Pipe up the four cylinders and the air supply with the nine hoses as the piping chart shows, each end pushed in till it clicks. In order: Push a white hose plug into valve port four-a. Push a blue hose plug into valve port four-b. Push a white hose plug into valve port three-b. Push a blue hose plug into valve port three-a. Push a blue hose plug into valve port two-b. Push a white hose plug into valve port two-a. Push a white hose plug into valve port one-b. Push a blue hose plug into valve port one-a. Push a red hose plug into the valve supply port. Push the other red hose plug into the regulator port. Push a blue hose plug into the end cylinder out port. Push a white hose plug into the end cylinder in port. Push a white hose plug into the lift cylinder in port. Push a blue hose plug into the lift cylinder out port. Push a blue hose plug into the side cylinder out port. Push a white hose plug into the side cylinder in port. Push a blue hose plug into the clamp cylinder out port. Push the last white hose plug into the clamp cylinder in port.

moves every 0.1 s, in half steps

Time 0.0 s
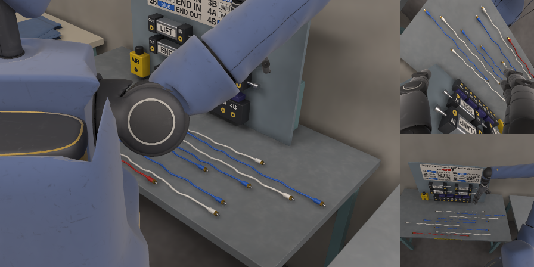C534 R530657582499600501400499495152t500408677i515590678m485590678e582536489

R498496498
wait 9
B501501499
B502505497
R496498497 B504511493
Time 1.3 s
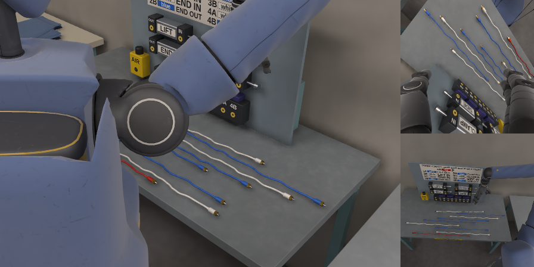C534 R530658581499600501400499495152t500408677i515590678m485590678e581536489

B507517489
B510522486
B512526483
B514531480
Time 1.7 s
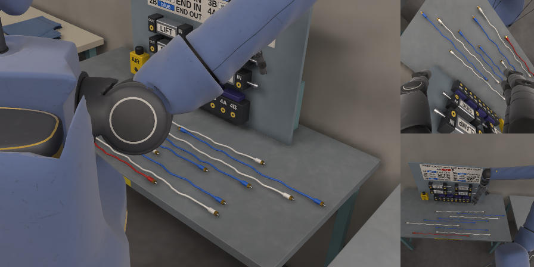C534 R527657580499600501400499499152t500408677i515590678m485590678e574536486

B517536476
B519541473
B520545471
B523549468
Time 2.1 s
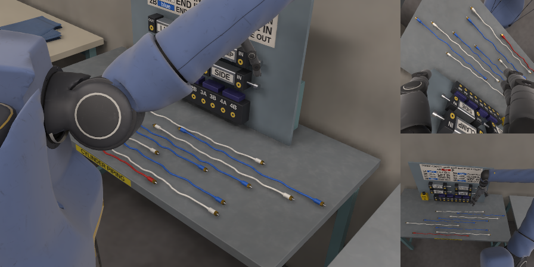C534 R522658579499600501400499507152t500408677i515590678m485590678e561536481

B525552466
B526556464
B527558463
B528560461
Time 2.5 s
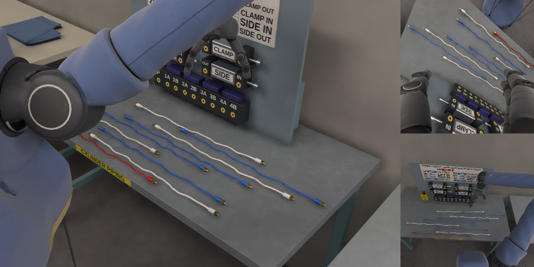C534 R514658577499600501402499518152t500408677i515590678m485590678e543536476

B529562459
B530564458
B531565458
B532566457
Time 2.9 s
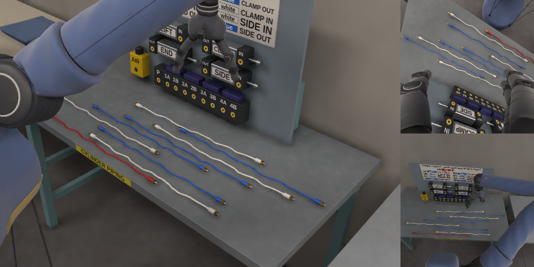C534 R505658576499600501405499530152t500408677i515590678m485590678e520536472

B532566456
B531565457
B531565458
B530564458
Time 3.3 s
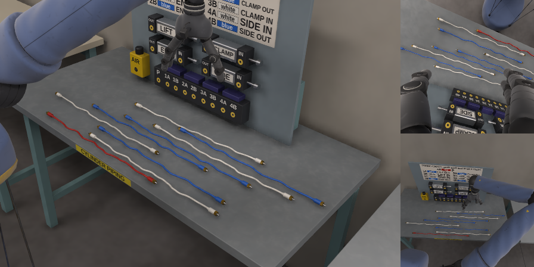C534 R496658577500600501410499543152t500408677i515590678m485590678e497536472

B530563459
B529561461
B527558462
B526555463
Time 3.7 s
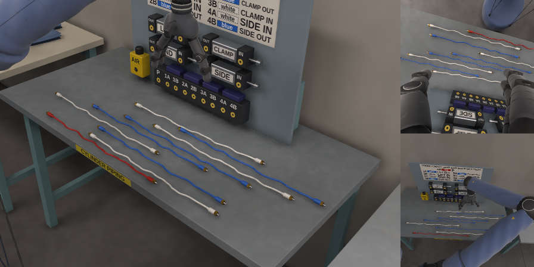C534 R487658579500600501415499553152t500408677i515590678m485590678e476536474

B525552466
B523548469
B521545471
B519541473
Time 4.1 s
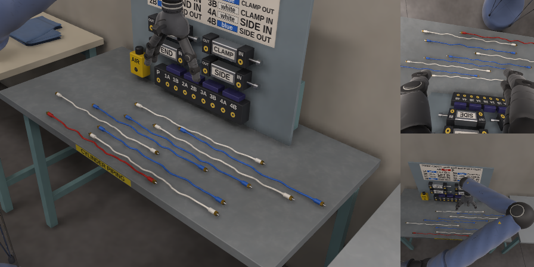C534 R481658581500600501421499562152t500408677i515590678m485590678e459536477

B516536476
B514532479
B512527483
B510521486
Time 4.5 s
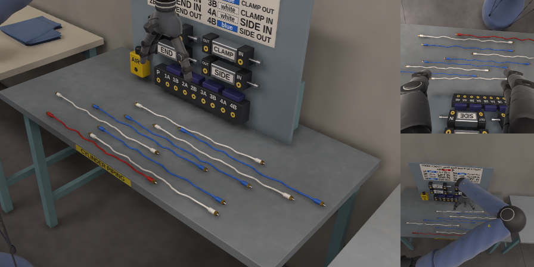C534 R476658582500600501425499567152t500408677i515590678m485590678e448536480

B508516489
B505511493
B502506497
hold
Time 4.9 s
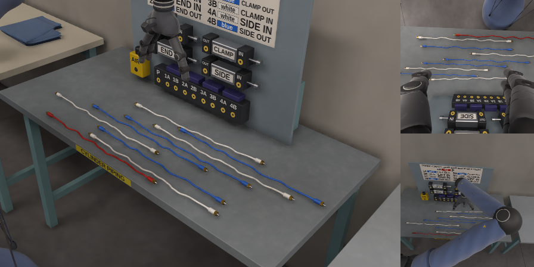C534 R475658583500600501427499568152t500408677i515590678m485590678e444536482

hold
hold
hold
hold
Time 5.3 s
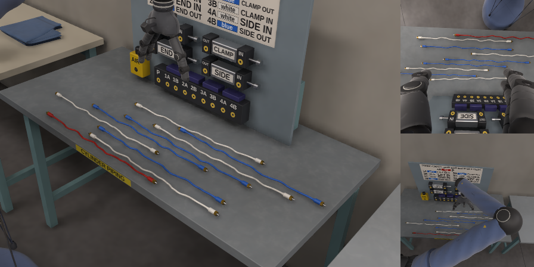C534 R475658583500600501427499568152t500408677i515590678m485590678e444536482

hold
hold
hold
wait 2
R498496498
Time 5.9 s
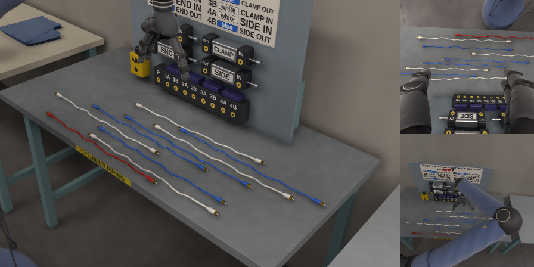C534 R475658583500600501427499568152t500408677i515590678m485590678e444536482

R499496496
R499496494
R499496492502502500500
R502498490
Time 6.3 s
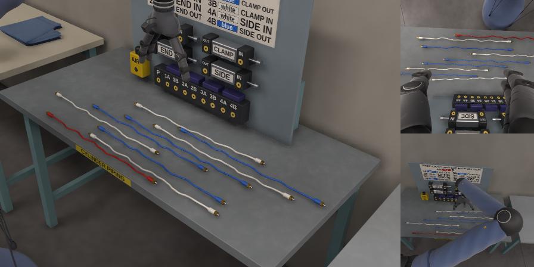C534 R475657582500600502427499569152t500408677i515590678m485590678e444537480

R502498488
R502496488e498504488
R502496486502502498500e497504483
R505496485e497508479
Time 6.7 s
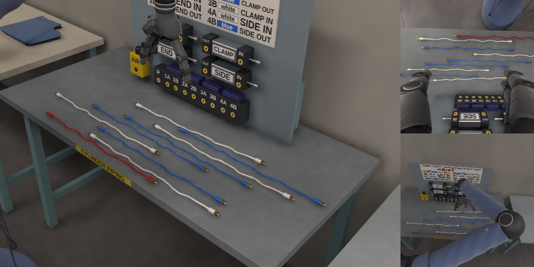C534 R477658579500600503428498569152t500408677i515590678m485590678e443537477

R505498483502502500500e500512478
R505500481502502500500e500512478
R505498481502502500500e498512475
R503498480504502501500e498514473
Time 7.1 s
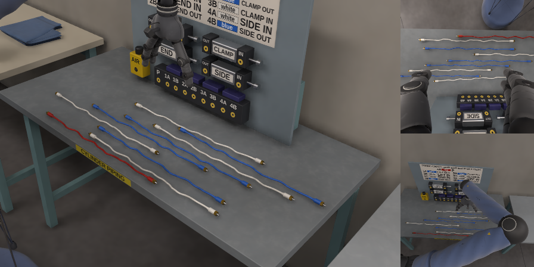C534 R479658575500600505429497570152t500408677i515590678m485590678e442539472

R504500478e497514471
R506500479504502501500e497516471
R506502477
R504500476504502501500
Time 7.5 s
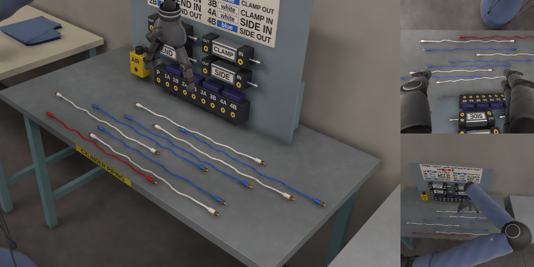C534 R480658570499600507430494571152t500408677i515590678m485590678e441541466

R504504476504502501500e498522465
R504506474504502501500e495520467
R502506474504502501500e495520467
R502506476504502501500e496524465
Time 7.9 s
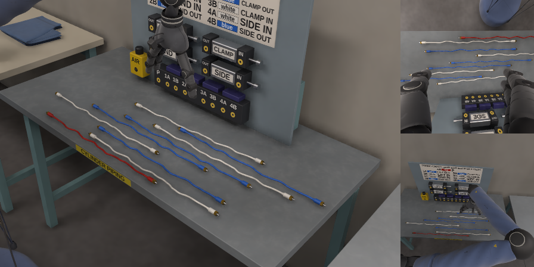C534 R482660564498599511431491572152t500408677i515590678m485590678e439546458

R502508476504500501500e498528465
R502510476506500501500e496530465
R500512476506502501500
R498514477506502503500
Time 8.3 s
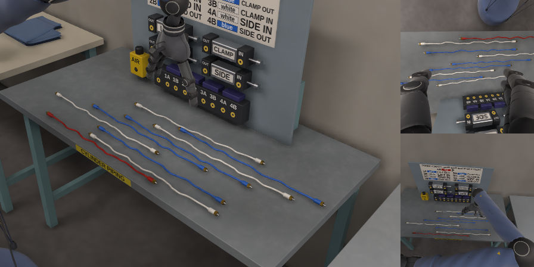C534 R483663559497599516432487572152t500408677i515590678m485590678e438551450

R497514479506500503500
R499516480506500501500e497534469
R497518483506500501500
R494518485506500503500
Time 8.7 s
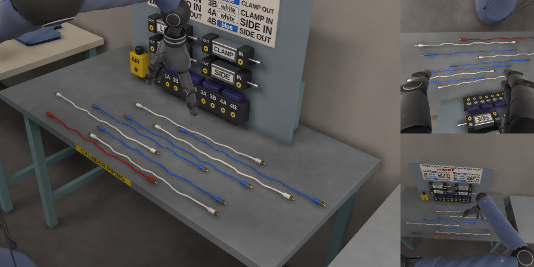C534 R483667555495598520432482571152t500408677i515590678m485590678e437559442

R492522485508498503500
R492524487508498503500
R491524490508498503500
R491524494508498503500e502546478
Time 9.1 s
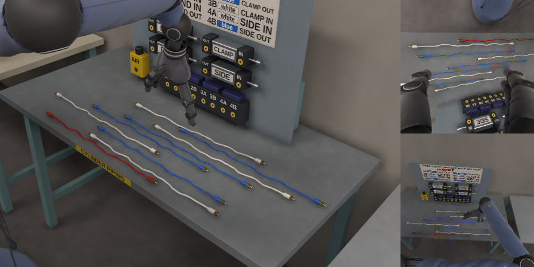C534 R482673552492596526432476569152t500408677i515590678m485590678e436568435

R488526500508498503500e504552476
R488528502508496503500e506554479
R485528504508496503500e505556481
R485528508508496503500e505554483
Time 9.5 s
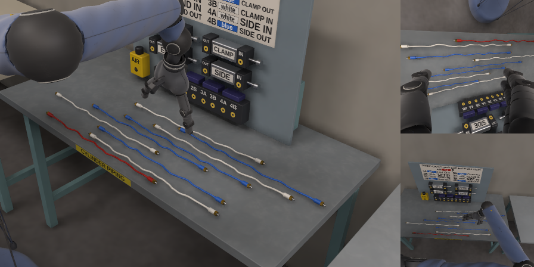C534 R480680552489594532431470566152t500408677i515590678m485590678e436579431

R482528511508494503500e506552487
R481530515510494504500e506554489
R481530519510494504500e508556491
R478528523510492504500e509558493
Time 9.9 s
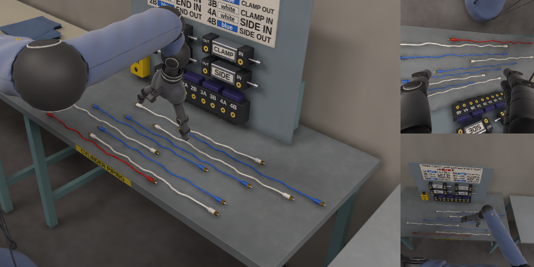C534 R476687556485592537429464560152t500408677i515590678m485590678e438591428

R477528527508492503500e512556498
R475528530508492503500e514554502
R474528532510490502500e511550506
R474526534510490502500e511544508
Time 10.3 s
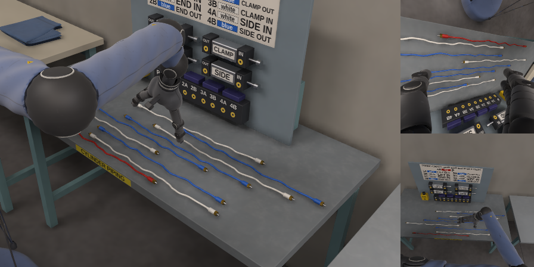C534 R472694562480588542426458553152t500408677i515590678m485590678e441603428

R471524538510490504500e514546512
R469524541510488504500e518550515
R468522545510488502500e517546517
R468520547508488501500
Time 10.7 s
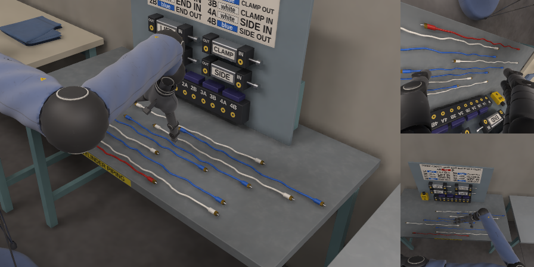C534 R466699572474585546423453543152t500408677i515590678m485590678e445614432

R466518547508488501500
R466516549508486499500
R463514551508486499500e522538528
R463512553508486499500e523534532
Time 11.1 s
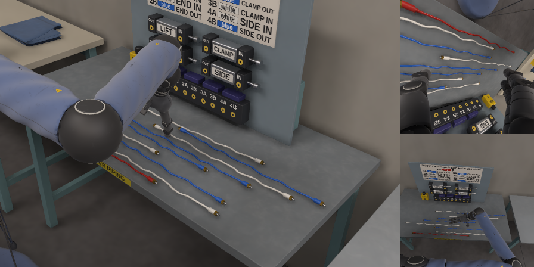C534 R459704582469582548419451532152t500408677i515590678m485590678e450624438

R463510555508484499500e524528536
R461510554508484499500e522526536
R461506554508484499500e522526538
R459504552506484499500e522524540
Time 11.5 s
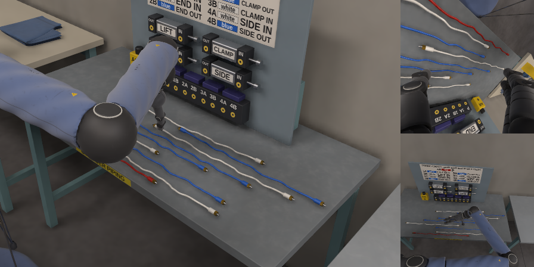C534 R451706595463579549416450519152t500408677i515590678m485590678e455631447

R459502552507484497500e523518542
R459502552507484497500e525514547
R459500550507482497500e521512542
R459498550507482495500e523506546
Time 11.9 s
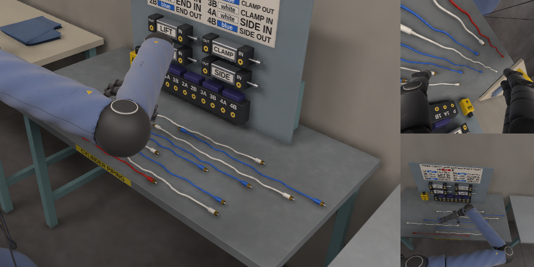C534 R442707606459578547413451505152t500408677i515590678m485590678e461634458

R460498548507482495500e522506548
R460496546505482495500e522504550
R460496544505484495500e522502552
R461496542505484495500e520496550
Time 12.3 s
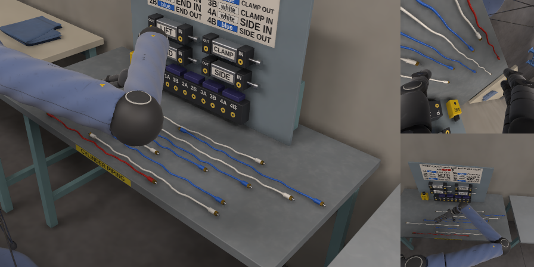C534 R434707617456578545411455491152t500408677i515590678m485590678e466635470

R461496538503482494500e520492552
R464494537503482492500e520486552
R466492535503484492500e518482550
R464492533503484492500e516484549
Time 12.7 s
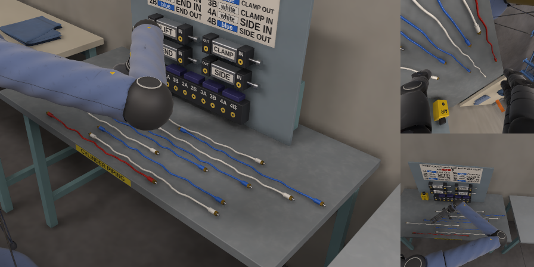C534 R426707625454579540411460478152t500408677i515590678m485590678e471632482

R466494531503482492500e516482551
R469494529502482490500e514480551
R471492526502484490500e513474547
R472494524502484490500e509470542
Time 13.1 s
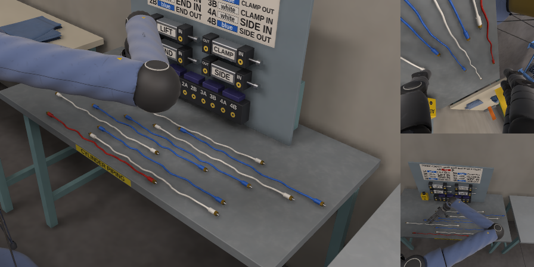C534 R420706632454581536412466466152t500408677i515590678m485590678e475627493

R472494522502484490500e509474544
R477492518500486490500e511470546
R479494517499486492500e507470542
R481494517502486490500
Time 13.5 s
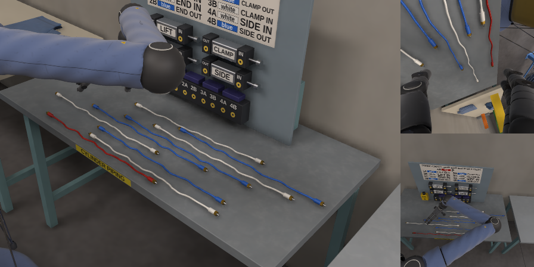C534 R415706636456584531415472456152t500408677i515590678m485590678e477621504

R481494515500486490500e505464541
R484494512500486490500e501452541
R488492510500486490500e500458536
R489494508500488490500e498464534
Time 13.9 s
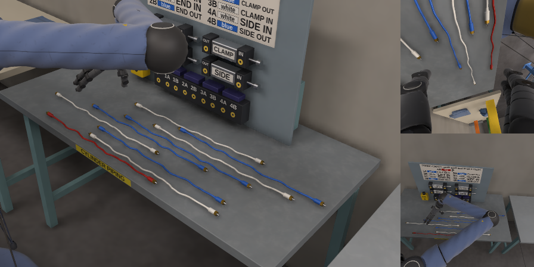C534 R412705639460588527418479447152t500408677i515590678m485590678e478612513

R491496507498488489500e501466533
R493492507498488489500e498462534
R495494507498490489500e499462528
R495494505500490488500e495464528
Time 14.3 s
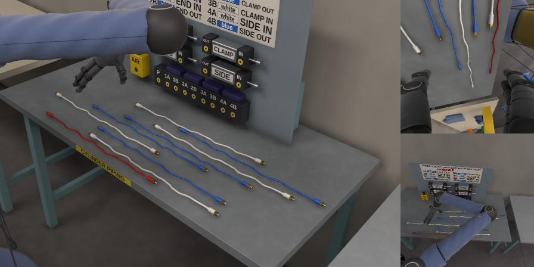C534 R411704640464591522422484440152t500408677i515590678m485590678e477604521

R497494504500490490500e493464527
R500494502498490489500e496466524
R502492502498490489500e494464525
R500494502498492489500e494466523
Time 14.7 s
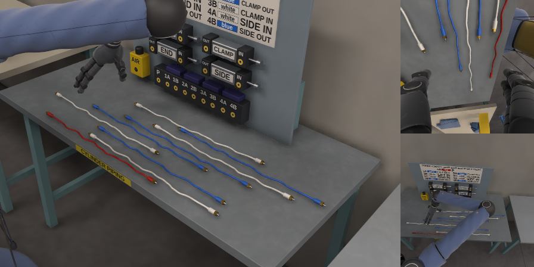C534 R412704641470593519426489434152t500408677i515590678m485590678e476595527

R500494502497492491500e495468519
R504492501497492491500e493468519
R504494501499494492500e491470517
R504494499499494492500
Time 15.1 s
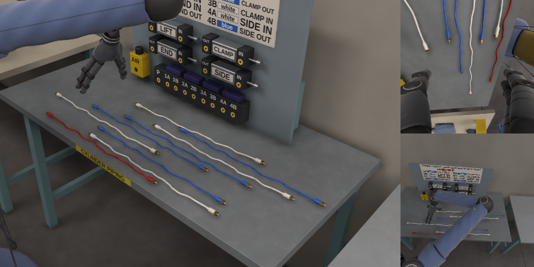C534 R413703641475595516429493430152t500408677i515590678m485590678e474588531

R504492499497494491500e494474513
R504492499497494491500e491470517
R504494501499494492500e492474513
R504494499499496494500
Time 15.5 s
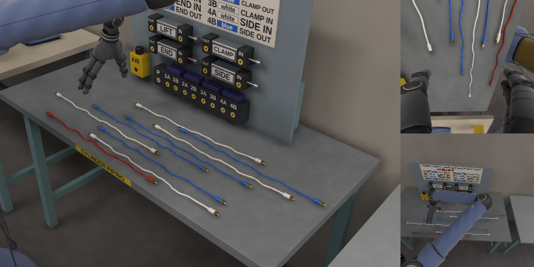C534 R415702641480597514432496427152t500408677i515590678m485590678e473581535

R504492499499496494500e492480511
R504494499499496494500e492478511
R502494498499496494500
R502494498499498496500
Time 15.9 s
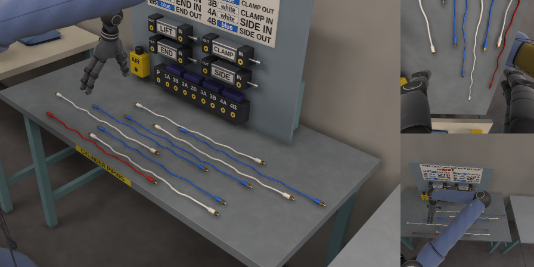C534 R416701641483598513434499425152t500408677i515590678m485590678e471577537

R504494499499498496500e495486505
R504494499499498496500e492484509
Re495490503
R498496500498498498500
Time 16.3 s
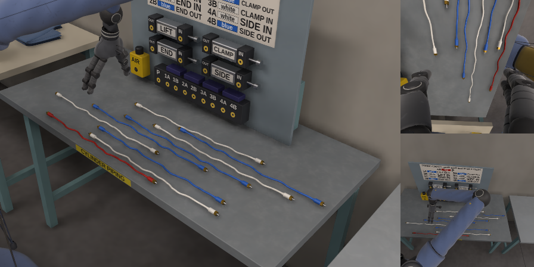C534 R418701640486598512435500424152t500408677i515590678m485590678e470574538

R500496498
hold
R498496500500500498500
R498496500
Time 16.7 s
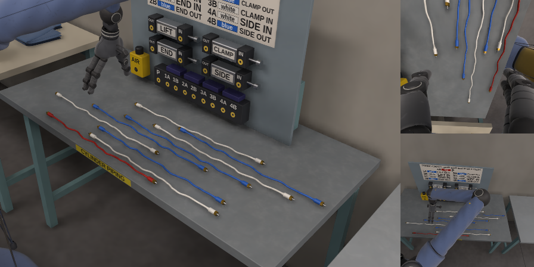C534 R418700640487598511435500424152t500408677i515590678m485590678e470573539

hold
hold
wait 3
R494496501
hold
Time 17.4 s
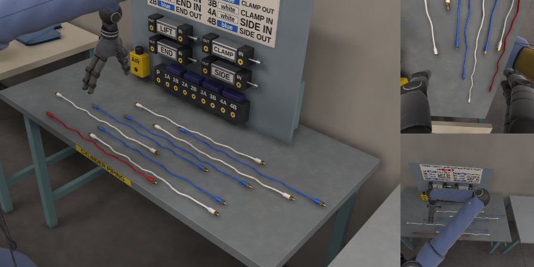C534 R418700640487598511435500424152t500408677i515590678m485590678e469573539

hold
hold
R505506507t500507500i500493500m500493500
R515516517t500512500i500488500m500488500
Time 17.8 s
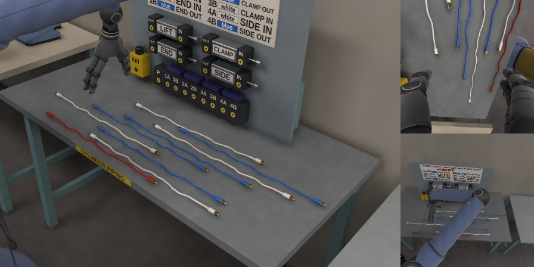C534 R419701641487598511435500424151t500412677i515586679m485586679e470573540

R528526529t500511500i500489500m500489500
R536536538t500509499i500490499m500490499e504524527
R545546548t500507499i500489499m500489499e502528537
R552550553t500506500i500489500m500489500e501532543
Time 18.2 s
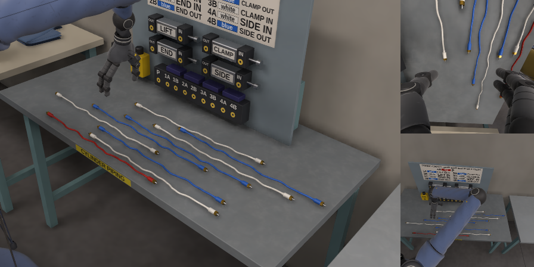C534 R428711650486598511435499424123t500425676i515571678m485571678e470578546

R554554554t500506500i500488500m500488500e503540541
R552554553502498498500t500507500i500487500m500487500e501540543
R545550546t500508500i500488500m500488500e499536540
R534542538t500508500i500488500m500488500
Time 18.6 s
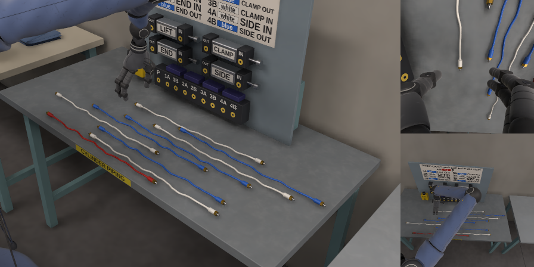C534 R440722661486598510436499423101t500433677i515556678m485556678e470585556

R520534524t500509500i500488499m500488499
R509530510t500509500i500488494m500488494
R503518505t500510500i500488489m500488489
R498510500t500510500i500487484m500487484
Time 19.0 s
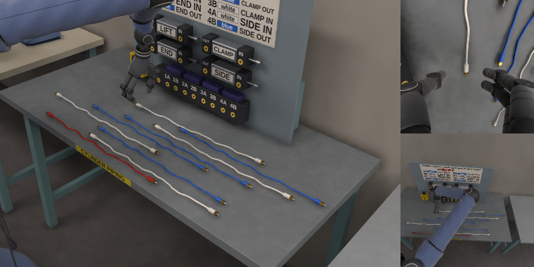C534 R443729664486598511436500423073t500444677i515540670m485540670e470590560

Rt500510500i500489488m500489488
R498498500500500500500t500512492i500489493m500489493
R498498502t500512487i500490498m500490498
Rt500512483i500494499m500494499
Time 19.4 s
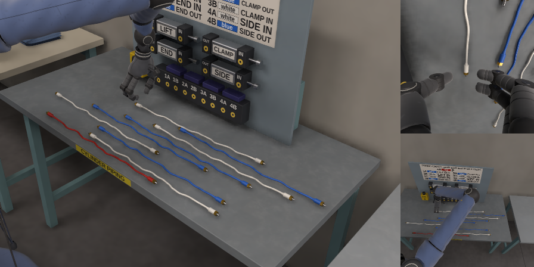C534 R442729664486598511436500423044t500460667i515527660m485527660e470590560

Rt500511489i500495500m500495500
Rt500509494i500496500m500496500
Rt500507499
Rt500505500
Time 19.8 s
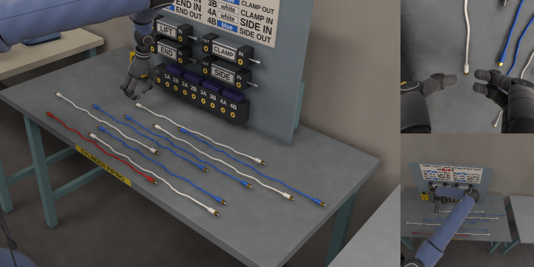C534 R442729664486598511436500423029t500471659i515522660m485522660e470590560

Rt500505500
R498500500t500504499i500499499m500499499
R502524502498498502500t500503500i500500499m500500499e505540507
R504546503495496503500t500502499i500498499m500498499e505566517
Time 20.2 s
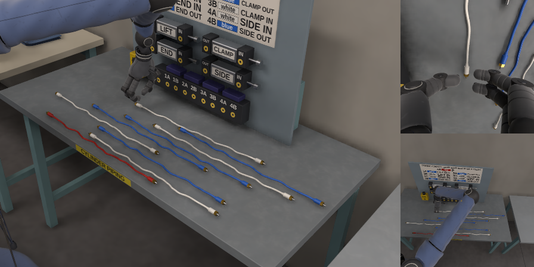C534 R443733664485598510437498422023t500475658i515522659m485522659e470593561

R504552503495496503500t500505498i500495499m500495499
R500540502t500501500i500501501m500501501
R496520499i500502501m500502501
hold
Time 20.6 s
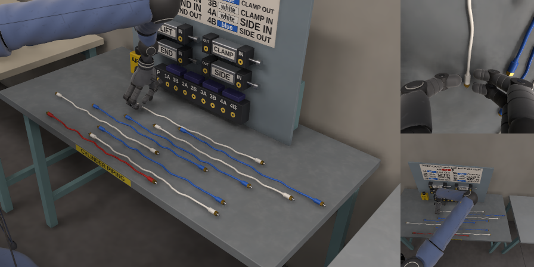C534 R443741664484598508438496422021t500477658i515521660m485521660e471601563

hold
hold
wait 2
R498498500
R496502499
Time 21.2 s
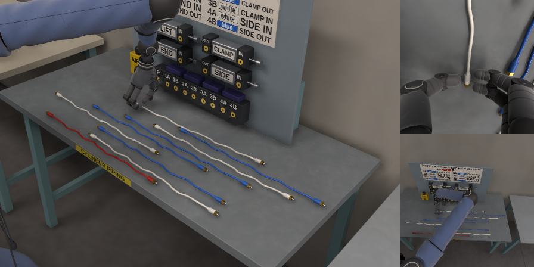C534 R444741664484598508438496422022t500477658i515522660m485522660e471601563

R496504499
R498504500
R498502500
R498504500
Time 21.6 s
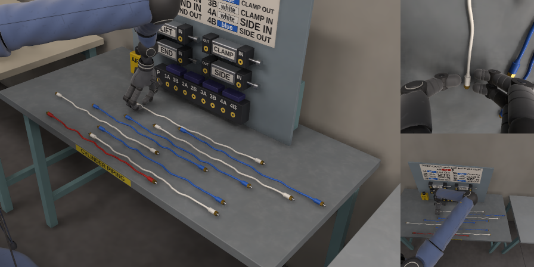C534 R443742664484598508438496422022t500477658i515522660m485522660e471602563

R498504500
R498504500
R496504499
R496504499
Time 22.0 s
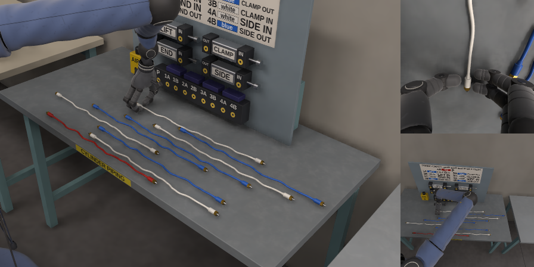C534 R444743664484598508438496422022t500477658i515522660m485522660e471603564

R498496500
R498496500
hold
hold
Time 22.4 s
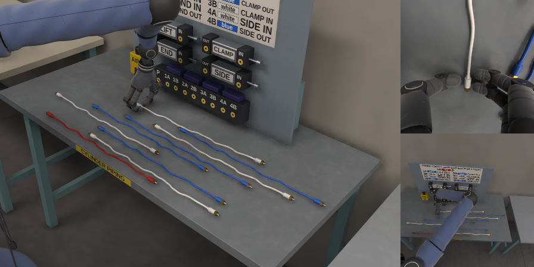C534 R444743664484598508438496422022t500477658i515522660m485522660e471603564

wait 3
R494498501
R491498503t500504500i500496500m500496500
Rt500505500i500495500m500495500
Rt500505500m500495500
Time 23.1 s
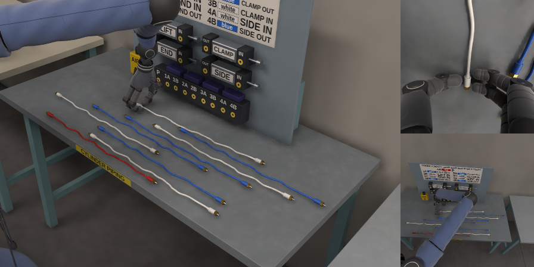C534 R443743665484598508438496422017t500480658i515519660m485519660e471603564

Rt500504500i500495500m500495500
Ri500496500m500495500
Rt500503500i500496500m500495500
Rt500503500i500496500m500495500
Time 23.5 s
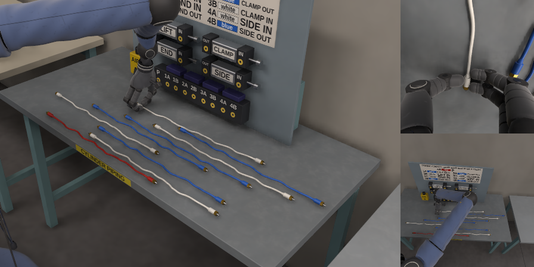C534 R443743665484598508438496422008t500483659i515514660m485514660e471603564

Rt500499500i500496501m500501500
Ri500496501
R498496500t500503498i500498499m500496498
hold
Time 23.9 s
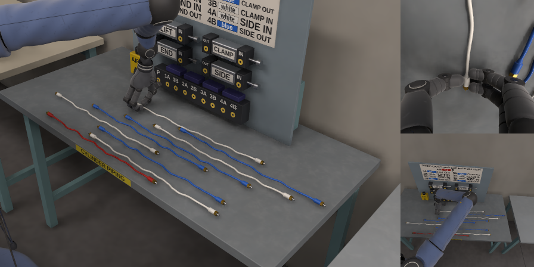C534 R443743665484598508438496422007t500483659i515511660m485514660e471603564

R498496502
Rt500504499
Rt500504498
R496496499t500505498i500497498m500495498
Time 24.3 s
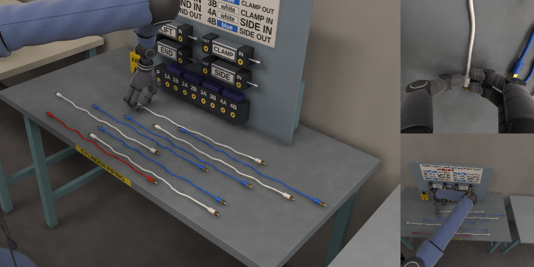C534 R443743665484598508438496422006t500484659i515512660m485513660e471603564

R496494499
R498494500
R498490500t500506497i500496498m500494497
R498486500
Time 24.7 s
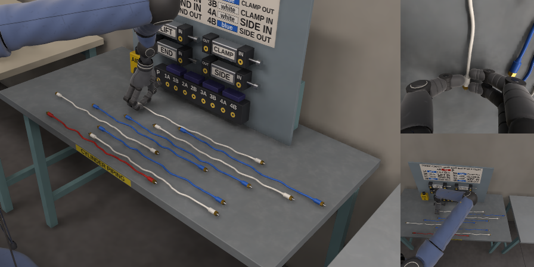C534 R443742665484598508438496422005t500484659i515512660m485513661e471603564

R498480500t500507496i500495497m500493496
R498480500
R498484502
R498488502t500509495i500494497m500492496
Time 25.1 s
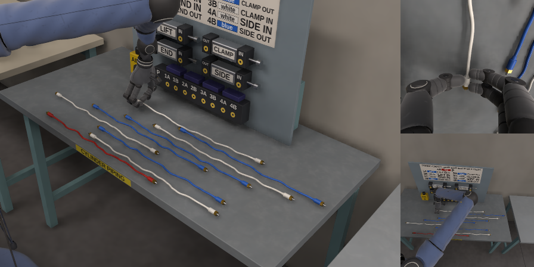C534 R443739665484598508438497422005t500484659i515512660m485513661e471601563

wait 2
Rt500510494i500493496m500490495
hold
R498494500
R498484500t500512493i500492496m500489494
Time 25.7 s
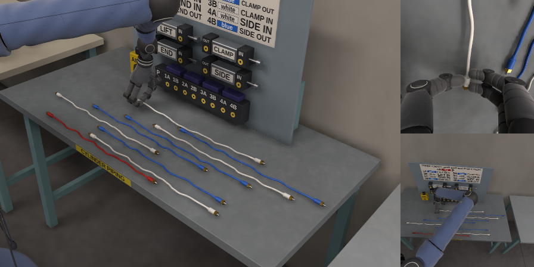C534 R443738665484598508438496422005t500484659i515511659m485513661e471600563

R498468500
R496446499500502500500
R498428498498506500500t500513492i500491495m500488494e498462486
R505410493498512500500e498450477
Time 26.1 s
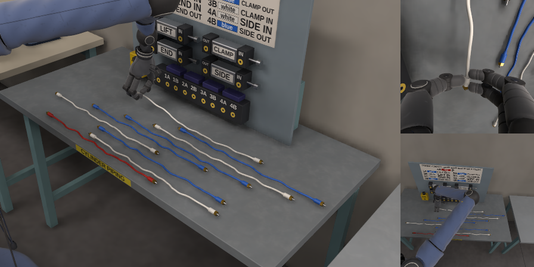C534 R443728664484598509436497423005t500484659i515511659m485513661e471594560

R517402483498516500500t500514491i500490495m500487493
R536416463498520502500
R555436448498526502500
R565458438498532502500t500516490i500489494m500485492e514494417
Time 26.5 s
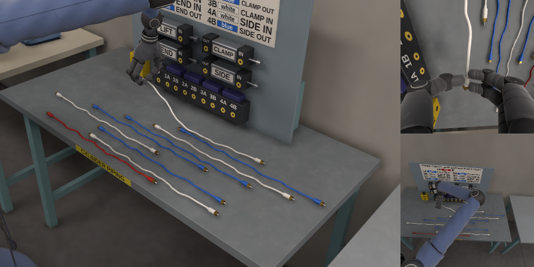C534 R451710657485598510425496434004t500484659i515510660m485513661e472586546

R567474436498536502500e511500421
R565484440498536502500e510508427
R558490445498536502500t500517489i500488493m500484491e509514433
R553494448498536502500e506514438
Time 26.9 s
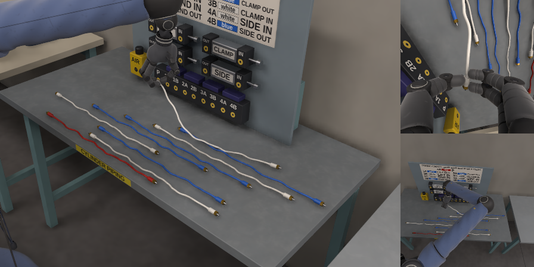C534 R466706644487598513410494457004t500485659i515510659m485513661e474587528

R551496450498536502500t500518488m500483491e504512442
R548496453498538502500
R548496457498538502500t500519487i500487492
R547500459500536500500m500482490
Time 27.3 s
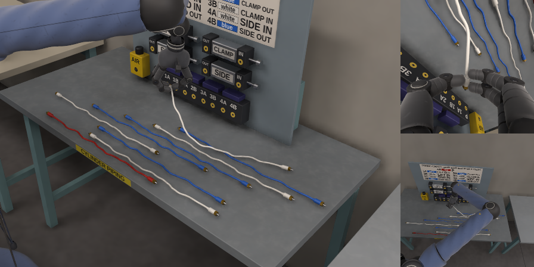C534 R477706633489598516402491485004t500485659i515510659m485513661e475589516

R545502459500536500500
R545502461500536502500
R547502463500536502500e500516465
R548504465500536500500e498512463
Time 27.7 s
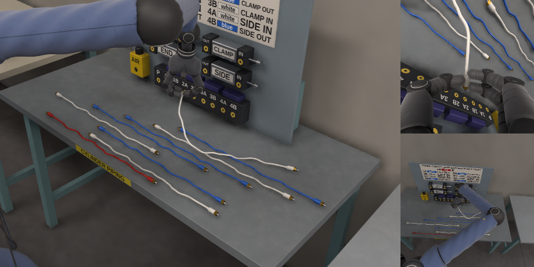C534 R488707624492598519401489512004t500485659i515510659m485513661e475593505

R548508467500536500500e499518469
R552514470500538502500e500522476
R556520479500538502500e502522488
R556532493500536500500e504524501
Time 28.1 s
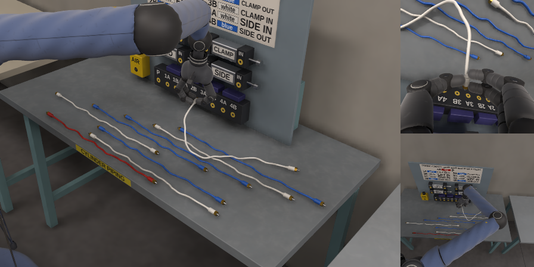C534 R500711618496598521409488540004t500485659i515510659m485513661e474597499

R553542511502536500500e507528519
R544548526502530500500e509528534
R535546532500524498500
R523536530500514498500
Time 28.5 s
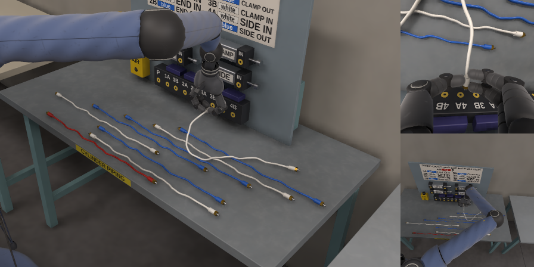C534 R511722622499598521421486559004t500485659i515510659m485513661e476602506

R514524523
R510512516
R505506509
hold
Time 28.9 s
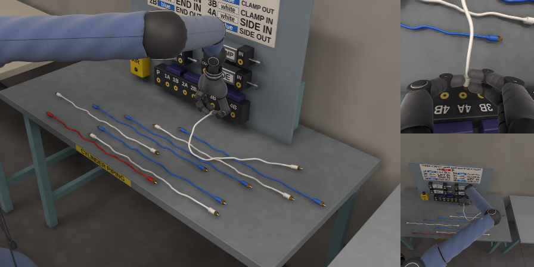C534 R515726626500598522422486561004t500485659i515510659m485513661e477604511

hold
hold
hold
hold
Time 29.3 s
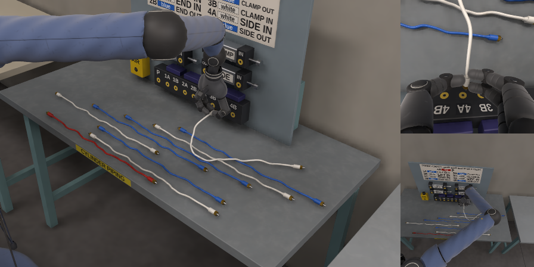C534 R515726626500598522422487561004t500485659i515510659m485513661e477604511

hold
hold
hold
hold
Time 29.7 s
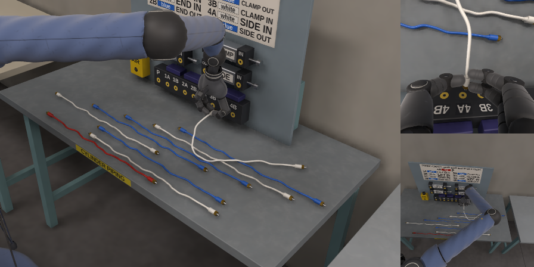C534 R515726626500598522422487561004t500485659i515510659m485513661e477604511

R503500507502502500500
R510504514502504498500
R514506516500504498500
R514506514500504498500
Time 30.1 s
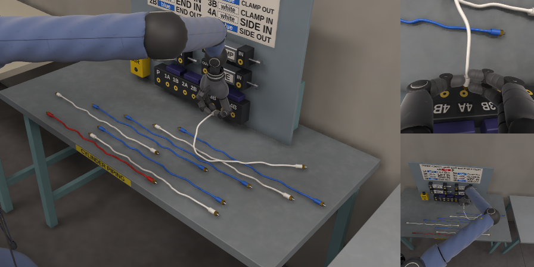C534 R517727628501597523423486562004t500485659i515510659m485513661e477605513

R510502514
R510498514
R506500511
R505504509
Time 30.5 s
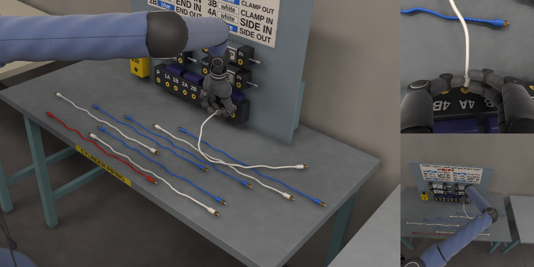C534 R520729631502597523424487563004t500485659i515510659m485513661e477606517

R503504509
R503502509
R505498509
R506496511e500502522
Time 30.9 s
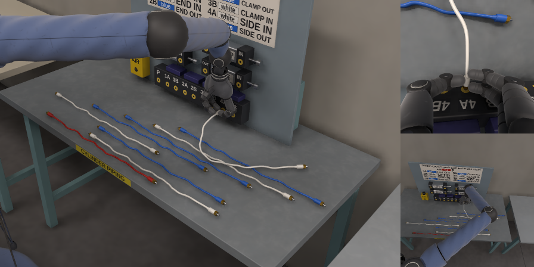C534 R521730632502597523424487563004t500485659i515510659m485513661e477607519

R508496513e500500522
R510496516e500502522
R508496511
hold
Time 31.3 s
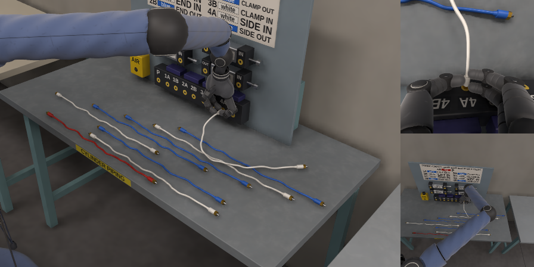C534 R522730634502597523424487563004t500485659i515510659m485513661e477606521

hold
hold
hold
R501494506
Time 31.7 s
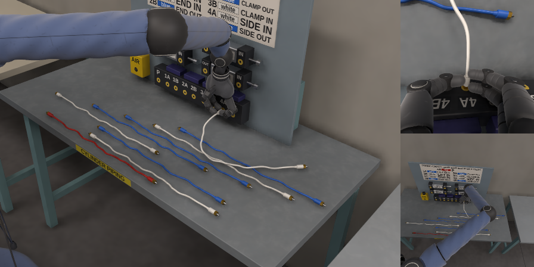C534 R522730634502597523424487563004t500485659i515510659m485513661e477606521

R498494502t500519487
Rt500513491i500492495m500488493
Rt500501497i500503499m500500497
Rt500493500i500511501m500508499
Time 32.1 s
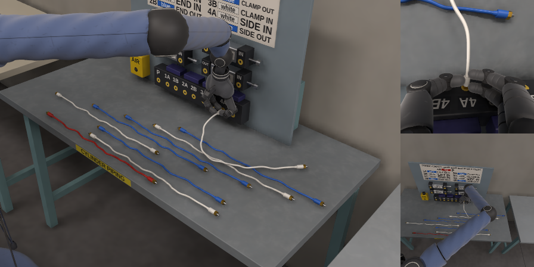C534 R522730634502597523424487563006t500484659i515512659m485513660e478606520

Rt500491500i500512501m500510499
Rt500491500i500510501m500511500
Rt500496500i500504500m500508500
Rm500506500
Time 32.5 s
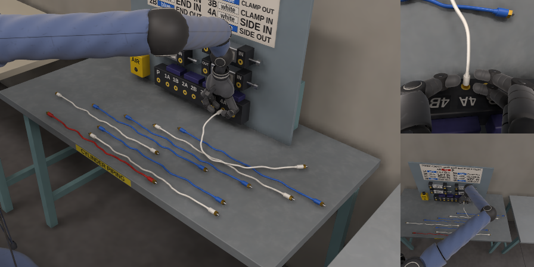C534 R522729634502597523424487563025t500475658i515522660m485523659e477606520

Rt500501500m500504501
Rm500502501
hold
Rm500499501
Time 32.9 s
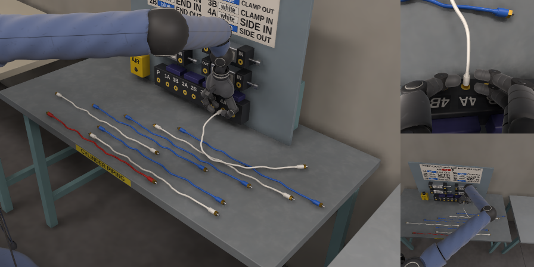C534 R522729634502597523424487563025t500476658i515522660m485526660e477606520

hold
Rm500498500
Rm500498500
Rm500498500
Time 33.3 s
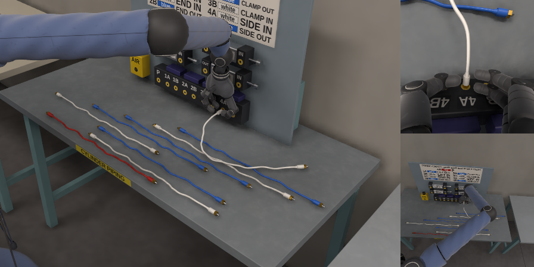C534 R522729634502597523424487563024t500476658i515522660m485524660e477606520

Rm500497500
hold
hold
R497486495
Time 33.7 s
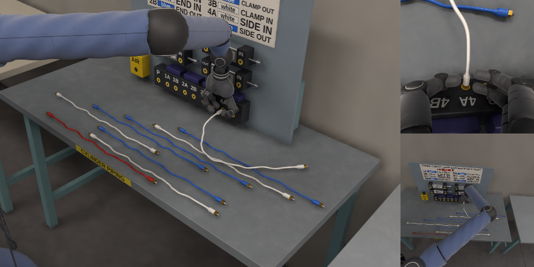C534 R522729634502597523424487563023t500476658i515522660m485522661e477606520

R493474491m500499499
R487466482500496500500
R480464474500488500500
R475470469498478500500m500501500
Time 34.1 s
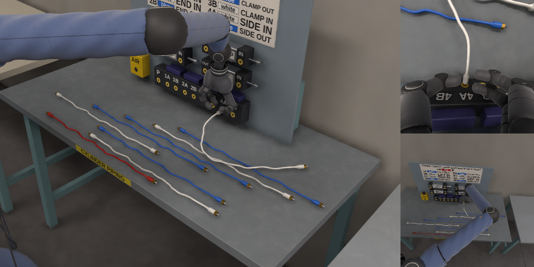C534 R519723629501597523420487558022t500476658i515522660m485521660e477603515

R473476467498468498500
R472484471498462498500e497482483
R474486473496462497500
R473488477496464497500
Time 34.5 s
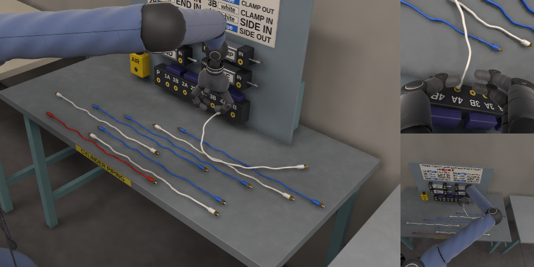C534 R513720623497598521406490534023t500476658i515522660m485522660e476599509

R473490479498464498500
R473494481498462498500
R472494485498462498500e501506496
R471496489498462498500e502518498
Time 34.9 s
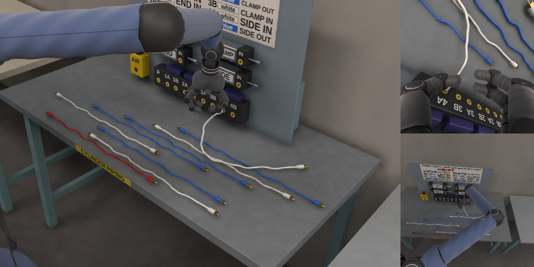C534 R508719619494598519400493506023t500476658i515522660m485522660e476598506

R469500489498464498500
R469502493498464498500
R468500497501462496500
R468504499501462496500
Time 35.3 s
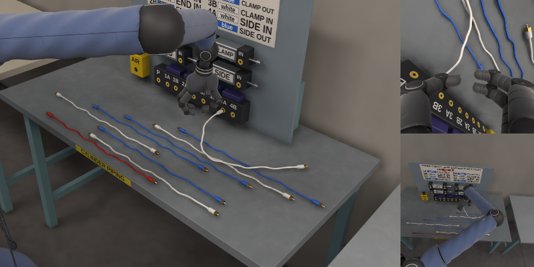C534 R501720618492598517403496478023t500476658i515522660m485522660e476598506

R467506501500464498500
R469508503500464498500
R467510505500464498500e501494518
R464512506501462496500e501500516
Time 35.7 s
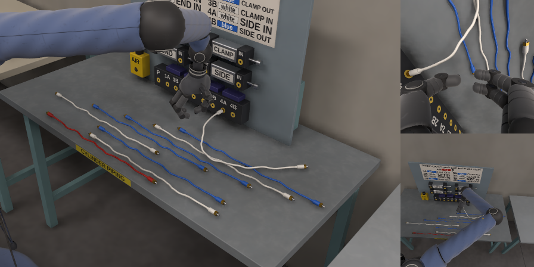C534 R495723619489598514413498451023t500476658i515522660m485522660e476597508

R464512506501464496500e504522511
R471518503502468498500e505530509
R477524502502474498500
R484526501500480498500
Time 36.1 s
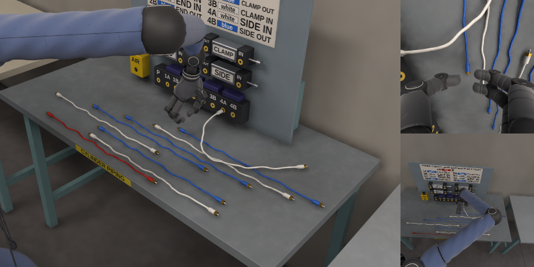C534 R489728620489599513426500433023t500476658i515522660m485522660e476601510

R492524501500488500500
R496516501
R498508500
R498502500
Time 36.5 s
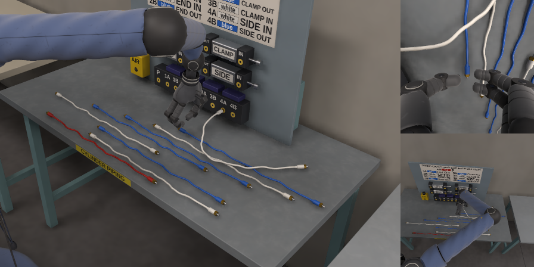C534 R489732620488599512428500430023t500476658i515522660m485522660e477603512

hold
hold
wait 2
R498516500495492505500
R500536502488488510500
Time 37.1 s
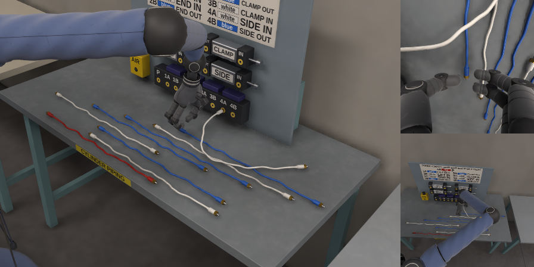C534 R489735620485598509431496428023t500476658i515522660m485522660e477603514

R499544504490492509500
R500536502
R496526497
R496516497
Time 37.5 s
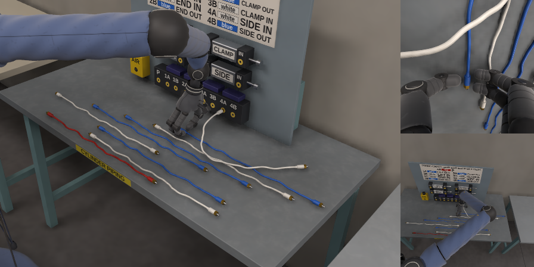C534 R489743620482598506433492426023t500476658i515522660m485522660e478607521

R498506500
hold
R498498502t500504500i500496500m500496500
Rt500505500i500495500m500495500
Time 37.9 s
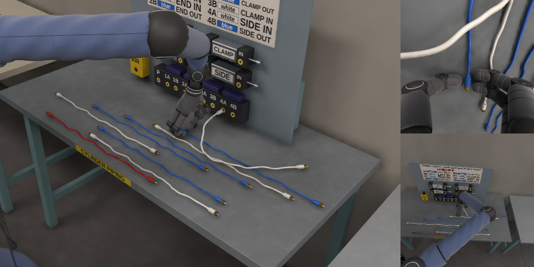C534 R489744620482598506433492426019t500478658i515521660m485520660e478608521

hold
Rt500503500i500495500m500495500
R498494500t500503500i500496500m500495500
Ri500496500m500495500
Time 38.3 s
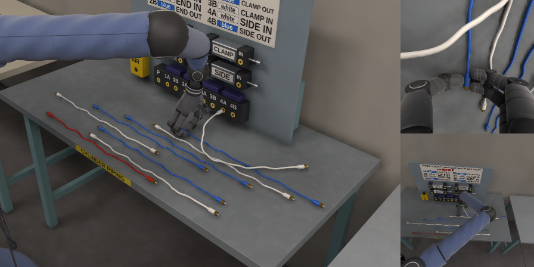C534 R489743620482598506433492426009t500483658i515515660m485515660e478608521

Rt500503500i500496500m500495500
R496496499t500504500i500496500m500500501
Rt500499500i500496500m500501500
Rt500503498i500498499m500497498
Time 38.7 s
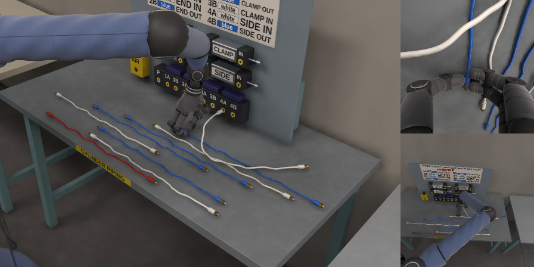C534 R489743620482598506433492426007t500484659i515512660m485514660e478608521

R498494500i500498498m500495498
R498490500
R498484500i500498499e499492506
R496480499t500504498i500497499
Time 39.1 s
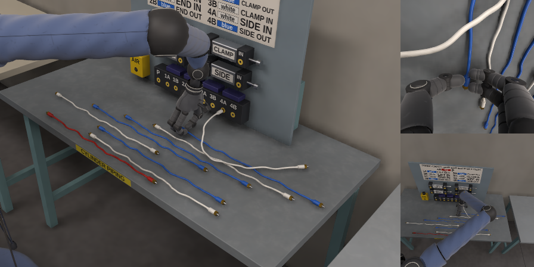C534 R489741620482598506433492426006t500484659i515512660m485513660e478607521

R496478501t500505498m500495498
R498484500
R498490500
R498494500t500506497i500496498m500494497
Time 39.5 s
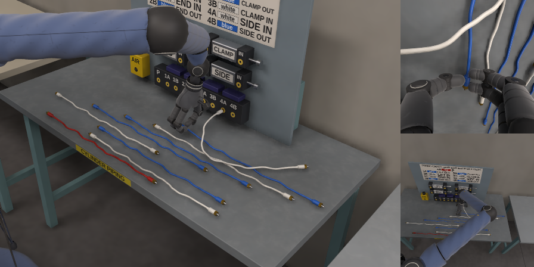C534 R489739620482598506433492426005t500484659i515512660m485513661e477605520

hold
Rt500507496i500495497m500493496
hold
R496494499t500508495i500494497m500492496
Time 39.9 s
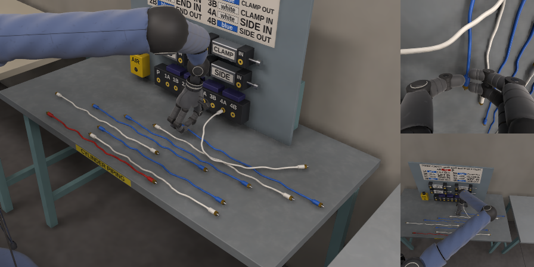C534 R489739620482598506433492426005t500484659i515511659m485513661e477605520

R496482499
R498468500t500509495i500494497m500491496
R498448500500504500500
R498428500498512500500t500510494i500493497m500490495
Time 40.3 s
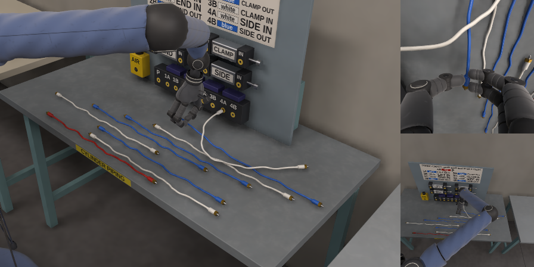C534 R489731620482598507431492428005t500484659i515511659m485513661e477602518

R500414500498522502500e496472485
R502408498497530504500t500512493i500492496m500489494e495470481
R510420491497534506500e496480477
R516434486497536504500e496488475
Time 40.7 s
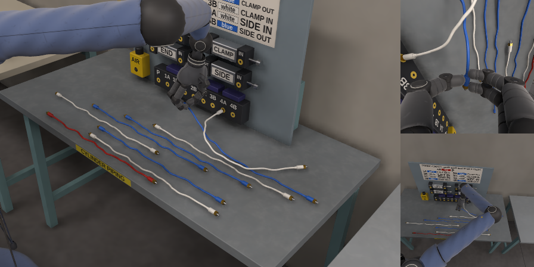C534 R491713619481598510416489446005t500484659i515511660m485513661e476596511

R525452482497536504500t500513492i500491495m500488494
R532468477497536506500
R534482475497534506500t500514491i500490494m500487493
R534490477497534504500
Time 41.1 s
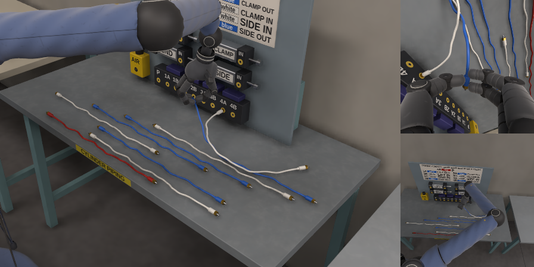C534 R499707614481597513405485471005t500484659i515511660m485513661e475596504

R532496477499536504500
R530500479499536504500t500516490i500489494m500486492
R532504481499536504500
R533506485499534504500e500514488
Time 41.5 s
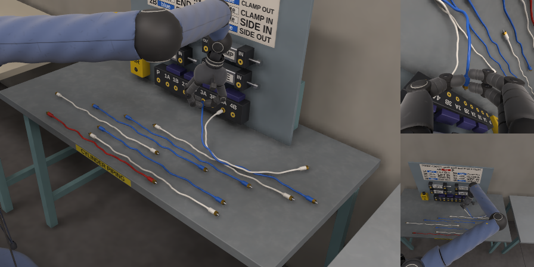C534 R506708609481597518402481498004t500484659i515511660m485513661e475599498

R532510491501536504500t500517489i500488493m500484491e500514490
R529514495502536502500
R527518498502536502500
R525520506502536502500t500518488i500487492m500483491
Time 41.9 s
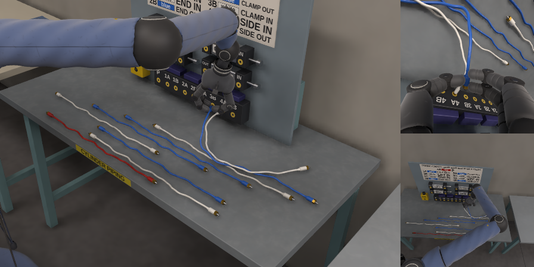C534 R514712609484596524406478525004t500484659i515511660m485513661e474602495

R524522512504536503500
R524524516504536503500t500519487i500486492m500482490
R521526518504536503500
R521530522504534503500
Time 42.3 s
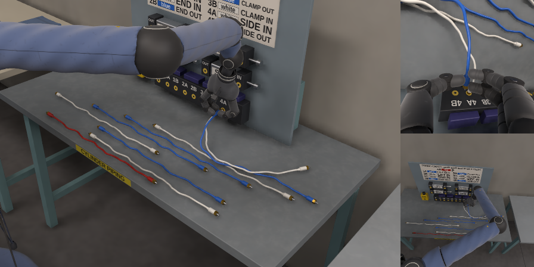C534 R520719613488595529416475549004t500484660i515510660m485513661e475608495

R520532524504530503500
R518530525502524500500
R516528523502514500500e506516527
R513524520e505510533
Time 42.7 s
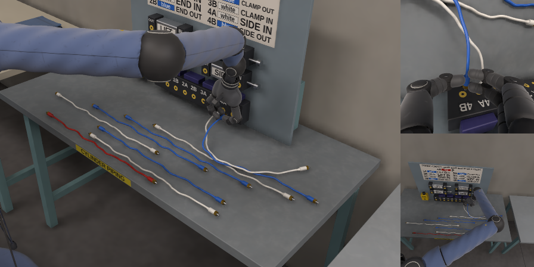C534 R524726618491594532425472560004t500484660i515510660m485513661e476612500

R510514514
R505504507
R500498502
R498496500500500498500
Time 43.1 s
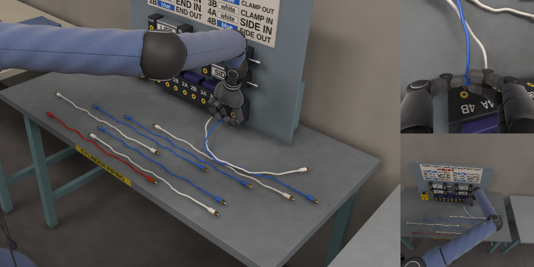C534 R526728619491594532425472560004t500484660i515510660m485513661e476613502

hold
hold
hold
R503498507498502502500
R510498514495502503500
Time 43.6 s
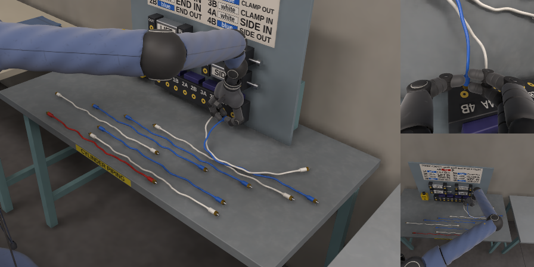C534 R526728620491594532425473560004t500484660i515510660m485513661e477613504

R511496518
R510496516
R506500511
R503502509
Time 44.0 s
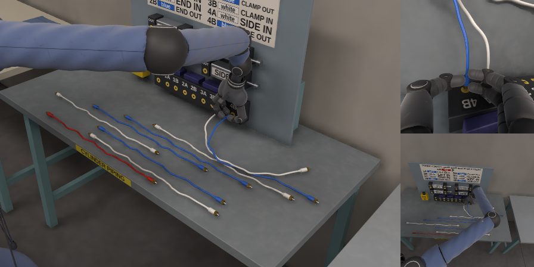C534 R529728623490595530426473561004t500484660i515510660m485513661e477613510

R501504508
R501504508500502500500
R505498509
R506494511
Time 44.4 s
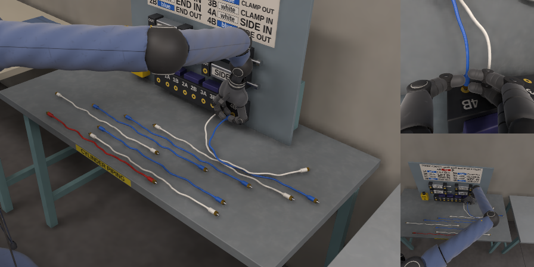C534 R530729625490595530426472562004t500485660i515510660m485513661e477614512

R510492514
R512492516
Rt500520487i500485491
hold
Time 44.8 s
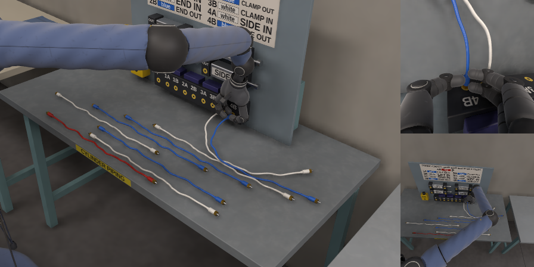C534 R531729626490595530426472562004t500485660i515510660m485513661e478614514

R507494509500500498500
hold
hold
hold
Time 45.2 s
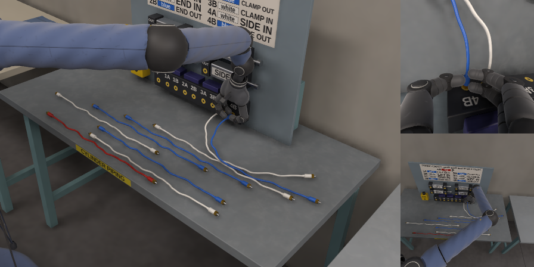C534 R531729626490595530426473562004t500485660i515510660m485513662e478614515

hold
hold
hold
R501494506
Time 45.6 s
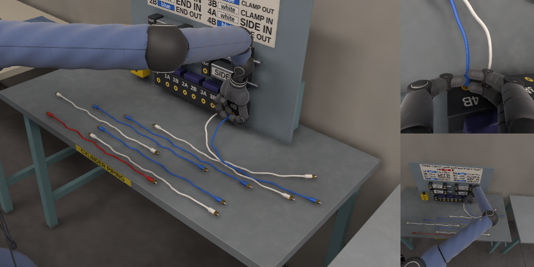C534 R531729626490595530426473562004t500485660i515510660m485513662e478614515

R499494504i500485491
R498494502t500514490i500491493m500488492
Rt500501497i500503497m500500496
Rt500492500i500511499m500508498
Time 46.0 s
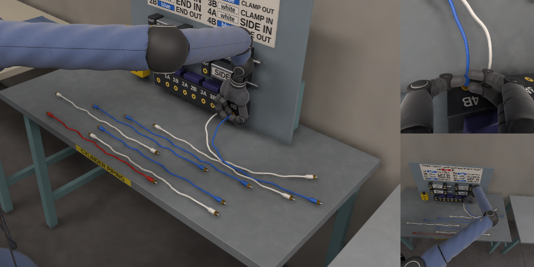C534 R531729626490595530426473562005t500485659i515511660m485513661e478614514

Rt500491501i500512500m500510499
Rt500490501i500510502m500510501
Rt500497499i500504501m500509501
Rt500500499
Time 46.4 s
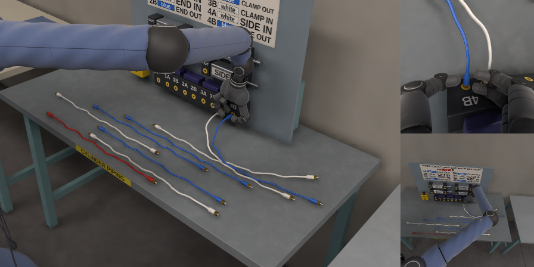C534 R531729626490595530426473562024t500475659i515522660m485522659e478614513

hold
Rm500503501
Rm500502501
Rm500501501
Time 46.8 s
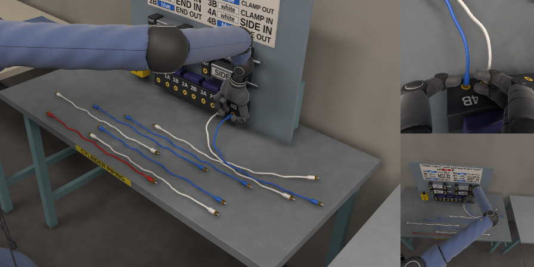C534 R531729626490595530426473562024t500476659i515522660m485525660e478614513

Rm500500501
hold
Rm500499501
Rm500499501
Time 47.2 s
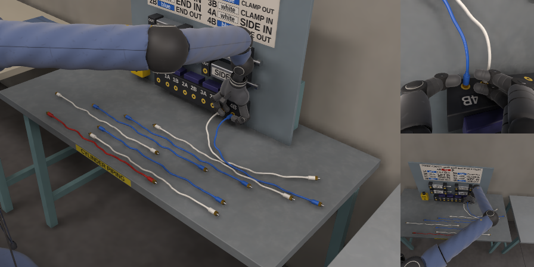C534 R531729626490595530426473562024t500476659i515522660m485524660e478614513

Rm500499501
Rm500498500
hold
hold
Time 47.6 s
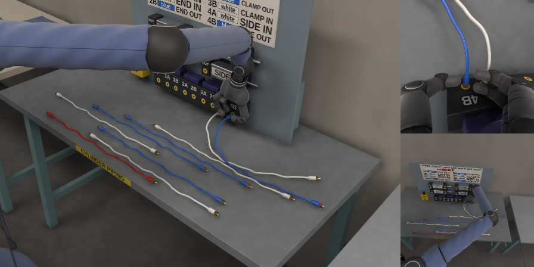C534 R531729626490595530426473561024t500476659i515522660m485523661e478614513

Rm500498500
hold
hold
Rm500498499
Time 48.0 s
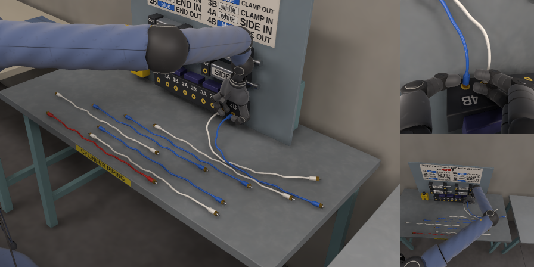C534 R531729626490595530426473561023t500476659i515522660m485523661e478614513

hold
hold
hold
hold
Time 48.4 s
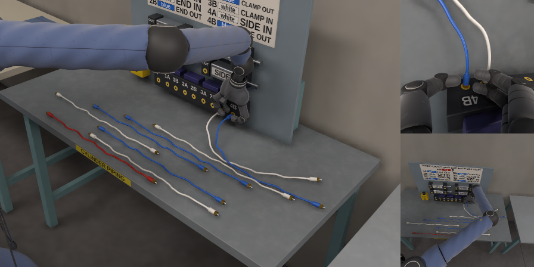C534 R531729626490595530426473561023t500476659i515522660m485522660e478614513

hold
hold
hold
hold
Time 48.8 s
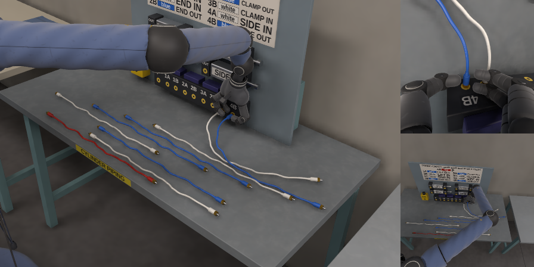C534 R531729626490595530426473561023t500476659i515522660m485522660e478614513

Rm500498499
hold
hold
hold
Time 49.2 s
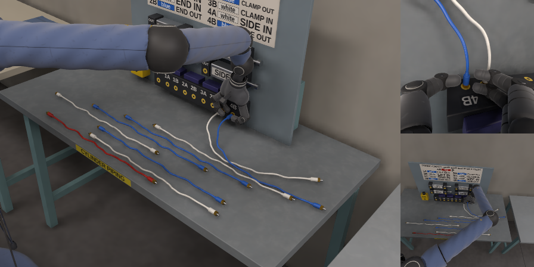C534 R531729626490595530426473561023t500476659i515522660m485522660e478614513

Rm500499499
hold
hold
hold
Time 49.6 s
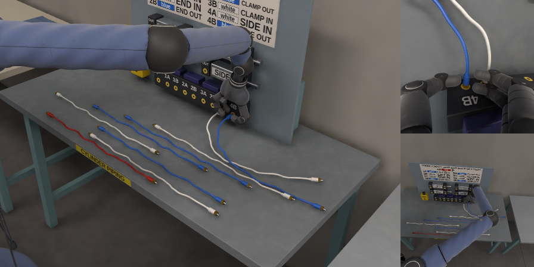C534 R531729626490595530426473561023t500476659i515522660m485522660e478614513

hold
hold
hold
hold
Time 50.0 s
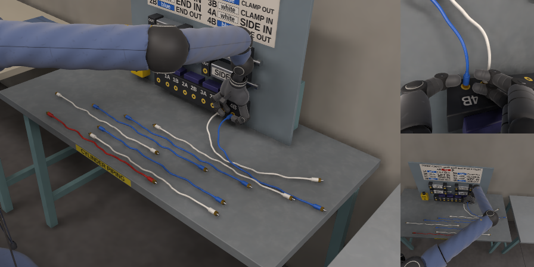C534 R531729626490595530426473562023t500476659i515522660m485522660e478614513

hold
Rm500499500
hold
hold
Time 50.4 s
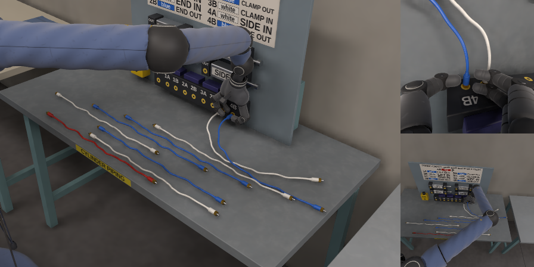C534 R531729626490595530426473562023t500476659i515522660m485522660e478614513

hold
hold
hold
hold
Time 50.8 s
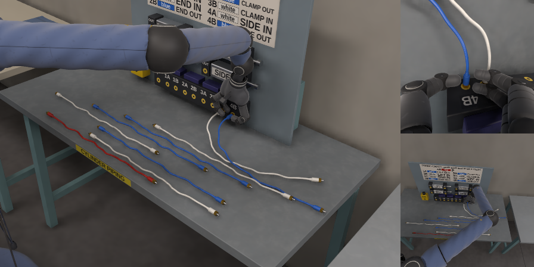C534 R531729626490595530426473561023t500476659i515522660m485522660e478614513

hold
Rm500499500
Rm500499500
Rm500500501
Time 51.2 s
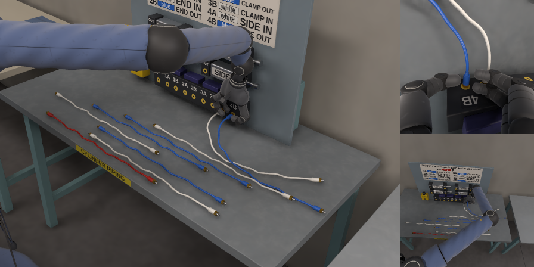C534 R531729626490595530426473561023t500476659i515522660m485522660e478614513

Rm500499500
Rm500500499
hold
hold
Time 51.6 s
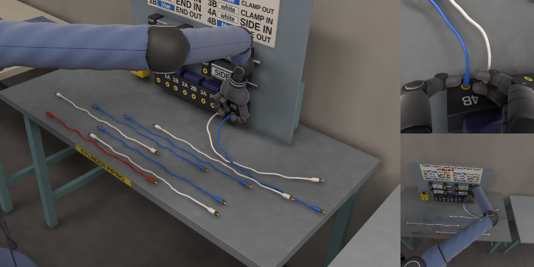C534 R531729626490595530426473562023t500476659i515522660m485522660e478614513

hold
Rm500500501
hold
hold
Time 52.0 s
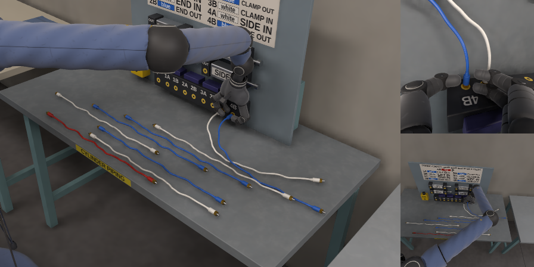C534 R531729626490595530426473562023t500476659i515522660m485522660e478614513

hold
hold
hold
hold
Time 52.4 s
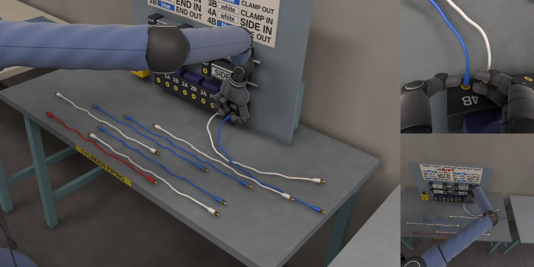C534 R531729626490595530426473562023t500476659i515522660m485522660e478614513

hold
hold
Rm500500499
hold
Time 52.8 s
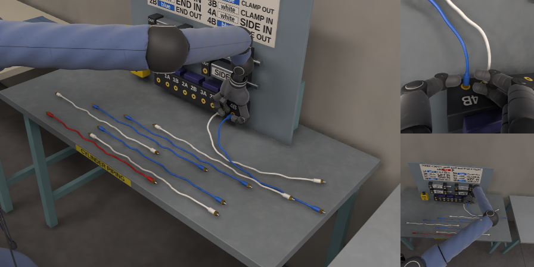C534 R531729626490595530426473562023t500476659i515522660m485522660e478614513

hold
hold
hold
hold
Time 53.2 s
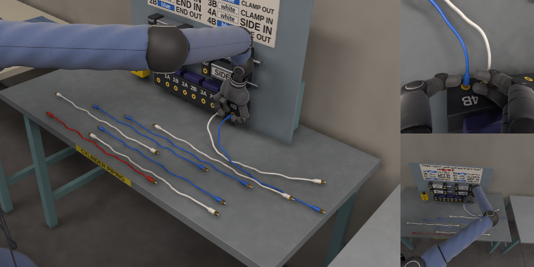C534 R531729626490595530426473562023t500476659i515522660m485522660e478614513

Rm500499500
hold
Rm500499501
hold
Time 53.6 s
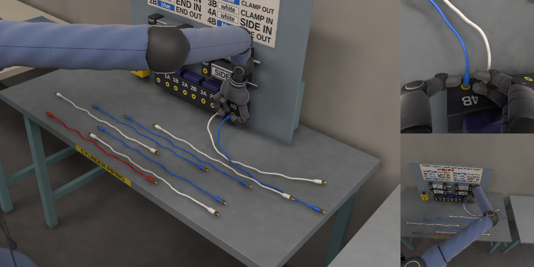C534 R531729626490595530426473562023t500476659i515522660m485522660e478614513

hold
hold
hold
hold
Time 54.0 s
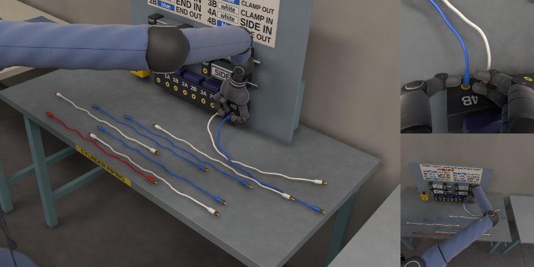C534 R531729626490595530426473561023t500476659i515522660m485522661e478614513

hold
Rm500500499
hold
hold
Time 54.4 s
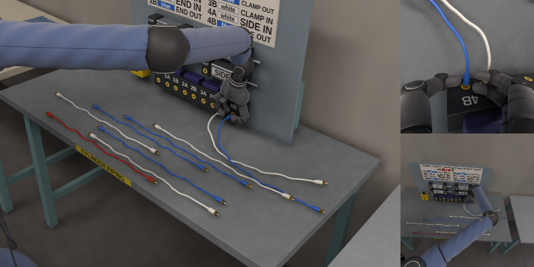C534 R531729626490595530426473561023t500476659i515522660m485522660e478614513

hold
hold
hold
hold
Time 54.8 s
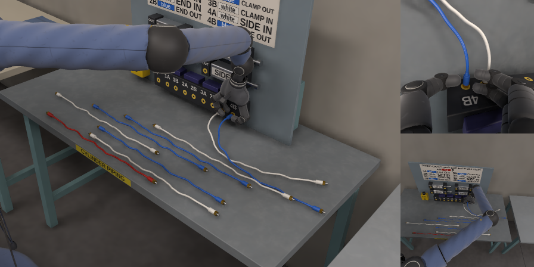C534 R531729626490595530426473562023t500476659i515522660m485522660e478614513

R499486496
R496474489
R487464478500496500500
R478460464498488500500
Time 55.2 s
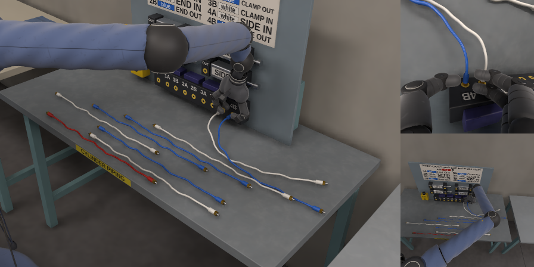C534 R530724622490595530425473560023t500476659i515522660m485522660e477612510

R465464454498478498500e495476467
R454472450497470495500
R446480461497464495500
R441488476497462495500
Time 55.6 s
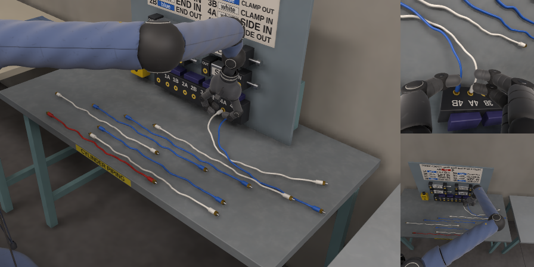C534 R519719613487596526412477541023t500476659i515522660m485522660e476606500

R441494490497464495500
R444498497497464495500
R445500501497464495500
R446500505497464493500e501488516
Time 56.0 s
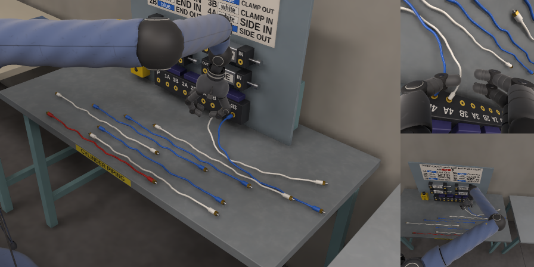C534 R508719612486597520403482516023t500476659i515522660m485522660e475605499

R448500508499464494500e501488518
R450500510499464496500
R449500512501464496500
R449502512501464494500
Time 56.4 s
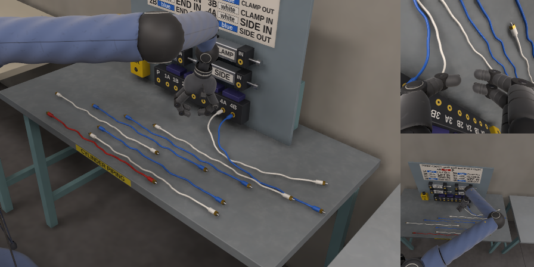C534 R497720615485598516402487488023t500476659i515522660m485522660e476602502

R449504512501464494500
R451504514501464494500
R451504514501464494500e502492523
R447502516503464494500e501490518
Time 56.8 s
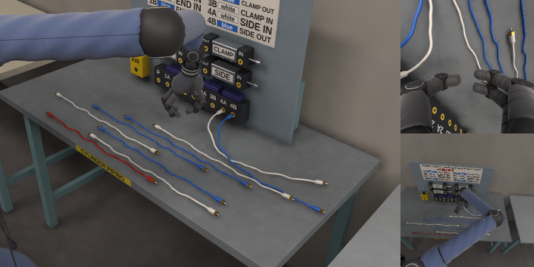C534 R487722618486598513408492462023t500476659i515522660m485522660e476600506

R447502516503464494500
R445506513503464496500
R441508517505466497500
R438512518505466495500
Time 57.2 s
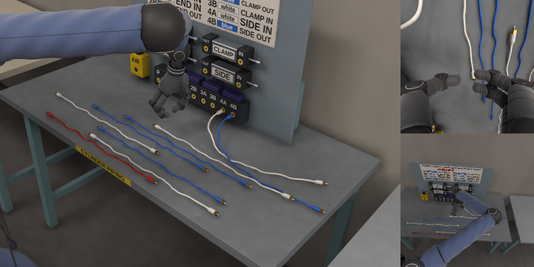C534 R474724622487598512421497438023t500476659i515522660m485522660e476599510

R441514517503468496500
R447518516502474498500e502502525
R466524511502482498500
R481526505502490498500
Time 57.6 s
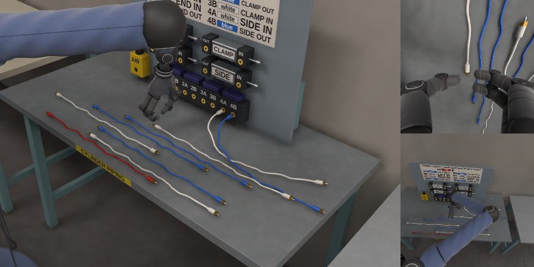C534 R465729625487599511434500425023t500476659i515522660m485522660e476600515

R492520501
R496512497
hold
hold
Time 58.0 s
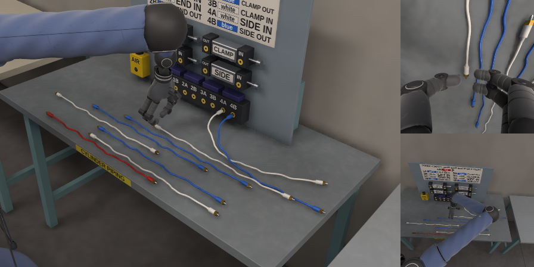C534 R465732625487599511434500425023t500476659i515522660m485522660e477602516

R498496502
hold
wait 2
R500516500493498505500
R502536502488498510500
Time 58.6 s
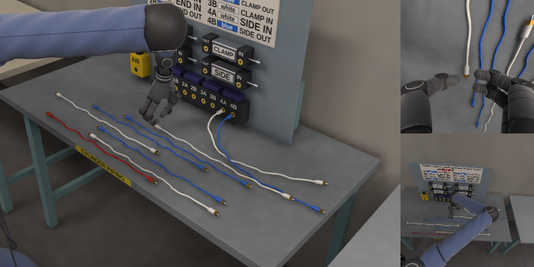C534 R465734625486599510434498425023t500476659i515522660m485522660e477602518

R499542504490498509500
R498538500
R496526497
R496516497
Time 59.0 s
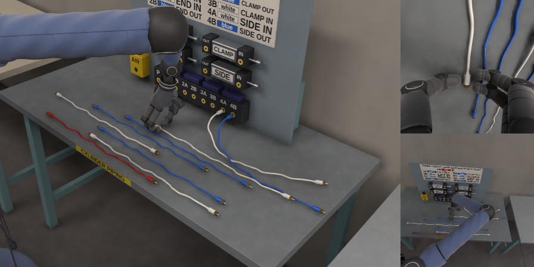C534 R465743625481598505435492424023t500476659i515522660m485522660e477607524

R498506500
R498500502
hold
Rt500505500i500495500m500496500
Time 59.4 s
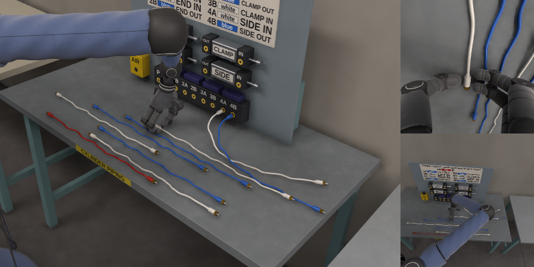C534 R465744625482598505435492424022t500477658i515522660m485522660e477607524

hold
Ri500495500m500496500
Rt500503500i500495500m500496500
Rt500503500i500495500m500496500
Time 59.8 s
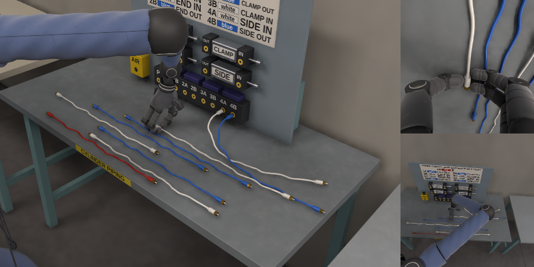C534 R465744625482598505435492424011t500482659i515516660m485517660e478607524

R498496500t500503500i500495500m500496500
R498494500t500503500i500495500m500496500
Rt500499500i500495500m500495500e499496504
Rt500503498i500498499m500498499
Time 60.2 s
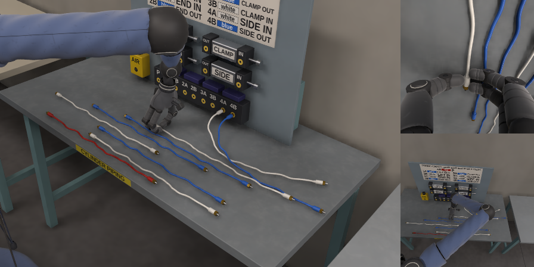C534 R465743625482598505435492424007t500483659i515511660m485513660e477607524

Rt500504498i500498499m500498499
Rm500498499
R498496500
R498492500t500504498i500497498
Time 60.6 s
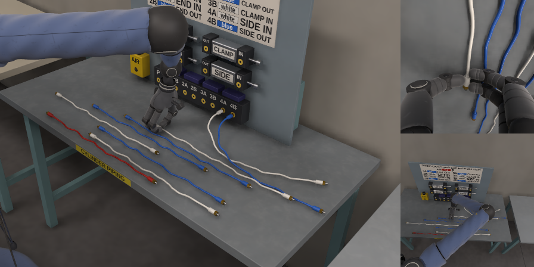C534 R465743625482598505435492424006t500484659i515512660m485513660e477606524

R498486500i500496498m500497498
R496482499t500505498m500496498
R496480499
R498482500t500506497i500495498m500495498
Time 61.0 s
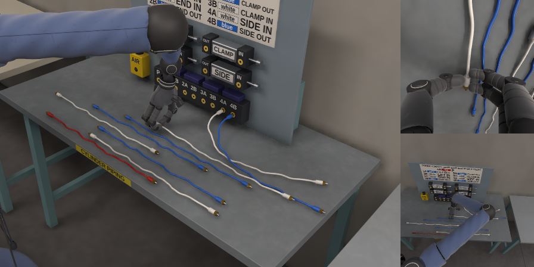C534 R465740625482598505435492424005t500485659i515512660m485514660e477605523

R498486502
hold
Rt500507496i500494497m500494497
R496496499
Rt500508495i500493496m500493496
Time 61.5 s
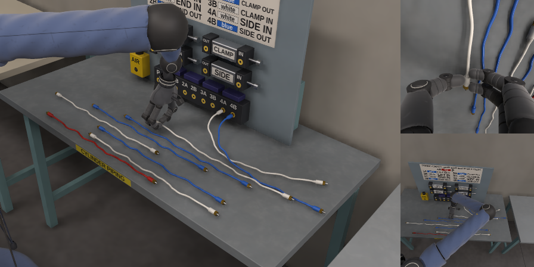C534 R465739625482598505435492424005t500485659i515511661m485514660e477604523

R498496500
Rt500509495m500492496
R498496500
R498496500t500510494i500492495m500491495
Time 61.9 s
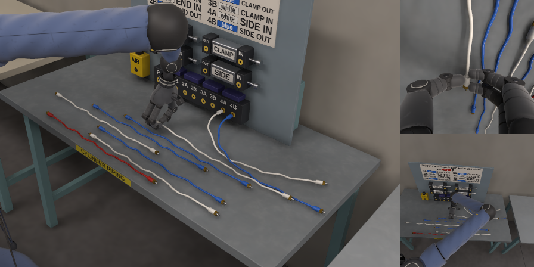C534 R465739625482598505435492424005t500485659i515511660m485514660e477604523

hold
R498496500t500511493i500491495m500490495
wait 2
R498484500t500513493i500490495
R498468500t500513492m500489494
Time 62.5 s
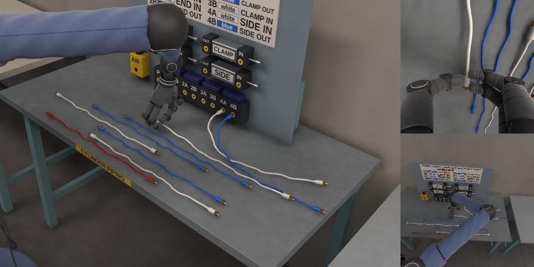C534 R466738625482598505435492424005t500485659i515511660m485514660e477604523

R498448500500504498500
R496432499502512498500t500514492i500489494m500488494e498476475
R498418500503520496500e496466463
R502410498505528495500t500515490i500488493m500487493e493468454
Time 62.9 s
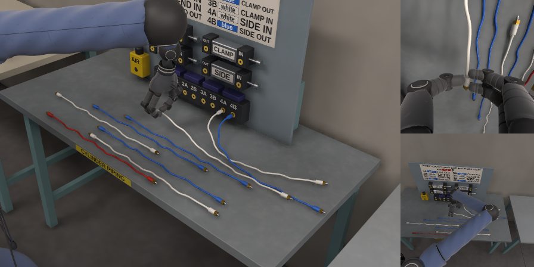C534 R466724625484598509429495430004t500485659i515511660m485514661e476597516

R511422498505532495500
R519434497503534494500t500516490i500487493m500486493
R527454496503534494500
R535466498503534492500t500517489i500487492m500485492
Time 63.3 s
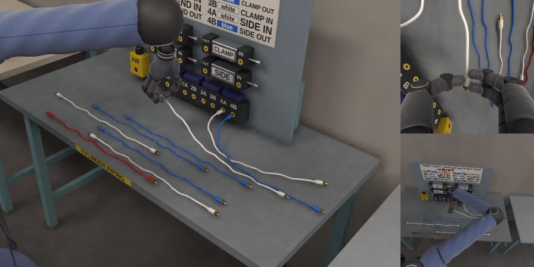C534 R470710624491598515413500450004t500485659i515510660m485514661e475594507

R537480494503534492500
R537488494503534492500t500518488i500486491m500484491
R537496494501534492500e500502490
R535500496501534492500e500502500
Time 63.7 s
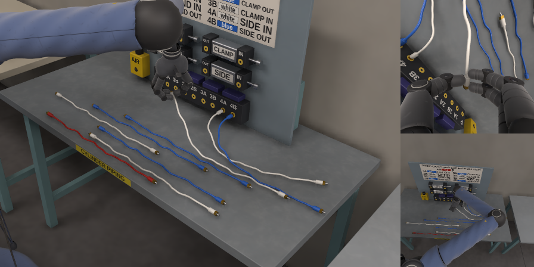C534 R480707623501598518403506475004t500485659i515510660m485514661e474594503

R533502499502534490500t500519487i500485491m500483490e501506504
R532504501502534490500e501504504
R532506503500534490500e503506517
R530508505499534492500e504510523
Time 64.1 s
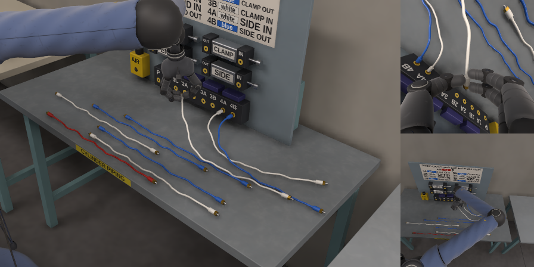C534 R488709623512598517401512501004t500485659i515510660m485514661e475594504

R527510509499534492500e504506527
R527512509500534490500
R522516512498532489500
R520520515497534491500
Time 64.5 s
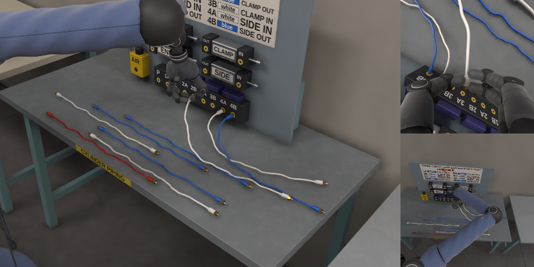C534 R495712625521597512405517526004t500485659i515510660m485514661e476595512

R521522518497534491500
R521522520495534491500
R518526523495534491500e501510577
R518528525495532491500e499512581
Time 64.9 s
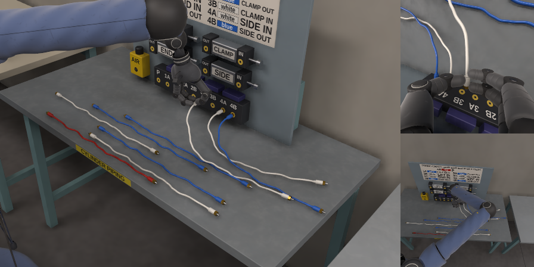C534 R500718629528596503416523549004t500485659i515510660m485514661e476597526

R520528526495528493500e498518575
R520530526497522493500e497524566
R516526523499512496500e497518544
R513522518
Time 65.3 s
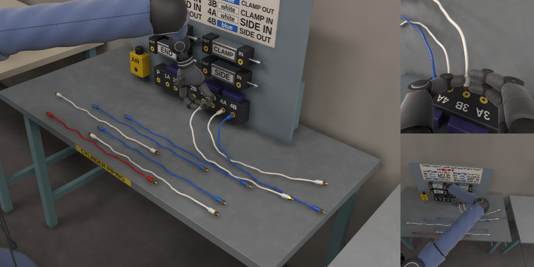C534 R505726634531595496426527562004t500485659i515510660m485514661e476600539

R508510513
R503504509
R500502502
hold
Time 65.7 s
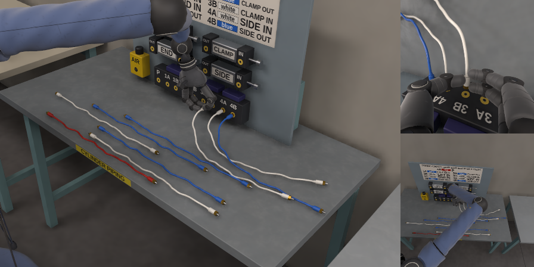C534 R507728636532595496426528562004t500485659i515510660m485514661e476602542

hold
hold
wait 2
R503498507
R508498513
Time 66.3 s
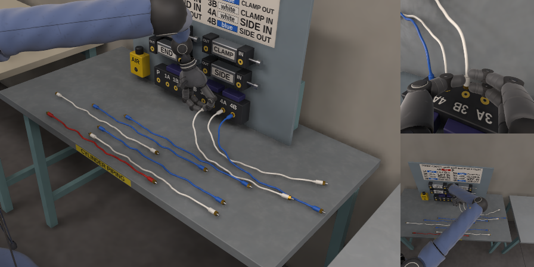C534 R507728637532595496426527562004t500485659i515510660m485514661e476602542

R510498516
R510498514
R508500511
R507502509
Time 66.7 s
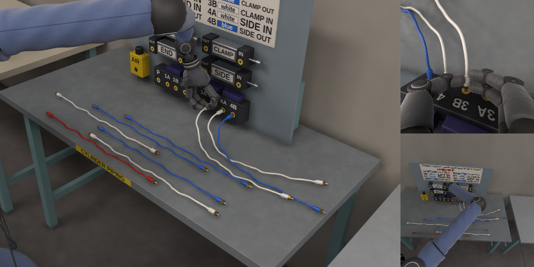C534 R510729640532595496426527562004t500485659i515510660m485514661e475603545

R505504507
R505502507
R505500509
R506498511
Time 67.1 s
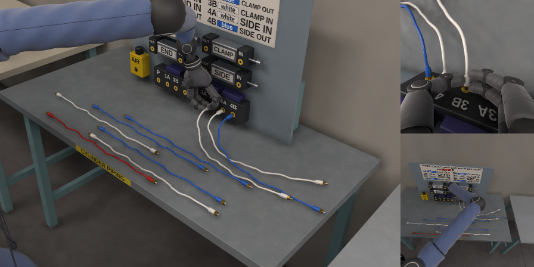C534 R511730641532595496426528562004t500485660i515510660m485514660e475604547

R508496513
R510496516
R506496513
hold
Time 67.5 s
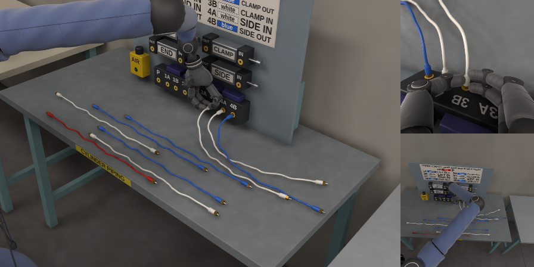C534 R512730642532595495426528562004t500485660i515510660m485514660e475604548

hold
R501496506
R498496502m500483491
Rt500513491i500491494m500489494
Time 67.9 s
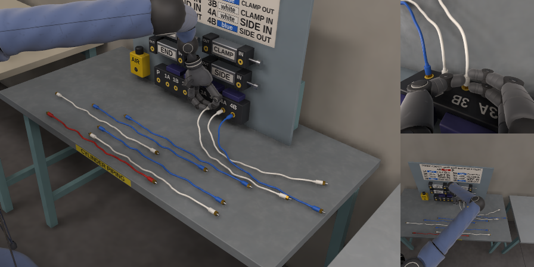C534 R512730642532595496426528562004t500485660i515510660m485513661e475604548

Rt500501496i500503498m500500498
R497496504t500493499i500511499m500508499
Rt500491500i500512500m500509500
Rt500491501i500510501m500510501
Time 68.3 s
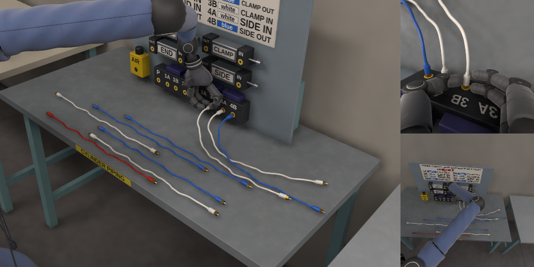C534 R512730643532595496426527562018t500478659i515520659m485519659e475604548

Rt500496500i500505501m500508501
Ri500501500m500507501
Rt500501500
hold
hold
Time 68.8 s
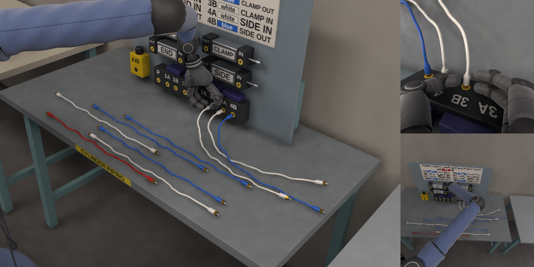C534 R512730643532595496426527562024t500477659i515522660m485525660e475604548

Rm500501501
Rm500500501
R498498500500502500500t500502500i500497500m500497500
R496500497500504500500m500495500
R497504495500504500500t500499500i500500501m500499500
R497502495500504500500t500503499i500497499m500497499
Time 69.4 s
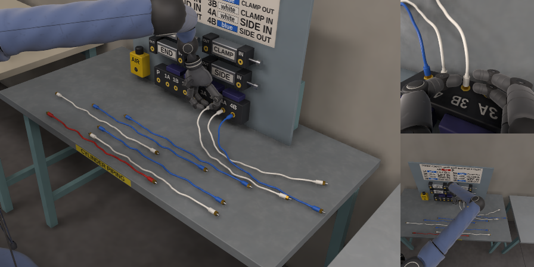C534 R512731642532595495427527563020t500478658i515520660m485522660e475604548

Rt500508496i500494497m500494497
Rt500512494i500491495m500491495
Rt500500501i500498501m500498501
Rt500495503i500498503m500498503
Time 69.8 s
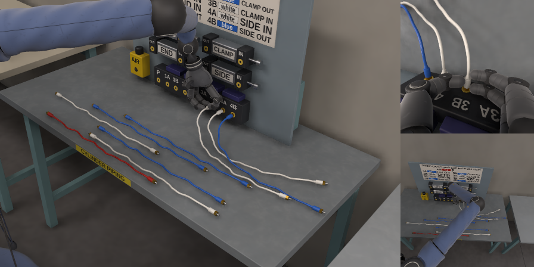C534 R512731642531595495428527564008t500484656i515514657m485516657e475605548

Rm500499503
Ri500496501m500496501
Ri500495500m500495500
Ri500495500m500495500
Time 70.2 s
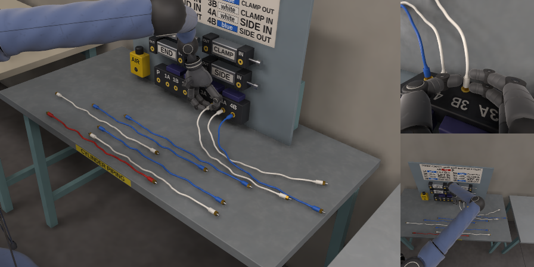C534 R512731642531595495428527564011t500479659i515512660m485514660e475605548

Ri500495500m500500499
Ri500495500m500501500
Rt500503499i500499499m500498499
Rt500509496i500495496m500493497
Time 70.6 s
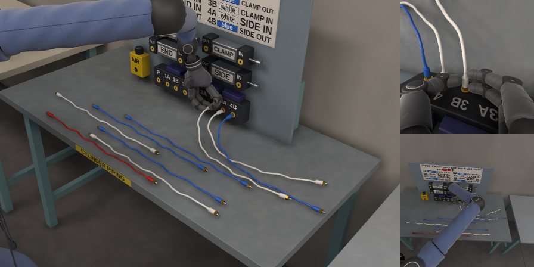C534 R512731642531595495428527564009t500479659i515508661m485513660e475605548

Rt500515492i500490493m500488494
Rt500515492i500488493m500487494
Rt500516491i500487492m500485492
Rt500517490i500485491m500484491
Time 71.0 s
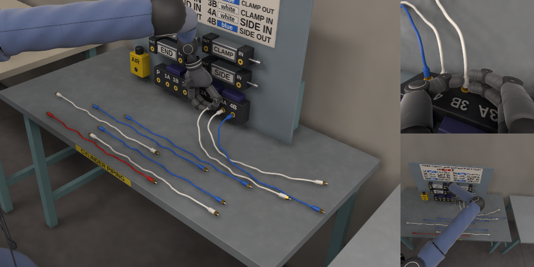C534 R512731642531595495428527564004t500483657i515508660m485512660e475605548

Rm500483491
hold
Rt500517490
hold
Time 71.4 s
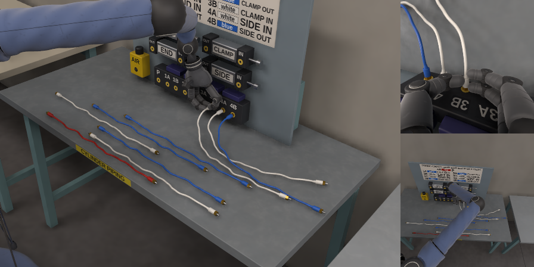C534 R512731642531595495428527564004t500484658i515508660m485512661e475605548

hold
hold
R502498502
R505498507
R507496509
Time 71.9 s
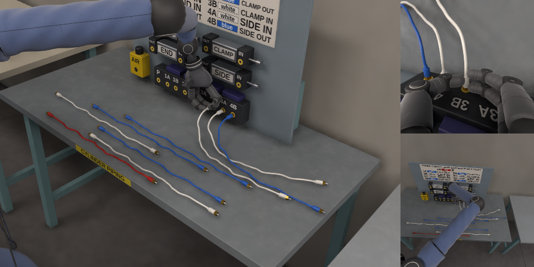C534 R512731642531595495428527564004t500484658i515508660m485512661e475605548

R510496512
hold
R508496511
Re498500514
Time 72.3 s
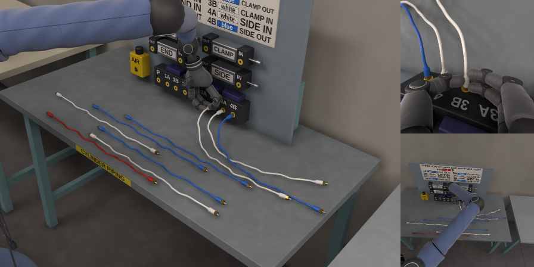C534 R512731642531595495428527564004t500484658i515508660m485512661e475605549

hold
hold
R503496507
R500496502i500484491
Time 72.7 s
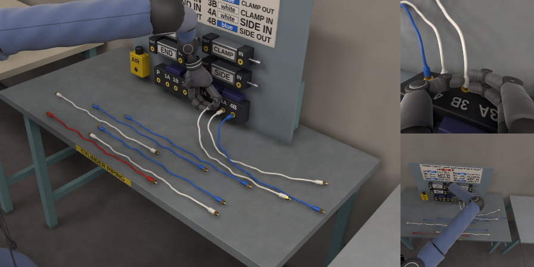C534 R512731642532595495428527564004t500484658i515508660m485512661e475604549

Rt500511493i500491494m500489493
R500496502t500501499i500504498m500501497
Rt500493502i500512500m500509499
Rt500492502i500513500m500510500
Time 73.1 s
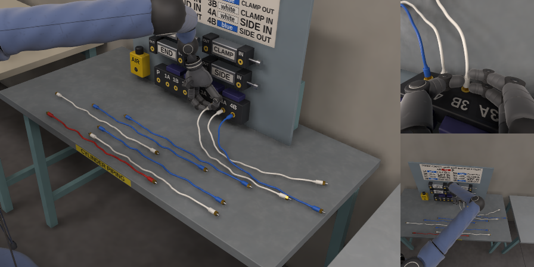C534 R512731642532595495428527564008t500483657i515513659m485515659e475604548

Rt500491503i500511501m500510501
Rt500497500i500505500m500508501
Ri500501500m500506501
Rt500501499
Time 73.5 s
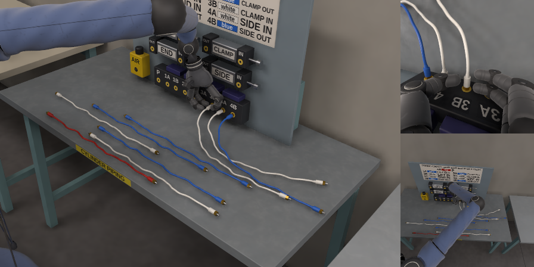C534 R512731642531595495428527564025t500476659i515523660m485523660e475604548

hold
hold
hold
Rm500501501
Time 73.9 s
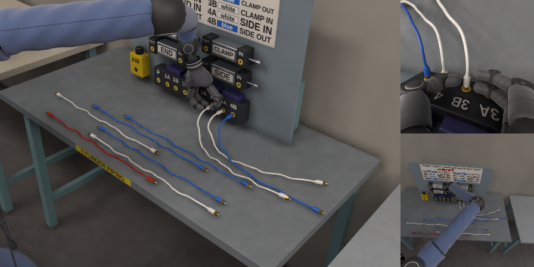C534 R512731642531595495428527564024t500476659i515522660m485524660e475604548

Rm500500501
hold
hold
Rm500499500
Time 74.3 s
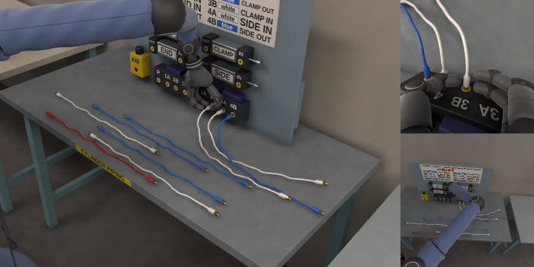C534 R512731642531595495428527564024t500476659i515522660m485524660e475604548

hold
hold
Rm500499500
hold
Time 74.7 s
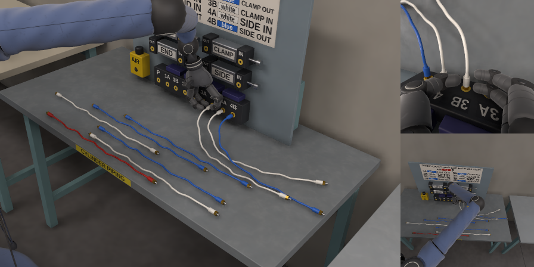C534 R512731642531595495428527564024t500476659i515522660m485523660e475604548

Rm500499500
hold
Rm500499500
hold
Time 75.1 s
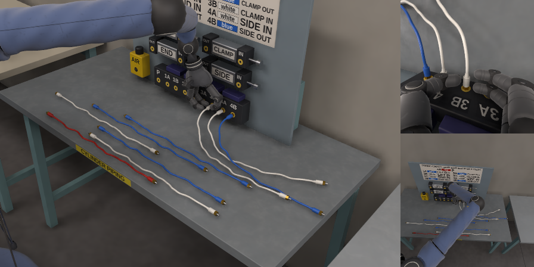C534 R512731642531595495428527564024t500476659i515522660m485523660e475604548

Rm500498500
hold
hold
hold
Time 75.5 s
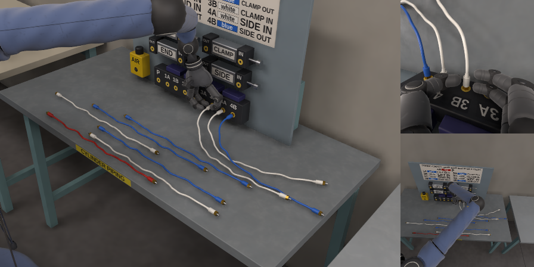C534 R512731642531595495428527564023t500476659i515522660m485522661e475604548

Rm500499499
hold
hold
hold
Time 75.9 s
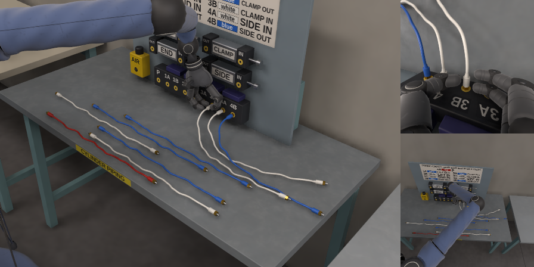C534 R512731642531595495428527564023t500476659i515522660m485522660e475604548

hold
hold
hold
hold
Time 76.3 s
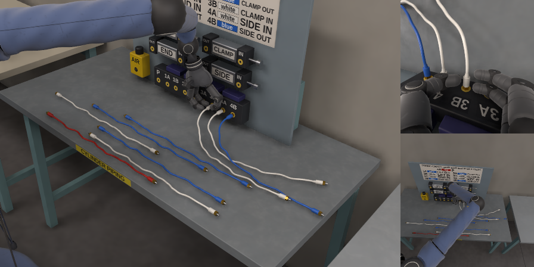C534 R512731642531595495428527564023t500476659i515522660m485522660e475604548

hold
hold
hold
hold
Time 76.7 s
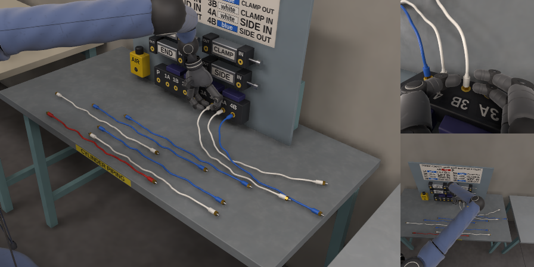C534 R512731642531595495428527564023t500476659i515522660m485522660e475604548

R494486499
R488474496
R476464488500496500500
R464460474500490500500
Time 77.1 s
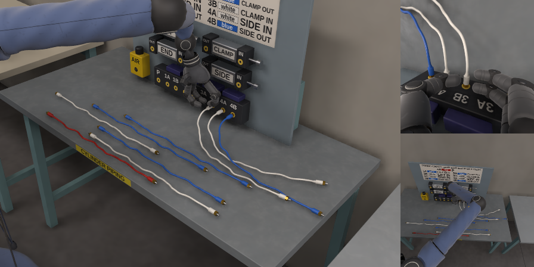C534 R509726640532595496426527562023t500476659i515522660m485522660e475602546

R452464458502480502500m500501500e507480432
R442472446503470505500e508486414
R436480455503466507500e506492416
R436490473503464509500e503498432
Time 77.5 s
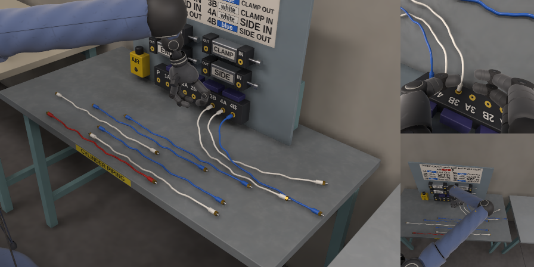C534 R496720631529596505414524545023t500476659i515522660m485522660e476598529

R437496490503464509500
R438498496501464508500
R439498500501464508500
R441498500503464509500
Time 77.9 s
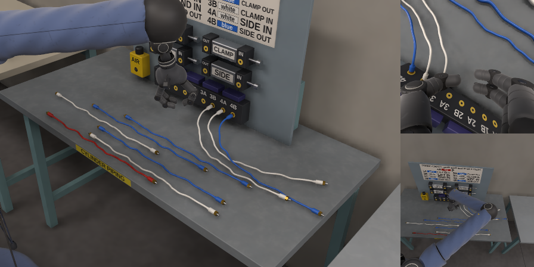C534 R483721631522597513404519519023t500476659i515522660m485522660e476598520

R443500503503464509500
R447500503501464508500e500504486
R446502507499466508500e501500494
R446502509499466508500e500502498
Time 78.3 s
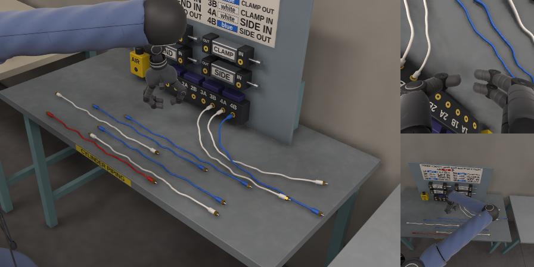C534 R471721632512598518401514493023t500476659i515522660m485522660e476598517

R445502511501464508500
R446500509499464508500
R446500509499464508500
R445502513499464506500
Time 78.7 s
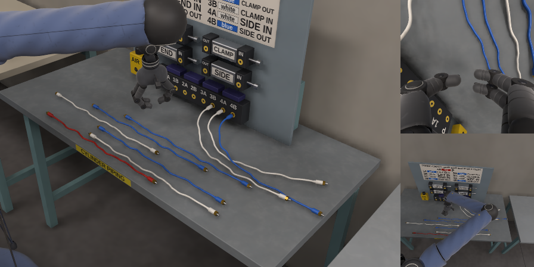C534 R460722635502598519406509466023t500476659i515522660m485522660e477598519

R441504513497466506500
R439506512497466508500e499498532
R435508514497464508500
R433508513497466506500
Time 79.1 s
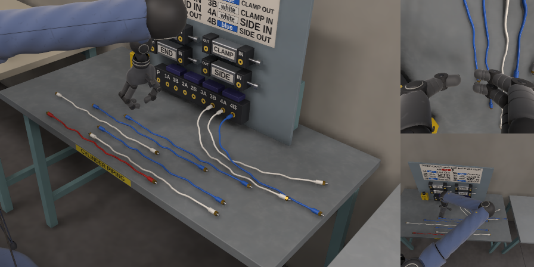C534 R446724638493598516419504442023t500476659i515522660m485522660e476598526

R433512513497470506500
R441518513497474506500
R460524510497482504500
R479526505500490502500
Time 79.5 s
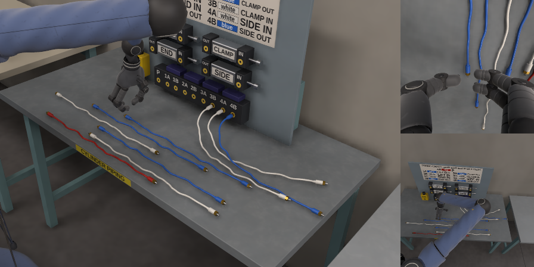C534 R436729640488599512430500429023t500476659i515522660m485522660e476600535

R490520500
R496510499500500500500
R498502500
hold
R498498500
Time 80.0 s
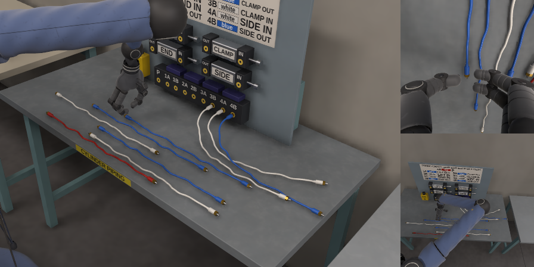C534 R435732640487598512430500428023t500476659i515522660m485522660e476602536

hold
hold
hold
R500516502493494505500e498504524
R500534502488490510500e498514538
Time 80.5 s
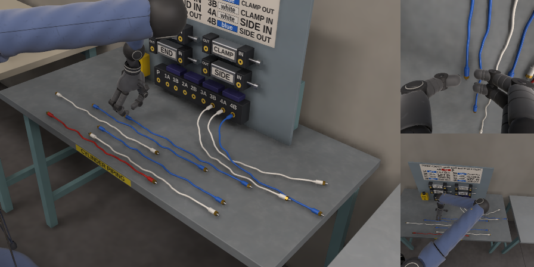C534 R435735641484598509432496426023t500476659i515522660m485522660e476602538

R499542504490492509500e499524530
R498538500e499526516
R496526497e501520504
R496516497e502514500
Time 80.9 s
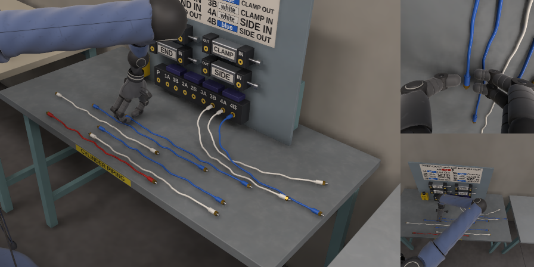C534 R435743640481598505434492425023t500476659i515522660m485522660e476606543

R498508500
hold
R498498502
Rt500504500i500496500m500496500
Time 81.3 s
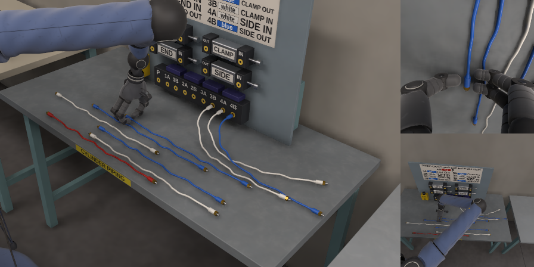C534 R435744641482598505434492425023t500476659i515522660m485522660e476607544

Rt500505500i500495500m500495500
Ri500495500
Rt500503500i500495500m500495500
Rt500503500i500495500m500495500
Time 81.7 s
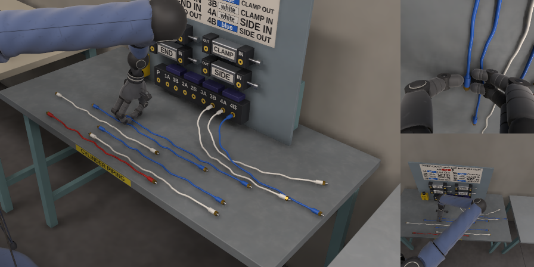C534 R435744641482598505434492425012t500482659i515517660m485517660e476607544

Rt500503500i500495500m500495500
Rt500503500i500495500m500495500
Rt500504500i500495500m500495500
Rt500499500i500495500m500501500
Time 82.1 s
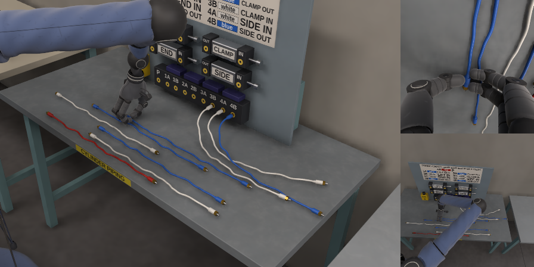C534 R435743640482598505434492425006t500484659i515513660m485513661e476607544

R498498500i500495500
R498498500t500503498i500497498m500496498
Rt500505498
R498496502
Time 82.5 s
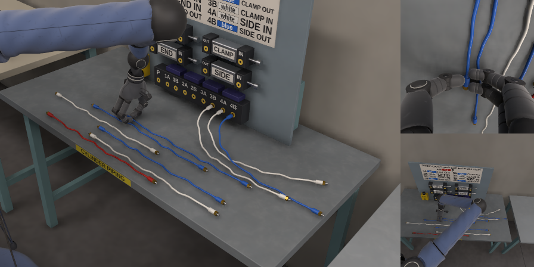C534 R435743641482598505434492425005t500484659i515512660m485513660e476607543

hold
Rt500505498i500497499
Rt500505497i500497498m500495497
R496494499i500496498m500494497
R498490500
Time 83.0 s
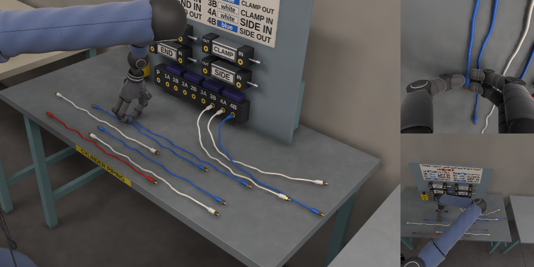C534 R435743641482598505434492425005t500484659i515512660m485513661e476607543

R498486500t500507497i500495498
R498482500
R498480500t500508496m500493497
R496484499t500508495i500494497m500492496
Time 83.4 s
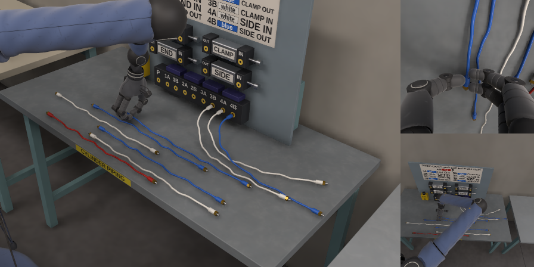C534 R436740641482598506434492425005t500485659i515511660m485513661e476605542

R496490499
R498494500t500509494i500493496m500491495
hold
hold
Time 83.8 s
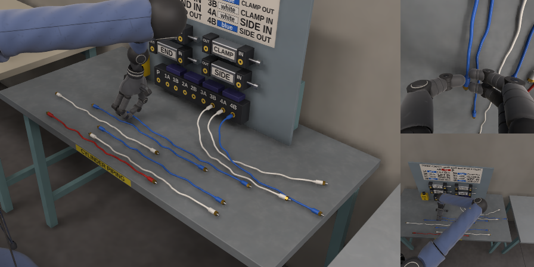C534 R435739641482598506434492425005t500485659i515511660m485513661e476605542

R496484499t500511494i500492496m500490495
R496466499
R498446500500504498500t500511493m500489494e501472482
R500430500502508498500e497462479
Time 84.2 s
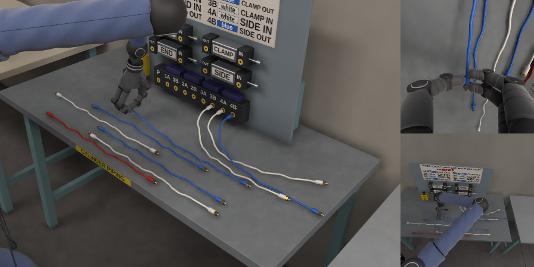C534 R436730640482598507433493426004t500485659i515511660m485513661e476601540

R504412499503516496500t500513492i500491495m500488494
R511404496503522496500
R532414491503528496500
R549434488503532494500t500514491i500490494m500486493
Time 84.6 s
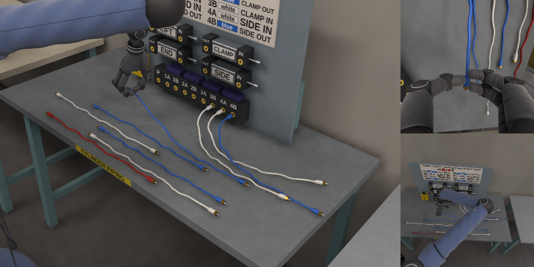C534 R441712639487598512420497440004t500485659i515511660m485513661e475592530

R559458485503534492500e501488447
R561474486503536492500e499494455
R557488487503534492500t500516490i500489494m500485492e500502464
R553494486501534492500e501504472
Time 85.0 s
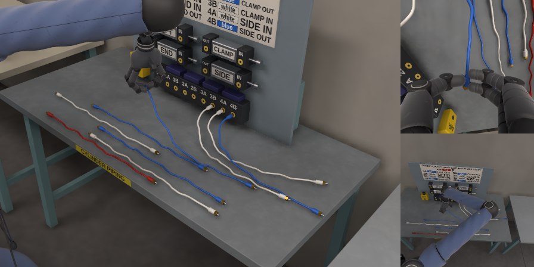C534 R455707636496598517407503463004t500485660i515510660m485513661e475591520

R551496488502534490500t500517489i500488493
R548498490502536490500m500484491
R544500489502536490500
R542500491502534490500t500518488i500487493m500483491
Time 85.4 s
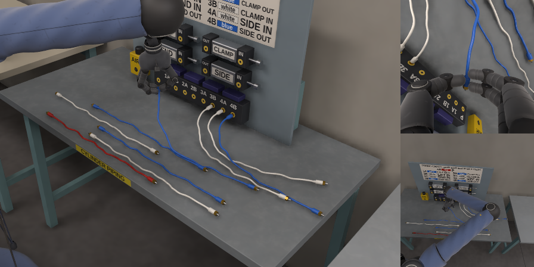C534 R466708633507598518401509490004t500485660i515510660m485513661e475592516

R542502493500534490500
R543504495500534490500t500519487i500486492m500482490
R543506499500534490500e501502520
R540508501497534491500e499496528
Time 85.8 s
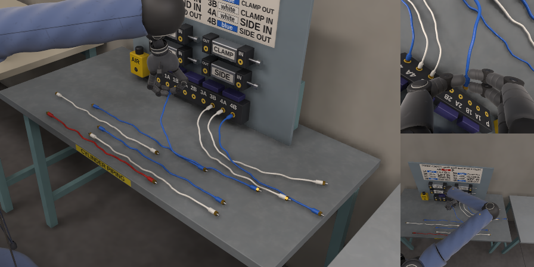C534 R477709632517597514402515516004t500485660i515510660m485513662e475592518

R538512502497536491500
R539516507498536489500
R539520510496534489500
R536524516495534491500
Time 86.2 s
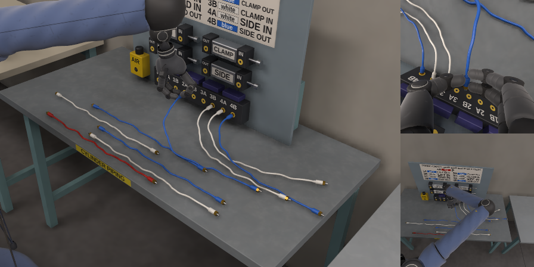C534 R486714634526596506411521541004t500485660i515510660m485513662e476593527

R535530524495534491500
R532536530495534491500
R527538531495530491500e493520578
R525536531497522493500
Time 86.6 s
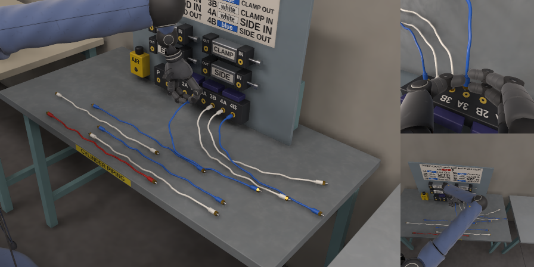C534 R494723640531595496424527560004t500485660i515510660m485513662e475596543

R520530528499512496500
R515524521
R508514513
R503504507
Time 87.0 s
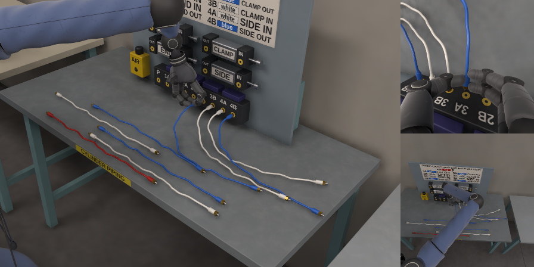C534 R497728644531595494427528562004t500485660i515510660m485513662e474600551

R500500502
hold
hold
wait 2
R501498506
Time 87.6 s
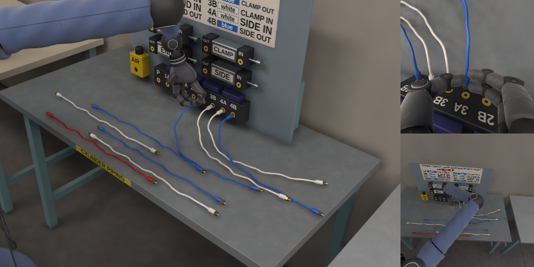C534 R497728644532595495427528562004t500485660i515510660m485513662e474600551

R506498513
R509496518
R510496516
R506500511
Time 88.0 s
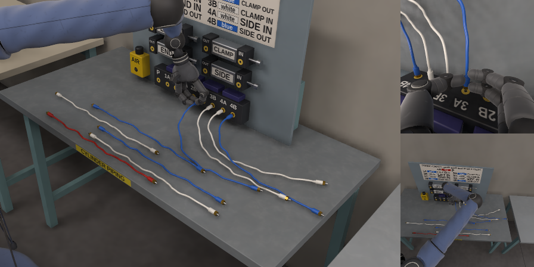C534 R500728647531595495427528562004t500485660i515510660m485513662e473601554

R505504507
R505504505
R505502505
R505498509
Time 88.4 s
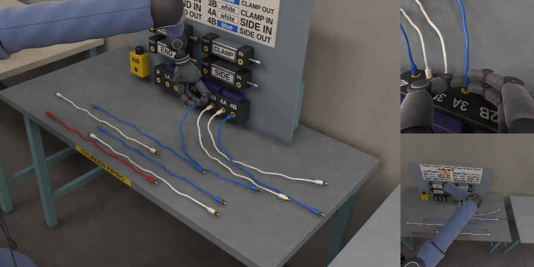C534 R501730649531595495427528562004t500485660i515510660m485513662e473602555

R506496511
R508496513
R510496516e496498513
R508496511e498502512
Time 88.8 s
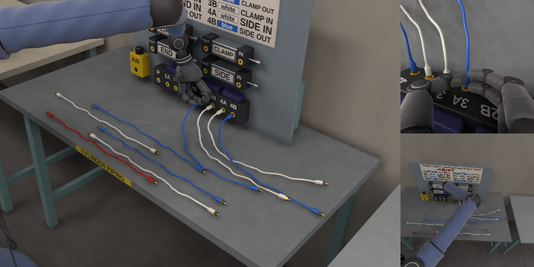C534 R503730650531595495426528562004t500485660i515510660m485513662e473602557

Re499504506
hold
hold
hold
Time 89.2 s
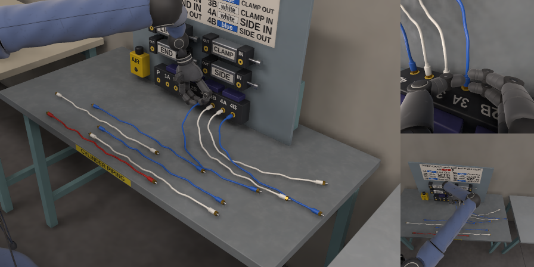C534 R503730650531595495427528562004t500485660i515510660m485513662e473602557

R501494504
R498494500t500520487
R496494499t500513490i500492494m500488492
Rt500501497i500503498m500500496
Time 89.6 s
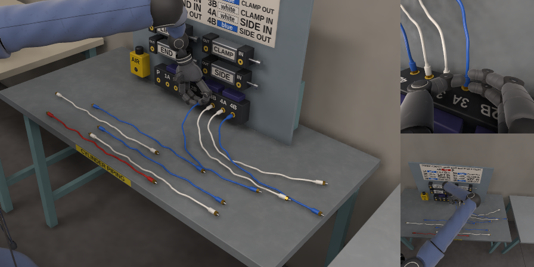C534 R503730650531595495427528562004t500485660i515510660m485513662e473602557

Rt500493498i500511500m500508498
Rt500491499i500512501m500510499
Rt500491501
Rt500496501m500504501
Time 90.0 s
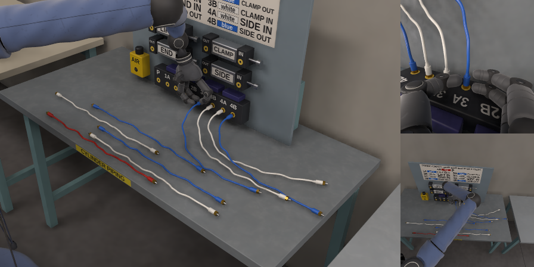C534 R503729650532595495427528562021t500477658i515521660m485522660e473602557

R498498500i500501500
hold
Rt500501500
hold
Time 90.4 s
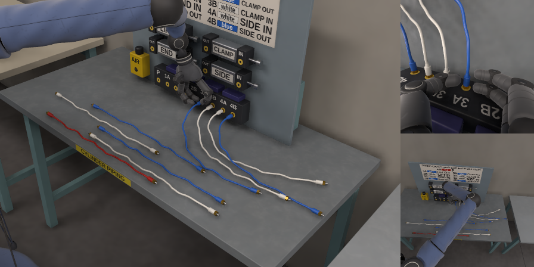C534 R503730650532595495427528562024t500476659i515522660m485523660e473602557

hold
hold
hold
hold
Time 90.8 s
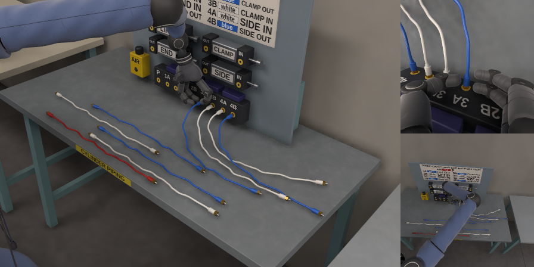C534 R503730650532595495427528562023t500477659i515522660m485523660e473602557

hold
hold
hold
hold
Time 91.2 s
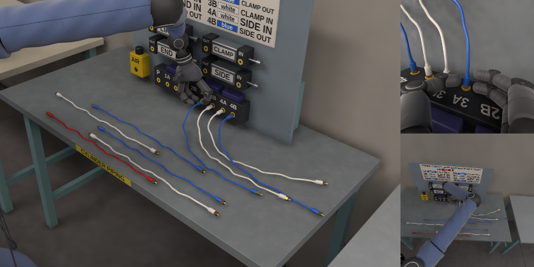C534 R503730650532595495427528562023t500477659i515522660m485523660e473602557

hold
hold
hold
hold
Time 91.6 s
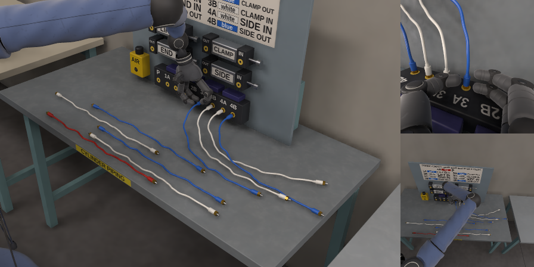C534 R503730650532595495427528562023t500477659i515522660m485523660e473602557

hold
hold
hold
hold
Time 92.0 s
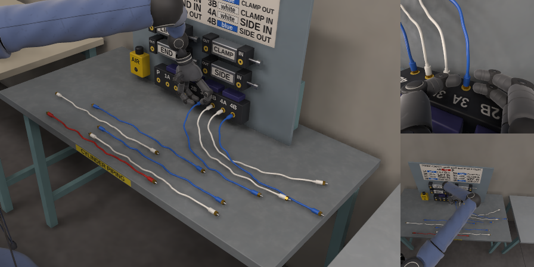C534 R503730650532595495427528562023t500477659i515522660m485523660e473602557

hold
hold
hold
hold
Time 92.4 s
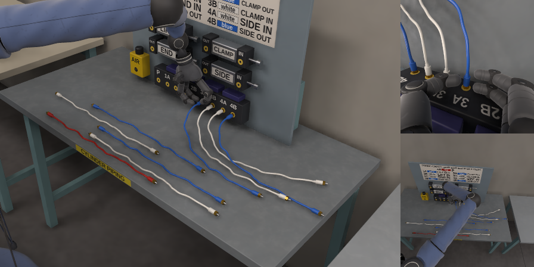C534 R503730650532595495427528562023t500477659i515522660m485523660e473602557

R492486499
R487474496
R476464486502496500500
R462460473502492502500
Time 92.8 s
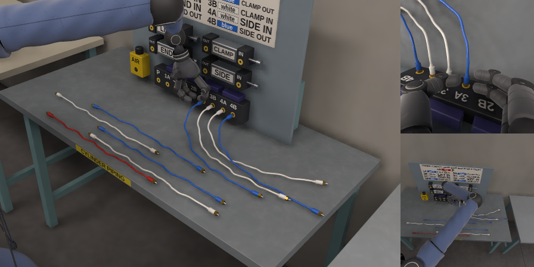C534 R499724648532595496425527561023t500477659i515522660m485523660e473599553

R445464454502482502500e510480439
R428470447501470504500e511480423
R417482460503466507500e509492435
R414490484503464507500e505500456
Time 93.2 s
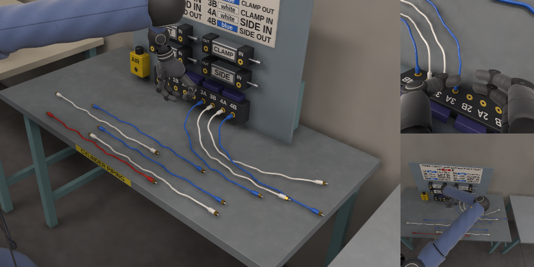C534 R483719639529596505413524543023t500477659i515522660m485523660e475595539

R417498500501464506500e504506474
R420500507501464508500e503506484
R425500510501462508500e502504486
R430500509501462508500e502508488
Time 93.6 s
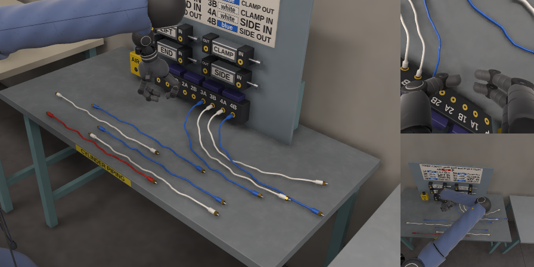C534 R467720641522597513404520517023t500477659i515522660m485523660e475594535

R431500511501464508500e501506494
R431502513501464508500
R433502515501464508500
R435502516501464508500
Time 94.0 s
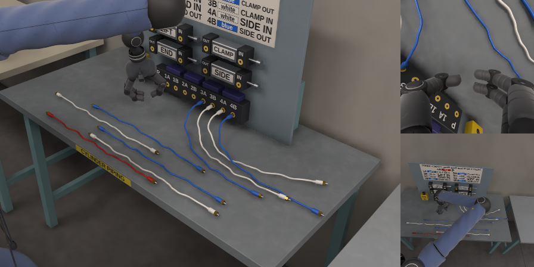C534 R452721645513597518402515490023t500477659i515522660m485523660e475595536

R435502516499462508500
R435502516499462506500
R436502518499464506500e499502520
R434502518499464508500e495500528
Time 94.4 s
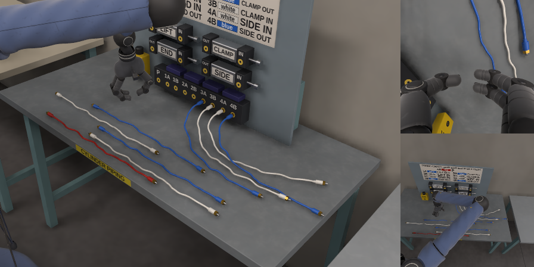C534 R438722649503598519408510463023t500477659i515522660m485523660e475596540

R432502519499464508500
R430504517497464506500
R428504520497464506500
R423506522497464508500
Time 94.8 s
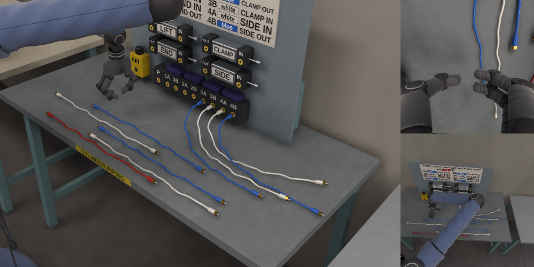C534 R422723653494598517421506439023t500477659i515522660m485523660e474596549

R417508523497464506500e486504561
R413510524495464505500e482500570
R417512523495470503500e483508566
R430518519497478504500e485518556
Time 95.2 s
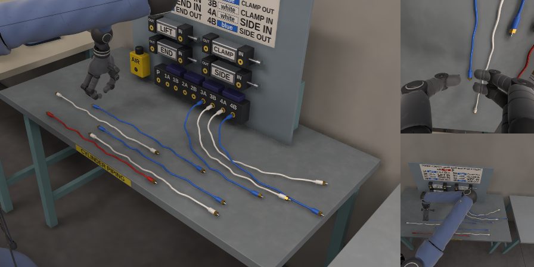C534 R404726658488599511438501421023t500477659i515522660m485523660e470597565

R454522511499484504500e490520537
R477526506500490502500
R490522500
R496512499
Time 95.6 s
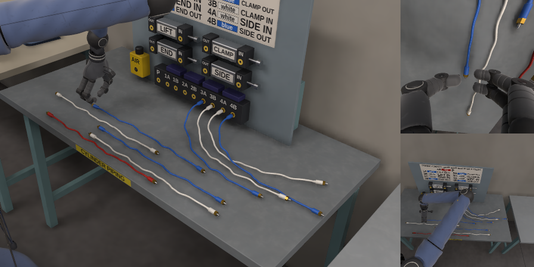C534 R400732659486598510444500417023t500477659i515522660m485523660e468600571

hold
hold
hold
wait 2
R497518504493506505500
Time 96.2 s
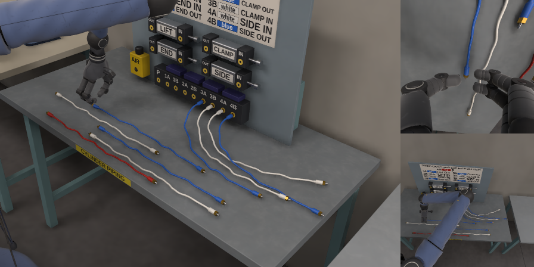C534 R400732660485598510443499418023t500477659i515522660m485523660e468601571

R495536505487512508500
R495542503489508506500
R498538502
R496530497
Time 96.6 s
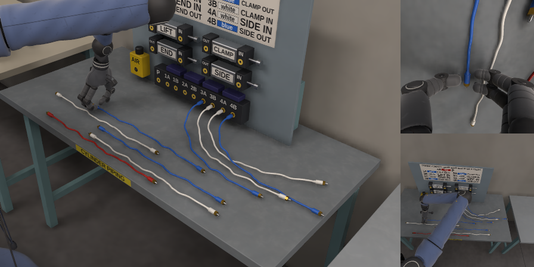C534 R400742660481598504439492421023t500477659i515522660m485523660e467608575

R496518497
hold
hold
Rt500504500i500496500m500495500
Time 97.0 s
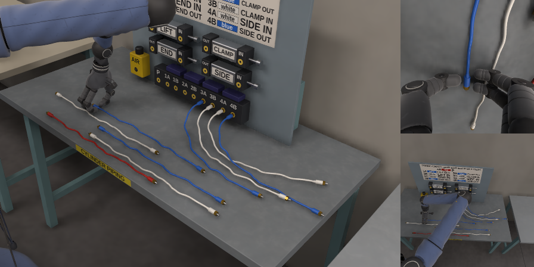C534 R400744660482598504439492421023t500477659i515522660m485523660e468609575

Rt500505500i500495500
Ri500495500m500495500
Rt500503500i500495500m500495500
Rt500503500i500495500m500495500
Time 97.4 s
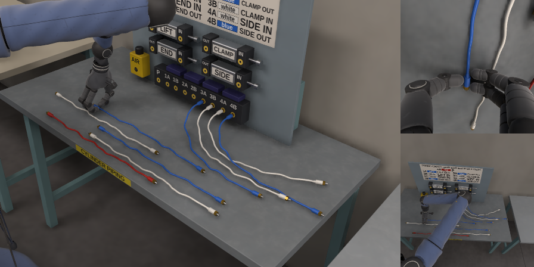C534 R400744660482598504439492421011t500482659i515516660m485516660e468609575

Rt500503500i500495500m500495500
Rt500504500i500495500m500495500
Rt500499500i500495500m500499500
Rt500500499i500499499m500499499
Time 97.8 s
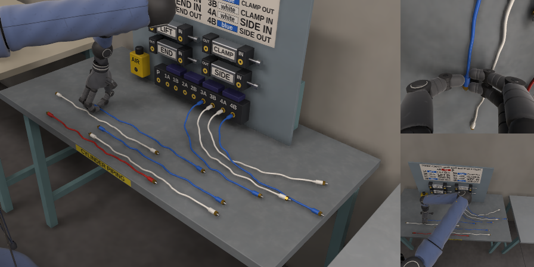C534 R400743660482598504439492421007t500483659i515512661m485513661e468609575

Rt500504497i500497498m500496498
hold
R498496500
hold
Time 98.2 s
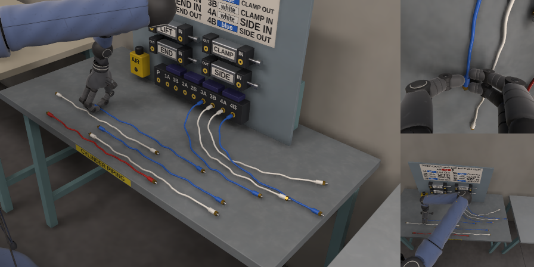C534 R400743660482598504439492421006t500484658i515512660m485512660e468609575

Ri500497499m500496498
R496496499t500505498
hold
R498494502t500506497i500496497m500495497
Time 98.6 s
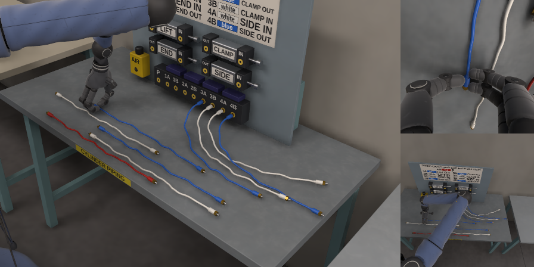C534 R400743660482598504439492421005t500484659i515512660m485512660e468609575

R498490502
R498486500t500507496i500494497m500494497e500488498
R496482499
R496480499
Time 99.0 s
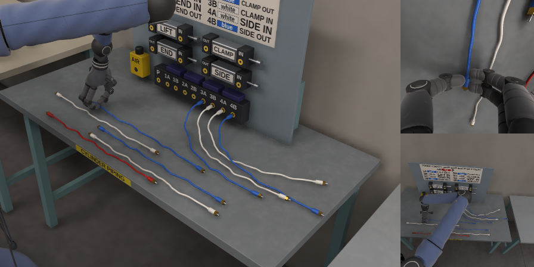C534 R399740660482598504439492421005t500484658i515512660m485512660e467607575

R498484500t500508496i500494497m500493497
R498490500
R498494500t500509495i500493496m500492496
hold
hold
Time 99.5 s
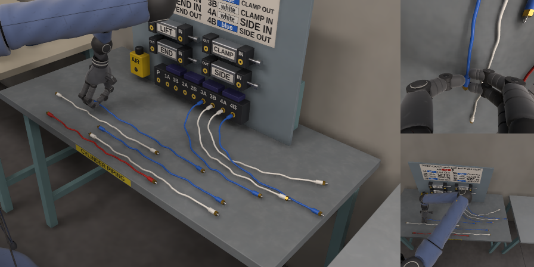C534 R400739660482598504439492421005t500484659i515512660m485512661e468606575

R498484502t500510494i500492496m500490495
R498468500
R498448500500504500500t500511493i500491495
R498432500500506498500
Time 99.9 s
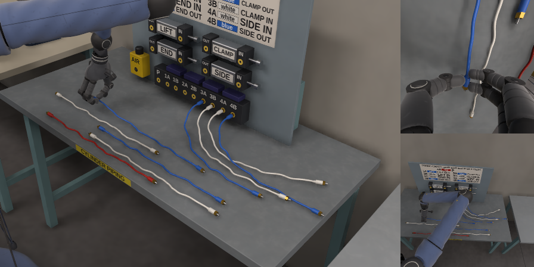C534 R400733660482598505438492422005t500484659i515511660m485512661e468602573

R507414497502510498500t500512493i500490495m500489494e503448470
R517408493502514498500
R543416487503520496500t500513492m500488493
R566434481503524496500t500514492i500489494
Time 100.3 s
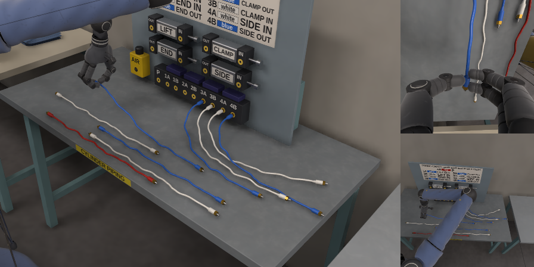C534 R405714658485598509430495429005t500484659i515511660m485512661e469591563

R581456475503528494500
R585474474503532494500t500515491m500487493e514490429
R579486477503534492500e513494435
R573490478503534492500t500516490i500488493m500486492e509502447
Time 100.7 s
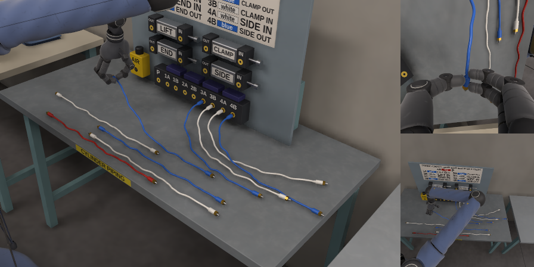C534 R424708653491599515415500447004t500485659i515511660m485513661e473588547

R568494479501534492500e508502455
R566496481502536490500
R560500482502536490500t500517489i500486492m500484491
R558500481502534490500
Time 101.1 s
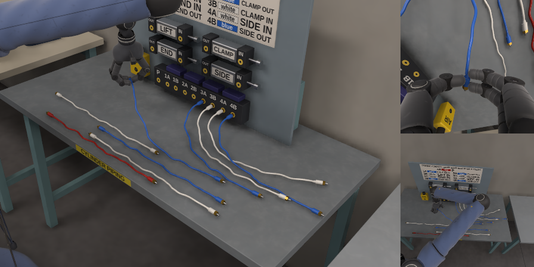C534 R439707648501598517404506472004t500485659i515511660m485513661e474588538

R556500483502534490500
R553502484500534490500t500519488i500486492m500483491
R553504488499534492500e501500496
R552502490499534492500
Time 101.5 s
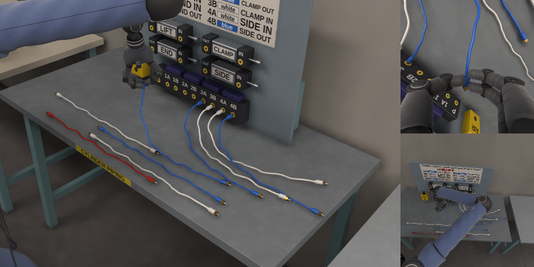C534 R452709645511598516401511497004t500485659i515511660m485513661e474589534

R552502490498534489500i500485491m500482490
R552506490498534489500
R554510495498534489500
R556512495497536491500
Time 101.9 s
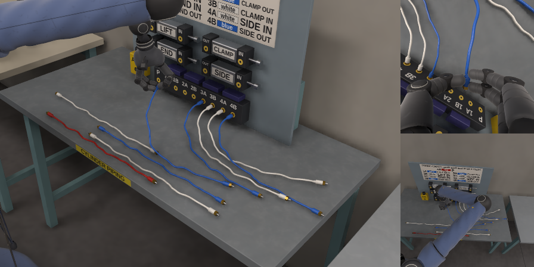C534 R465710643520597511404518523004t500485659i515511660m485513661e474589536

R555516501497536491500
R555520509495534491500e494508548
R551532521495534491500
R548540528495534491500
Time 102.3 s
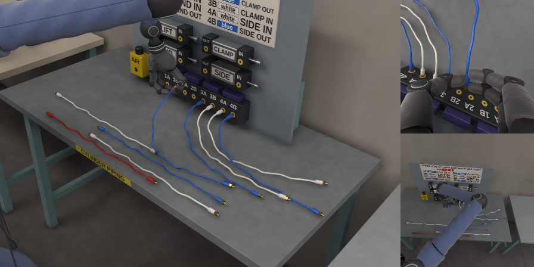C534 R478716644527596502415523547004t500485659i515511660m485513661e474592546

R539544531495528491500
R533542534497520493500
R523534530499510496500
R515526521
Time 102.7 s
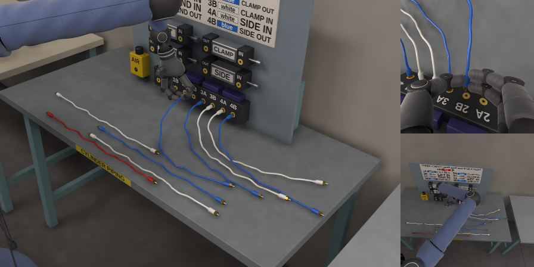C534 R486726651530595494424527560004t500485659i515510660m485513661e472598558

R508514513
R503506507
R499500504
hold
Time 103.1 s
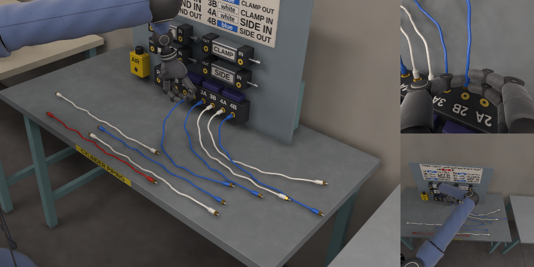C534 R488729653530595494424528559004t500485659i515510660m485513661e472600560

hold
hold
hold
R501496508500504500500
R506496515e494504523
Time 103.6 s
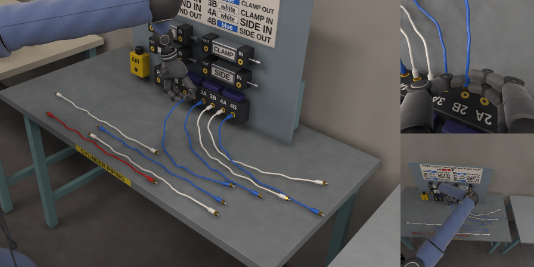C534 R488729654530595494425527561004t500485659i515510660m485513661e471600561

R507498517498502502500e491500527
R510498516e495508519
R509500510e498512510
R507502505
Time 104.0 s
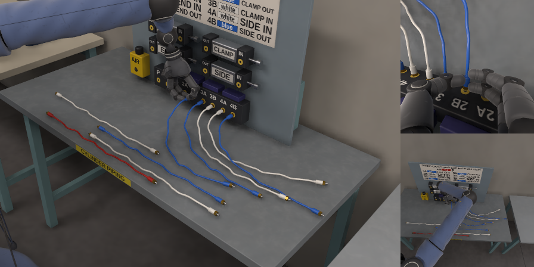C534 R491729657529595493425527561004t500485659i515510660m485513661e470600565

R505504505
R505504507
R505498509
R506496511
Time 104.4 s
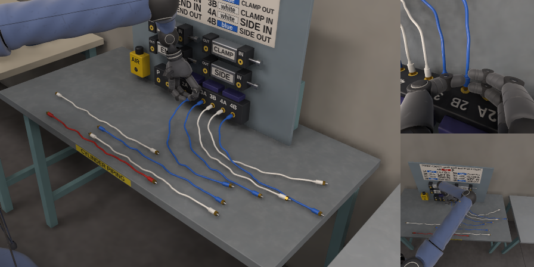C534 R492730658529595493425527561004t500485659i515510660m485512661e470601566

R508496513
R510496514
R506496511
R505496509502500498500
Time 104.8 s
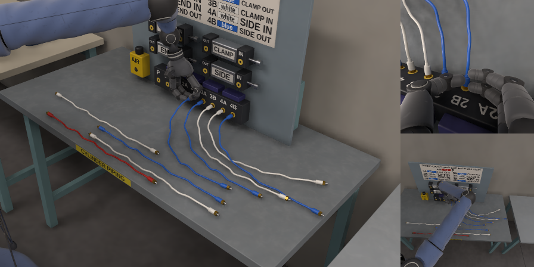C534 R493730659529595493425528561004t500485659i515510660m485512661e470602568

hold
hold
hold
hold
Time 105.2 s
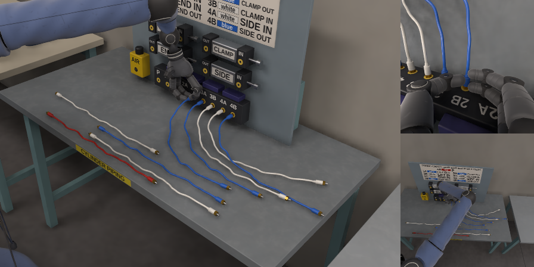C534 R493730659530595493426527561004t500485659i515510660m485512661e470602567

R501496504
R498496502500500500500
R496496499t500513491i500491494m500489492
Rt500501496i500503498m500500496
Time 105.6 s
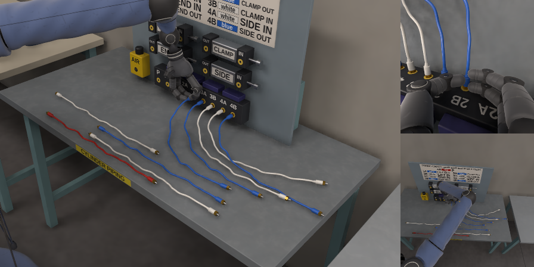C534 R493730659530595493426527561004t500485659i515510660m485512661e470602567

Rt500493499i500511500m500509498
R498494502t500491500i500512501m500510499
Rt500491501i500510501m500510501
Rt500496501i500504501
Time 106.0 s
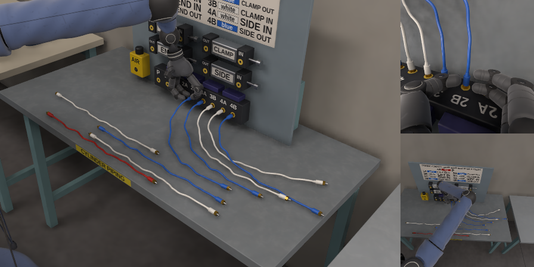C534 R493730659530595493425527561023t500476658i515522660m485522660e470602567

Ri500501500m500504501
Rt500501500
Rm500500501
Rm500499500
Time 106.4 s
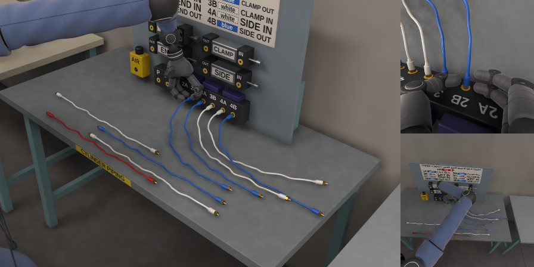C534 R493730659529595493425527561024t500476659i515522660m485524660e470602567

Rm500498500
hold
hold
hold
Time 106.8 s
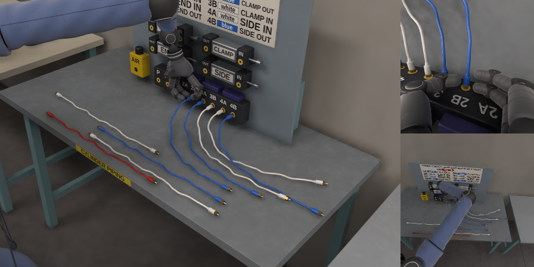C534 R493730659529595493425527561023t500476658i515522660m485523660e470602567

hold
hold
hold
hold
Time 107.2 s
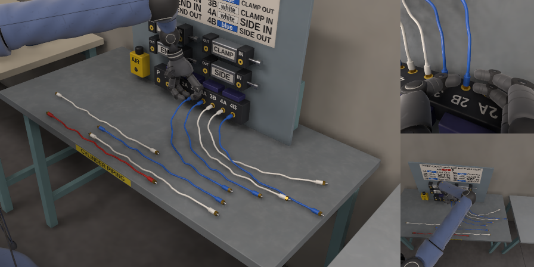C534 R493730659529595493425527561023t500476658i515522660m485522660e470602567

hold
hold
hold
hold
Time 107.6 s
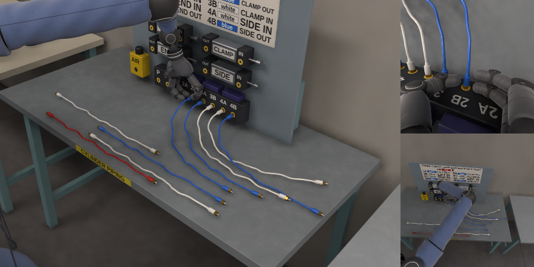C534 R493730659529595493425527561023t500476658i515522660m485522660e470602567

hold
hold
hold
hold
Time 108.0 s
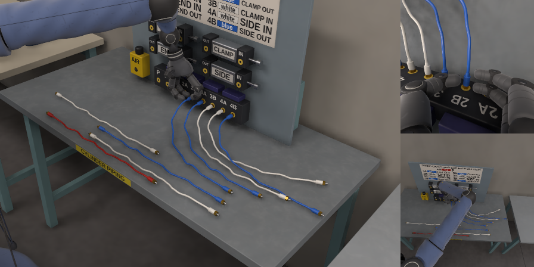C534 R493730659529595493425527561023t500476658i515522660m485522660e470602567

hold
hold
hold
hold
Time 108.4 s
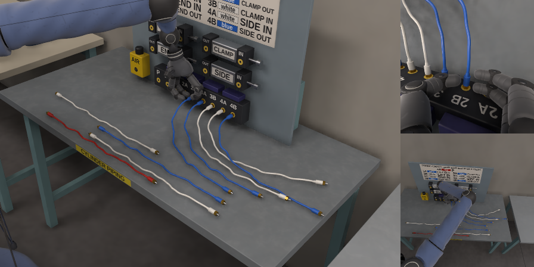C534 R493730659529595493425527561023t500476658i515522660m485522660e470602567

hold
hold
hold
hold
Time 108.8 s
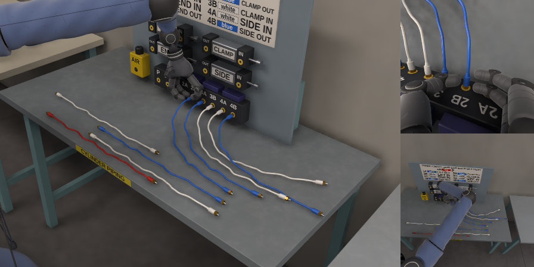C534 R493730659529595493425527561023t500476658i515522660m485522660e470602567

hold
hold
hold
hold
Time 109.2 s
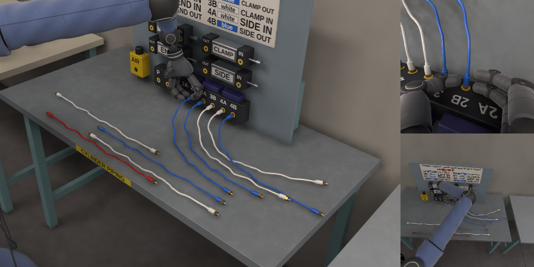C534 R493730659529595493425527561023t500476658i515522660m485522660e470602567

hold
hold
hold
hold
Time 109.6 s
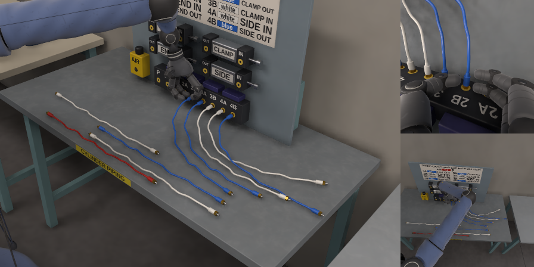C534 R493730659529595493425527561023t500476658i515522660m485522660e470602567

hold
hold
hold
hold
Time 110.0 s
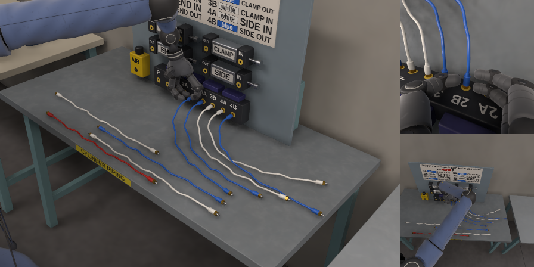C534 R493730659529595493425527561023t500476658i515522660m485522660e470602567

hold
hold
hold
hold
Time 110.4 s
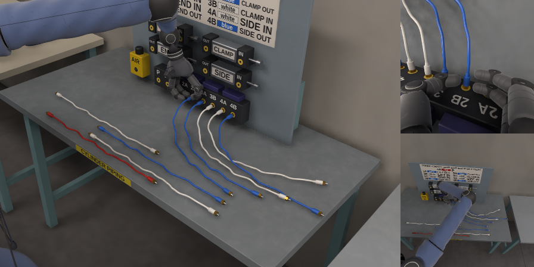C534 R493730659529595493425527561023t500476658i515522660m485522660e470602567

hold
hold
hold
hold
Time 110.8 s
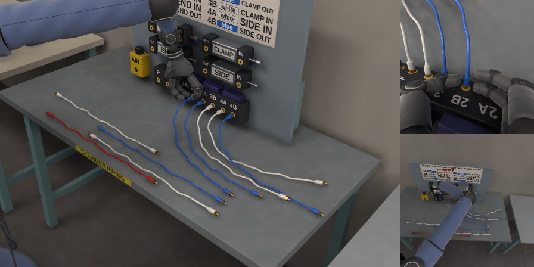C534 R493730659529595493425527561023t500476658i515522660m485522660e470602567

hold
hold
hold
hold
R492488499
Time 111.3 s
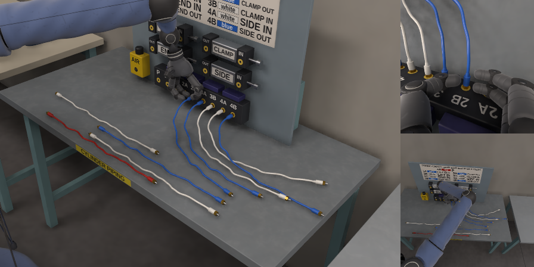C534 R493730659529595493425527561023t500476658i515522660m485522660e470602567

R486476498
R478464488500504500500
R467460478502510500500e503480484
R458464463502520502500e504476478
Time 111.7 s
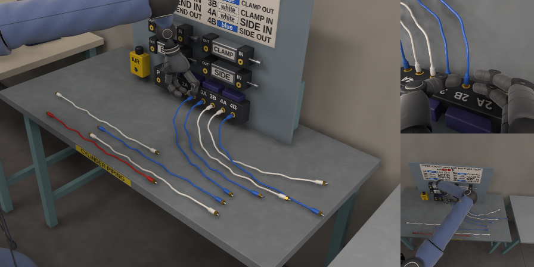C534 R489724656529595493428527564023t500476658i515522660m485522660e470598564

R454472450504530503500e499462482
R458480446503536505500e502472474
R464488447503536505500e507492469
R470494450503534505500e507492469
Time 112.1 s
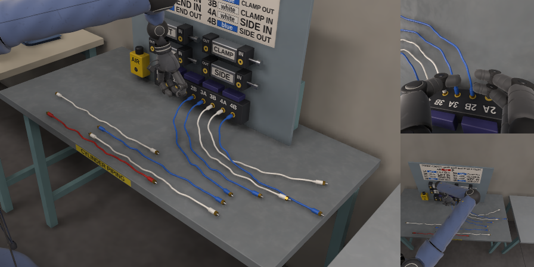C534 R480720645525596490445523580023t500476658i515522660m485522660e471591557

R476496451504534503500e502480474
R477498454506536503500e505490468
R478498452506536503500
R484498453506534503500
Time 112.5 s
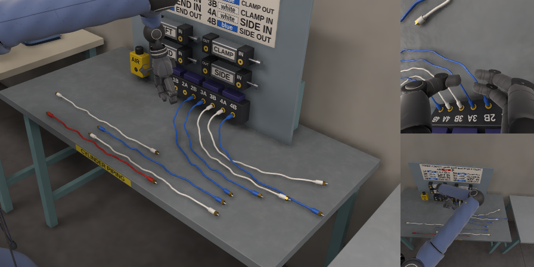C534 R475720635521597488468518593023t500476658i515522660m485522660e472589549

R483500455504534501500
R483502457504534501500
R483502457506534501500
R485502455506534501500e508510455
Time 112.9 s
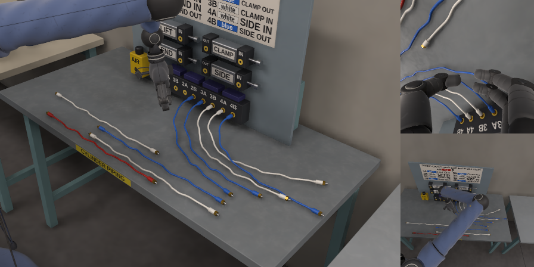C534 R472721625517598488493513599023t500476658i515522660m485522660e474592539

R485502453504534499500
R483500455504534499500
R483502455506534499500
R484504453506534499500
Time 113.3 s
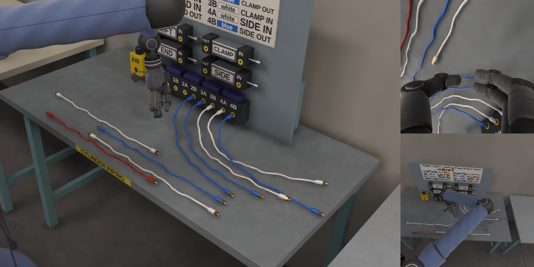C534 R469722615514598488519509598023t500476658i515522660m485522660e476593529

R484504451504534499500
R484504451504534499500
R484504451505534497500e502512452
R483506444505534497500e501512447
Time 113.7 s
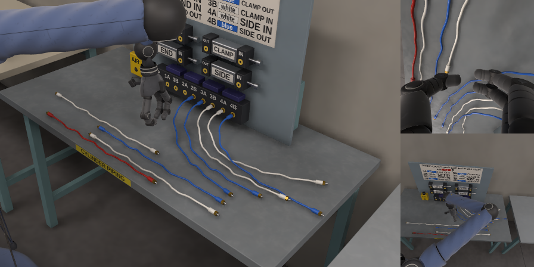C534 R466723604513599489544504590023t500476658i515522660m485522660e476596518

R482510440505532497500e499518443
R481516442503530496500e499518447
R482520450502524498500
R487524467500516498500
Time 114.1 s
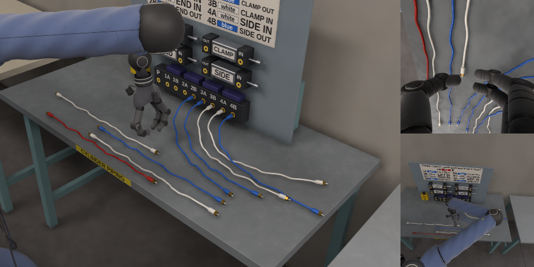C534 R462727592513599489563501578023t500476658i515522660m485522660e476599506

R492526485500510498500
R497520495
R498510500
hold
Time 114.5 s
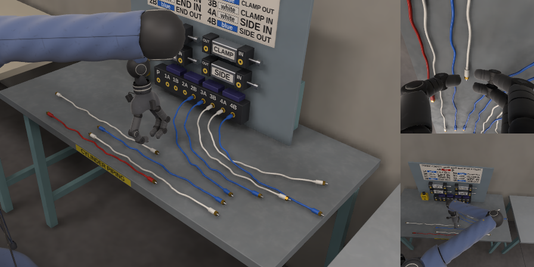C534 R462732590513598488566500575023t500476658i515522660m485522660e476602506

hold
hold
hold
hold
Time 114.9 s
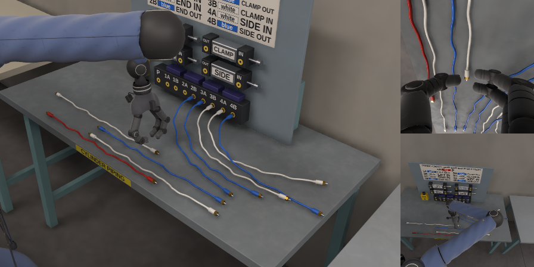C534 R462732590513598489566500575023t500476658i515522660m485522660e476602506

R503518492502500498500
R508536487
R506542489502500498500e501522492
R500536498
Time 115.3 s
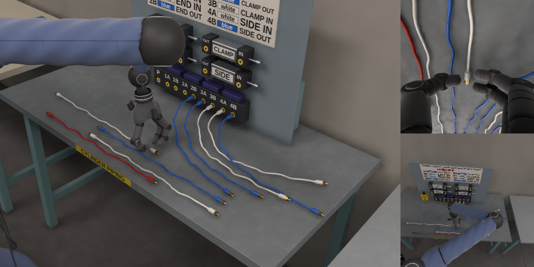C534 R463740588514599490566499575023t500476658i515522660m485522660e476606504

R498528502
R496516501
R496506497
hold
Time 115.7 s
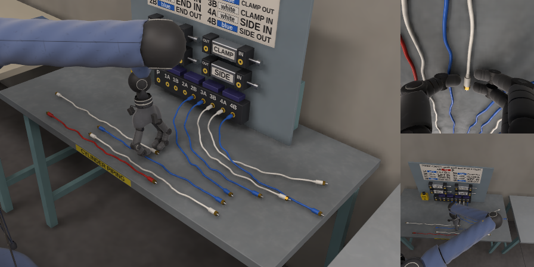C534 R463744588514599490566498575023t500476658i515522660m485522660e477608506

R498498500
Rt500504500i500496501m500496500
Rm500495500
Rt500504500i500496501m500495500
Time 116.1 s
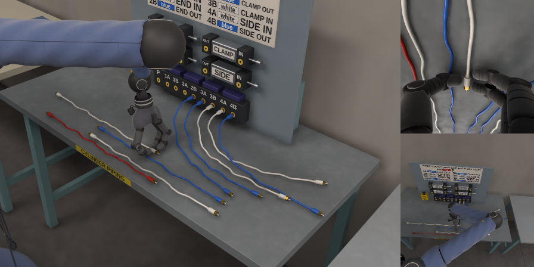C534 R463744588514599490566498575016t500480658i515519660m485519660e477608505

Rt500503500i500495500m500495500
Rt500503500i500495500m500495500
Rt500503500i500495500m500495500
Rt500504500i500496501m500495500
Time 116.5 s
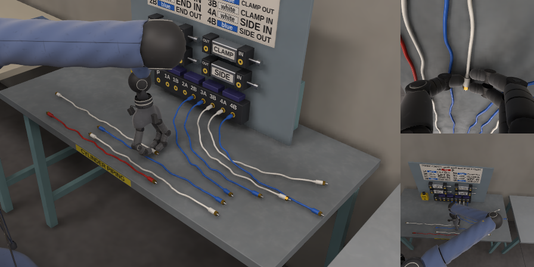C534 R463744588514599490566498575008t500483659i515513660m485514660e477608505

Rt500504500i500496501m500500499
Rt500499500i500495501m500501500
R498496500t500503498i500497499m500496498
hold
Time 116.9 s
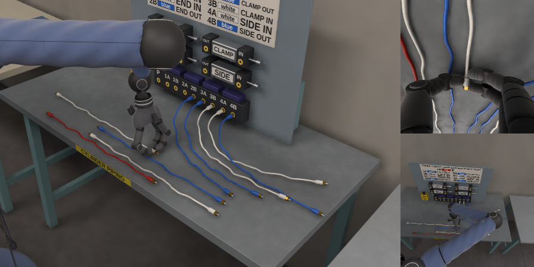C534 R463743588514599490566498575006t500483659i515511661m485513660e477608505

hold
R496496499t500504498i500498498
Rm500495498
R498496500t500505498i500497498
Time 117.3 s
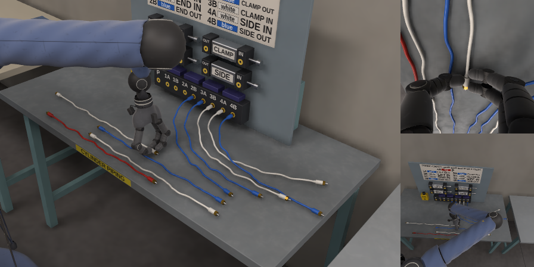C534 R463743588514599490566498575006t500484659i515511660m485513660e477608505

R498494500
Rt500506497i500496498m500494497
R498490500
R498486500t500507497m500493497
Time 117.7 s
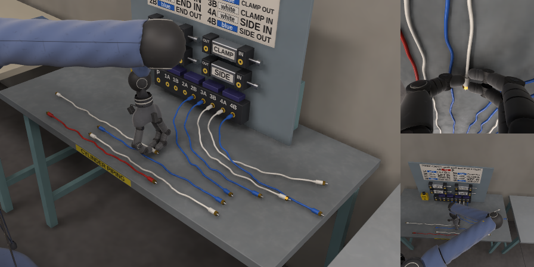C534 R463742588514599490566498575005t500484659i515511660m485513661e476607505

R496482499
R496480499t500508495i500495497m500492496
R498482502
R498488502t500509495i500493497m500491496
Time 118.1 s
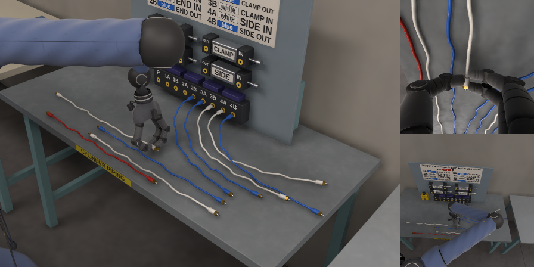C534 R463739588514599490566498575005t500484659i515511660m485513661e476606504

hold
Rt500510494i500493496m500490495
hold
Rt500511493i500492495m500489494
R498494500
R498484500
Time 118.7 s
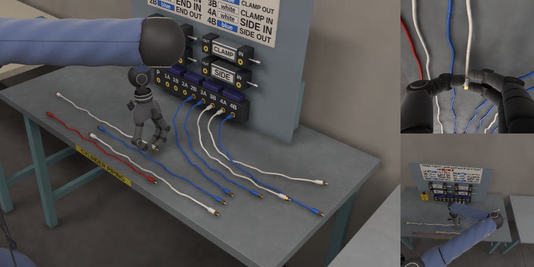C534 R463739588514599490566498575004t500484659i515510660m485513661e476606504

R498468500500498500500t500513492i500491495m500488493
R496448499498492500500e496474487
R496432501498486502500e494466487
R499416508495478503500t500514492i500490495m500486493e494462489
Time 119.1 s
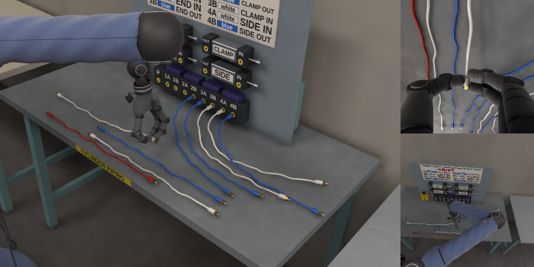C534 R463729588514599490562499579004t500484659i515510660m485513661e475601501

R500408514493470503500e494456497
R499418532493466503500t500515490i500490494e492434525
R498436548493466503500t500516490i500489494m500485492e492432549
R500454559491466503500e498458561
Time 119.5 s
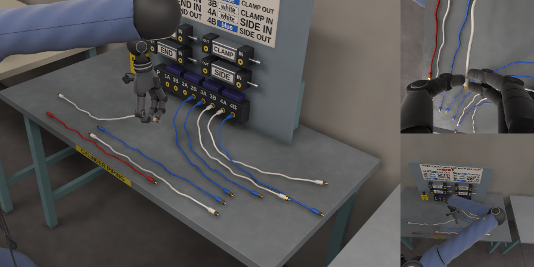C534 R463712594514598490541503591004t500484660i515510660m485513661e474587506

R500470563491466503500t500517489i500488493m500484491e496458570
R500484563493466503500e492452576
R498488561494466501500e490462571
R498490561496466499500t500518488i500487492m500483490e493480566
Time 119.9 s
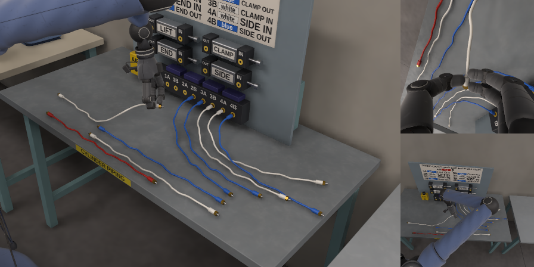C534 R464708608516598488515509598004t500484660i515509660m485513661e472578523

R499496557494466501500
R498498559494464501500t500519487i500486492m500482490
R498500559494466499500
R499500557496466499500
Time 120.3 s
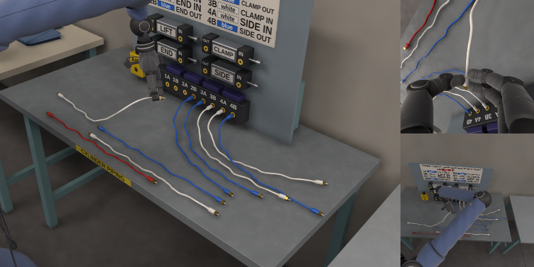C534 R464708621518598488489514598004t500484660i515509660m485513662e471576538

R501502555496466499500t500520486i500486491m500481489e489494555
R503504555494466497500e488496559
R503506557494466497500e488502559
R503510557496466497500
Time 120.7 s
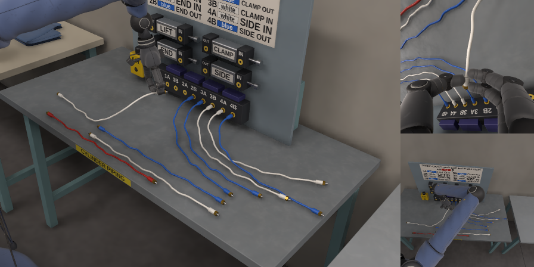C534 R466709634522597489464519591004t500484660i515509660m485513662e468574551

R507510558497464495500
R511516559495464495500
R513524559495466495500e496532548
R519534558497466495500e499540542
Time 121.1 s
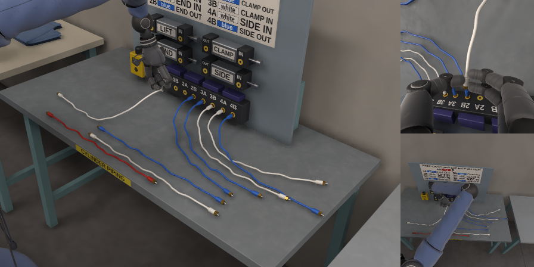C534 R469714647527596491442524578004t500484660i515509660m485513662e466577563

R525544555497466495500e495532544
R529546547499472496500
R528544539501480496500e504550523
R524536528500488498500e513564508
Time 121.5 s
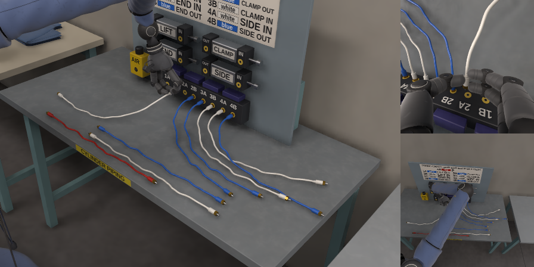C534 R476724658531595495427527563004t500484660i515509660m485513662e465585572

R515526519e509550508
R510514512e503526507
R503506507e501516504
R500500502
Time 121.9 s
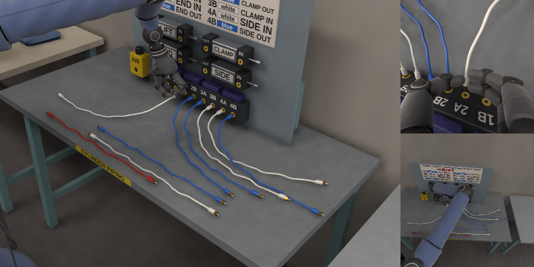C534 R479729661531595495426527562004t500484660i515509660m485513662e466591573

R498498500
hold
hold
hold
R501496506502500498500
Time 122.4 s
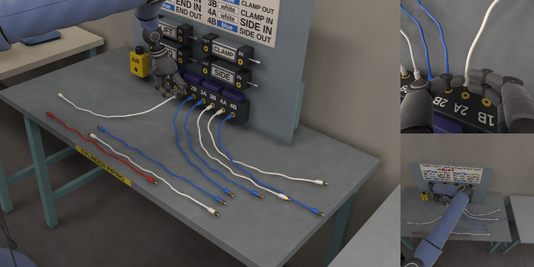C534 R479729661531595496426527562004t500484660i515509660m485513662e466591573

R508496513503500496500
R510496516
R510498514
R509500510
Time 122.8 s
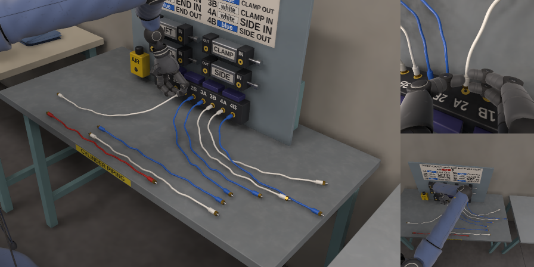C534 R481729664533594496427528562004t500484660i515509660m485513662e465592575

R505504507
R505504507
R505502507
R505498509
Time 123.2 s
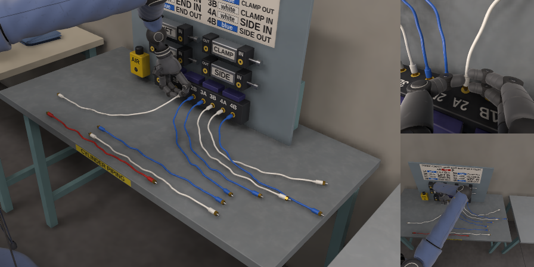C534 R483730666533594497427528562004t500484660i515509660m485513662e465593576

R506498511
R508498513
R510498516
hold
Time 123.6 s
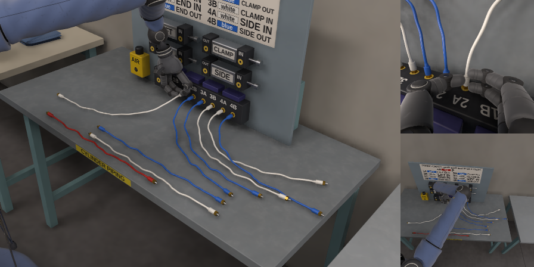C534 R484730667533594496427528562004t500484660i515509660m485513661e465594577

R507496509502500498500
hold
hold
hold
R501496504
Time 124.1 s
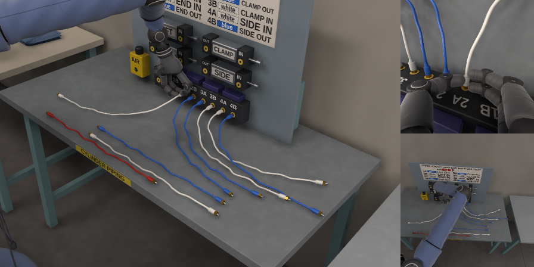C534 R484730667533594497427528562004t500484660i515509660m485513661e465594577

R498496502500500500500t500520487
Rt500514491i500492494m500488493
R498498502t500502497i500504498m500500497
Rt500493500i500512499m500508498
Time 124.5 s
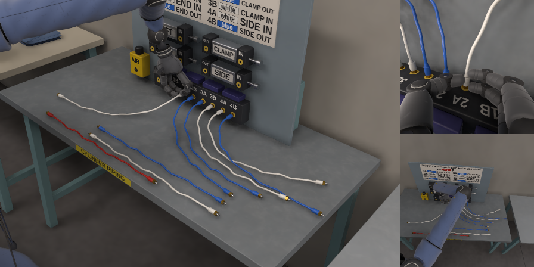C534 R484730667533594497427528562004t500484659i515510660m485513661e465594577

Rt500491501i500513500m500510499
Rt500490501m500510500
R496496499t500496499i500504501m500507501
Rm500505500
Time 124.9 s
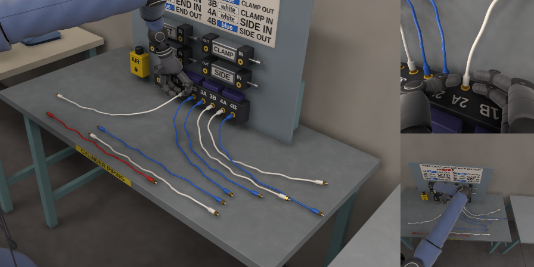C534 R484730667533594497427527562025t500475659i515522660m485522660e465594577

Rt500501499
Rt500501500m500500501
Rm500498500
Rm500497500
hold
R496494499
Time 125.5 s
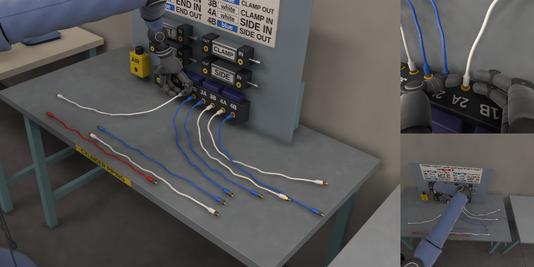C534 R484730667533594497427528562024t500476659i515522660m485522660e465594576

R492486499
R487476496e498486498
R474468484500496500500
R461464469500490502500
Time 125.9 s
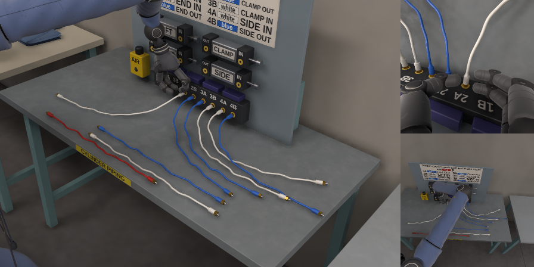C534 R480725665533594498425527561023t500476659i515522660m485522660e465590575

R446468446501480504500
R438474431503472505500e524478417
R436482431503466507500e527494409
R439486437503464509500e530522404
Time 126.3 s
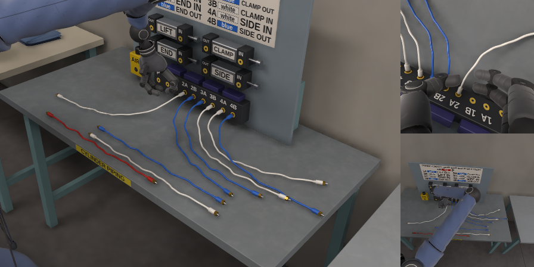C534 R467720651529595507413524543023t500476659i515522660m485522660e470585558

R444492444501464508500e527528409
R448496449501464508500e520518418
R447496453501464508500e514510427
R447496455501464508500e511510431
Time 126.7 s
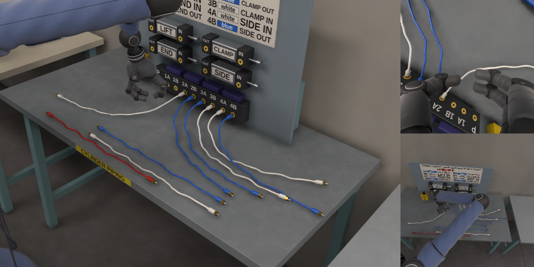C534 R455720640521597515403519518023t500476659i515522660m485522660e474588540

R446498459501462508500e508510437
R448500459499462508500
R448502459499464508500
R450502461499464508500
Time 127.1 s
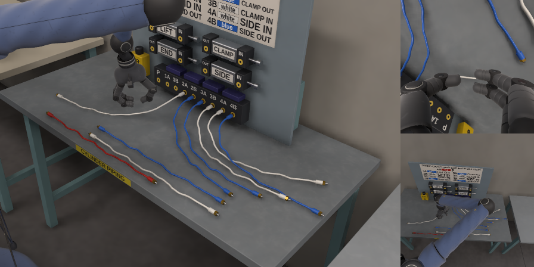C534 R444720631512597519402514490023t500476659i515522660m485522660e475590528

R447502463499464508500
R445502463499464508500e503512458
R443502462497464508500e502506466
R443504462497464508500e501508472
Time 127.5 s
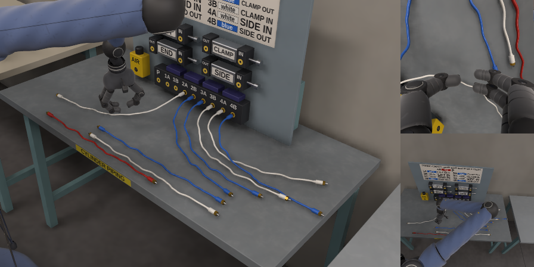C534 R432722623501598520408509463023t500476659i515522660m485522660e475592520

R441506462497464508500e500512478
R438506459497464508500e502510478
R432510456495464507500e506532479
R431512454495466505500e508546479
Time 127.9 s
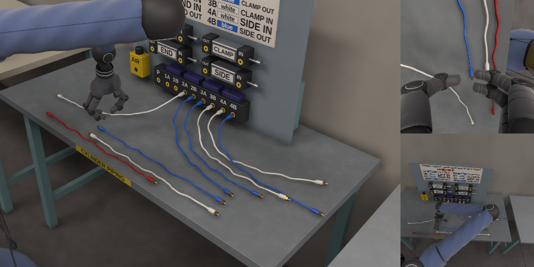C534 R418724614492598516421504439023t500476659i515522660m485522660e476595516

R432518456495470505500
R441520464495476503500
R461524477497484504500
R480528489498490502500
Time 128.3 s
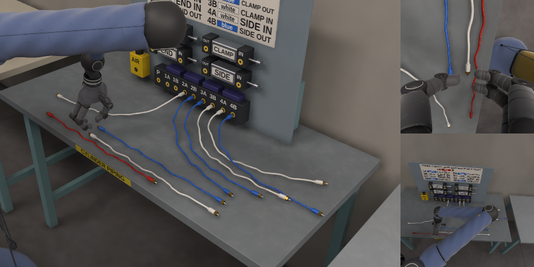C534 R407729607488598512432500427023t500476659i515522660m485522660e477601518

R493522495
R496512499
R498504500
hold
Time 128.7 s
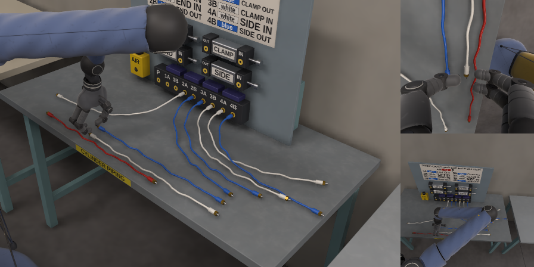C534 R407732607488599512433500426023t500476659i515522660m485522660e477603519

hold
hold
hold
R500516500497498504500
R500534500495498505500
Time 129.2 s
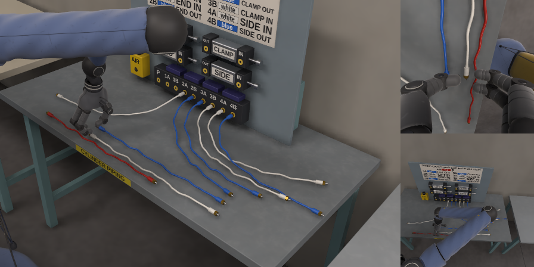C534 R407735607486598510433498425023t500476659i515522660m485522660e477604519

R500540500e503522505
R498536500
R496528501500500500500
R496520499
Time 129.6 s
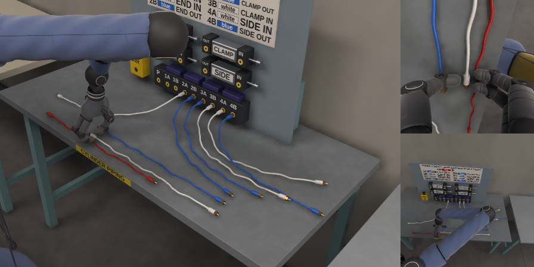C534 R407743607485598509434496425023t500476659i515523659m485522660e478609522

hold
Rt500504500i500501501m500496500
Rm500495500
Rt500504500m500495500
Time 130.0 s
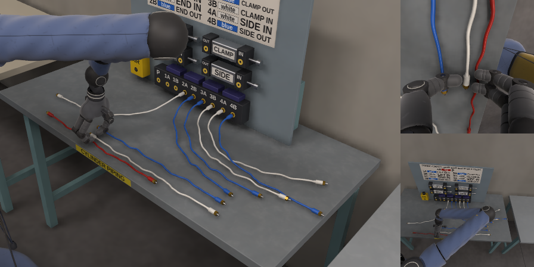C534 R407743607485598509433496425019t500479659i515523659m485519660e478610522

R498502500t500504500m500495500
Ri500501501m500495500
Rt500503500m500495500
Rt500503500m500495500
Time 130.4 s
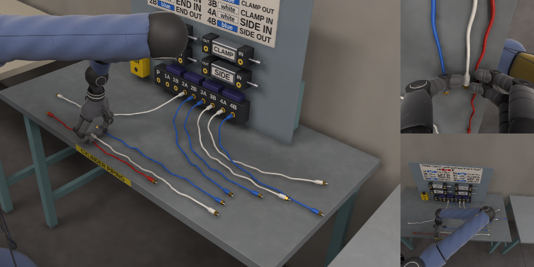C534 R407743607485598509433496426013t500483659i515523658m485513660e478610522

Rt500503500i500502502m500495500
Rt500499500m500499500
R498500500t500506496i500496500m500494497
Rt500513492i500490497m500489493
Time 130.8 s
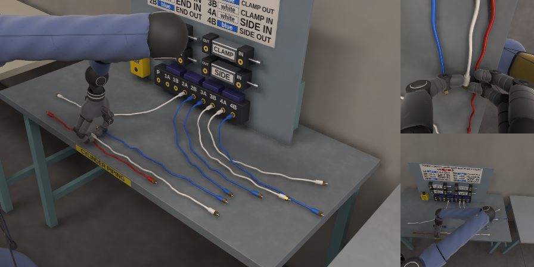C534 R408743607485598509433496425011t500484659i515522658m485512661e478610522

R498498500t500518489i500486495m500485491
Rt500517489m500483490
Rt500516490i500492497m500481489
R496496499m500480489
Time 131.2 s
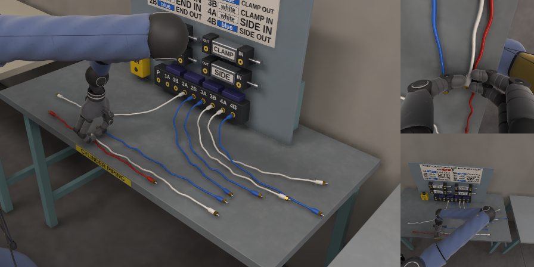C534 R408743607485598509434496425006t500486658i515515657m485515662e478610522

Ri500492497
R498494500t500517489i500491497m500479488
R498490500
R498486500
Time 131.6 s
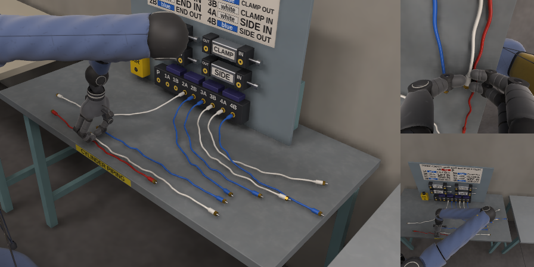C534 R408742607485598509434497425005t500487659i515515658m485514663e478609522

R498482500
R498480502
R498484502
R498490502
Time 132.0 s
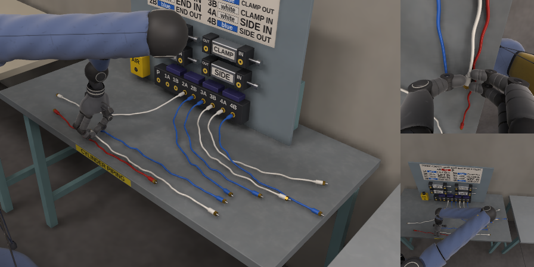C534 R408739607485598509434497425005t500487659i515515658m485514663e478607521

R496494499
hold
hold
hold
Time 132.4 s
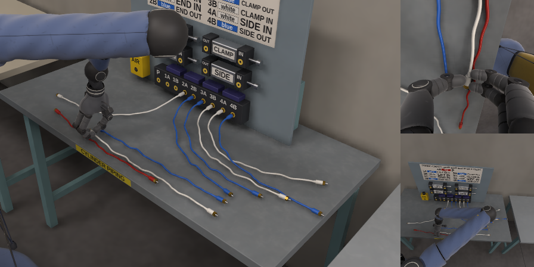C534 R407739607485598509434497425005t500487659i515515658m485514663e478607521

hold
hold
hold
hold
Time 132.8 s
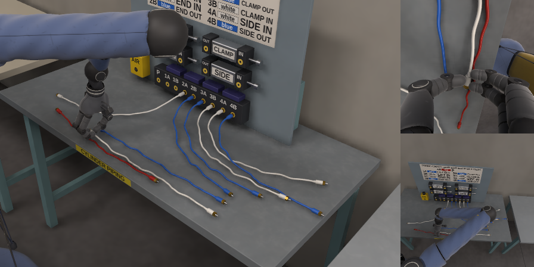C534 R407739607485598509434496425005t500487659i515515658m485514663e478607521

hold
hold
hold
hold
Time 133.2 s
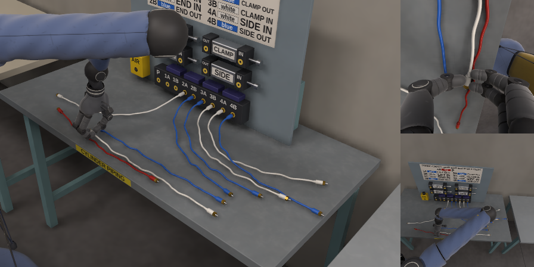C534 R407739607485598509434496425005t500487659i515515658m485514663e478607521

hold
hold
hold
hold
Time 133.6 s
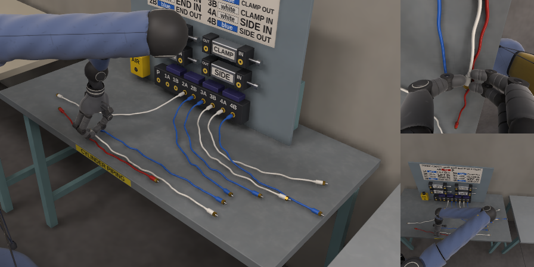C534 R407739607485598509434496425005t500487659i515515658m485514663e478607521

hold
hold
hold
hold
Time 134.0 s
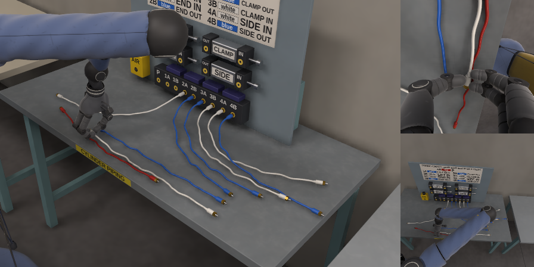C534 R407739607485598509434496425005t500487659i515515658m485514663e478607521

hold
hold
hold
hold
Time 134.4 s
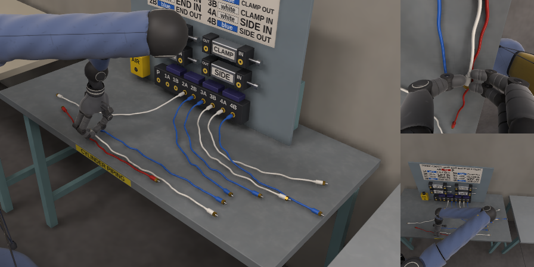C534 R407739607485598509434496425005t500487659i515515658m485514663e478607521

hold
hold
hold
hold
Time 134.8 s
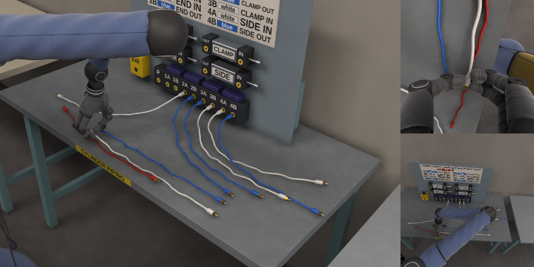C534 R407739607485598509434496425005t500487659i515515658m485514663e478607521

hold
hold
hold
hold
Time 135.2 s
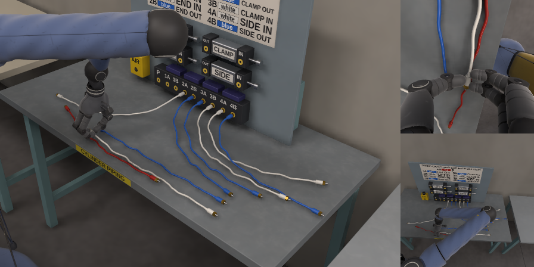C534 R407739607485598509434496425005t500487659i515515658m485514663e478607521

hold
hold
hold
hold
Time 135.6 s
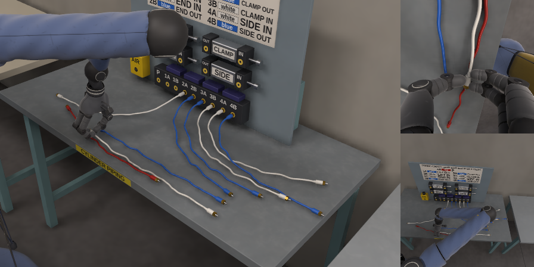C534 R407739607485598509434496425005t500487659i515515658m485514663e478607521

hold
hold
hold
hold
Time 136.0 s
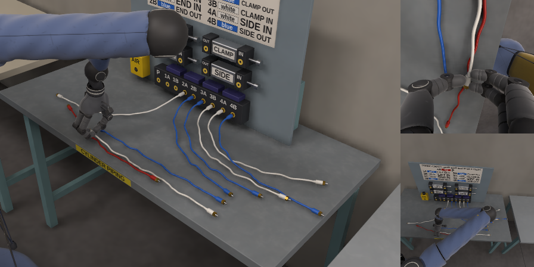C534 R407739607485598509434496425005t500487659i515515658m485514663e478607521

hold
hold
hold
hold
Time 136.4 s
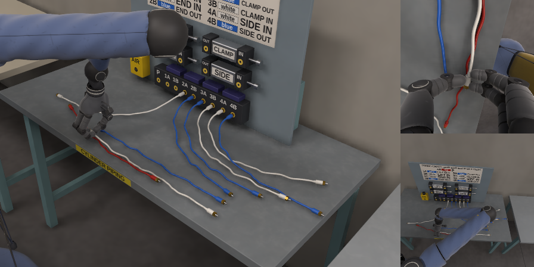C534 R407739607485598509434496425005t500487659i515515658m485514663e478607521

hold
hold
hold
hold
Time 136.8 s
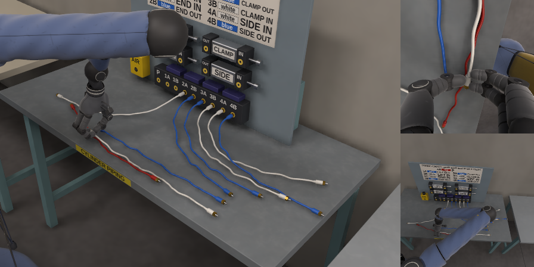C534 R407739607485598509434496425005t500487659i515515658m485514663e478607521

hold
hold
hold
hold
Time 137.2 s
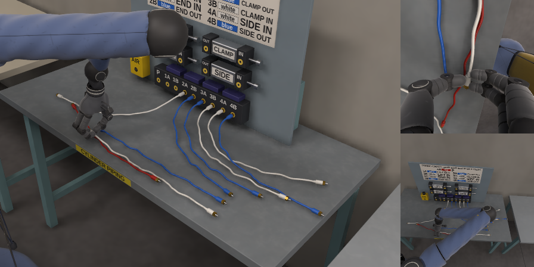C534 R407739607485598509434496425005t500487659i515515658m485514663e478607521

hold
hold
hold
hold
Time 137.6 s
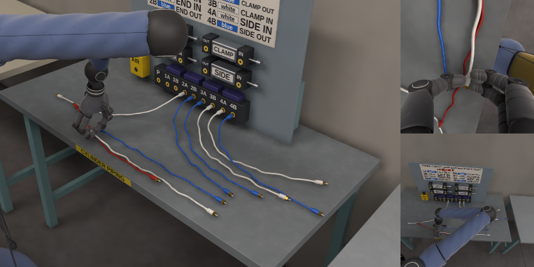C534 R407739607485598509434496425005t500487659i515515658m485514663e478607521

hold
R498484500
R498468500e498480486
R498450500e497468481
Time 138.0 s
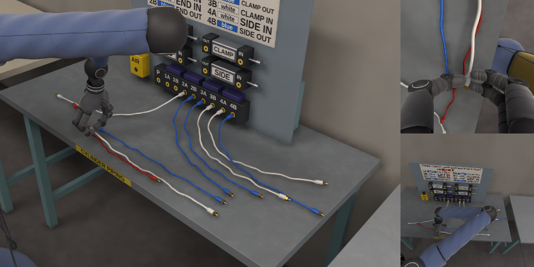C534 R408734607485598509433497425005t500487659i515515658m485514663e477605520

R498432502500502500500e496460475
R503414507500506498500e494452473
R508406511500508498500e490448476
R526414529500510498500e491454480
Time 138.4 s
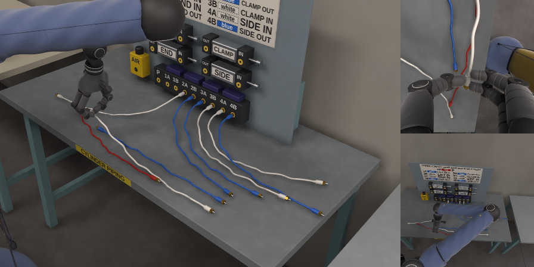C534 R410716609486598511430498429005t500487659i515515658m485514663e476594515

R543432544500514498500e494466487
R559454558500520498500e496476501
R566474566503524496500e495486515
R566488568503528494500
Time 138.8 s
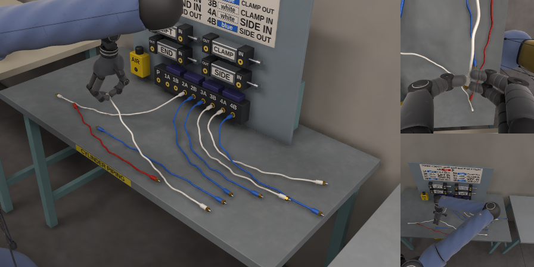C534 R424707622490598514419500441005t500487659i515515658m485514663e475588516

R561494563503532492500
R554500556504534490500
R550502551504536490500e501500531
R543504546504534490500e501502531
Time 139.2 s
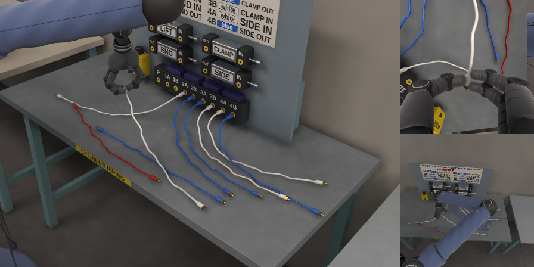C534 R437708634499598517407505464005t500487659i515515658m485514663e475588523

R540506543504534490500e498504538
R536508540502534490500e500504538
R534508540502534490500e499506542
R532510540502534490500e496502550
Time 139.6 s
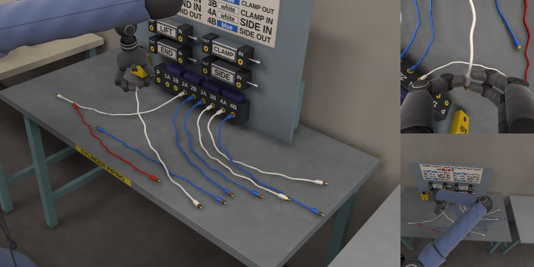C534 R445710643509598517401511489005t500487659i515515658m485514663e474588533

R530512537502536490500
R529510535500534490500
R527514533500534490500
R527516535499534492500
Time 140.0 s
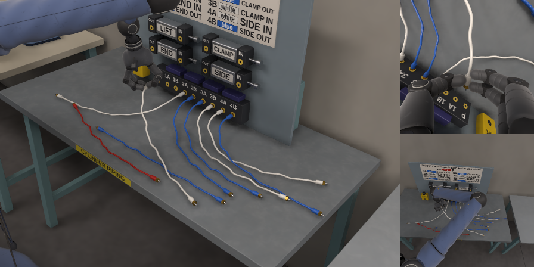C534 R453714651519597513403517515005t500487659i515515658m485514663e473588545

R527518535497534491500
R527518535497534491500
R527522535497534491500e485512568
R528524537497534491500
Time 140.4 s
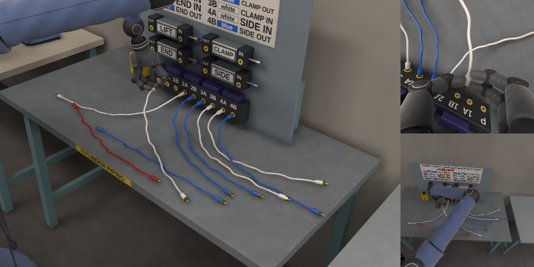C534 R460719658526596505411522539005t500487659i515515658m485514663e470591560

R530526539495532491500
R530530539497528491500
R528528537497522493500
R523522530499512496500
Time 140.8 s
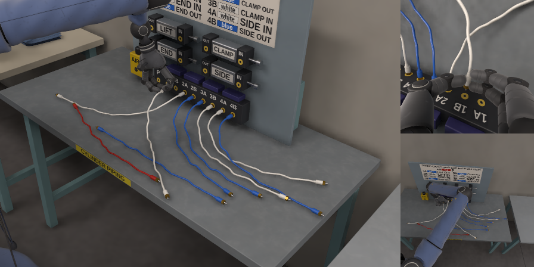C534 R467726667530595497421527555005t500487659i515515658m485514663e466596574

R518514525
R512508514
R503504509t500518488i500491495m500479488
R499500504
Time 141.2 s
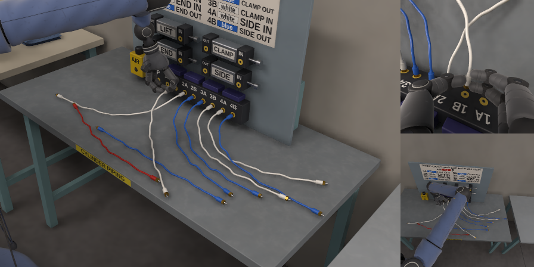C534 R470728670531595497421527555005t500487659i515515658m485514663e465598578

hold
hold
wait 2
R503498507500496500500
R508498513498494502500e494500513
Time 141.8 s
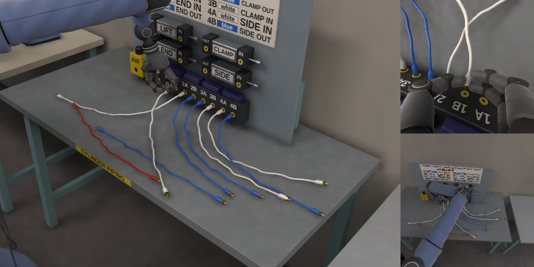C534 R470728670531595497421527554005t500487659i515515658m485514663e465599578

R510498516
R508496513
R509500508
R505504507
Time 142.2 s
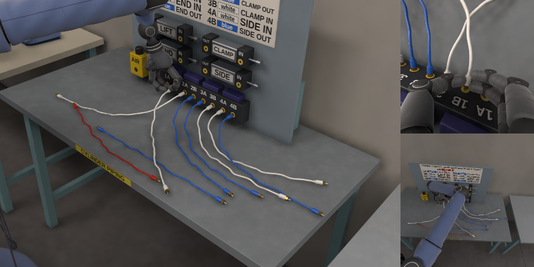C534 R473729673530595497420527553005t500487659i515515658m485514663e464598581

R503506507
R505504507
R504498511
R506494513t500513491i500499500m500476485
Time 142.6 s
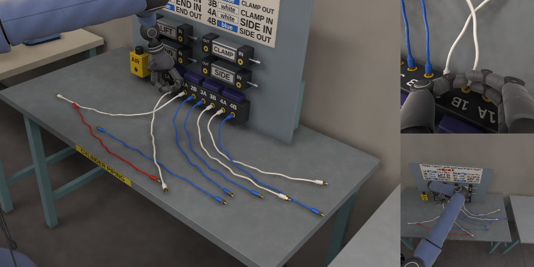C534 R474730674530595497420527553000t500494654i515507653m485513664e464600582

R508494513t500511494i500498500m500477486
R509496510t500509496i500496500m500484492
R498496500i500496500m500485493
Rm500485492
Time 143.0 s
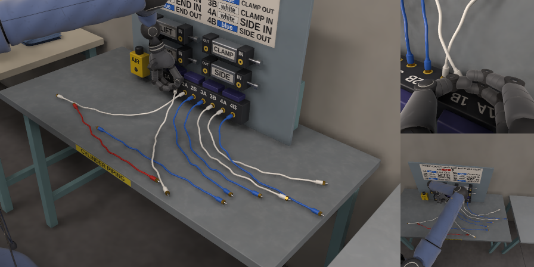C534 R475729676530595497419527553000t500497654i515508655m485505660e463600583

Rt500510494i500494499m500484491
Rt500511493i500494498m500484490
Ri500494498m500488491
Rt500510494i500495499m500489492
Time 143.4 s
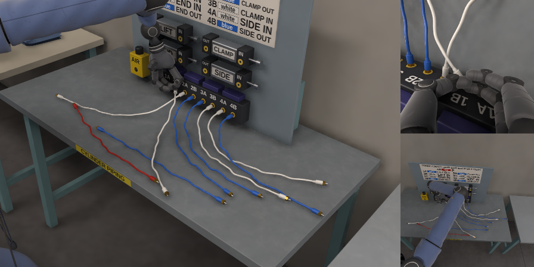C534 R475730676530595497420527553000t500497655i515507655m485504660e463600583

hold
Rm500489492
Rt500508496i500496499m500490493
Rt500507496
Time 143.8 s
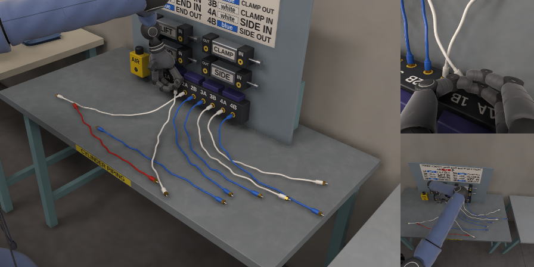C534 R475730676530595497420527553000t500498655i515507656m485505660e463600582

Ri500497499m500491493
hold
hold
Rt500508495i500496498m500490493
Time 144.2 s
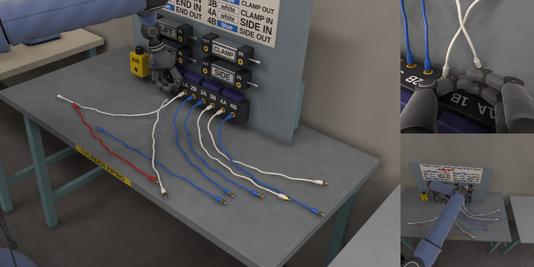C534 R475730676530595497420527553000t500498655i515507656m485505660e463600582

Ri500495498m500489493
hold
hold
hold
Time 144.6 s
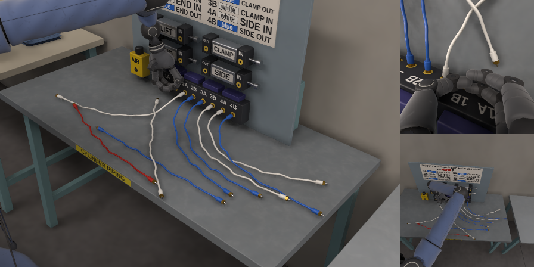C534 R475730676530595497420527553000t500498655i515507656m485505660e463600582

hold
hold
hold
hold
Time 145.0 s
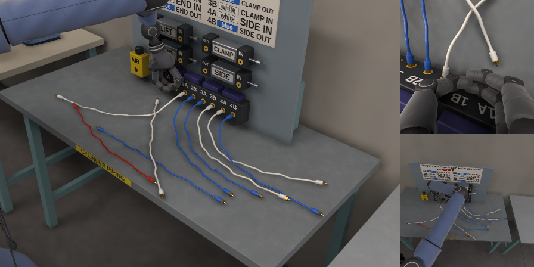C534 R475730676530595497420527553000t500498655i515507656m485505660e463600582

hold
hold
hold
hold
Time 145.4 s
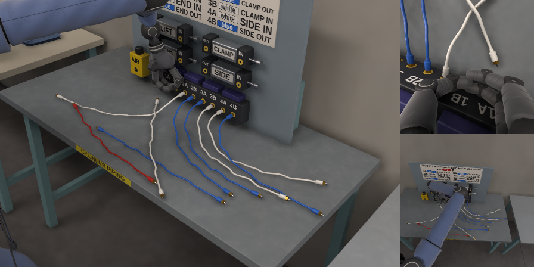C534 R475730676530595497420527553000t500498655i515507656m485505660e463600582

hold
hold
hold
hold
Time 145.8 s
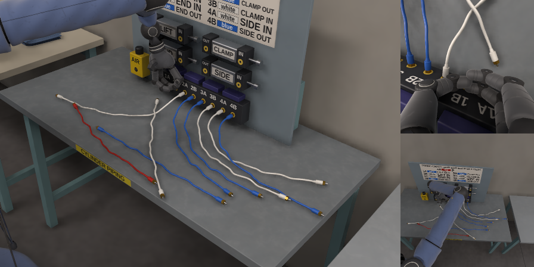C534 R475730676530595497420527553000t500498655i515507656m485505660e463600582

hold
hold
hold
hold
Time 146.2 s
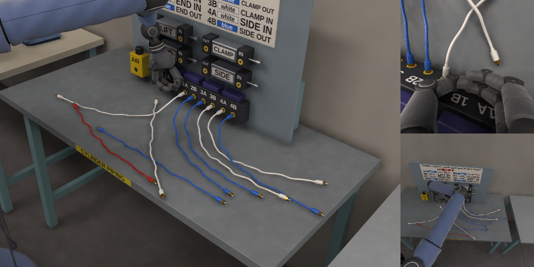C534 R475730676530595497420527553000t500498655i515507656m485505660e463600582

hold
hold
hold
hold
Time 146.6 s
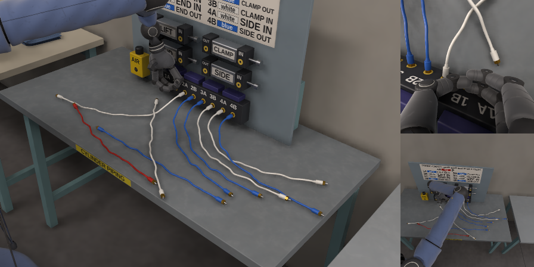C534 R475730676530595497420527553000t500498655i515507656m485505660e463600582

hold
hold
hold
hold
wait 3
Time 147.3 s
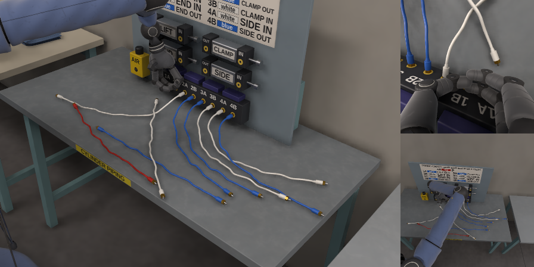C534 R475730676530595497420527553000t500498655i515507656m485505660e463600582

hold
hold
hold
hold
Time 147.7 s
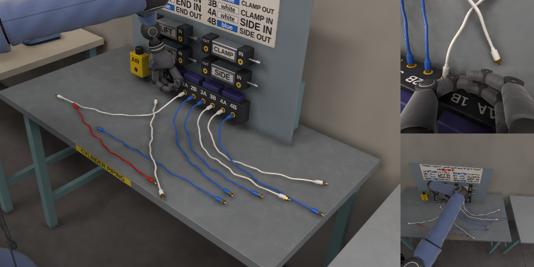C534 R475730676530595497420527553000t500498655i515507656m485505660e463600582

hold
hold
hold
hold
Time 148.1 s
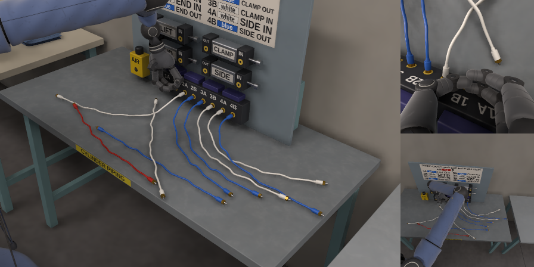C534 R475730676530595497420527553000t500498655i515507656m485505660e463600582

hold
hold
hold
hold
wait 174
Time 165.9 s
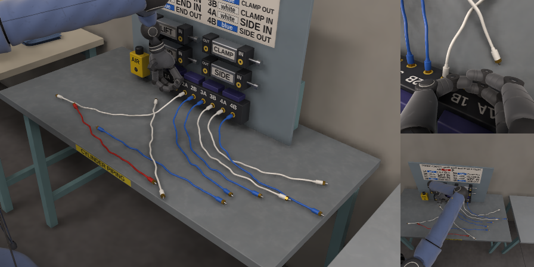C534 R475730676530595497420527553000t500498655i515507656m485505660e463600582

R494488499
R488478498i500496499m500490493
R479470494500496502500t500501498i500500501m500496495
R469470491501492504500t500488502i500508503m500508498
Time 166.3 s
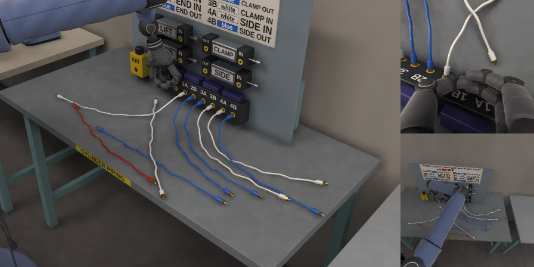C534 R472725675529596498418526551000t500497655i515508656m485506660e464598581

R467478491505484507500t500481505i500514504m500516500
R469488489507476509500t500481506m500514501
R471496489508470511500t500488502m500511502
R473500491508470513500e521504449
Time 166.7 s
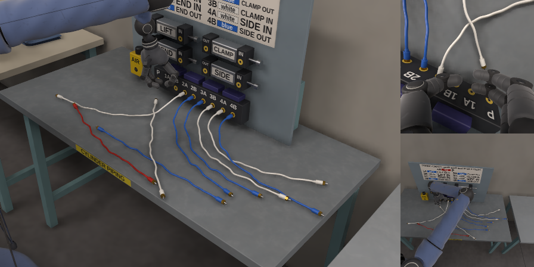C534 R465724673522597508408518536020t500478659i515521660m485520660e467596571

R475500494506470515500i500502500
R477502494506470515500m500501500
R479506494506470515500
R479510494504472515500
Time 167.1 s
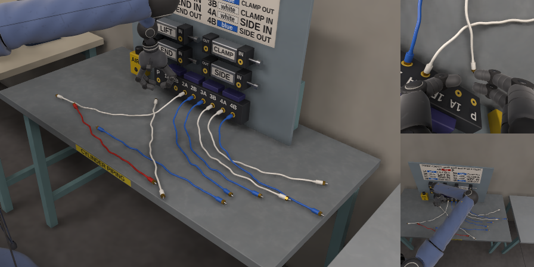C534 R460725672509598515401507514023t500476659i515522660m485522660e471597562

R483514495504474513500
R488518496502478511500
R494520497501486508500
R496520499501492504500
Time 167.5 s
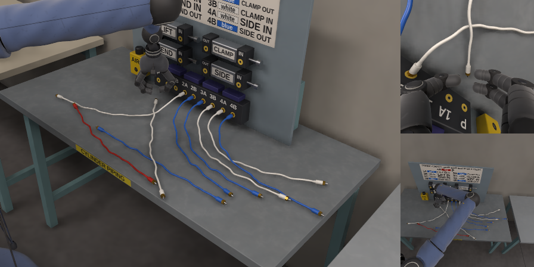C534 R459730672500599517400500501023t500476659i515522660m485522660e472601559

R496514499
R498508500
hold
hold
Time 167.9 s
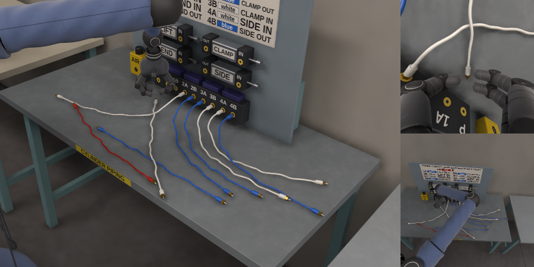C534 R458732672500599517400500500023t500476659i515522660m485522660e472603558

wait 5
R496498499
hold
hold
hold
R496516501499500504500e499510508
R493536503501500508500
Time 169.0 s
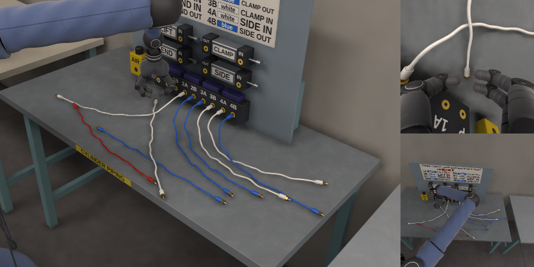C534 R458735672498599517400498500023t500476659i515522660m485522660e472603559

R495542503
R498538500
R498526500500500500500
R496516497
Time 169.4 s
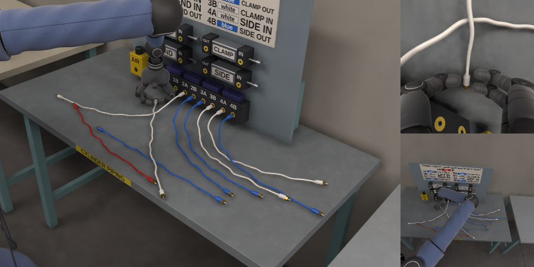C534 R458743672496598517400496500023t500476659i515522660m485522660e473609560

R496506499
hold
hold
Rt500506500i500496501m500495500
hold
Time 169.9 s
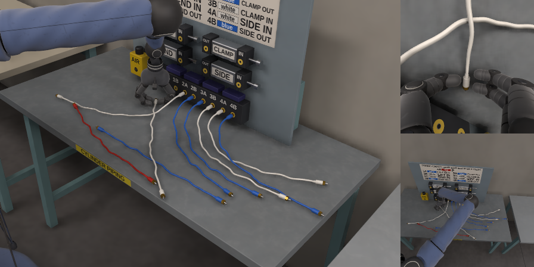C534 R458743672496598517400496500021t500478659i515522659m485521660e473610560

Ri500496501m500495500
Rt500503500i500495500m500495500
Rt500502500i500495500m500495500
R498498500t500503500i500495500m500495500
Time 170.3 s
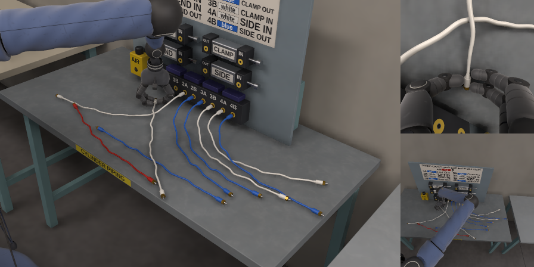C534 R458743672496598517400496500010t500483659i515515660m485515661e473610560

Rt500498500i500496501m500500499
R498496500i500496501
R498496500t500504498i500498499m500496498
R498496500t500512494i500494496m500490496
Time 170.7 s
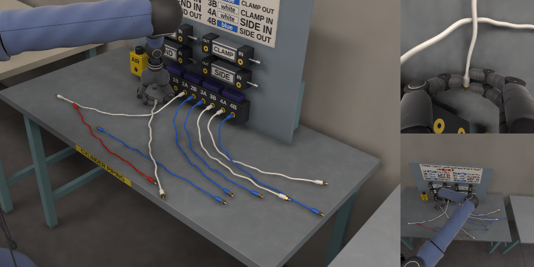C534 R458743672496598517400496500008t500482659i515512660m485514660e473610560

Rt500518490i500489493m500485493
R498494500t500518489i500487492m500485492
Rm500484491
Ri500487492
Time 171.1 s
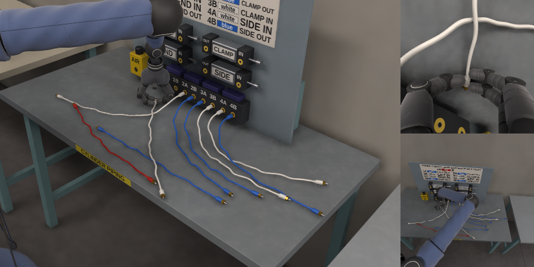C534 R458743672496598517400496500005t500485659i515512659m485513660e473610560

R498492502t500518488i500486492m500483491
R498488500
R498482500
R496480499
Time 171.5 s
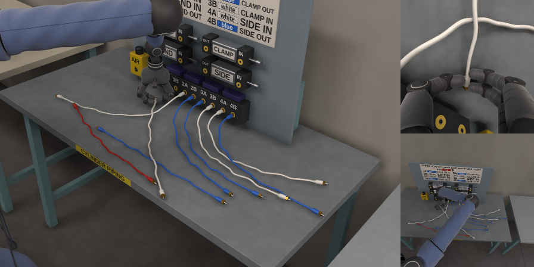C534 R458741672496598517400496500004t500485659i515511659m485513661e473609560

R496482501
R498486502
R498490500
hold
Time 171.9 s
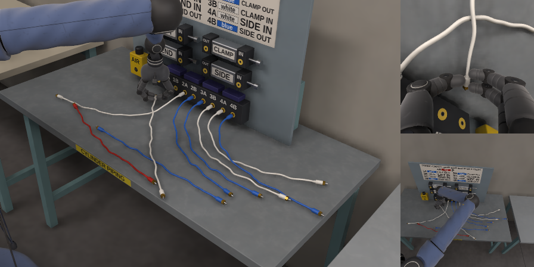C534 R458738672496598517400496500004t500485659i515511659m485513661e473607559

hold
hold
R498484500
R498470500e498482502
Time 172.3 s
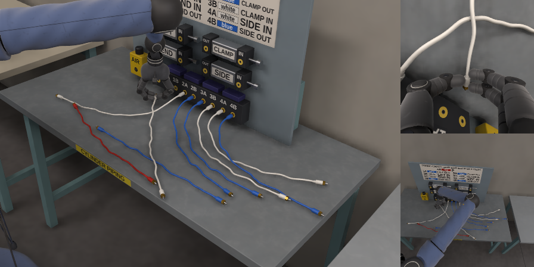C534 R458737672496598517400496500004t500485659i515511659m485513661e473607559

R498450500
R498438500500502498500
R498442500499514494500
R498454500500526488500
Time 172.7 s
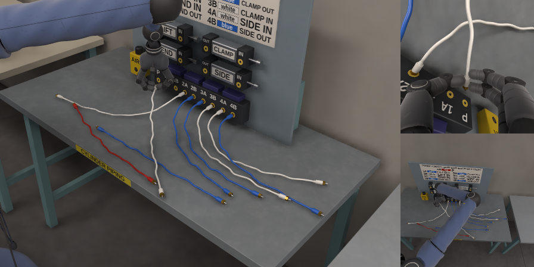C534 R458725672501598518400499507004t500485659i515511659m485513661e472600557

R500466498498530486500
R505470497496530485500
R509476495496530485500
R513484494496530485500e489484529
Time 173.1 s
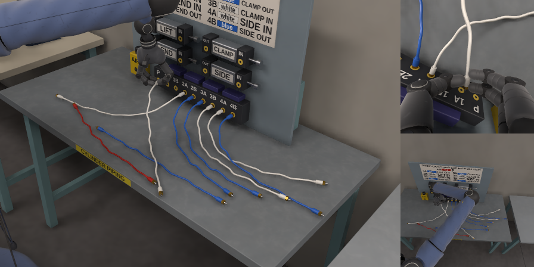C534 R461720671515598514405510530004t500485659i515511659m485513661e471596560

R516492490494530485500
R518498491494530485500
R519504493494532485500
R517510495492530485500
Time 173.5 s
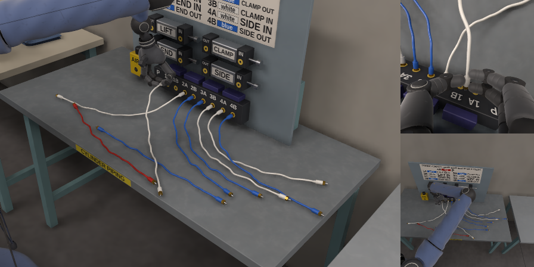C534 R465721669527596506416521551004t500485659i515511659m485513661e468594568

R514516498492526487500
R512522504493522491500
R507526505
R505528505499504496500
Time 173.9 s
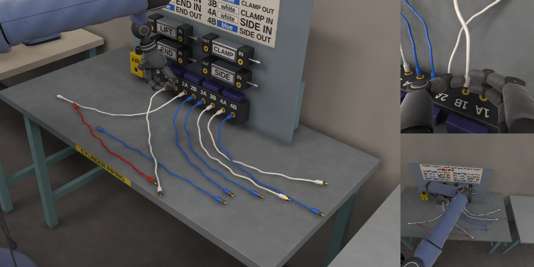C534 R468726669532595498425527560004t500485659i515511659m485513661e466597577

R504520503
R500510502
hold
hold
hold
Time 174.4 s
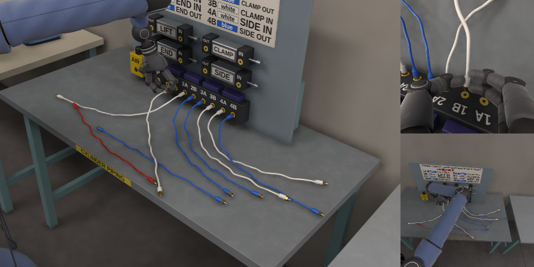C534 R469729670533594498425528560004t500485659i515511659m485513661e465600578

hold
hold
R503496507498502502500e494498513
R508496513e490500521
R509496518498502502500e493508517
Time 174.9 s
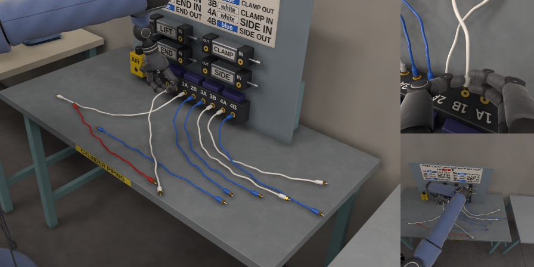C534 R470729671532595497425528560004t500485659i515511659m485513661e464599580

R508498513
R507500509
R505502507
R505504507
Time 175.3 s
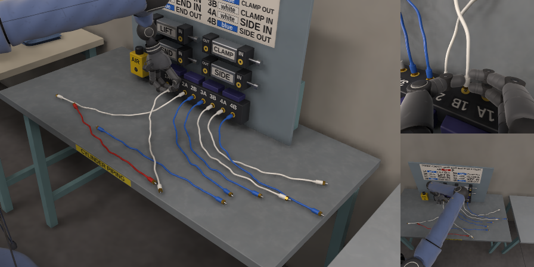C534 R472730673532595496425528561004t500485659i515511659m485513661e464600582

R505504507
R505500507
R507496509
R508496513
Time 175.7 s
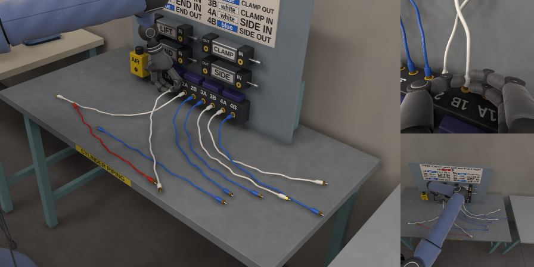C534 R474730675532595496425528561004t500485659i515511660m485513661e463601583

R510496514
R508496511
hold
hold
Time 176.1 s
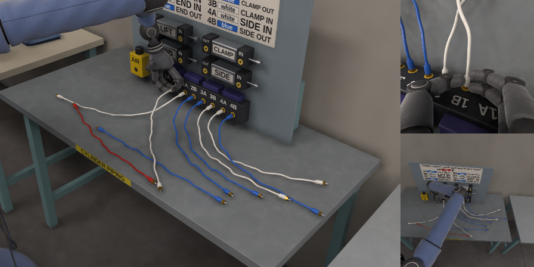C534 R475730676532595496425528560004t500485659i515511660m485513661e463601584

R501496504
R500496502
R498496502t500512492i500492495m500489494
Rt500501497i500502498m500500497
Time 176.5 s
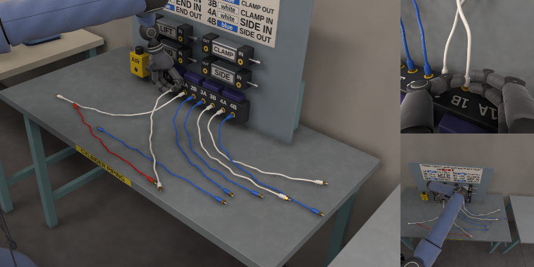C534 R474730676532595496425528561004t500485659i515511660m485513661e463601583

Rt500492500i500510500m500508499
Rt500491500i500511500m500510499
R498494500500500500500t500491502m500510501
Rt500496501i500504501m500508502
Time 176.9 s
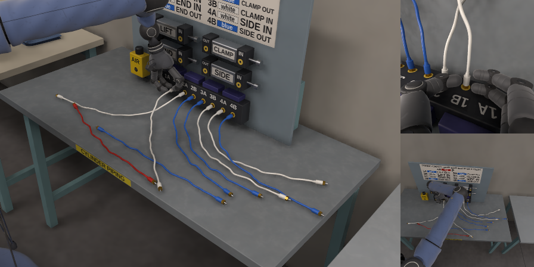C534 R475730676532595496425528560021t500477658i515522660m485520659e463601583

Rt500499500m500506501
Rm500504501
Rt500501500i500499500
Rm500501501
Rm500500501
Rm500499501
R496496499
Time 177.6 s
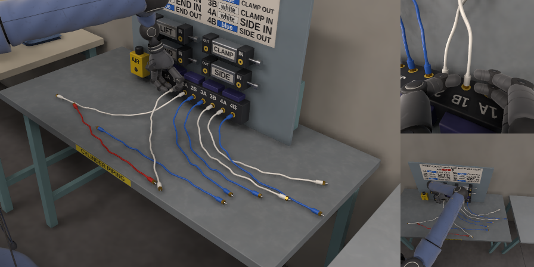C534 R475730676532595496425528561024t500476659i515522660m485525661e463601583

R492488499m500498500
R487476496
R474468486500496500500
R462464469502490502500m500498499e511478469
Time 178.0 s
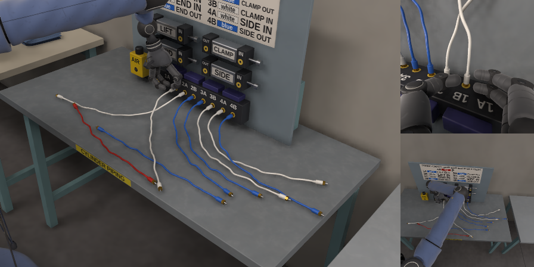C534 R472726674532595497425527560024t500476659i515522660m485523661e464598581

R451468451501478504500e519472446
R445476438503468505500
R445482438503464507500
R451488443501464508500
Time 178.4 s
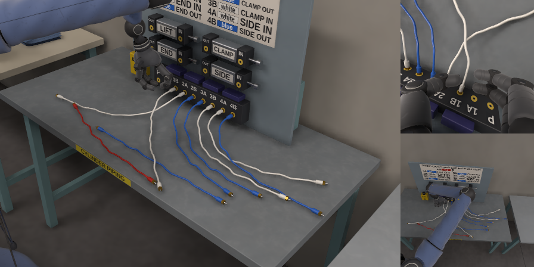C534 R461721663529595506413524543023t500476659i515522660m485522660e469593566

R455492452501464508500
R457494454501464508500e520500430
R457494456501464508500e517500432
R456496458501464508500e514504438
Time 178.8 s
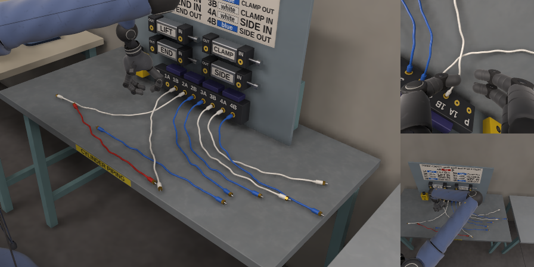C534 R451720653522597514403519517023t500476659i515522660m485522660e472592552

R458498459501464508500e515510436
R460498461501464508500e512508439
R460498461499464508500
R458500461499464508500
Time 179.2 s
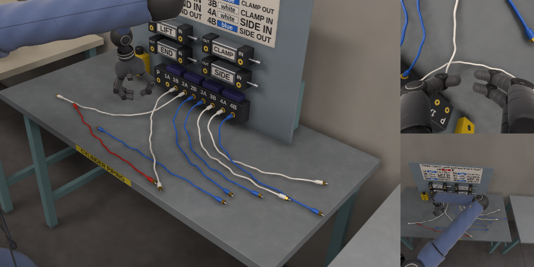C534 R442720644512597518402515490023t500476659i515522660m485522660e475592540

R458502463499464508500
R458502463499464508500
R457504465497464508500e504506464
R455504464497464508500
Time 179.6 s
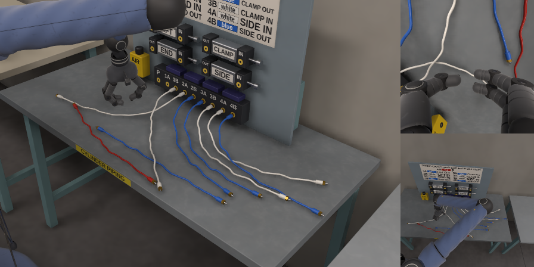C534 R433721636502598519408509463023t500476659i515522660m485522660e476594531

R454504462497464508500
R450506457497464508500
R448510457495466505500e506510479
R445512454495466505500e502508488
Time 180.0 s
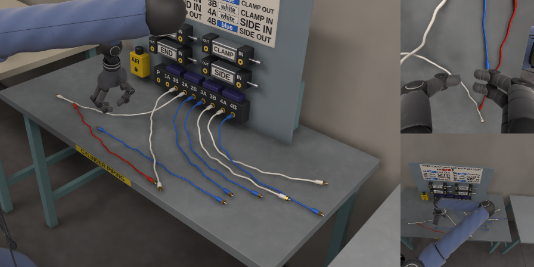C534 R422723627493598516421504439023t500476659i515522660m485522660e476596526

R446516459495468505500e504510490
R452522462495474505500e503516496
R470526475497482504500e502518500
R484530487498490502500
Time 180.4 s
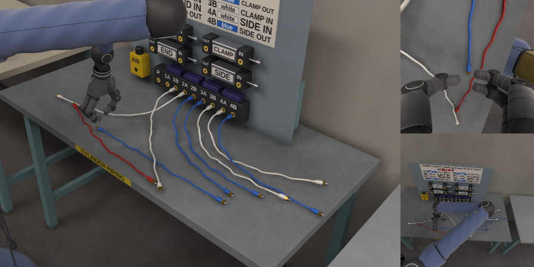C534 R413728619487598512434501425023t500476659i515522660m485522660e476598527

R493522495
R496512499500498500500
hold
hold
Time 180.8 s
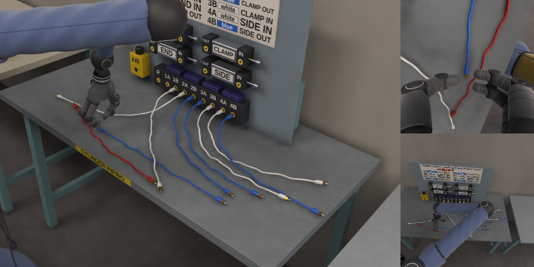C534 R412732618487599511436500423023t500476659i515522660m485522660e477600528

R498498500
hold
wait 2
R498516502493500505500
R500534502488500510500
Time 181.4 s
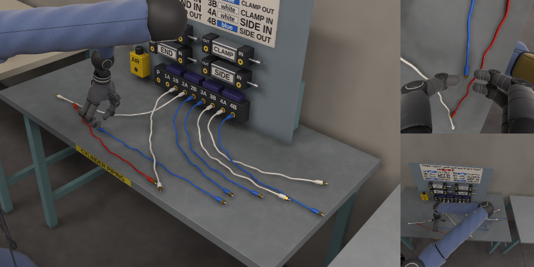C534 R412734618485598509436498423023t500476659i515522660m485522660e477601529

R500542502490500509500
R498538502
R496528499
R498516500e499510504
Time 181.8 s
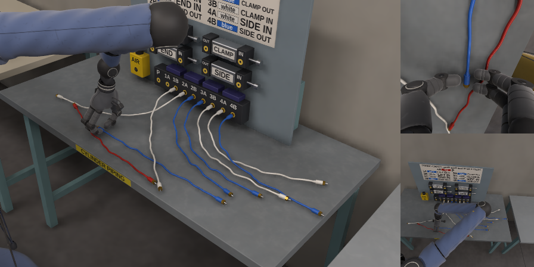C534 R412742619481598505436492423023t500476659i515522660m485522660e477607533

R498508500
hold
hold
Rt500504500i500496500m500496500
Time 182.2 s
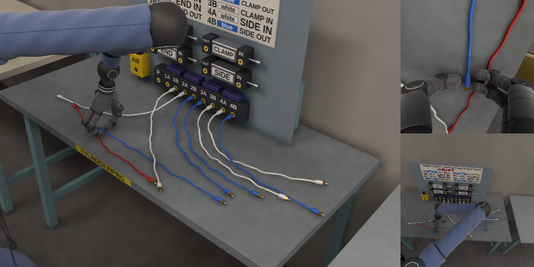C534 R413744619481598505436492423022t500477659i515522660m485522660e477607533

Rt500505500i500495500m500495500
Ri500495500
Rt500504500i500495500m500495500
Rt500503500i500495500m500495500
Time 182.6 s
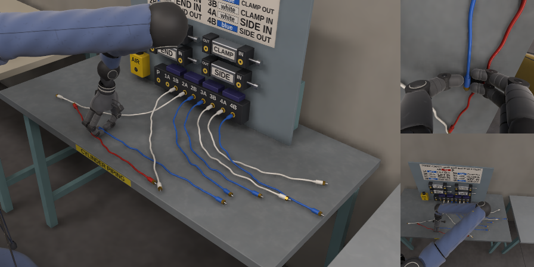C534 R413744619481598505436492423011t500482659i515516660m485516660e477607533

Rt500503500i500495500m500495500
Rt500504500i500495500m500495500
Rt500499500i500495500m500501500
Ri500498500m500501500
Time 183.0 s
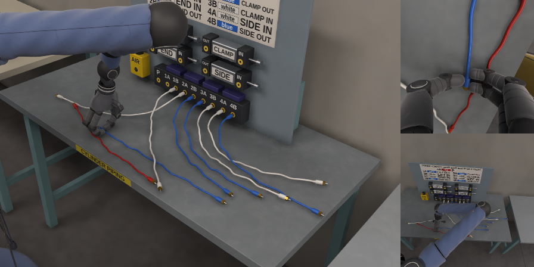C534 R413744619482598505436492423007t500483659i515512660m485514660e477607533

R498498500t500507496i500495497m500494497
R498496500t500506497i500498498m500495498
Rt500504498m500496499
Rt500504498
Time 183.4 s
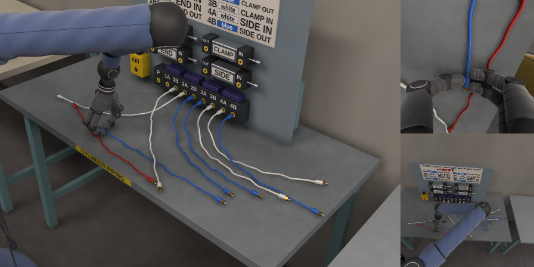C534 R413743619481598505436492423006t500484659i515512660m485513660e477607533

R496496499i500496498m500496498
Rt500505498m500495498
hold
R498494502t500506497i500495498m500495497
R498490502
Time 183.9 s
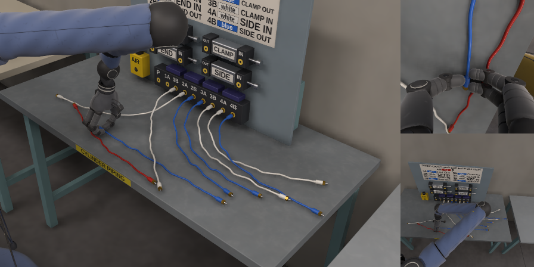C534 R412743619481598505436492423005t500484659i515512660m485513661e477607533

R498486500t500507496i500494497m500493496
R498482500
R498480500
R498484500t500508495i500493496m500492496
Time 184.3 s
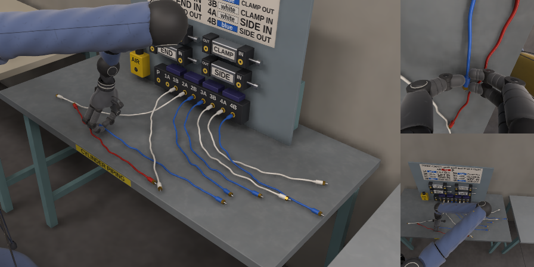C534 R413740619481598505436492423005t500484659i515512660m485513661e477605532

R498488500
Rt500509495
hold
Rt500510494i500492496m500491495
hold
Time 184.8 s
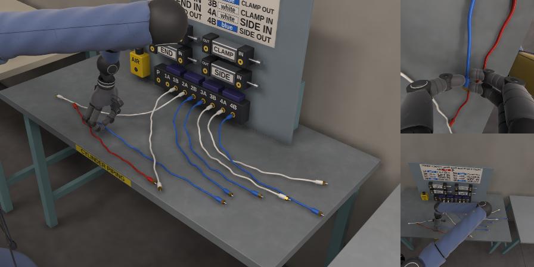C534 R413739619481598505436492423005t500484659i515511660m485513661e477604532

R496494501t500511494i500491496m500490495
R496484501
R498468500500502500500t500512493i500491495m500489494
R498448500500504498500e499470480
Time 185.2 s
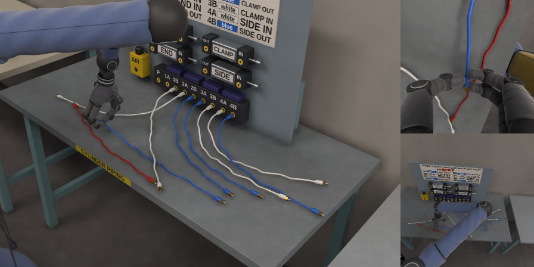C534 R413734619482598506435492424004t500485659i515511660m485513661e477603530

R498430500500508498500t500514492i500490494m500488494e495458479
R501412506502514498500e493452470
R506404513503520496500t500514491i500489493m500487493e493452466
R519410532503526494500e493456481
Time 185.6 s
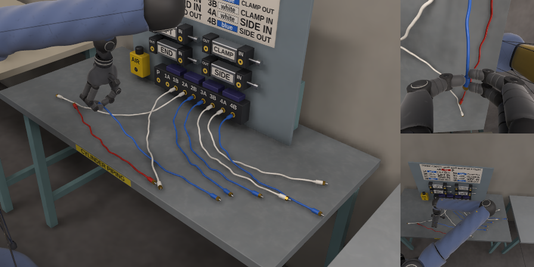C534 R414715621485598510426496433004t500485659i515511660m485513661e475592525

R533430548503532494500t500515490i500488493m500486492e492466501
R539458559503534492500e496478513
R539480559503534492500e498494524
R537492557503536492500t500517490i500487493m500485492e499500528
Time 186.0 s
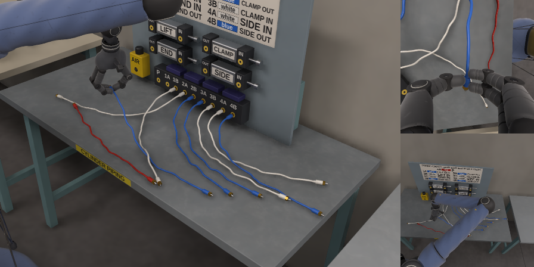C534 R423707633493599515411500454004t500485659i515511660m485513661e474586528

R536498553504536490500e498498534
R533502548504536490500t500517489i500486492m500484491e495500540
R529504545504536490500t500518488m500483491e495502542
R527506543502536490500
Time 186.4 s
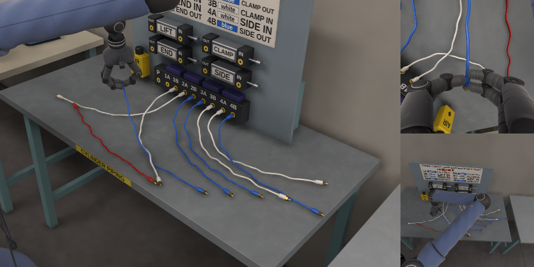C534 R432709644503598518402507480004t500485659i515510660m485513661e473585537

R528506541502534490500t500519487i500485491m500482490
R528508541502534490500
R526510541500536490500
R526512539500536490500e485502566
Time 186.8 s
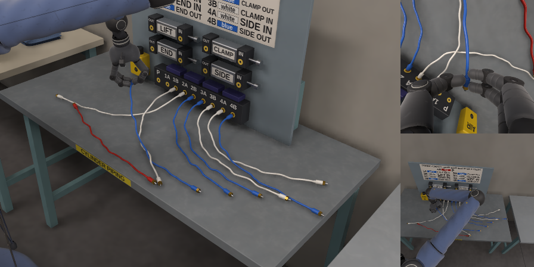C534 R439711653514598515401513507004t500485660i515510660m485513661e472586549

R526516537500534490500
R526516537498534489500
R526518537498536489500
R528520539498536489500
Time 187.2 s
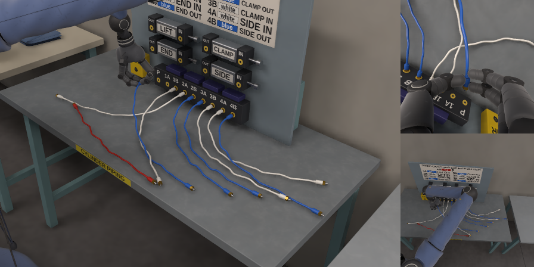C534 R446716661523597508408519533004t500485660i515510660m485513661e468587564

R528524539497536491500
R530526541495536491500e476520573
R531528544495534491500e471522578
R531530544495528491500
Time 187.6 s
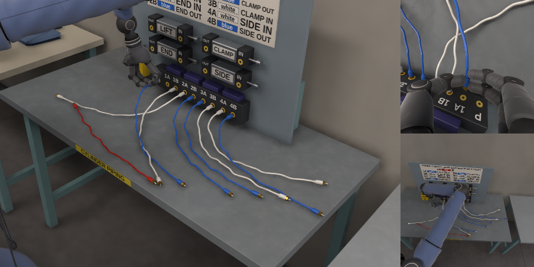C534 R453723670529596498421525555004t500485660i515510660m485513661e463591580

R532530540497522493500
R527524533499512496500
R520518526
R512508516
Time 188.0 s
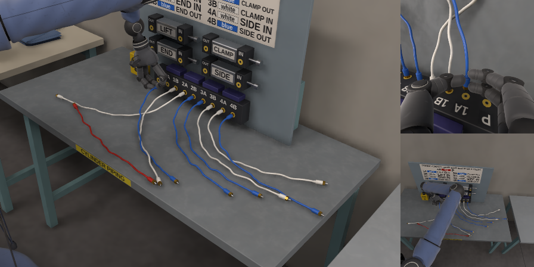C534 R459728677530595494426528561003t500485660i515510660m485513661e460597589

R505504509
hold
hold
hold
hold
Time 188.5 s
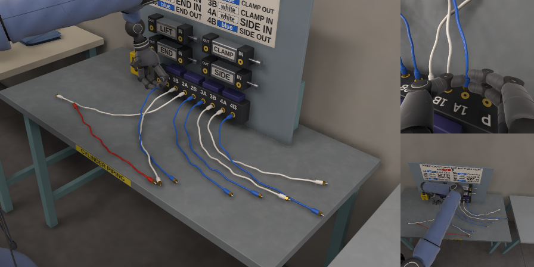C534 R460729678531595494426528561003t500485660i515510660m485513661e459598590

hold
hold
hold
hold
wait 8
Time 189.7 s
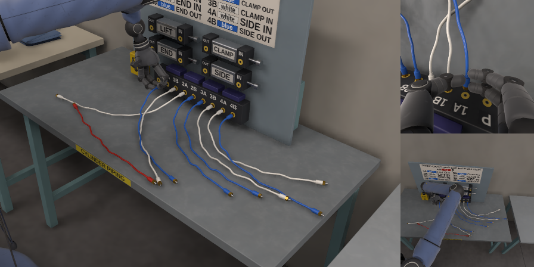C534 R460729677531595495426528561003t500485660i515510660m485513661e459598590

R503496509500502500500
R508496515498504502500
R508498515
R508498513
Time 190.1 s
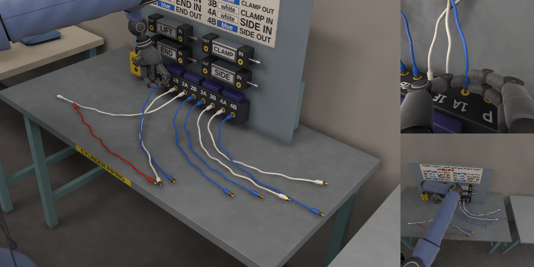C534 R462729680530595493426528562003t500485660i515510660m485513661e458599592

R509500510
R507504507
R505506505
R503504505
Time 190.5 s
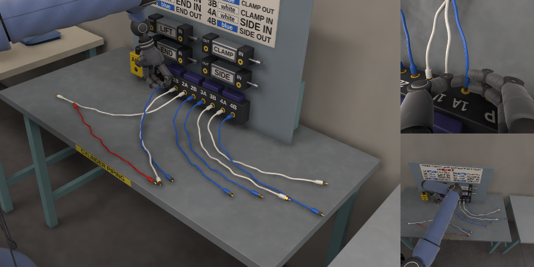C534 R464730682530595493426528562003t500485660i515510660m485513662e458600593

R505498507e494502509
R506496511
R510494514
R512494516
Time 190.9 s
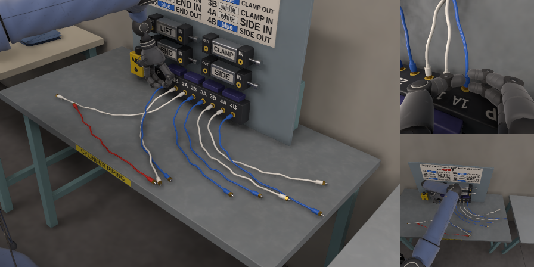C534 R465730683530595493426528562003t500485660i515510660m485513662e457600594

R508496511
hold
hold
R503496505
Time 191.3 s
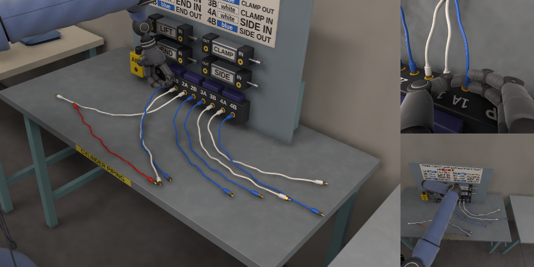C534 R465730683530595493426528562003t500485660i515510660m485513662e457600595

R500496502i500485491
R498496500t500513491i500491494m500488492
Rt500501496i500503498m500500496
Rt500492499i500511499m500508498
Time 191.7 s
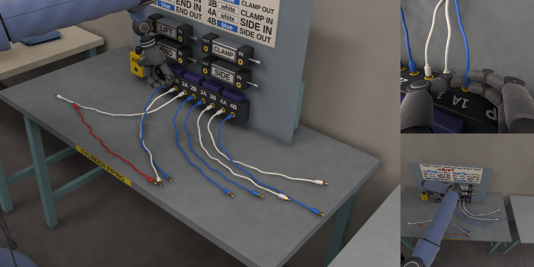C534 R465730683530595493426528562005t500484658i515512659m485514660e457600594

Rt500491500i500512501m500510499
Rt500491501i500511501
Rt500496501i500504501m500504501
Rt500499500m500501500
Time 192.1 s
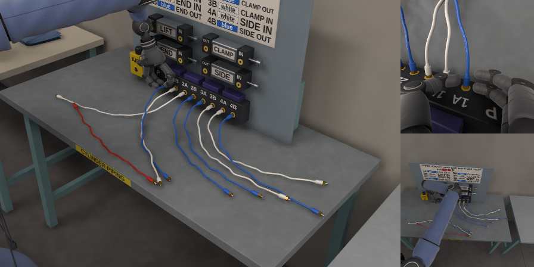C534 R465730683530595493426528562024t500475659i515523660m485522660e457600594

Rt500501500
hold
hold
hold
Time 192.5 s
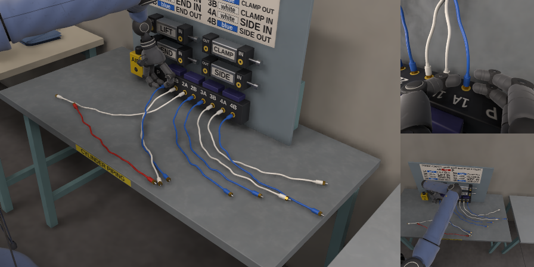C534 R465730683530595493426528562023t500477659i515522660m485522660e457600594

hold
hold
hold
hold
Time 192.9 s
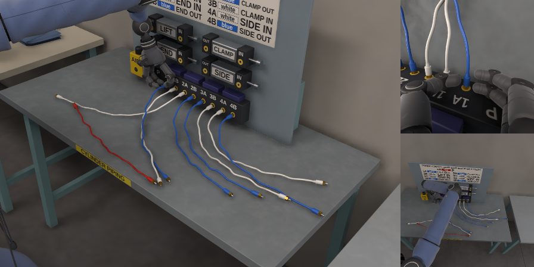C534 R465730683530595493426528562023t500477659i515522660m485522660e457600594

hold
hold
hold
hold
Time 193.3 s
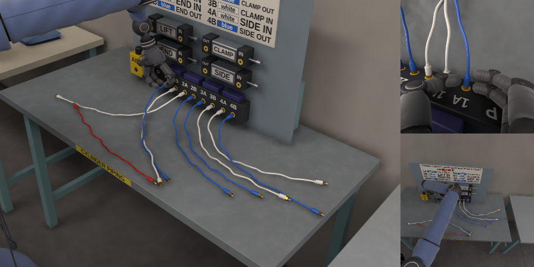C534 R465730683530595493426528562023t500477659i515522660m485522660e457600594

hold
hold
hold
hold
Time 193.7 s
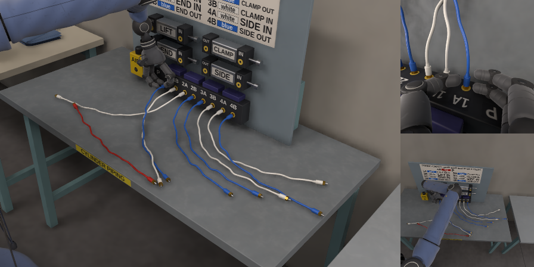C534 R465730683530595493426528562023t500477659i515522660m485522660e457600594

hold
hold
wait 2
R494486499
R486474498
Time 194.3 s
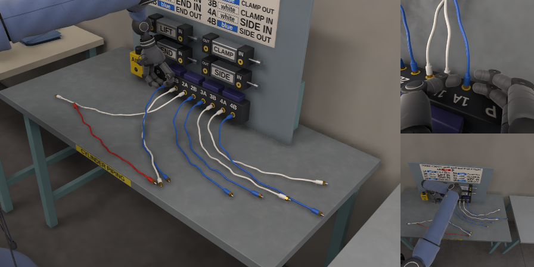C534 R465728683530595493426528562023t500477659i515522660m485522660e457599594

R476464488500498500500
R464460474502494500500
R445464452504482503500e522472453
R429472438503474507500e526472441
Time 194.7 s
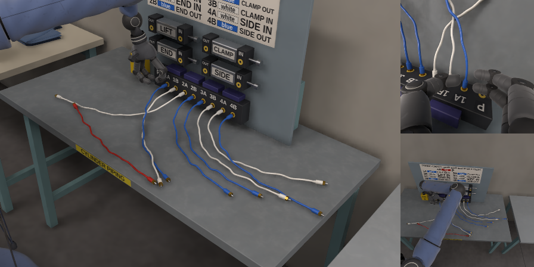C534 R455721676530596498421526555023t500477659i515522660m485522660e460593587

R418482444503468509500
R414492457503464509500
R415498472503464509500
R418502478503464509500e512504474
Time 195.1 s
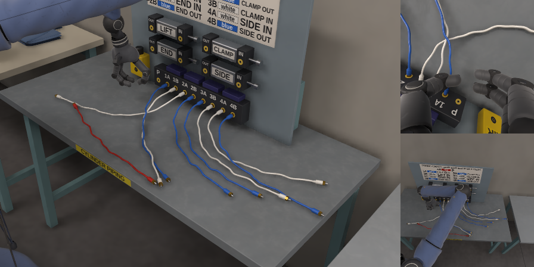C534 R437720668524597508408520533023t500477659i515522660m485522660e464590577

R420504481503464509500e510502479
R420502483502464511500
R421502485502464511500
R423504485500464510500
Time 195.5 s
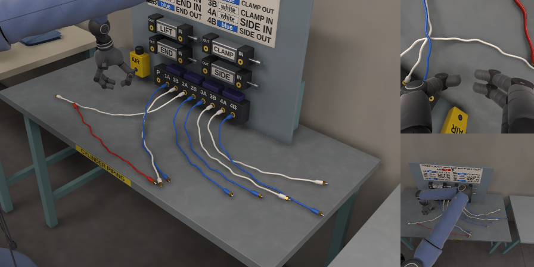C534 R420721664515598515401514506023t500477659i515522660m485522660e465590574

R423506487500464510500
R423506489500464510500e505512495
R419506489500464510500e502514502
R415506490498466510500e501514508
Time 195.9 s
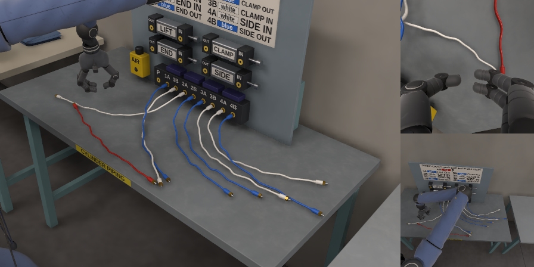C534 R402723662504598518402508479023t500477659i515522660m485522660e465592575

R411510489498466510500e495518519
R407514487498466510500e494524523
R413516488499470508500e494524525
R429520490499478506500e491526527
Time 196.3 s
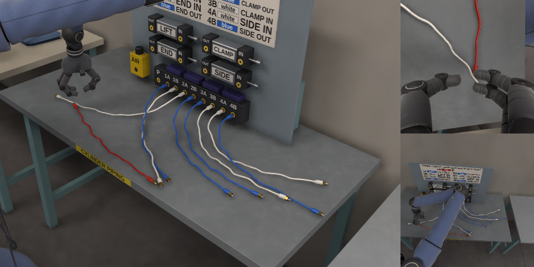C534 R383726660494598516410502457023t500477659i515522660m485522660e463596582

R454526494499486504500e495528519
R476528496499492504500
R490522498
R496512499
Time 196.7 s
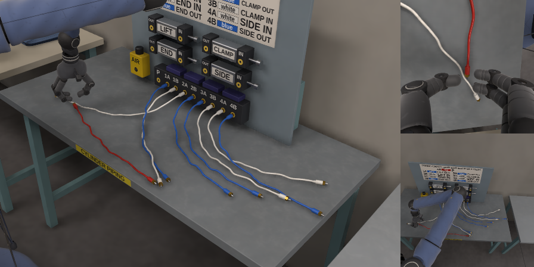C534 R379732659492598516412500452023t500477659i515522660m485522660e462601585

hold
R498498500
hold
R498498500
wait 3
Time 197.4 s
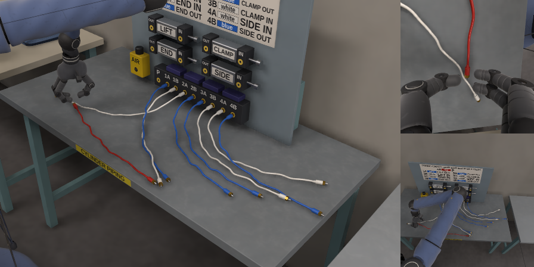C534 R379732659491598516412500452023t500477659i515522660m485522660e462602585

R492516499498500500500
R488536498498502502500
R490544498
R494538499
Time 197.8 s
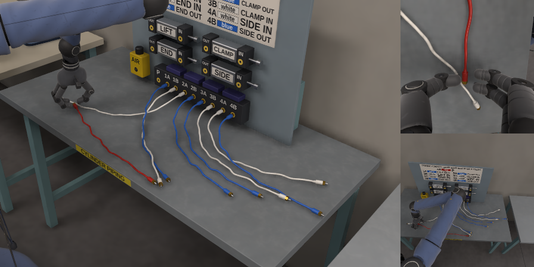C534 R377740659491598515412499453023t500477659i515522660m485522660e462607587

R496524499500500500500e500518502
R498514500
R498506500
R498502500
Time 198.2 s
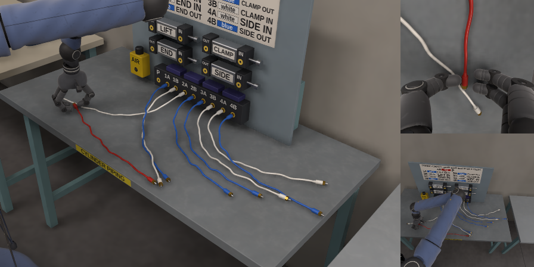C534 R377743659491598515412499453023t500477658i515522660m485522660e462610588

R502504502
R508502503
hold
R498500500t500498502
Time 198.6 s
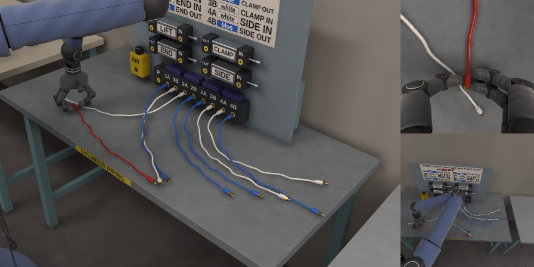C534 R379743660491598515412499453021t500478657i515522660m485522660e462610587

Rt500497502
Rt500503501i500495500m500495500
hold
Rt500504501i500495500m500495500
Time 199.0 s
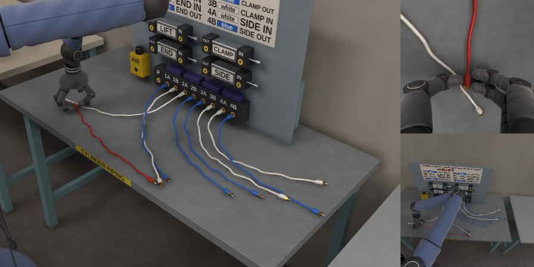C534 R379743660491598515412499453015t500480658i515518660m485518660e462610587

R496502499t500503501i500495500m500495500
Rt500503501i500495500m500495500
Ri500495500m500495500
Rt500503500i500495500m500495500
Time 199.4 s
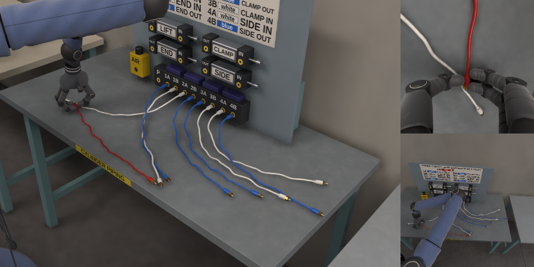C534 R379743660491598515412499453007t500483658i515513660m485513660e462610587

Rt500504500i500495500m500495500
Rt500499501i500495500m500501500
R496500499t500503498i500497498m500496498
Rt500510494i500491495m500490495
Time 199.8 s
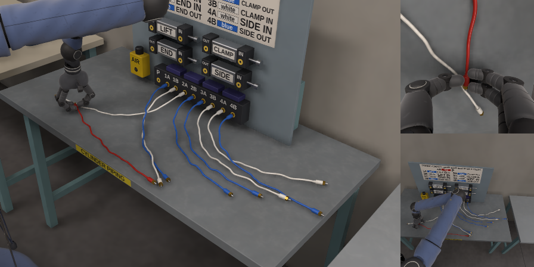C534 R379743660491598515412499453005t500483658i515510661m485513661e462610587

R496500499t500510495i500493495m500491495
hold
Rt500511495i500492496m500490495
R496498497t500511494i500492496
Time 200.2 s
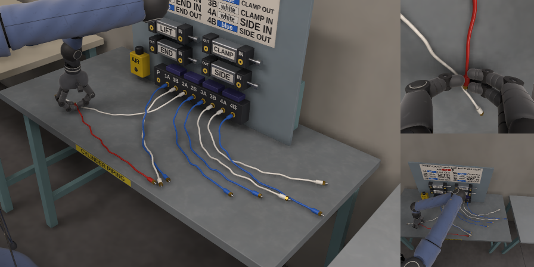C534 R379743660491598515412499453005t500483659i515509660m485513661e462610587

Rm500489495
R496496499t500512493i500491495m500488494
R498490500
R498484500t500513492i500490494
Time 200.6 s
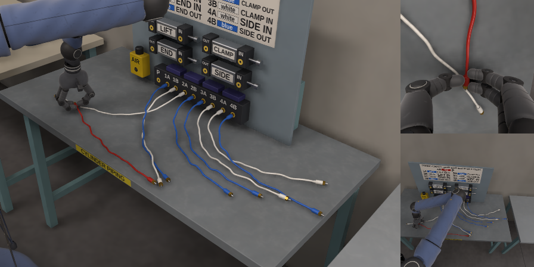C534 R379742659491598515412499453005t500484659i515509660m485513661e462609587

R498480500
R498482500t500514492i500489494m500487493
R498486502
R498492502t500515491i500489493m500486492
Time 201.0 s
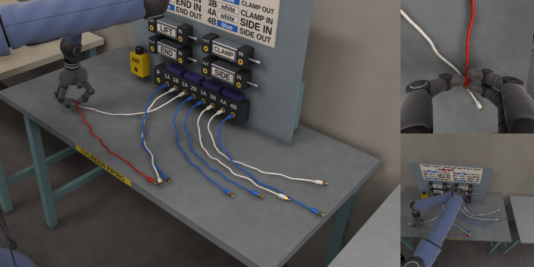C534 R379739659491598515412498453004t500484659i515509660m485513661e462607586

hold
Rt500516490i500488493m500485492
hold
Rt500517489i500487492m500484491
R496490499
R498478500t500518488i500486491m500483490
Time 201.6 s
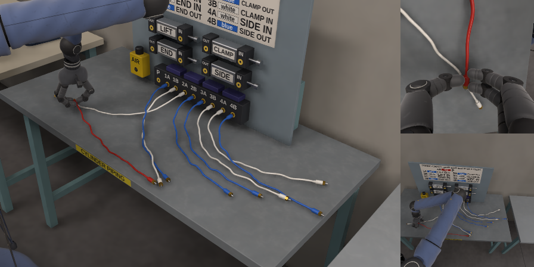C534 R379738659491598515412498453004t500484659i515509660m485512661e462607586

R498458500e499470494
R496440499500502500500e500454490
R500422502500508498500t500520488i500485491m500482490
R510408504501514496500
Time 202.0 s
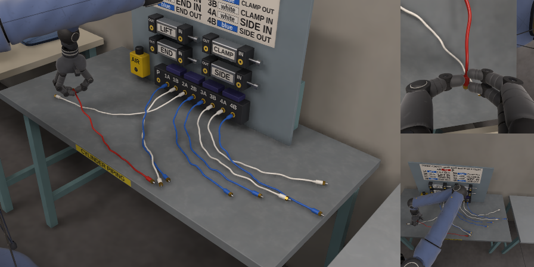C534 R379723660492598516410500457004t500484659i515509661m485513661e462597584

R527406507501518496500
R553422511501522494500e507444461
R574444518501526492500e509456461
R586466520501530492500e510476463
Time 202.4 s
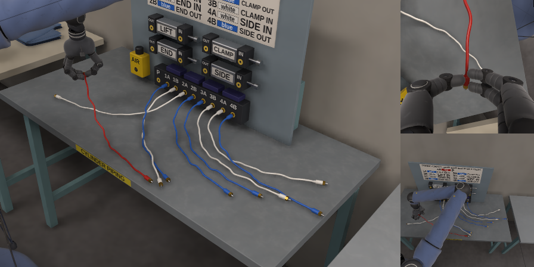C534 R393708662499598518404504474004t500484660i515509661m485513662e463585577

R586482520501534492500e509486471
R582492520502534490500t500520486i500484490m500481489
R574498518500534488500
R568502517500536490500
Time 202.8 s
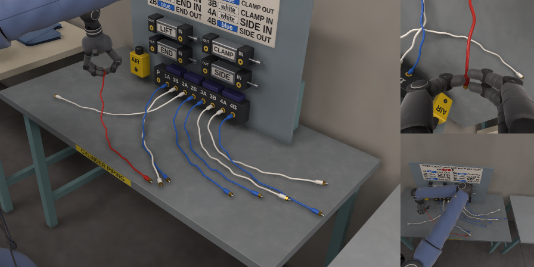C534 R411707666510598517400510499004t500484660i515509661m485513662e464583573

R566504519500536490500
R564506519500534488500e493498517
R562506520498534488500
R559508522498536489500
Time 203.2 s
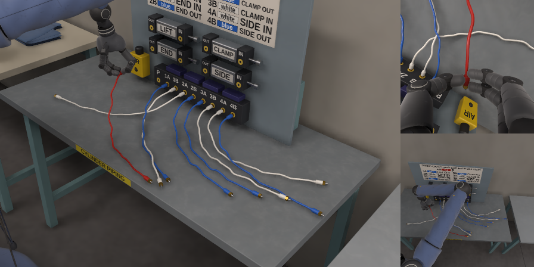C534 R426709671520597512405517526004t500484660i515509661m485513662e462582577

R557516524498536489500
R556522528498534489500
R553530535496534489500e472508558
R550540539496534489500e457496576
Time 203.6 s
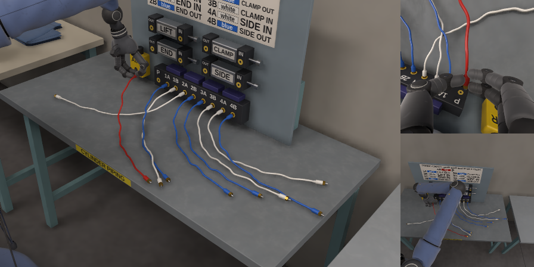C534 R440716677528596503416523550004t500484660i515509661m485513662e458585586

R544544542495530491500e462514573
R536546540497524493500e471538562
R529544535499516494500
R520532526
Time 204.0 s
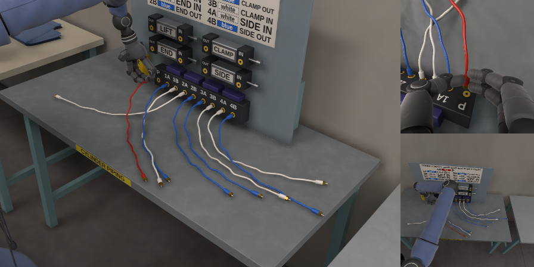C534 R448726685532595495426528562004t500484660i515509661m485513662e452590599

R512520516
R505510509
R499504506
R498500502
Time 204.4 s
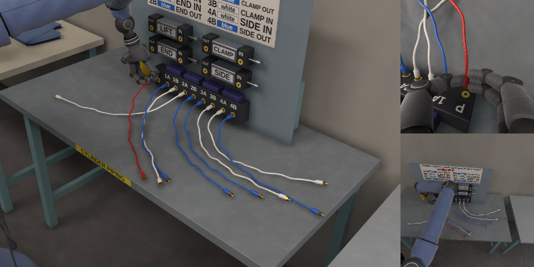C534 R450728687532595496426528562004t500484660i515509661m485513662e451593601

hold
R498498500
hold
hold
R501496508500502500500
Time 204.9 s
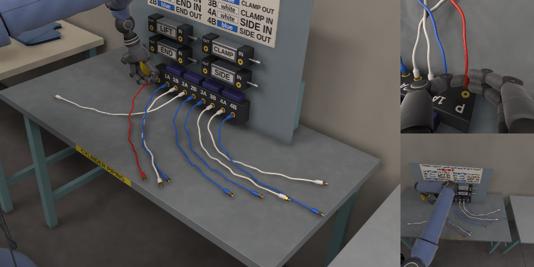C534 R450728687532595496426528562004t500484660i515509661m485513662e451593601

R506496515500504500500
R508498515
R508498513
R507500509
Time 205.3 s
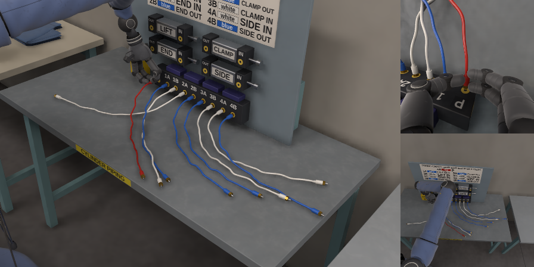C534 R452729690532595495427528563004t500484660i515509661m485513662e450594603

R507502507
R505504505
R503504507
R505500509
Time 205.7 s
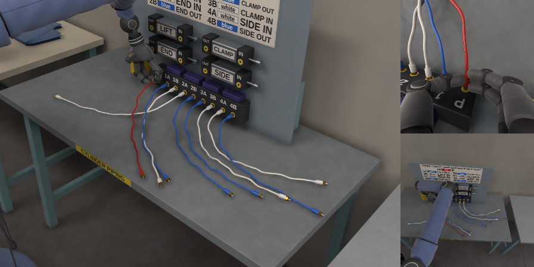C534 R454730691532595495427528563004t500484660i515509661m485512662e450595604

R506498513
R508498515
R510498516
R506498511
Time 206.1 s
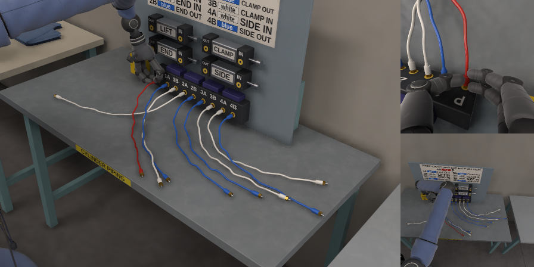C534 R455729693532595495427528563004t500484660i515509661m485512662e449596605

hold
hold
hold
R501498506
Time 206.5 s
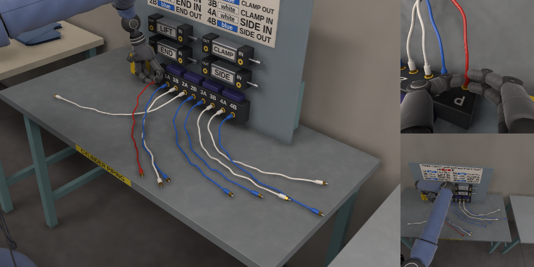C534 R455729693532595495427528563004t500484660i515509661m485512662e449596605

R498498502e498496502
Rt500514491i500491493m500488493e498496502
Rt500502497i500503497m500500497
Rt500494498i500512499m500509498
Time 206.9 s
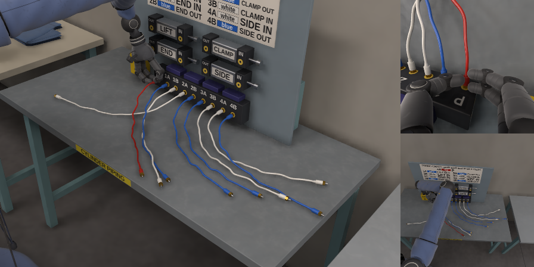C534 R455730693532595495427528563005t500483659i515510659m485512660e449595605

Rt500492499i500513500m500511499
Rt500491500i500511501m500512500
Rt500496500i500505500m500509500
Ri500501500m500506501
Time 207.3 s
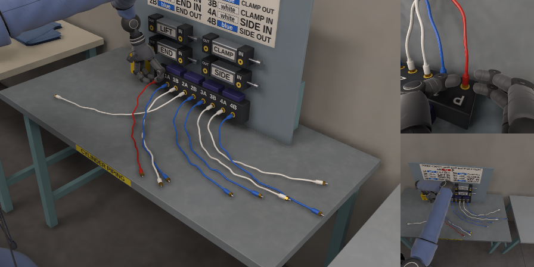C534 R455730693532595496427528563025t500475658i515522660m485524659e449595605

Rt500501500
Rm500500501
Rm500497500
Rm500496500
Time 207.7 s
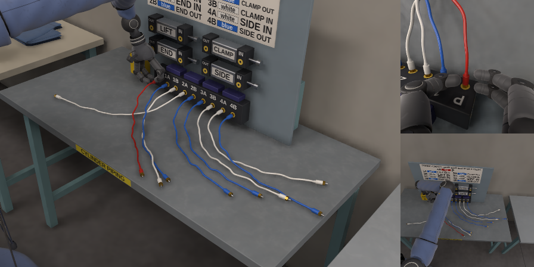C534 R455730693532595496427528563024t500476658i515522660m485525660e449595605

hold
Rm500497500
hold
Rm500498500
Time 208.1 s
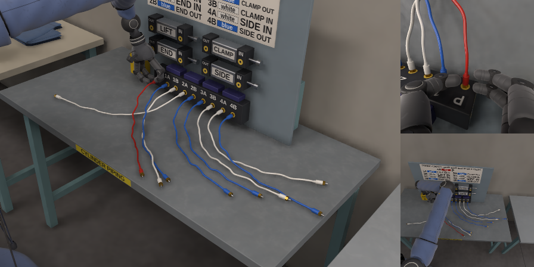C534 R455730693532595495427528563023t500476658i515522660m485522660e449595605

hold
hold
Ri500499500m500497499
R499502496500502500500t500501499m500498499
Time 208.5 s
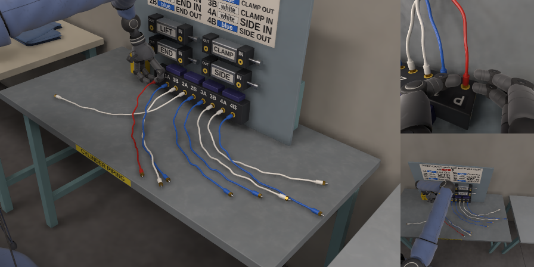C534 R455730693532595495427528563022t500476658i515522660m485521660e449595605

R499506494500504500500t500505498i500496498m500495498
R499504496t500511495i500491496m500492496
Rt500516492i500487494m500488494
Rt500499502i500499502m500499502
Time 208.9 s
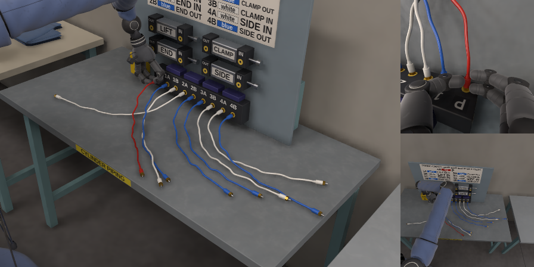C534 R455731692532595495428528564007t500484655i515513656m485515657e449596605

Rt500494504i500499504m500503503
Rt500500501i500500502m500499501
Rt500505499i500497499m500497499
Rt500507497i500496498m500495498
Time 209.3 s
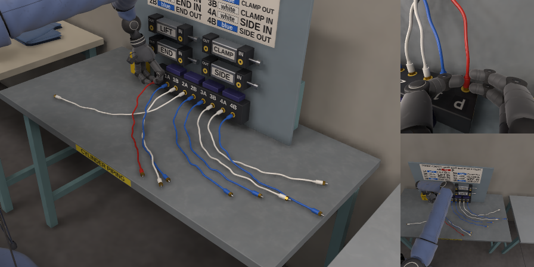C534 R455731692532595495428528564007t500484657i515513659m485514659e449596605

Rt500506498m500495499
Rt500506498i500496499m500495499
Ri500496498m500495498
Rt500507497i500495498m500494498
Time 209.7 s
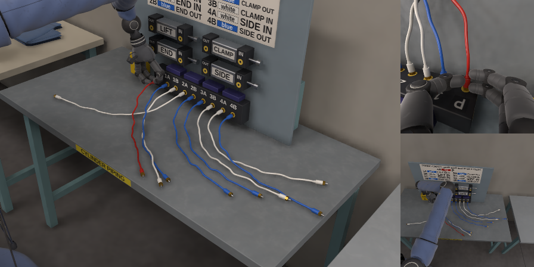C534 R455731692532595495428528564005t500485658i515512659m485514660e449596605

Ri500494497m500493497
Rt500508496
Ri500493497
Rt500509495m500492496
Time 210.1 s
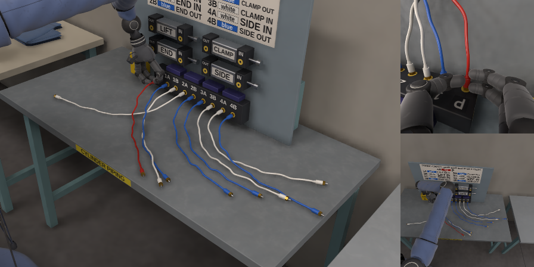C534 R455731692532595495428528564005t500485658i515512659m485514660e449596605

hold
Rt500510495i500492496m500491496
R500498502
R503498507t500511494m500490495
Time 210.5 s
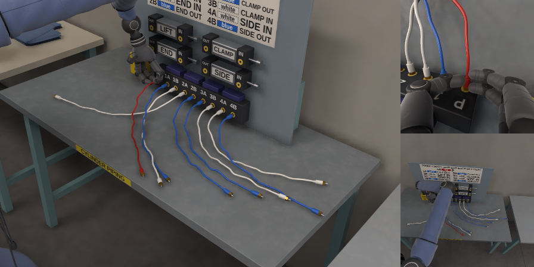C534 R455731692532595495428528564005t500485658i515511659m485514660e449596605

R507498509
R508498511t500512494i500491496
R508498511
Rt500513493i500490495m500489494
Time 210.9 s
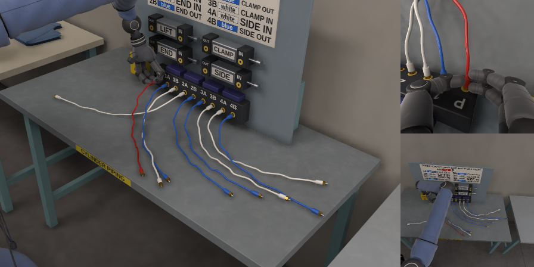C534 R455731692532595495428528564005t500485658i515511659m485514660e449596605

hold
hold
Rt500514492i500489494m500488494
hold
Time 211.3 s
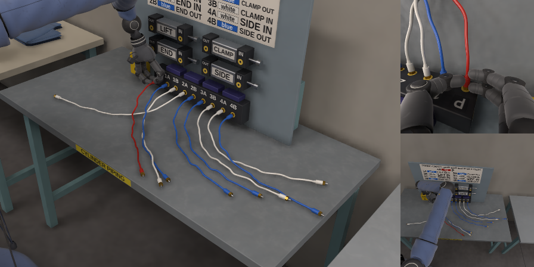C534 R455731692532595495428528564004t500485658i515511659m485513660e449596605

R505498509t500515491m500487493
R501498504
R500498502t500514492i500490495m500488494
Rt500505496i500498498m500496497
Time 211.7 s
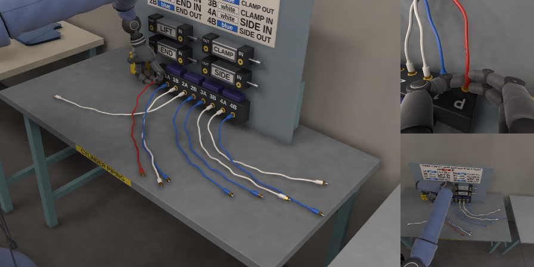C534 R455731692532595495428528564004t500485658i515511659m485513660e449596605

R500498502t500495500i500508500m500505499
Rt500491502i500511501m500509501
Rt500491502i500511501m500510501
Rt500494501i500506501m500509502
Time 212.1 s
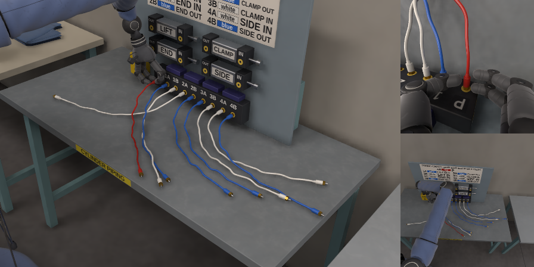C534 R455731693532595495428528564021t500477659i515521660m485519659e449596605

Rt500498499m500508501
Rm500506501
Rt500501500
Rm500503501
hold
Rm500501501
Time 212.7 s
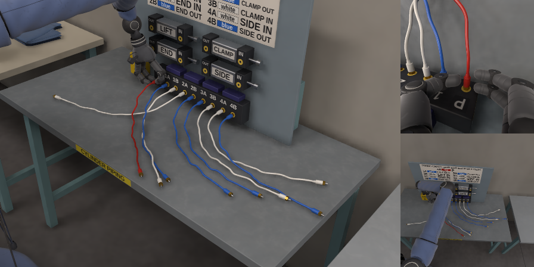C534 R455731692532595495428528564024t500477659i515522660m485524660e449596605

Rm500501502
R494490501m500500502
R490482500
R483470493500502500500m500499500
R470462483500506500500m500498499
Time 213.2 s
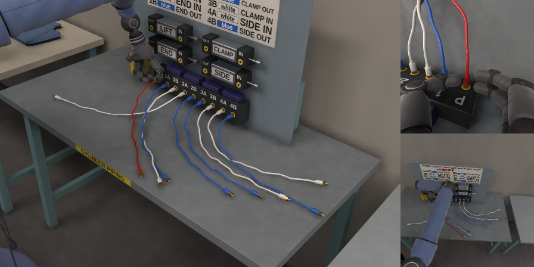C534 R454728692532595495428528564024t500477659i515522660m485525661e449594604

R460460463502512500500m500498499
R449466439502522502500m500498499e506462479
R455476419502530502500e507454473
R471484408502534502500e521472457
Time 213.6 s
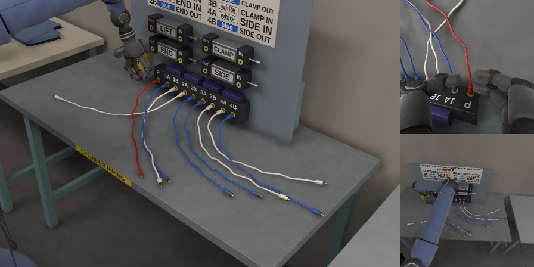C534 R444721680530595492439526575023t500477659i515522660m485522660e451585599

R487492407501536504500e536494443
R496498412503536505500e527484448
R502500417503536505500e520476451
R501498421501538504500e525490447
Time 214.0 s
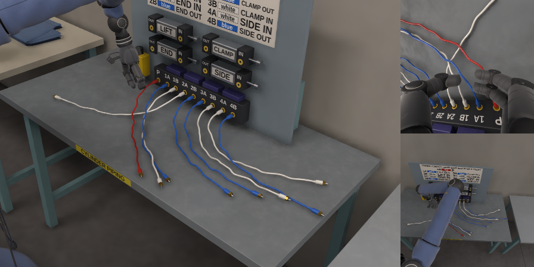C534 R443721660525596488460521589023t500477659i515522660m485522660e457580586

R503498423502538502500e532506442
R504498426504536501500e535512435
R506500428504536501500e531510438
R506500430504536503500
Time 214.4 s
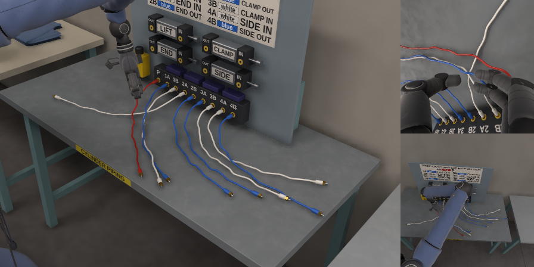C534 R444721644520597485486518597023t500477659i515522660m485522660e463581573

R505500432504536503500
R505500432504536501500
R505500432504536499500
R505500434504534499500
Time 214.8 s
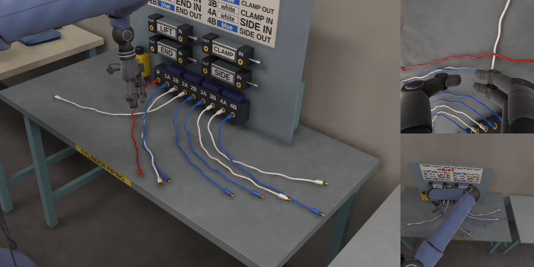C534 R445722629516598484513514598023t500477659i515522660m485522660e469584557

R505500434502534498500e519510434
R507500432502536498500e515506434
R507500432504536499500
R507500432504536499500
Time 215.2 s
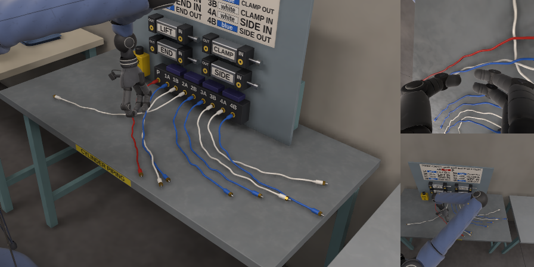C534 R447722614512598484539510591023t500477659i515522660m485522660e473585541

R506500430502534498500
R506500430502534498500
R508502428503536496500e508514416
R508502424503536496500e504514414
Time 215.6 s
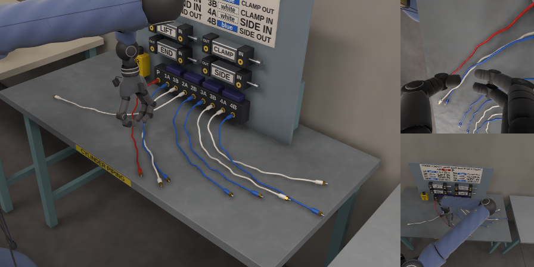C534 R449723598509598484563507578023t500477659i515522660m485522660e475588523

R507502422503536496500e501516409
R507502418503534496500
R509506410503534496500
R510508404503534496500
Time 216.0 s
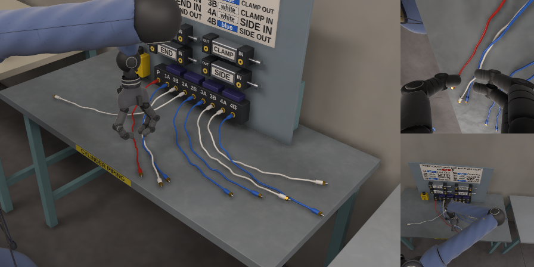C534 R451724579507599485581503558023t500477659i515522660m485522660e474593501

R509510408501532496500
R507512422501526496500
R505518444499518496500
R502524466498510498500
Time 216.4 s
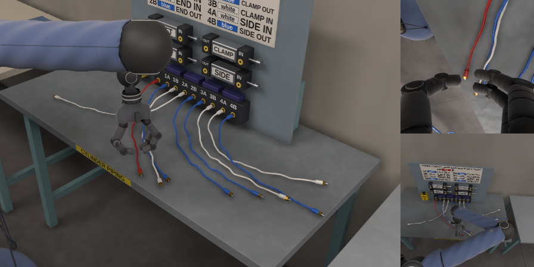C534 R454728562507599485591500541023t500477659i515522660m485522660e470600481

R500522486
R499514496
R496506499
hold
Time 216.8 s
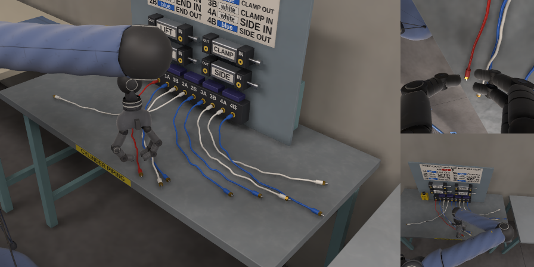C534 R454732560507598484592500539023t500477659i515522660m485522660e470602480

hold
hold
hold
hold
R503518492503500492500e497526481
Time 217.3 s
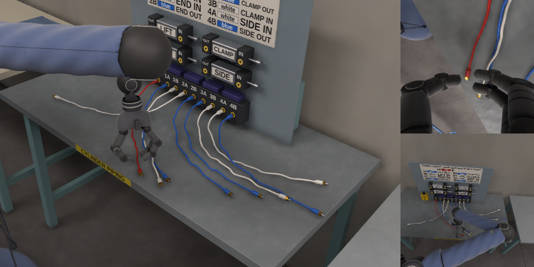C534 R454732560507598484592500540023t500477659i515522660m485522660e470602480

R509536485507500485500e494554464
R505542485506500489500
R499538492
R498528500
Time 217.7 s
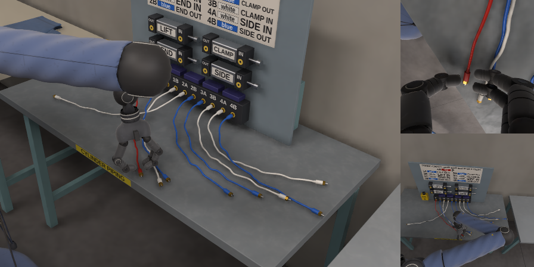C534 R456741558513598487592493539023t500477659i515522660m485522660e470610477

R498520502
hold
R496500499
hold
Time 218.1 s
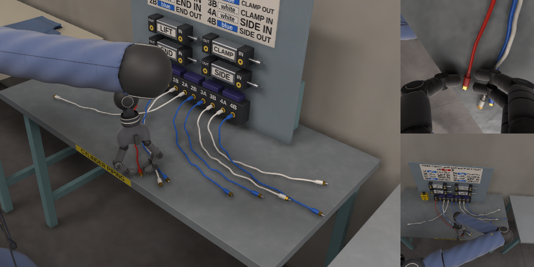C534 R456744558514598487592492539023t500477659i515522660m485522660e470611477

Rt500503500i500497500m500496500
R498498500t500504500i500495500m500495500
Rt500504500m500495500
Rt500504500i500496500m500495500
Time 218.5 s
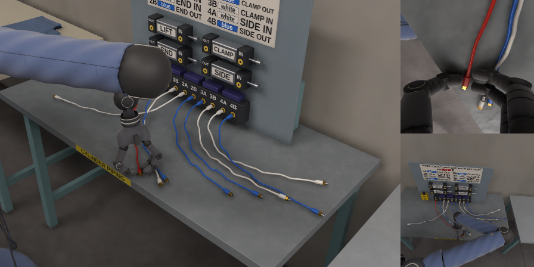C534 R456744558514598487592492539015t500480659i515519660m485518660e470611477

Rt500503500i500496501m500495500
Rt500503500i500496501m500495500
Rt500503500i500496501m500495500
Rt500504500i500495500m500495500
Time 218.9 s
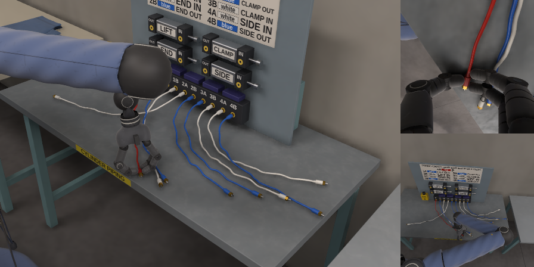C534 R456744558514598487592492539008t500483659i515515660m485513660e470611477

Rt500500499i500499500m500499500
Rt500503498i500497499m500497498
R496498499t500504498m500496498
R498496500i500497499
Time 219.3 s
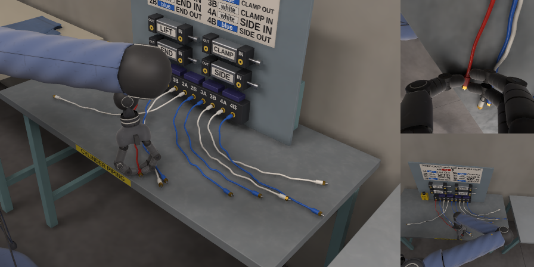C534 R456744558514598487592492539006t500483659i515513660m485512660e470611477

Rt500504498i500497499m500496498
Rt500505497i500496498
R496496501m500495498
hold
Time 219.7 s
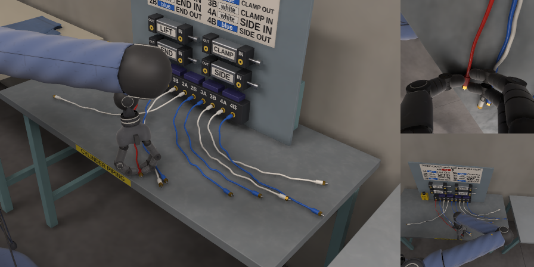C534 R456744558514598487592492539006t500484659i515513660m485512661e470611477

R498494500t500506497i500495498m500494497
R498490500
R498486500t500507496
R498482500t500508495i500494497m500493496
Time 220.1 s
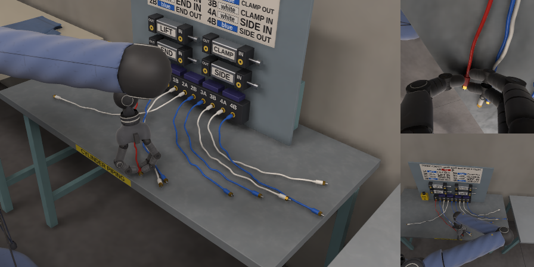C534 R456742558514598487592492539006t500484659i515512660m485512661e470611476

R496480499
R496482499
R498488500t500510495i500493497m500492496
hold
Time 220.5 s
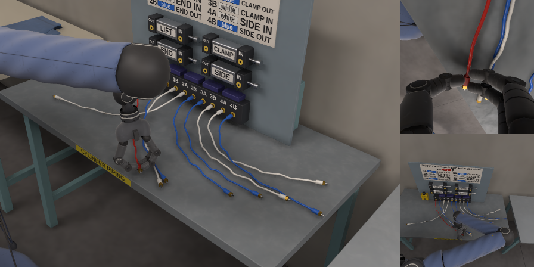C534 R456739558514598487592492539005t500484659i515512660m485512661e469610475

R498496502t500511494i500493496m500491495
hold
Rt500512493i500492496m500490495
R496496499
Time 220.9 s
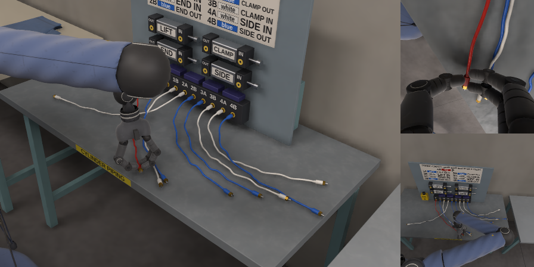C534 R456739558514598487592492539005t500484659i515512660m485512661e470610476

R496484499i500491495m500489494
R498468500t500513492m500488494
R498448500500496500500
R495432503500492500500t500514491i500490494
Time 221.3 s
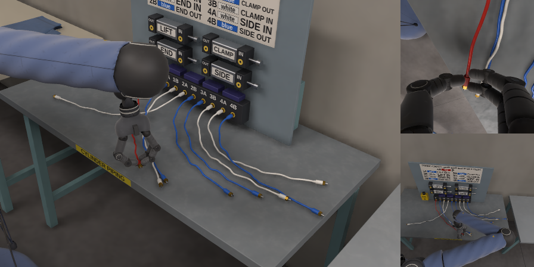C534 R456733558514598488591492540005t500484659i515512660m485512661e468608473

R492424513498488500500m500487493
R490422525498484500500e500462512
R485430542498482500500t500515490i500489494e507446534
R475440567498478500500t500516490m500486492e515434571
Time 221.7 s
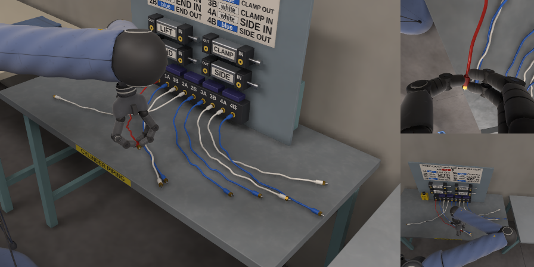C534 R454717563515598489586492551004t500484659i515511660m485512661e469600476

R467452588498472502500e516422600
R464466597498468502500i500488494m500485492e514432610
R464476597498468502500t500517489i500488493
R464484597500466502500
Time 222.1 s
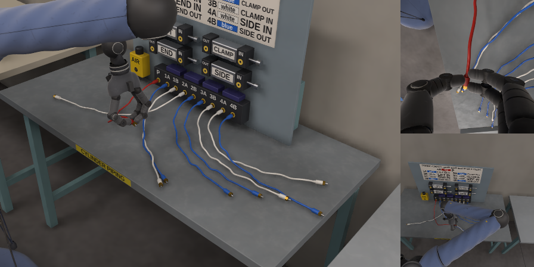C534 R447709584517598491572494569004t500484659i515511660m485512661e472585501

R466488598500462502500t500518488i500487493m500484491e506480596
R466490594500462502500e501480593
R465492589500464502500t500519487i500487492m500483490e498486583
R465494588502462502500e495494576
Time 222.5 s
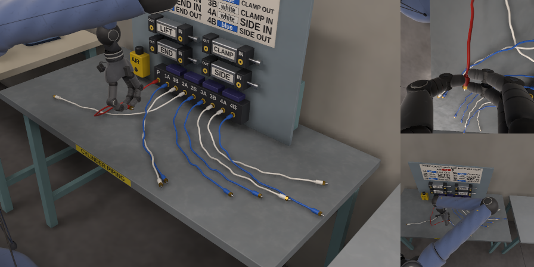C534 R440708605518598495550495586004t500484660i515510660m485512661e473580525

R468496586502462500500e494496572
R470496582500464500500e495498568
R471498580500464502500e491500565
R471498580500462502500e490500563
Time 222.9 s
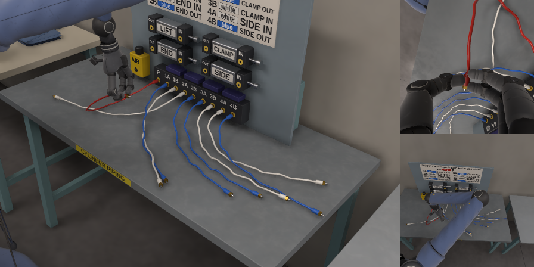C534 R434708624518598499524497597004t500485660i515510660m485512661e470578543

R471498580500462500500e490502561
R471498580500462500500e488502561
R471500578500462500500e486502559
R471500580500464500500e484504560
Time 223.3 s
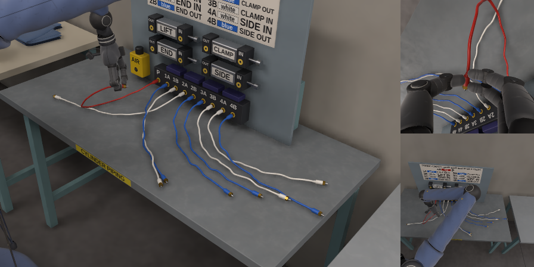C534 R428708642518598503494498600004t500485660i515510660m485512661e467577559

R472500581502464500500e482506558
R472502581500462500500e483506556
R472502583500462500500e480508558
R472504585500462500500
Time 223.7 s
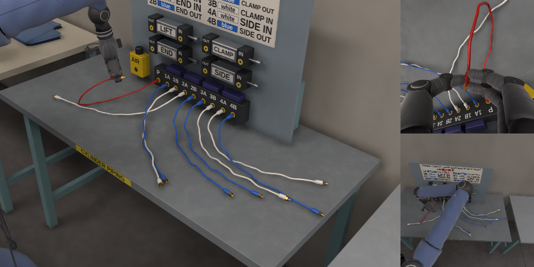C534 R422709660516598507466499594004t500485659i515510660m485512661e462577573

R473504589500464500500e485528554
R473506591502464500500e483532556
R476512595502462498500e473520563
R479516600500462498500
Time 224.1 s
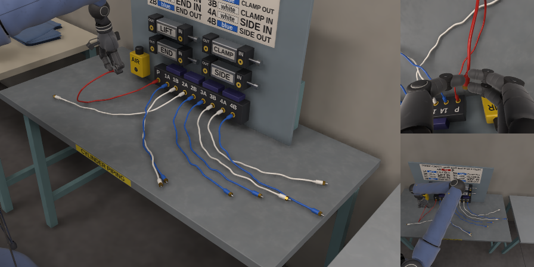C534 R418711681514599511441499581004t500485659i515510660m485512661e456581588

R485524601500466500500
R496534597502468500500
R510544585502472498500e475536551
R524548565502480498500e481536539
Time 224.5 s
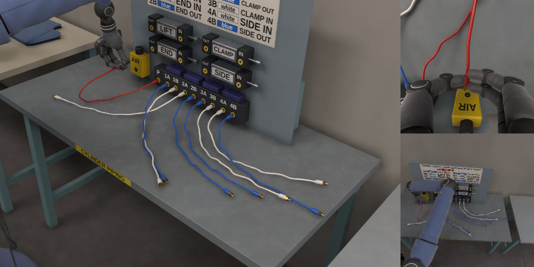C534 R417719702511599512423500564004t500485659i515510660m485512661e449587602

R527546545502488498500e492538525
R524536528502494498500e498534514
R517524517e499522508
R509514510
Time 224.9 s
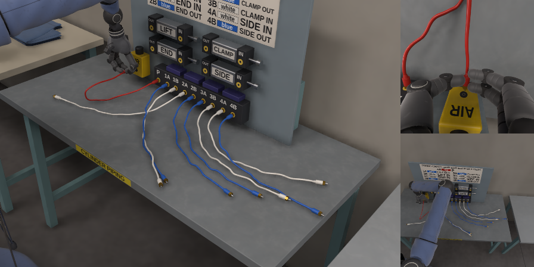C534 R423727709510599513419500559004t500485659i515510660m485512661e447593607

R503506507
hold
hold
hold
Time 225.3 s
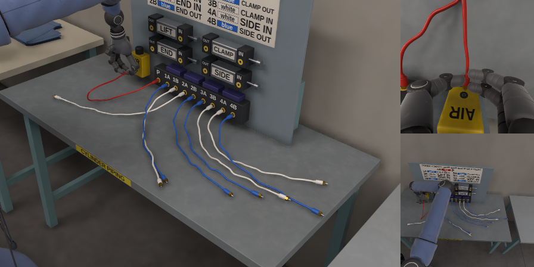C534 R423729710511598514419500559004t500485659i515510660m485512661e447594607

hold
hold
hold
hold
R503496509495504503500
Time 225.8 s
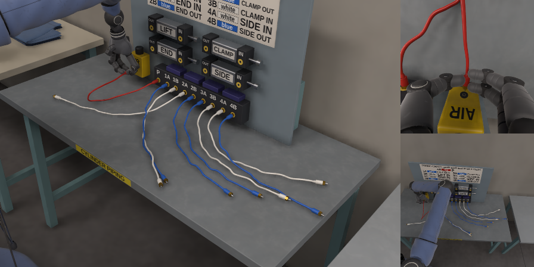C534 R424729710510599513420500559004t500485659i515510660m485512661e447594607

R508496515491508507500
R507496517493506505500
R508498515498502502500
R506502511
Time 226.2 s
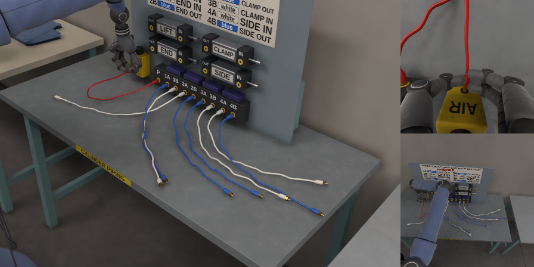C534 R426729714508599509422500562004t500485659i515510660m485512661e445595610

R505506507
R503506507
R503504509
R505498509
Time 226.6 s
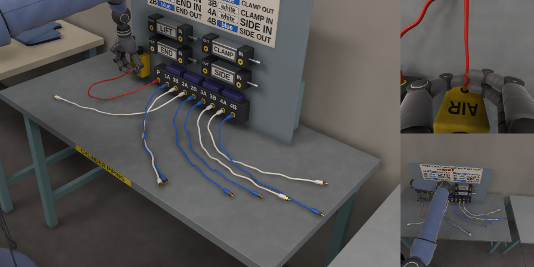C534 R427730715508599509422500562004t500485659i515510660m485512661e444597612

R506494511
R510494514
R512494516
hold
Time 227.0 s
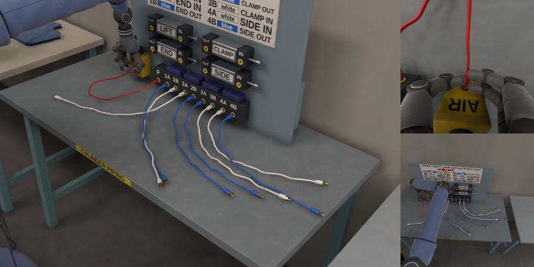C534 R428730716507599509422500562004t500485660i515510660m485512661e443598613

hold
hold
R503494505
R498494502i500487492
Rt500513491i500492495m500489493
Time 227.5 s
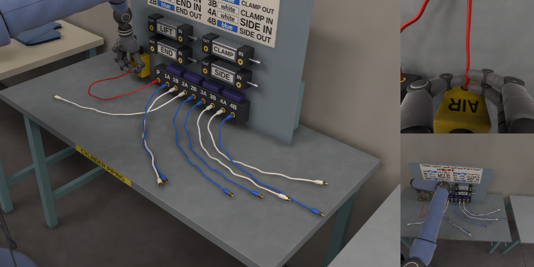C534 R428730716508599509422500562004t500484660i515510660m485512661e444598612

R498494502t500501497i500503498m500501497
Rt500493500i500511500m500509499
Rt500491501i500512501m500511499
Rt500491501i500510502m500511501
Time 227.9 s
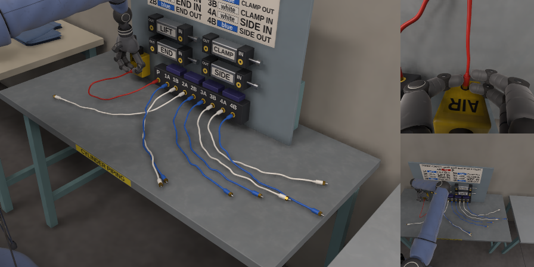C534 R428730717508599509422500562016t500479659i515518659m485517659e444597612

Rt500496500i500504501m500509501
Rt500500499
hold
hold
hold
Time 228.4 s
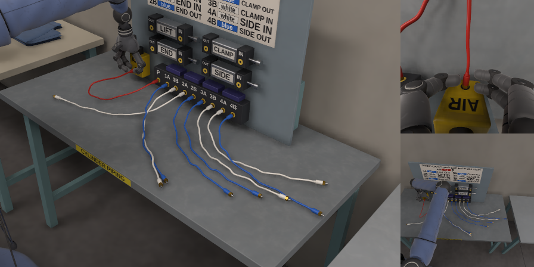C534 R428730717508599509422500562024t500476659i515522660m485525660e444597612

R496502497505506497500t500503500i500497500m500498501
R495506495509512493500t500506500i500495500m500496500
R495504495507510495500t500505500i500495500m500495500
Rt500504500i500495500m500495500
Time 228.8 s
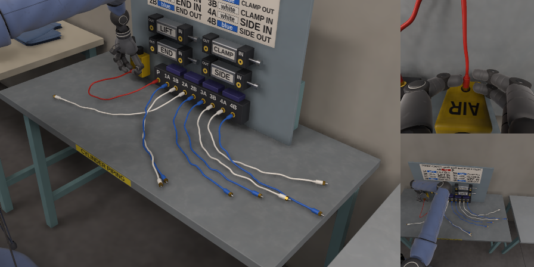C534 R428731716511598513425500566016t500481659i515518660m485522660e445598610

Rt500498500i500495500m500495500
Ri500495500m500495500
Ri500495500m500495500
R498498500i500495500m500495500
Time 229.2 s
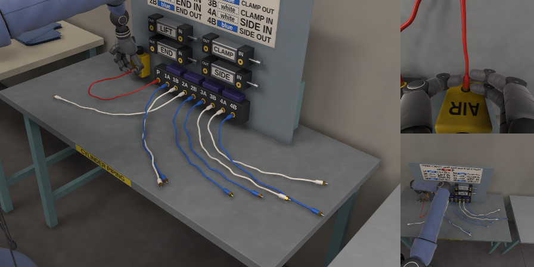C534 R428731716511598513425500567012t500479659i515513660m485516660e445598610

Ri500495500m500495500
Ri500495500m500495500
Rt500503499i500498499m500498499
Rt500510496i500494496m500494496
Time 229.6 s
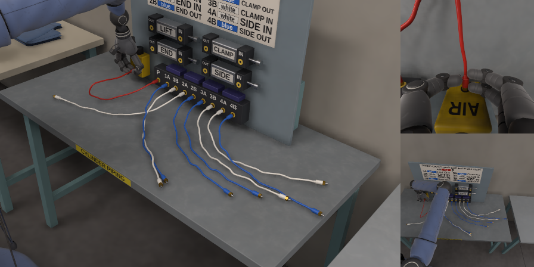C534 R428731716511598513425500567009t500479659i515509661m485513661e445598611

Rt500516492i500489493m500489493
Rt500517491i500487492m500487493
Rt500514492i500489493m500488494
Rt500515491i500487492m500487493
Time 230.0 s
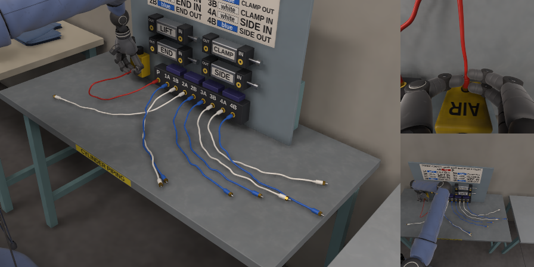C534 R428731716511598513425500567005t500483658i515509660m485512660e445598610

Rt500517490i500485492m500485492
Rt500518489i500484491m500484491
hold
hold
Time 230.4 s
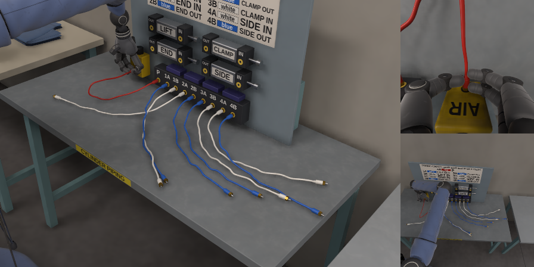C534 R428731716511598513425500567004t500483658i515509660m485512660e445598610

hold
R501496504
R505498507
R507496509e492500509
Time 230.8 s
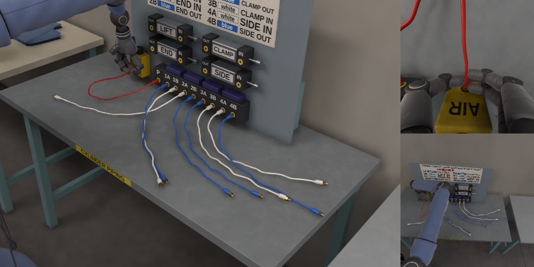C534 R428731716511599513425500566004t500484658i515509660m485512660e445599611

R510496512
hold
hold
R503498507
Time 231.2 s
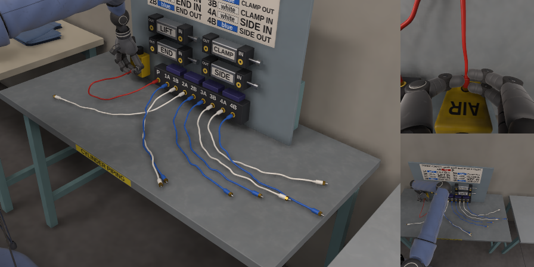C534 R428731716511598513425500566004t500484658i515509660m485512660e445598611

R500496500t500517490i500484491
R500496500t500512493i500491494m500490494
Rt500501499i500503498m500501498
R500496502t500494501i500512500m500509500
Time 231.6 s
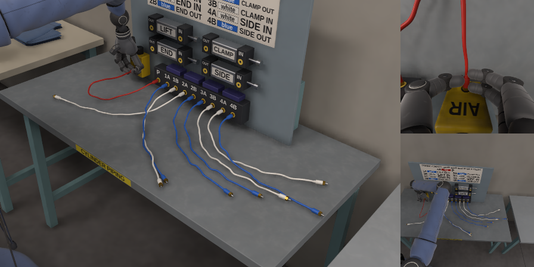C534 R428731716511598513425500567005t500483658i515510660m485513660e445598611

Rt500492501i500513500m500510500
Rt500492502i500511500m500509500
Rt500497500i500505500m500508500
Ri500501500m500506501
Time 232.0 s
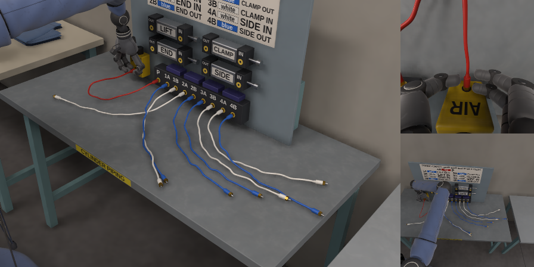C534 R429731716511598513425500567024t500476659i515523660m485522659e445598611

hold
hold
hold
R494488499m500501501
R491476494
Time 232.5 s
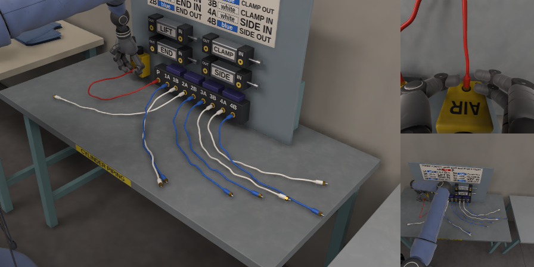C534 R428730716511598513425500567025t500476658i515523660m485525660e445597610

R481464483m500499501
R471460467498504500500m500498500
R463462443498510500500m500497499e514474474
R464470423500514500500m500498499e522476463
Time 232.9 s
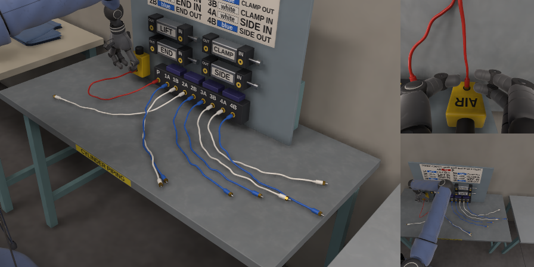C534 R423722709512598513428500569024t500476658i515523660m485524660e448591606

R488482411500516500500
R520492406498518500500m500499500
R540496405498520502500
R546498406498520502500e545498422
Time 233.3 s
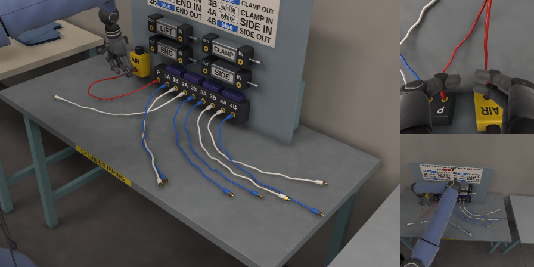C534 R426720688514598511438500578024t500476658i515523660m485522660e457589591

R548498407498522500500e539494425
R548498409498524500500e537500425
R549500411498524500500e537508421
R551500411498526500500e533508422
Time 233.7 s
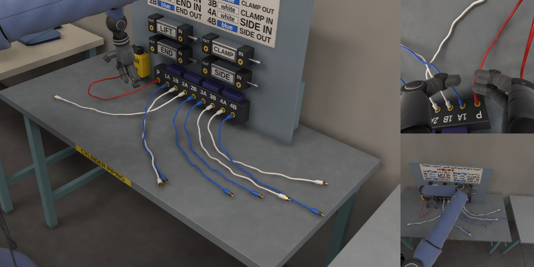C534 R437720668515598509452500588023t500476658i515523660m485522660e465588573

R553500411498526500500e532506416
R553498413500526500500e528506415
R553500413498528500500e526508417
R555500412498530500500e522510418
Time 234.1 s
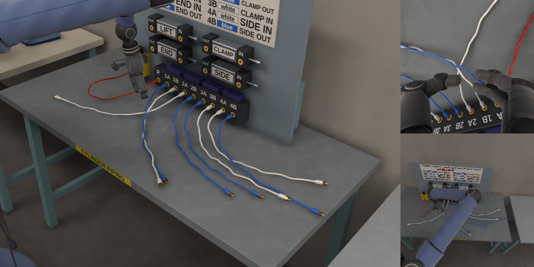C534 R449721648516598506472499596023t500476658i515523660m485522660e471589554

R555500414498530500500e520510414
R557500414498530500500e516510415
R557500414498528500500e511508419
R554500416498528498500
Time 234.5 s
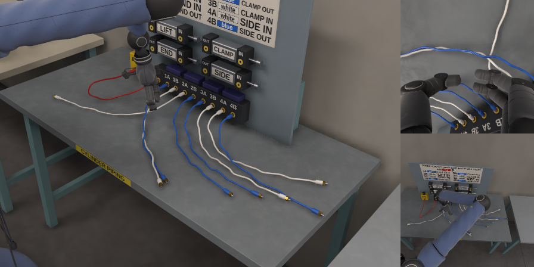C534 R462722629517599501494500600023t500476658i515523660m485522660e475590535

R554498416500530498500
R556500416500530500500e504514414
R557500414498530500500e501512419
R556500416498530498500e499514419
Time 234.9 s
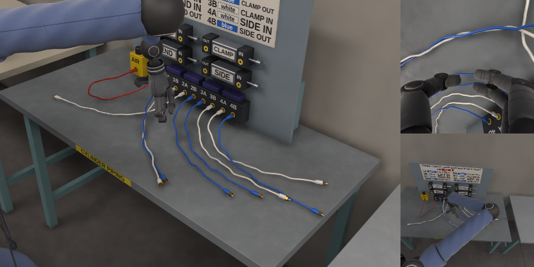C534 R475722610517599498517500599023t500476658i515523660m485522660e475592515

R556502416498528498500e497516420
R556502416498528500500e495518422
R556500416498528500500e492518424
R556500416498526498500e490518425
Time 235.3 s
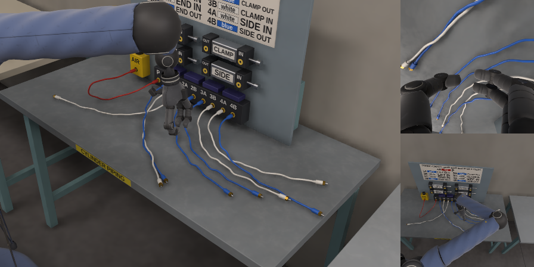C534 R488723590516599494538500593023t500476658i515523660m485522660e474596497

R556500416498526498500e488520425
R556502416498526500500e487520431
R557502414498524500500e485518433
R557502414498522498500e484518439
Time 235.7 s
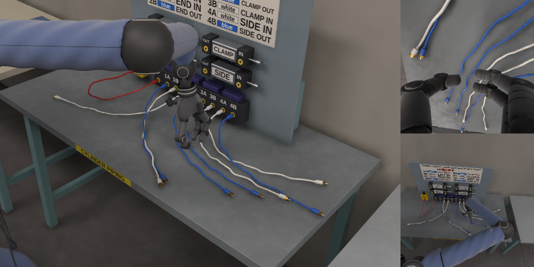C534 R501724571514599491555500584023t500476658i515523660m485522660e470600481

R556502416500522498500e483522442
R556502418500520498500e483518446
R557506414498518498500
R556506418498516500500
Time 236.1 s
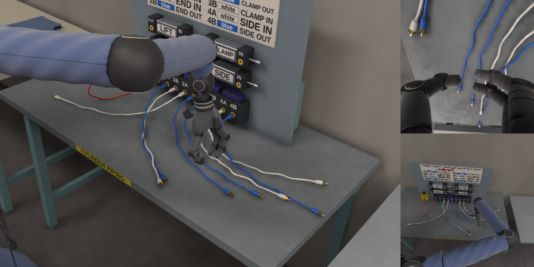C534 R514726552513599489567500574023t500476658i515523660m485522660e466604468

R549508427498514500500
R538512441498512498500
R525518462
R512520478500504498500
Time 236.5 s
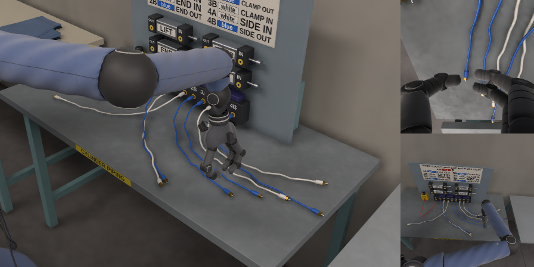C534 R523729539511599487573500568023t500476658i515523660m485522660e463607461

R503514492
R498508498
hold
hold
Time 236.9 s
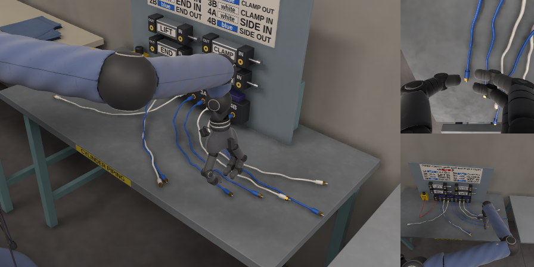C534 R524732538512599487574500567023t500476658i515523660m485522660e463608461

R498498500
hold
hold
hold
R503504496500502498500
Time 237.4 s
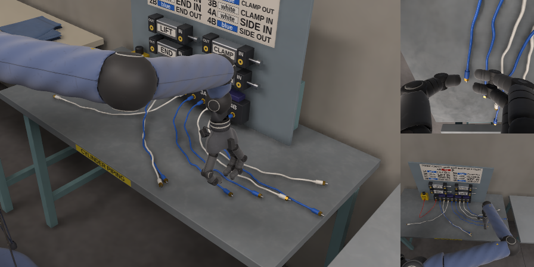C534 R524733538512598487574500567023t500476658i515523660m485522660e463609461

R508516491503504496500
R508520487503504496500e497518491
R508520487503502496500e496528487
R503528492502502498500e500524498
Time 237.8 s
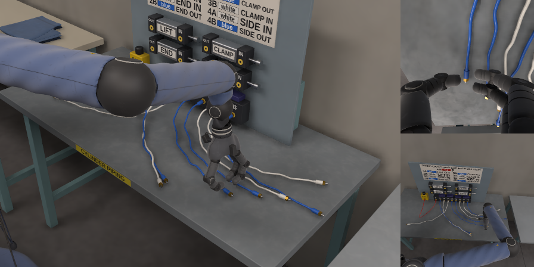C534 R527737535514598488575497566023t500476658i515523660m485522660e463612459

R498532498e505512509
R498524502e505508509
R498516500e503504507
R498506500
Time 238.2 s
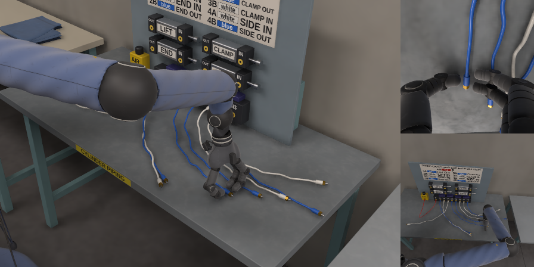C534 R527744535514598489576497565023t500476658i515522659m485522660e463614461

R496500499i500500501
hold
Rt500504500i500497501m500496500
Rt500505500i500496501m500495500
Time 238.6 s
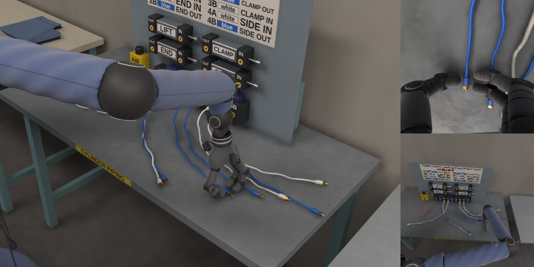C534 R527744535514598489576497565022t500477658i515521659m485521660e463614460

hold
Rt500503500i500496501m500495500
Rt500503500i500496501m500495500
Rm500495500
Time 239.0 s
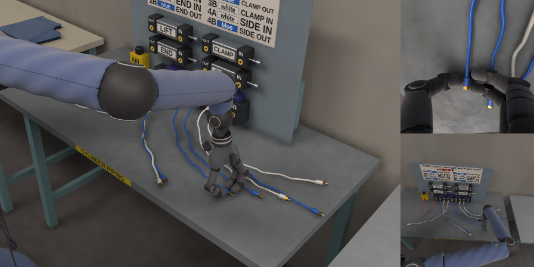C534 R527744535514598489576497565011t500482658i515516659m485515660e463614460

Rt500503500i500496501m500495500
Rt500498500m500501500
Rt500498500i500496501
Rt500503499i500499500m500497499
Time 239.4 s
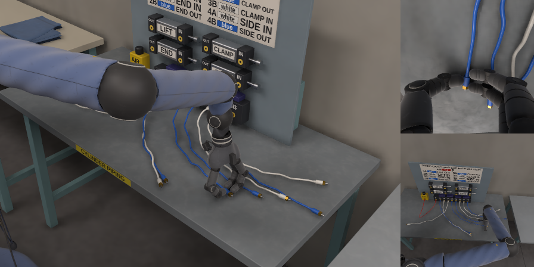C534 R527744535514598489576497565009t500481659i515512659m485514660e463614460

R496496497t500511495i500495497m500490496
Rt500517490i500491494m500485492
R498496500t500518489i500488493m500485492
Rm500484492
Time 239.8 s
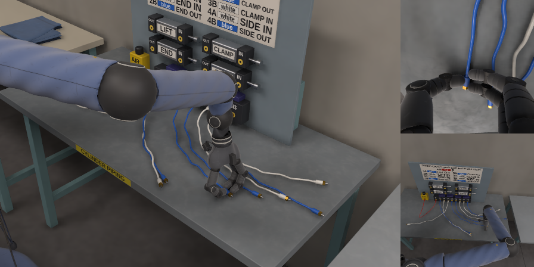C534 R527744535514598489576497565005t500484658i515511658m485512660e463614460

Rt500516490i500489495m500485492
R496494499t500513492i500491496m500487494
hold
R498490500
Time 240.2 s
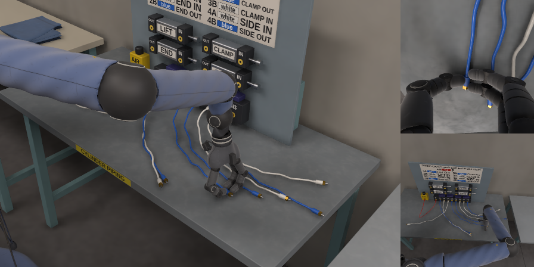C534 R527743535514598489576497565004t500484659i515511659m485512660e463614460

R498484500i500491496
R498480502
R498480500
R498482500
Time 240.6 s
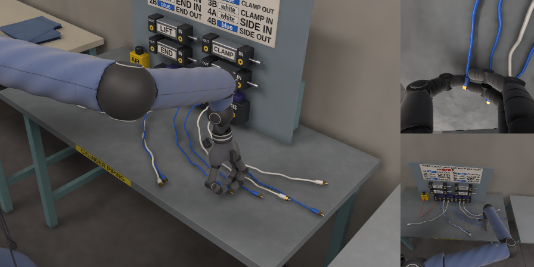C534 R527740535514598489576497565004t500484659i515511659m485512661e463613459

R498486502
R498492502
hold
hold
hold
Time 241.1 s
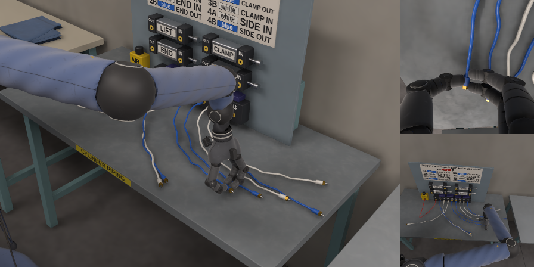C534 R527739535514598489576497565004t500484659i515511659m485512661e463613459

R496482499
R496466499
R496446501500496498500
R495432503500492500500
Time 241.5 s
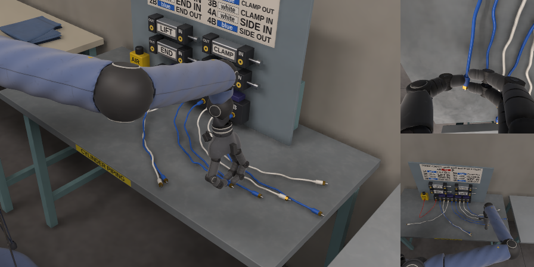C534 R527733535515598489575496566004t500484659i515511659m485512661e461612457

R488416512500490500500t500515491i500490495m500486493
R479410527500488500500t500516490i500489494m500485492e498476500
R464420549500484500500t500518489i500487493m500483491e504474511
R452436567498482500500t500519487i500487492m500483490
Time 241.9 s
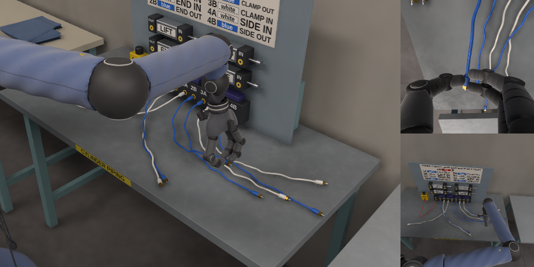C534 R523715541516598492568495573004t500485659i515510659m485512661e460608455

R445454576498480500500
R442464580500478500500m500482490
R440472579500476500500
R440476581502476500500e517478543
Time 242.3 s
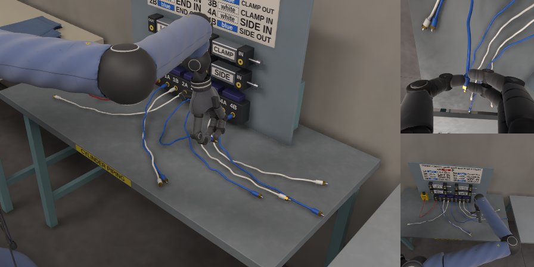C534 R511707558518598494555495583004t500485659i515510659m485512661e464605463

R440478583502474500500t500518489i500488494m500483491e517474545
R440480583502472500500t500518488i500487493e516478547
R440482583502472500500t500519487m500482490
R440482581502470500500t500520487
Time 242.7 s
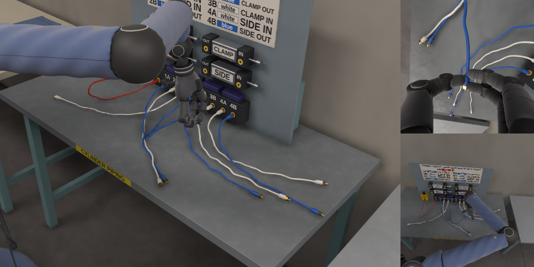C534 R498704577520598499536494593004t500485659i515510659m485512661e468599474

R440484581502468500500i500487492
R440486583504468503500e513482555
R440488583504468503500e512478553
R438486583504468501500
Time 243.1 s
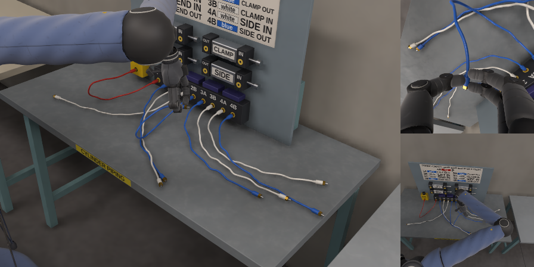C534 R486701596519598505513493599004t500485659i515510660m485512661e471594487

R438488583504466501500
R440490583502464500500
R442490584502466500500e508484560
R442488584504466501500e506486562
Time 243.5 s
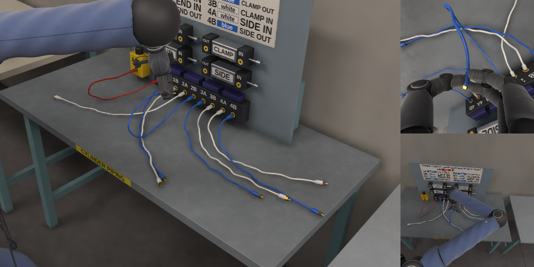C534 R473699615517598511487492599003t500485659i515510660m485512661e474590503

R440488583504466501500e504488561
R442488584504466503500
R442490584504468503500t500518488i500487493m500483490
R444490584504468501500t500519488m500482490e501496567
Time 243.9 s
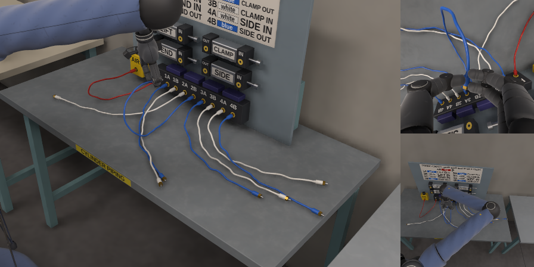C534 R460697634513598516462490592003t500485659i515510660m485512661e474587519

R443490586504468501500t500518488m500483490e496490572
R445490586502470500500t500519487i500487492m500482490
R445490586502472502500t500518488
R447490587504472503500t500517489i500489493m500484491e493500570
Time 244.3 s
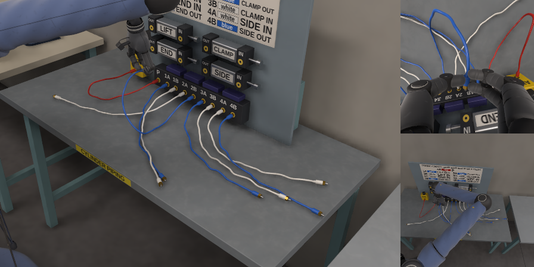C534 R449696653509598520442489581003t500485660i515510660m485512661e473585537

R451492587504474501500t500515491i500490495m500486493e488496575
R454492592502476500500t500516489i500489493m500484491e485498581
R462492595502478502500t500516490i500489494m500485492e483504580
R472494595504480501500t500515491i500490494m500486492e481506576
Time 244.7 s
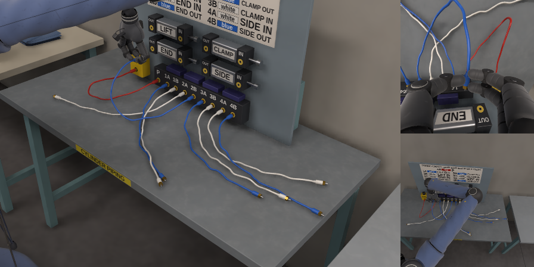C534 R440695674503598522428487568003t500485660i515510660m485512662e469583556

R494498584504484501500t500516490m500485492e484508562
R516502565502488500500t500517489i500488493m500484491
R523502546t500519487i500487492m500482490
R521500530t500520486i500486491m500481489
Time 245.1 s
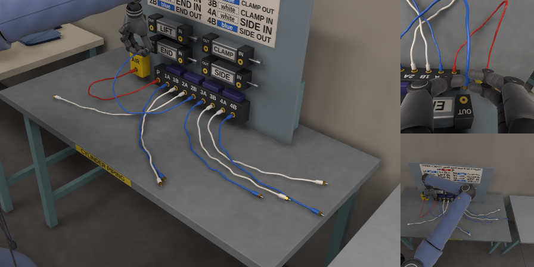C534 R442695689501597523422487561003t500485660i515510660m485512662e466584568

R515498519t500519488i500487492m500482490
R507498509t500515490i500490494m500485492
R501498504
hold
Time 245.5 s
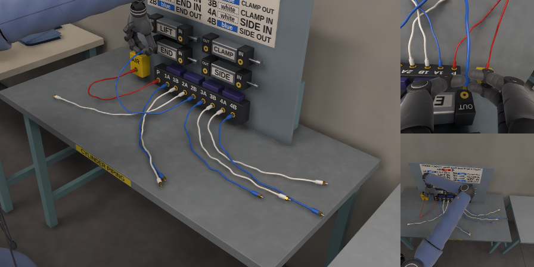C534 R444696692501597523422486561003t500485660i515510660m485512662e466585569

Rt500515491
hold
hold
hold
R503494507495498505500
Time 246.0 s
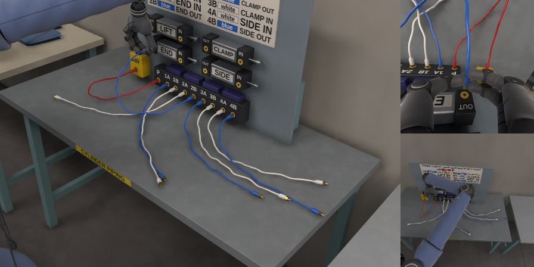C534 R444696692501597523422486561003t500485660i515510660m485512662e466585569

R508492513490498509500
R510494516491498505500
R508498513
R507500509500500500500
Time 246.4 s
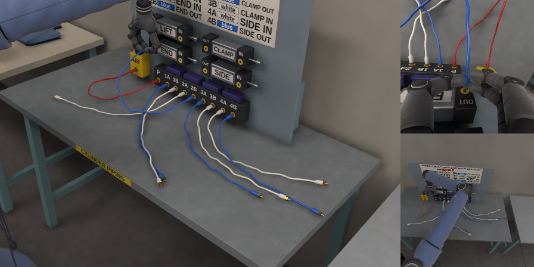C534 R447695695497598518422486561003t500485660i515510660m485512662e464585574

R503504507
R503506507
R503504509
R504498511
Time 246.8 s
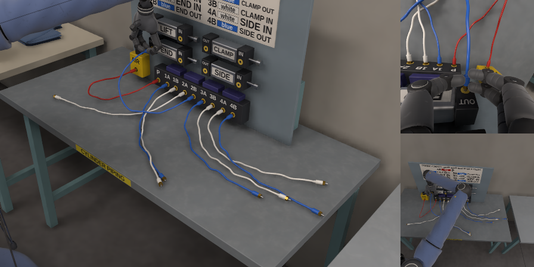C534 R448697697497598518422486561003t500485660i515510660m485512662e464586575

R506494511t500516490i500489494e494496513
R508494511t500517489i500488493m500483491
R510494514t500519487i500486492m500482489
Rt500520486i500486491m500481488
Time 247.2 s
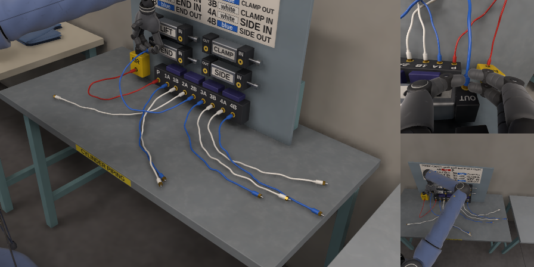C534 R449697698497598518422486561003t500485660i515510660m485512662e463585577

hold
hold
R501494504
R498494502m500481489
R498494500t500513491i500492494m500488492
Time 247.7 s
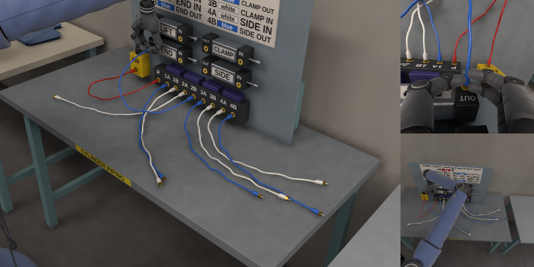C534 R449697698497598518422486561003t500485660i515510660m485512662e463585577

Rt500501496i500503498m500500496
Rt500493499i500511500m500509498
Rt500491500i500512501m500510499
Rt500491501i500510501m500510500
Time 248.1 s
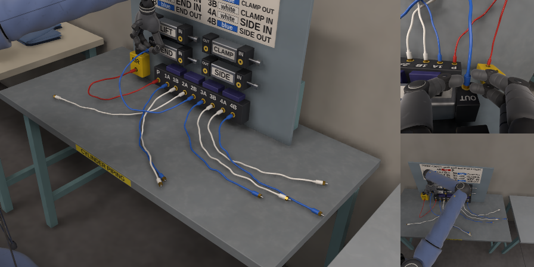C534 R450696698497598519422486561015t500480658i515518660m485518660e463585576

Rt500496500i500504500m500508500
Rm500506500
R496496501
hold
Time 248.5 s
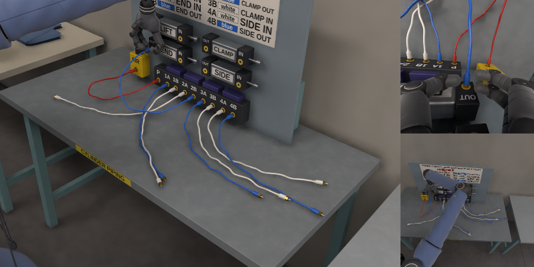C534 R450696698497598519422486561025t500476658i515523660m485526660e463585577

Rm500498500
Rm500496500
hold
R496496499
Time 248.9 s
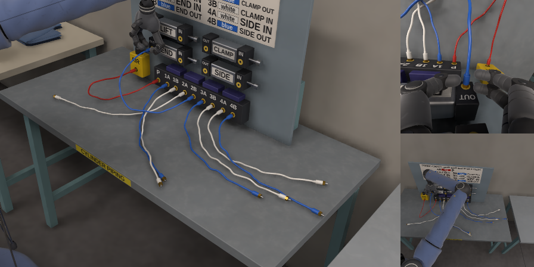C534 R449696698497598519422486561024t500476658i515523660m485523660e463585577

R496486497m500498500
R495476491
R485464479500496500500
R471460465500492500500
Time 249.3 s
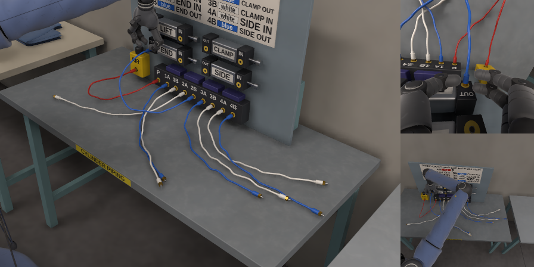C534 R447691695497598519421486559023t500476658i515523660m485522660e463583574

R452464449498480498500
R433478440498470498500e506478466
R421496450498464498500e503486480
R420512467498462498500e500498500
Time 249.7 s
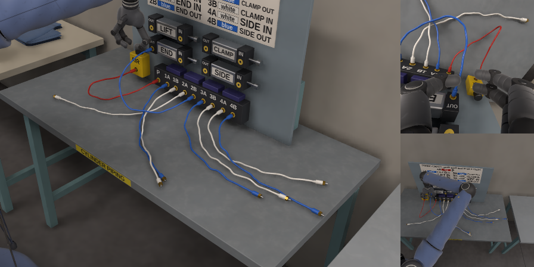C534 R433688684495598518409488539023t500476658i515523660m485522660e465578567

R422524479498462498500e498506512
R428528484498464498500e495508519
R431526487498464498500
R435524489500462498500
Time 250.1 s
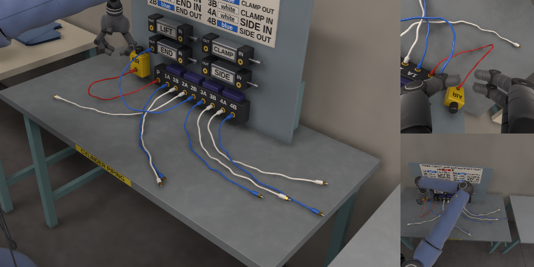C534 R418694681493599515401491512023t500476658i515523660m485522660e463578571

R435526489500462498500
R437526492500464498500
R438526494500464498500e491508527
R440526494502462498500e490506527
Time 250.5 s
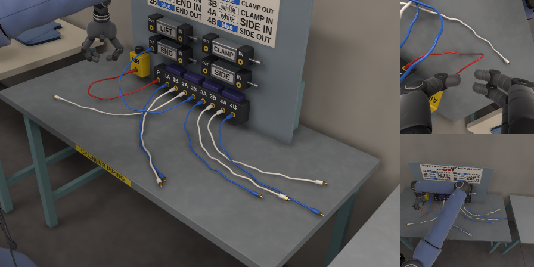C534 R404701679491599514402493484023t500476658i515523660m485522660e461580577

R440526494502462498500
R438526494502464498500
R438528494502464498500
R440530496502464498500
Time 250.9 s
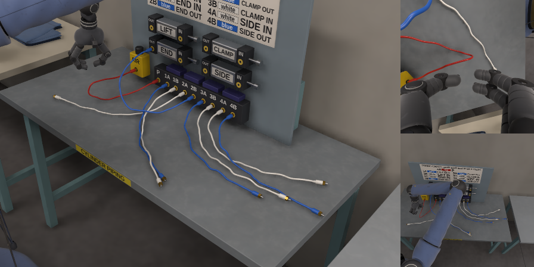C534 R391707678489599513410496457023t500476658i515523660m485522660e459581584

R436530495502462498500
R436530495502464498500e481512539
R432532495502464498500e479512543
R430534494502464498500e479518543
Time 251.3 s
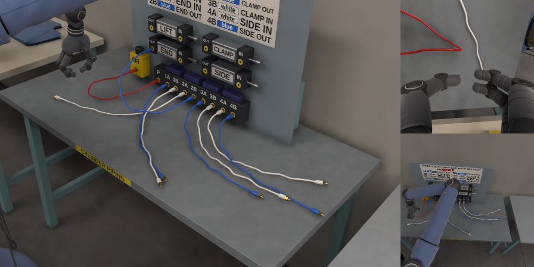C534 R377715677488599511425498433023t500476658i515523660m485522660e454584594

R426540494502462500500e476526547
R424544494502464500500
R428544494504470501500
R438544494502476500500
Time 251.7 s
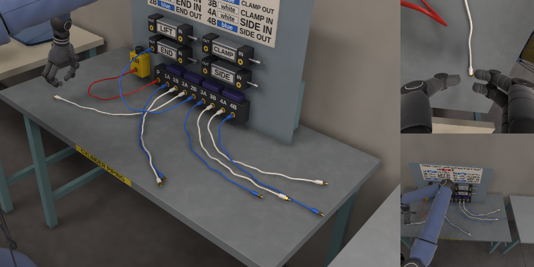C534 R361725676485599509445499417023t500476658i515523660m485522660e448589605

R460540495502484500500
R478532498502492500500
R490522498502496500500
R498512500
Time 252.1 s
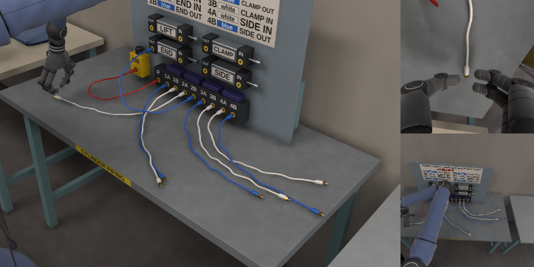C534 R358732676485598509450500413023t500476658i515523660m485522660e446595610

hold
hold
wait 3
R493518503496500501500e492514513
R491536505493498503500e489526518
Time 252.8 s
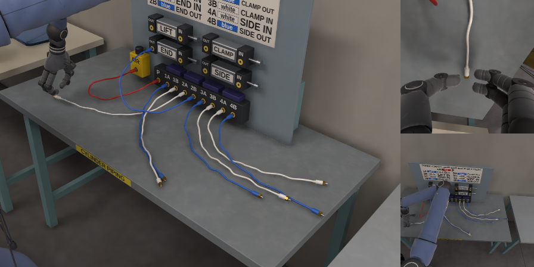C534 R357734676484598508450499413023t500476658i515523660m485522660e445597611

R491542505496498501500
R496536501
R498520500500500500500
hold
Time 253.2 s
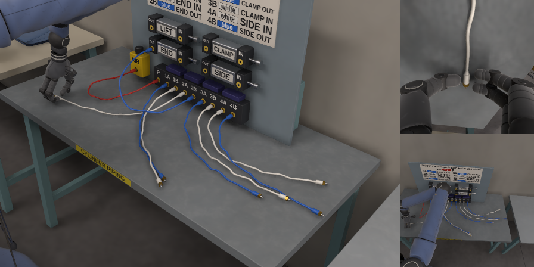C534 R357742677483598505451496413023t500476658i515523660m485522660e444602613

R498498500
hold
hold
R498500500
R498504502
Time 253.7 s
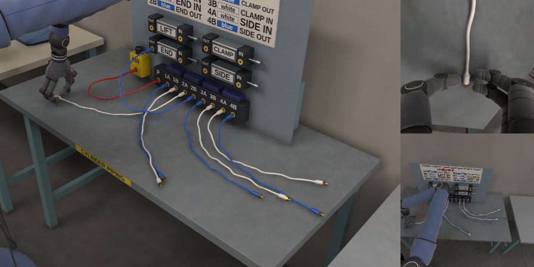C534 R357742676483598505451496413023t500476658i515523660m485522660e444603613

R498506502
R496504499
R496504497
R498506500
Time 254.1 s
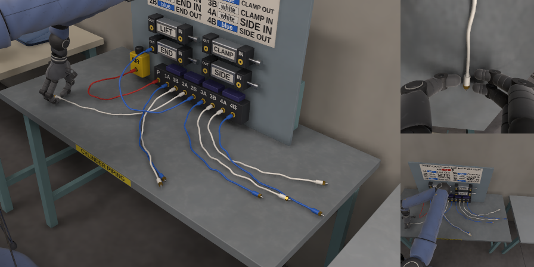C534 R357743677483598505451496413023t500476658i515523660m485522660e444604613

R498506500
R498498500i500500501
hold
hold
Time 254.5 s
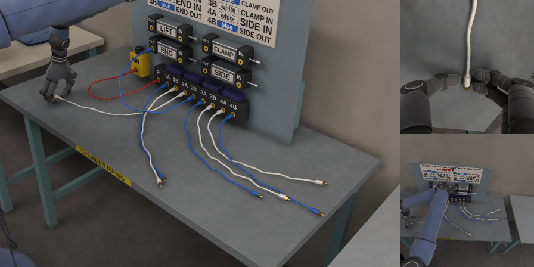C534 R357744677483598505451496413023t500476658i515522660m485522660e444604613

hold
Ri500500501
hold
Rt500504500i500496501m500496500
Rt500505500i500495500m500495500
hold
R496498499t500504500i500495500m500495500
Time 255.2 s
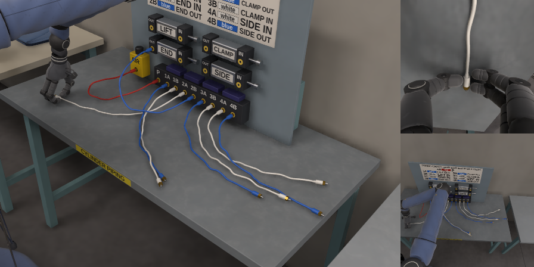C534 R357744677483598505451496413014t500481658i515517660m485517660e444604613

R496496499t500503500i500496500m500495500
R498496500t500503500i500496500m500495500
R498496500t500504500i500495500m500495500
Rt500504500m500500501
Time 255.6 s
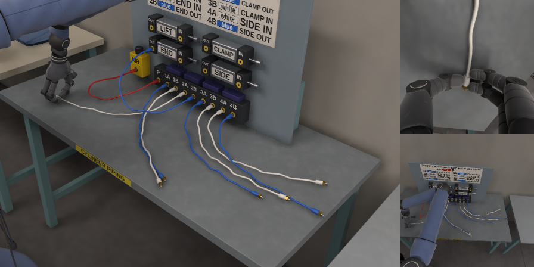C534 R357743677483598505451496413006t500484659i515513660m485513660e444604613

Rt500499500i500495500m500501500
R498496500t500506496i500495497m500494497
Rt500507496i500495497m500492497
R498492500t500505497i500498498m500494498
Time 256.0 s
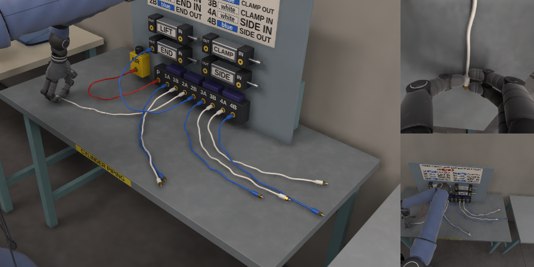C534 R357743676483598505451496413005t500484659i515511660m485513661e444604613

R498486500t500506497i500497498
R498482500m500493497
R498480500t500507496i500496498
R498484502
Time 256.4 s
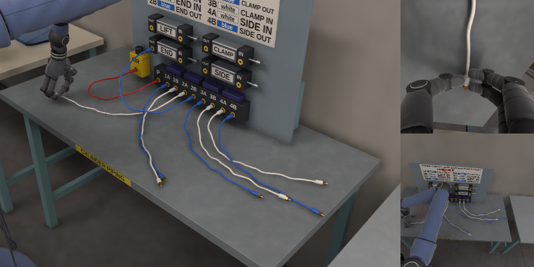C534 R357739676483598506451497413005t500484659i515511660m485513661e444601612

R496490501t500508496i500495498m500492496
hold
R498496500t500509495i500495497m500491495
hold
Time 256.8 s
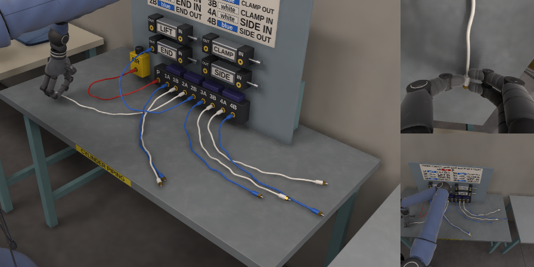C534 R357739677483598506451496413005t500484659i515510660m485513661e444601612

R498498500t500510494i500494497m500490495
hold
Rt500511493i500493496m500489494
hold
R498500500
Rt500513493i500492496m500488494
hold
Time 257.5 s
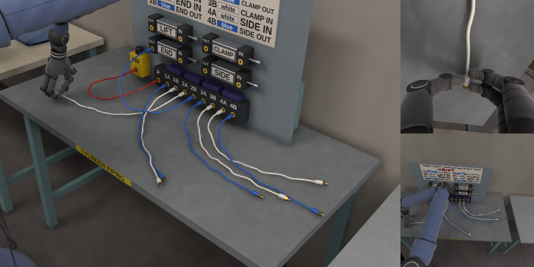C534 R357739676483598505451496413004t500485660i515510660m485513662e444601612

Rt500514492i500491495m500487493
hold
R498490500t500515491i500490494m500486492
R498476500
R498458500t500516490i500489494m500485492
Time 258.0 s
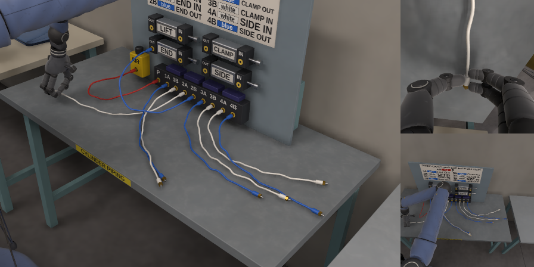C534 R357736677483598506451497413004t500485660i515511660m485513662e445599612

R498440500500502500500e502458486
R504420499500508500500t500516489i500488493m500484491e508444475
R515406496500512500500e516440462
R536410490498514500500t500517488i500487492m500483490e527444448
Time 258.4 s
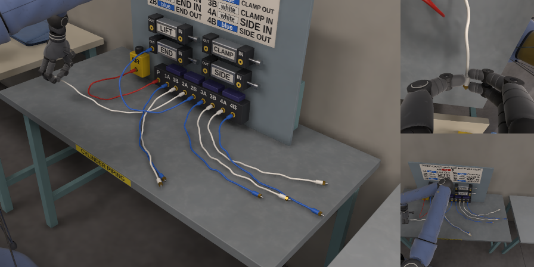C534 R360718676484598507445497416004t500485660i515510660m485513662e446588606

R561422484498518502500e536456431
R578440481498522502500t500518488i500486492m500482490e544468420
R589454478498526502500e547480414
R593464479498530502500t500519487e545488414
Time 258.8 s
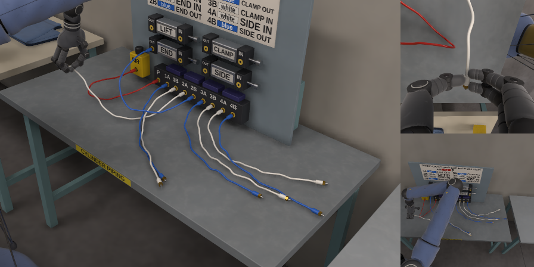C534 R378706671483598509431495428004t500485660i515510660m485513662e455579589

R593472477498534502500t500520486i500485491m500481489
R591476479498536500500
R584480480498536500500
R578484481498536500500e527502434
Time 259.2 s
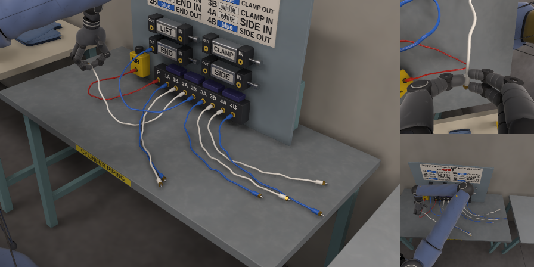C534 R398701666485598513414493449004t500485660i515510660m485513662e464579570

R574486482498536502500e523502437
R572486482498538502500e520504438
R568488481498538500500
R565488484500536500500
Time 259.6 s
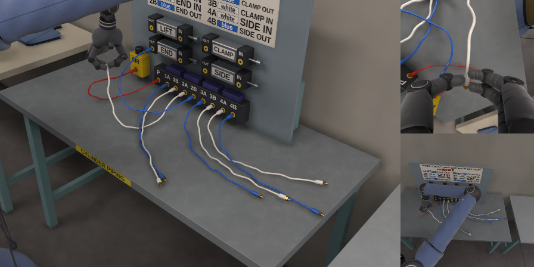C534 R415699662487598516403491476004t500485660i515510660m485513662e468579557

R563490486500536500500
R563490486500536500500
R565488486500536500500e512506453
R563488486500536502500e509504457
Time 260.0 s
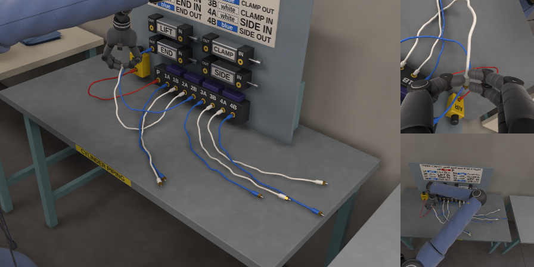C534 R430697659491598519401490503004t500485660i515510660m485513662e471581546

R563490488500536502500e509508459
R563490488500536500500e508510463
R564490490500536500500e508510465
R566490491500536500500e508512467
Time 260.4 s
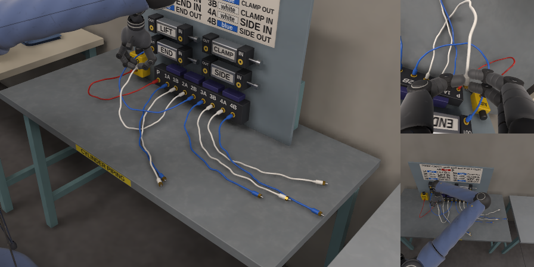C534 R445695656494598521406488531004t500485660i515510660m485513662e473582537

R570490493500538500500e505508472
R573490500502538500500
R582492507502536500500
R578496519500532500500
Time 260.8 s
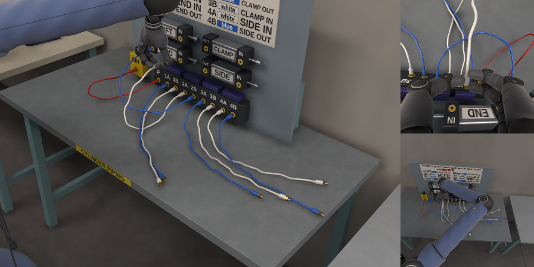C534 R463694657499597523418486555004t500485660i515510660m485513662e474584532

R565500533500526500500e500508524
R548502540500518498500e499506532
R533502536e499508530
R518500523e498506522
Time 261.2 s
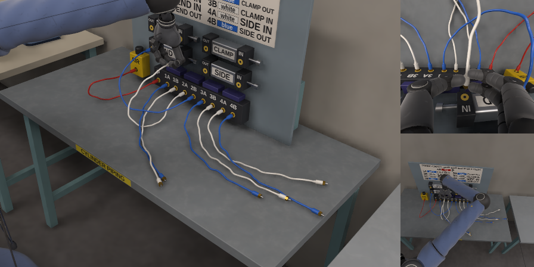C534 R473695664501597523424486564004t500485660i515510660m485513662e473585538

R508498513e500506512
R503496507e501506504
Re502506502
hold
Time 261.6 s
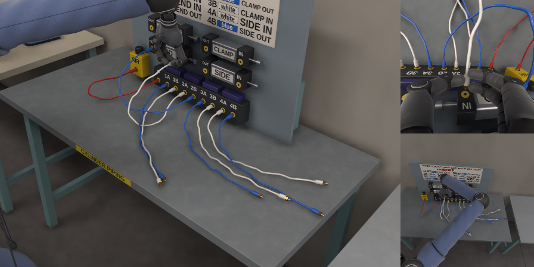C534 R474695665502597523424486564004t500485660i515510660m485513662e473586540

hold
hold
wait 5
R503494505
R508494511
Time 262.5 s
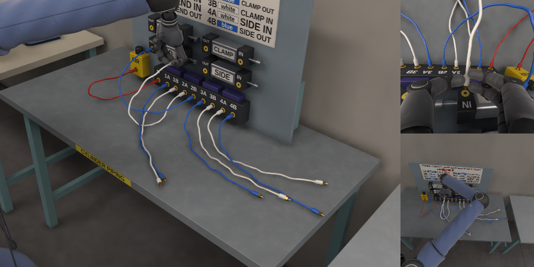C534 R475695666502597523424486564004t500485660i515510661m485513662e473586540

R510496514
R508498513
R506500511
R503504509
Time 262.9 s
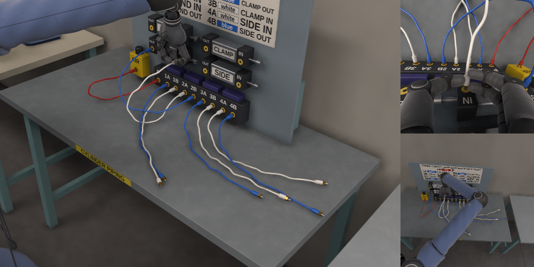C534 R478695669501597523424486564004t500485660i515510661m485513662e473586543

R503504509
R503504509e498502510
R503500509502500500500
R504496511
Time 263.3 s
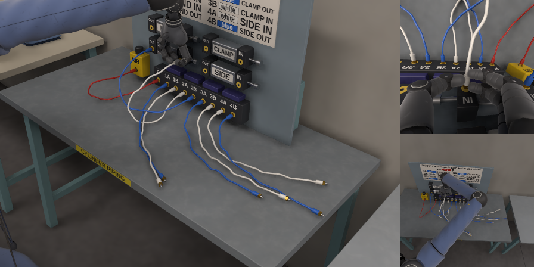C534 R478696670501597523424486564004t500485660i515510661m485513661e472586544

R508496513
R510496516
R508496513
hold
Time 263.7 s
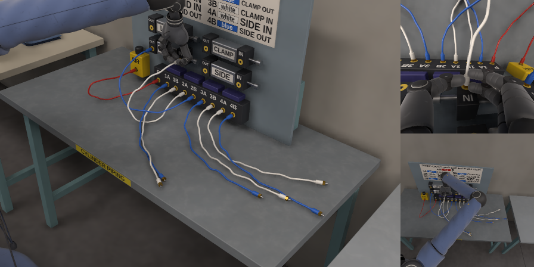C534 R479696671501597523424486564004t500485660i515510661m485513661e472586546

hold
hold
hold
hold
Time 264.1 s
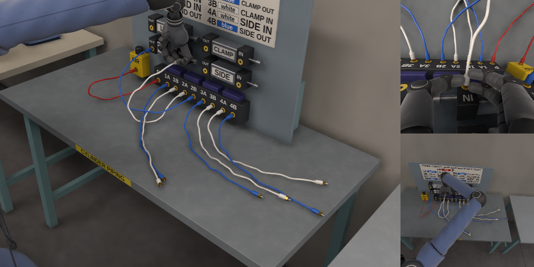C534 R479696671501597523424486564004t500485660i515510661m485513662e472586546

hold
hold
R501496506
R498496502
Rt500514490i500491493m500488492
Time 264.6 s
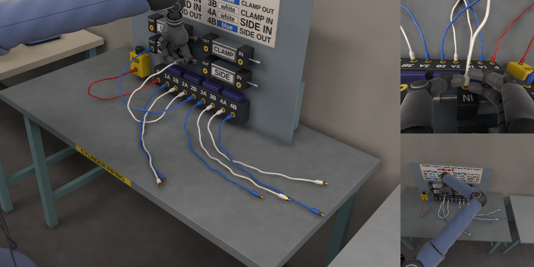C534 R479696671501597524424486564004t500485660i515510661m485513662e472586545

R498496502t500502495i500503497m500500496
Rt500493499i500511499m500508498
Rt500491500i500512500m500510499
Rt500491501i500511502m500511501
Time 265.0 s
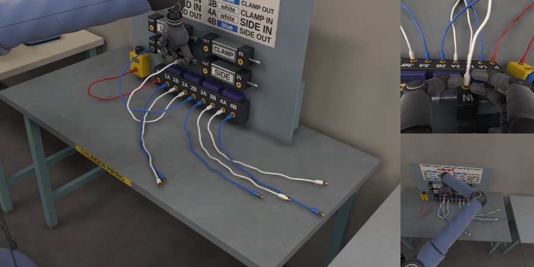C534 R479696671501597524424486563019t500478659i515520660m485519659e472586545

Rt500496500i500505501m500508501
Ri500501500m500506501
Rt500501500
Rm500500501
Rm500497500
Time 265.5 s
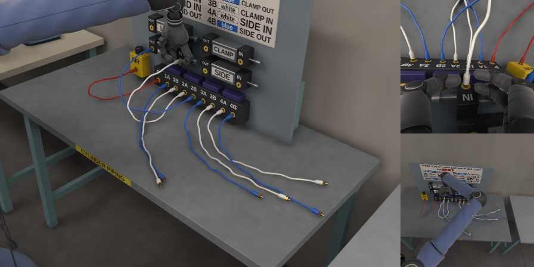C534 R479696672501597524424486563025t500476659i515522660m485526660e472586545

Rm500496500
hold
R496498499t500502500i500497500m500496500
R494502499498504500500t500503498i500497499m500497498
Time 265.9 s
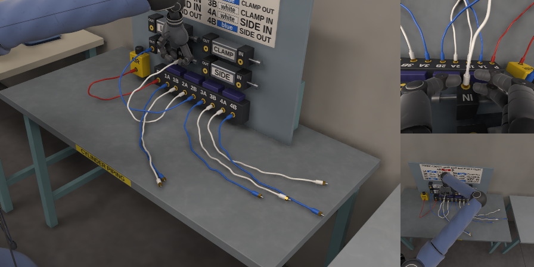C534 R479696671501597524424486563022t500477659i515522660m485522660e472586545

R494506497498506502500t500508496i500493497m500493497
Rt500513493i500489495m500490495
Rt500515492i500487494m500487494
R496496499t500512494i500490496
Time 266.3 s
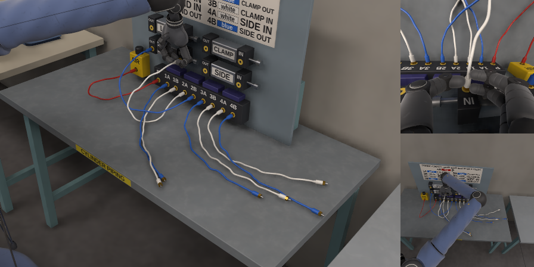C534 R479697671501597523426486566007t500485655i515513657m485516657e473587546

Rt500513493i500491496m500489495
Rt500513493i500490496m500488495
Rt500514493i500489496m500487495
Rt500515492i500489495m500486494
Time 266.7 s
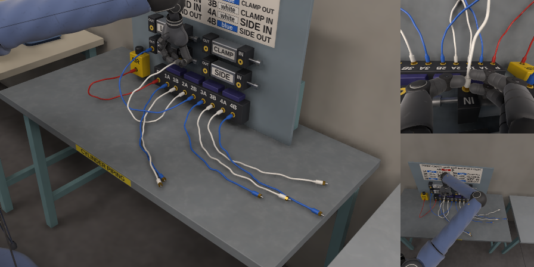C534 R479697671501597523426486566006t500485656i515512658m485515658e473587546

Rt500516491i500488494
Rm500485494
Rt500517490m500485493
Ri500488493
hold
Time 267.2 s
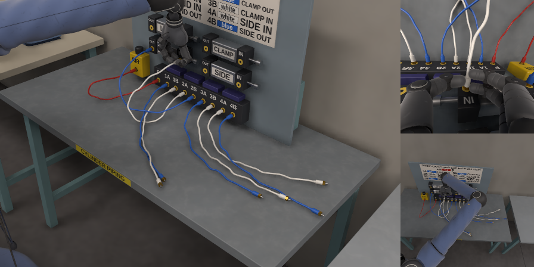C534 R479697671501597523426486566005t500486658i515512659m485515659e473587545

hold
R497500506
R501500508
R504500511
R506500513
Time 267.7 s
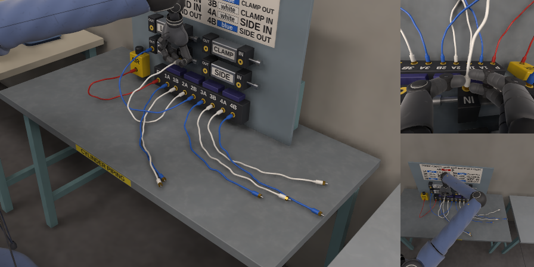C534 R479697671501597523426486566005t500485658i515511659m485515659e472587546

R506500513
hold
hold
R501498506
R495498503i500488493
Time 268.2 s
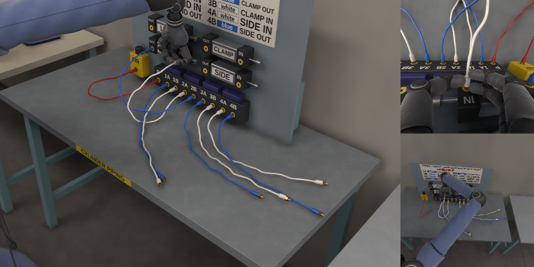C534 R479697671501597523426486566005t500485658i515511658m485515659e472587547

R496498501t500512493i500493496m500490495
Rt500500498i500503500m500500499
Rt500492500i500510501m500507500
Rt500491501i500512502m500508501
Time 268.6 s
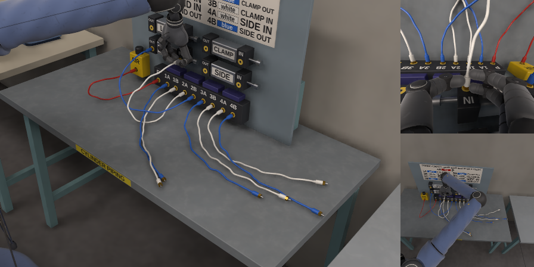C534 R479697671501597523426486566008t500484657i515514658m485515659e473587546

Rt500490503m500509502
Rt500496501i500504501m500507502
Rt500499500
Rt500501499m500504501
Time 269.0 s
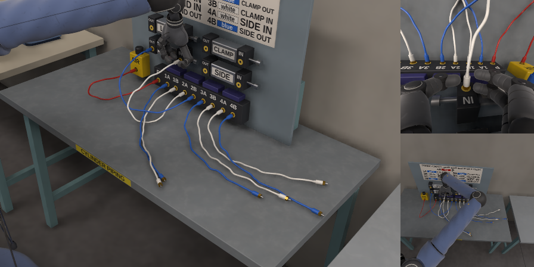C534 R479697671501597523426486565025t500475659i515522660m485524660e473587546

Rm500502500
Rm500499500
Rm500497499
hold
R496496499
R494486497m500498500
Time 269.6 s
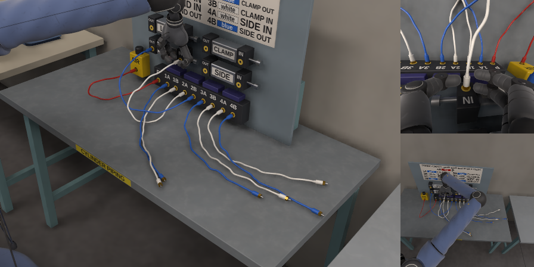C534 R479697671501597523426486565024t500476658i515522660m485523660e473587546

R493476491500502500500m500498500
R485464479500504500500m500499500e499482482
R473460465498508500500
R457464442498518498500
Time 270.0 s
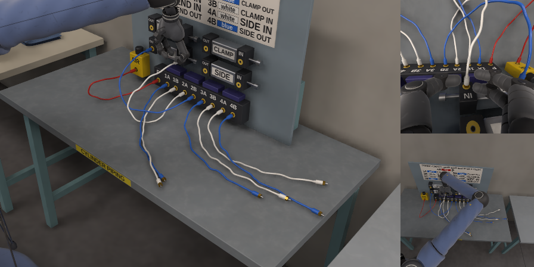C534 R475690665503597522429486569023t500476658i515522660m485522660e472583541

R448476424498526498500
R459492416498532500500e506502438
R476510413496536499500e506506442
R485518417496536499500e505512446
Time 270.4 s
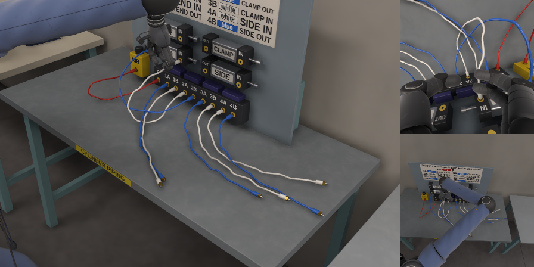C534 R468690647509598520449488585023t500476658i515522660m485522660e473583527

R489520421496536499500
R492518426496536499500
R495518430496536499500
R497520435496534499500
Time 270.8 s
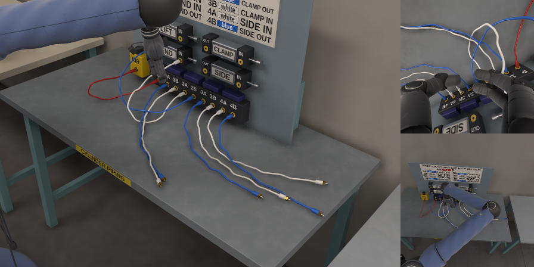C534 R467695631515598515474489596023t500476658i515522660m485522660e474586516

R497520435496536499500e502512466
R496518437496536501500e501512468
R498518437496536499500e497496471
R500520437496536499500e494484475
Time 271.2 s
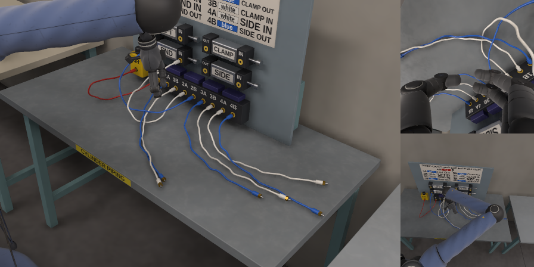C534 R467700616518598509501491600023t500476658i515522660m485522660e474587509

R498518439496534499500e496494473
R500518439496536501500e499510469
R500522439496536501500e499516467
R502520441496536499500
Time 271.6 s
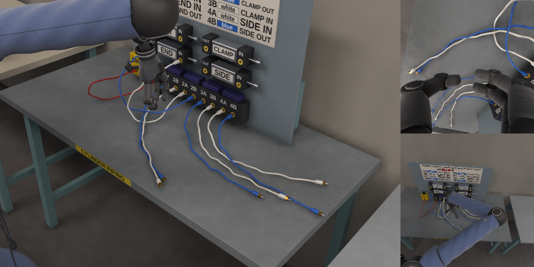C534 R468705603518598502528493596023t500476658i515522660m485522660e473587502

R502520439496536499500
R500520439498536502500
R500520437498536502500
R501520435496536501500
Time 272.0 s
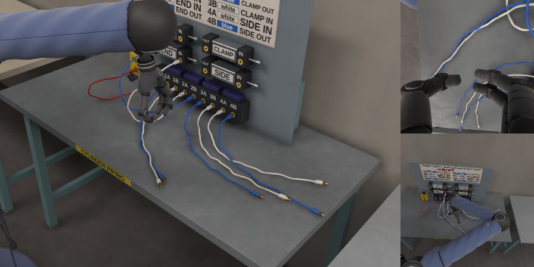C534 R468710589517599495554495584023t500476658i515522660m485522660e472591494

R501522435496536501500
R503524434496534499500e494518452
R503524432498536500500
R502526429498536502500
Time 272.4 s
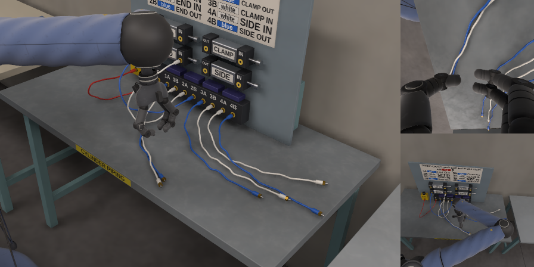C534 R469716573513599489575497566023t500476658i515522660m485522660e471596484

R501530423498534502500
R504532417498536502500
R504534415498534502500
R502536425498528502500
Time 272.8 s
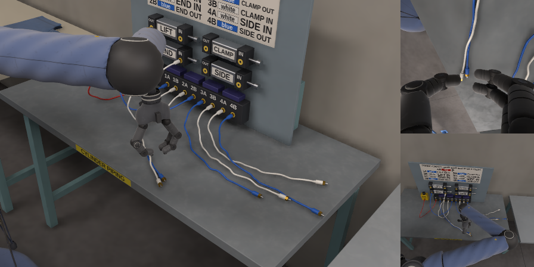C534 R470724555508599485589499545023t500476658i515522660m485522660e466604469

R500536439498522502500
R500532462498514500500
R499528480500508500500
R497520493
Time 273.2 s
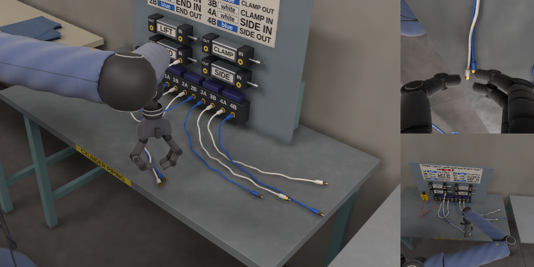C534 R471732548506599484593500536023t500476658i515522660m485522660e464609461

R496510497
R496502499
hold
R498498500
hold
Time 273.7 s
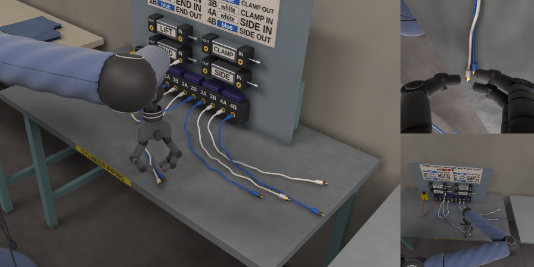C534 R471733547506599484593500536023t500476658i515522660m485522660e464610461

hold
hold
R502498490
R506498477
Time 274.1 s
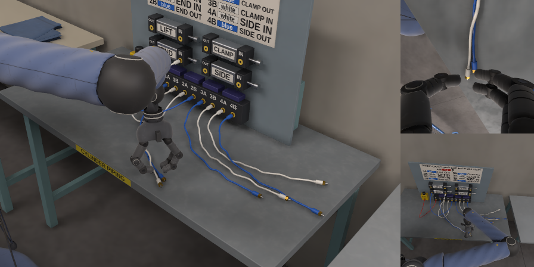C534 R472733546506599484593500536023t500476658i515522660m485522660e463610460

R511500459501502496500
R517506448501502492500
R517526448504504490500
R513542458504504488500
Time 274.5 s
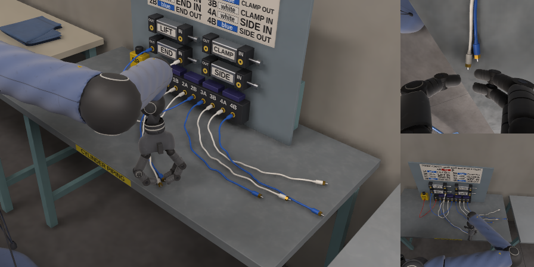C534 R475738535510598486594495533023t500476658i515522660m485522660e457615449

R506542477
R499532496
R491516519
R484504534
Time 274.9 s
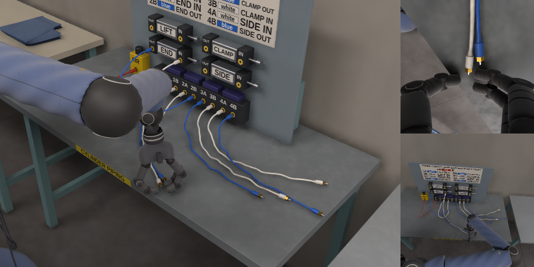C534 R475744536513598486594493533023t500476658i515522660m485522660e457617449

R483498540
R483498540
R481498539
R484498538
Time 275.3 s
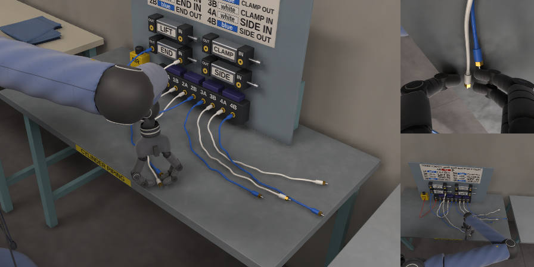C534 R472744545513598486594492533023t500476658i515522659m485522660e462615458

R490498525
hold
hold
hold
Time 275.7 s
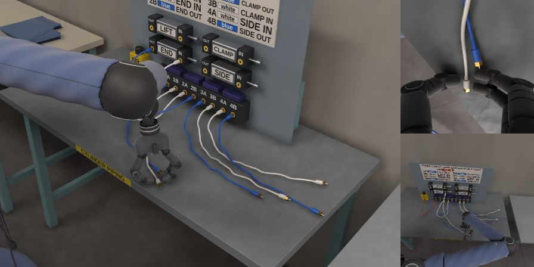C534 R471744547513598486594492533023t500476658i515522659m485522660e464614462

Ri500501502
Rt500500501
hold
R496498499
hold
R499500494
R502502488t500504500i500496501m500496500
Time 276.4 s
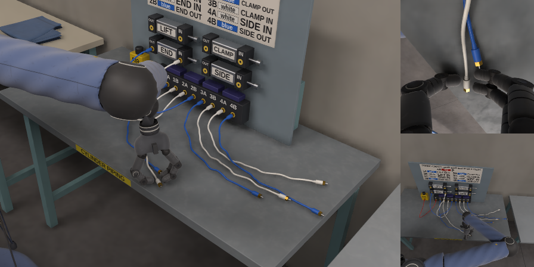C534 R471744547513598487594492533022t500477659i515522660m485522660e464614461

Rt500505500i500495500m500495500
Ri500495500m500495500
R498500498t500503500i500496501m500495500
R498498498t500503500i500496501m500495500
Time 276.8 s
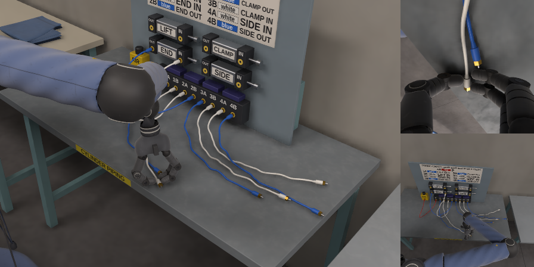C534 R472744546513598487594492533012t500482658i515516659m485517660e463615460

Rt500503500i500496501m500495500
Rt500499500i500496501m500499500
R498496500t500498500i500496501m500501500
Ri500496501
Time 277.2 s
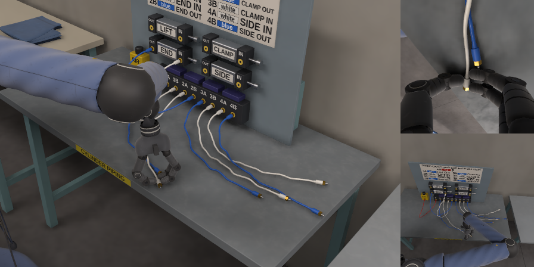C534 R472744545513598486594492533008t500482659i515512660m485514660e463615460

Ri500495501
R496496499
R496490499i500495501
R498486500t500505498i500498498m500497498
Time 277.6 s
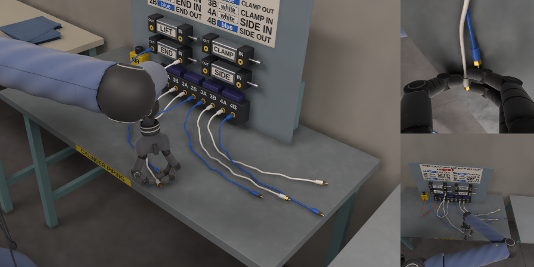C534 R472743545513598486594492533008t500481659i515507661m485515660e463615459

R498482500t500507497i500496497m500495498
R498480500
R498484500t500506497
R498488500t500507497i500495497m500496499
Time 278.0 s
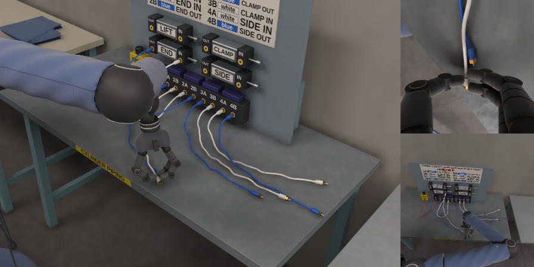C534 R472740545513598486594492533005t500483659i515508661m485513659e462614458

Ri500494497
Rt500508496m500495498
hold
Rt500509495i500492495m500494497
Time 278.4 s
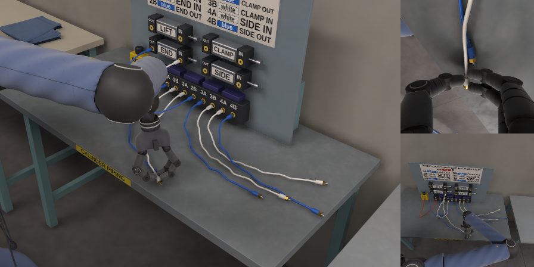C534 R472739545513598486594492533004t500483659i515508661m485512660e462614458

hold
hold
R498490500t500510494i500491495m500493497
R500484498
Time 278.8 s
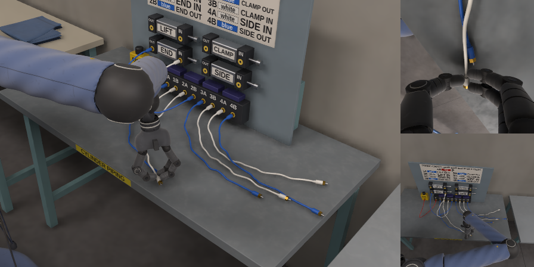C534 R472739545513598486594493533004t500483659i515508661m485512660e462614458

R514484490t500511493i500490494m500492496
R528486480500500502500
R541496470497500508500t500512493i500489494m500491496
R546510469494500513500
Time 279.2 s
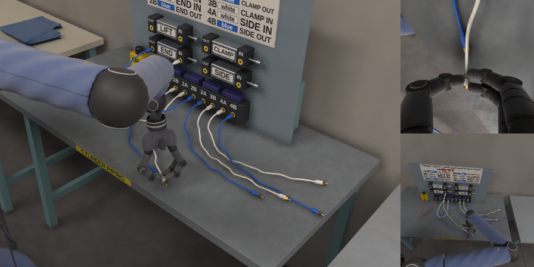C534 R478737541510598485594495533004t500483659i515508661m485512660e460615454

R530522481t500513492i500488493m500491495
R511526494
R498520498t500515492i500487493m500490495
R496510499t500515491m500489495
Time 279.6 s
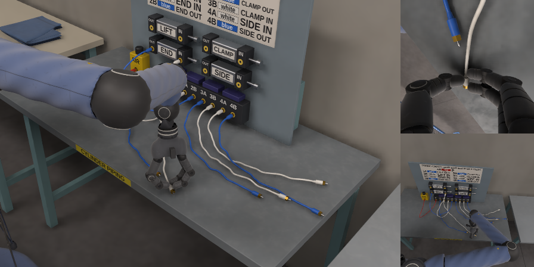C534 R483743538506598483594500533004t500483660i515508661m485511659e461616455

Rt500516490i500487492
Ri500486491m500489495
Rt500517489
Rm500488495
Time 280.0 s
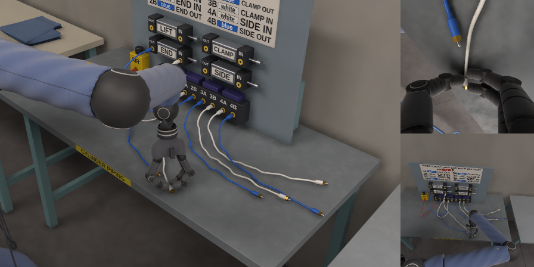C534 R482743538506598483594500533003t500483660i515507662m485511658e461616456

R498496500
Rt500518488i500485490
Rt500519488m500487494
hold
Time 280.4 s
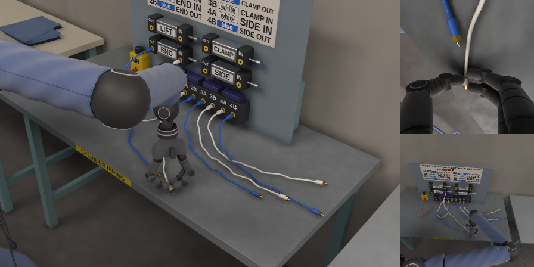C534 R483742538506598483594500533003t500483660i515507662m485511659e461616455

R498496500t500520487i500484489m500486493
hold
Rt500521486i500483489m500485493
hold
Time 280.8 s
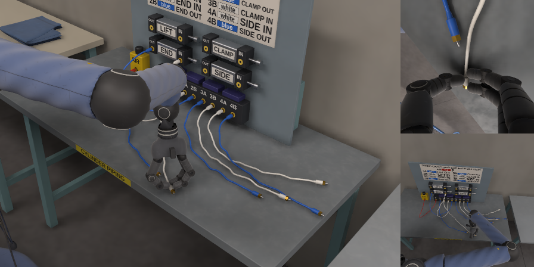C534 R483742538506598484594500533003t500484660i515507662m485511659e461616455

Rm500485492
Rt500518488i500486490m500488494
Rt500507494i500498494m500498497
Rt500496497i500511498m500508500
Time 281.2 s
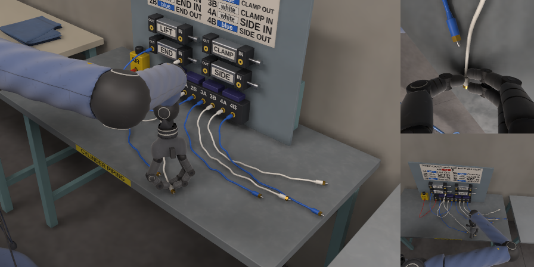C534 R483742538506598484594500533004t500484660i515509661m485512659e461616455

Rt500493499i500513498m500511501
Rt500491501i500514500m500511502
Rt500494501i500508500m500506501
Rt500498500i500503500m500502500
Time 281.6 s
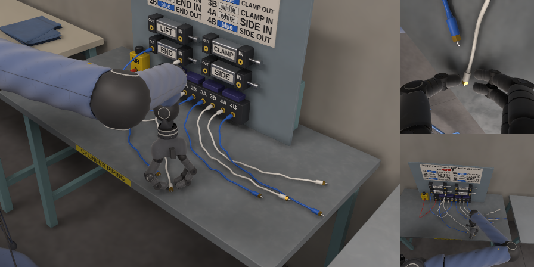C534 R483742538506598484594500533024t500476659i515523660m485523660e461616455

hold
R496492499
R494484499
R496470499
R498454500
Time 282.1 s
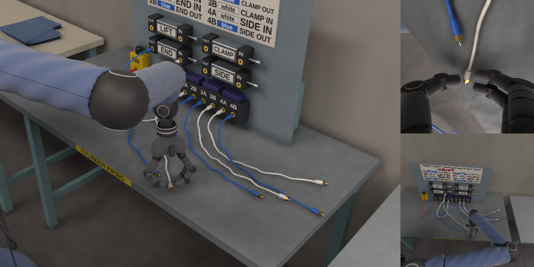C534 R482739538506598484594499533024t500476659i515522660m485522660e460615454

R498454502
R496466499
R498478500
R498486500
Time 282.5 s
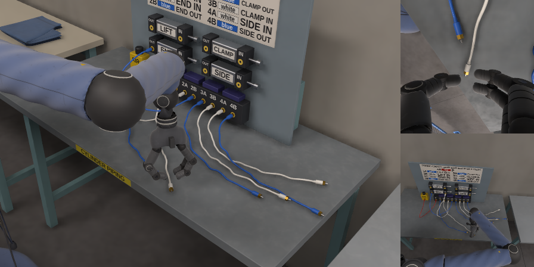C534 R482732538506599484594499533024t500476659i515522660m485522660e459615452

hold
R498496502
hold
hold
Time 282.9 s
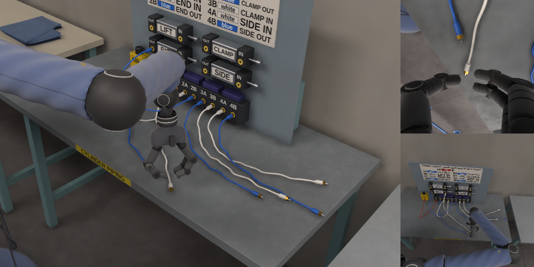C534 R482732538506598484594500533024t500476659i515522660m485522660e459614452

hold
R497510504500508498500
R497522506501516496500
R497526508501518496500
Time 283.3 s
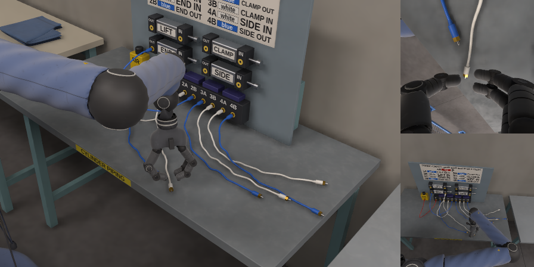C534 R482735539506598483597498526024t500476659i515522660m485522660e460615454

R497526506503518496500
R497530504
R496530501500504498500
R498518502
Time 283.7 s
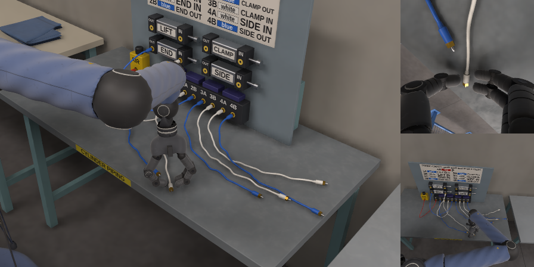C534 R482742540507598483598497519024t500476659i515522660m485522660e461616456

R498504500
hold
hold
hold
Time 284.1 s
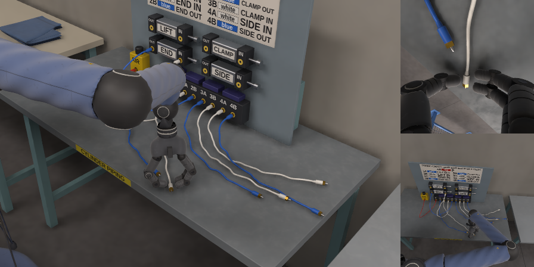C534 R482742540507598483598496519024t500476659i515522660m485522660e461616456

R498500502e500496500
R498502502e501494504
R498504500
R498502500
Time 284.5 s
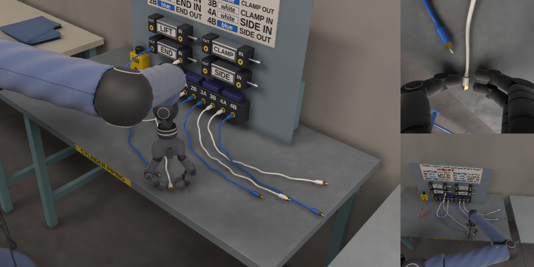C534 R483744540507598484598496519024t500476659i515522660m485522660e462616457

R496502499
R496504499
R498496500i500500501
Ri500500502
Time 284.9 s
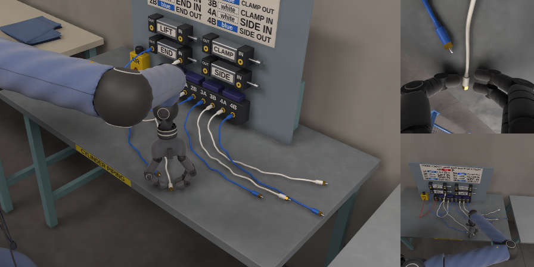C534 R483744540507598484598496519023t500476659i515522660m485522660e462616457

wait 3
R496498499
hold
R494498497
R492498497500500502500t500504500i500496500m500496500
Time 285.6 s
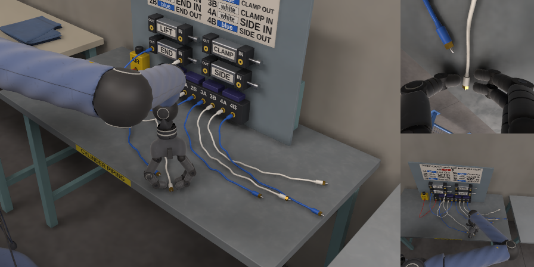C534 R482744540507598484598496519023t500476659i515522660m485522660e462616457

Rt500505500i500495500m500495500
R496498499t500505500i500495500
Rt500504500i500495500m500495500
Rt500503500i500496500m500495500
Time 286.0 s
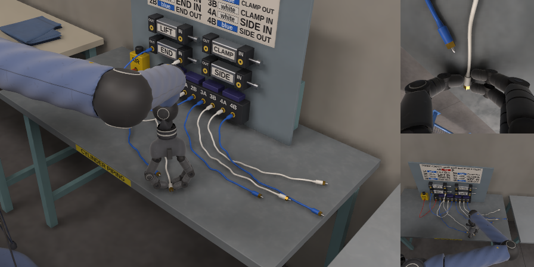C534 R482744540506598484598497519011t500482659i515516660m485517660e462616457

Rt500503500i500496500m500495500
Rt500504500i500496501m500495500
Rt500499500i500496501m500499500
Rt500503498i500498499m500497499
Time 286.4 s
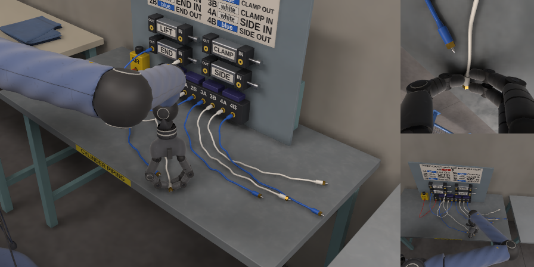C534 R482744540506598484598497519007t500483659i515512660m485513660e462616457

Ri500498498
R496496499t500504498
Ri500498499
R498494502m500497499
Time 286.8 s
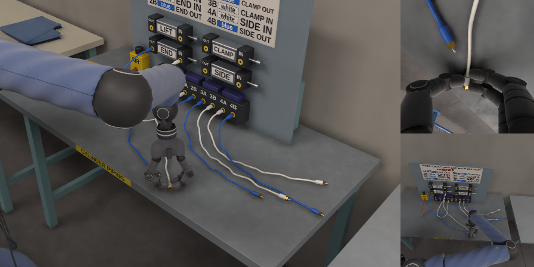C534 R482744540506598484598497519006t500484659i515512659m485513660e462616457

Rt500504498
Ri500497499m500496498
R498496500
R498494500t500505497i500496498m500495497
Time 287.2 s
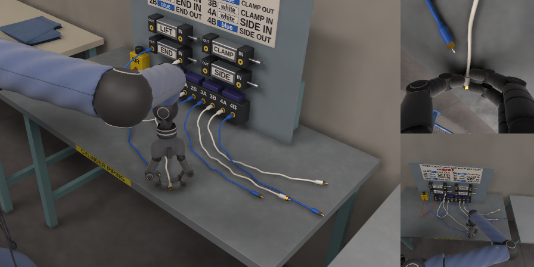C534 R482743540506598484598497519006t500484659i515512660m485513660e462616457

R498490500
R496484499t500506497i500496498m500494497
R496480499
R498480502t500507496i500495498
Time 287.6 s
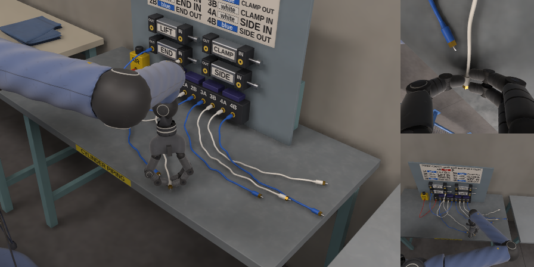C534 R482740540506598484598497519005t500484659i515512660m485513660e461615456

R498484502
R498488500t500508495i500494497m500493496
R498492500
Rt500509495i500494497m500492496
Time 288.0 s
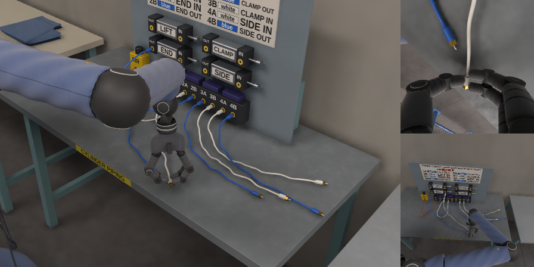C534 R482739540506598484598497519005t500484659i515511660m485513660e461615455

hold
Rt500510494i500493496m500491495
R498494500t500511494
R498484500i500492496m500490495
R498472502500498500500
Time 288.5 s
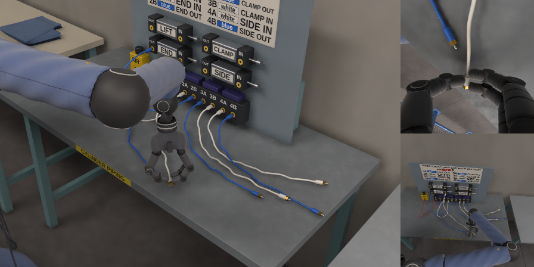C534 R482737540506598484598497519005t500484659i515511660m485513660e461615455

R496466501500496500500t500512493i500491496m500489495
R496464499500494498500
R498464500500494498500t500513492i500490495m500488494e493490491
R498464500500494500500e495480493
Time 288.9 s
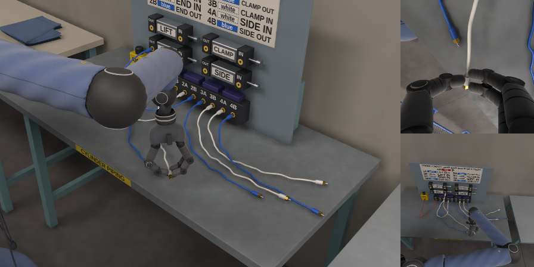C534 R482730540508599485597496523005t500484659i515511660m485513661e459614453

R497464504500494500500e498472500
R495462507498492500500e501468504
R494460509498490500500e501468504
R496460510500490500500e499470506
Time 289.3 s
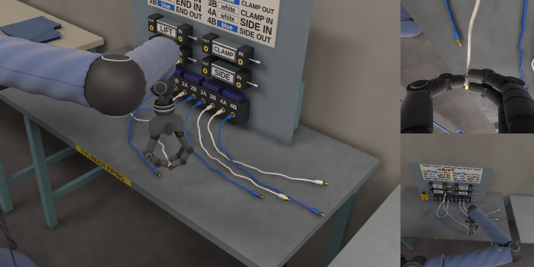C534 R481722541509598485595496530005t500484659i515511660m485513661e459607453

R496460510500490500500e498466502
R493456515500488500500e499466506
R488442537500478500500e506456525
R484432558498468498500e514448541
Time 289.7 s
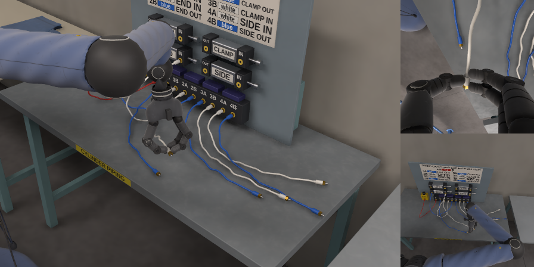C534 R480711548511598487590495543005t500484659i515511660m485513661e460598456

R482438570498466498500t500516491i500489494m500486493e516450549
R482448572500466500500t500515491i500490494m500487493e514456549
R484456570502464500500t500516490i500488493m500485492e511462544
R485462566502464498500t500518488i500487492m500483491
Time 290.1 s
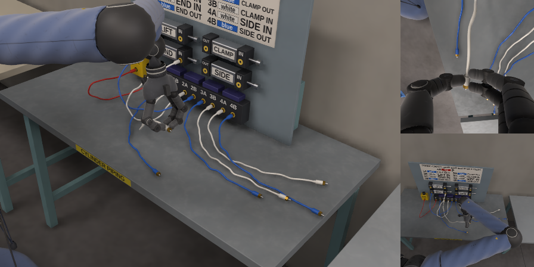C534 R477701563516598490575494566004t500485659i515511660m485513661e463587468

R483466566502464498500t500519487i500486491m500482490
R483470564502464500500
R483470564502464500500
R484472560502466498500e505478533
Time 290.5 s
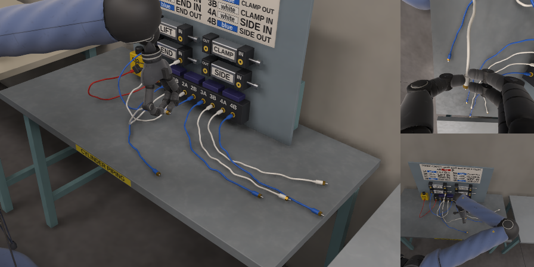C534 R474694578519598495554494584004t500485659i515510660m485513661e465580478

R484474560502466498500e503476531
R484474558502464500500e502480527
R486476559502464500500e504488525
R486476559504464501500e502488523
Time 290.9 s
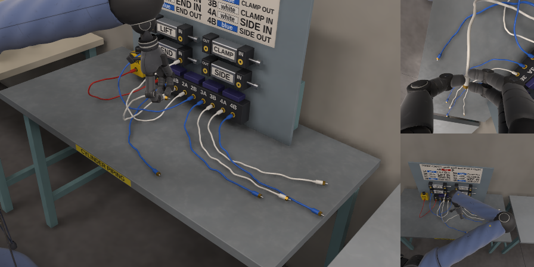C534 R472690591520598502530493595004t500485659i515510660m485513661e466574487

R487478557504466501500e500486522
R484478558504466499500
R484478558502464498500
R486478559502464500500e509508522
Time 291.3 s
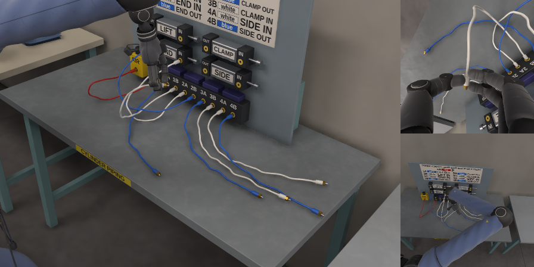C534 R469685604519598508503491600004t500485659i515510660m485513661e466569495

R486478559504464501500e507510519
R488478559504464501500
R488476561504466501500
R486476562502466500500
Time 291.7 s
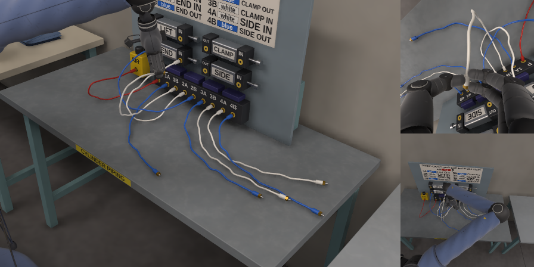C534 R467681618515598514477489597004t500485659i515510660m485513661e467568501

R488478563502464500500
R487478565502464500500e501490533
R489478567504464501500e498488536
R491476569504464501500e499490540
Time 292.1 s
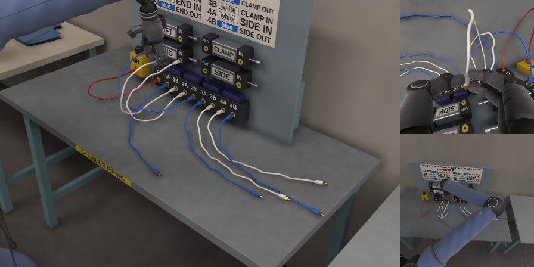C534 R465677633511598519451488586004t500485659i515510660m485513661e467565511

R492476576504464503500e500492549
R497476581502466502500e499492557
R504480588502466500500e497494564
R512484589504468501500e495494566
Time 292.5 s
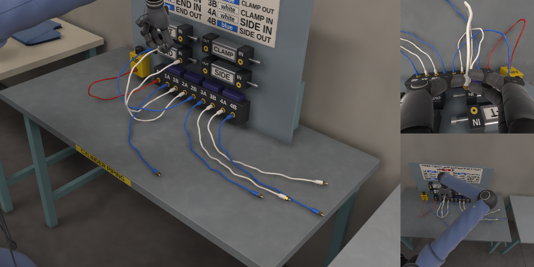C534 R466673651504597522430487570004t500485659i515510660m485513661e466561525

R522490577504474501500e496502560
R529496559502484500500
R528500541502492500500
R522500528
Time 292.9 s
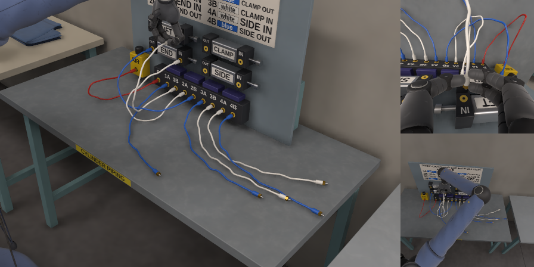C534 R472673663500597523423486562004t500485659i515510660m485513661e465561537

R512498516
R505498509
hold
hold
hold
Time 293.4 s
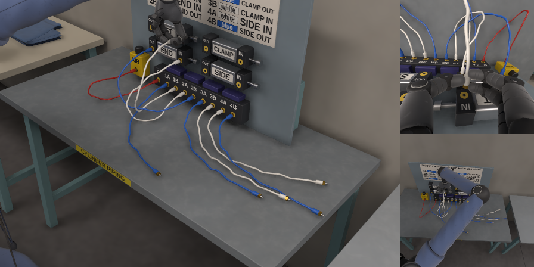C534 R474673665501597523423486562004t500485659i515510660m485513661e465562539

hold
hold
R501496506498502500500
R508494513498504502500
R509496518
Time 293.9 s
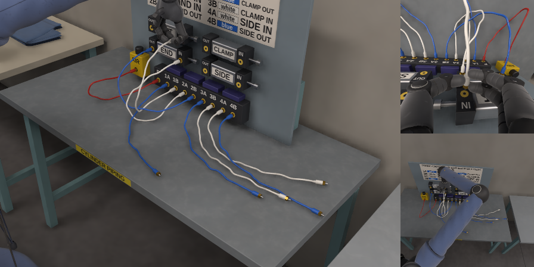C534 R475673667501597523424486563004t500485659i515510660m485513661e465562541

R510498516
R506500511
R503502509e499502516
R501504506
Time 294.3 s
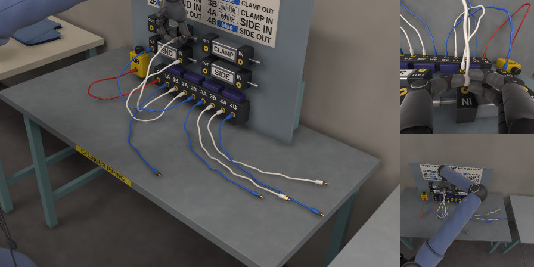C534 R477674669500597522424486563004t500485659i515510660m485513661e465562544

R501502508
R505498509
R506494511
R506492513
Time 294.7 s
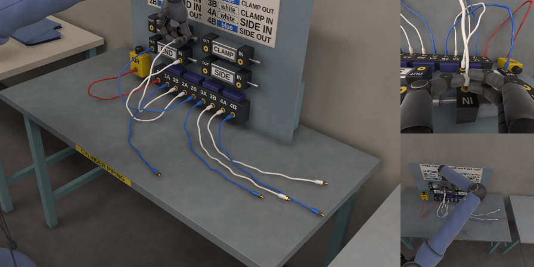C534 R478674671500598522424486563004t500485660i515510660m485513661e464563546

R508492515
hold
hold
R503492509
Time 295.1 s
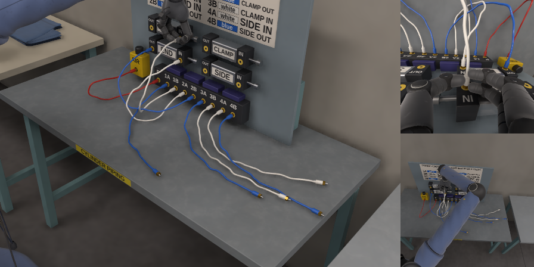C534 R479674672500598522424486563004t500485660i515510660m485513661e464563547

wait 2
R499492504
R496492501i500486492m500483490
R494492501t500513491i500492495m500489493
R494492501t500501497i500503498m500501497
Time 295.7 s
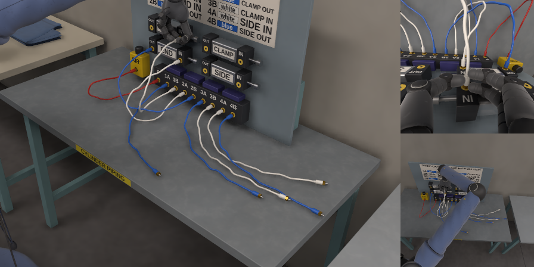C534 R479674672500597522424486563004t500485660i515510660m485512661e465563546

Rt500492500i500511500m500509499
Rt500491501i500512501m500510499
R496494501t500491501i500510502m500511501
Rt500497500i500504501m500508501
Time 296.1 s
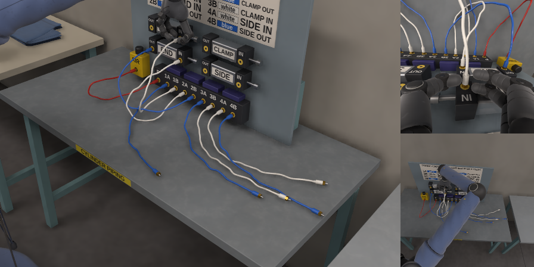C534 R479673672500597523424486563022t500476660i515521660m485521660e464563546

Rt500500499
Rm500499500
hold
Rm500497500
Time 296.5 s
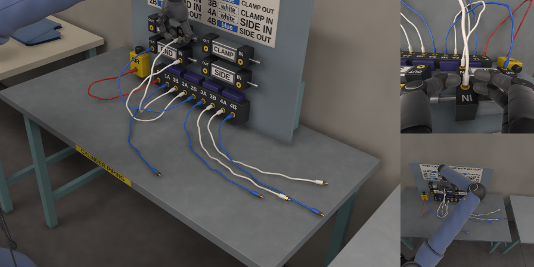C534 R479674672500597523424486563024t500476659i515522660m485523660e464563546

hold
hold
R497486495
R492474489
R482466477500504500500
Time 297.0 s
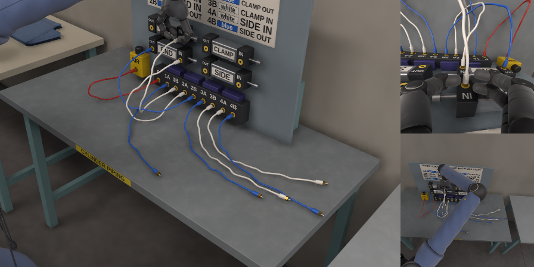C534 R479671671500597523424486563023t500476659i515522660m485522660e464562544

R468464460498508500500e498482465
R449466441498516498500e498480451
R435474426498524498500e500486437
R435488416496530499500e503494436
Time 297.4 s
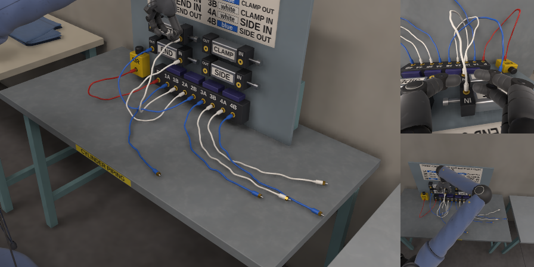C534 R469665659504597522432487572023t500476659i515522660m485522660e464557533

R444502412496534499500e506504438
R460518412496536499500e509514443
R472530414496536499500e508520449
R481538418496538499500e509524455
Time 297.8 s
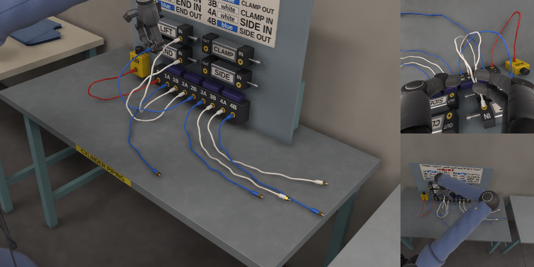C534 R460669639511598519454488588023t500476659i515522660m485522660e465559519

R488540423496538499500e508522463
R494540428494536501500
R495542430494536501500
R497542433496536499500
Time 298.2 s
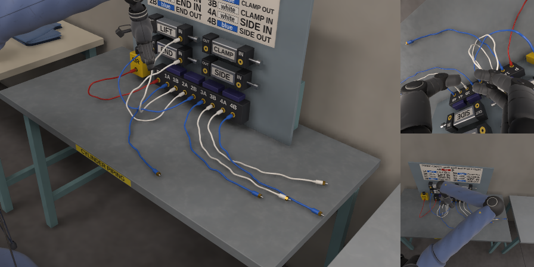C534 R459678623515598512480491598023t500476659i515522660m485522660e466563511

R501544433496538499500
R501542433496538499500
R502542438496536499500e506524475
R504544438496536499500e506524477
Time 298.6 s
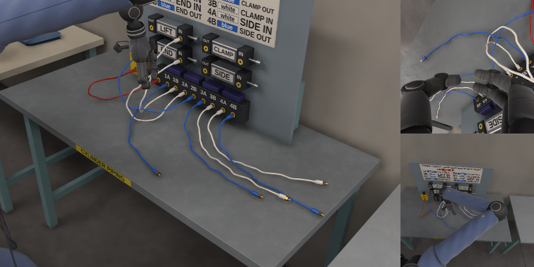C534 R460689608518598506509493599023t500476659i515522660m485522660e468569505

R505544436496538499500
R505546436496538499500
R507548434496536501500
R507550432496536501500
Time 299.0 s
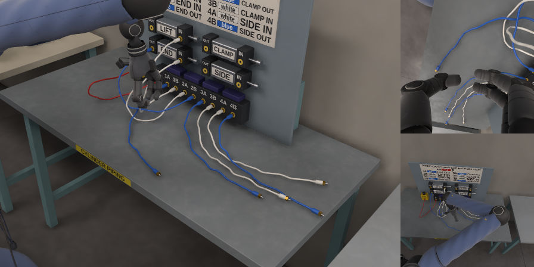C534 R462700594517598498537495593023t500476659i515522660m485522660e469576498

R507552430496538501500e502534462
R508554428496538501500
R508556426498536500500
R509562422498534500500
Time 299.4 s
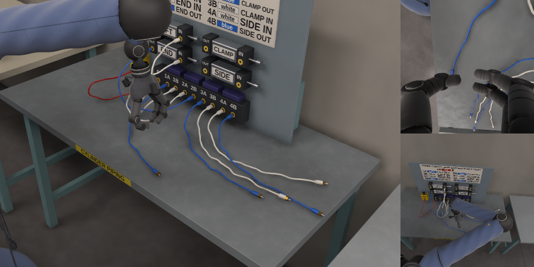C534 R464712578515599491562498579023t500476659i515522660m485522660e469585488

R507564422498532502500
R507558432498526502500e494542450
R505552446498520500500e495546457
R501542468498514500500e499552467
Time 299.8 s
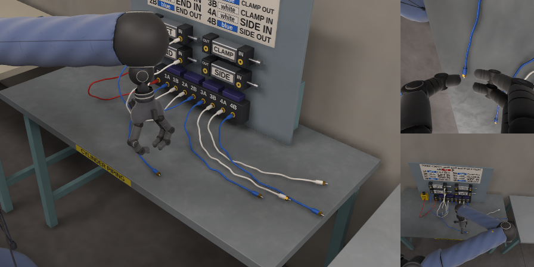C534 R466726563511599487576500564023t500476659i515522660m485522660e469595478

R499534484
R499522494
R498512500500502498500
hold
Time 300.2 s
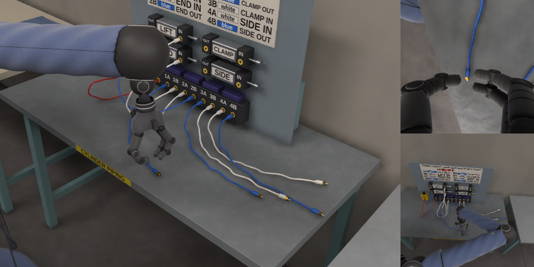C534 R466732560511598486579500562023t500476659i515522660m485522660e469600477

hold
hold
hold
hold
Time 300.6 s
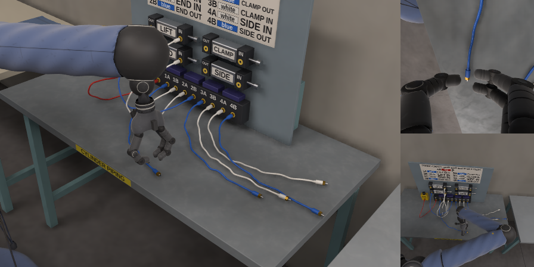C534 R466732560511598487579500562023t500476659i515522660m485522660e469600477

R505516495502500498500
R512536490505498495500e494536473
R508542489e497546481
R501536494e501532494
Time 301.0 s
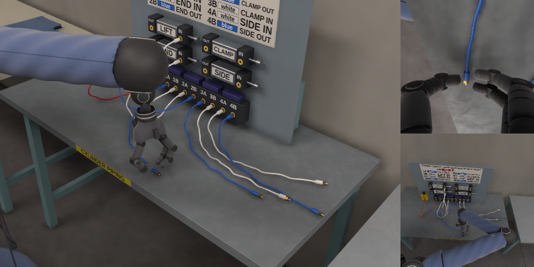C534 R468740559513598488578497562023t500476659i515522660m485522660e469606474

R498526502e502522500
R496516501e499522494
R496506499e498518489
hold
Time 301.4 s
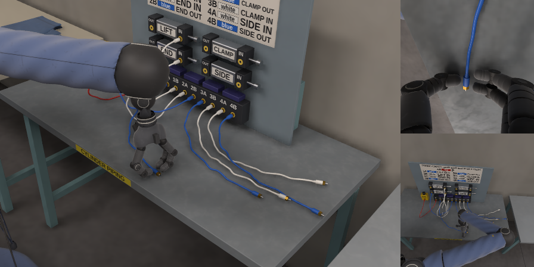C534 R468744559513598489578497562023t500476659i515522660m485522660e469609474

hold
Rt500504500i500496500m500496500
Rt500505500i500495500m500495500
R498498500m500495500
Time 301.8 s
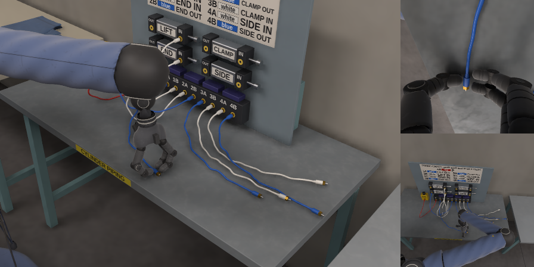C534 R468744559513598489578497562016t500480659i515518660m485519660e469610474

Rt500504500i500496501m500495500
Rt500503500i500496501m500495500
Rt500503500i500496501m500495500
Rt500504500i500495500m500495500
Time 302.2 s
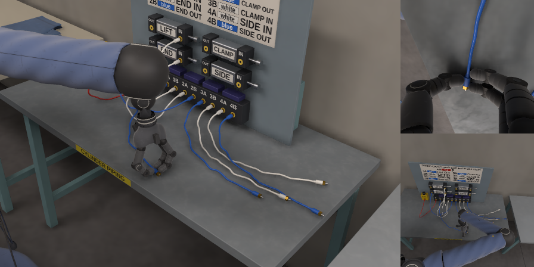C534 R468744559513599489578497562008t500483659i515514660m485513660e469610474

Rt500499500i500495500m500500499
Ri500498500
Rt500504497i500498498m500496498
R498496500
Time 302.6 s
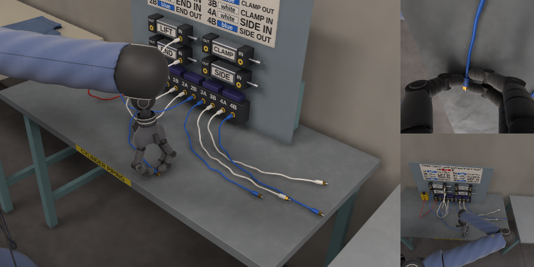C534 R468744559513598489578497562006t500483658i515512660m485513660e469610474

Ri500499499
Ri500498499
R496494501t500504498i500497499
Rt500505498m500496498
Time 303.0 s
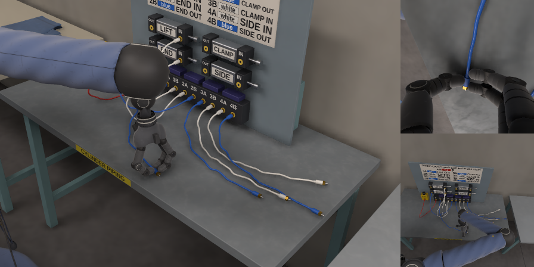C534 R468743559513598489578497562006t500484658i515512660m485513660e469609474

Rm500495498
R498494500
R498490500t500506497i500495498m500494497
R498486500
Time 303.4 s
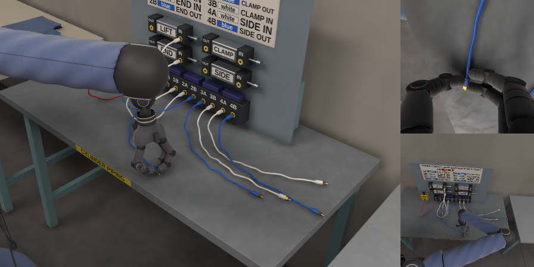C534 R468742559513598489578497562005t500484659i515512660m485513660e469609474

R498482500t500507496m500493497
R498480500
R496484499t500508495i500494497m500492496
R496488499
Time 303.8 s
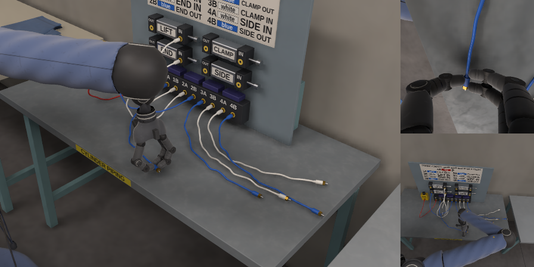C534 R468739559513598489578497562005t500484659i515511660m485513661e468609472

Rt500510495i500493497m500491496
hold
hold
R498484500t500511494i500492496m500489495
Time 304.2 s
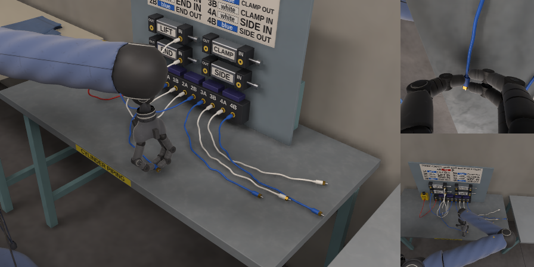C534 R468739559513598489578497562005t500484659i515511660m485513661e468608472

R498466500t500512493m500489494
R498444502500496500500
R495428503500490500500t500513492i500491495m500488494e489480478
R492412513498486498500e494472489
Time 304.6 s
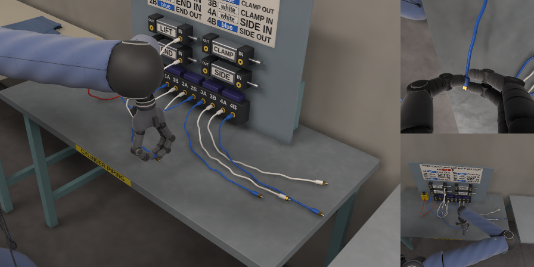C534 R468726559514599490575496566004t500484659i515511660m485512661e466606468

R487402528498482498500e499468506
R481408552500476500500t500514491i500490494m500487493e505464529
R476422571500472500500e512454551
R472436583498470498500t500515490i500489494m500486492e517440572
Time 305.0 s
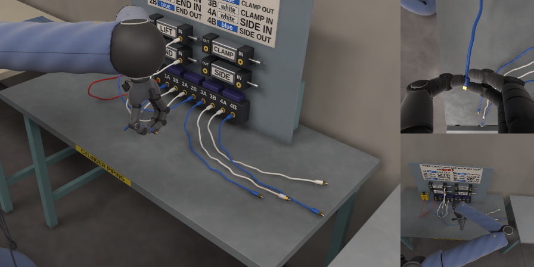C534 R464708572517598493561495579004t500484659i515510660m485512661e468597474

R469444588500468498500e511428581
R467450590500466500500t500516490m500485492e508436576
R467454590502464500500t500517489i500488493e507458570
R467460588504464499500e506472564
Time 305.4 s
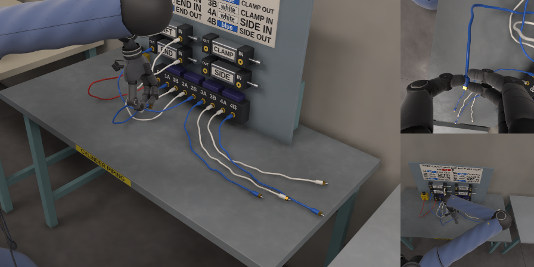C534 R458697592519598498538494592004t500485660i515510660m485512661e470582493

R470464584502464498500t500518489m500484491e504472560
R470468584502462500500e500474559
R468470584504462501500t500519487i500487492m500483490e500480551
R471470580504464501500e498482548
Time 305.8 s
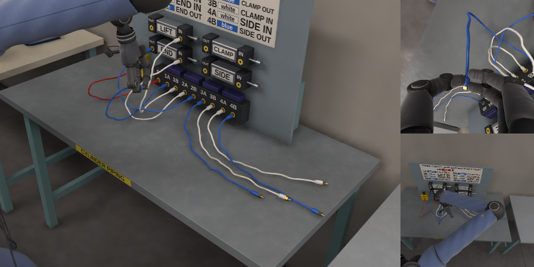C534 R452691611519598505510493599004t500485660i515510660m485513661e470575509

R471470580504464501500
R471472580504462501500t500520486i500485491m500482489
R471474580504462501500
R475474579504464501500e494486546
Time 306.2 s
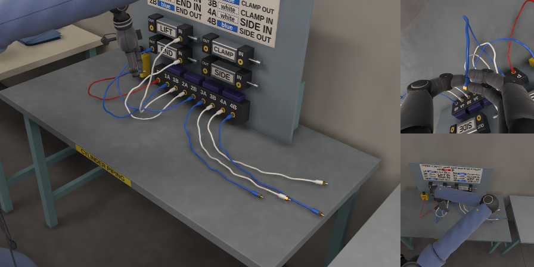C534 R446685629517598512482491598004t500485660i515510660m485513661e470571522

R472474581504464501500
R472472585504462501500
R472472585504462501500
R475472589504464501500e492490551
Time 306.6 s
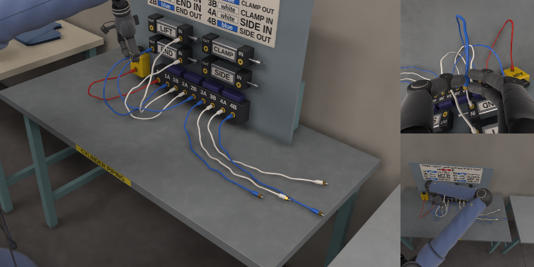C534 R441680648512598518455489589004t500485660i515510660m485513661e468567534

R474472593504464501500e489488557
R476470597504464501500e486490561
R479472602504464501500e485494564
R487476601504468503500e489510565
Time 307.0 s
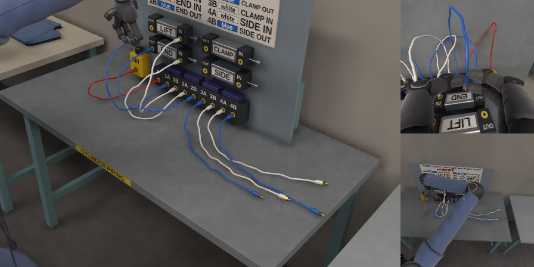C534 R436674670506597522433488573004t500485660i515510660m485513661e464564549

R497480601504472503500e491520565
R514488587502478500500
R525496567502486500500
R527500547502492500500
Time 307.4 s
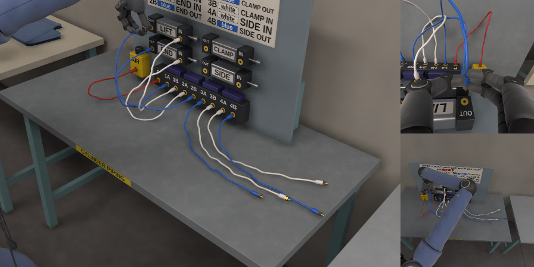C534 R441673688501597523423486562003t500485660i515510660m485513661e461566563

R523500532502498498500
R515498519
R507500509
hold
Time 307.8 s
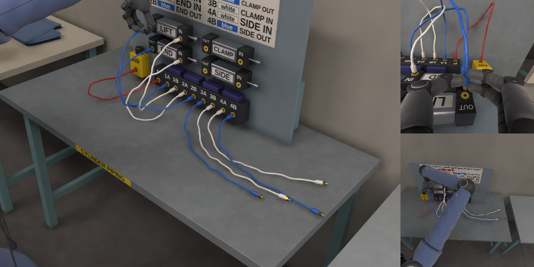C534 R444673691502597523423486562003t500485660i515510660m485513661e461567566

R498498502
hold
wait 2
R503496509497502504500
R508494515495504505500
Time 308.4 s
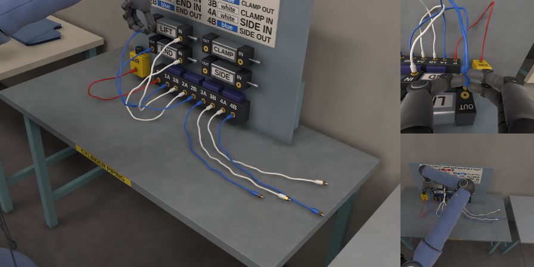C534 R445673692501597523423486563003t500485660i515510660m485513661e461568567

R507494517495502503500
R508496513
R507500509e496502513
R503504507
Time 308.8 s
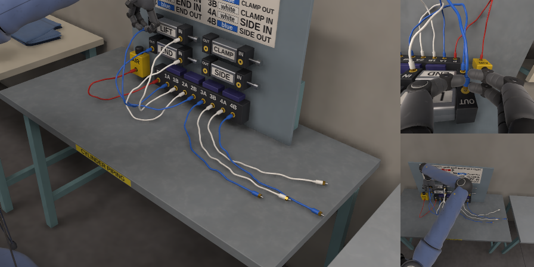C534 R447673695499598521424486564003t500485660i515510660m485513661e459568571

R503504509
R503504509
R504498511
R506494511
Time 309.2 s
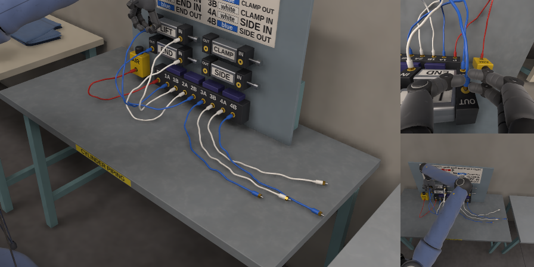C534 R448674697499598521424486563003t500485660i515510660m485513661e459568572

R508494513
R510494516
R508494511
hold
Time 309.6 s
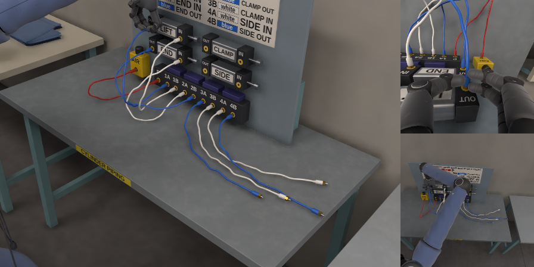C534 R449674698499598520424486563003t500485660i515510660m485513661e459569574

hold
R503494507
R500496502t500520487
R498496502t500513490i500492494m500488492
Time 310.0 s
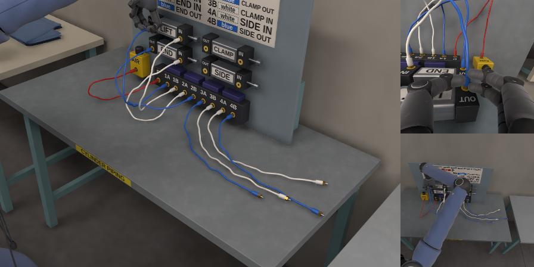C534 R449674698499598521424486564003t500485660i515510660m485513661e459569573

Rt500501497i500503498m500500496
Rt500492500i500511500m500508498
Rt500491501i500513501m500510499
Rt500490502m500510501
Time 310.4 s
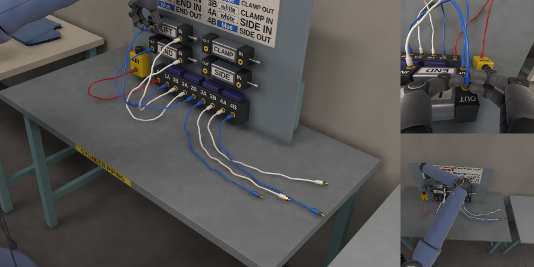C534 R449674698499598521424486564015t500479659i515518659m485517659e459569573

Rt500496500i500504501m500509502
Rt500500499
Rm500504501
Rm500501500
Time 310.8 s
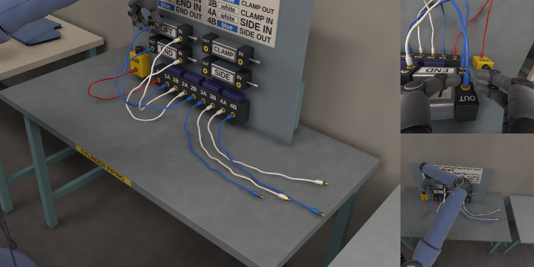C534 R449674698499598521424486563025t500476659i515522660m485526660e459569573

Rm500497500
hold
hold
R497486495m500498500
R493472491
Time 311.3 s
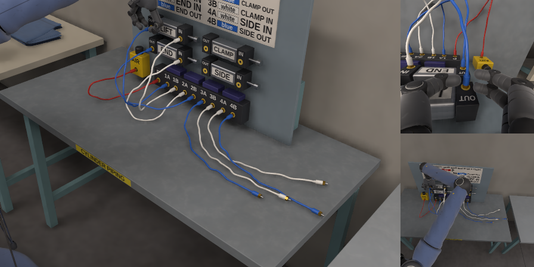C534 R449673698500598521424486563023t500476659i515522660m485523661e459568572

R487458482500502500500m500498499
R476448472498504500500m500499500e498474477
R465436456498506500500e498464465
R461432441498510500500e500462451
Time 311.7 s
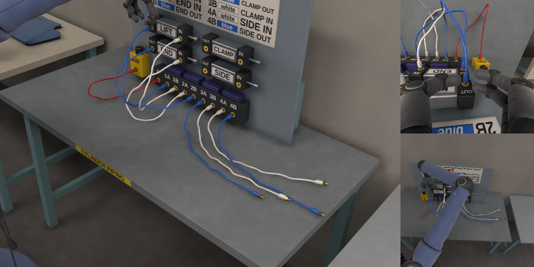C534 R445662691500598521426486566023t500476659i515522660m485522660e458562566

R489456421498512500500e513482433
R523486411498514500500e525502421
R550510407498514500500e530516416
R559520410498516500500e528522419
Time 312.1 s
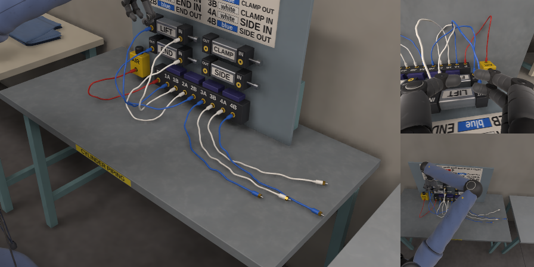C534 R448658673503598521433487573023t500476659i515522660m485522660e462560549

R560522417498516500500e523522423
R560522419496516499500
R560524419496518497500
R562526421498520498500
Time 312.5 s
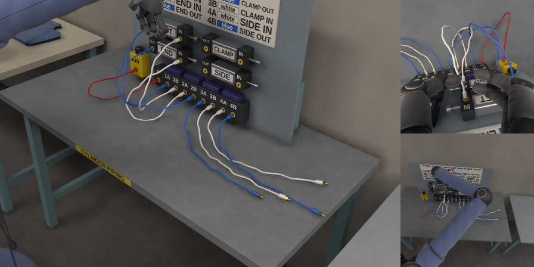C534 R462664655506598519443488581023t500476659i515522660m485522660e467565531

R564528421498520498500e513528431
R566528422496520497500e511524435
R563526423496522497500e510528439
R565528426496522497500e508530439
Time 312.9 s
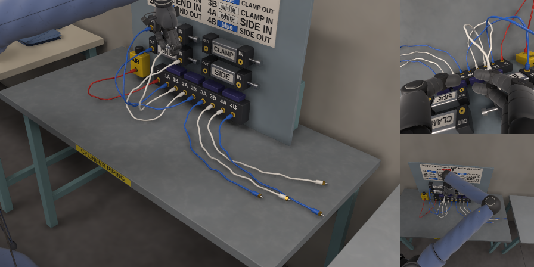C534 R477671637510598516456490589023t500476659i515522660m485522660e469571516

R565528426498522498500e506532440
R565528426498522498500e506532442
R565530426496522497500e505530446
R565530426496522497500e502528452
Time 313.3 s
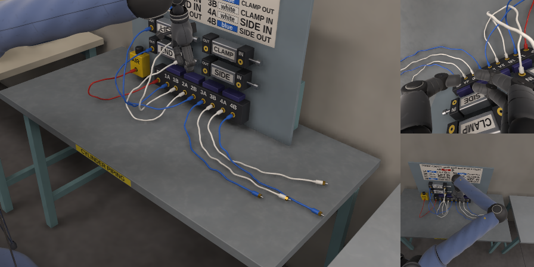C534 R493678620513598513472491596023t500477659i515522660m485522660e470577503

R565530426496524499500e502532452
R567528426498524500500e501532456
R567530428498524498500e500530462
R567530428496524497500e500530464
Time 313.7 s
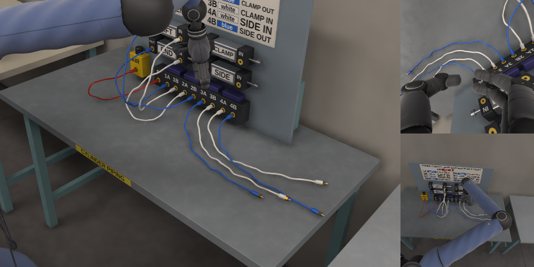C534 R508685603515599509490493599023t500476659i515522660m485522660e470583492

R567530428496522497500e499528467
R567530428496522497500e499526469
R567532426496524497500e499528471
R567532428498524498500e500526478
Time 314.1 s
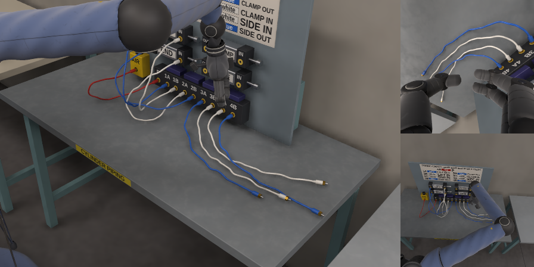C534 R524693587516599504507495600023t500476659i515522660m485522660e469588485

R567532426498522498500e499524480
R569530426496522497500e499522482
R569528428496522497500e502522490
R567530428496520497500e503522494
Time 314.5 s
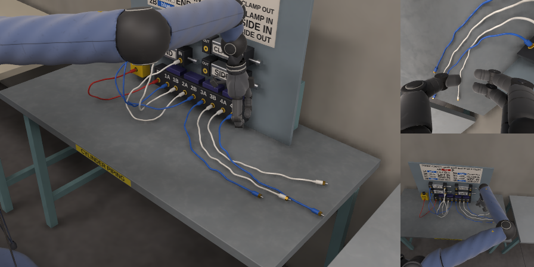C534 R540701570517599500524496597023t500476659i515522660m485522660e469593480

R567532428498520498500e503520496
R569532428498520498500
R567530428498520498500
R567532428498518500500
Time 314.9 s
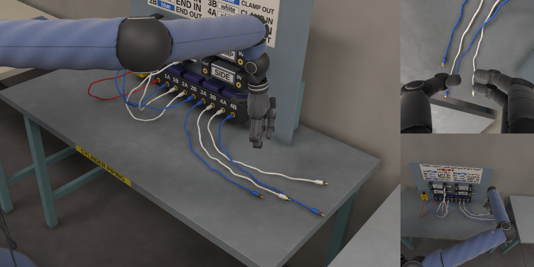C534 R555709554516599496539498592023t500477659i515522660m485522660e469597479

R569530428498518500500e509518522
R568532430496518497500e511518530
R566532430496516497500e513522535
R566532430498514498500e514526539
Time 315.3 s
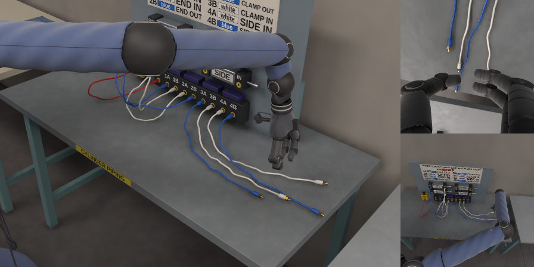C534 R570717537514599492550499586023t500477659i515522660m485522660e471601484

R567534428498514498500
R566534432498512498500
R556532440498510498500
R544530453498508498500e516562547
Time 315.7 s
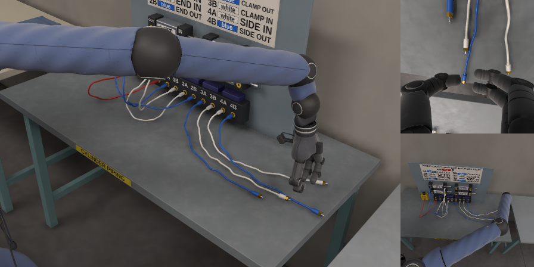C534 R585725522513599490558500581023t500477659i515522660m485522660e474608493

R527528470e514564539
R513530482500502498500
R503520494
R498508500
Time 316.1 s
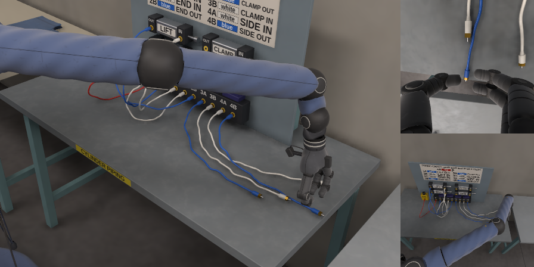C534 R590732517513599490560500580023t500477659i515522660m485522660e475616497

hold
hold
hold
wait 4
R494494501
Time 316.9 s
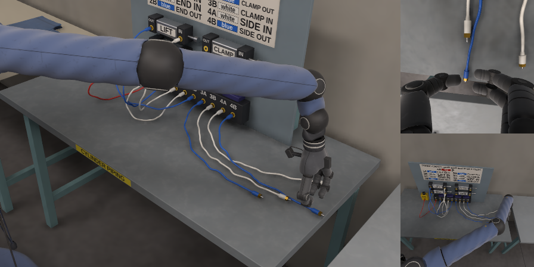C534 R590732517514599490560500580023t500476659i515522660m485522660e475616496

hold
R494496499
R494496499
hold
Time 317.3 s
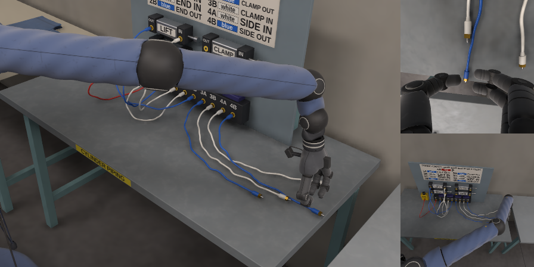C534 R589732517514599490560500580023t500476659i515522660m485522660e475616496

R496498497500502500500
R502514486500508498500
R508530479503512496500
R505538483
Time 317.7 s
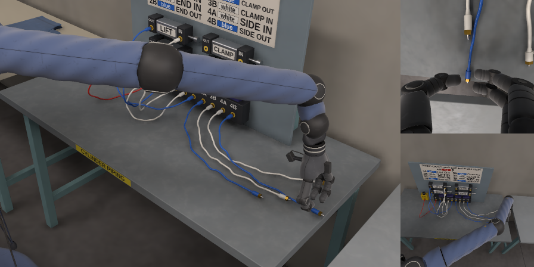C534 R591736514514598490564499577023t500476659i515522660m485522660e476619497

R499534496500502498500
R496522501
R494510499
R494504499
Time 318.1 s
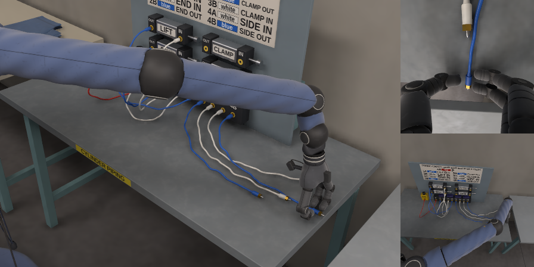C534 R591743514514598490565498576023t500477659i515522660m485522660e476623498

R496502499
R499500504
R501498506
hold
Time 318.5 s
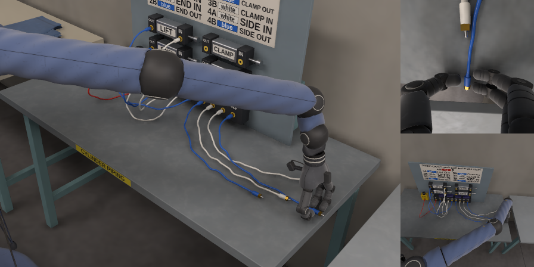C534 R592743515515598490565498576022t500477659i515520659m485522660e476624500

Ri500502501
hold
Rt500505500i500496501m500495500
hold
Rt500505500m500495500
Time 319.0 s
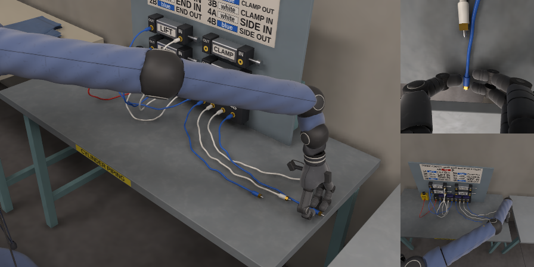C534 R592743515515598490565498576016t500480659i515518660m485518660e476624500

Rt500504500i500496501m500494500
Rt500503500i500496501m500495500
Rt500503500i500496501m500494500
Rt500499499i500495500m500500499
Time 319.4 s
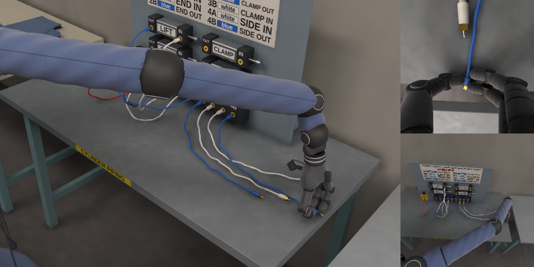C534 R592743515515598490565498576007t500483659i515514660m485513661e476624501

Ri500495500
Rt500503498i500498499m500496498
R494496499t500505498
R494494499i500500499
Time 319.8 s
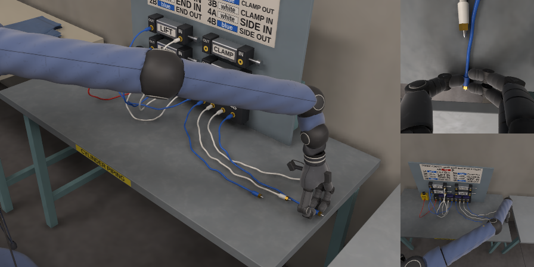C534 R592743515515598490565498576006t500483658i515511659m485513660e476624500

hold
R496494499
Rt500504498i500498499m500496498
R494494499
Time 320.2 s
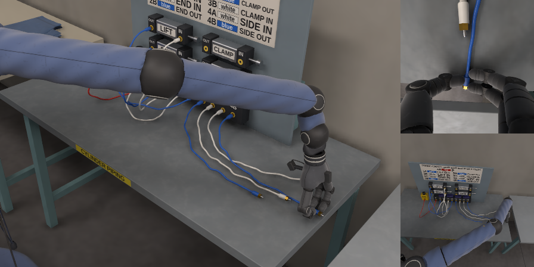C534 R592743515515598490565498576006t500484658i515512660m485513660e476624500

R494494499
R496490499t500506497i500496498m500494497
R496486499
R494482499
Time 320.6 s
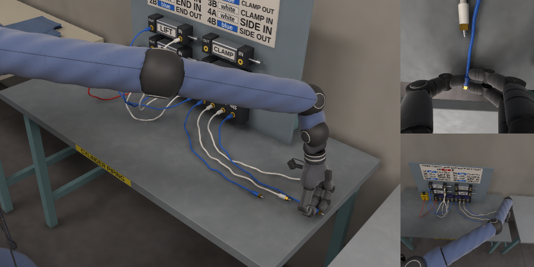C534 R592742515515598490565498576006t500484658i515512659m485513660e476623500

R494478499t500507497i500495498m500493497
R496478499
R496484499t500508496m500492497
R494490499t500509495i500494497m500491496
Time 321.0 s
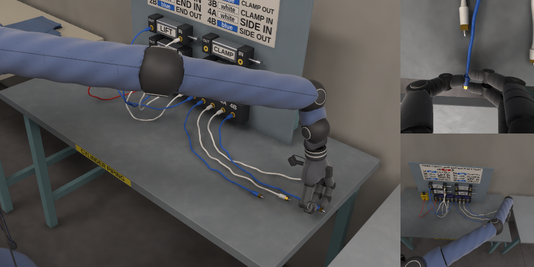C534 R592739515515598490565498576005t500484659i515511660m485513661e476621499

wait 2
Rt500511494i500493496m500490495
hold
R494488501
R496474501t500512493i500492496m500488494
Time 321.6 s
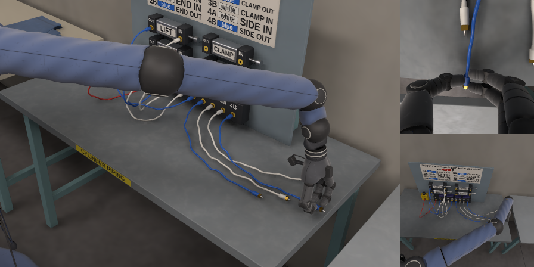C534 R592738515515598490565498576005t500484659i515511660m485513661e476621498

R496456499500498500500
R494436499500496500500t500513492i500491495
R487418506500492500500e499462494
R476406520502486500500t500514492i500490495m500487493
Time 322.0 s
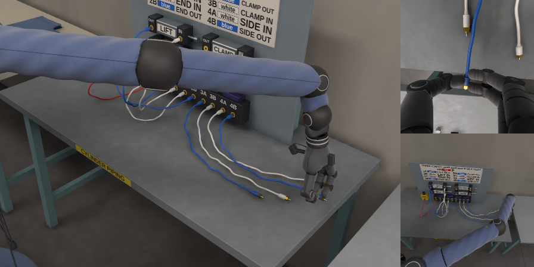C534 R591726516515598490562498578005t500484659i515511660m485513661e475613493

R462410534502484500500
R445426552500482500500t500515491i500490494m500486492
R435446564500480500500
R429460571502478500500t500516490i500489494m500485492e490482472
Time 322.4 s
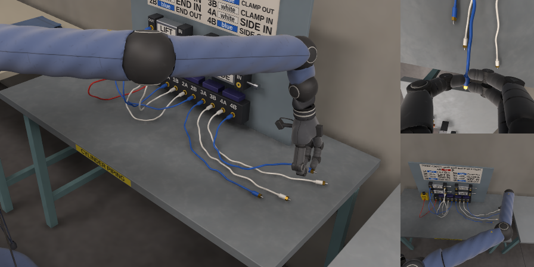C534 R581710526518598493551497586004t500485659i515510660m485513661e471604481

R427468575502476502500
R425474575502474502500
R422478576502472500500t500517489i500488493m500483491
R423480574504470501500e496494489
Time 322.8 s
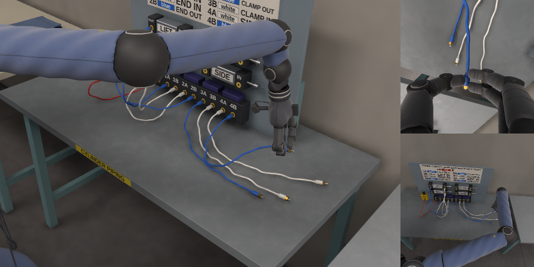C534 R566704543519598498533496594004t500485659i515510660m485513661e468602474

R422480576504468503500t500518488i500487492m500483490
R422482578504468503500
R424486579504468501500t500519487i500486492m500482489
R424488577504466503500e503494509
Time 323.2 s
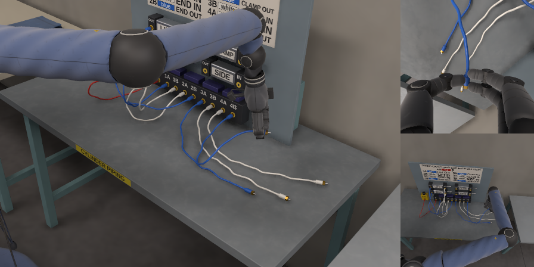C534 R550701560520598504509494599004t500485659i515510660m485513661e467601471

R424488577504466503500
R422488578504464503500
R422490576504464503500
R424490579504464503500e507492521
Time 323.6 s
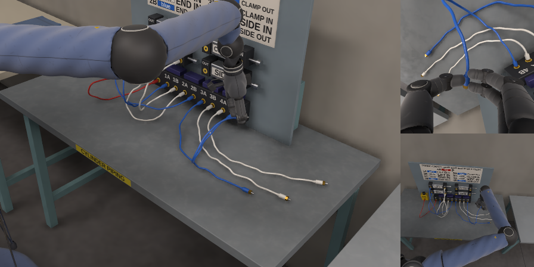C534 R533699577517598511482492598004t500485660i515510660m485513661e468599473

R426488579504466503500e508486528
R426488579504466503500e509488532
R426490577504466503500
R428488579504466503500
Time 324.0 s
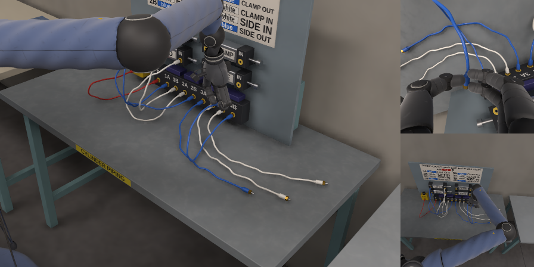C534 R518697595513598516458490590004t500485660i515510660m485513661e470596480

R430488580504468503500
R430490582504470503500e511488546
R429490584504472503500e511486557
R433488584504472503500e510486560
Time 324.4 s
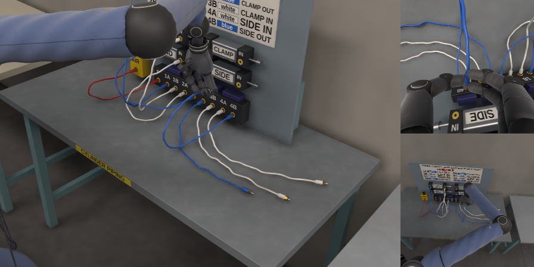C534 R503695613508598521438488578004t500485660i515510660m485513661e472593492

R439490587504474503500e511490571
R450492591502478502500e510488577
R471496588502482502500
R499498577502486500500
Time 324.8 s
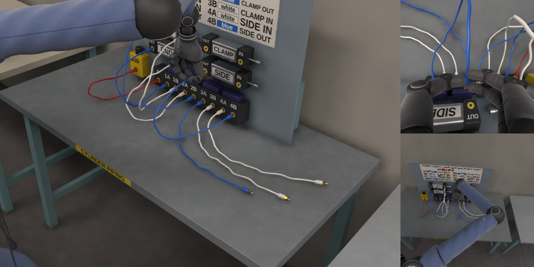C534 R493694633503597522426487566004t500485660i515510660m485513661e474589509

R517502559502490500500
R522502540
R518498525
R510496514
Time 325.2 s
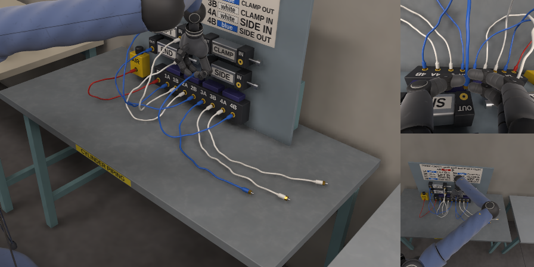C534 R498695643501597523423486562004t500485660i515510660m485513661e475589519

R503498507
R500498502
hold
hold
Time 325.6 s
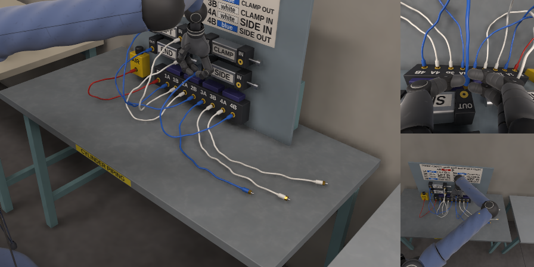C534 R499695644501597523423486562004t500485660i515510660m485513661e475590520

hold
hold
hold
hold
R498498500
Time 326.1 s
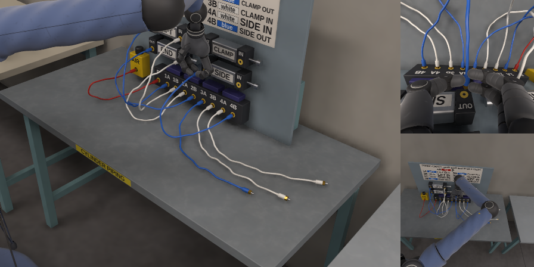C534 R499695644501597523423486562004t500485660i515510660m485513661e475590520

hold
Rt500519488i500487492m500482490
Rt500515490i500490494m500485492
Rt500515491
hold
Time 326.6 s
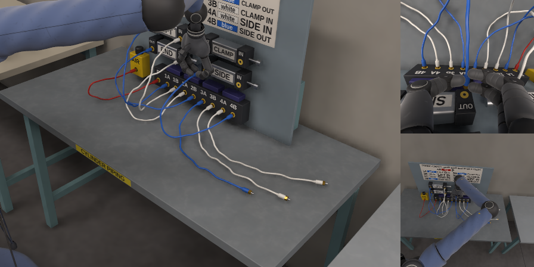C534 R499696644501597523423486562004t500485660i515510660m485513662e475590520

hold
hold
hold
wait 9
R505496507500502500500e500498514
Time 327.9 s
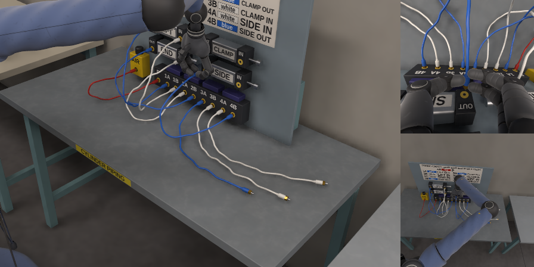C534 R499696644501597523423486562004t500485660i515510660m485513662e475590520

R512496514498504502500
R512496516
R510498514
R507500509
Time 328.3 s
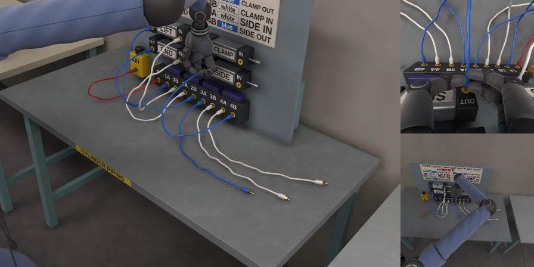C534 R502696647501598522424486564004t500485660i515510660m485513662e475589524

R503502509
R501504508
R503502509
R505498509t500517490i500488493m500484491
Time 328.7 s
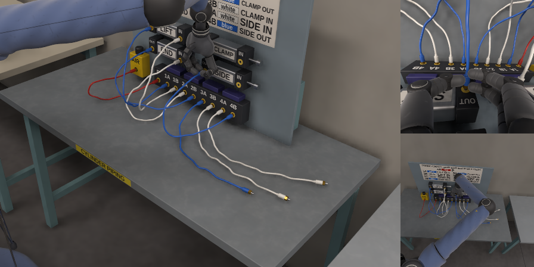C534 R503697649501598522424486564004t500485660i515510660m485513662e475590526

R508494511t500518488i500487492m500482490
R510494514t500520487i500485491m500481489
R512494516
hold
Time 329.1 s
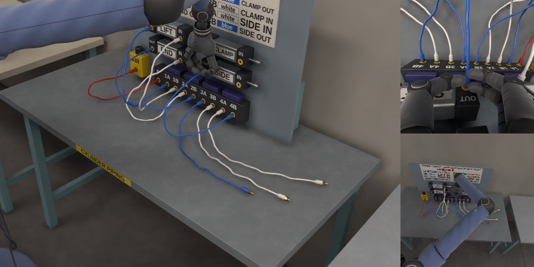C534 R504697650501598522424486564004t500485660i515510661m485513662e475590528

hold
hold
R505494507
R499494504
Rt500513491i500491494m500487492
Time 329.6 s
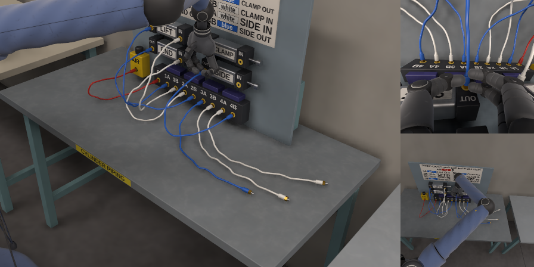C534 R504697650501598522424486564004t500485660i515510660m485513662e475590528

R499496504t500501497i500503498m500500496
Rt500492500i500511499m500508498
R499494504t500490501i500512500m500510499
Rt500490501i500511501m500510500
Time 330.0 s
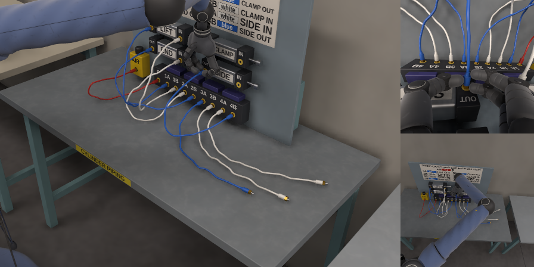C534 R504697650501598522424486564015t500479659i515518659m485516659e475590528

Rt500496499i500505501m500510501
Rt500500499i500501500m500508501
Rm500507501
Rm500505501
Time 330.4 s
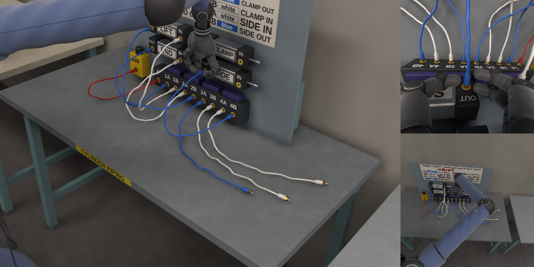C534 R504697650501597522424486564025t500476659i515523660m485525659e475590528

Rm500502501
Rm500500501
Rm500498501
Rt500503500i500497500m500501500
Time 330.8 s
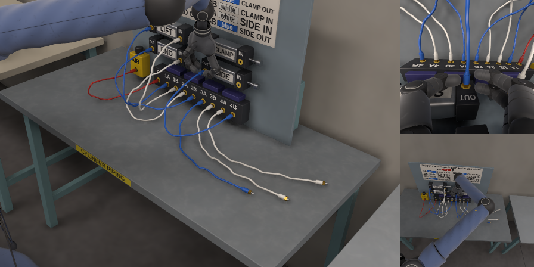C534 R504697650501598522424486564026t500476659i515522660m485527661e475590528

R494500497500504500500t500504498i500497499m500497498
R492504497500506500500t500509495i500493497m500492496
R494504497500504500500t500513493i500490495m500487495
Rt500514492i500488494m500486494
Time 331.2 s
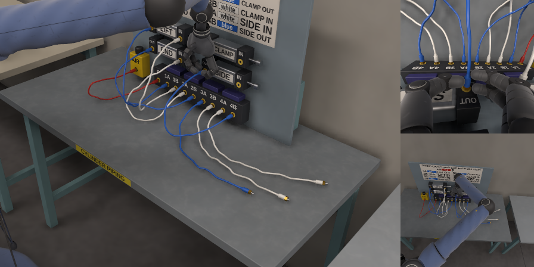C534 R504698650502598522426486566009t500485655i515515657m485518657e475590527

Rt500511495i500491496m500490496
R494496501t500512495i500490497m500492498
Rt500512494i500490496m500491497
Rt500513493i500489496m500490497
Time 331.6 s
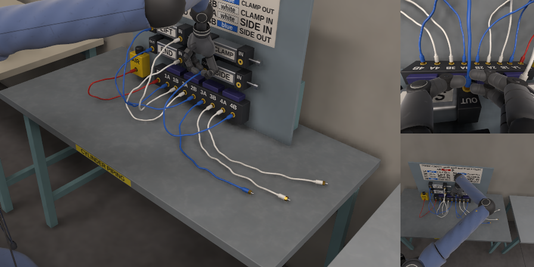C534 R504698649502597522426486566006t500486656i515513658m485516657e475590527

Rt500515492i500488495m500489496
Rm500488496
Rt500516491i500488494m500488495
Ri500487493
Rt500517490m500487494
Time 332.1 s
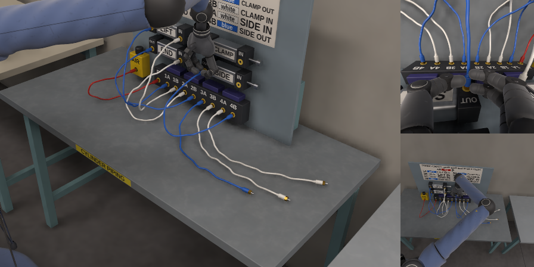C534 R504697649502597522426486566005t500486657i515512659m485516658e475590527

R497500506
R501500508
R504500513
R506500515
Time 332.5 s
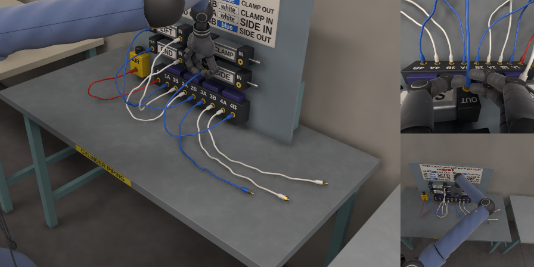C534 R504697649502598522426486566005t500486658i515512659m485516658e475591528

hold
R506500513
hold
hold
R503498509e498496510
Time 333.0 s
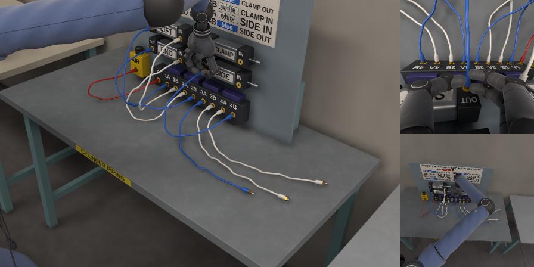C534 R504697650502597522426486566005t500486658i515512659m485515658e475591528

R499498506i500487493
Rt500511493i500492496m500492497
Rt500500498i500502499m500501500
Rt500491502i500510501m500506502
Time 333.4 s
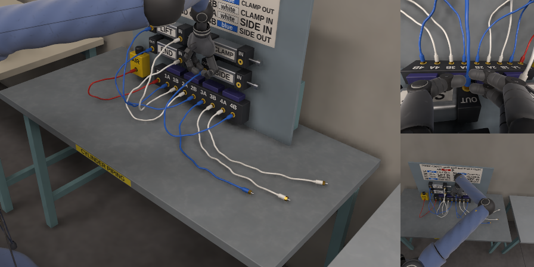C534 R504697650502597522426486566005t500486658i515512659m485515658e475590528

Rt500490502i500511501m500507502
R497498506t500489502i500510502m500509503
Rt500496500i500504501m500510504
Rm500510504
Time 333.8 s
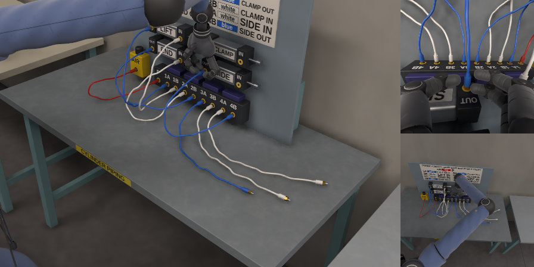C534 R504698650502597523426486566023t500475659i515523660m485518658e475590528

Rt500501499m500510504
Ri500499500m500509504
Rt500501500m500509504
Rm500508504
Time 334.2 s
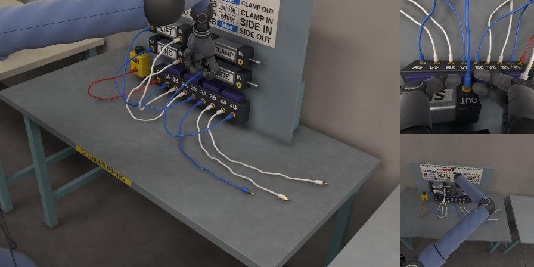C534 R504698650501597523426486566024t500476658i515522660m485523660e475590527

hold
Rt500503500i500497500m500503501
R496498499505502497500t500504498i500497499m500497499
R492498497510502491500t500508496i500494497m500492497
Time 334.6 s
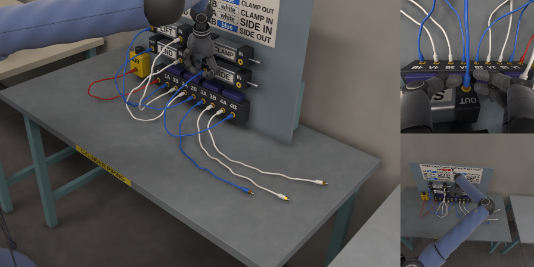C534 R504698650502597524426486566021t500479658i515520660m485525661e475590526

Rt500512493i500491495m500488494
Rt500515492i500488494m500485493
R496496501
Rt500512494i500490496m500491497
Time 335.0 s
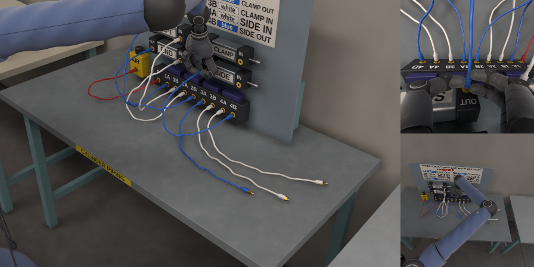C534 R504698650505596526426486566007t500485655i515514657m485516657e475591523

Rt500513494i500490496m500490497
R496498501500500500500t500513493i500489496m500489496
R497498504t500514492i500488495m500488495
R501498506t500515492m500487495
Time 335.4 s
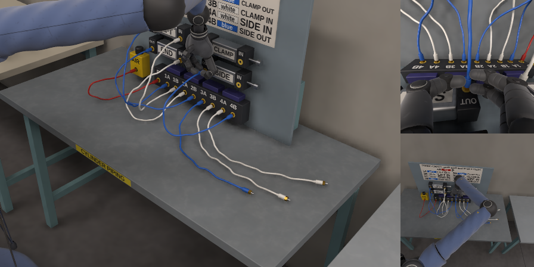C534 R504698649506596526426486566006t500486656i515513658m485516658e475591523

R503498509i500488494
R504498511t500516491i500488494
Ri500487494m500487494
hold
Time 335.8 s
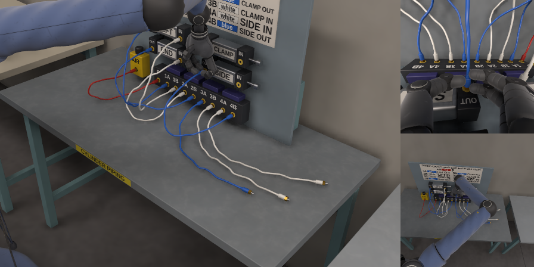C534 R504698650505596526426486566005t500486657i515512658m485515658e475591524

hold
R501498508
R499498506m500486494
Rt500511494i500493496m500491496
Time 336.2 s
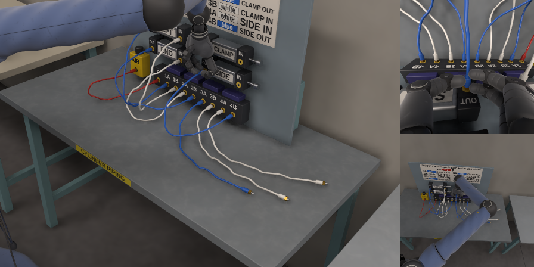C534 R504698650505596526426486566005t500486657i515512659m485515658e475591523

R499500506t500499499i500503500m500500499
R499500506t500492501i500509501m500506501
Rt500490502i500510502m500508502
R497498504t500490503i500509502m500509503
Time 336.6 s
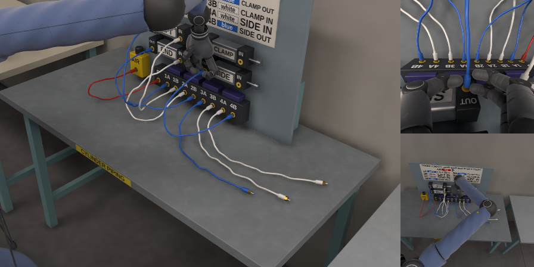C534 R504698650505596526426486566018t500478658i515520660m485517657e475591524

Rt500496501i500504501m500509504
Ri500501500m500509504
Rt500501500m500508504
Rt500501500m500507503
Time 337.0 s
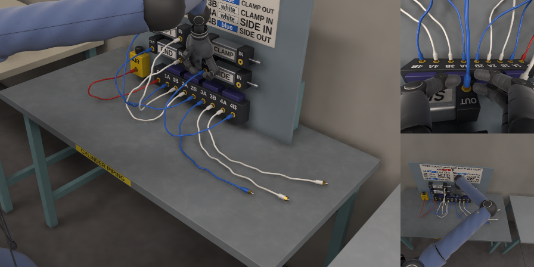C534 R504698650505596527426486566024t500476659i515522660m485523660e475591523

hold
hold
R496486497
R493474493m500503502
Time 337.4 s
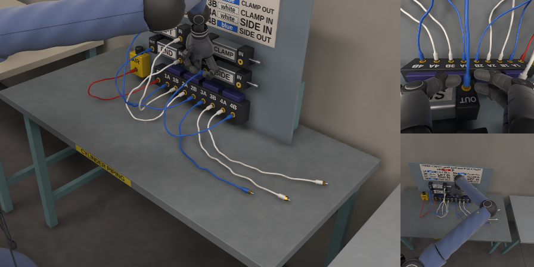C534 R504697650505596526426486566025t500476659i515522660m485526662e475591523

R483464479500502500500m500499500
R474458463500504500500m500496499
R465464440498508500500m500496498e496486440
R466476421498512500500
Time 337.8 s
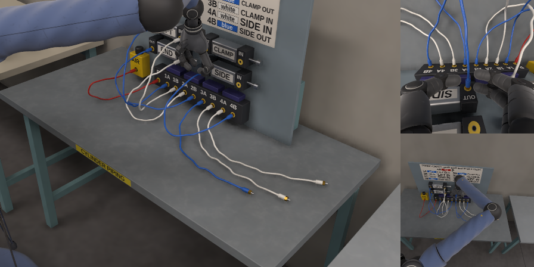C534 R498689640507596526429486569024t500476659i515522660m485523661e474588514

R502496415496516499500m500498499
R542514418496518499500
R563522425496518501500e498520453
R569524428496520501500e497516459
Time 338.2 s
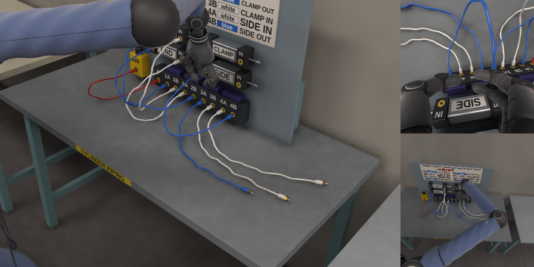C534 R508693622510597523439488578023t500476659i515522660m485522660e473591499

R572522431496522499500e497516467
R572522433494522497500e498518473
R574522433494524497500e499518480
R575524437496526497500e500518486
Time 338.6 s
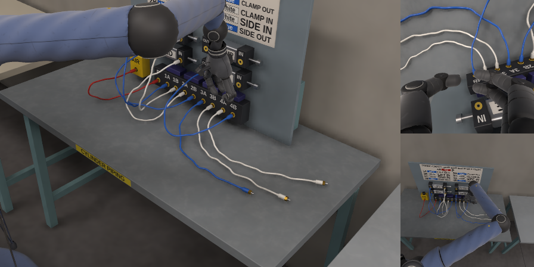C534 R525699606514597518454490588023t500476659i515522660m485522660e473594493

R579526438496526497500e501518492
R577526440496526499500e502516498
R577524440496526499500
R579524440494526497500
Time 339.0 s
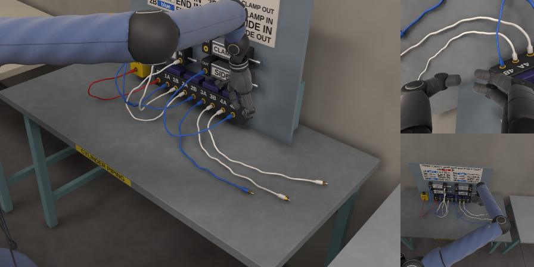C534 R543705593516598512472493596023t500476659i515522660m485522660e473597491

R579524440494526497500
R577524440496526499500e507514521
R577526440496524499500
R579524440496524497500
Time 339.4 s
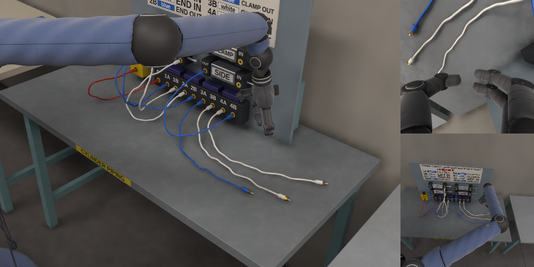C534 R561712579517598506491495600023t500476659i515522660m485522660e474600494

R579526442496524497500
R580526442496522499500e510522550
R578526444496520499500e512524563
R579526442496520499500e511536567
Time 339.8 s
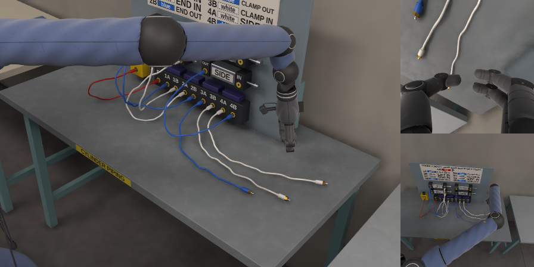C534 R579719565517599501508498600023t500476659i515522660m485522660e476604503

R577528442496518497500e511546579
R574530443496516497500e510550589
R565530450496514497500
R553530460496512497500
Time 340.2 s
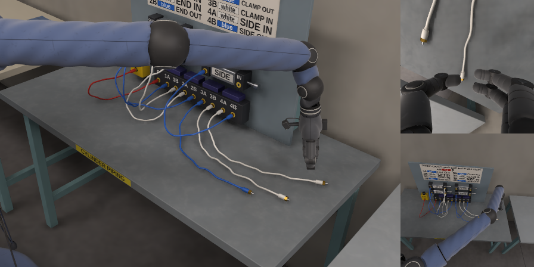C534 R595726553516599497520500598023t500476659i515522660m485522660e478613519

R532528477
R512526490498502498500
R499518494
R494510497
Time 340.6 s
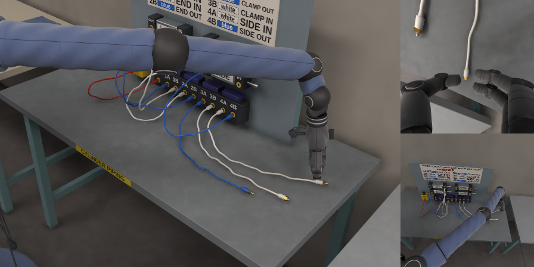C534 R599732550516599496522500598023t500476659i515522660m485522660e478622530

R492502499
hold
hold
hold
hold
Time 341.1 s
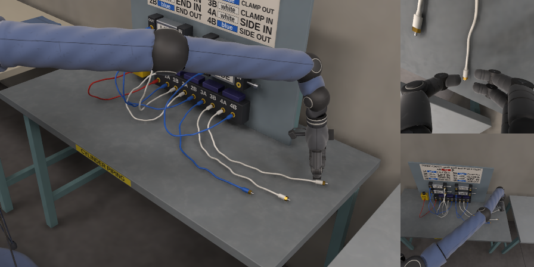C534 R599732551517599496521500598023t500476659i515522660m485522660e478623530

hold
hold
R488496496
R487494496
R488494496
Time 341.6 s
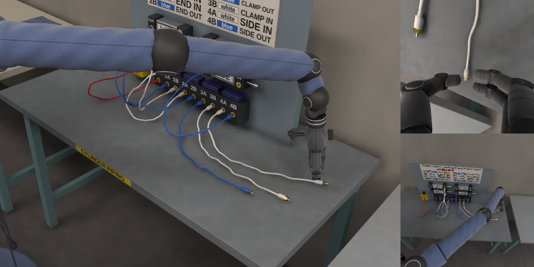C534 R598732550517599496522500598023t500476659i515522660m485522660e478622528

hold
hold
R501516496504504499500
R508534491509508497500
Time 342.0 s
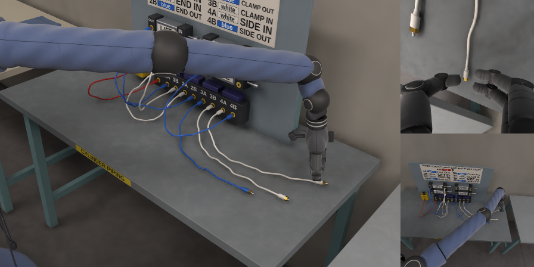C534 R600735550517599498524498597023t500476659i515522660m485522660e478623529

R504540490e492570547
R497534495e491560543
R492518501e494542536
Re496524522
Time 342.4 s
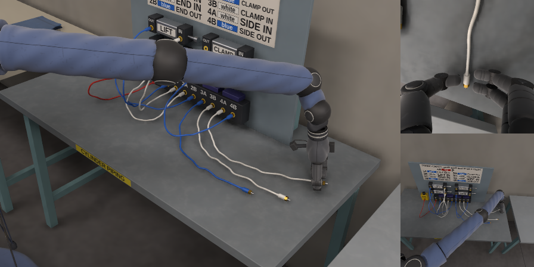C534 R601742549517599499525497597023t500476659i515522660m485522660e477632534

hold
hold
hold
R488500498
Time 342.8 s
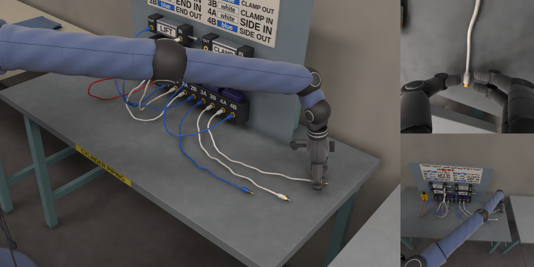C534 R601742549518598499525497597023t500476659i515522660m485522660e477631533

R486502498
R487502496
R489502494
R488502496
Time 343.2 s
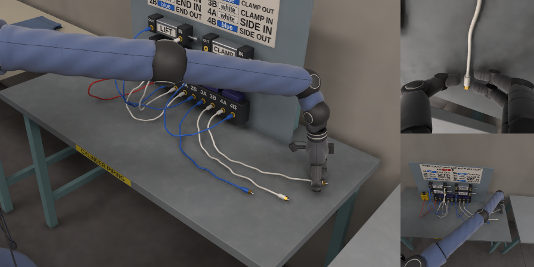C534 R601743549517598499525497597023t500476659i515522660m485522660e477632532

R488502498
R488502498
R490492498
hold
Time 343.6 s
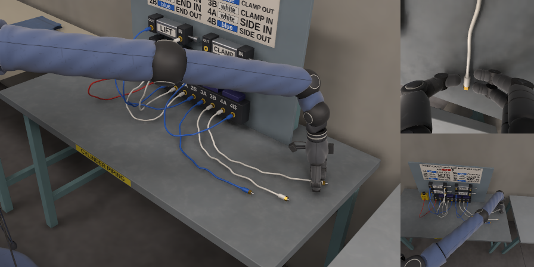C534 R601743549517598499525496597023t500476659i515522660m485522660e477632533

hold
hold
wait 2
Rt500505500i500495500m500495500
hold
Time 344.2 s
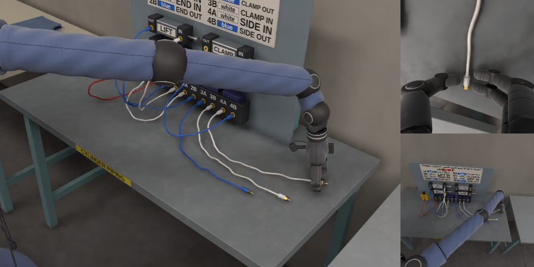C534 R601743549518598499525497597021t500477659i515521660m485521660e477632533

R488494498i500495500m500495500
Rt500503500i500495500m500495500
R488494496t500503500i500495500m500495500
R488494496t500503500i500495500m500495500
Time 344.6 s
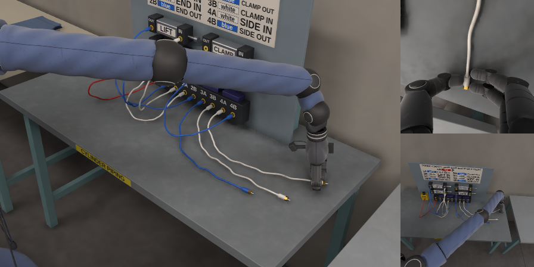C534 R601743549518598499525497597010t500482659i515515660m485515660e477631532

R488494498t500504500i500495500m500495500
Rt500504500i500495500m500495500
R488494498t500500499i500495500m500499500
R488494498t500504497i500497498m500496498
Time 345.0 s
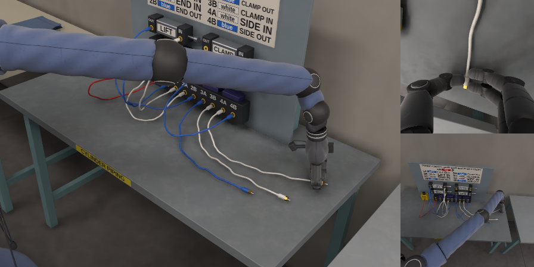C534 R600742549518598499525497597005t500484660i515510661m485512661e477631531

R490490498t500512493i500492495m500490494
R490484498t500518489i500487492m500485491
R490480498t500520487i500485491m500483490
R488480496
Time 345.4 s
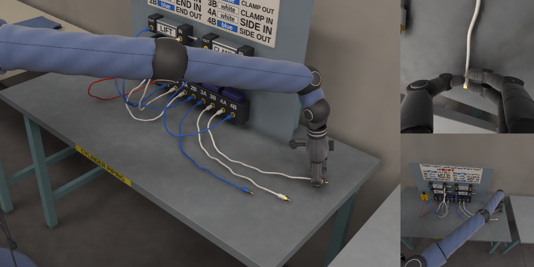C534 R601740549518598499525496597004t500484660i515510660m485512661e477629530

R490482496t500520486
R490486496i500485491m500483490
Rt500521486
hold
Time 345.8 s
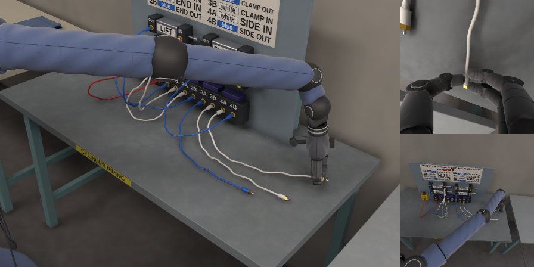C534 R601738549518598499525496597004t500484660i515510660m485512661e478627529

hold
R490482498
R490466498
R488446496500496500500
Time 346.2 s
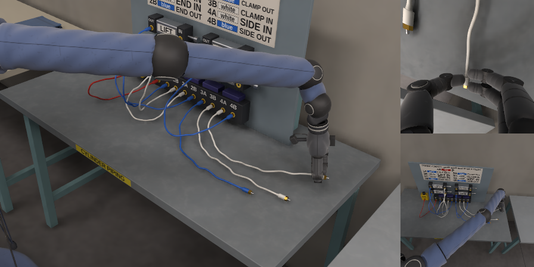C534 R601735549518598499525496597004t500484661i515510661m485512661e478625528

R488430498500492500500
R481414503502488500500
R472406510502486500500
R454414519502482500500
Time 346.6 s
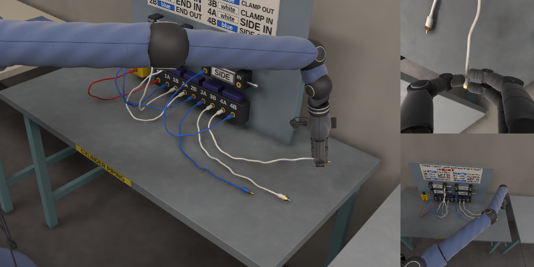C534 R598718550518598501517496599004t500484661i515510661m485512661e478612516

R436428534502478500500
R424444540502474500500e490460438
R417456547504472501500e491470446
R413466550504472503500e491482456
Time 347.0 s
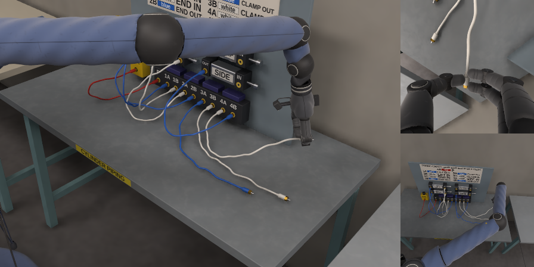C534 R583705559519598506498494600004t500484661i515509661m485512661e474601497

R413472550504470503500e490490460
R412476552504468503500e491494466
R411478550504466503500e493498470
R410480552504466503500e494498477
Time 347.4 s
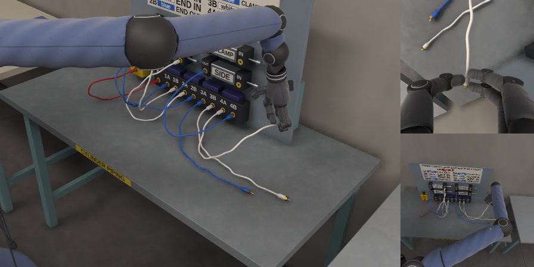C534 R565700571517598512474492596004t500484661i515509661m485512661e471598485

R410484552503466505500e495500483
R412484554503464505500e497500491
R412486554504464503500e499498496
R414486555504466503500e500498500
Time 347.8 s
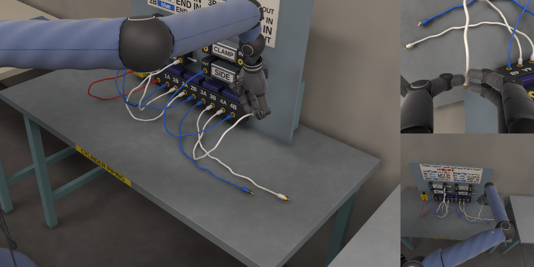C534 R546697582513598518450491586004t500484661i515509660m485512661e470597481

R415486559503468505500e503500509
R417486561503470505500e504496515
R420486566503472505500e505492521
R431486572504474503500e510490540
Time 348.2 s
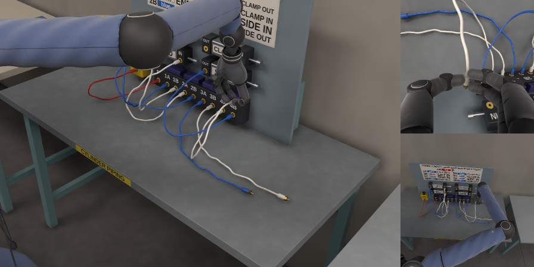C534 R528694596507597522432488573004t500484661i515509660m485512661e470595482

R447492578502476502500
R480498574501482504500
R512500565502488502500
R525502547
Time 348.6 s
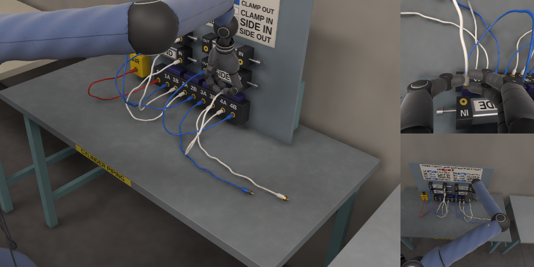C534 R524694612502597523423487562004t500484661i515509660m485512661e473593495

R521502530
R512498516
R505496509
R501496504
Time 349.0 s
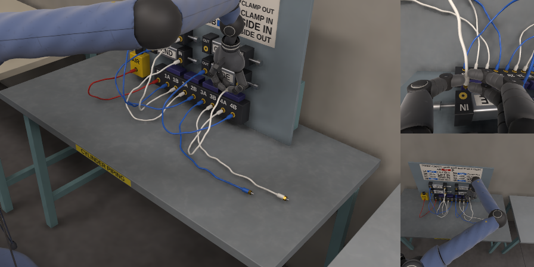C534 R527695617502597524423486562004t500484661i515509660m485512661e474593501

hold
hold
hold
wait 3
R500496500
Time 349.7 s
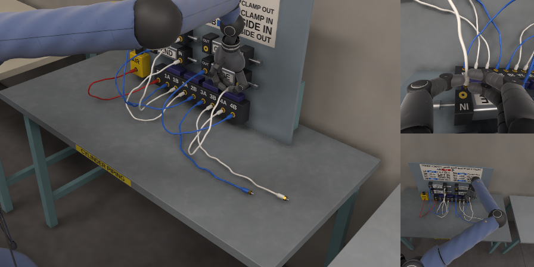C534 R528695617502597524423486562004t500484661i515509660m485512661e474593501

R502496502
hold
hold
hold
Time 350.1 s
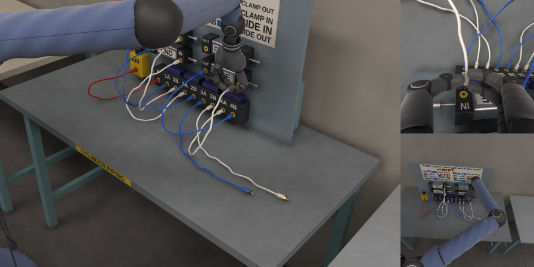C534 R528695617502597524423486562004t500484661i515509660m485512661e474593502

R505494505502502498500e501498508
R513494510505506497500
R512496514
R510498514
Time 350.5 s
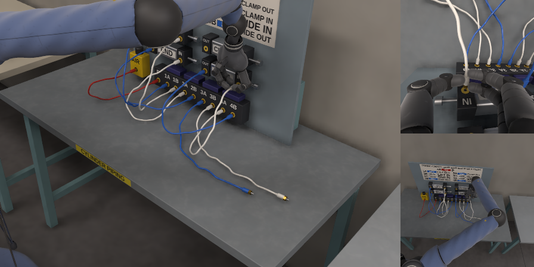C534 R531695620504597526424486564004t500484661i515509660m485512661e474592503

R508500511
R505502509
R501504508
R501504508
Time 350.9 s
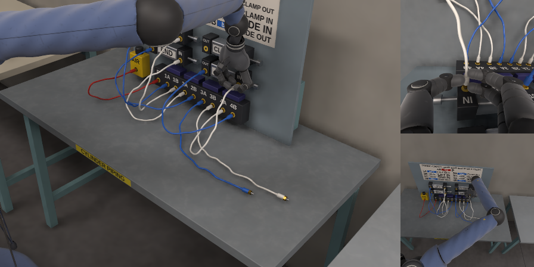C534 R533696621504597526424486564003t500484661i515509661m485512660e475593506

R504500511
R506498515
R507498517
R509498518
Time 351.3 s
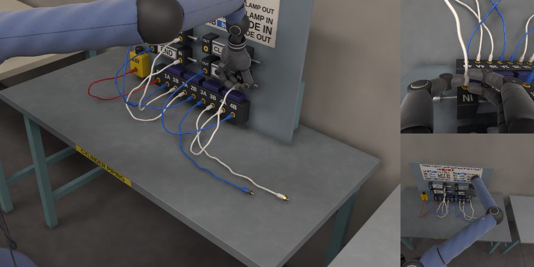C534 R534696623504597526424486564003t500484661i515509661m485511660e475593508

hold
hold
hold
Rt500520485i500481489m500493498
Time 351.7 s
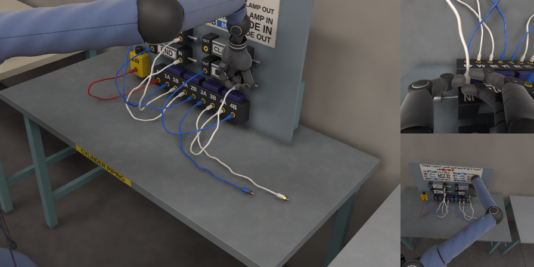C534 R534696623504597525425486564000t500486660i515512661m485499654e475593509

hold
hold
R497496508
R493496505t500520486i500481490
R493496503t500514490i500488492m500502500
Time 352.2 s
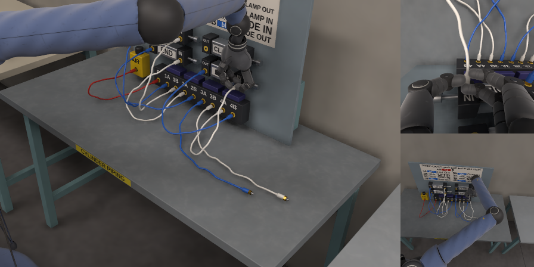C534 R534696623504597526425486564000t500486660i515511662m485499655e475593508

R493496505t500501496i500501497m500514504
Rt500492499i500509498m500521505
Rt500490500i500511499m500520505
Rt500489502i500512501m500519505
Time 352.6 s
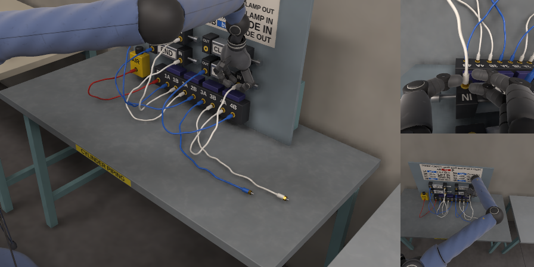C534 R534696624504597526424486564017t500478659i515520660m485517658e475593508

Rt500496500i500505501m500515503
Ri500501500m500511502
Rm500505501
Rm500497500
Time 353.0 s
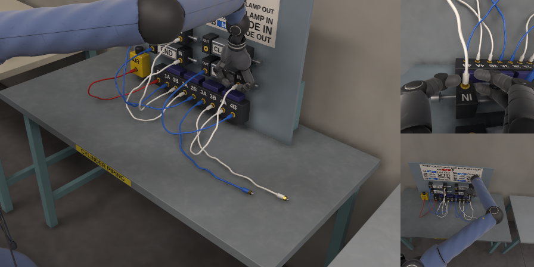C534 R534696624504597526424486564027t500476659i515523660m485528661e475593508

Rt500501500m500494499
hold
hold
hold
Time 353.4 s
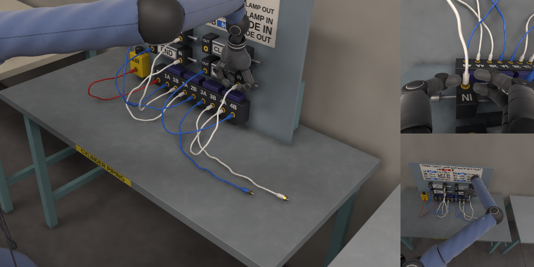C534 R534696623504597526424486564023t500477659i515523660m485523660e475593508

R494504497500504498500t500500499i500499499
R495510495502506498500t500505497i500495498m500495498
R494506497502504498500t500510494i500491496m500491496
Rt500516492i500487494m500486494
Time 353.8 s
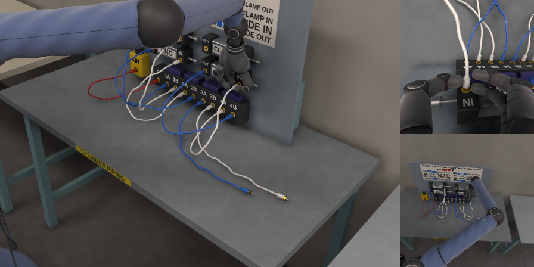C534 R533698623506596527426486566011t500483655i515517657m485517657e475594506

Rt500499503i500500502m500499502
Rt500493504i500499504m500504503
Rt500500501i500499501m500498501
Rt500506497i500495498m500495498
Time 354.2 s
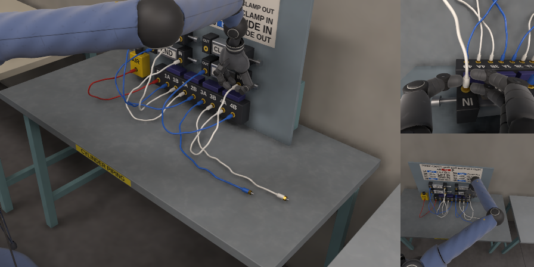C534 R533698623506596527426486566011t500481657i515514659m485516659e475594506

Rt500508497i500495498m500493498
Rt500507497i500495498m500494498
R500496502t500506498
R501496504t500507497i500495498m500494498
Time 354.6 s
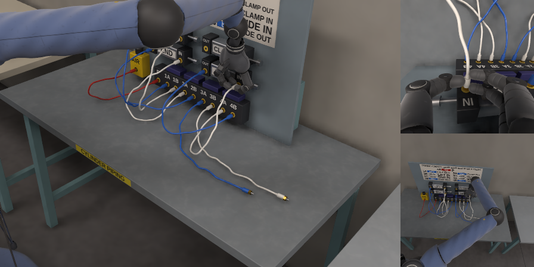C534 R534698623506596527426486566006t500485657i515513658m485514659e475594506

R503496507t500508497i500494498m500493498
R505496509t500508496m500492497
R505496509t500509496i500493498
Ri500493497m500490496
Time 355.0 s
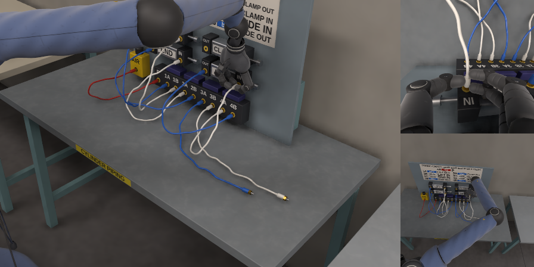C534 R534698623506596527426486566005t500485657i515512659m485515660e475595507

Rt500510495i500492497
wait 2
R499498506t500511494i500491496m500488495
R496498501
Rt500507496i500496497m500493496
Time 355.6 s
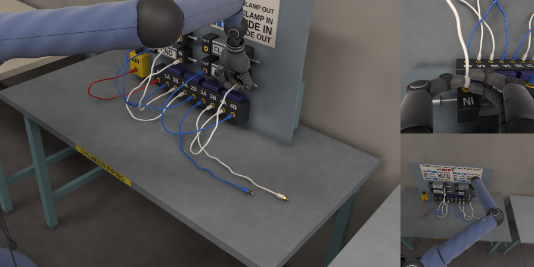C534 R534698623506596527426486566005t500485657i515511659m485514660e475595506

Rt500498500i500504500m500502499
Rt500492502i500510501m500507500
Rt500491502i500510502m500508501
Rt500491502i500508501m500508501
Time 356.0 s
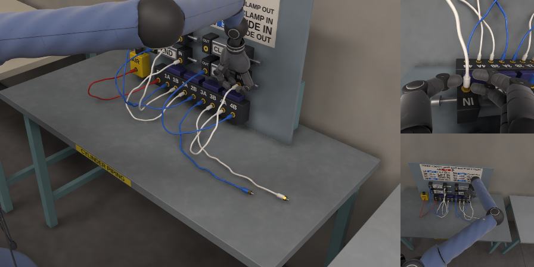C534 R534698623506596527426486566019t500478659i515520660m485519659e475595507

Rt500497500m500507501
Ri500501500m500506501
Rm500504501
Rt500501500
Rm500498500
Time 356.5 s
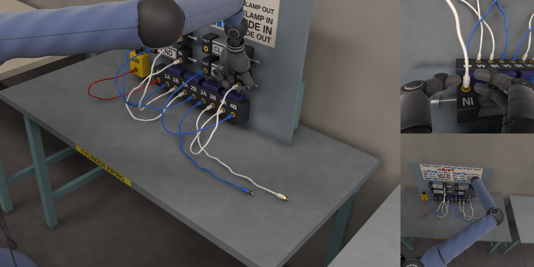C534 R534698623506596527426486566024t500476659i515522660m485525660e475595507

Rm500497500
hold
R496494499m500498500
R495486495m500498500
R494476489500502500500e497488493
R490468474500504500500e495488479
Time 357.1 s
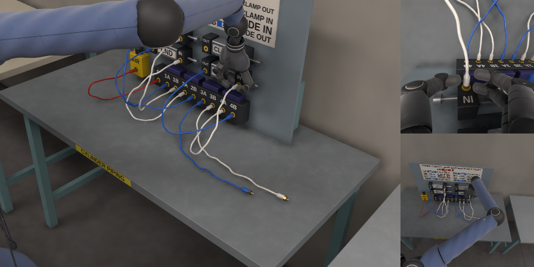C534 R533696622506596527426486566023t500476659i515522660m485522660e475593505

R483464455498508500500
R477468429498516500500
R472474412498526500500
R473480408496532499500
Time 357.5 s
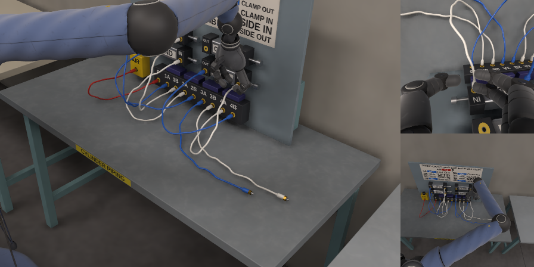C534 R529689608510596525435487575023t500476659i515522660m485522660e472593489

R474488413496534501500e483508432
R481496420496536501500
R488500423494536501500
R494508424494536501500
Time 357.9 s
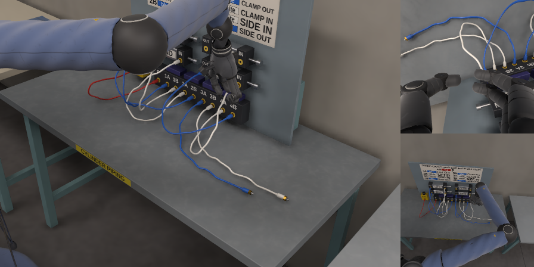C534 R526689589516597519457489590023t500476659i515522660m485522660e468596475

R498512429494536501500
R503516432494536501500
R506518436496534499500
R508522437496534501500
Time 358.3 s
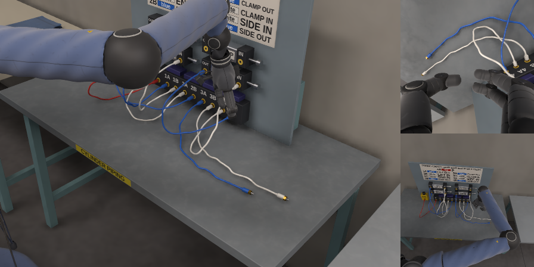C534 R527693574519597512483492598023t500476659i515522660m485522660e465600466

R512524439494536501500e496508487
R516528442494536501500e497506491
R518530442496536501500e497510491
R518534440496536501500
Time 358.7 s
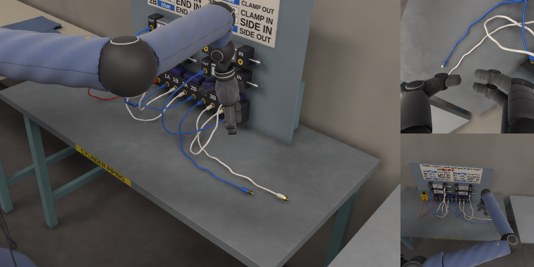C534 R531700560519598503511495599023t500476659i515522660m485522660e464602463

R518536440496536501500
R520540440496536501500
R520544440496534501500
R517558444496534501500
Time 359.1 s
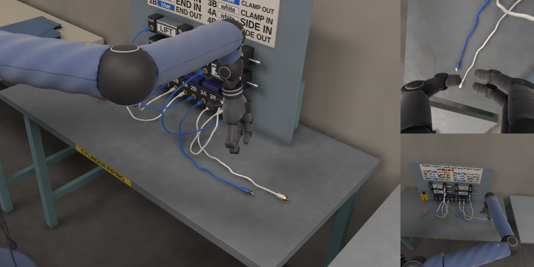C534 R535710546517598495537498593023t500476659i515522660m485522660e463606461

R516568452498534502500
R509572467498530500500e509512518
R503566484498522500500
R498550498500512500500
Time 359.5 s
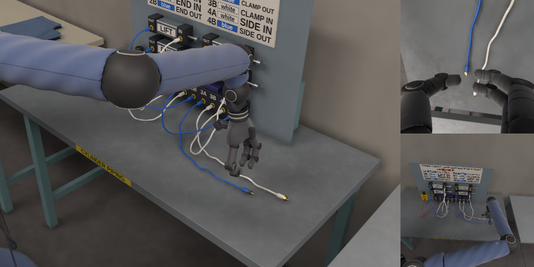C534 R538725539514599490557500582023t500476659i515522660m485522660e465608464

R496538499500506500500
R496520499
R496510499
hold
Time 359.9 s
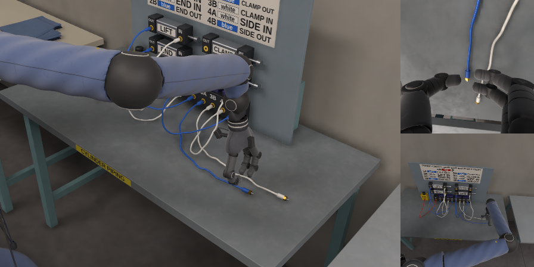C534 R538732539514599490559500581023t500476659i515522660m485522660e466610465

hold
hold
R498496500
hold
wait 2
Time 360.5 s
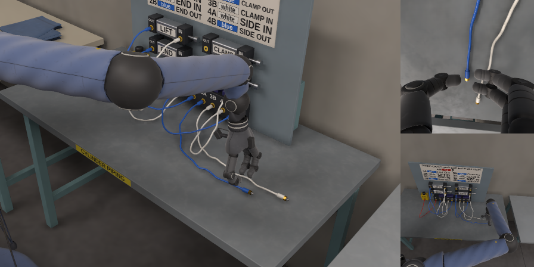C534 R538732539514599490559500581023t500476659i515522660m485522660e466610465

R507516493507498495500
R516534488514498490500
R512540488510498491500e490532474
R503536496505498497500
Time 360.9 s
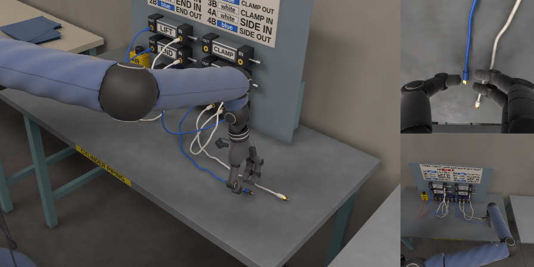C534 R541740537518598496558493581023t500476659i515522660m485522660e464614461

R498530500
R496518501
hold
R496498497
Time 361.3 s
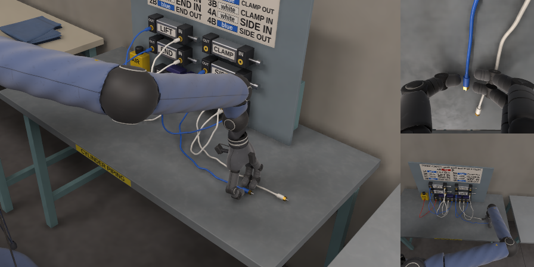C534 R541743537518598496557492581023t500477659i515522660m485522660e464616461

hold
Rt500504500i500496500m500496500
Rt500505500i500495500m500495500
Rm500495500
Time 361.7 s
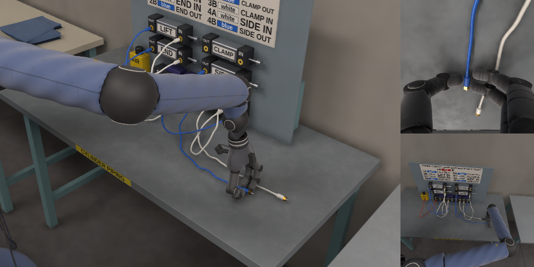C534 R541744537518598497557492581015t500480659i515519660m485518660e464616461

Rt500503500i500495501m500495500
R498494500t500503500i500496501m500495500
Rt500503500i500495501m500495500
Rt500504500i500495500m500495500
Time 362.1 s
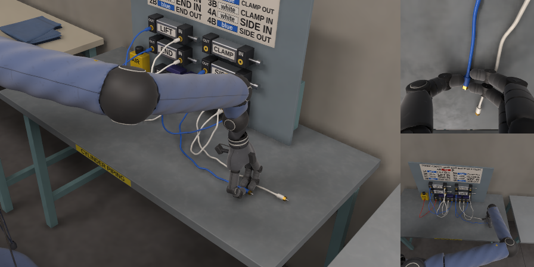C534 R541743537518598497557492581007t500483659i515514661m485513661e464616461

R496496501t500499500i500494500m500499500
R496494501t500500499i500499499m500499499
Rt500504498i500497498m500496498
R498494500t500505498
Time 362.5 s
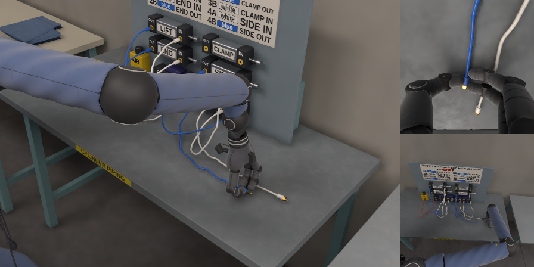C534 R541743537518598497557492582006t500483659i515512660m485512660e464616461

R498490500
R496484499t500505498m500496498
R496480499t500505497i500496498m500495497
R498480500t500506497
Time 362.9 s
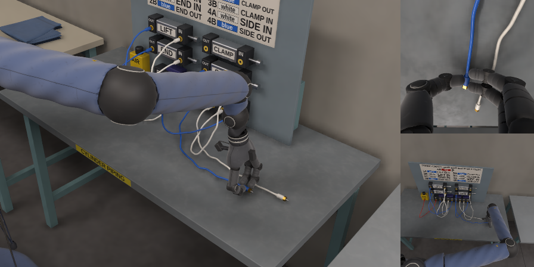C534 R541740537519598497557492581006t500484659i515512660m485512661e463616460

R498484502
R498488502t500507496i500495497m500494497
hold
R498494500i500494497m500493497
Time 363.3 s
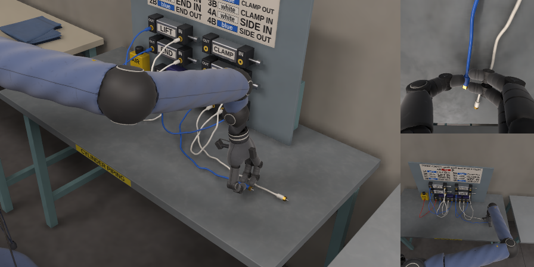C534 R541739537518598497557492582005t500484659i515511660m485512661e463615460

hold
Rt500509495m500492496
hold
R496494499i500493496m500491495
R496482499t500510494
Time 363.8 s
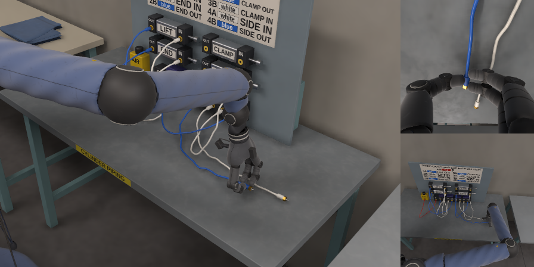C534 R541738537518598496557492582005t500484659i515511660m485512661e463615460

R498468500
R498448502500496500500t500511494i500492496m500490495
R495430503500492500500
R491416507500488500500t500512493m500489495
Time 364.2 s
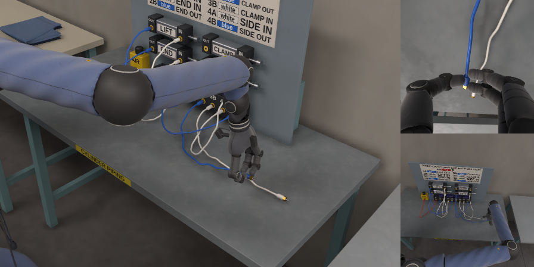C534 R541726538519598498554492584005t500484659i515510660m485512661e461614457

R487406516500482498500t500513492i500491495m500488494e495480493
R476410535498478498500
R465418551498476500500
R459430564500474502500t500514491i500490495m500487493
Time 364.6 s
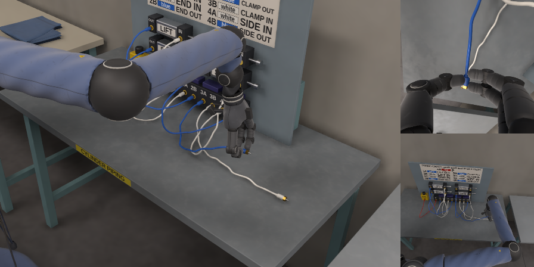C534 R535708546520598501539491592004t500484659i515510660m485512661e460610455

R456440572500472500500
R451448575500468500500t500515490i500489494m500486492
R449452575500466500500e510478524
R449456575502466500500t500516490m500485492e512478528
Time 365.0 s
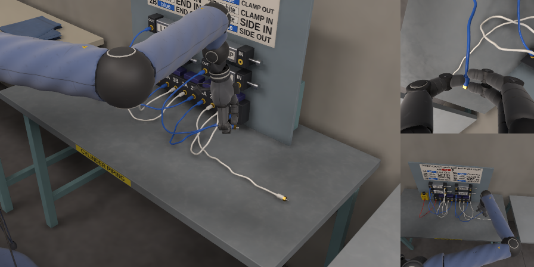C534 R525697563521598506515491598004t500484659i515510660m485512661e462606460

R449458575502466500500e512482528
R451464573502466500500t500517489i500488493m500484491e512486528
R451466573502466500500e513484535
R454468571502466502500t500518488i500487493e511482530
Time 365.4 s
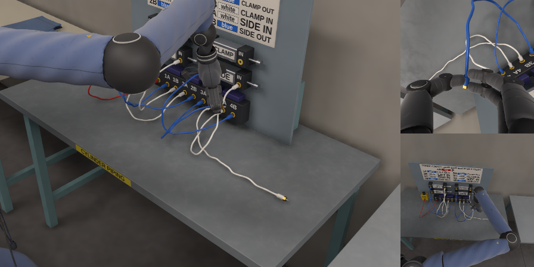C534 R515690579519598512489490599004t500484660i515509660m485512661e465601466

R454468571502464500500e510470536
R454468569502464500500t500519487i500487492m500483490e508464536
R454466571502466500500e510470540
R454470571502466502500t500520486i500486491m500482489e510478538
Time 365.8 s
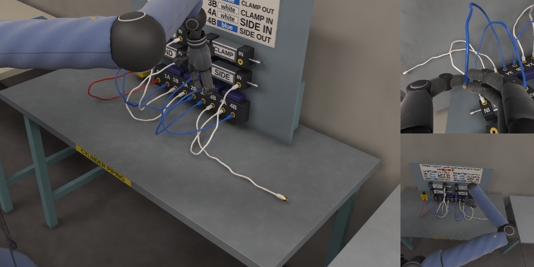C534 R506683596515597517463489592004t500484660i515509660m485512661e467594475

R455470576504464503500e511482544
R455468578504466501500e510478548
R454468582502466500500
R455466586502466500500
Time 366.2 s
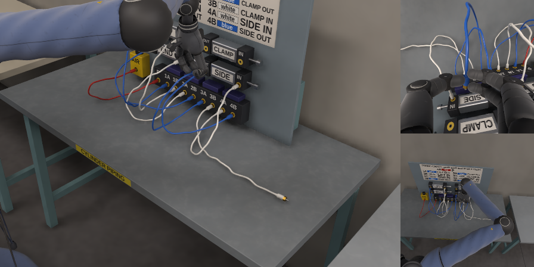C534 R496677614509597522440488579004t500484660i515509660m485512661e470588487

R461470587502470502500
R473472591502472502500e508476574
R485476591502474500500e505474578
R505486582502480500500
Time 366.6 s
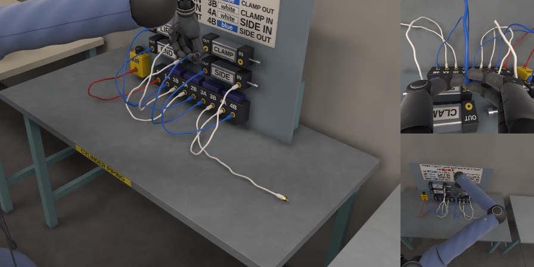C534 R492672634504597524425487565004t500484660i515509660m485512661e472582504

R522496564502488500500
R527502545502494500500
R522500528
R512498516
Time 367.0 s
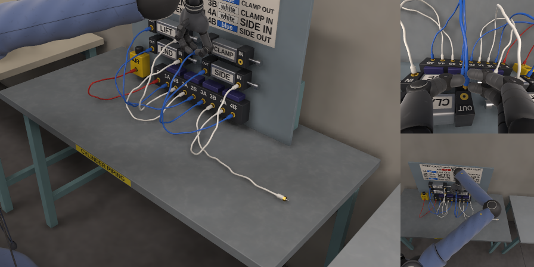C534 R498673643502597524422486562004t500484660i515509660m485512661e473581515

R505496509
hold
R498498502
hold
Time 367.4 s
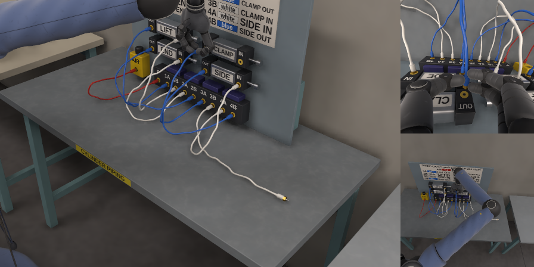C534 R499673644502597524422486562004t500484660i515509660m485512661e473581517

hold
hold
R501494506500502500500
R508494513498506502500
R509496518
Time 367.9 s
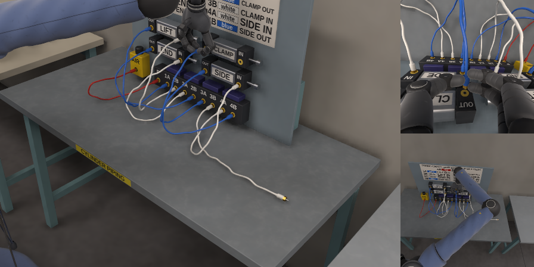C534 R500673645502597524424486563004t500484660i515509660m485512661e473581519

R509498518e500496526
R508500511500500500500
R505500507
R501504506
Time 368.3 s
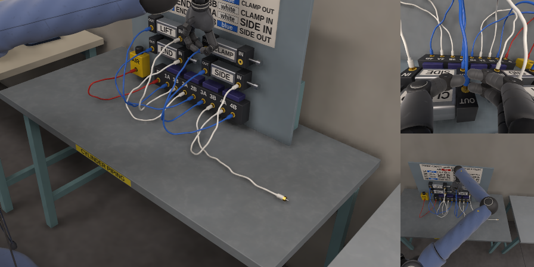C534 R502674648502597523424486564004t500484660i515509660m485512661e473580523

R501502508
R502500511
R506498513
R508496515
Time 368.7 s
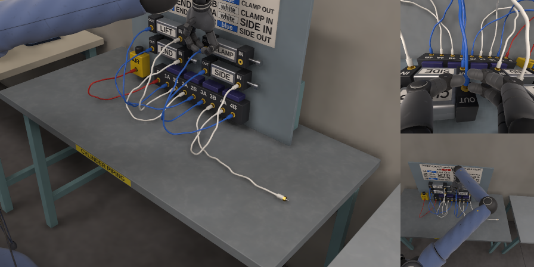C534 R503674649502597523424486564004t500484660i515509660m485512661e473580525

R510496516
hold
hold
R501496506
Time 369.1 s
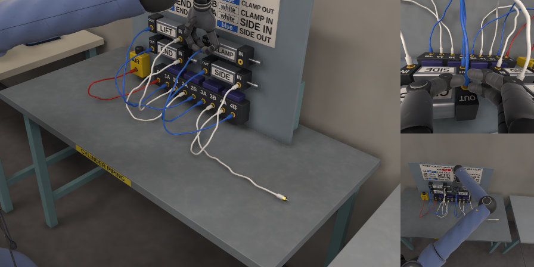C534 R504674650502597523424486564004t500484660i515509660m485512661e473581526

R498496502t500520487m500482490
Rt500514491i500492494m500488493
R498496502t500502497i500504498m500500497
Rt500493500i500512500m500509499
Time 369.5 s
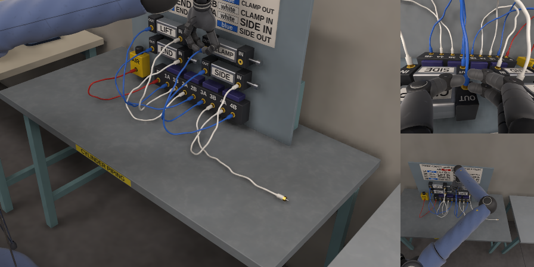C534 R504674650502597523424486564005t500484660i515510660m485513661e473581525

Rt500491500i500513500m500510499
Rt500491501m500511501
Rt500497499m500510501
R496496501t500500499i500501500m500508501
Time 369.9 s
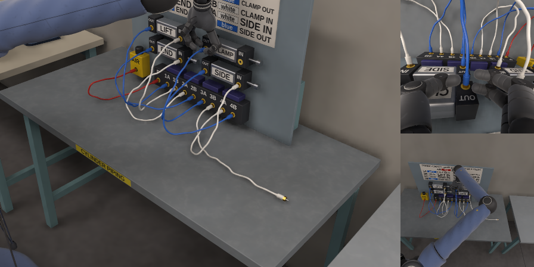C534 R504674650502597524424486564024t500475659i515522660m485522659e473581525

Rm500505501
Rm500501500
Rm500497500
Rm500496500
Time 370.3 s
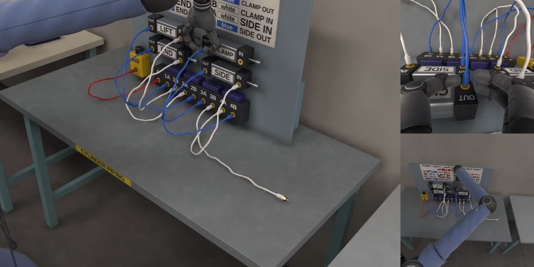C534 R504674650502597523424486564025t500476658i515522660m485526660e473581525

hold
R496494497
R497486495m500498500
R493476491
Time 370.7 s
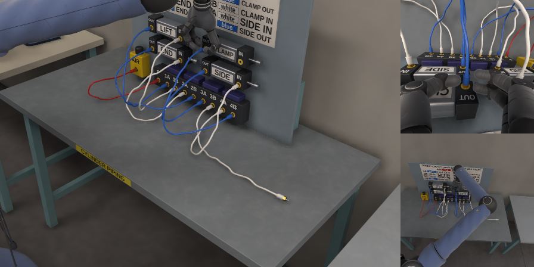C534 R504673650502597523424486564024t500476658i515522660m485523660e473580525

R483464479500502500500
R472458463500506500500
R461466441498512500500e491476444
R460480420498518500500e487472429
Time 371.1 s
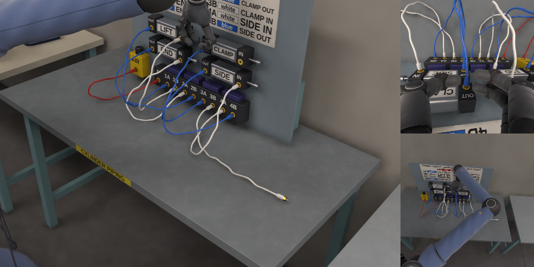C534 R499666641503597523427486568023t500476658i515522660m485522660e471576515

R486504413498522500500e492498424
R519526408496524499500e500524427
R539540411496526499500e501532435
R544542416496530499500
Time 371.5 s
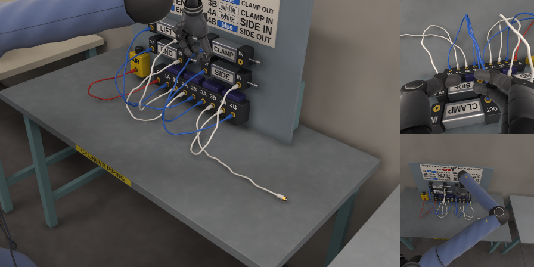C534 R501671622508597521441488580023t500476658i515522660m485522660e470578498

R544542416496532499500
R546538420496532497500
R550540421496534497500e497530455
R549542423496536497500e496526461
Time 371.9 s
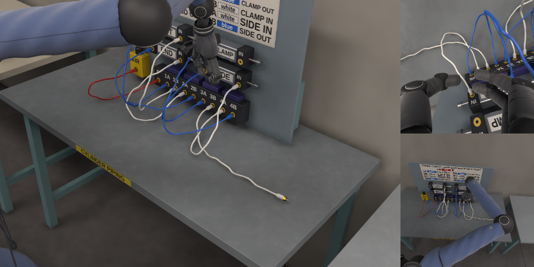C534 R512681603513598516463490592023t500476658i515522660m485522660e469586487

R551544423494538497500e497526467
R553544424494538499500e498528473
R553542426496536499500e500530478
R553542426496536499500e499528480
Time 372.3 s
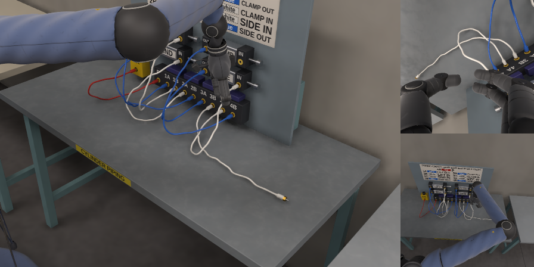C534 R524691586516598509490493599023t500476658i515522660m485522660e468592480

R553542426496536497500e500524486
R553544426496536497500e502532488
R555544426496536499500
R555544426496536499500
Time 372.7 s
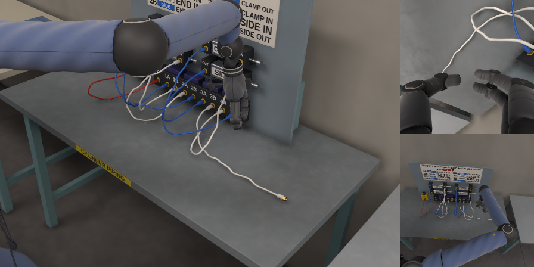C534 R537702569517598502518495598023t500476658i515522660m485522660e468597476

R554542428496534499500
R553544426496532499500
R555544426496530499500e505520507
R555546426496530499500e506514513
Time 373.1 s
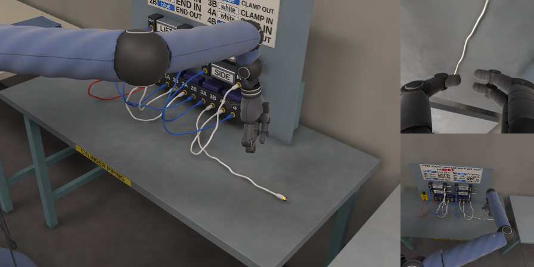C534 R550713552516599495542498591023t500476658i515522660m485522660e469602475

R554546428496528497500
R553548428498524498500
R545544438498518500500
R534540451498514500500
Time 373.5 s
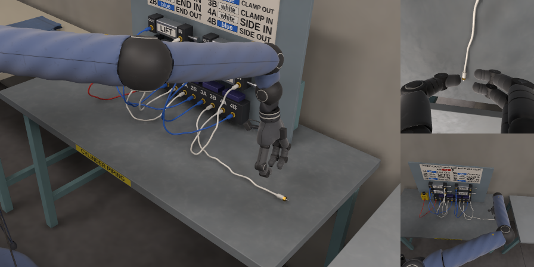C534 R562724537513599490558500581023t500476658i515522660m485522660e470606478

R521534471498508498500
R509530485500504498500
R501518496500502498500
R496508499
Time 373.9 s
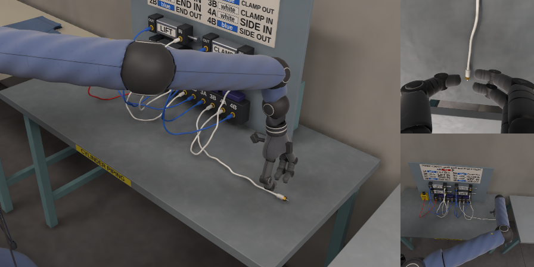C534 R565731532513599489562500579023t500476658i515522660m485522660e471610479

R498500502
hold
hold
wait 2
R507516495503500496500
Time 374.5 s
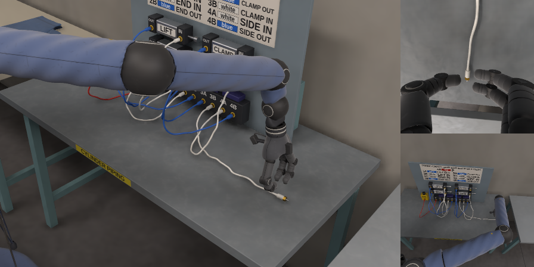C534 R565732532514598489562500579023t500476658i515522660m485522660e471610479

R514536490505500495500
R510542491505500497500
R503536496e505530509
R496526499
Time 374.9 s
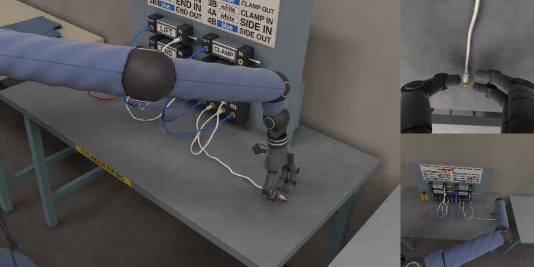C534 R568741531516598492562497579023t500476658i515522660m485522660e471615479

R494516499
R496504501
hold
Rt500504500i500497501m500496500
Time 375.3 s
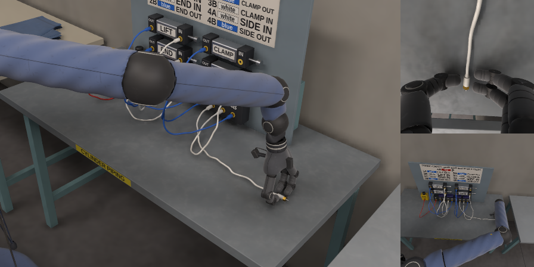C534 R568743531516598492562497579023t500476658i515522660m485522660e471616479

Ri500496500m500495500
Rt500504500i500496500m500495500
Rt500504500i500495500m500495500
Ri500496500m500495500
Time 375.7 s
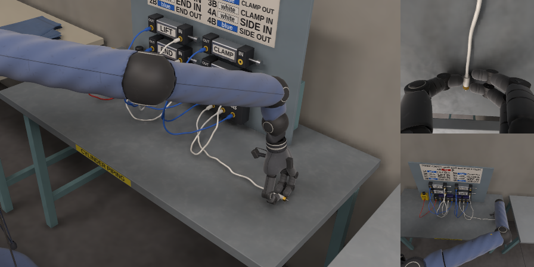C534 R568743531516598492562496579012t500481659i515517660m485516660e471616479

Rt500503500i500496501m500495500
Rt500504500i500496501m500495500
Rt500499500i500495500m500501500
Ri500495500m500501500
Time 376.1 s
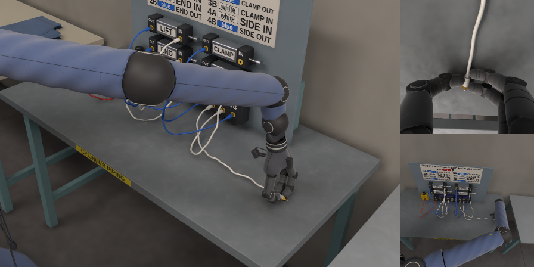C534 R568743531516598492562496579007t500483659i515513660m485513660e471616479

Rt500501499i500499499m500499499
R498494500t500505498i500499499m500496499
hold
Rm500496499
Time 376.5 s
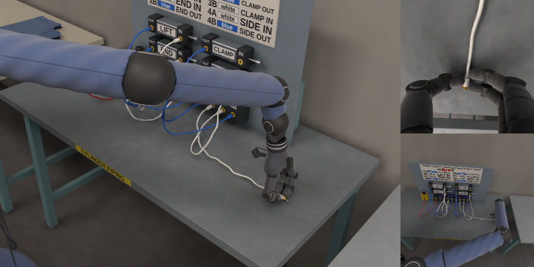C534 R568743531516598492562497579006t500484659i515512660m485513661e471616479

Rt500504498i500498499
R496494499i500497499m500495498
Rt500505497i500497498
R496492499
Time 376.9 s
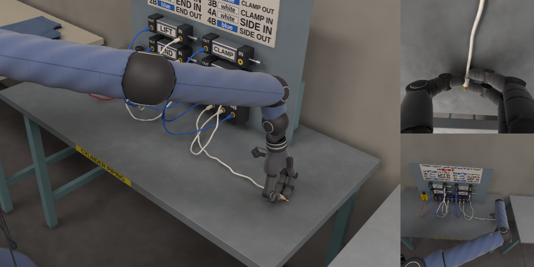C534 R568743531516598492562496579006t500484659i515512660m485512661e471616479

R498488500t500506497i500496498m500494497
R498484500
R496480499t500507497i500495498m500493497
R496480499
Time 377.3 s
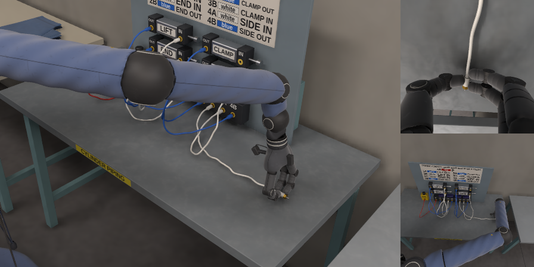C534 R568740531516598492562496579005t500484659i515512660m485512661e471615478

R496484499t500508496i500494497m500492496
R498488500t500509495m500491495
R498490500
hold
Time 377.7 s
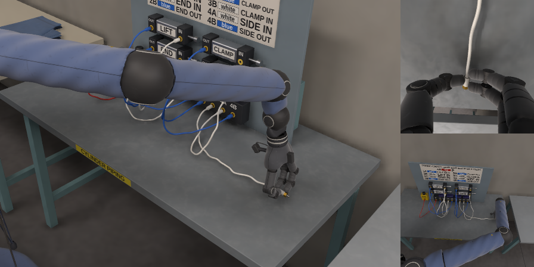C534 R568738531516598492562496579005t500484659i515511660m485512661e471614478

Rt500511494i500493496m500490495
hold
R496494499
R496482499t500512493i500492496m500488494
R498468500500498500500
R498446500500494500500t500513492i500491495m500487493
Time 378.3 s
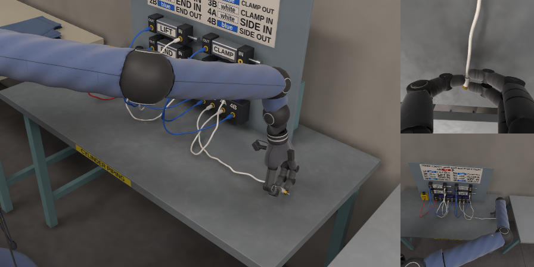C534 R568735531516598492561496579005t500484659i515511660m485512661e470613477

R496428501500490500500
R490410509500484498500e494474487
R483402517500478498500t500515491i500490494m500486492e492470485
R472404532500472500500e492474487
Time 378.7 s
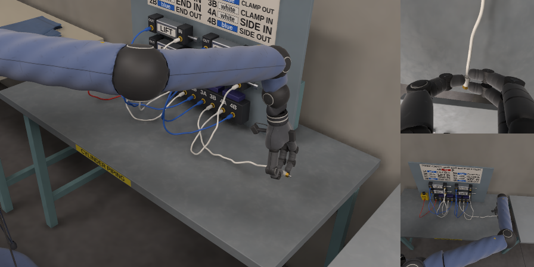C534 R566717533518598495551495586004t500484659i515511660m485512661e467608470

R460414546500468500500e495476493
R454428557502466500500t500516490i500489494m500485492
R451438561502464500500
R449448563502464500500t500517489i500488493m500484491
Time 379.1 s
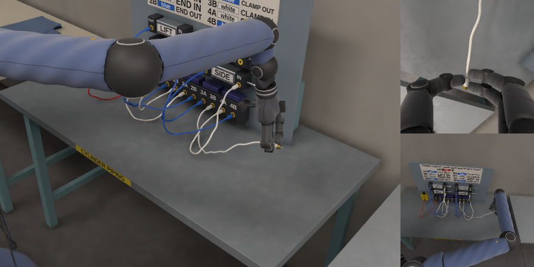C534 R557701544520598501527494596004t500485660i515510660m485513661e465603466

R449454563502464500500
R452458559502464502500
R452462559502464502500t500518488i500487493m500483490e501486506
R454464559504464501500e503488509
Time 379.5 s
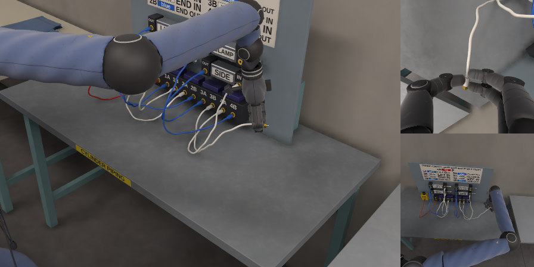C534 R547693558519598507500493600004t500485660i515510660m485513661e465601466

R452464559504464501500t500519487i500486492m500482490e501488506
R452468557504464503500
R454468557502464502500
R456468560502464500500
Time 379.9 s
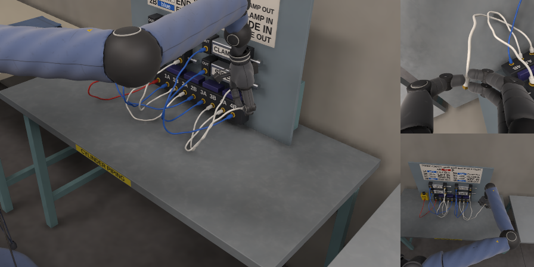C534 R538686571516598514473491596004t500485660i515510660m485512662e465598468

R455468562504462501500
R453466561504464503500e506484523
R455466564504464503500e509476534
R456464572504464503500
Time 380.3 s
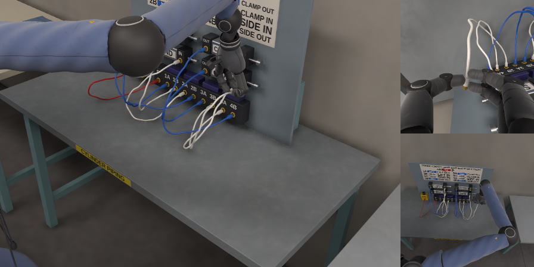C534 R528679585511597520447489584004t500485660i515510660m485512662e467594473

R457464578504464503500
R464468585502466502500
R477472589502468502500
R501482581502476502500e514478575
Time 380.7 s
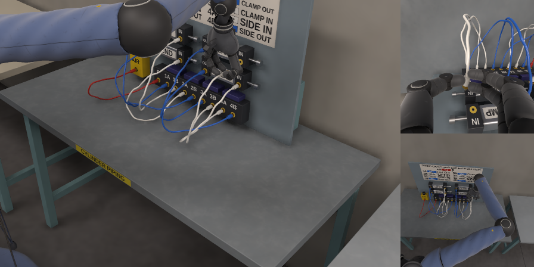C534 R521673604504597523427487568004t500485660i515510660m485512662e470589487

R521492566502484500500e513486571
R527498547502492500500e509494554
R523500530
R513498518
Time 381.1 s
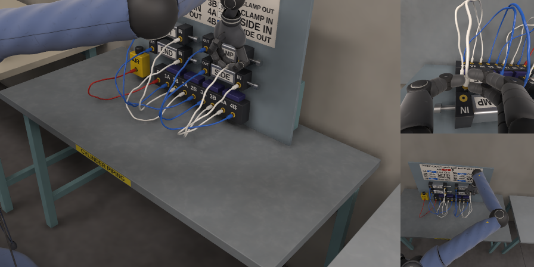C534 R527673615501597524423486562004t500485660i515510660m485512662e472586500

R505498509
R501496504
R498496502500500498500
hold
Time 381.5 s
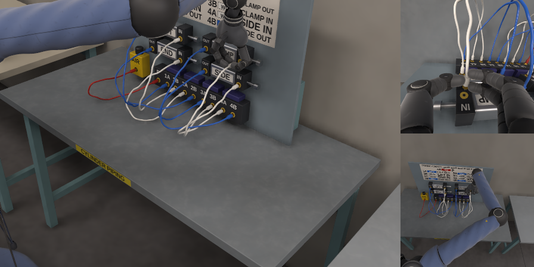C534 R528673617502597524422486562004t500485660i515510660m485512662e472586501

hold
hold
R503492507498502502500
R508490513497502504500
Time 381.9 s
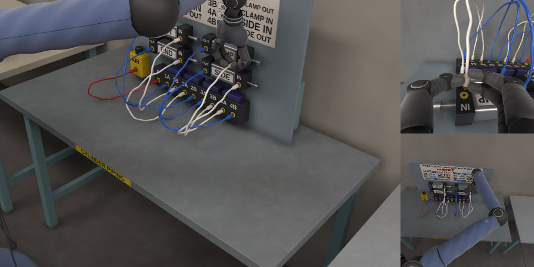C534 R529673617502597524423486562004t500485660i515510660m485512662e473585502

R510494516
R510496514
R506500511
R503502509
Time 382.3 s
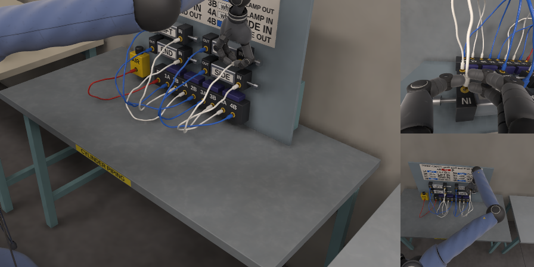C534 R531673620501597523423486563004t500485660i515510660m485512662e473585507

R501504506
R501502506
R503498509t500520486m500481489
R506496511
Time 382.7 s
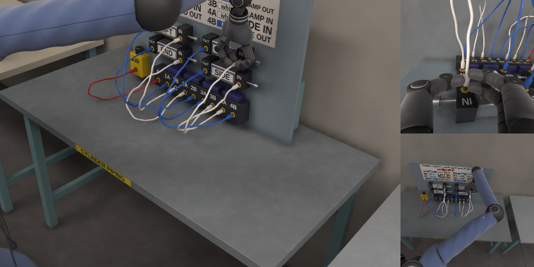C534 R532674622501597523423486563004t500484660i515510660m485512662e473585509

R508496513
R510496516
hold
hold
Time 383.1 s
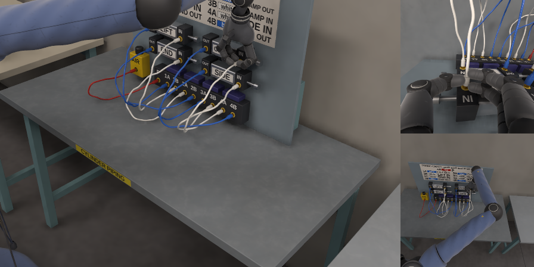C534 R534674623501597523423486563004t500484660i515510660m485512662e474585512

R499494504
R498496502m500481489
Rt500514490i500492494m500488492
Rt500502496i500503498m500500496
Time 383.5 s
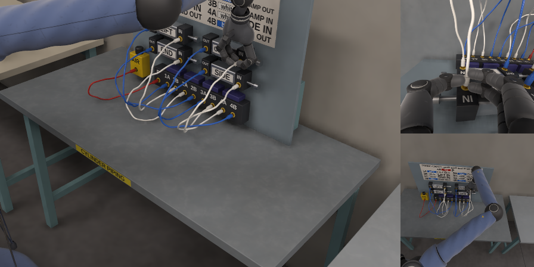C534 R533674623501597523423486563004t500484660i515510660m485512662e474585511

Rt500493499i500511500m500509498
R495494503t500491501i500513501m500510499
Rt500491501m500511500
R496494499t500496500i500505501m500508501
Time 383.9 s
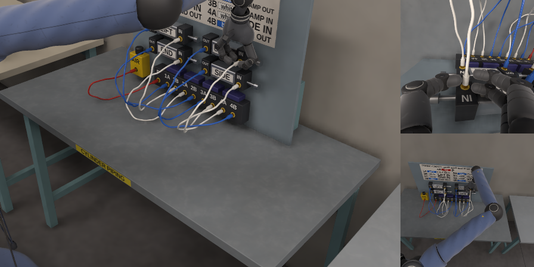C534 R533674623501597523423486562022t500477660i515521660m485521660e474585511

Rt500500499i500501500m500506500
Rm500500501
Rm500498500
Rm500497500
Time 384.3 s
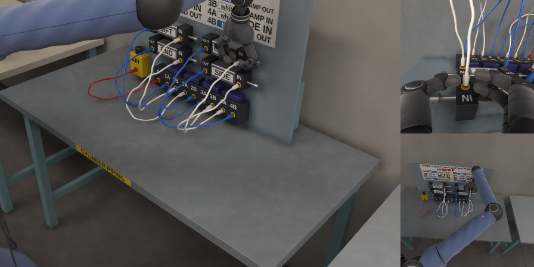C534 R534674623501597523423486562024t500476658i515523660m485524660e474585511

hold
hold
R494486497m500499500
R493476491e498488502
R485468479e492476485
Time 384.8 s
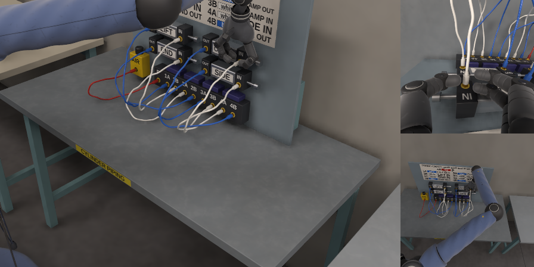C534 R533672622501597523423486563023t500476659i515523660m485522660e473584510

R473466467498500500500e489472470
R456468450496502497500e488480449
R443472438496502497500e487494429
R436478431496502497500
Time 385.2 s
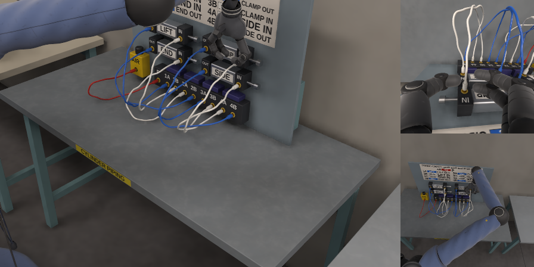C534 R525666612503598522424488564023t500477659i515523660m485522660e470579497

R436484431494502497500
R436486433494500497500
R434486432494500497500t500495500i500504500m500505500e485512433
R433488430493502495500t500487501i500512501m500513501e482512434
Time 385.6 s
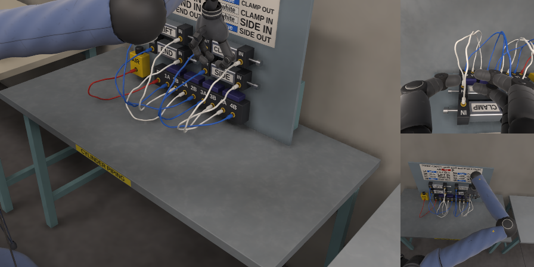C534 R511663597507598519424493565024t500476659i515523660m485523660e466582480

R434490432493502495500t500485507i500520513m500521513e482512438
R437492437494502497500t500478517i500523517m500523517e479502444
R441492442494502499500m500516514e476490447
R444494446i500508506m500508506e475488453
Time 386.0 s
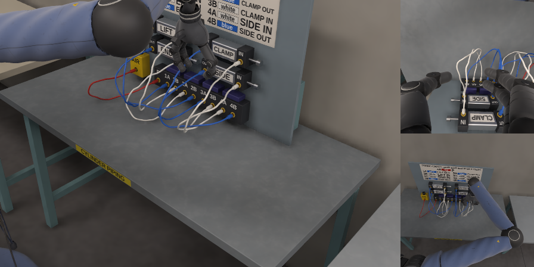C534 R498662583511598515425498566073t500452673i515548676m485548676e461582466

R450494449496500499500m500502502e475488457
R458494459496500499500i500501501e478490462
R467494468t500499500e484496473
R477496480e491500482
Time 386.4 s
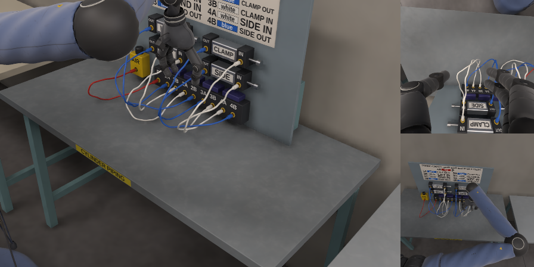C534 R489661574512598514425500566078t500449676i515551678m485550678e456580458

R486498488e494500489
R493498495
hold
hold
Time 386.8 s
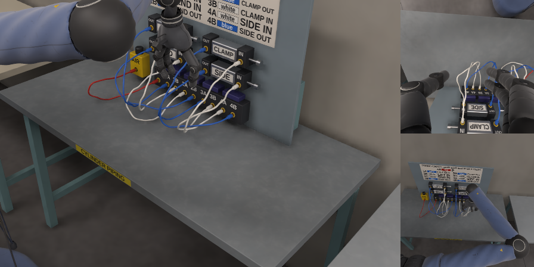C534 R488661572511598513425500566079t500448677i515551678m485550678e455579456

hold
hold
hold
hold
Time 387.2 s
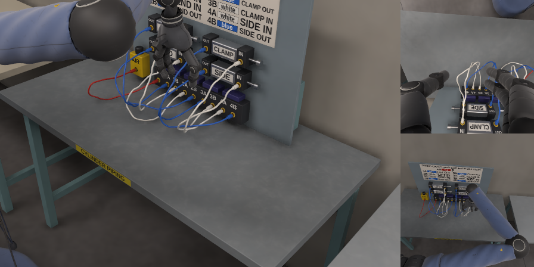C534 R488661572511599513425500566079t500448677i515551678m485550678e455579456

hold
hold
hold
hold
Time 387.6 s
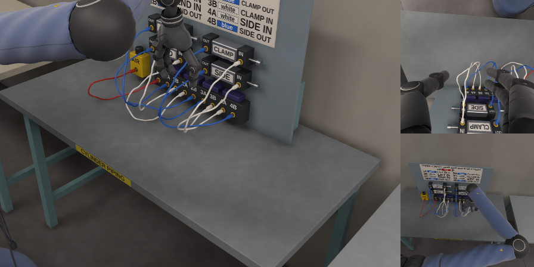C534 R488661572511599513425500566079t500448677i515551678m485550678e455579456

done
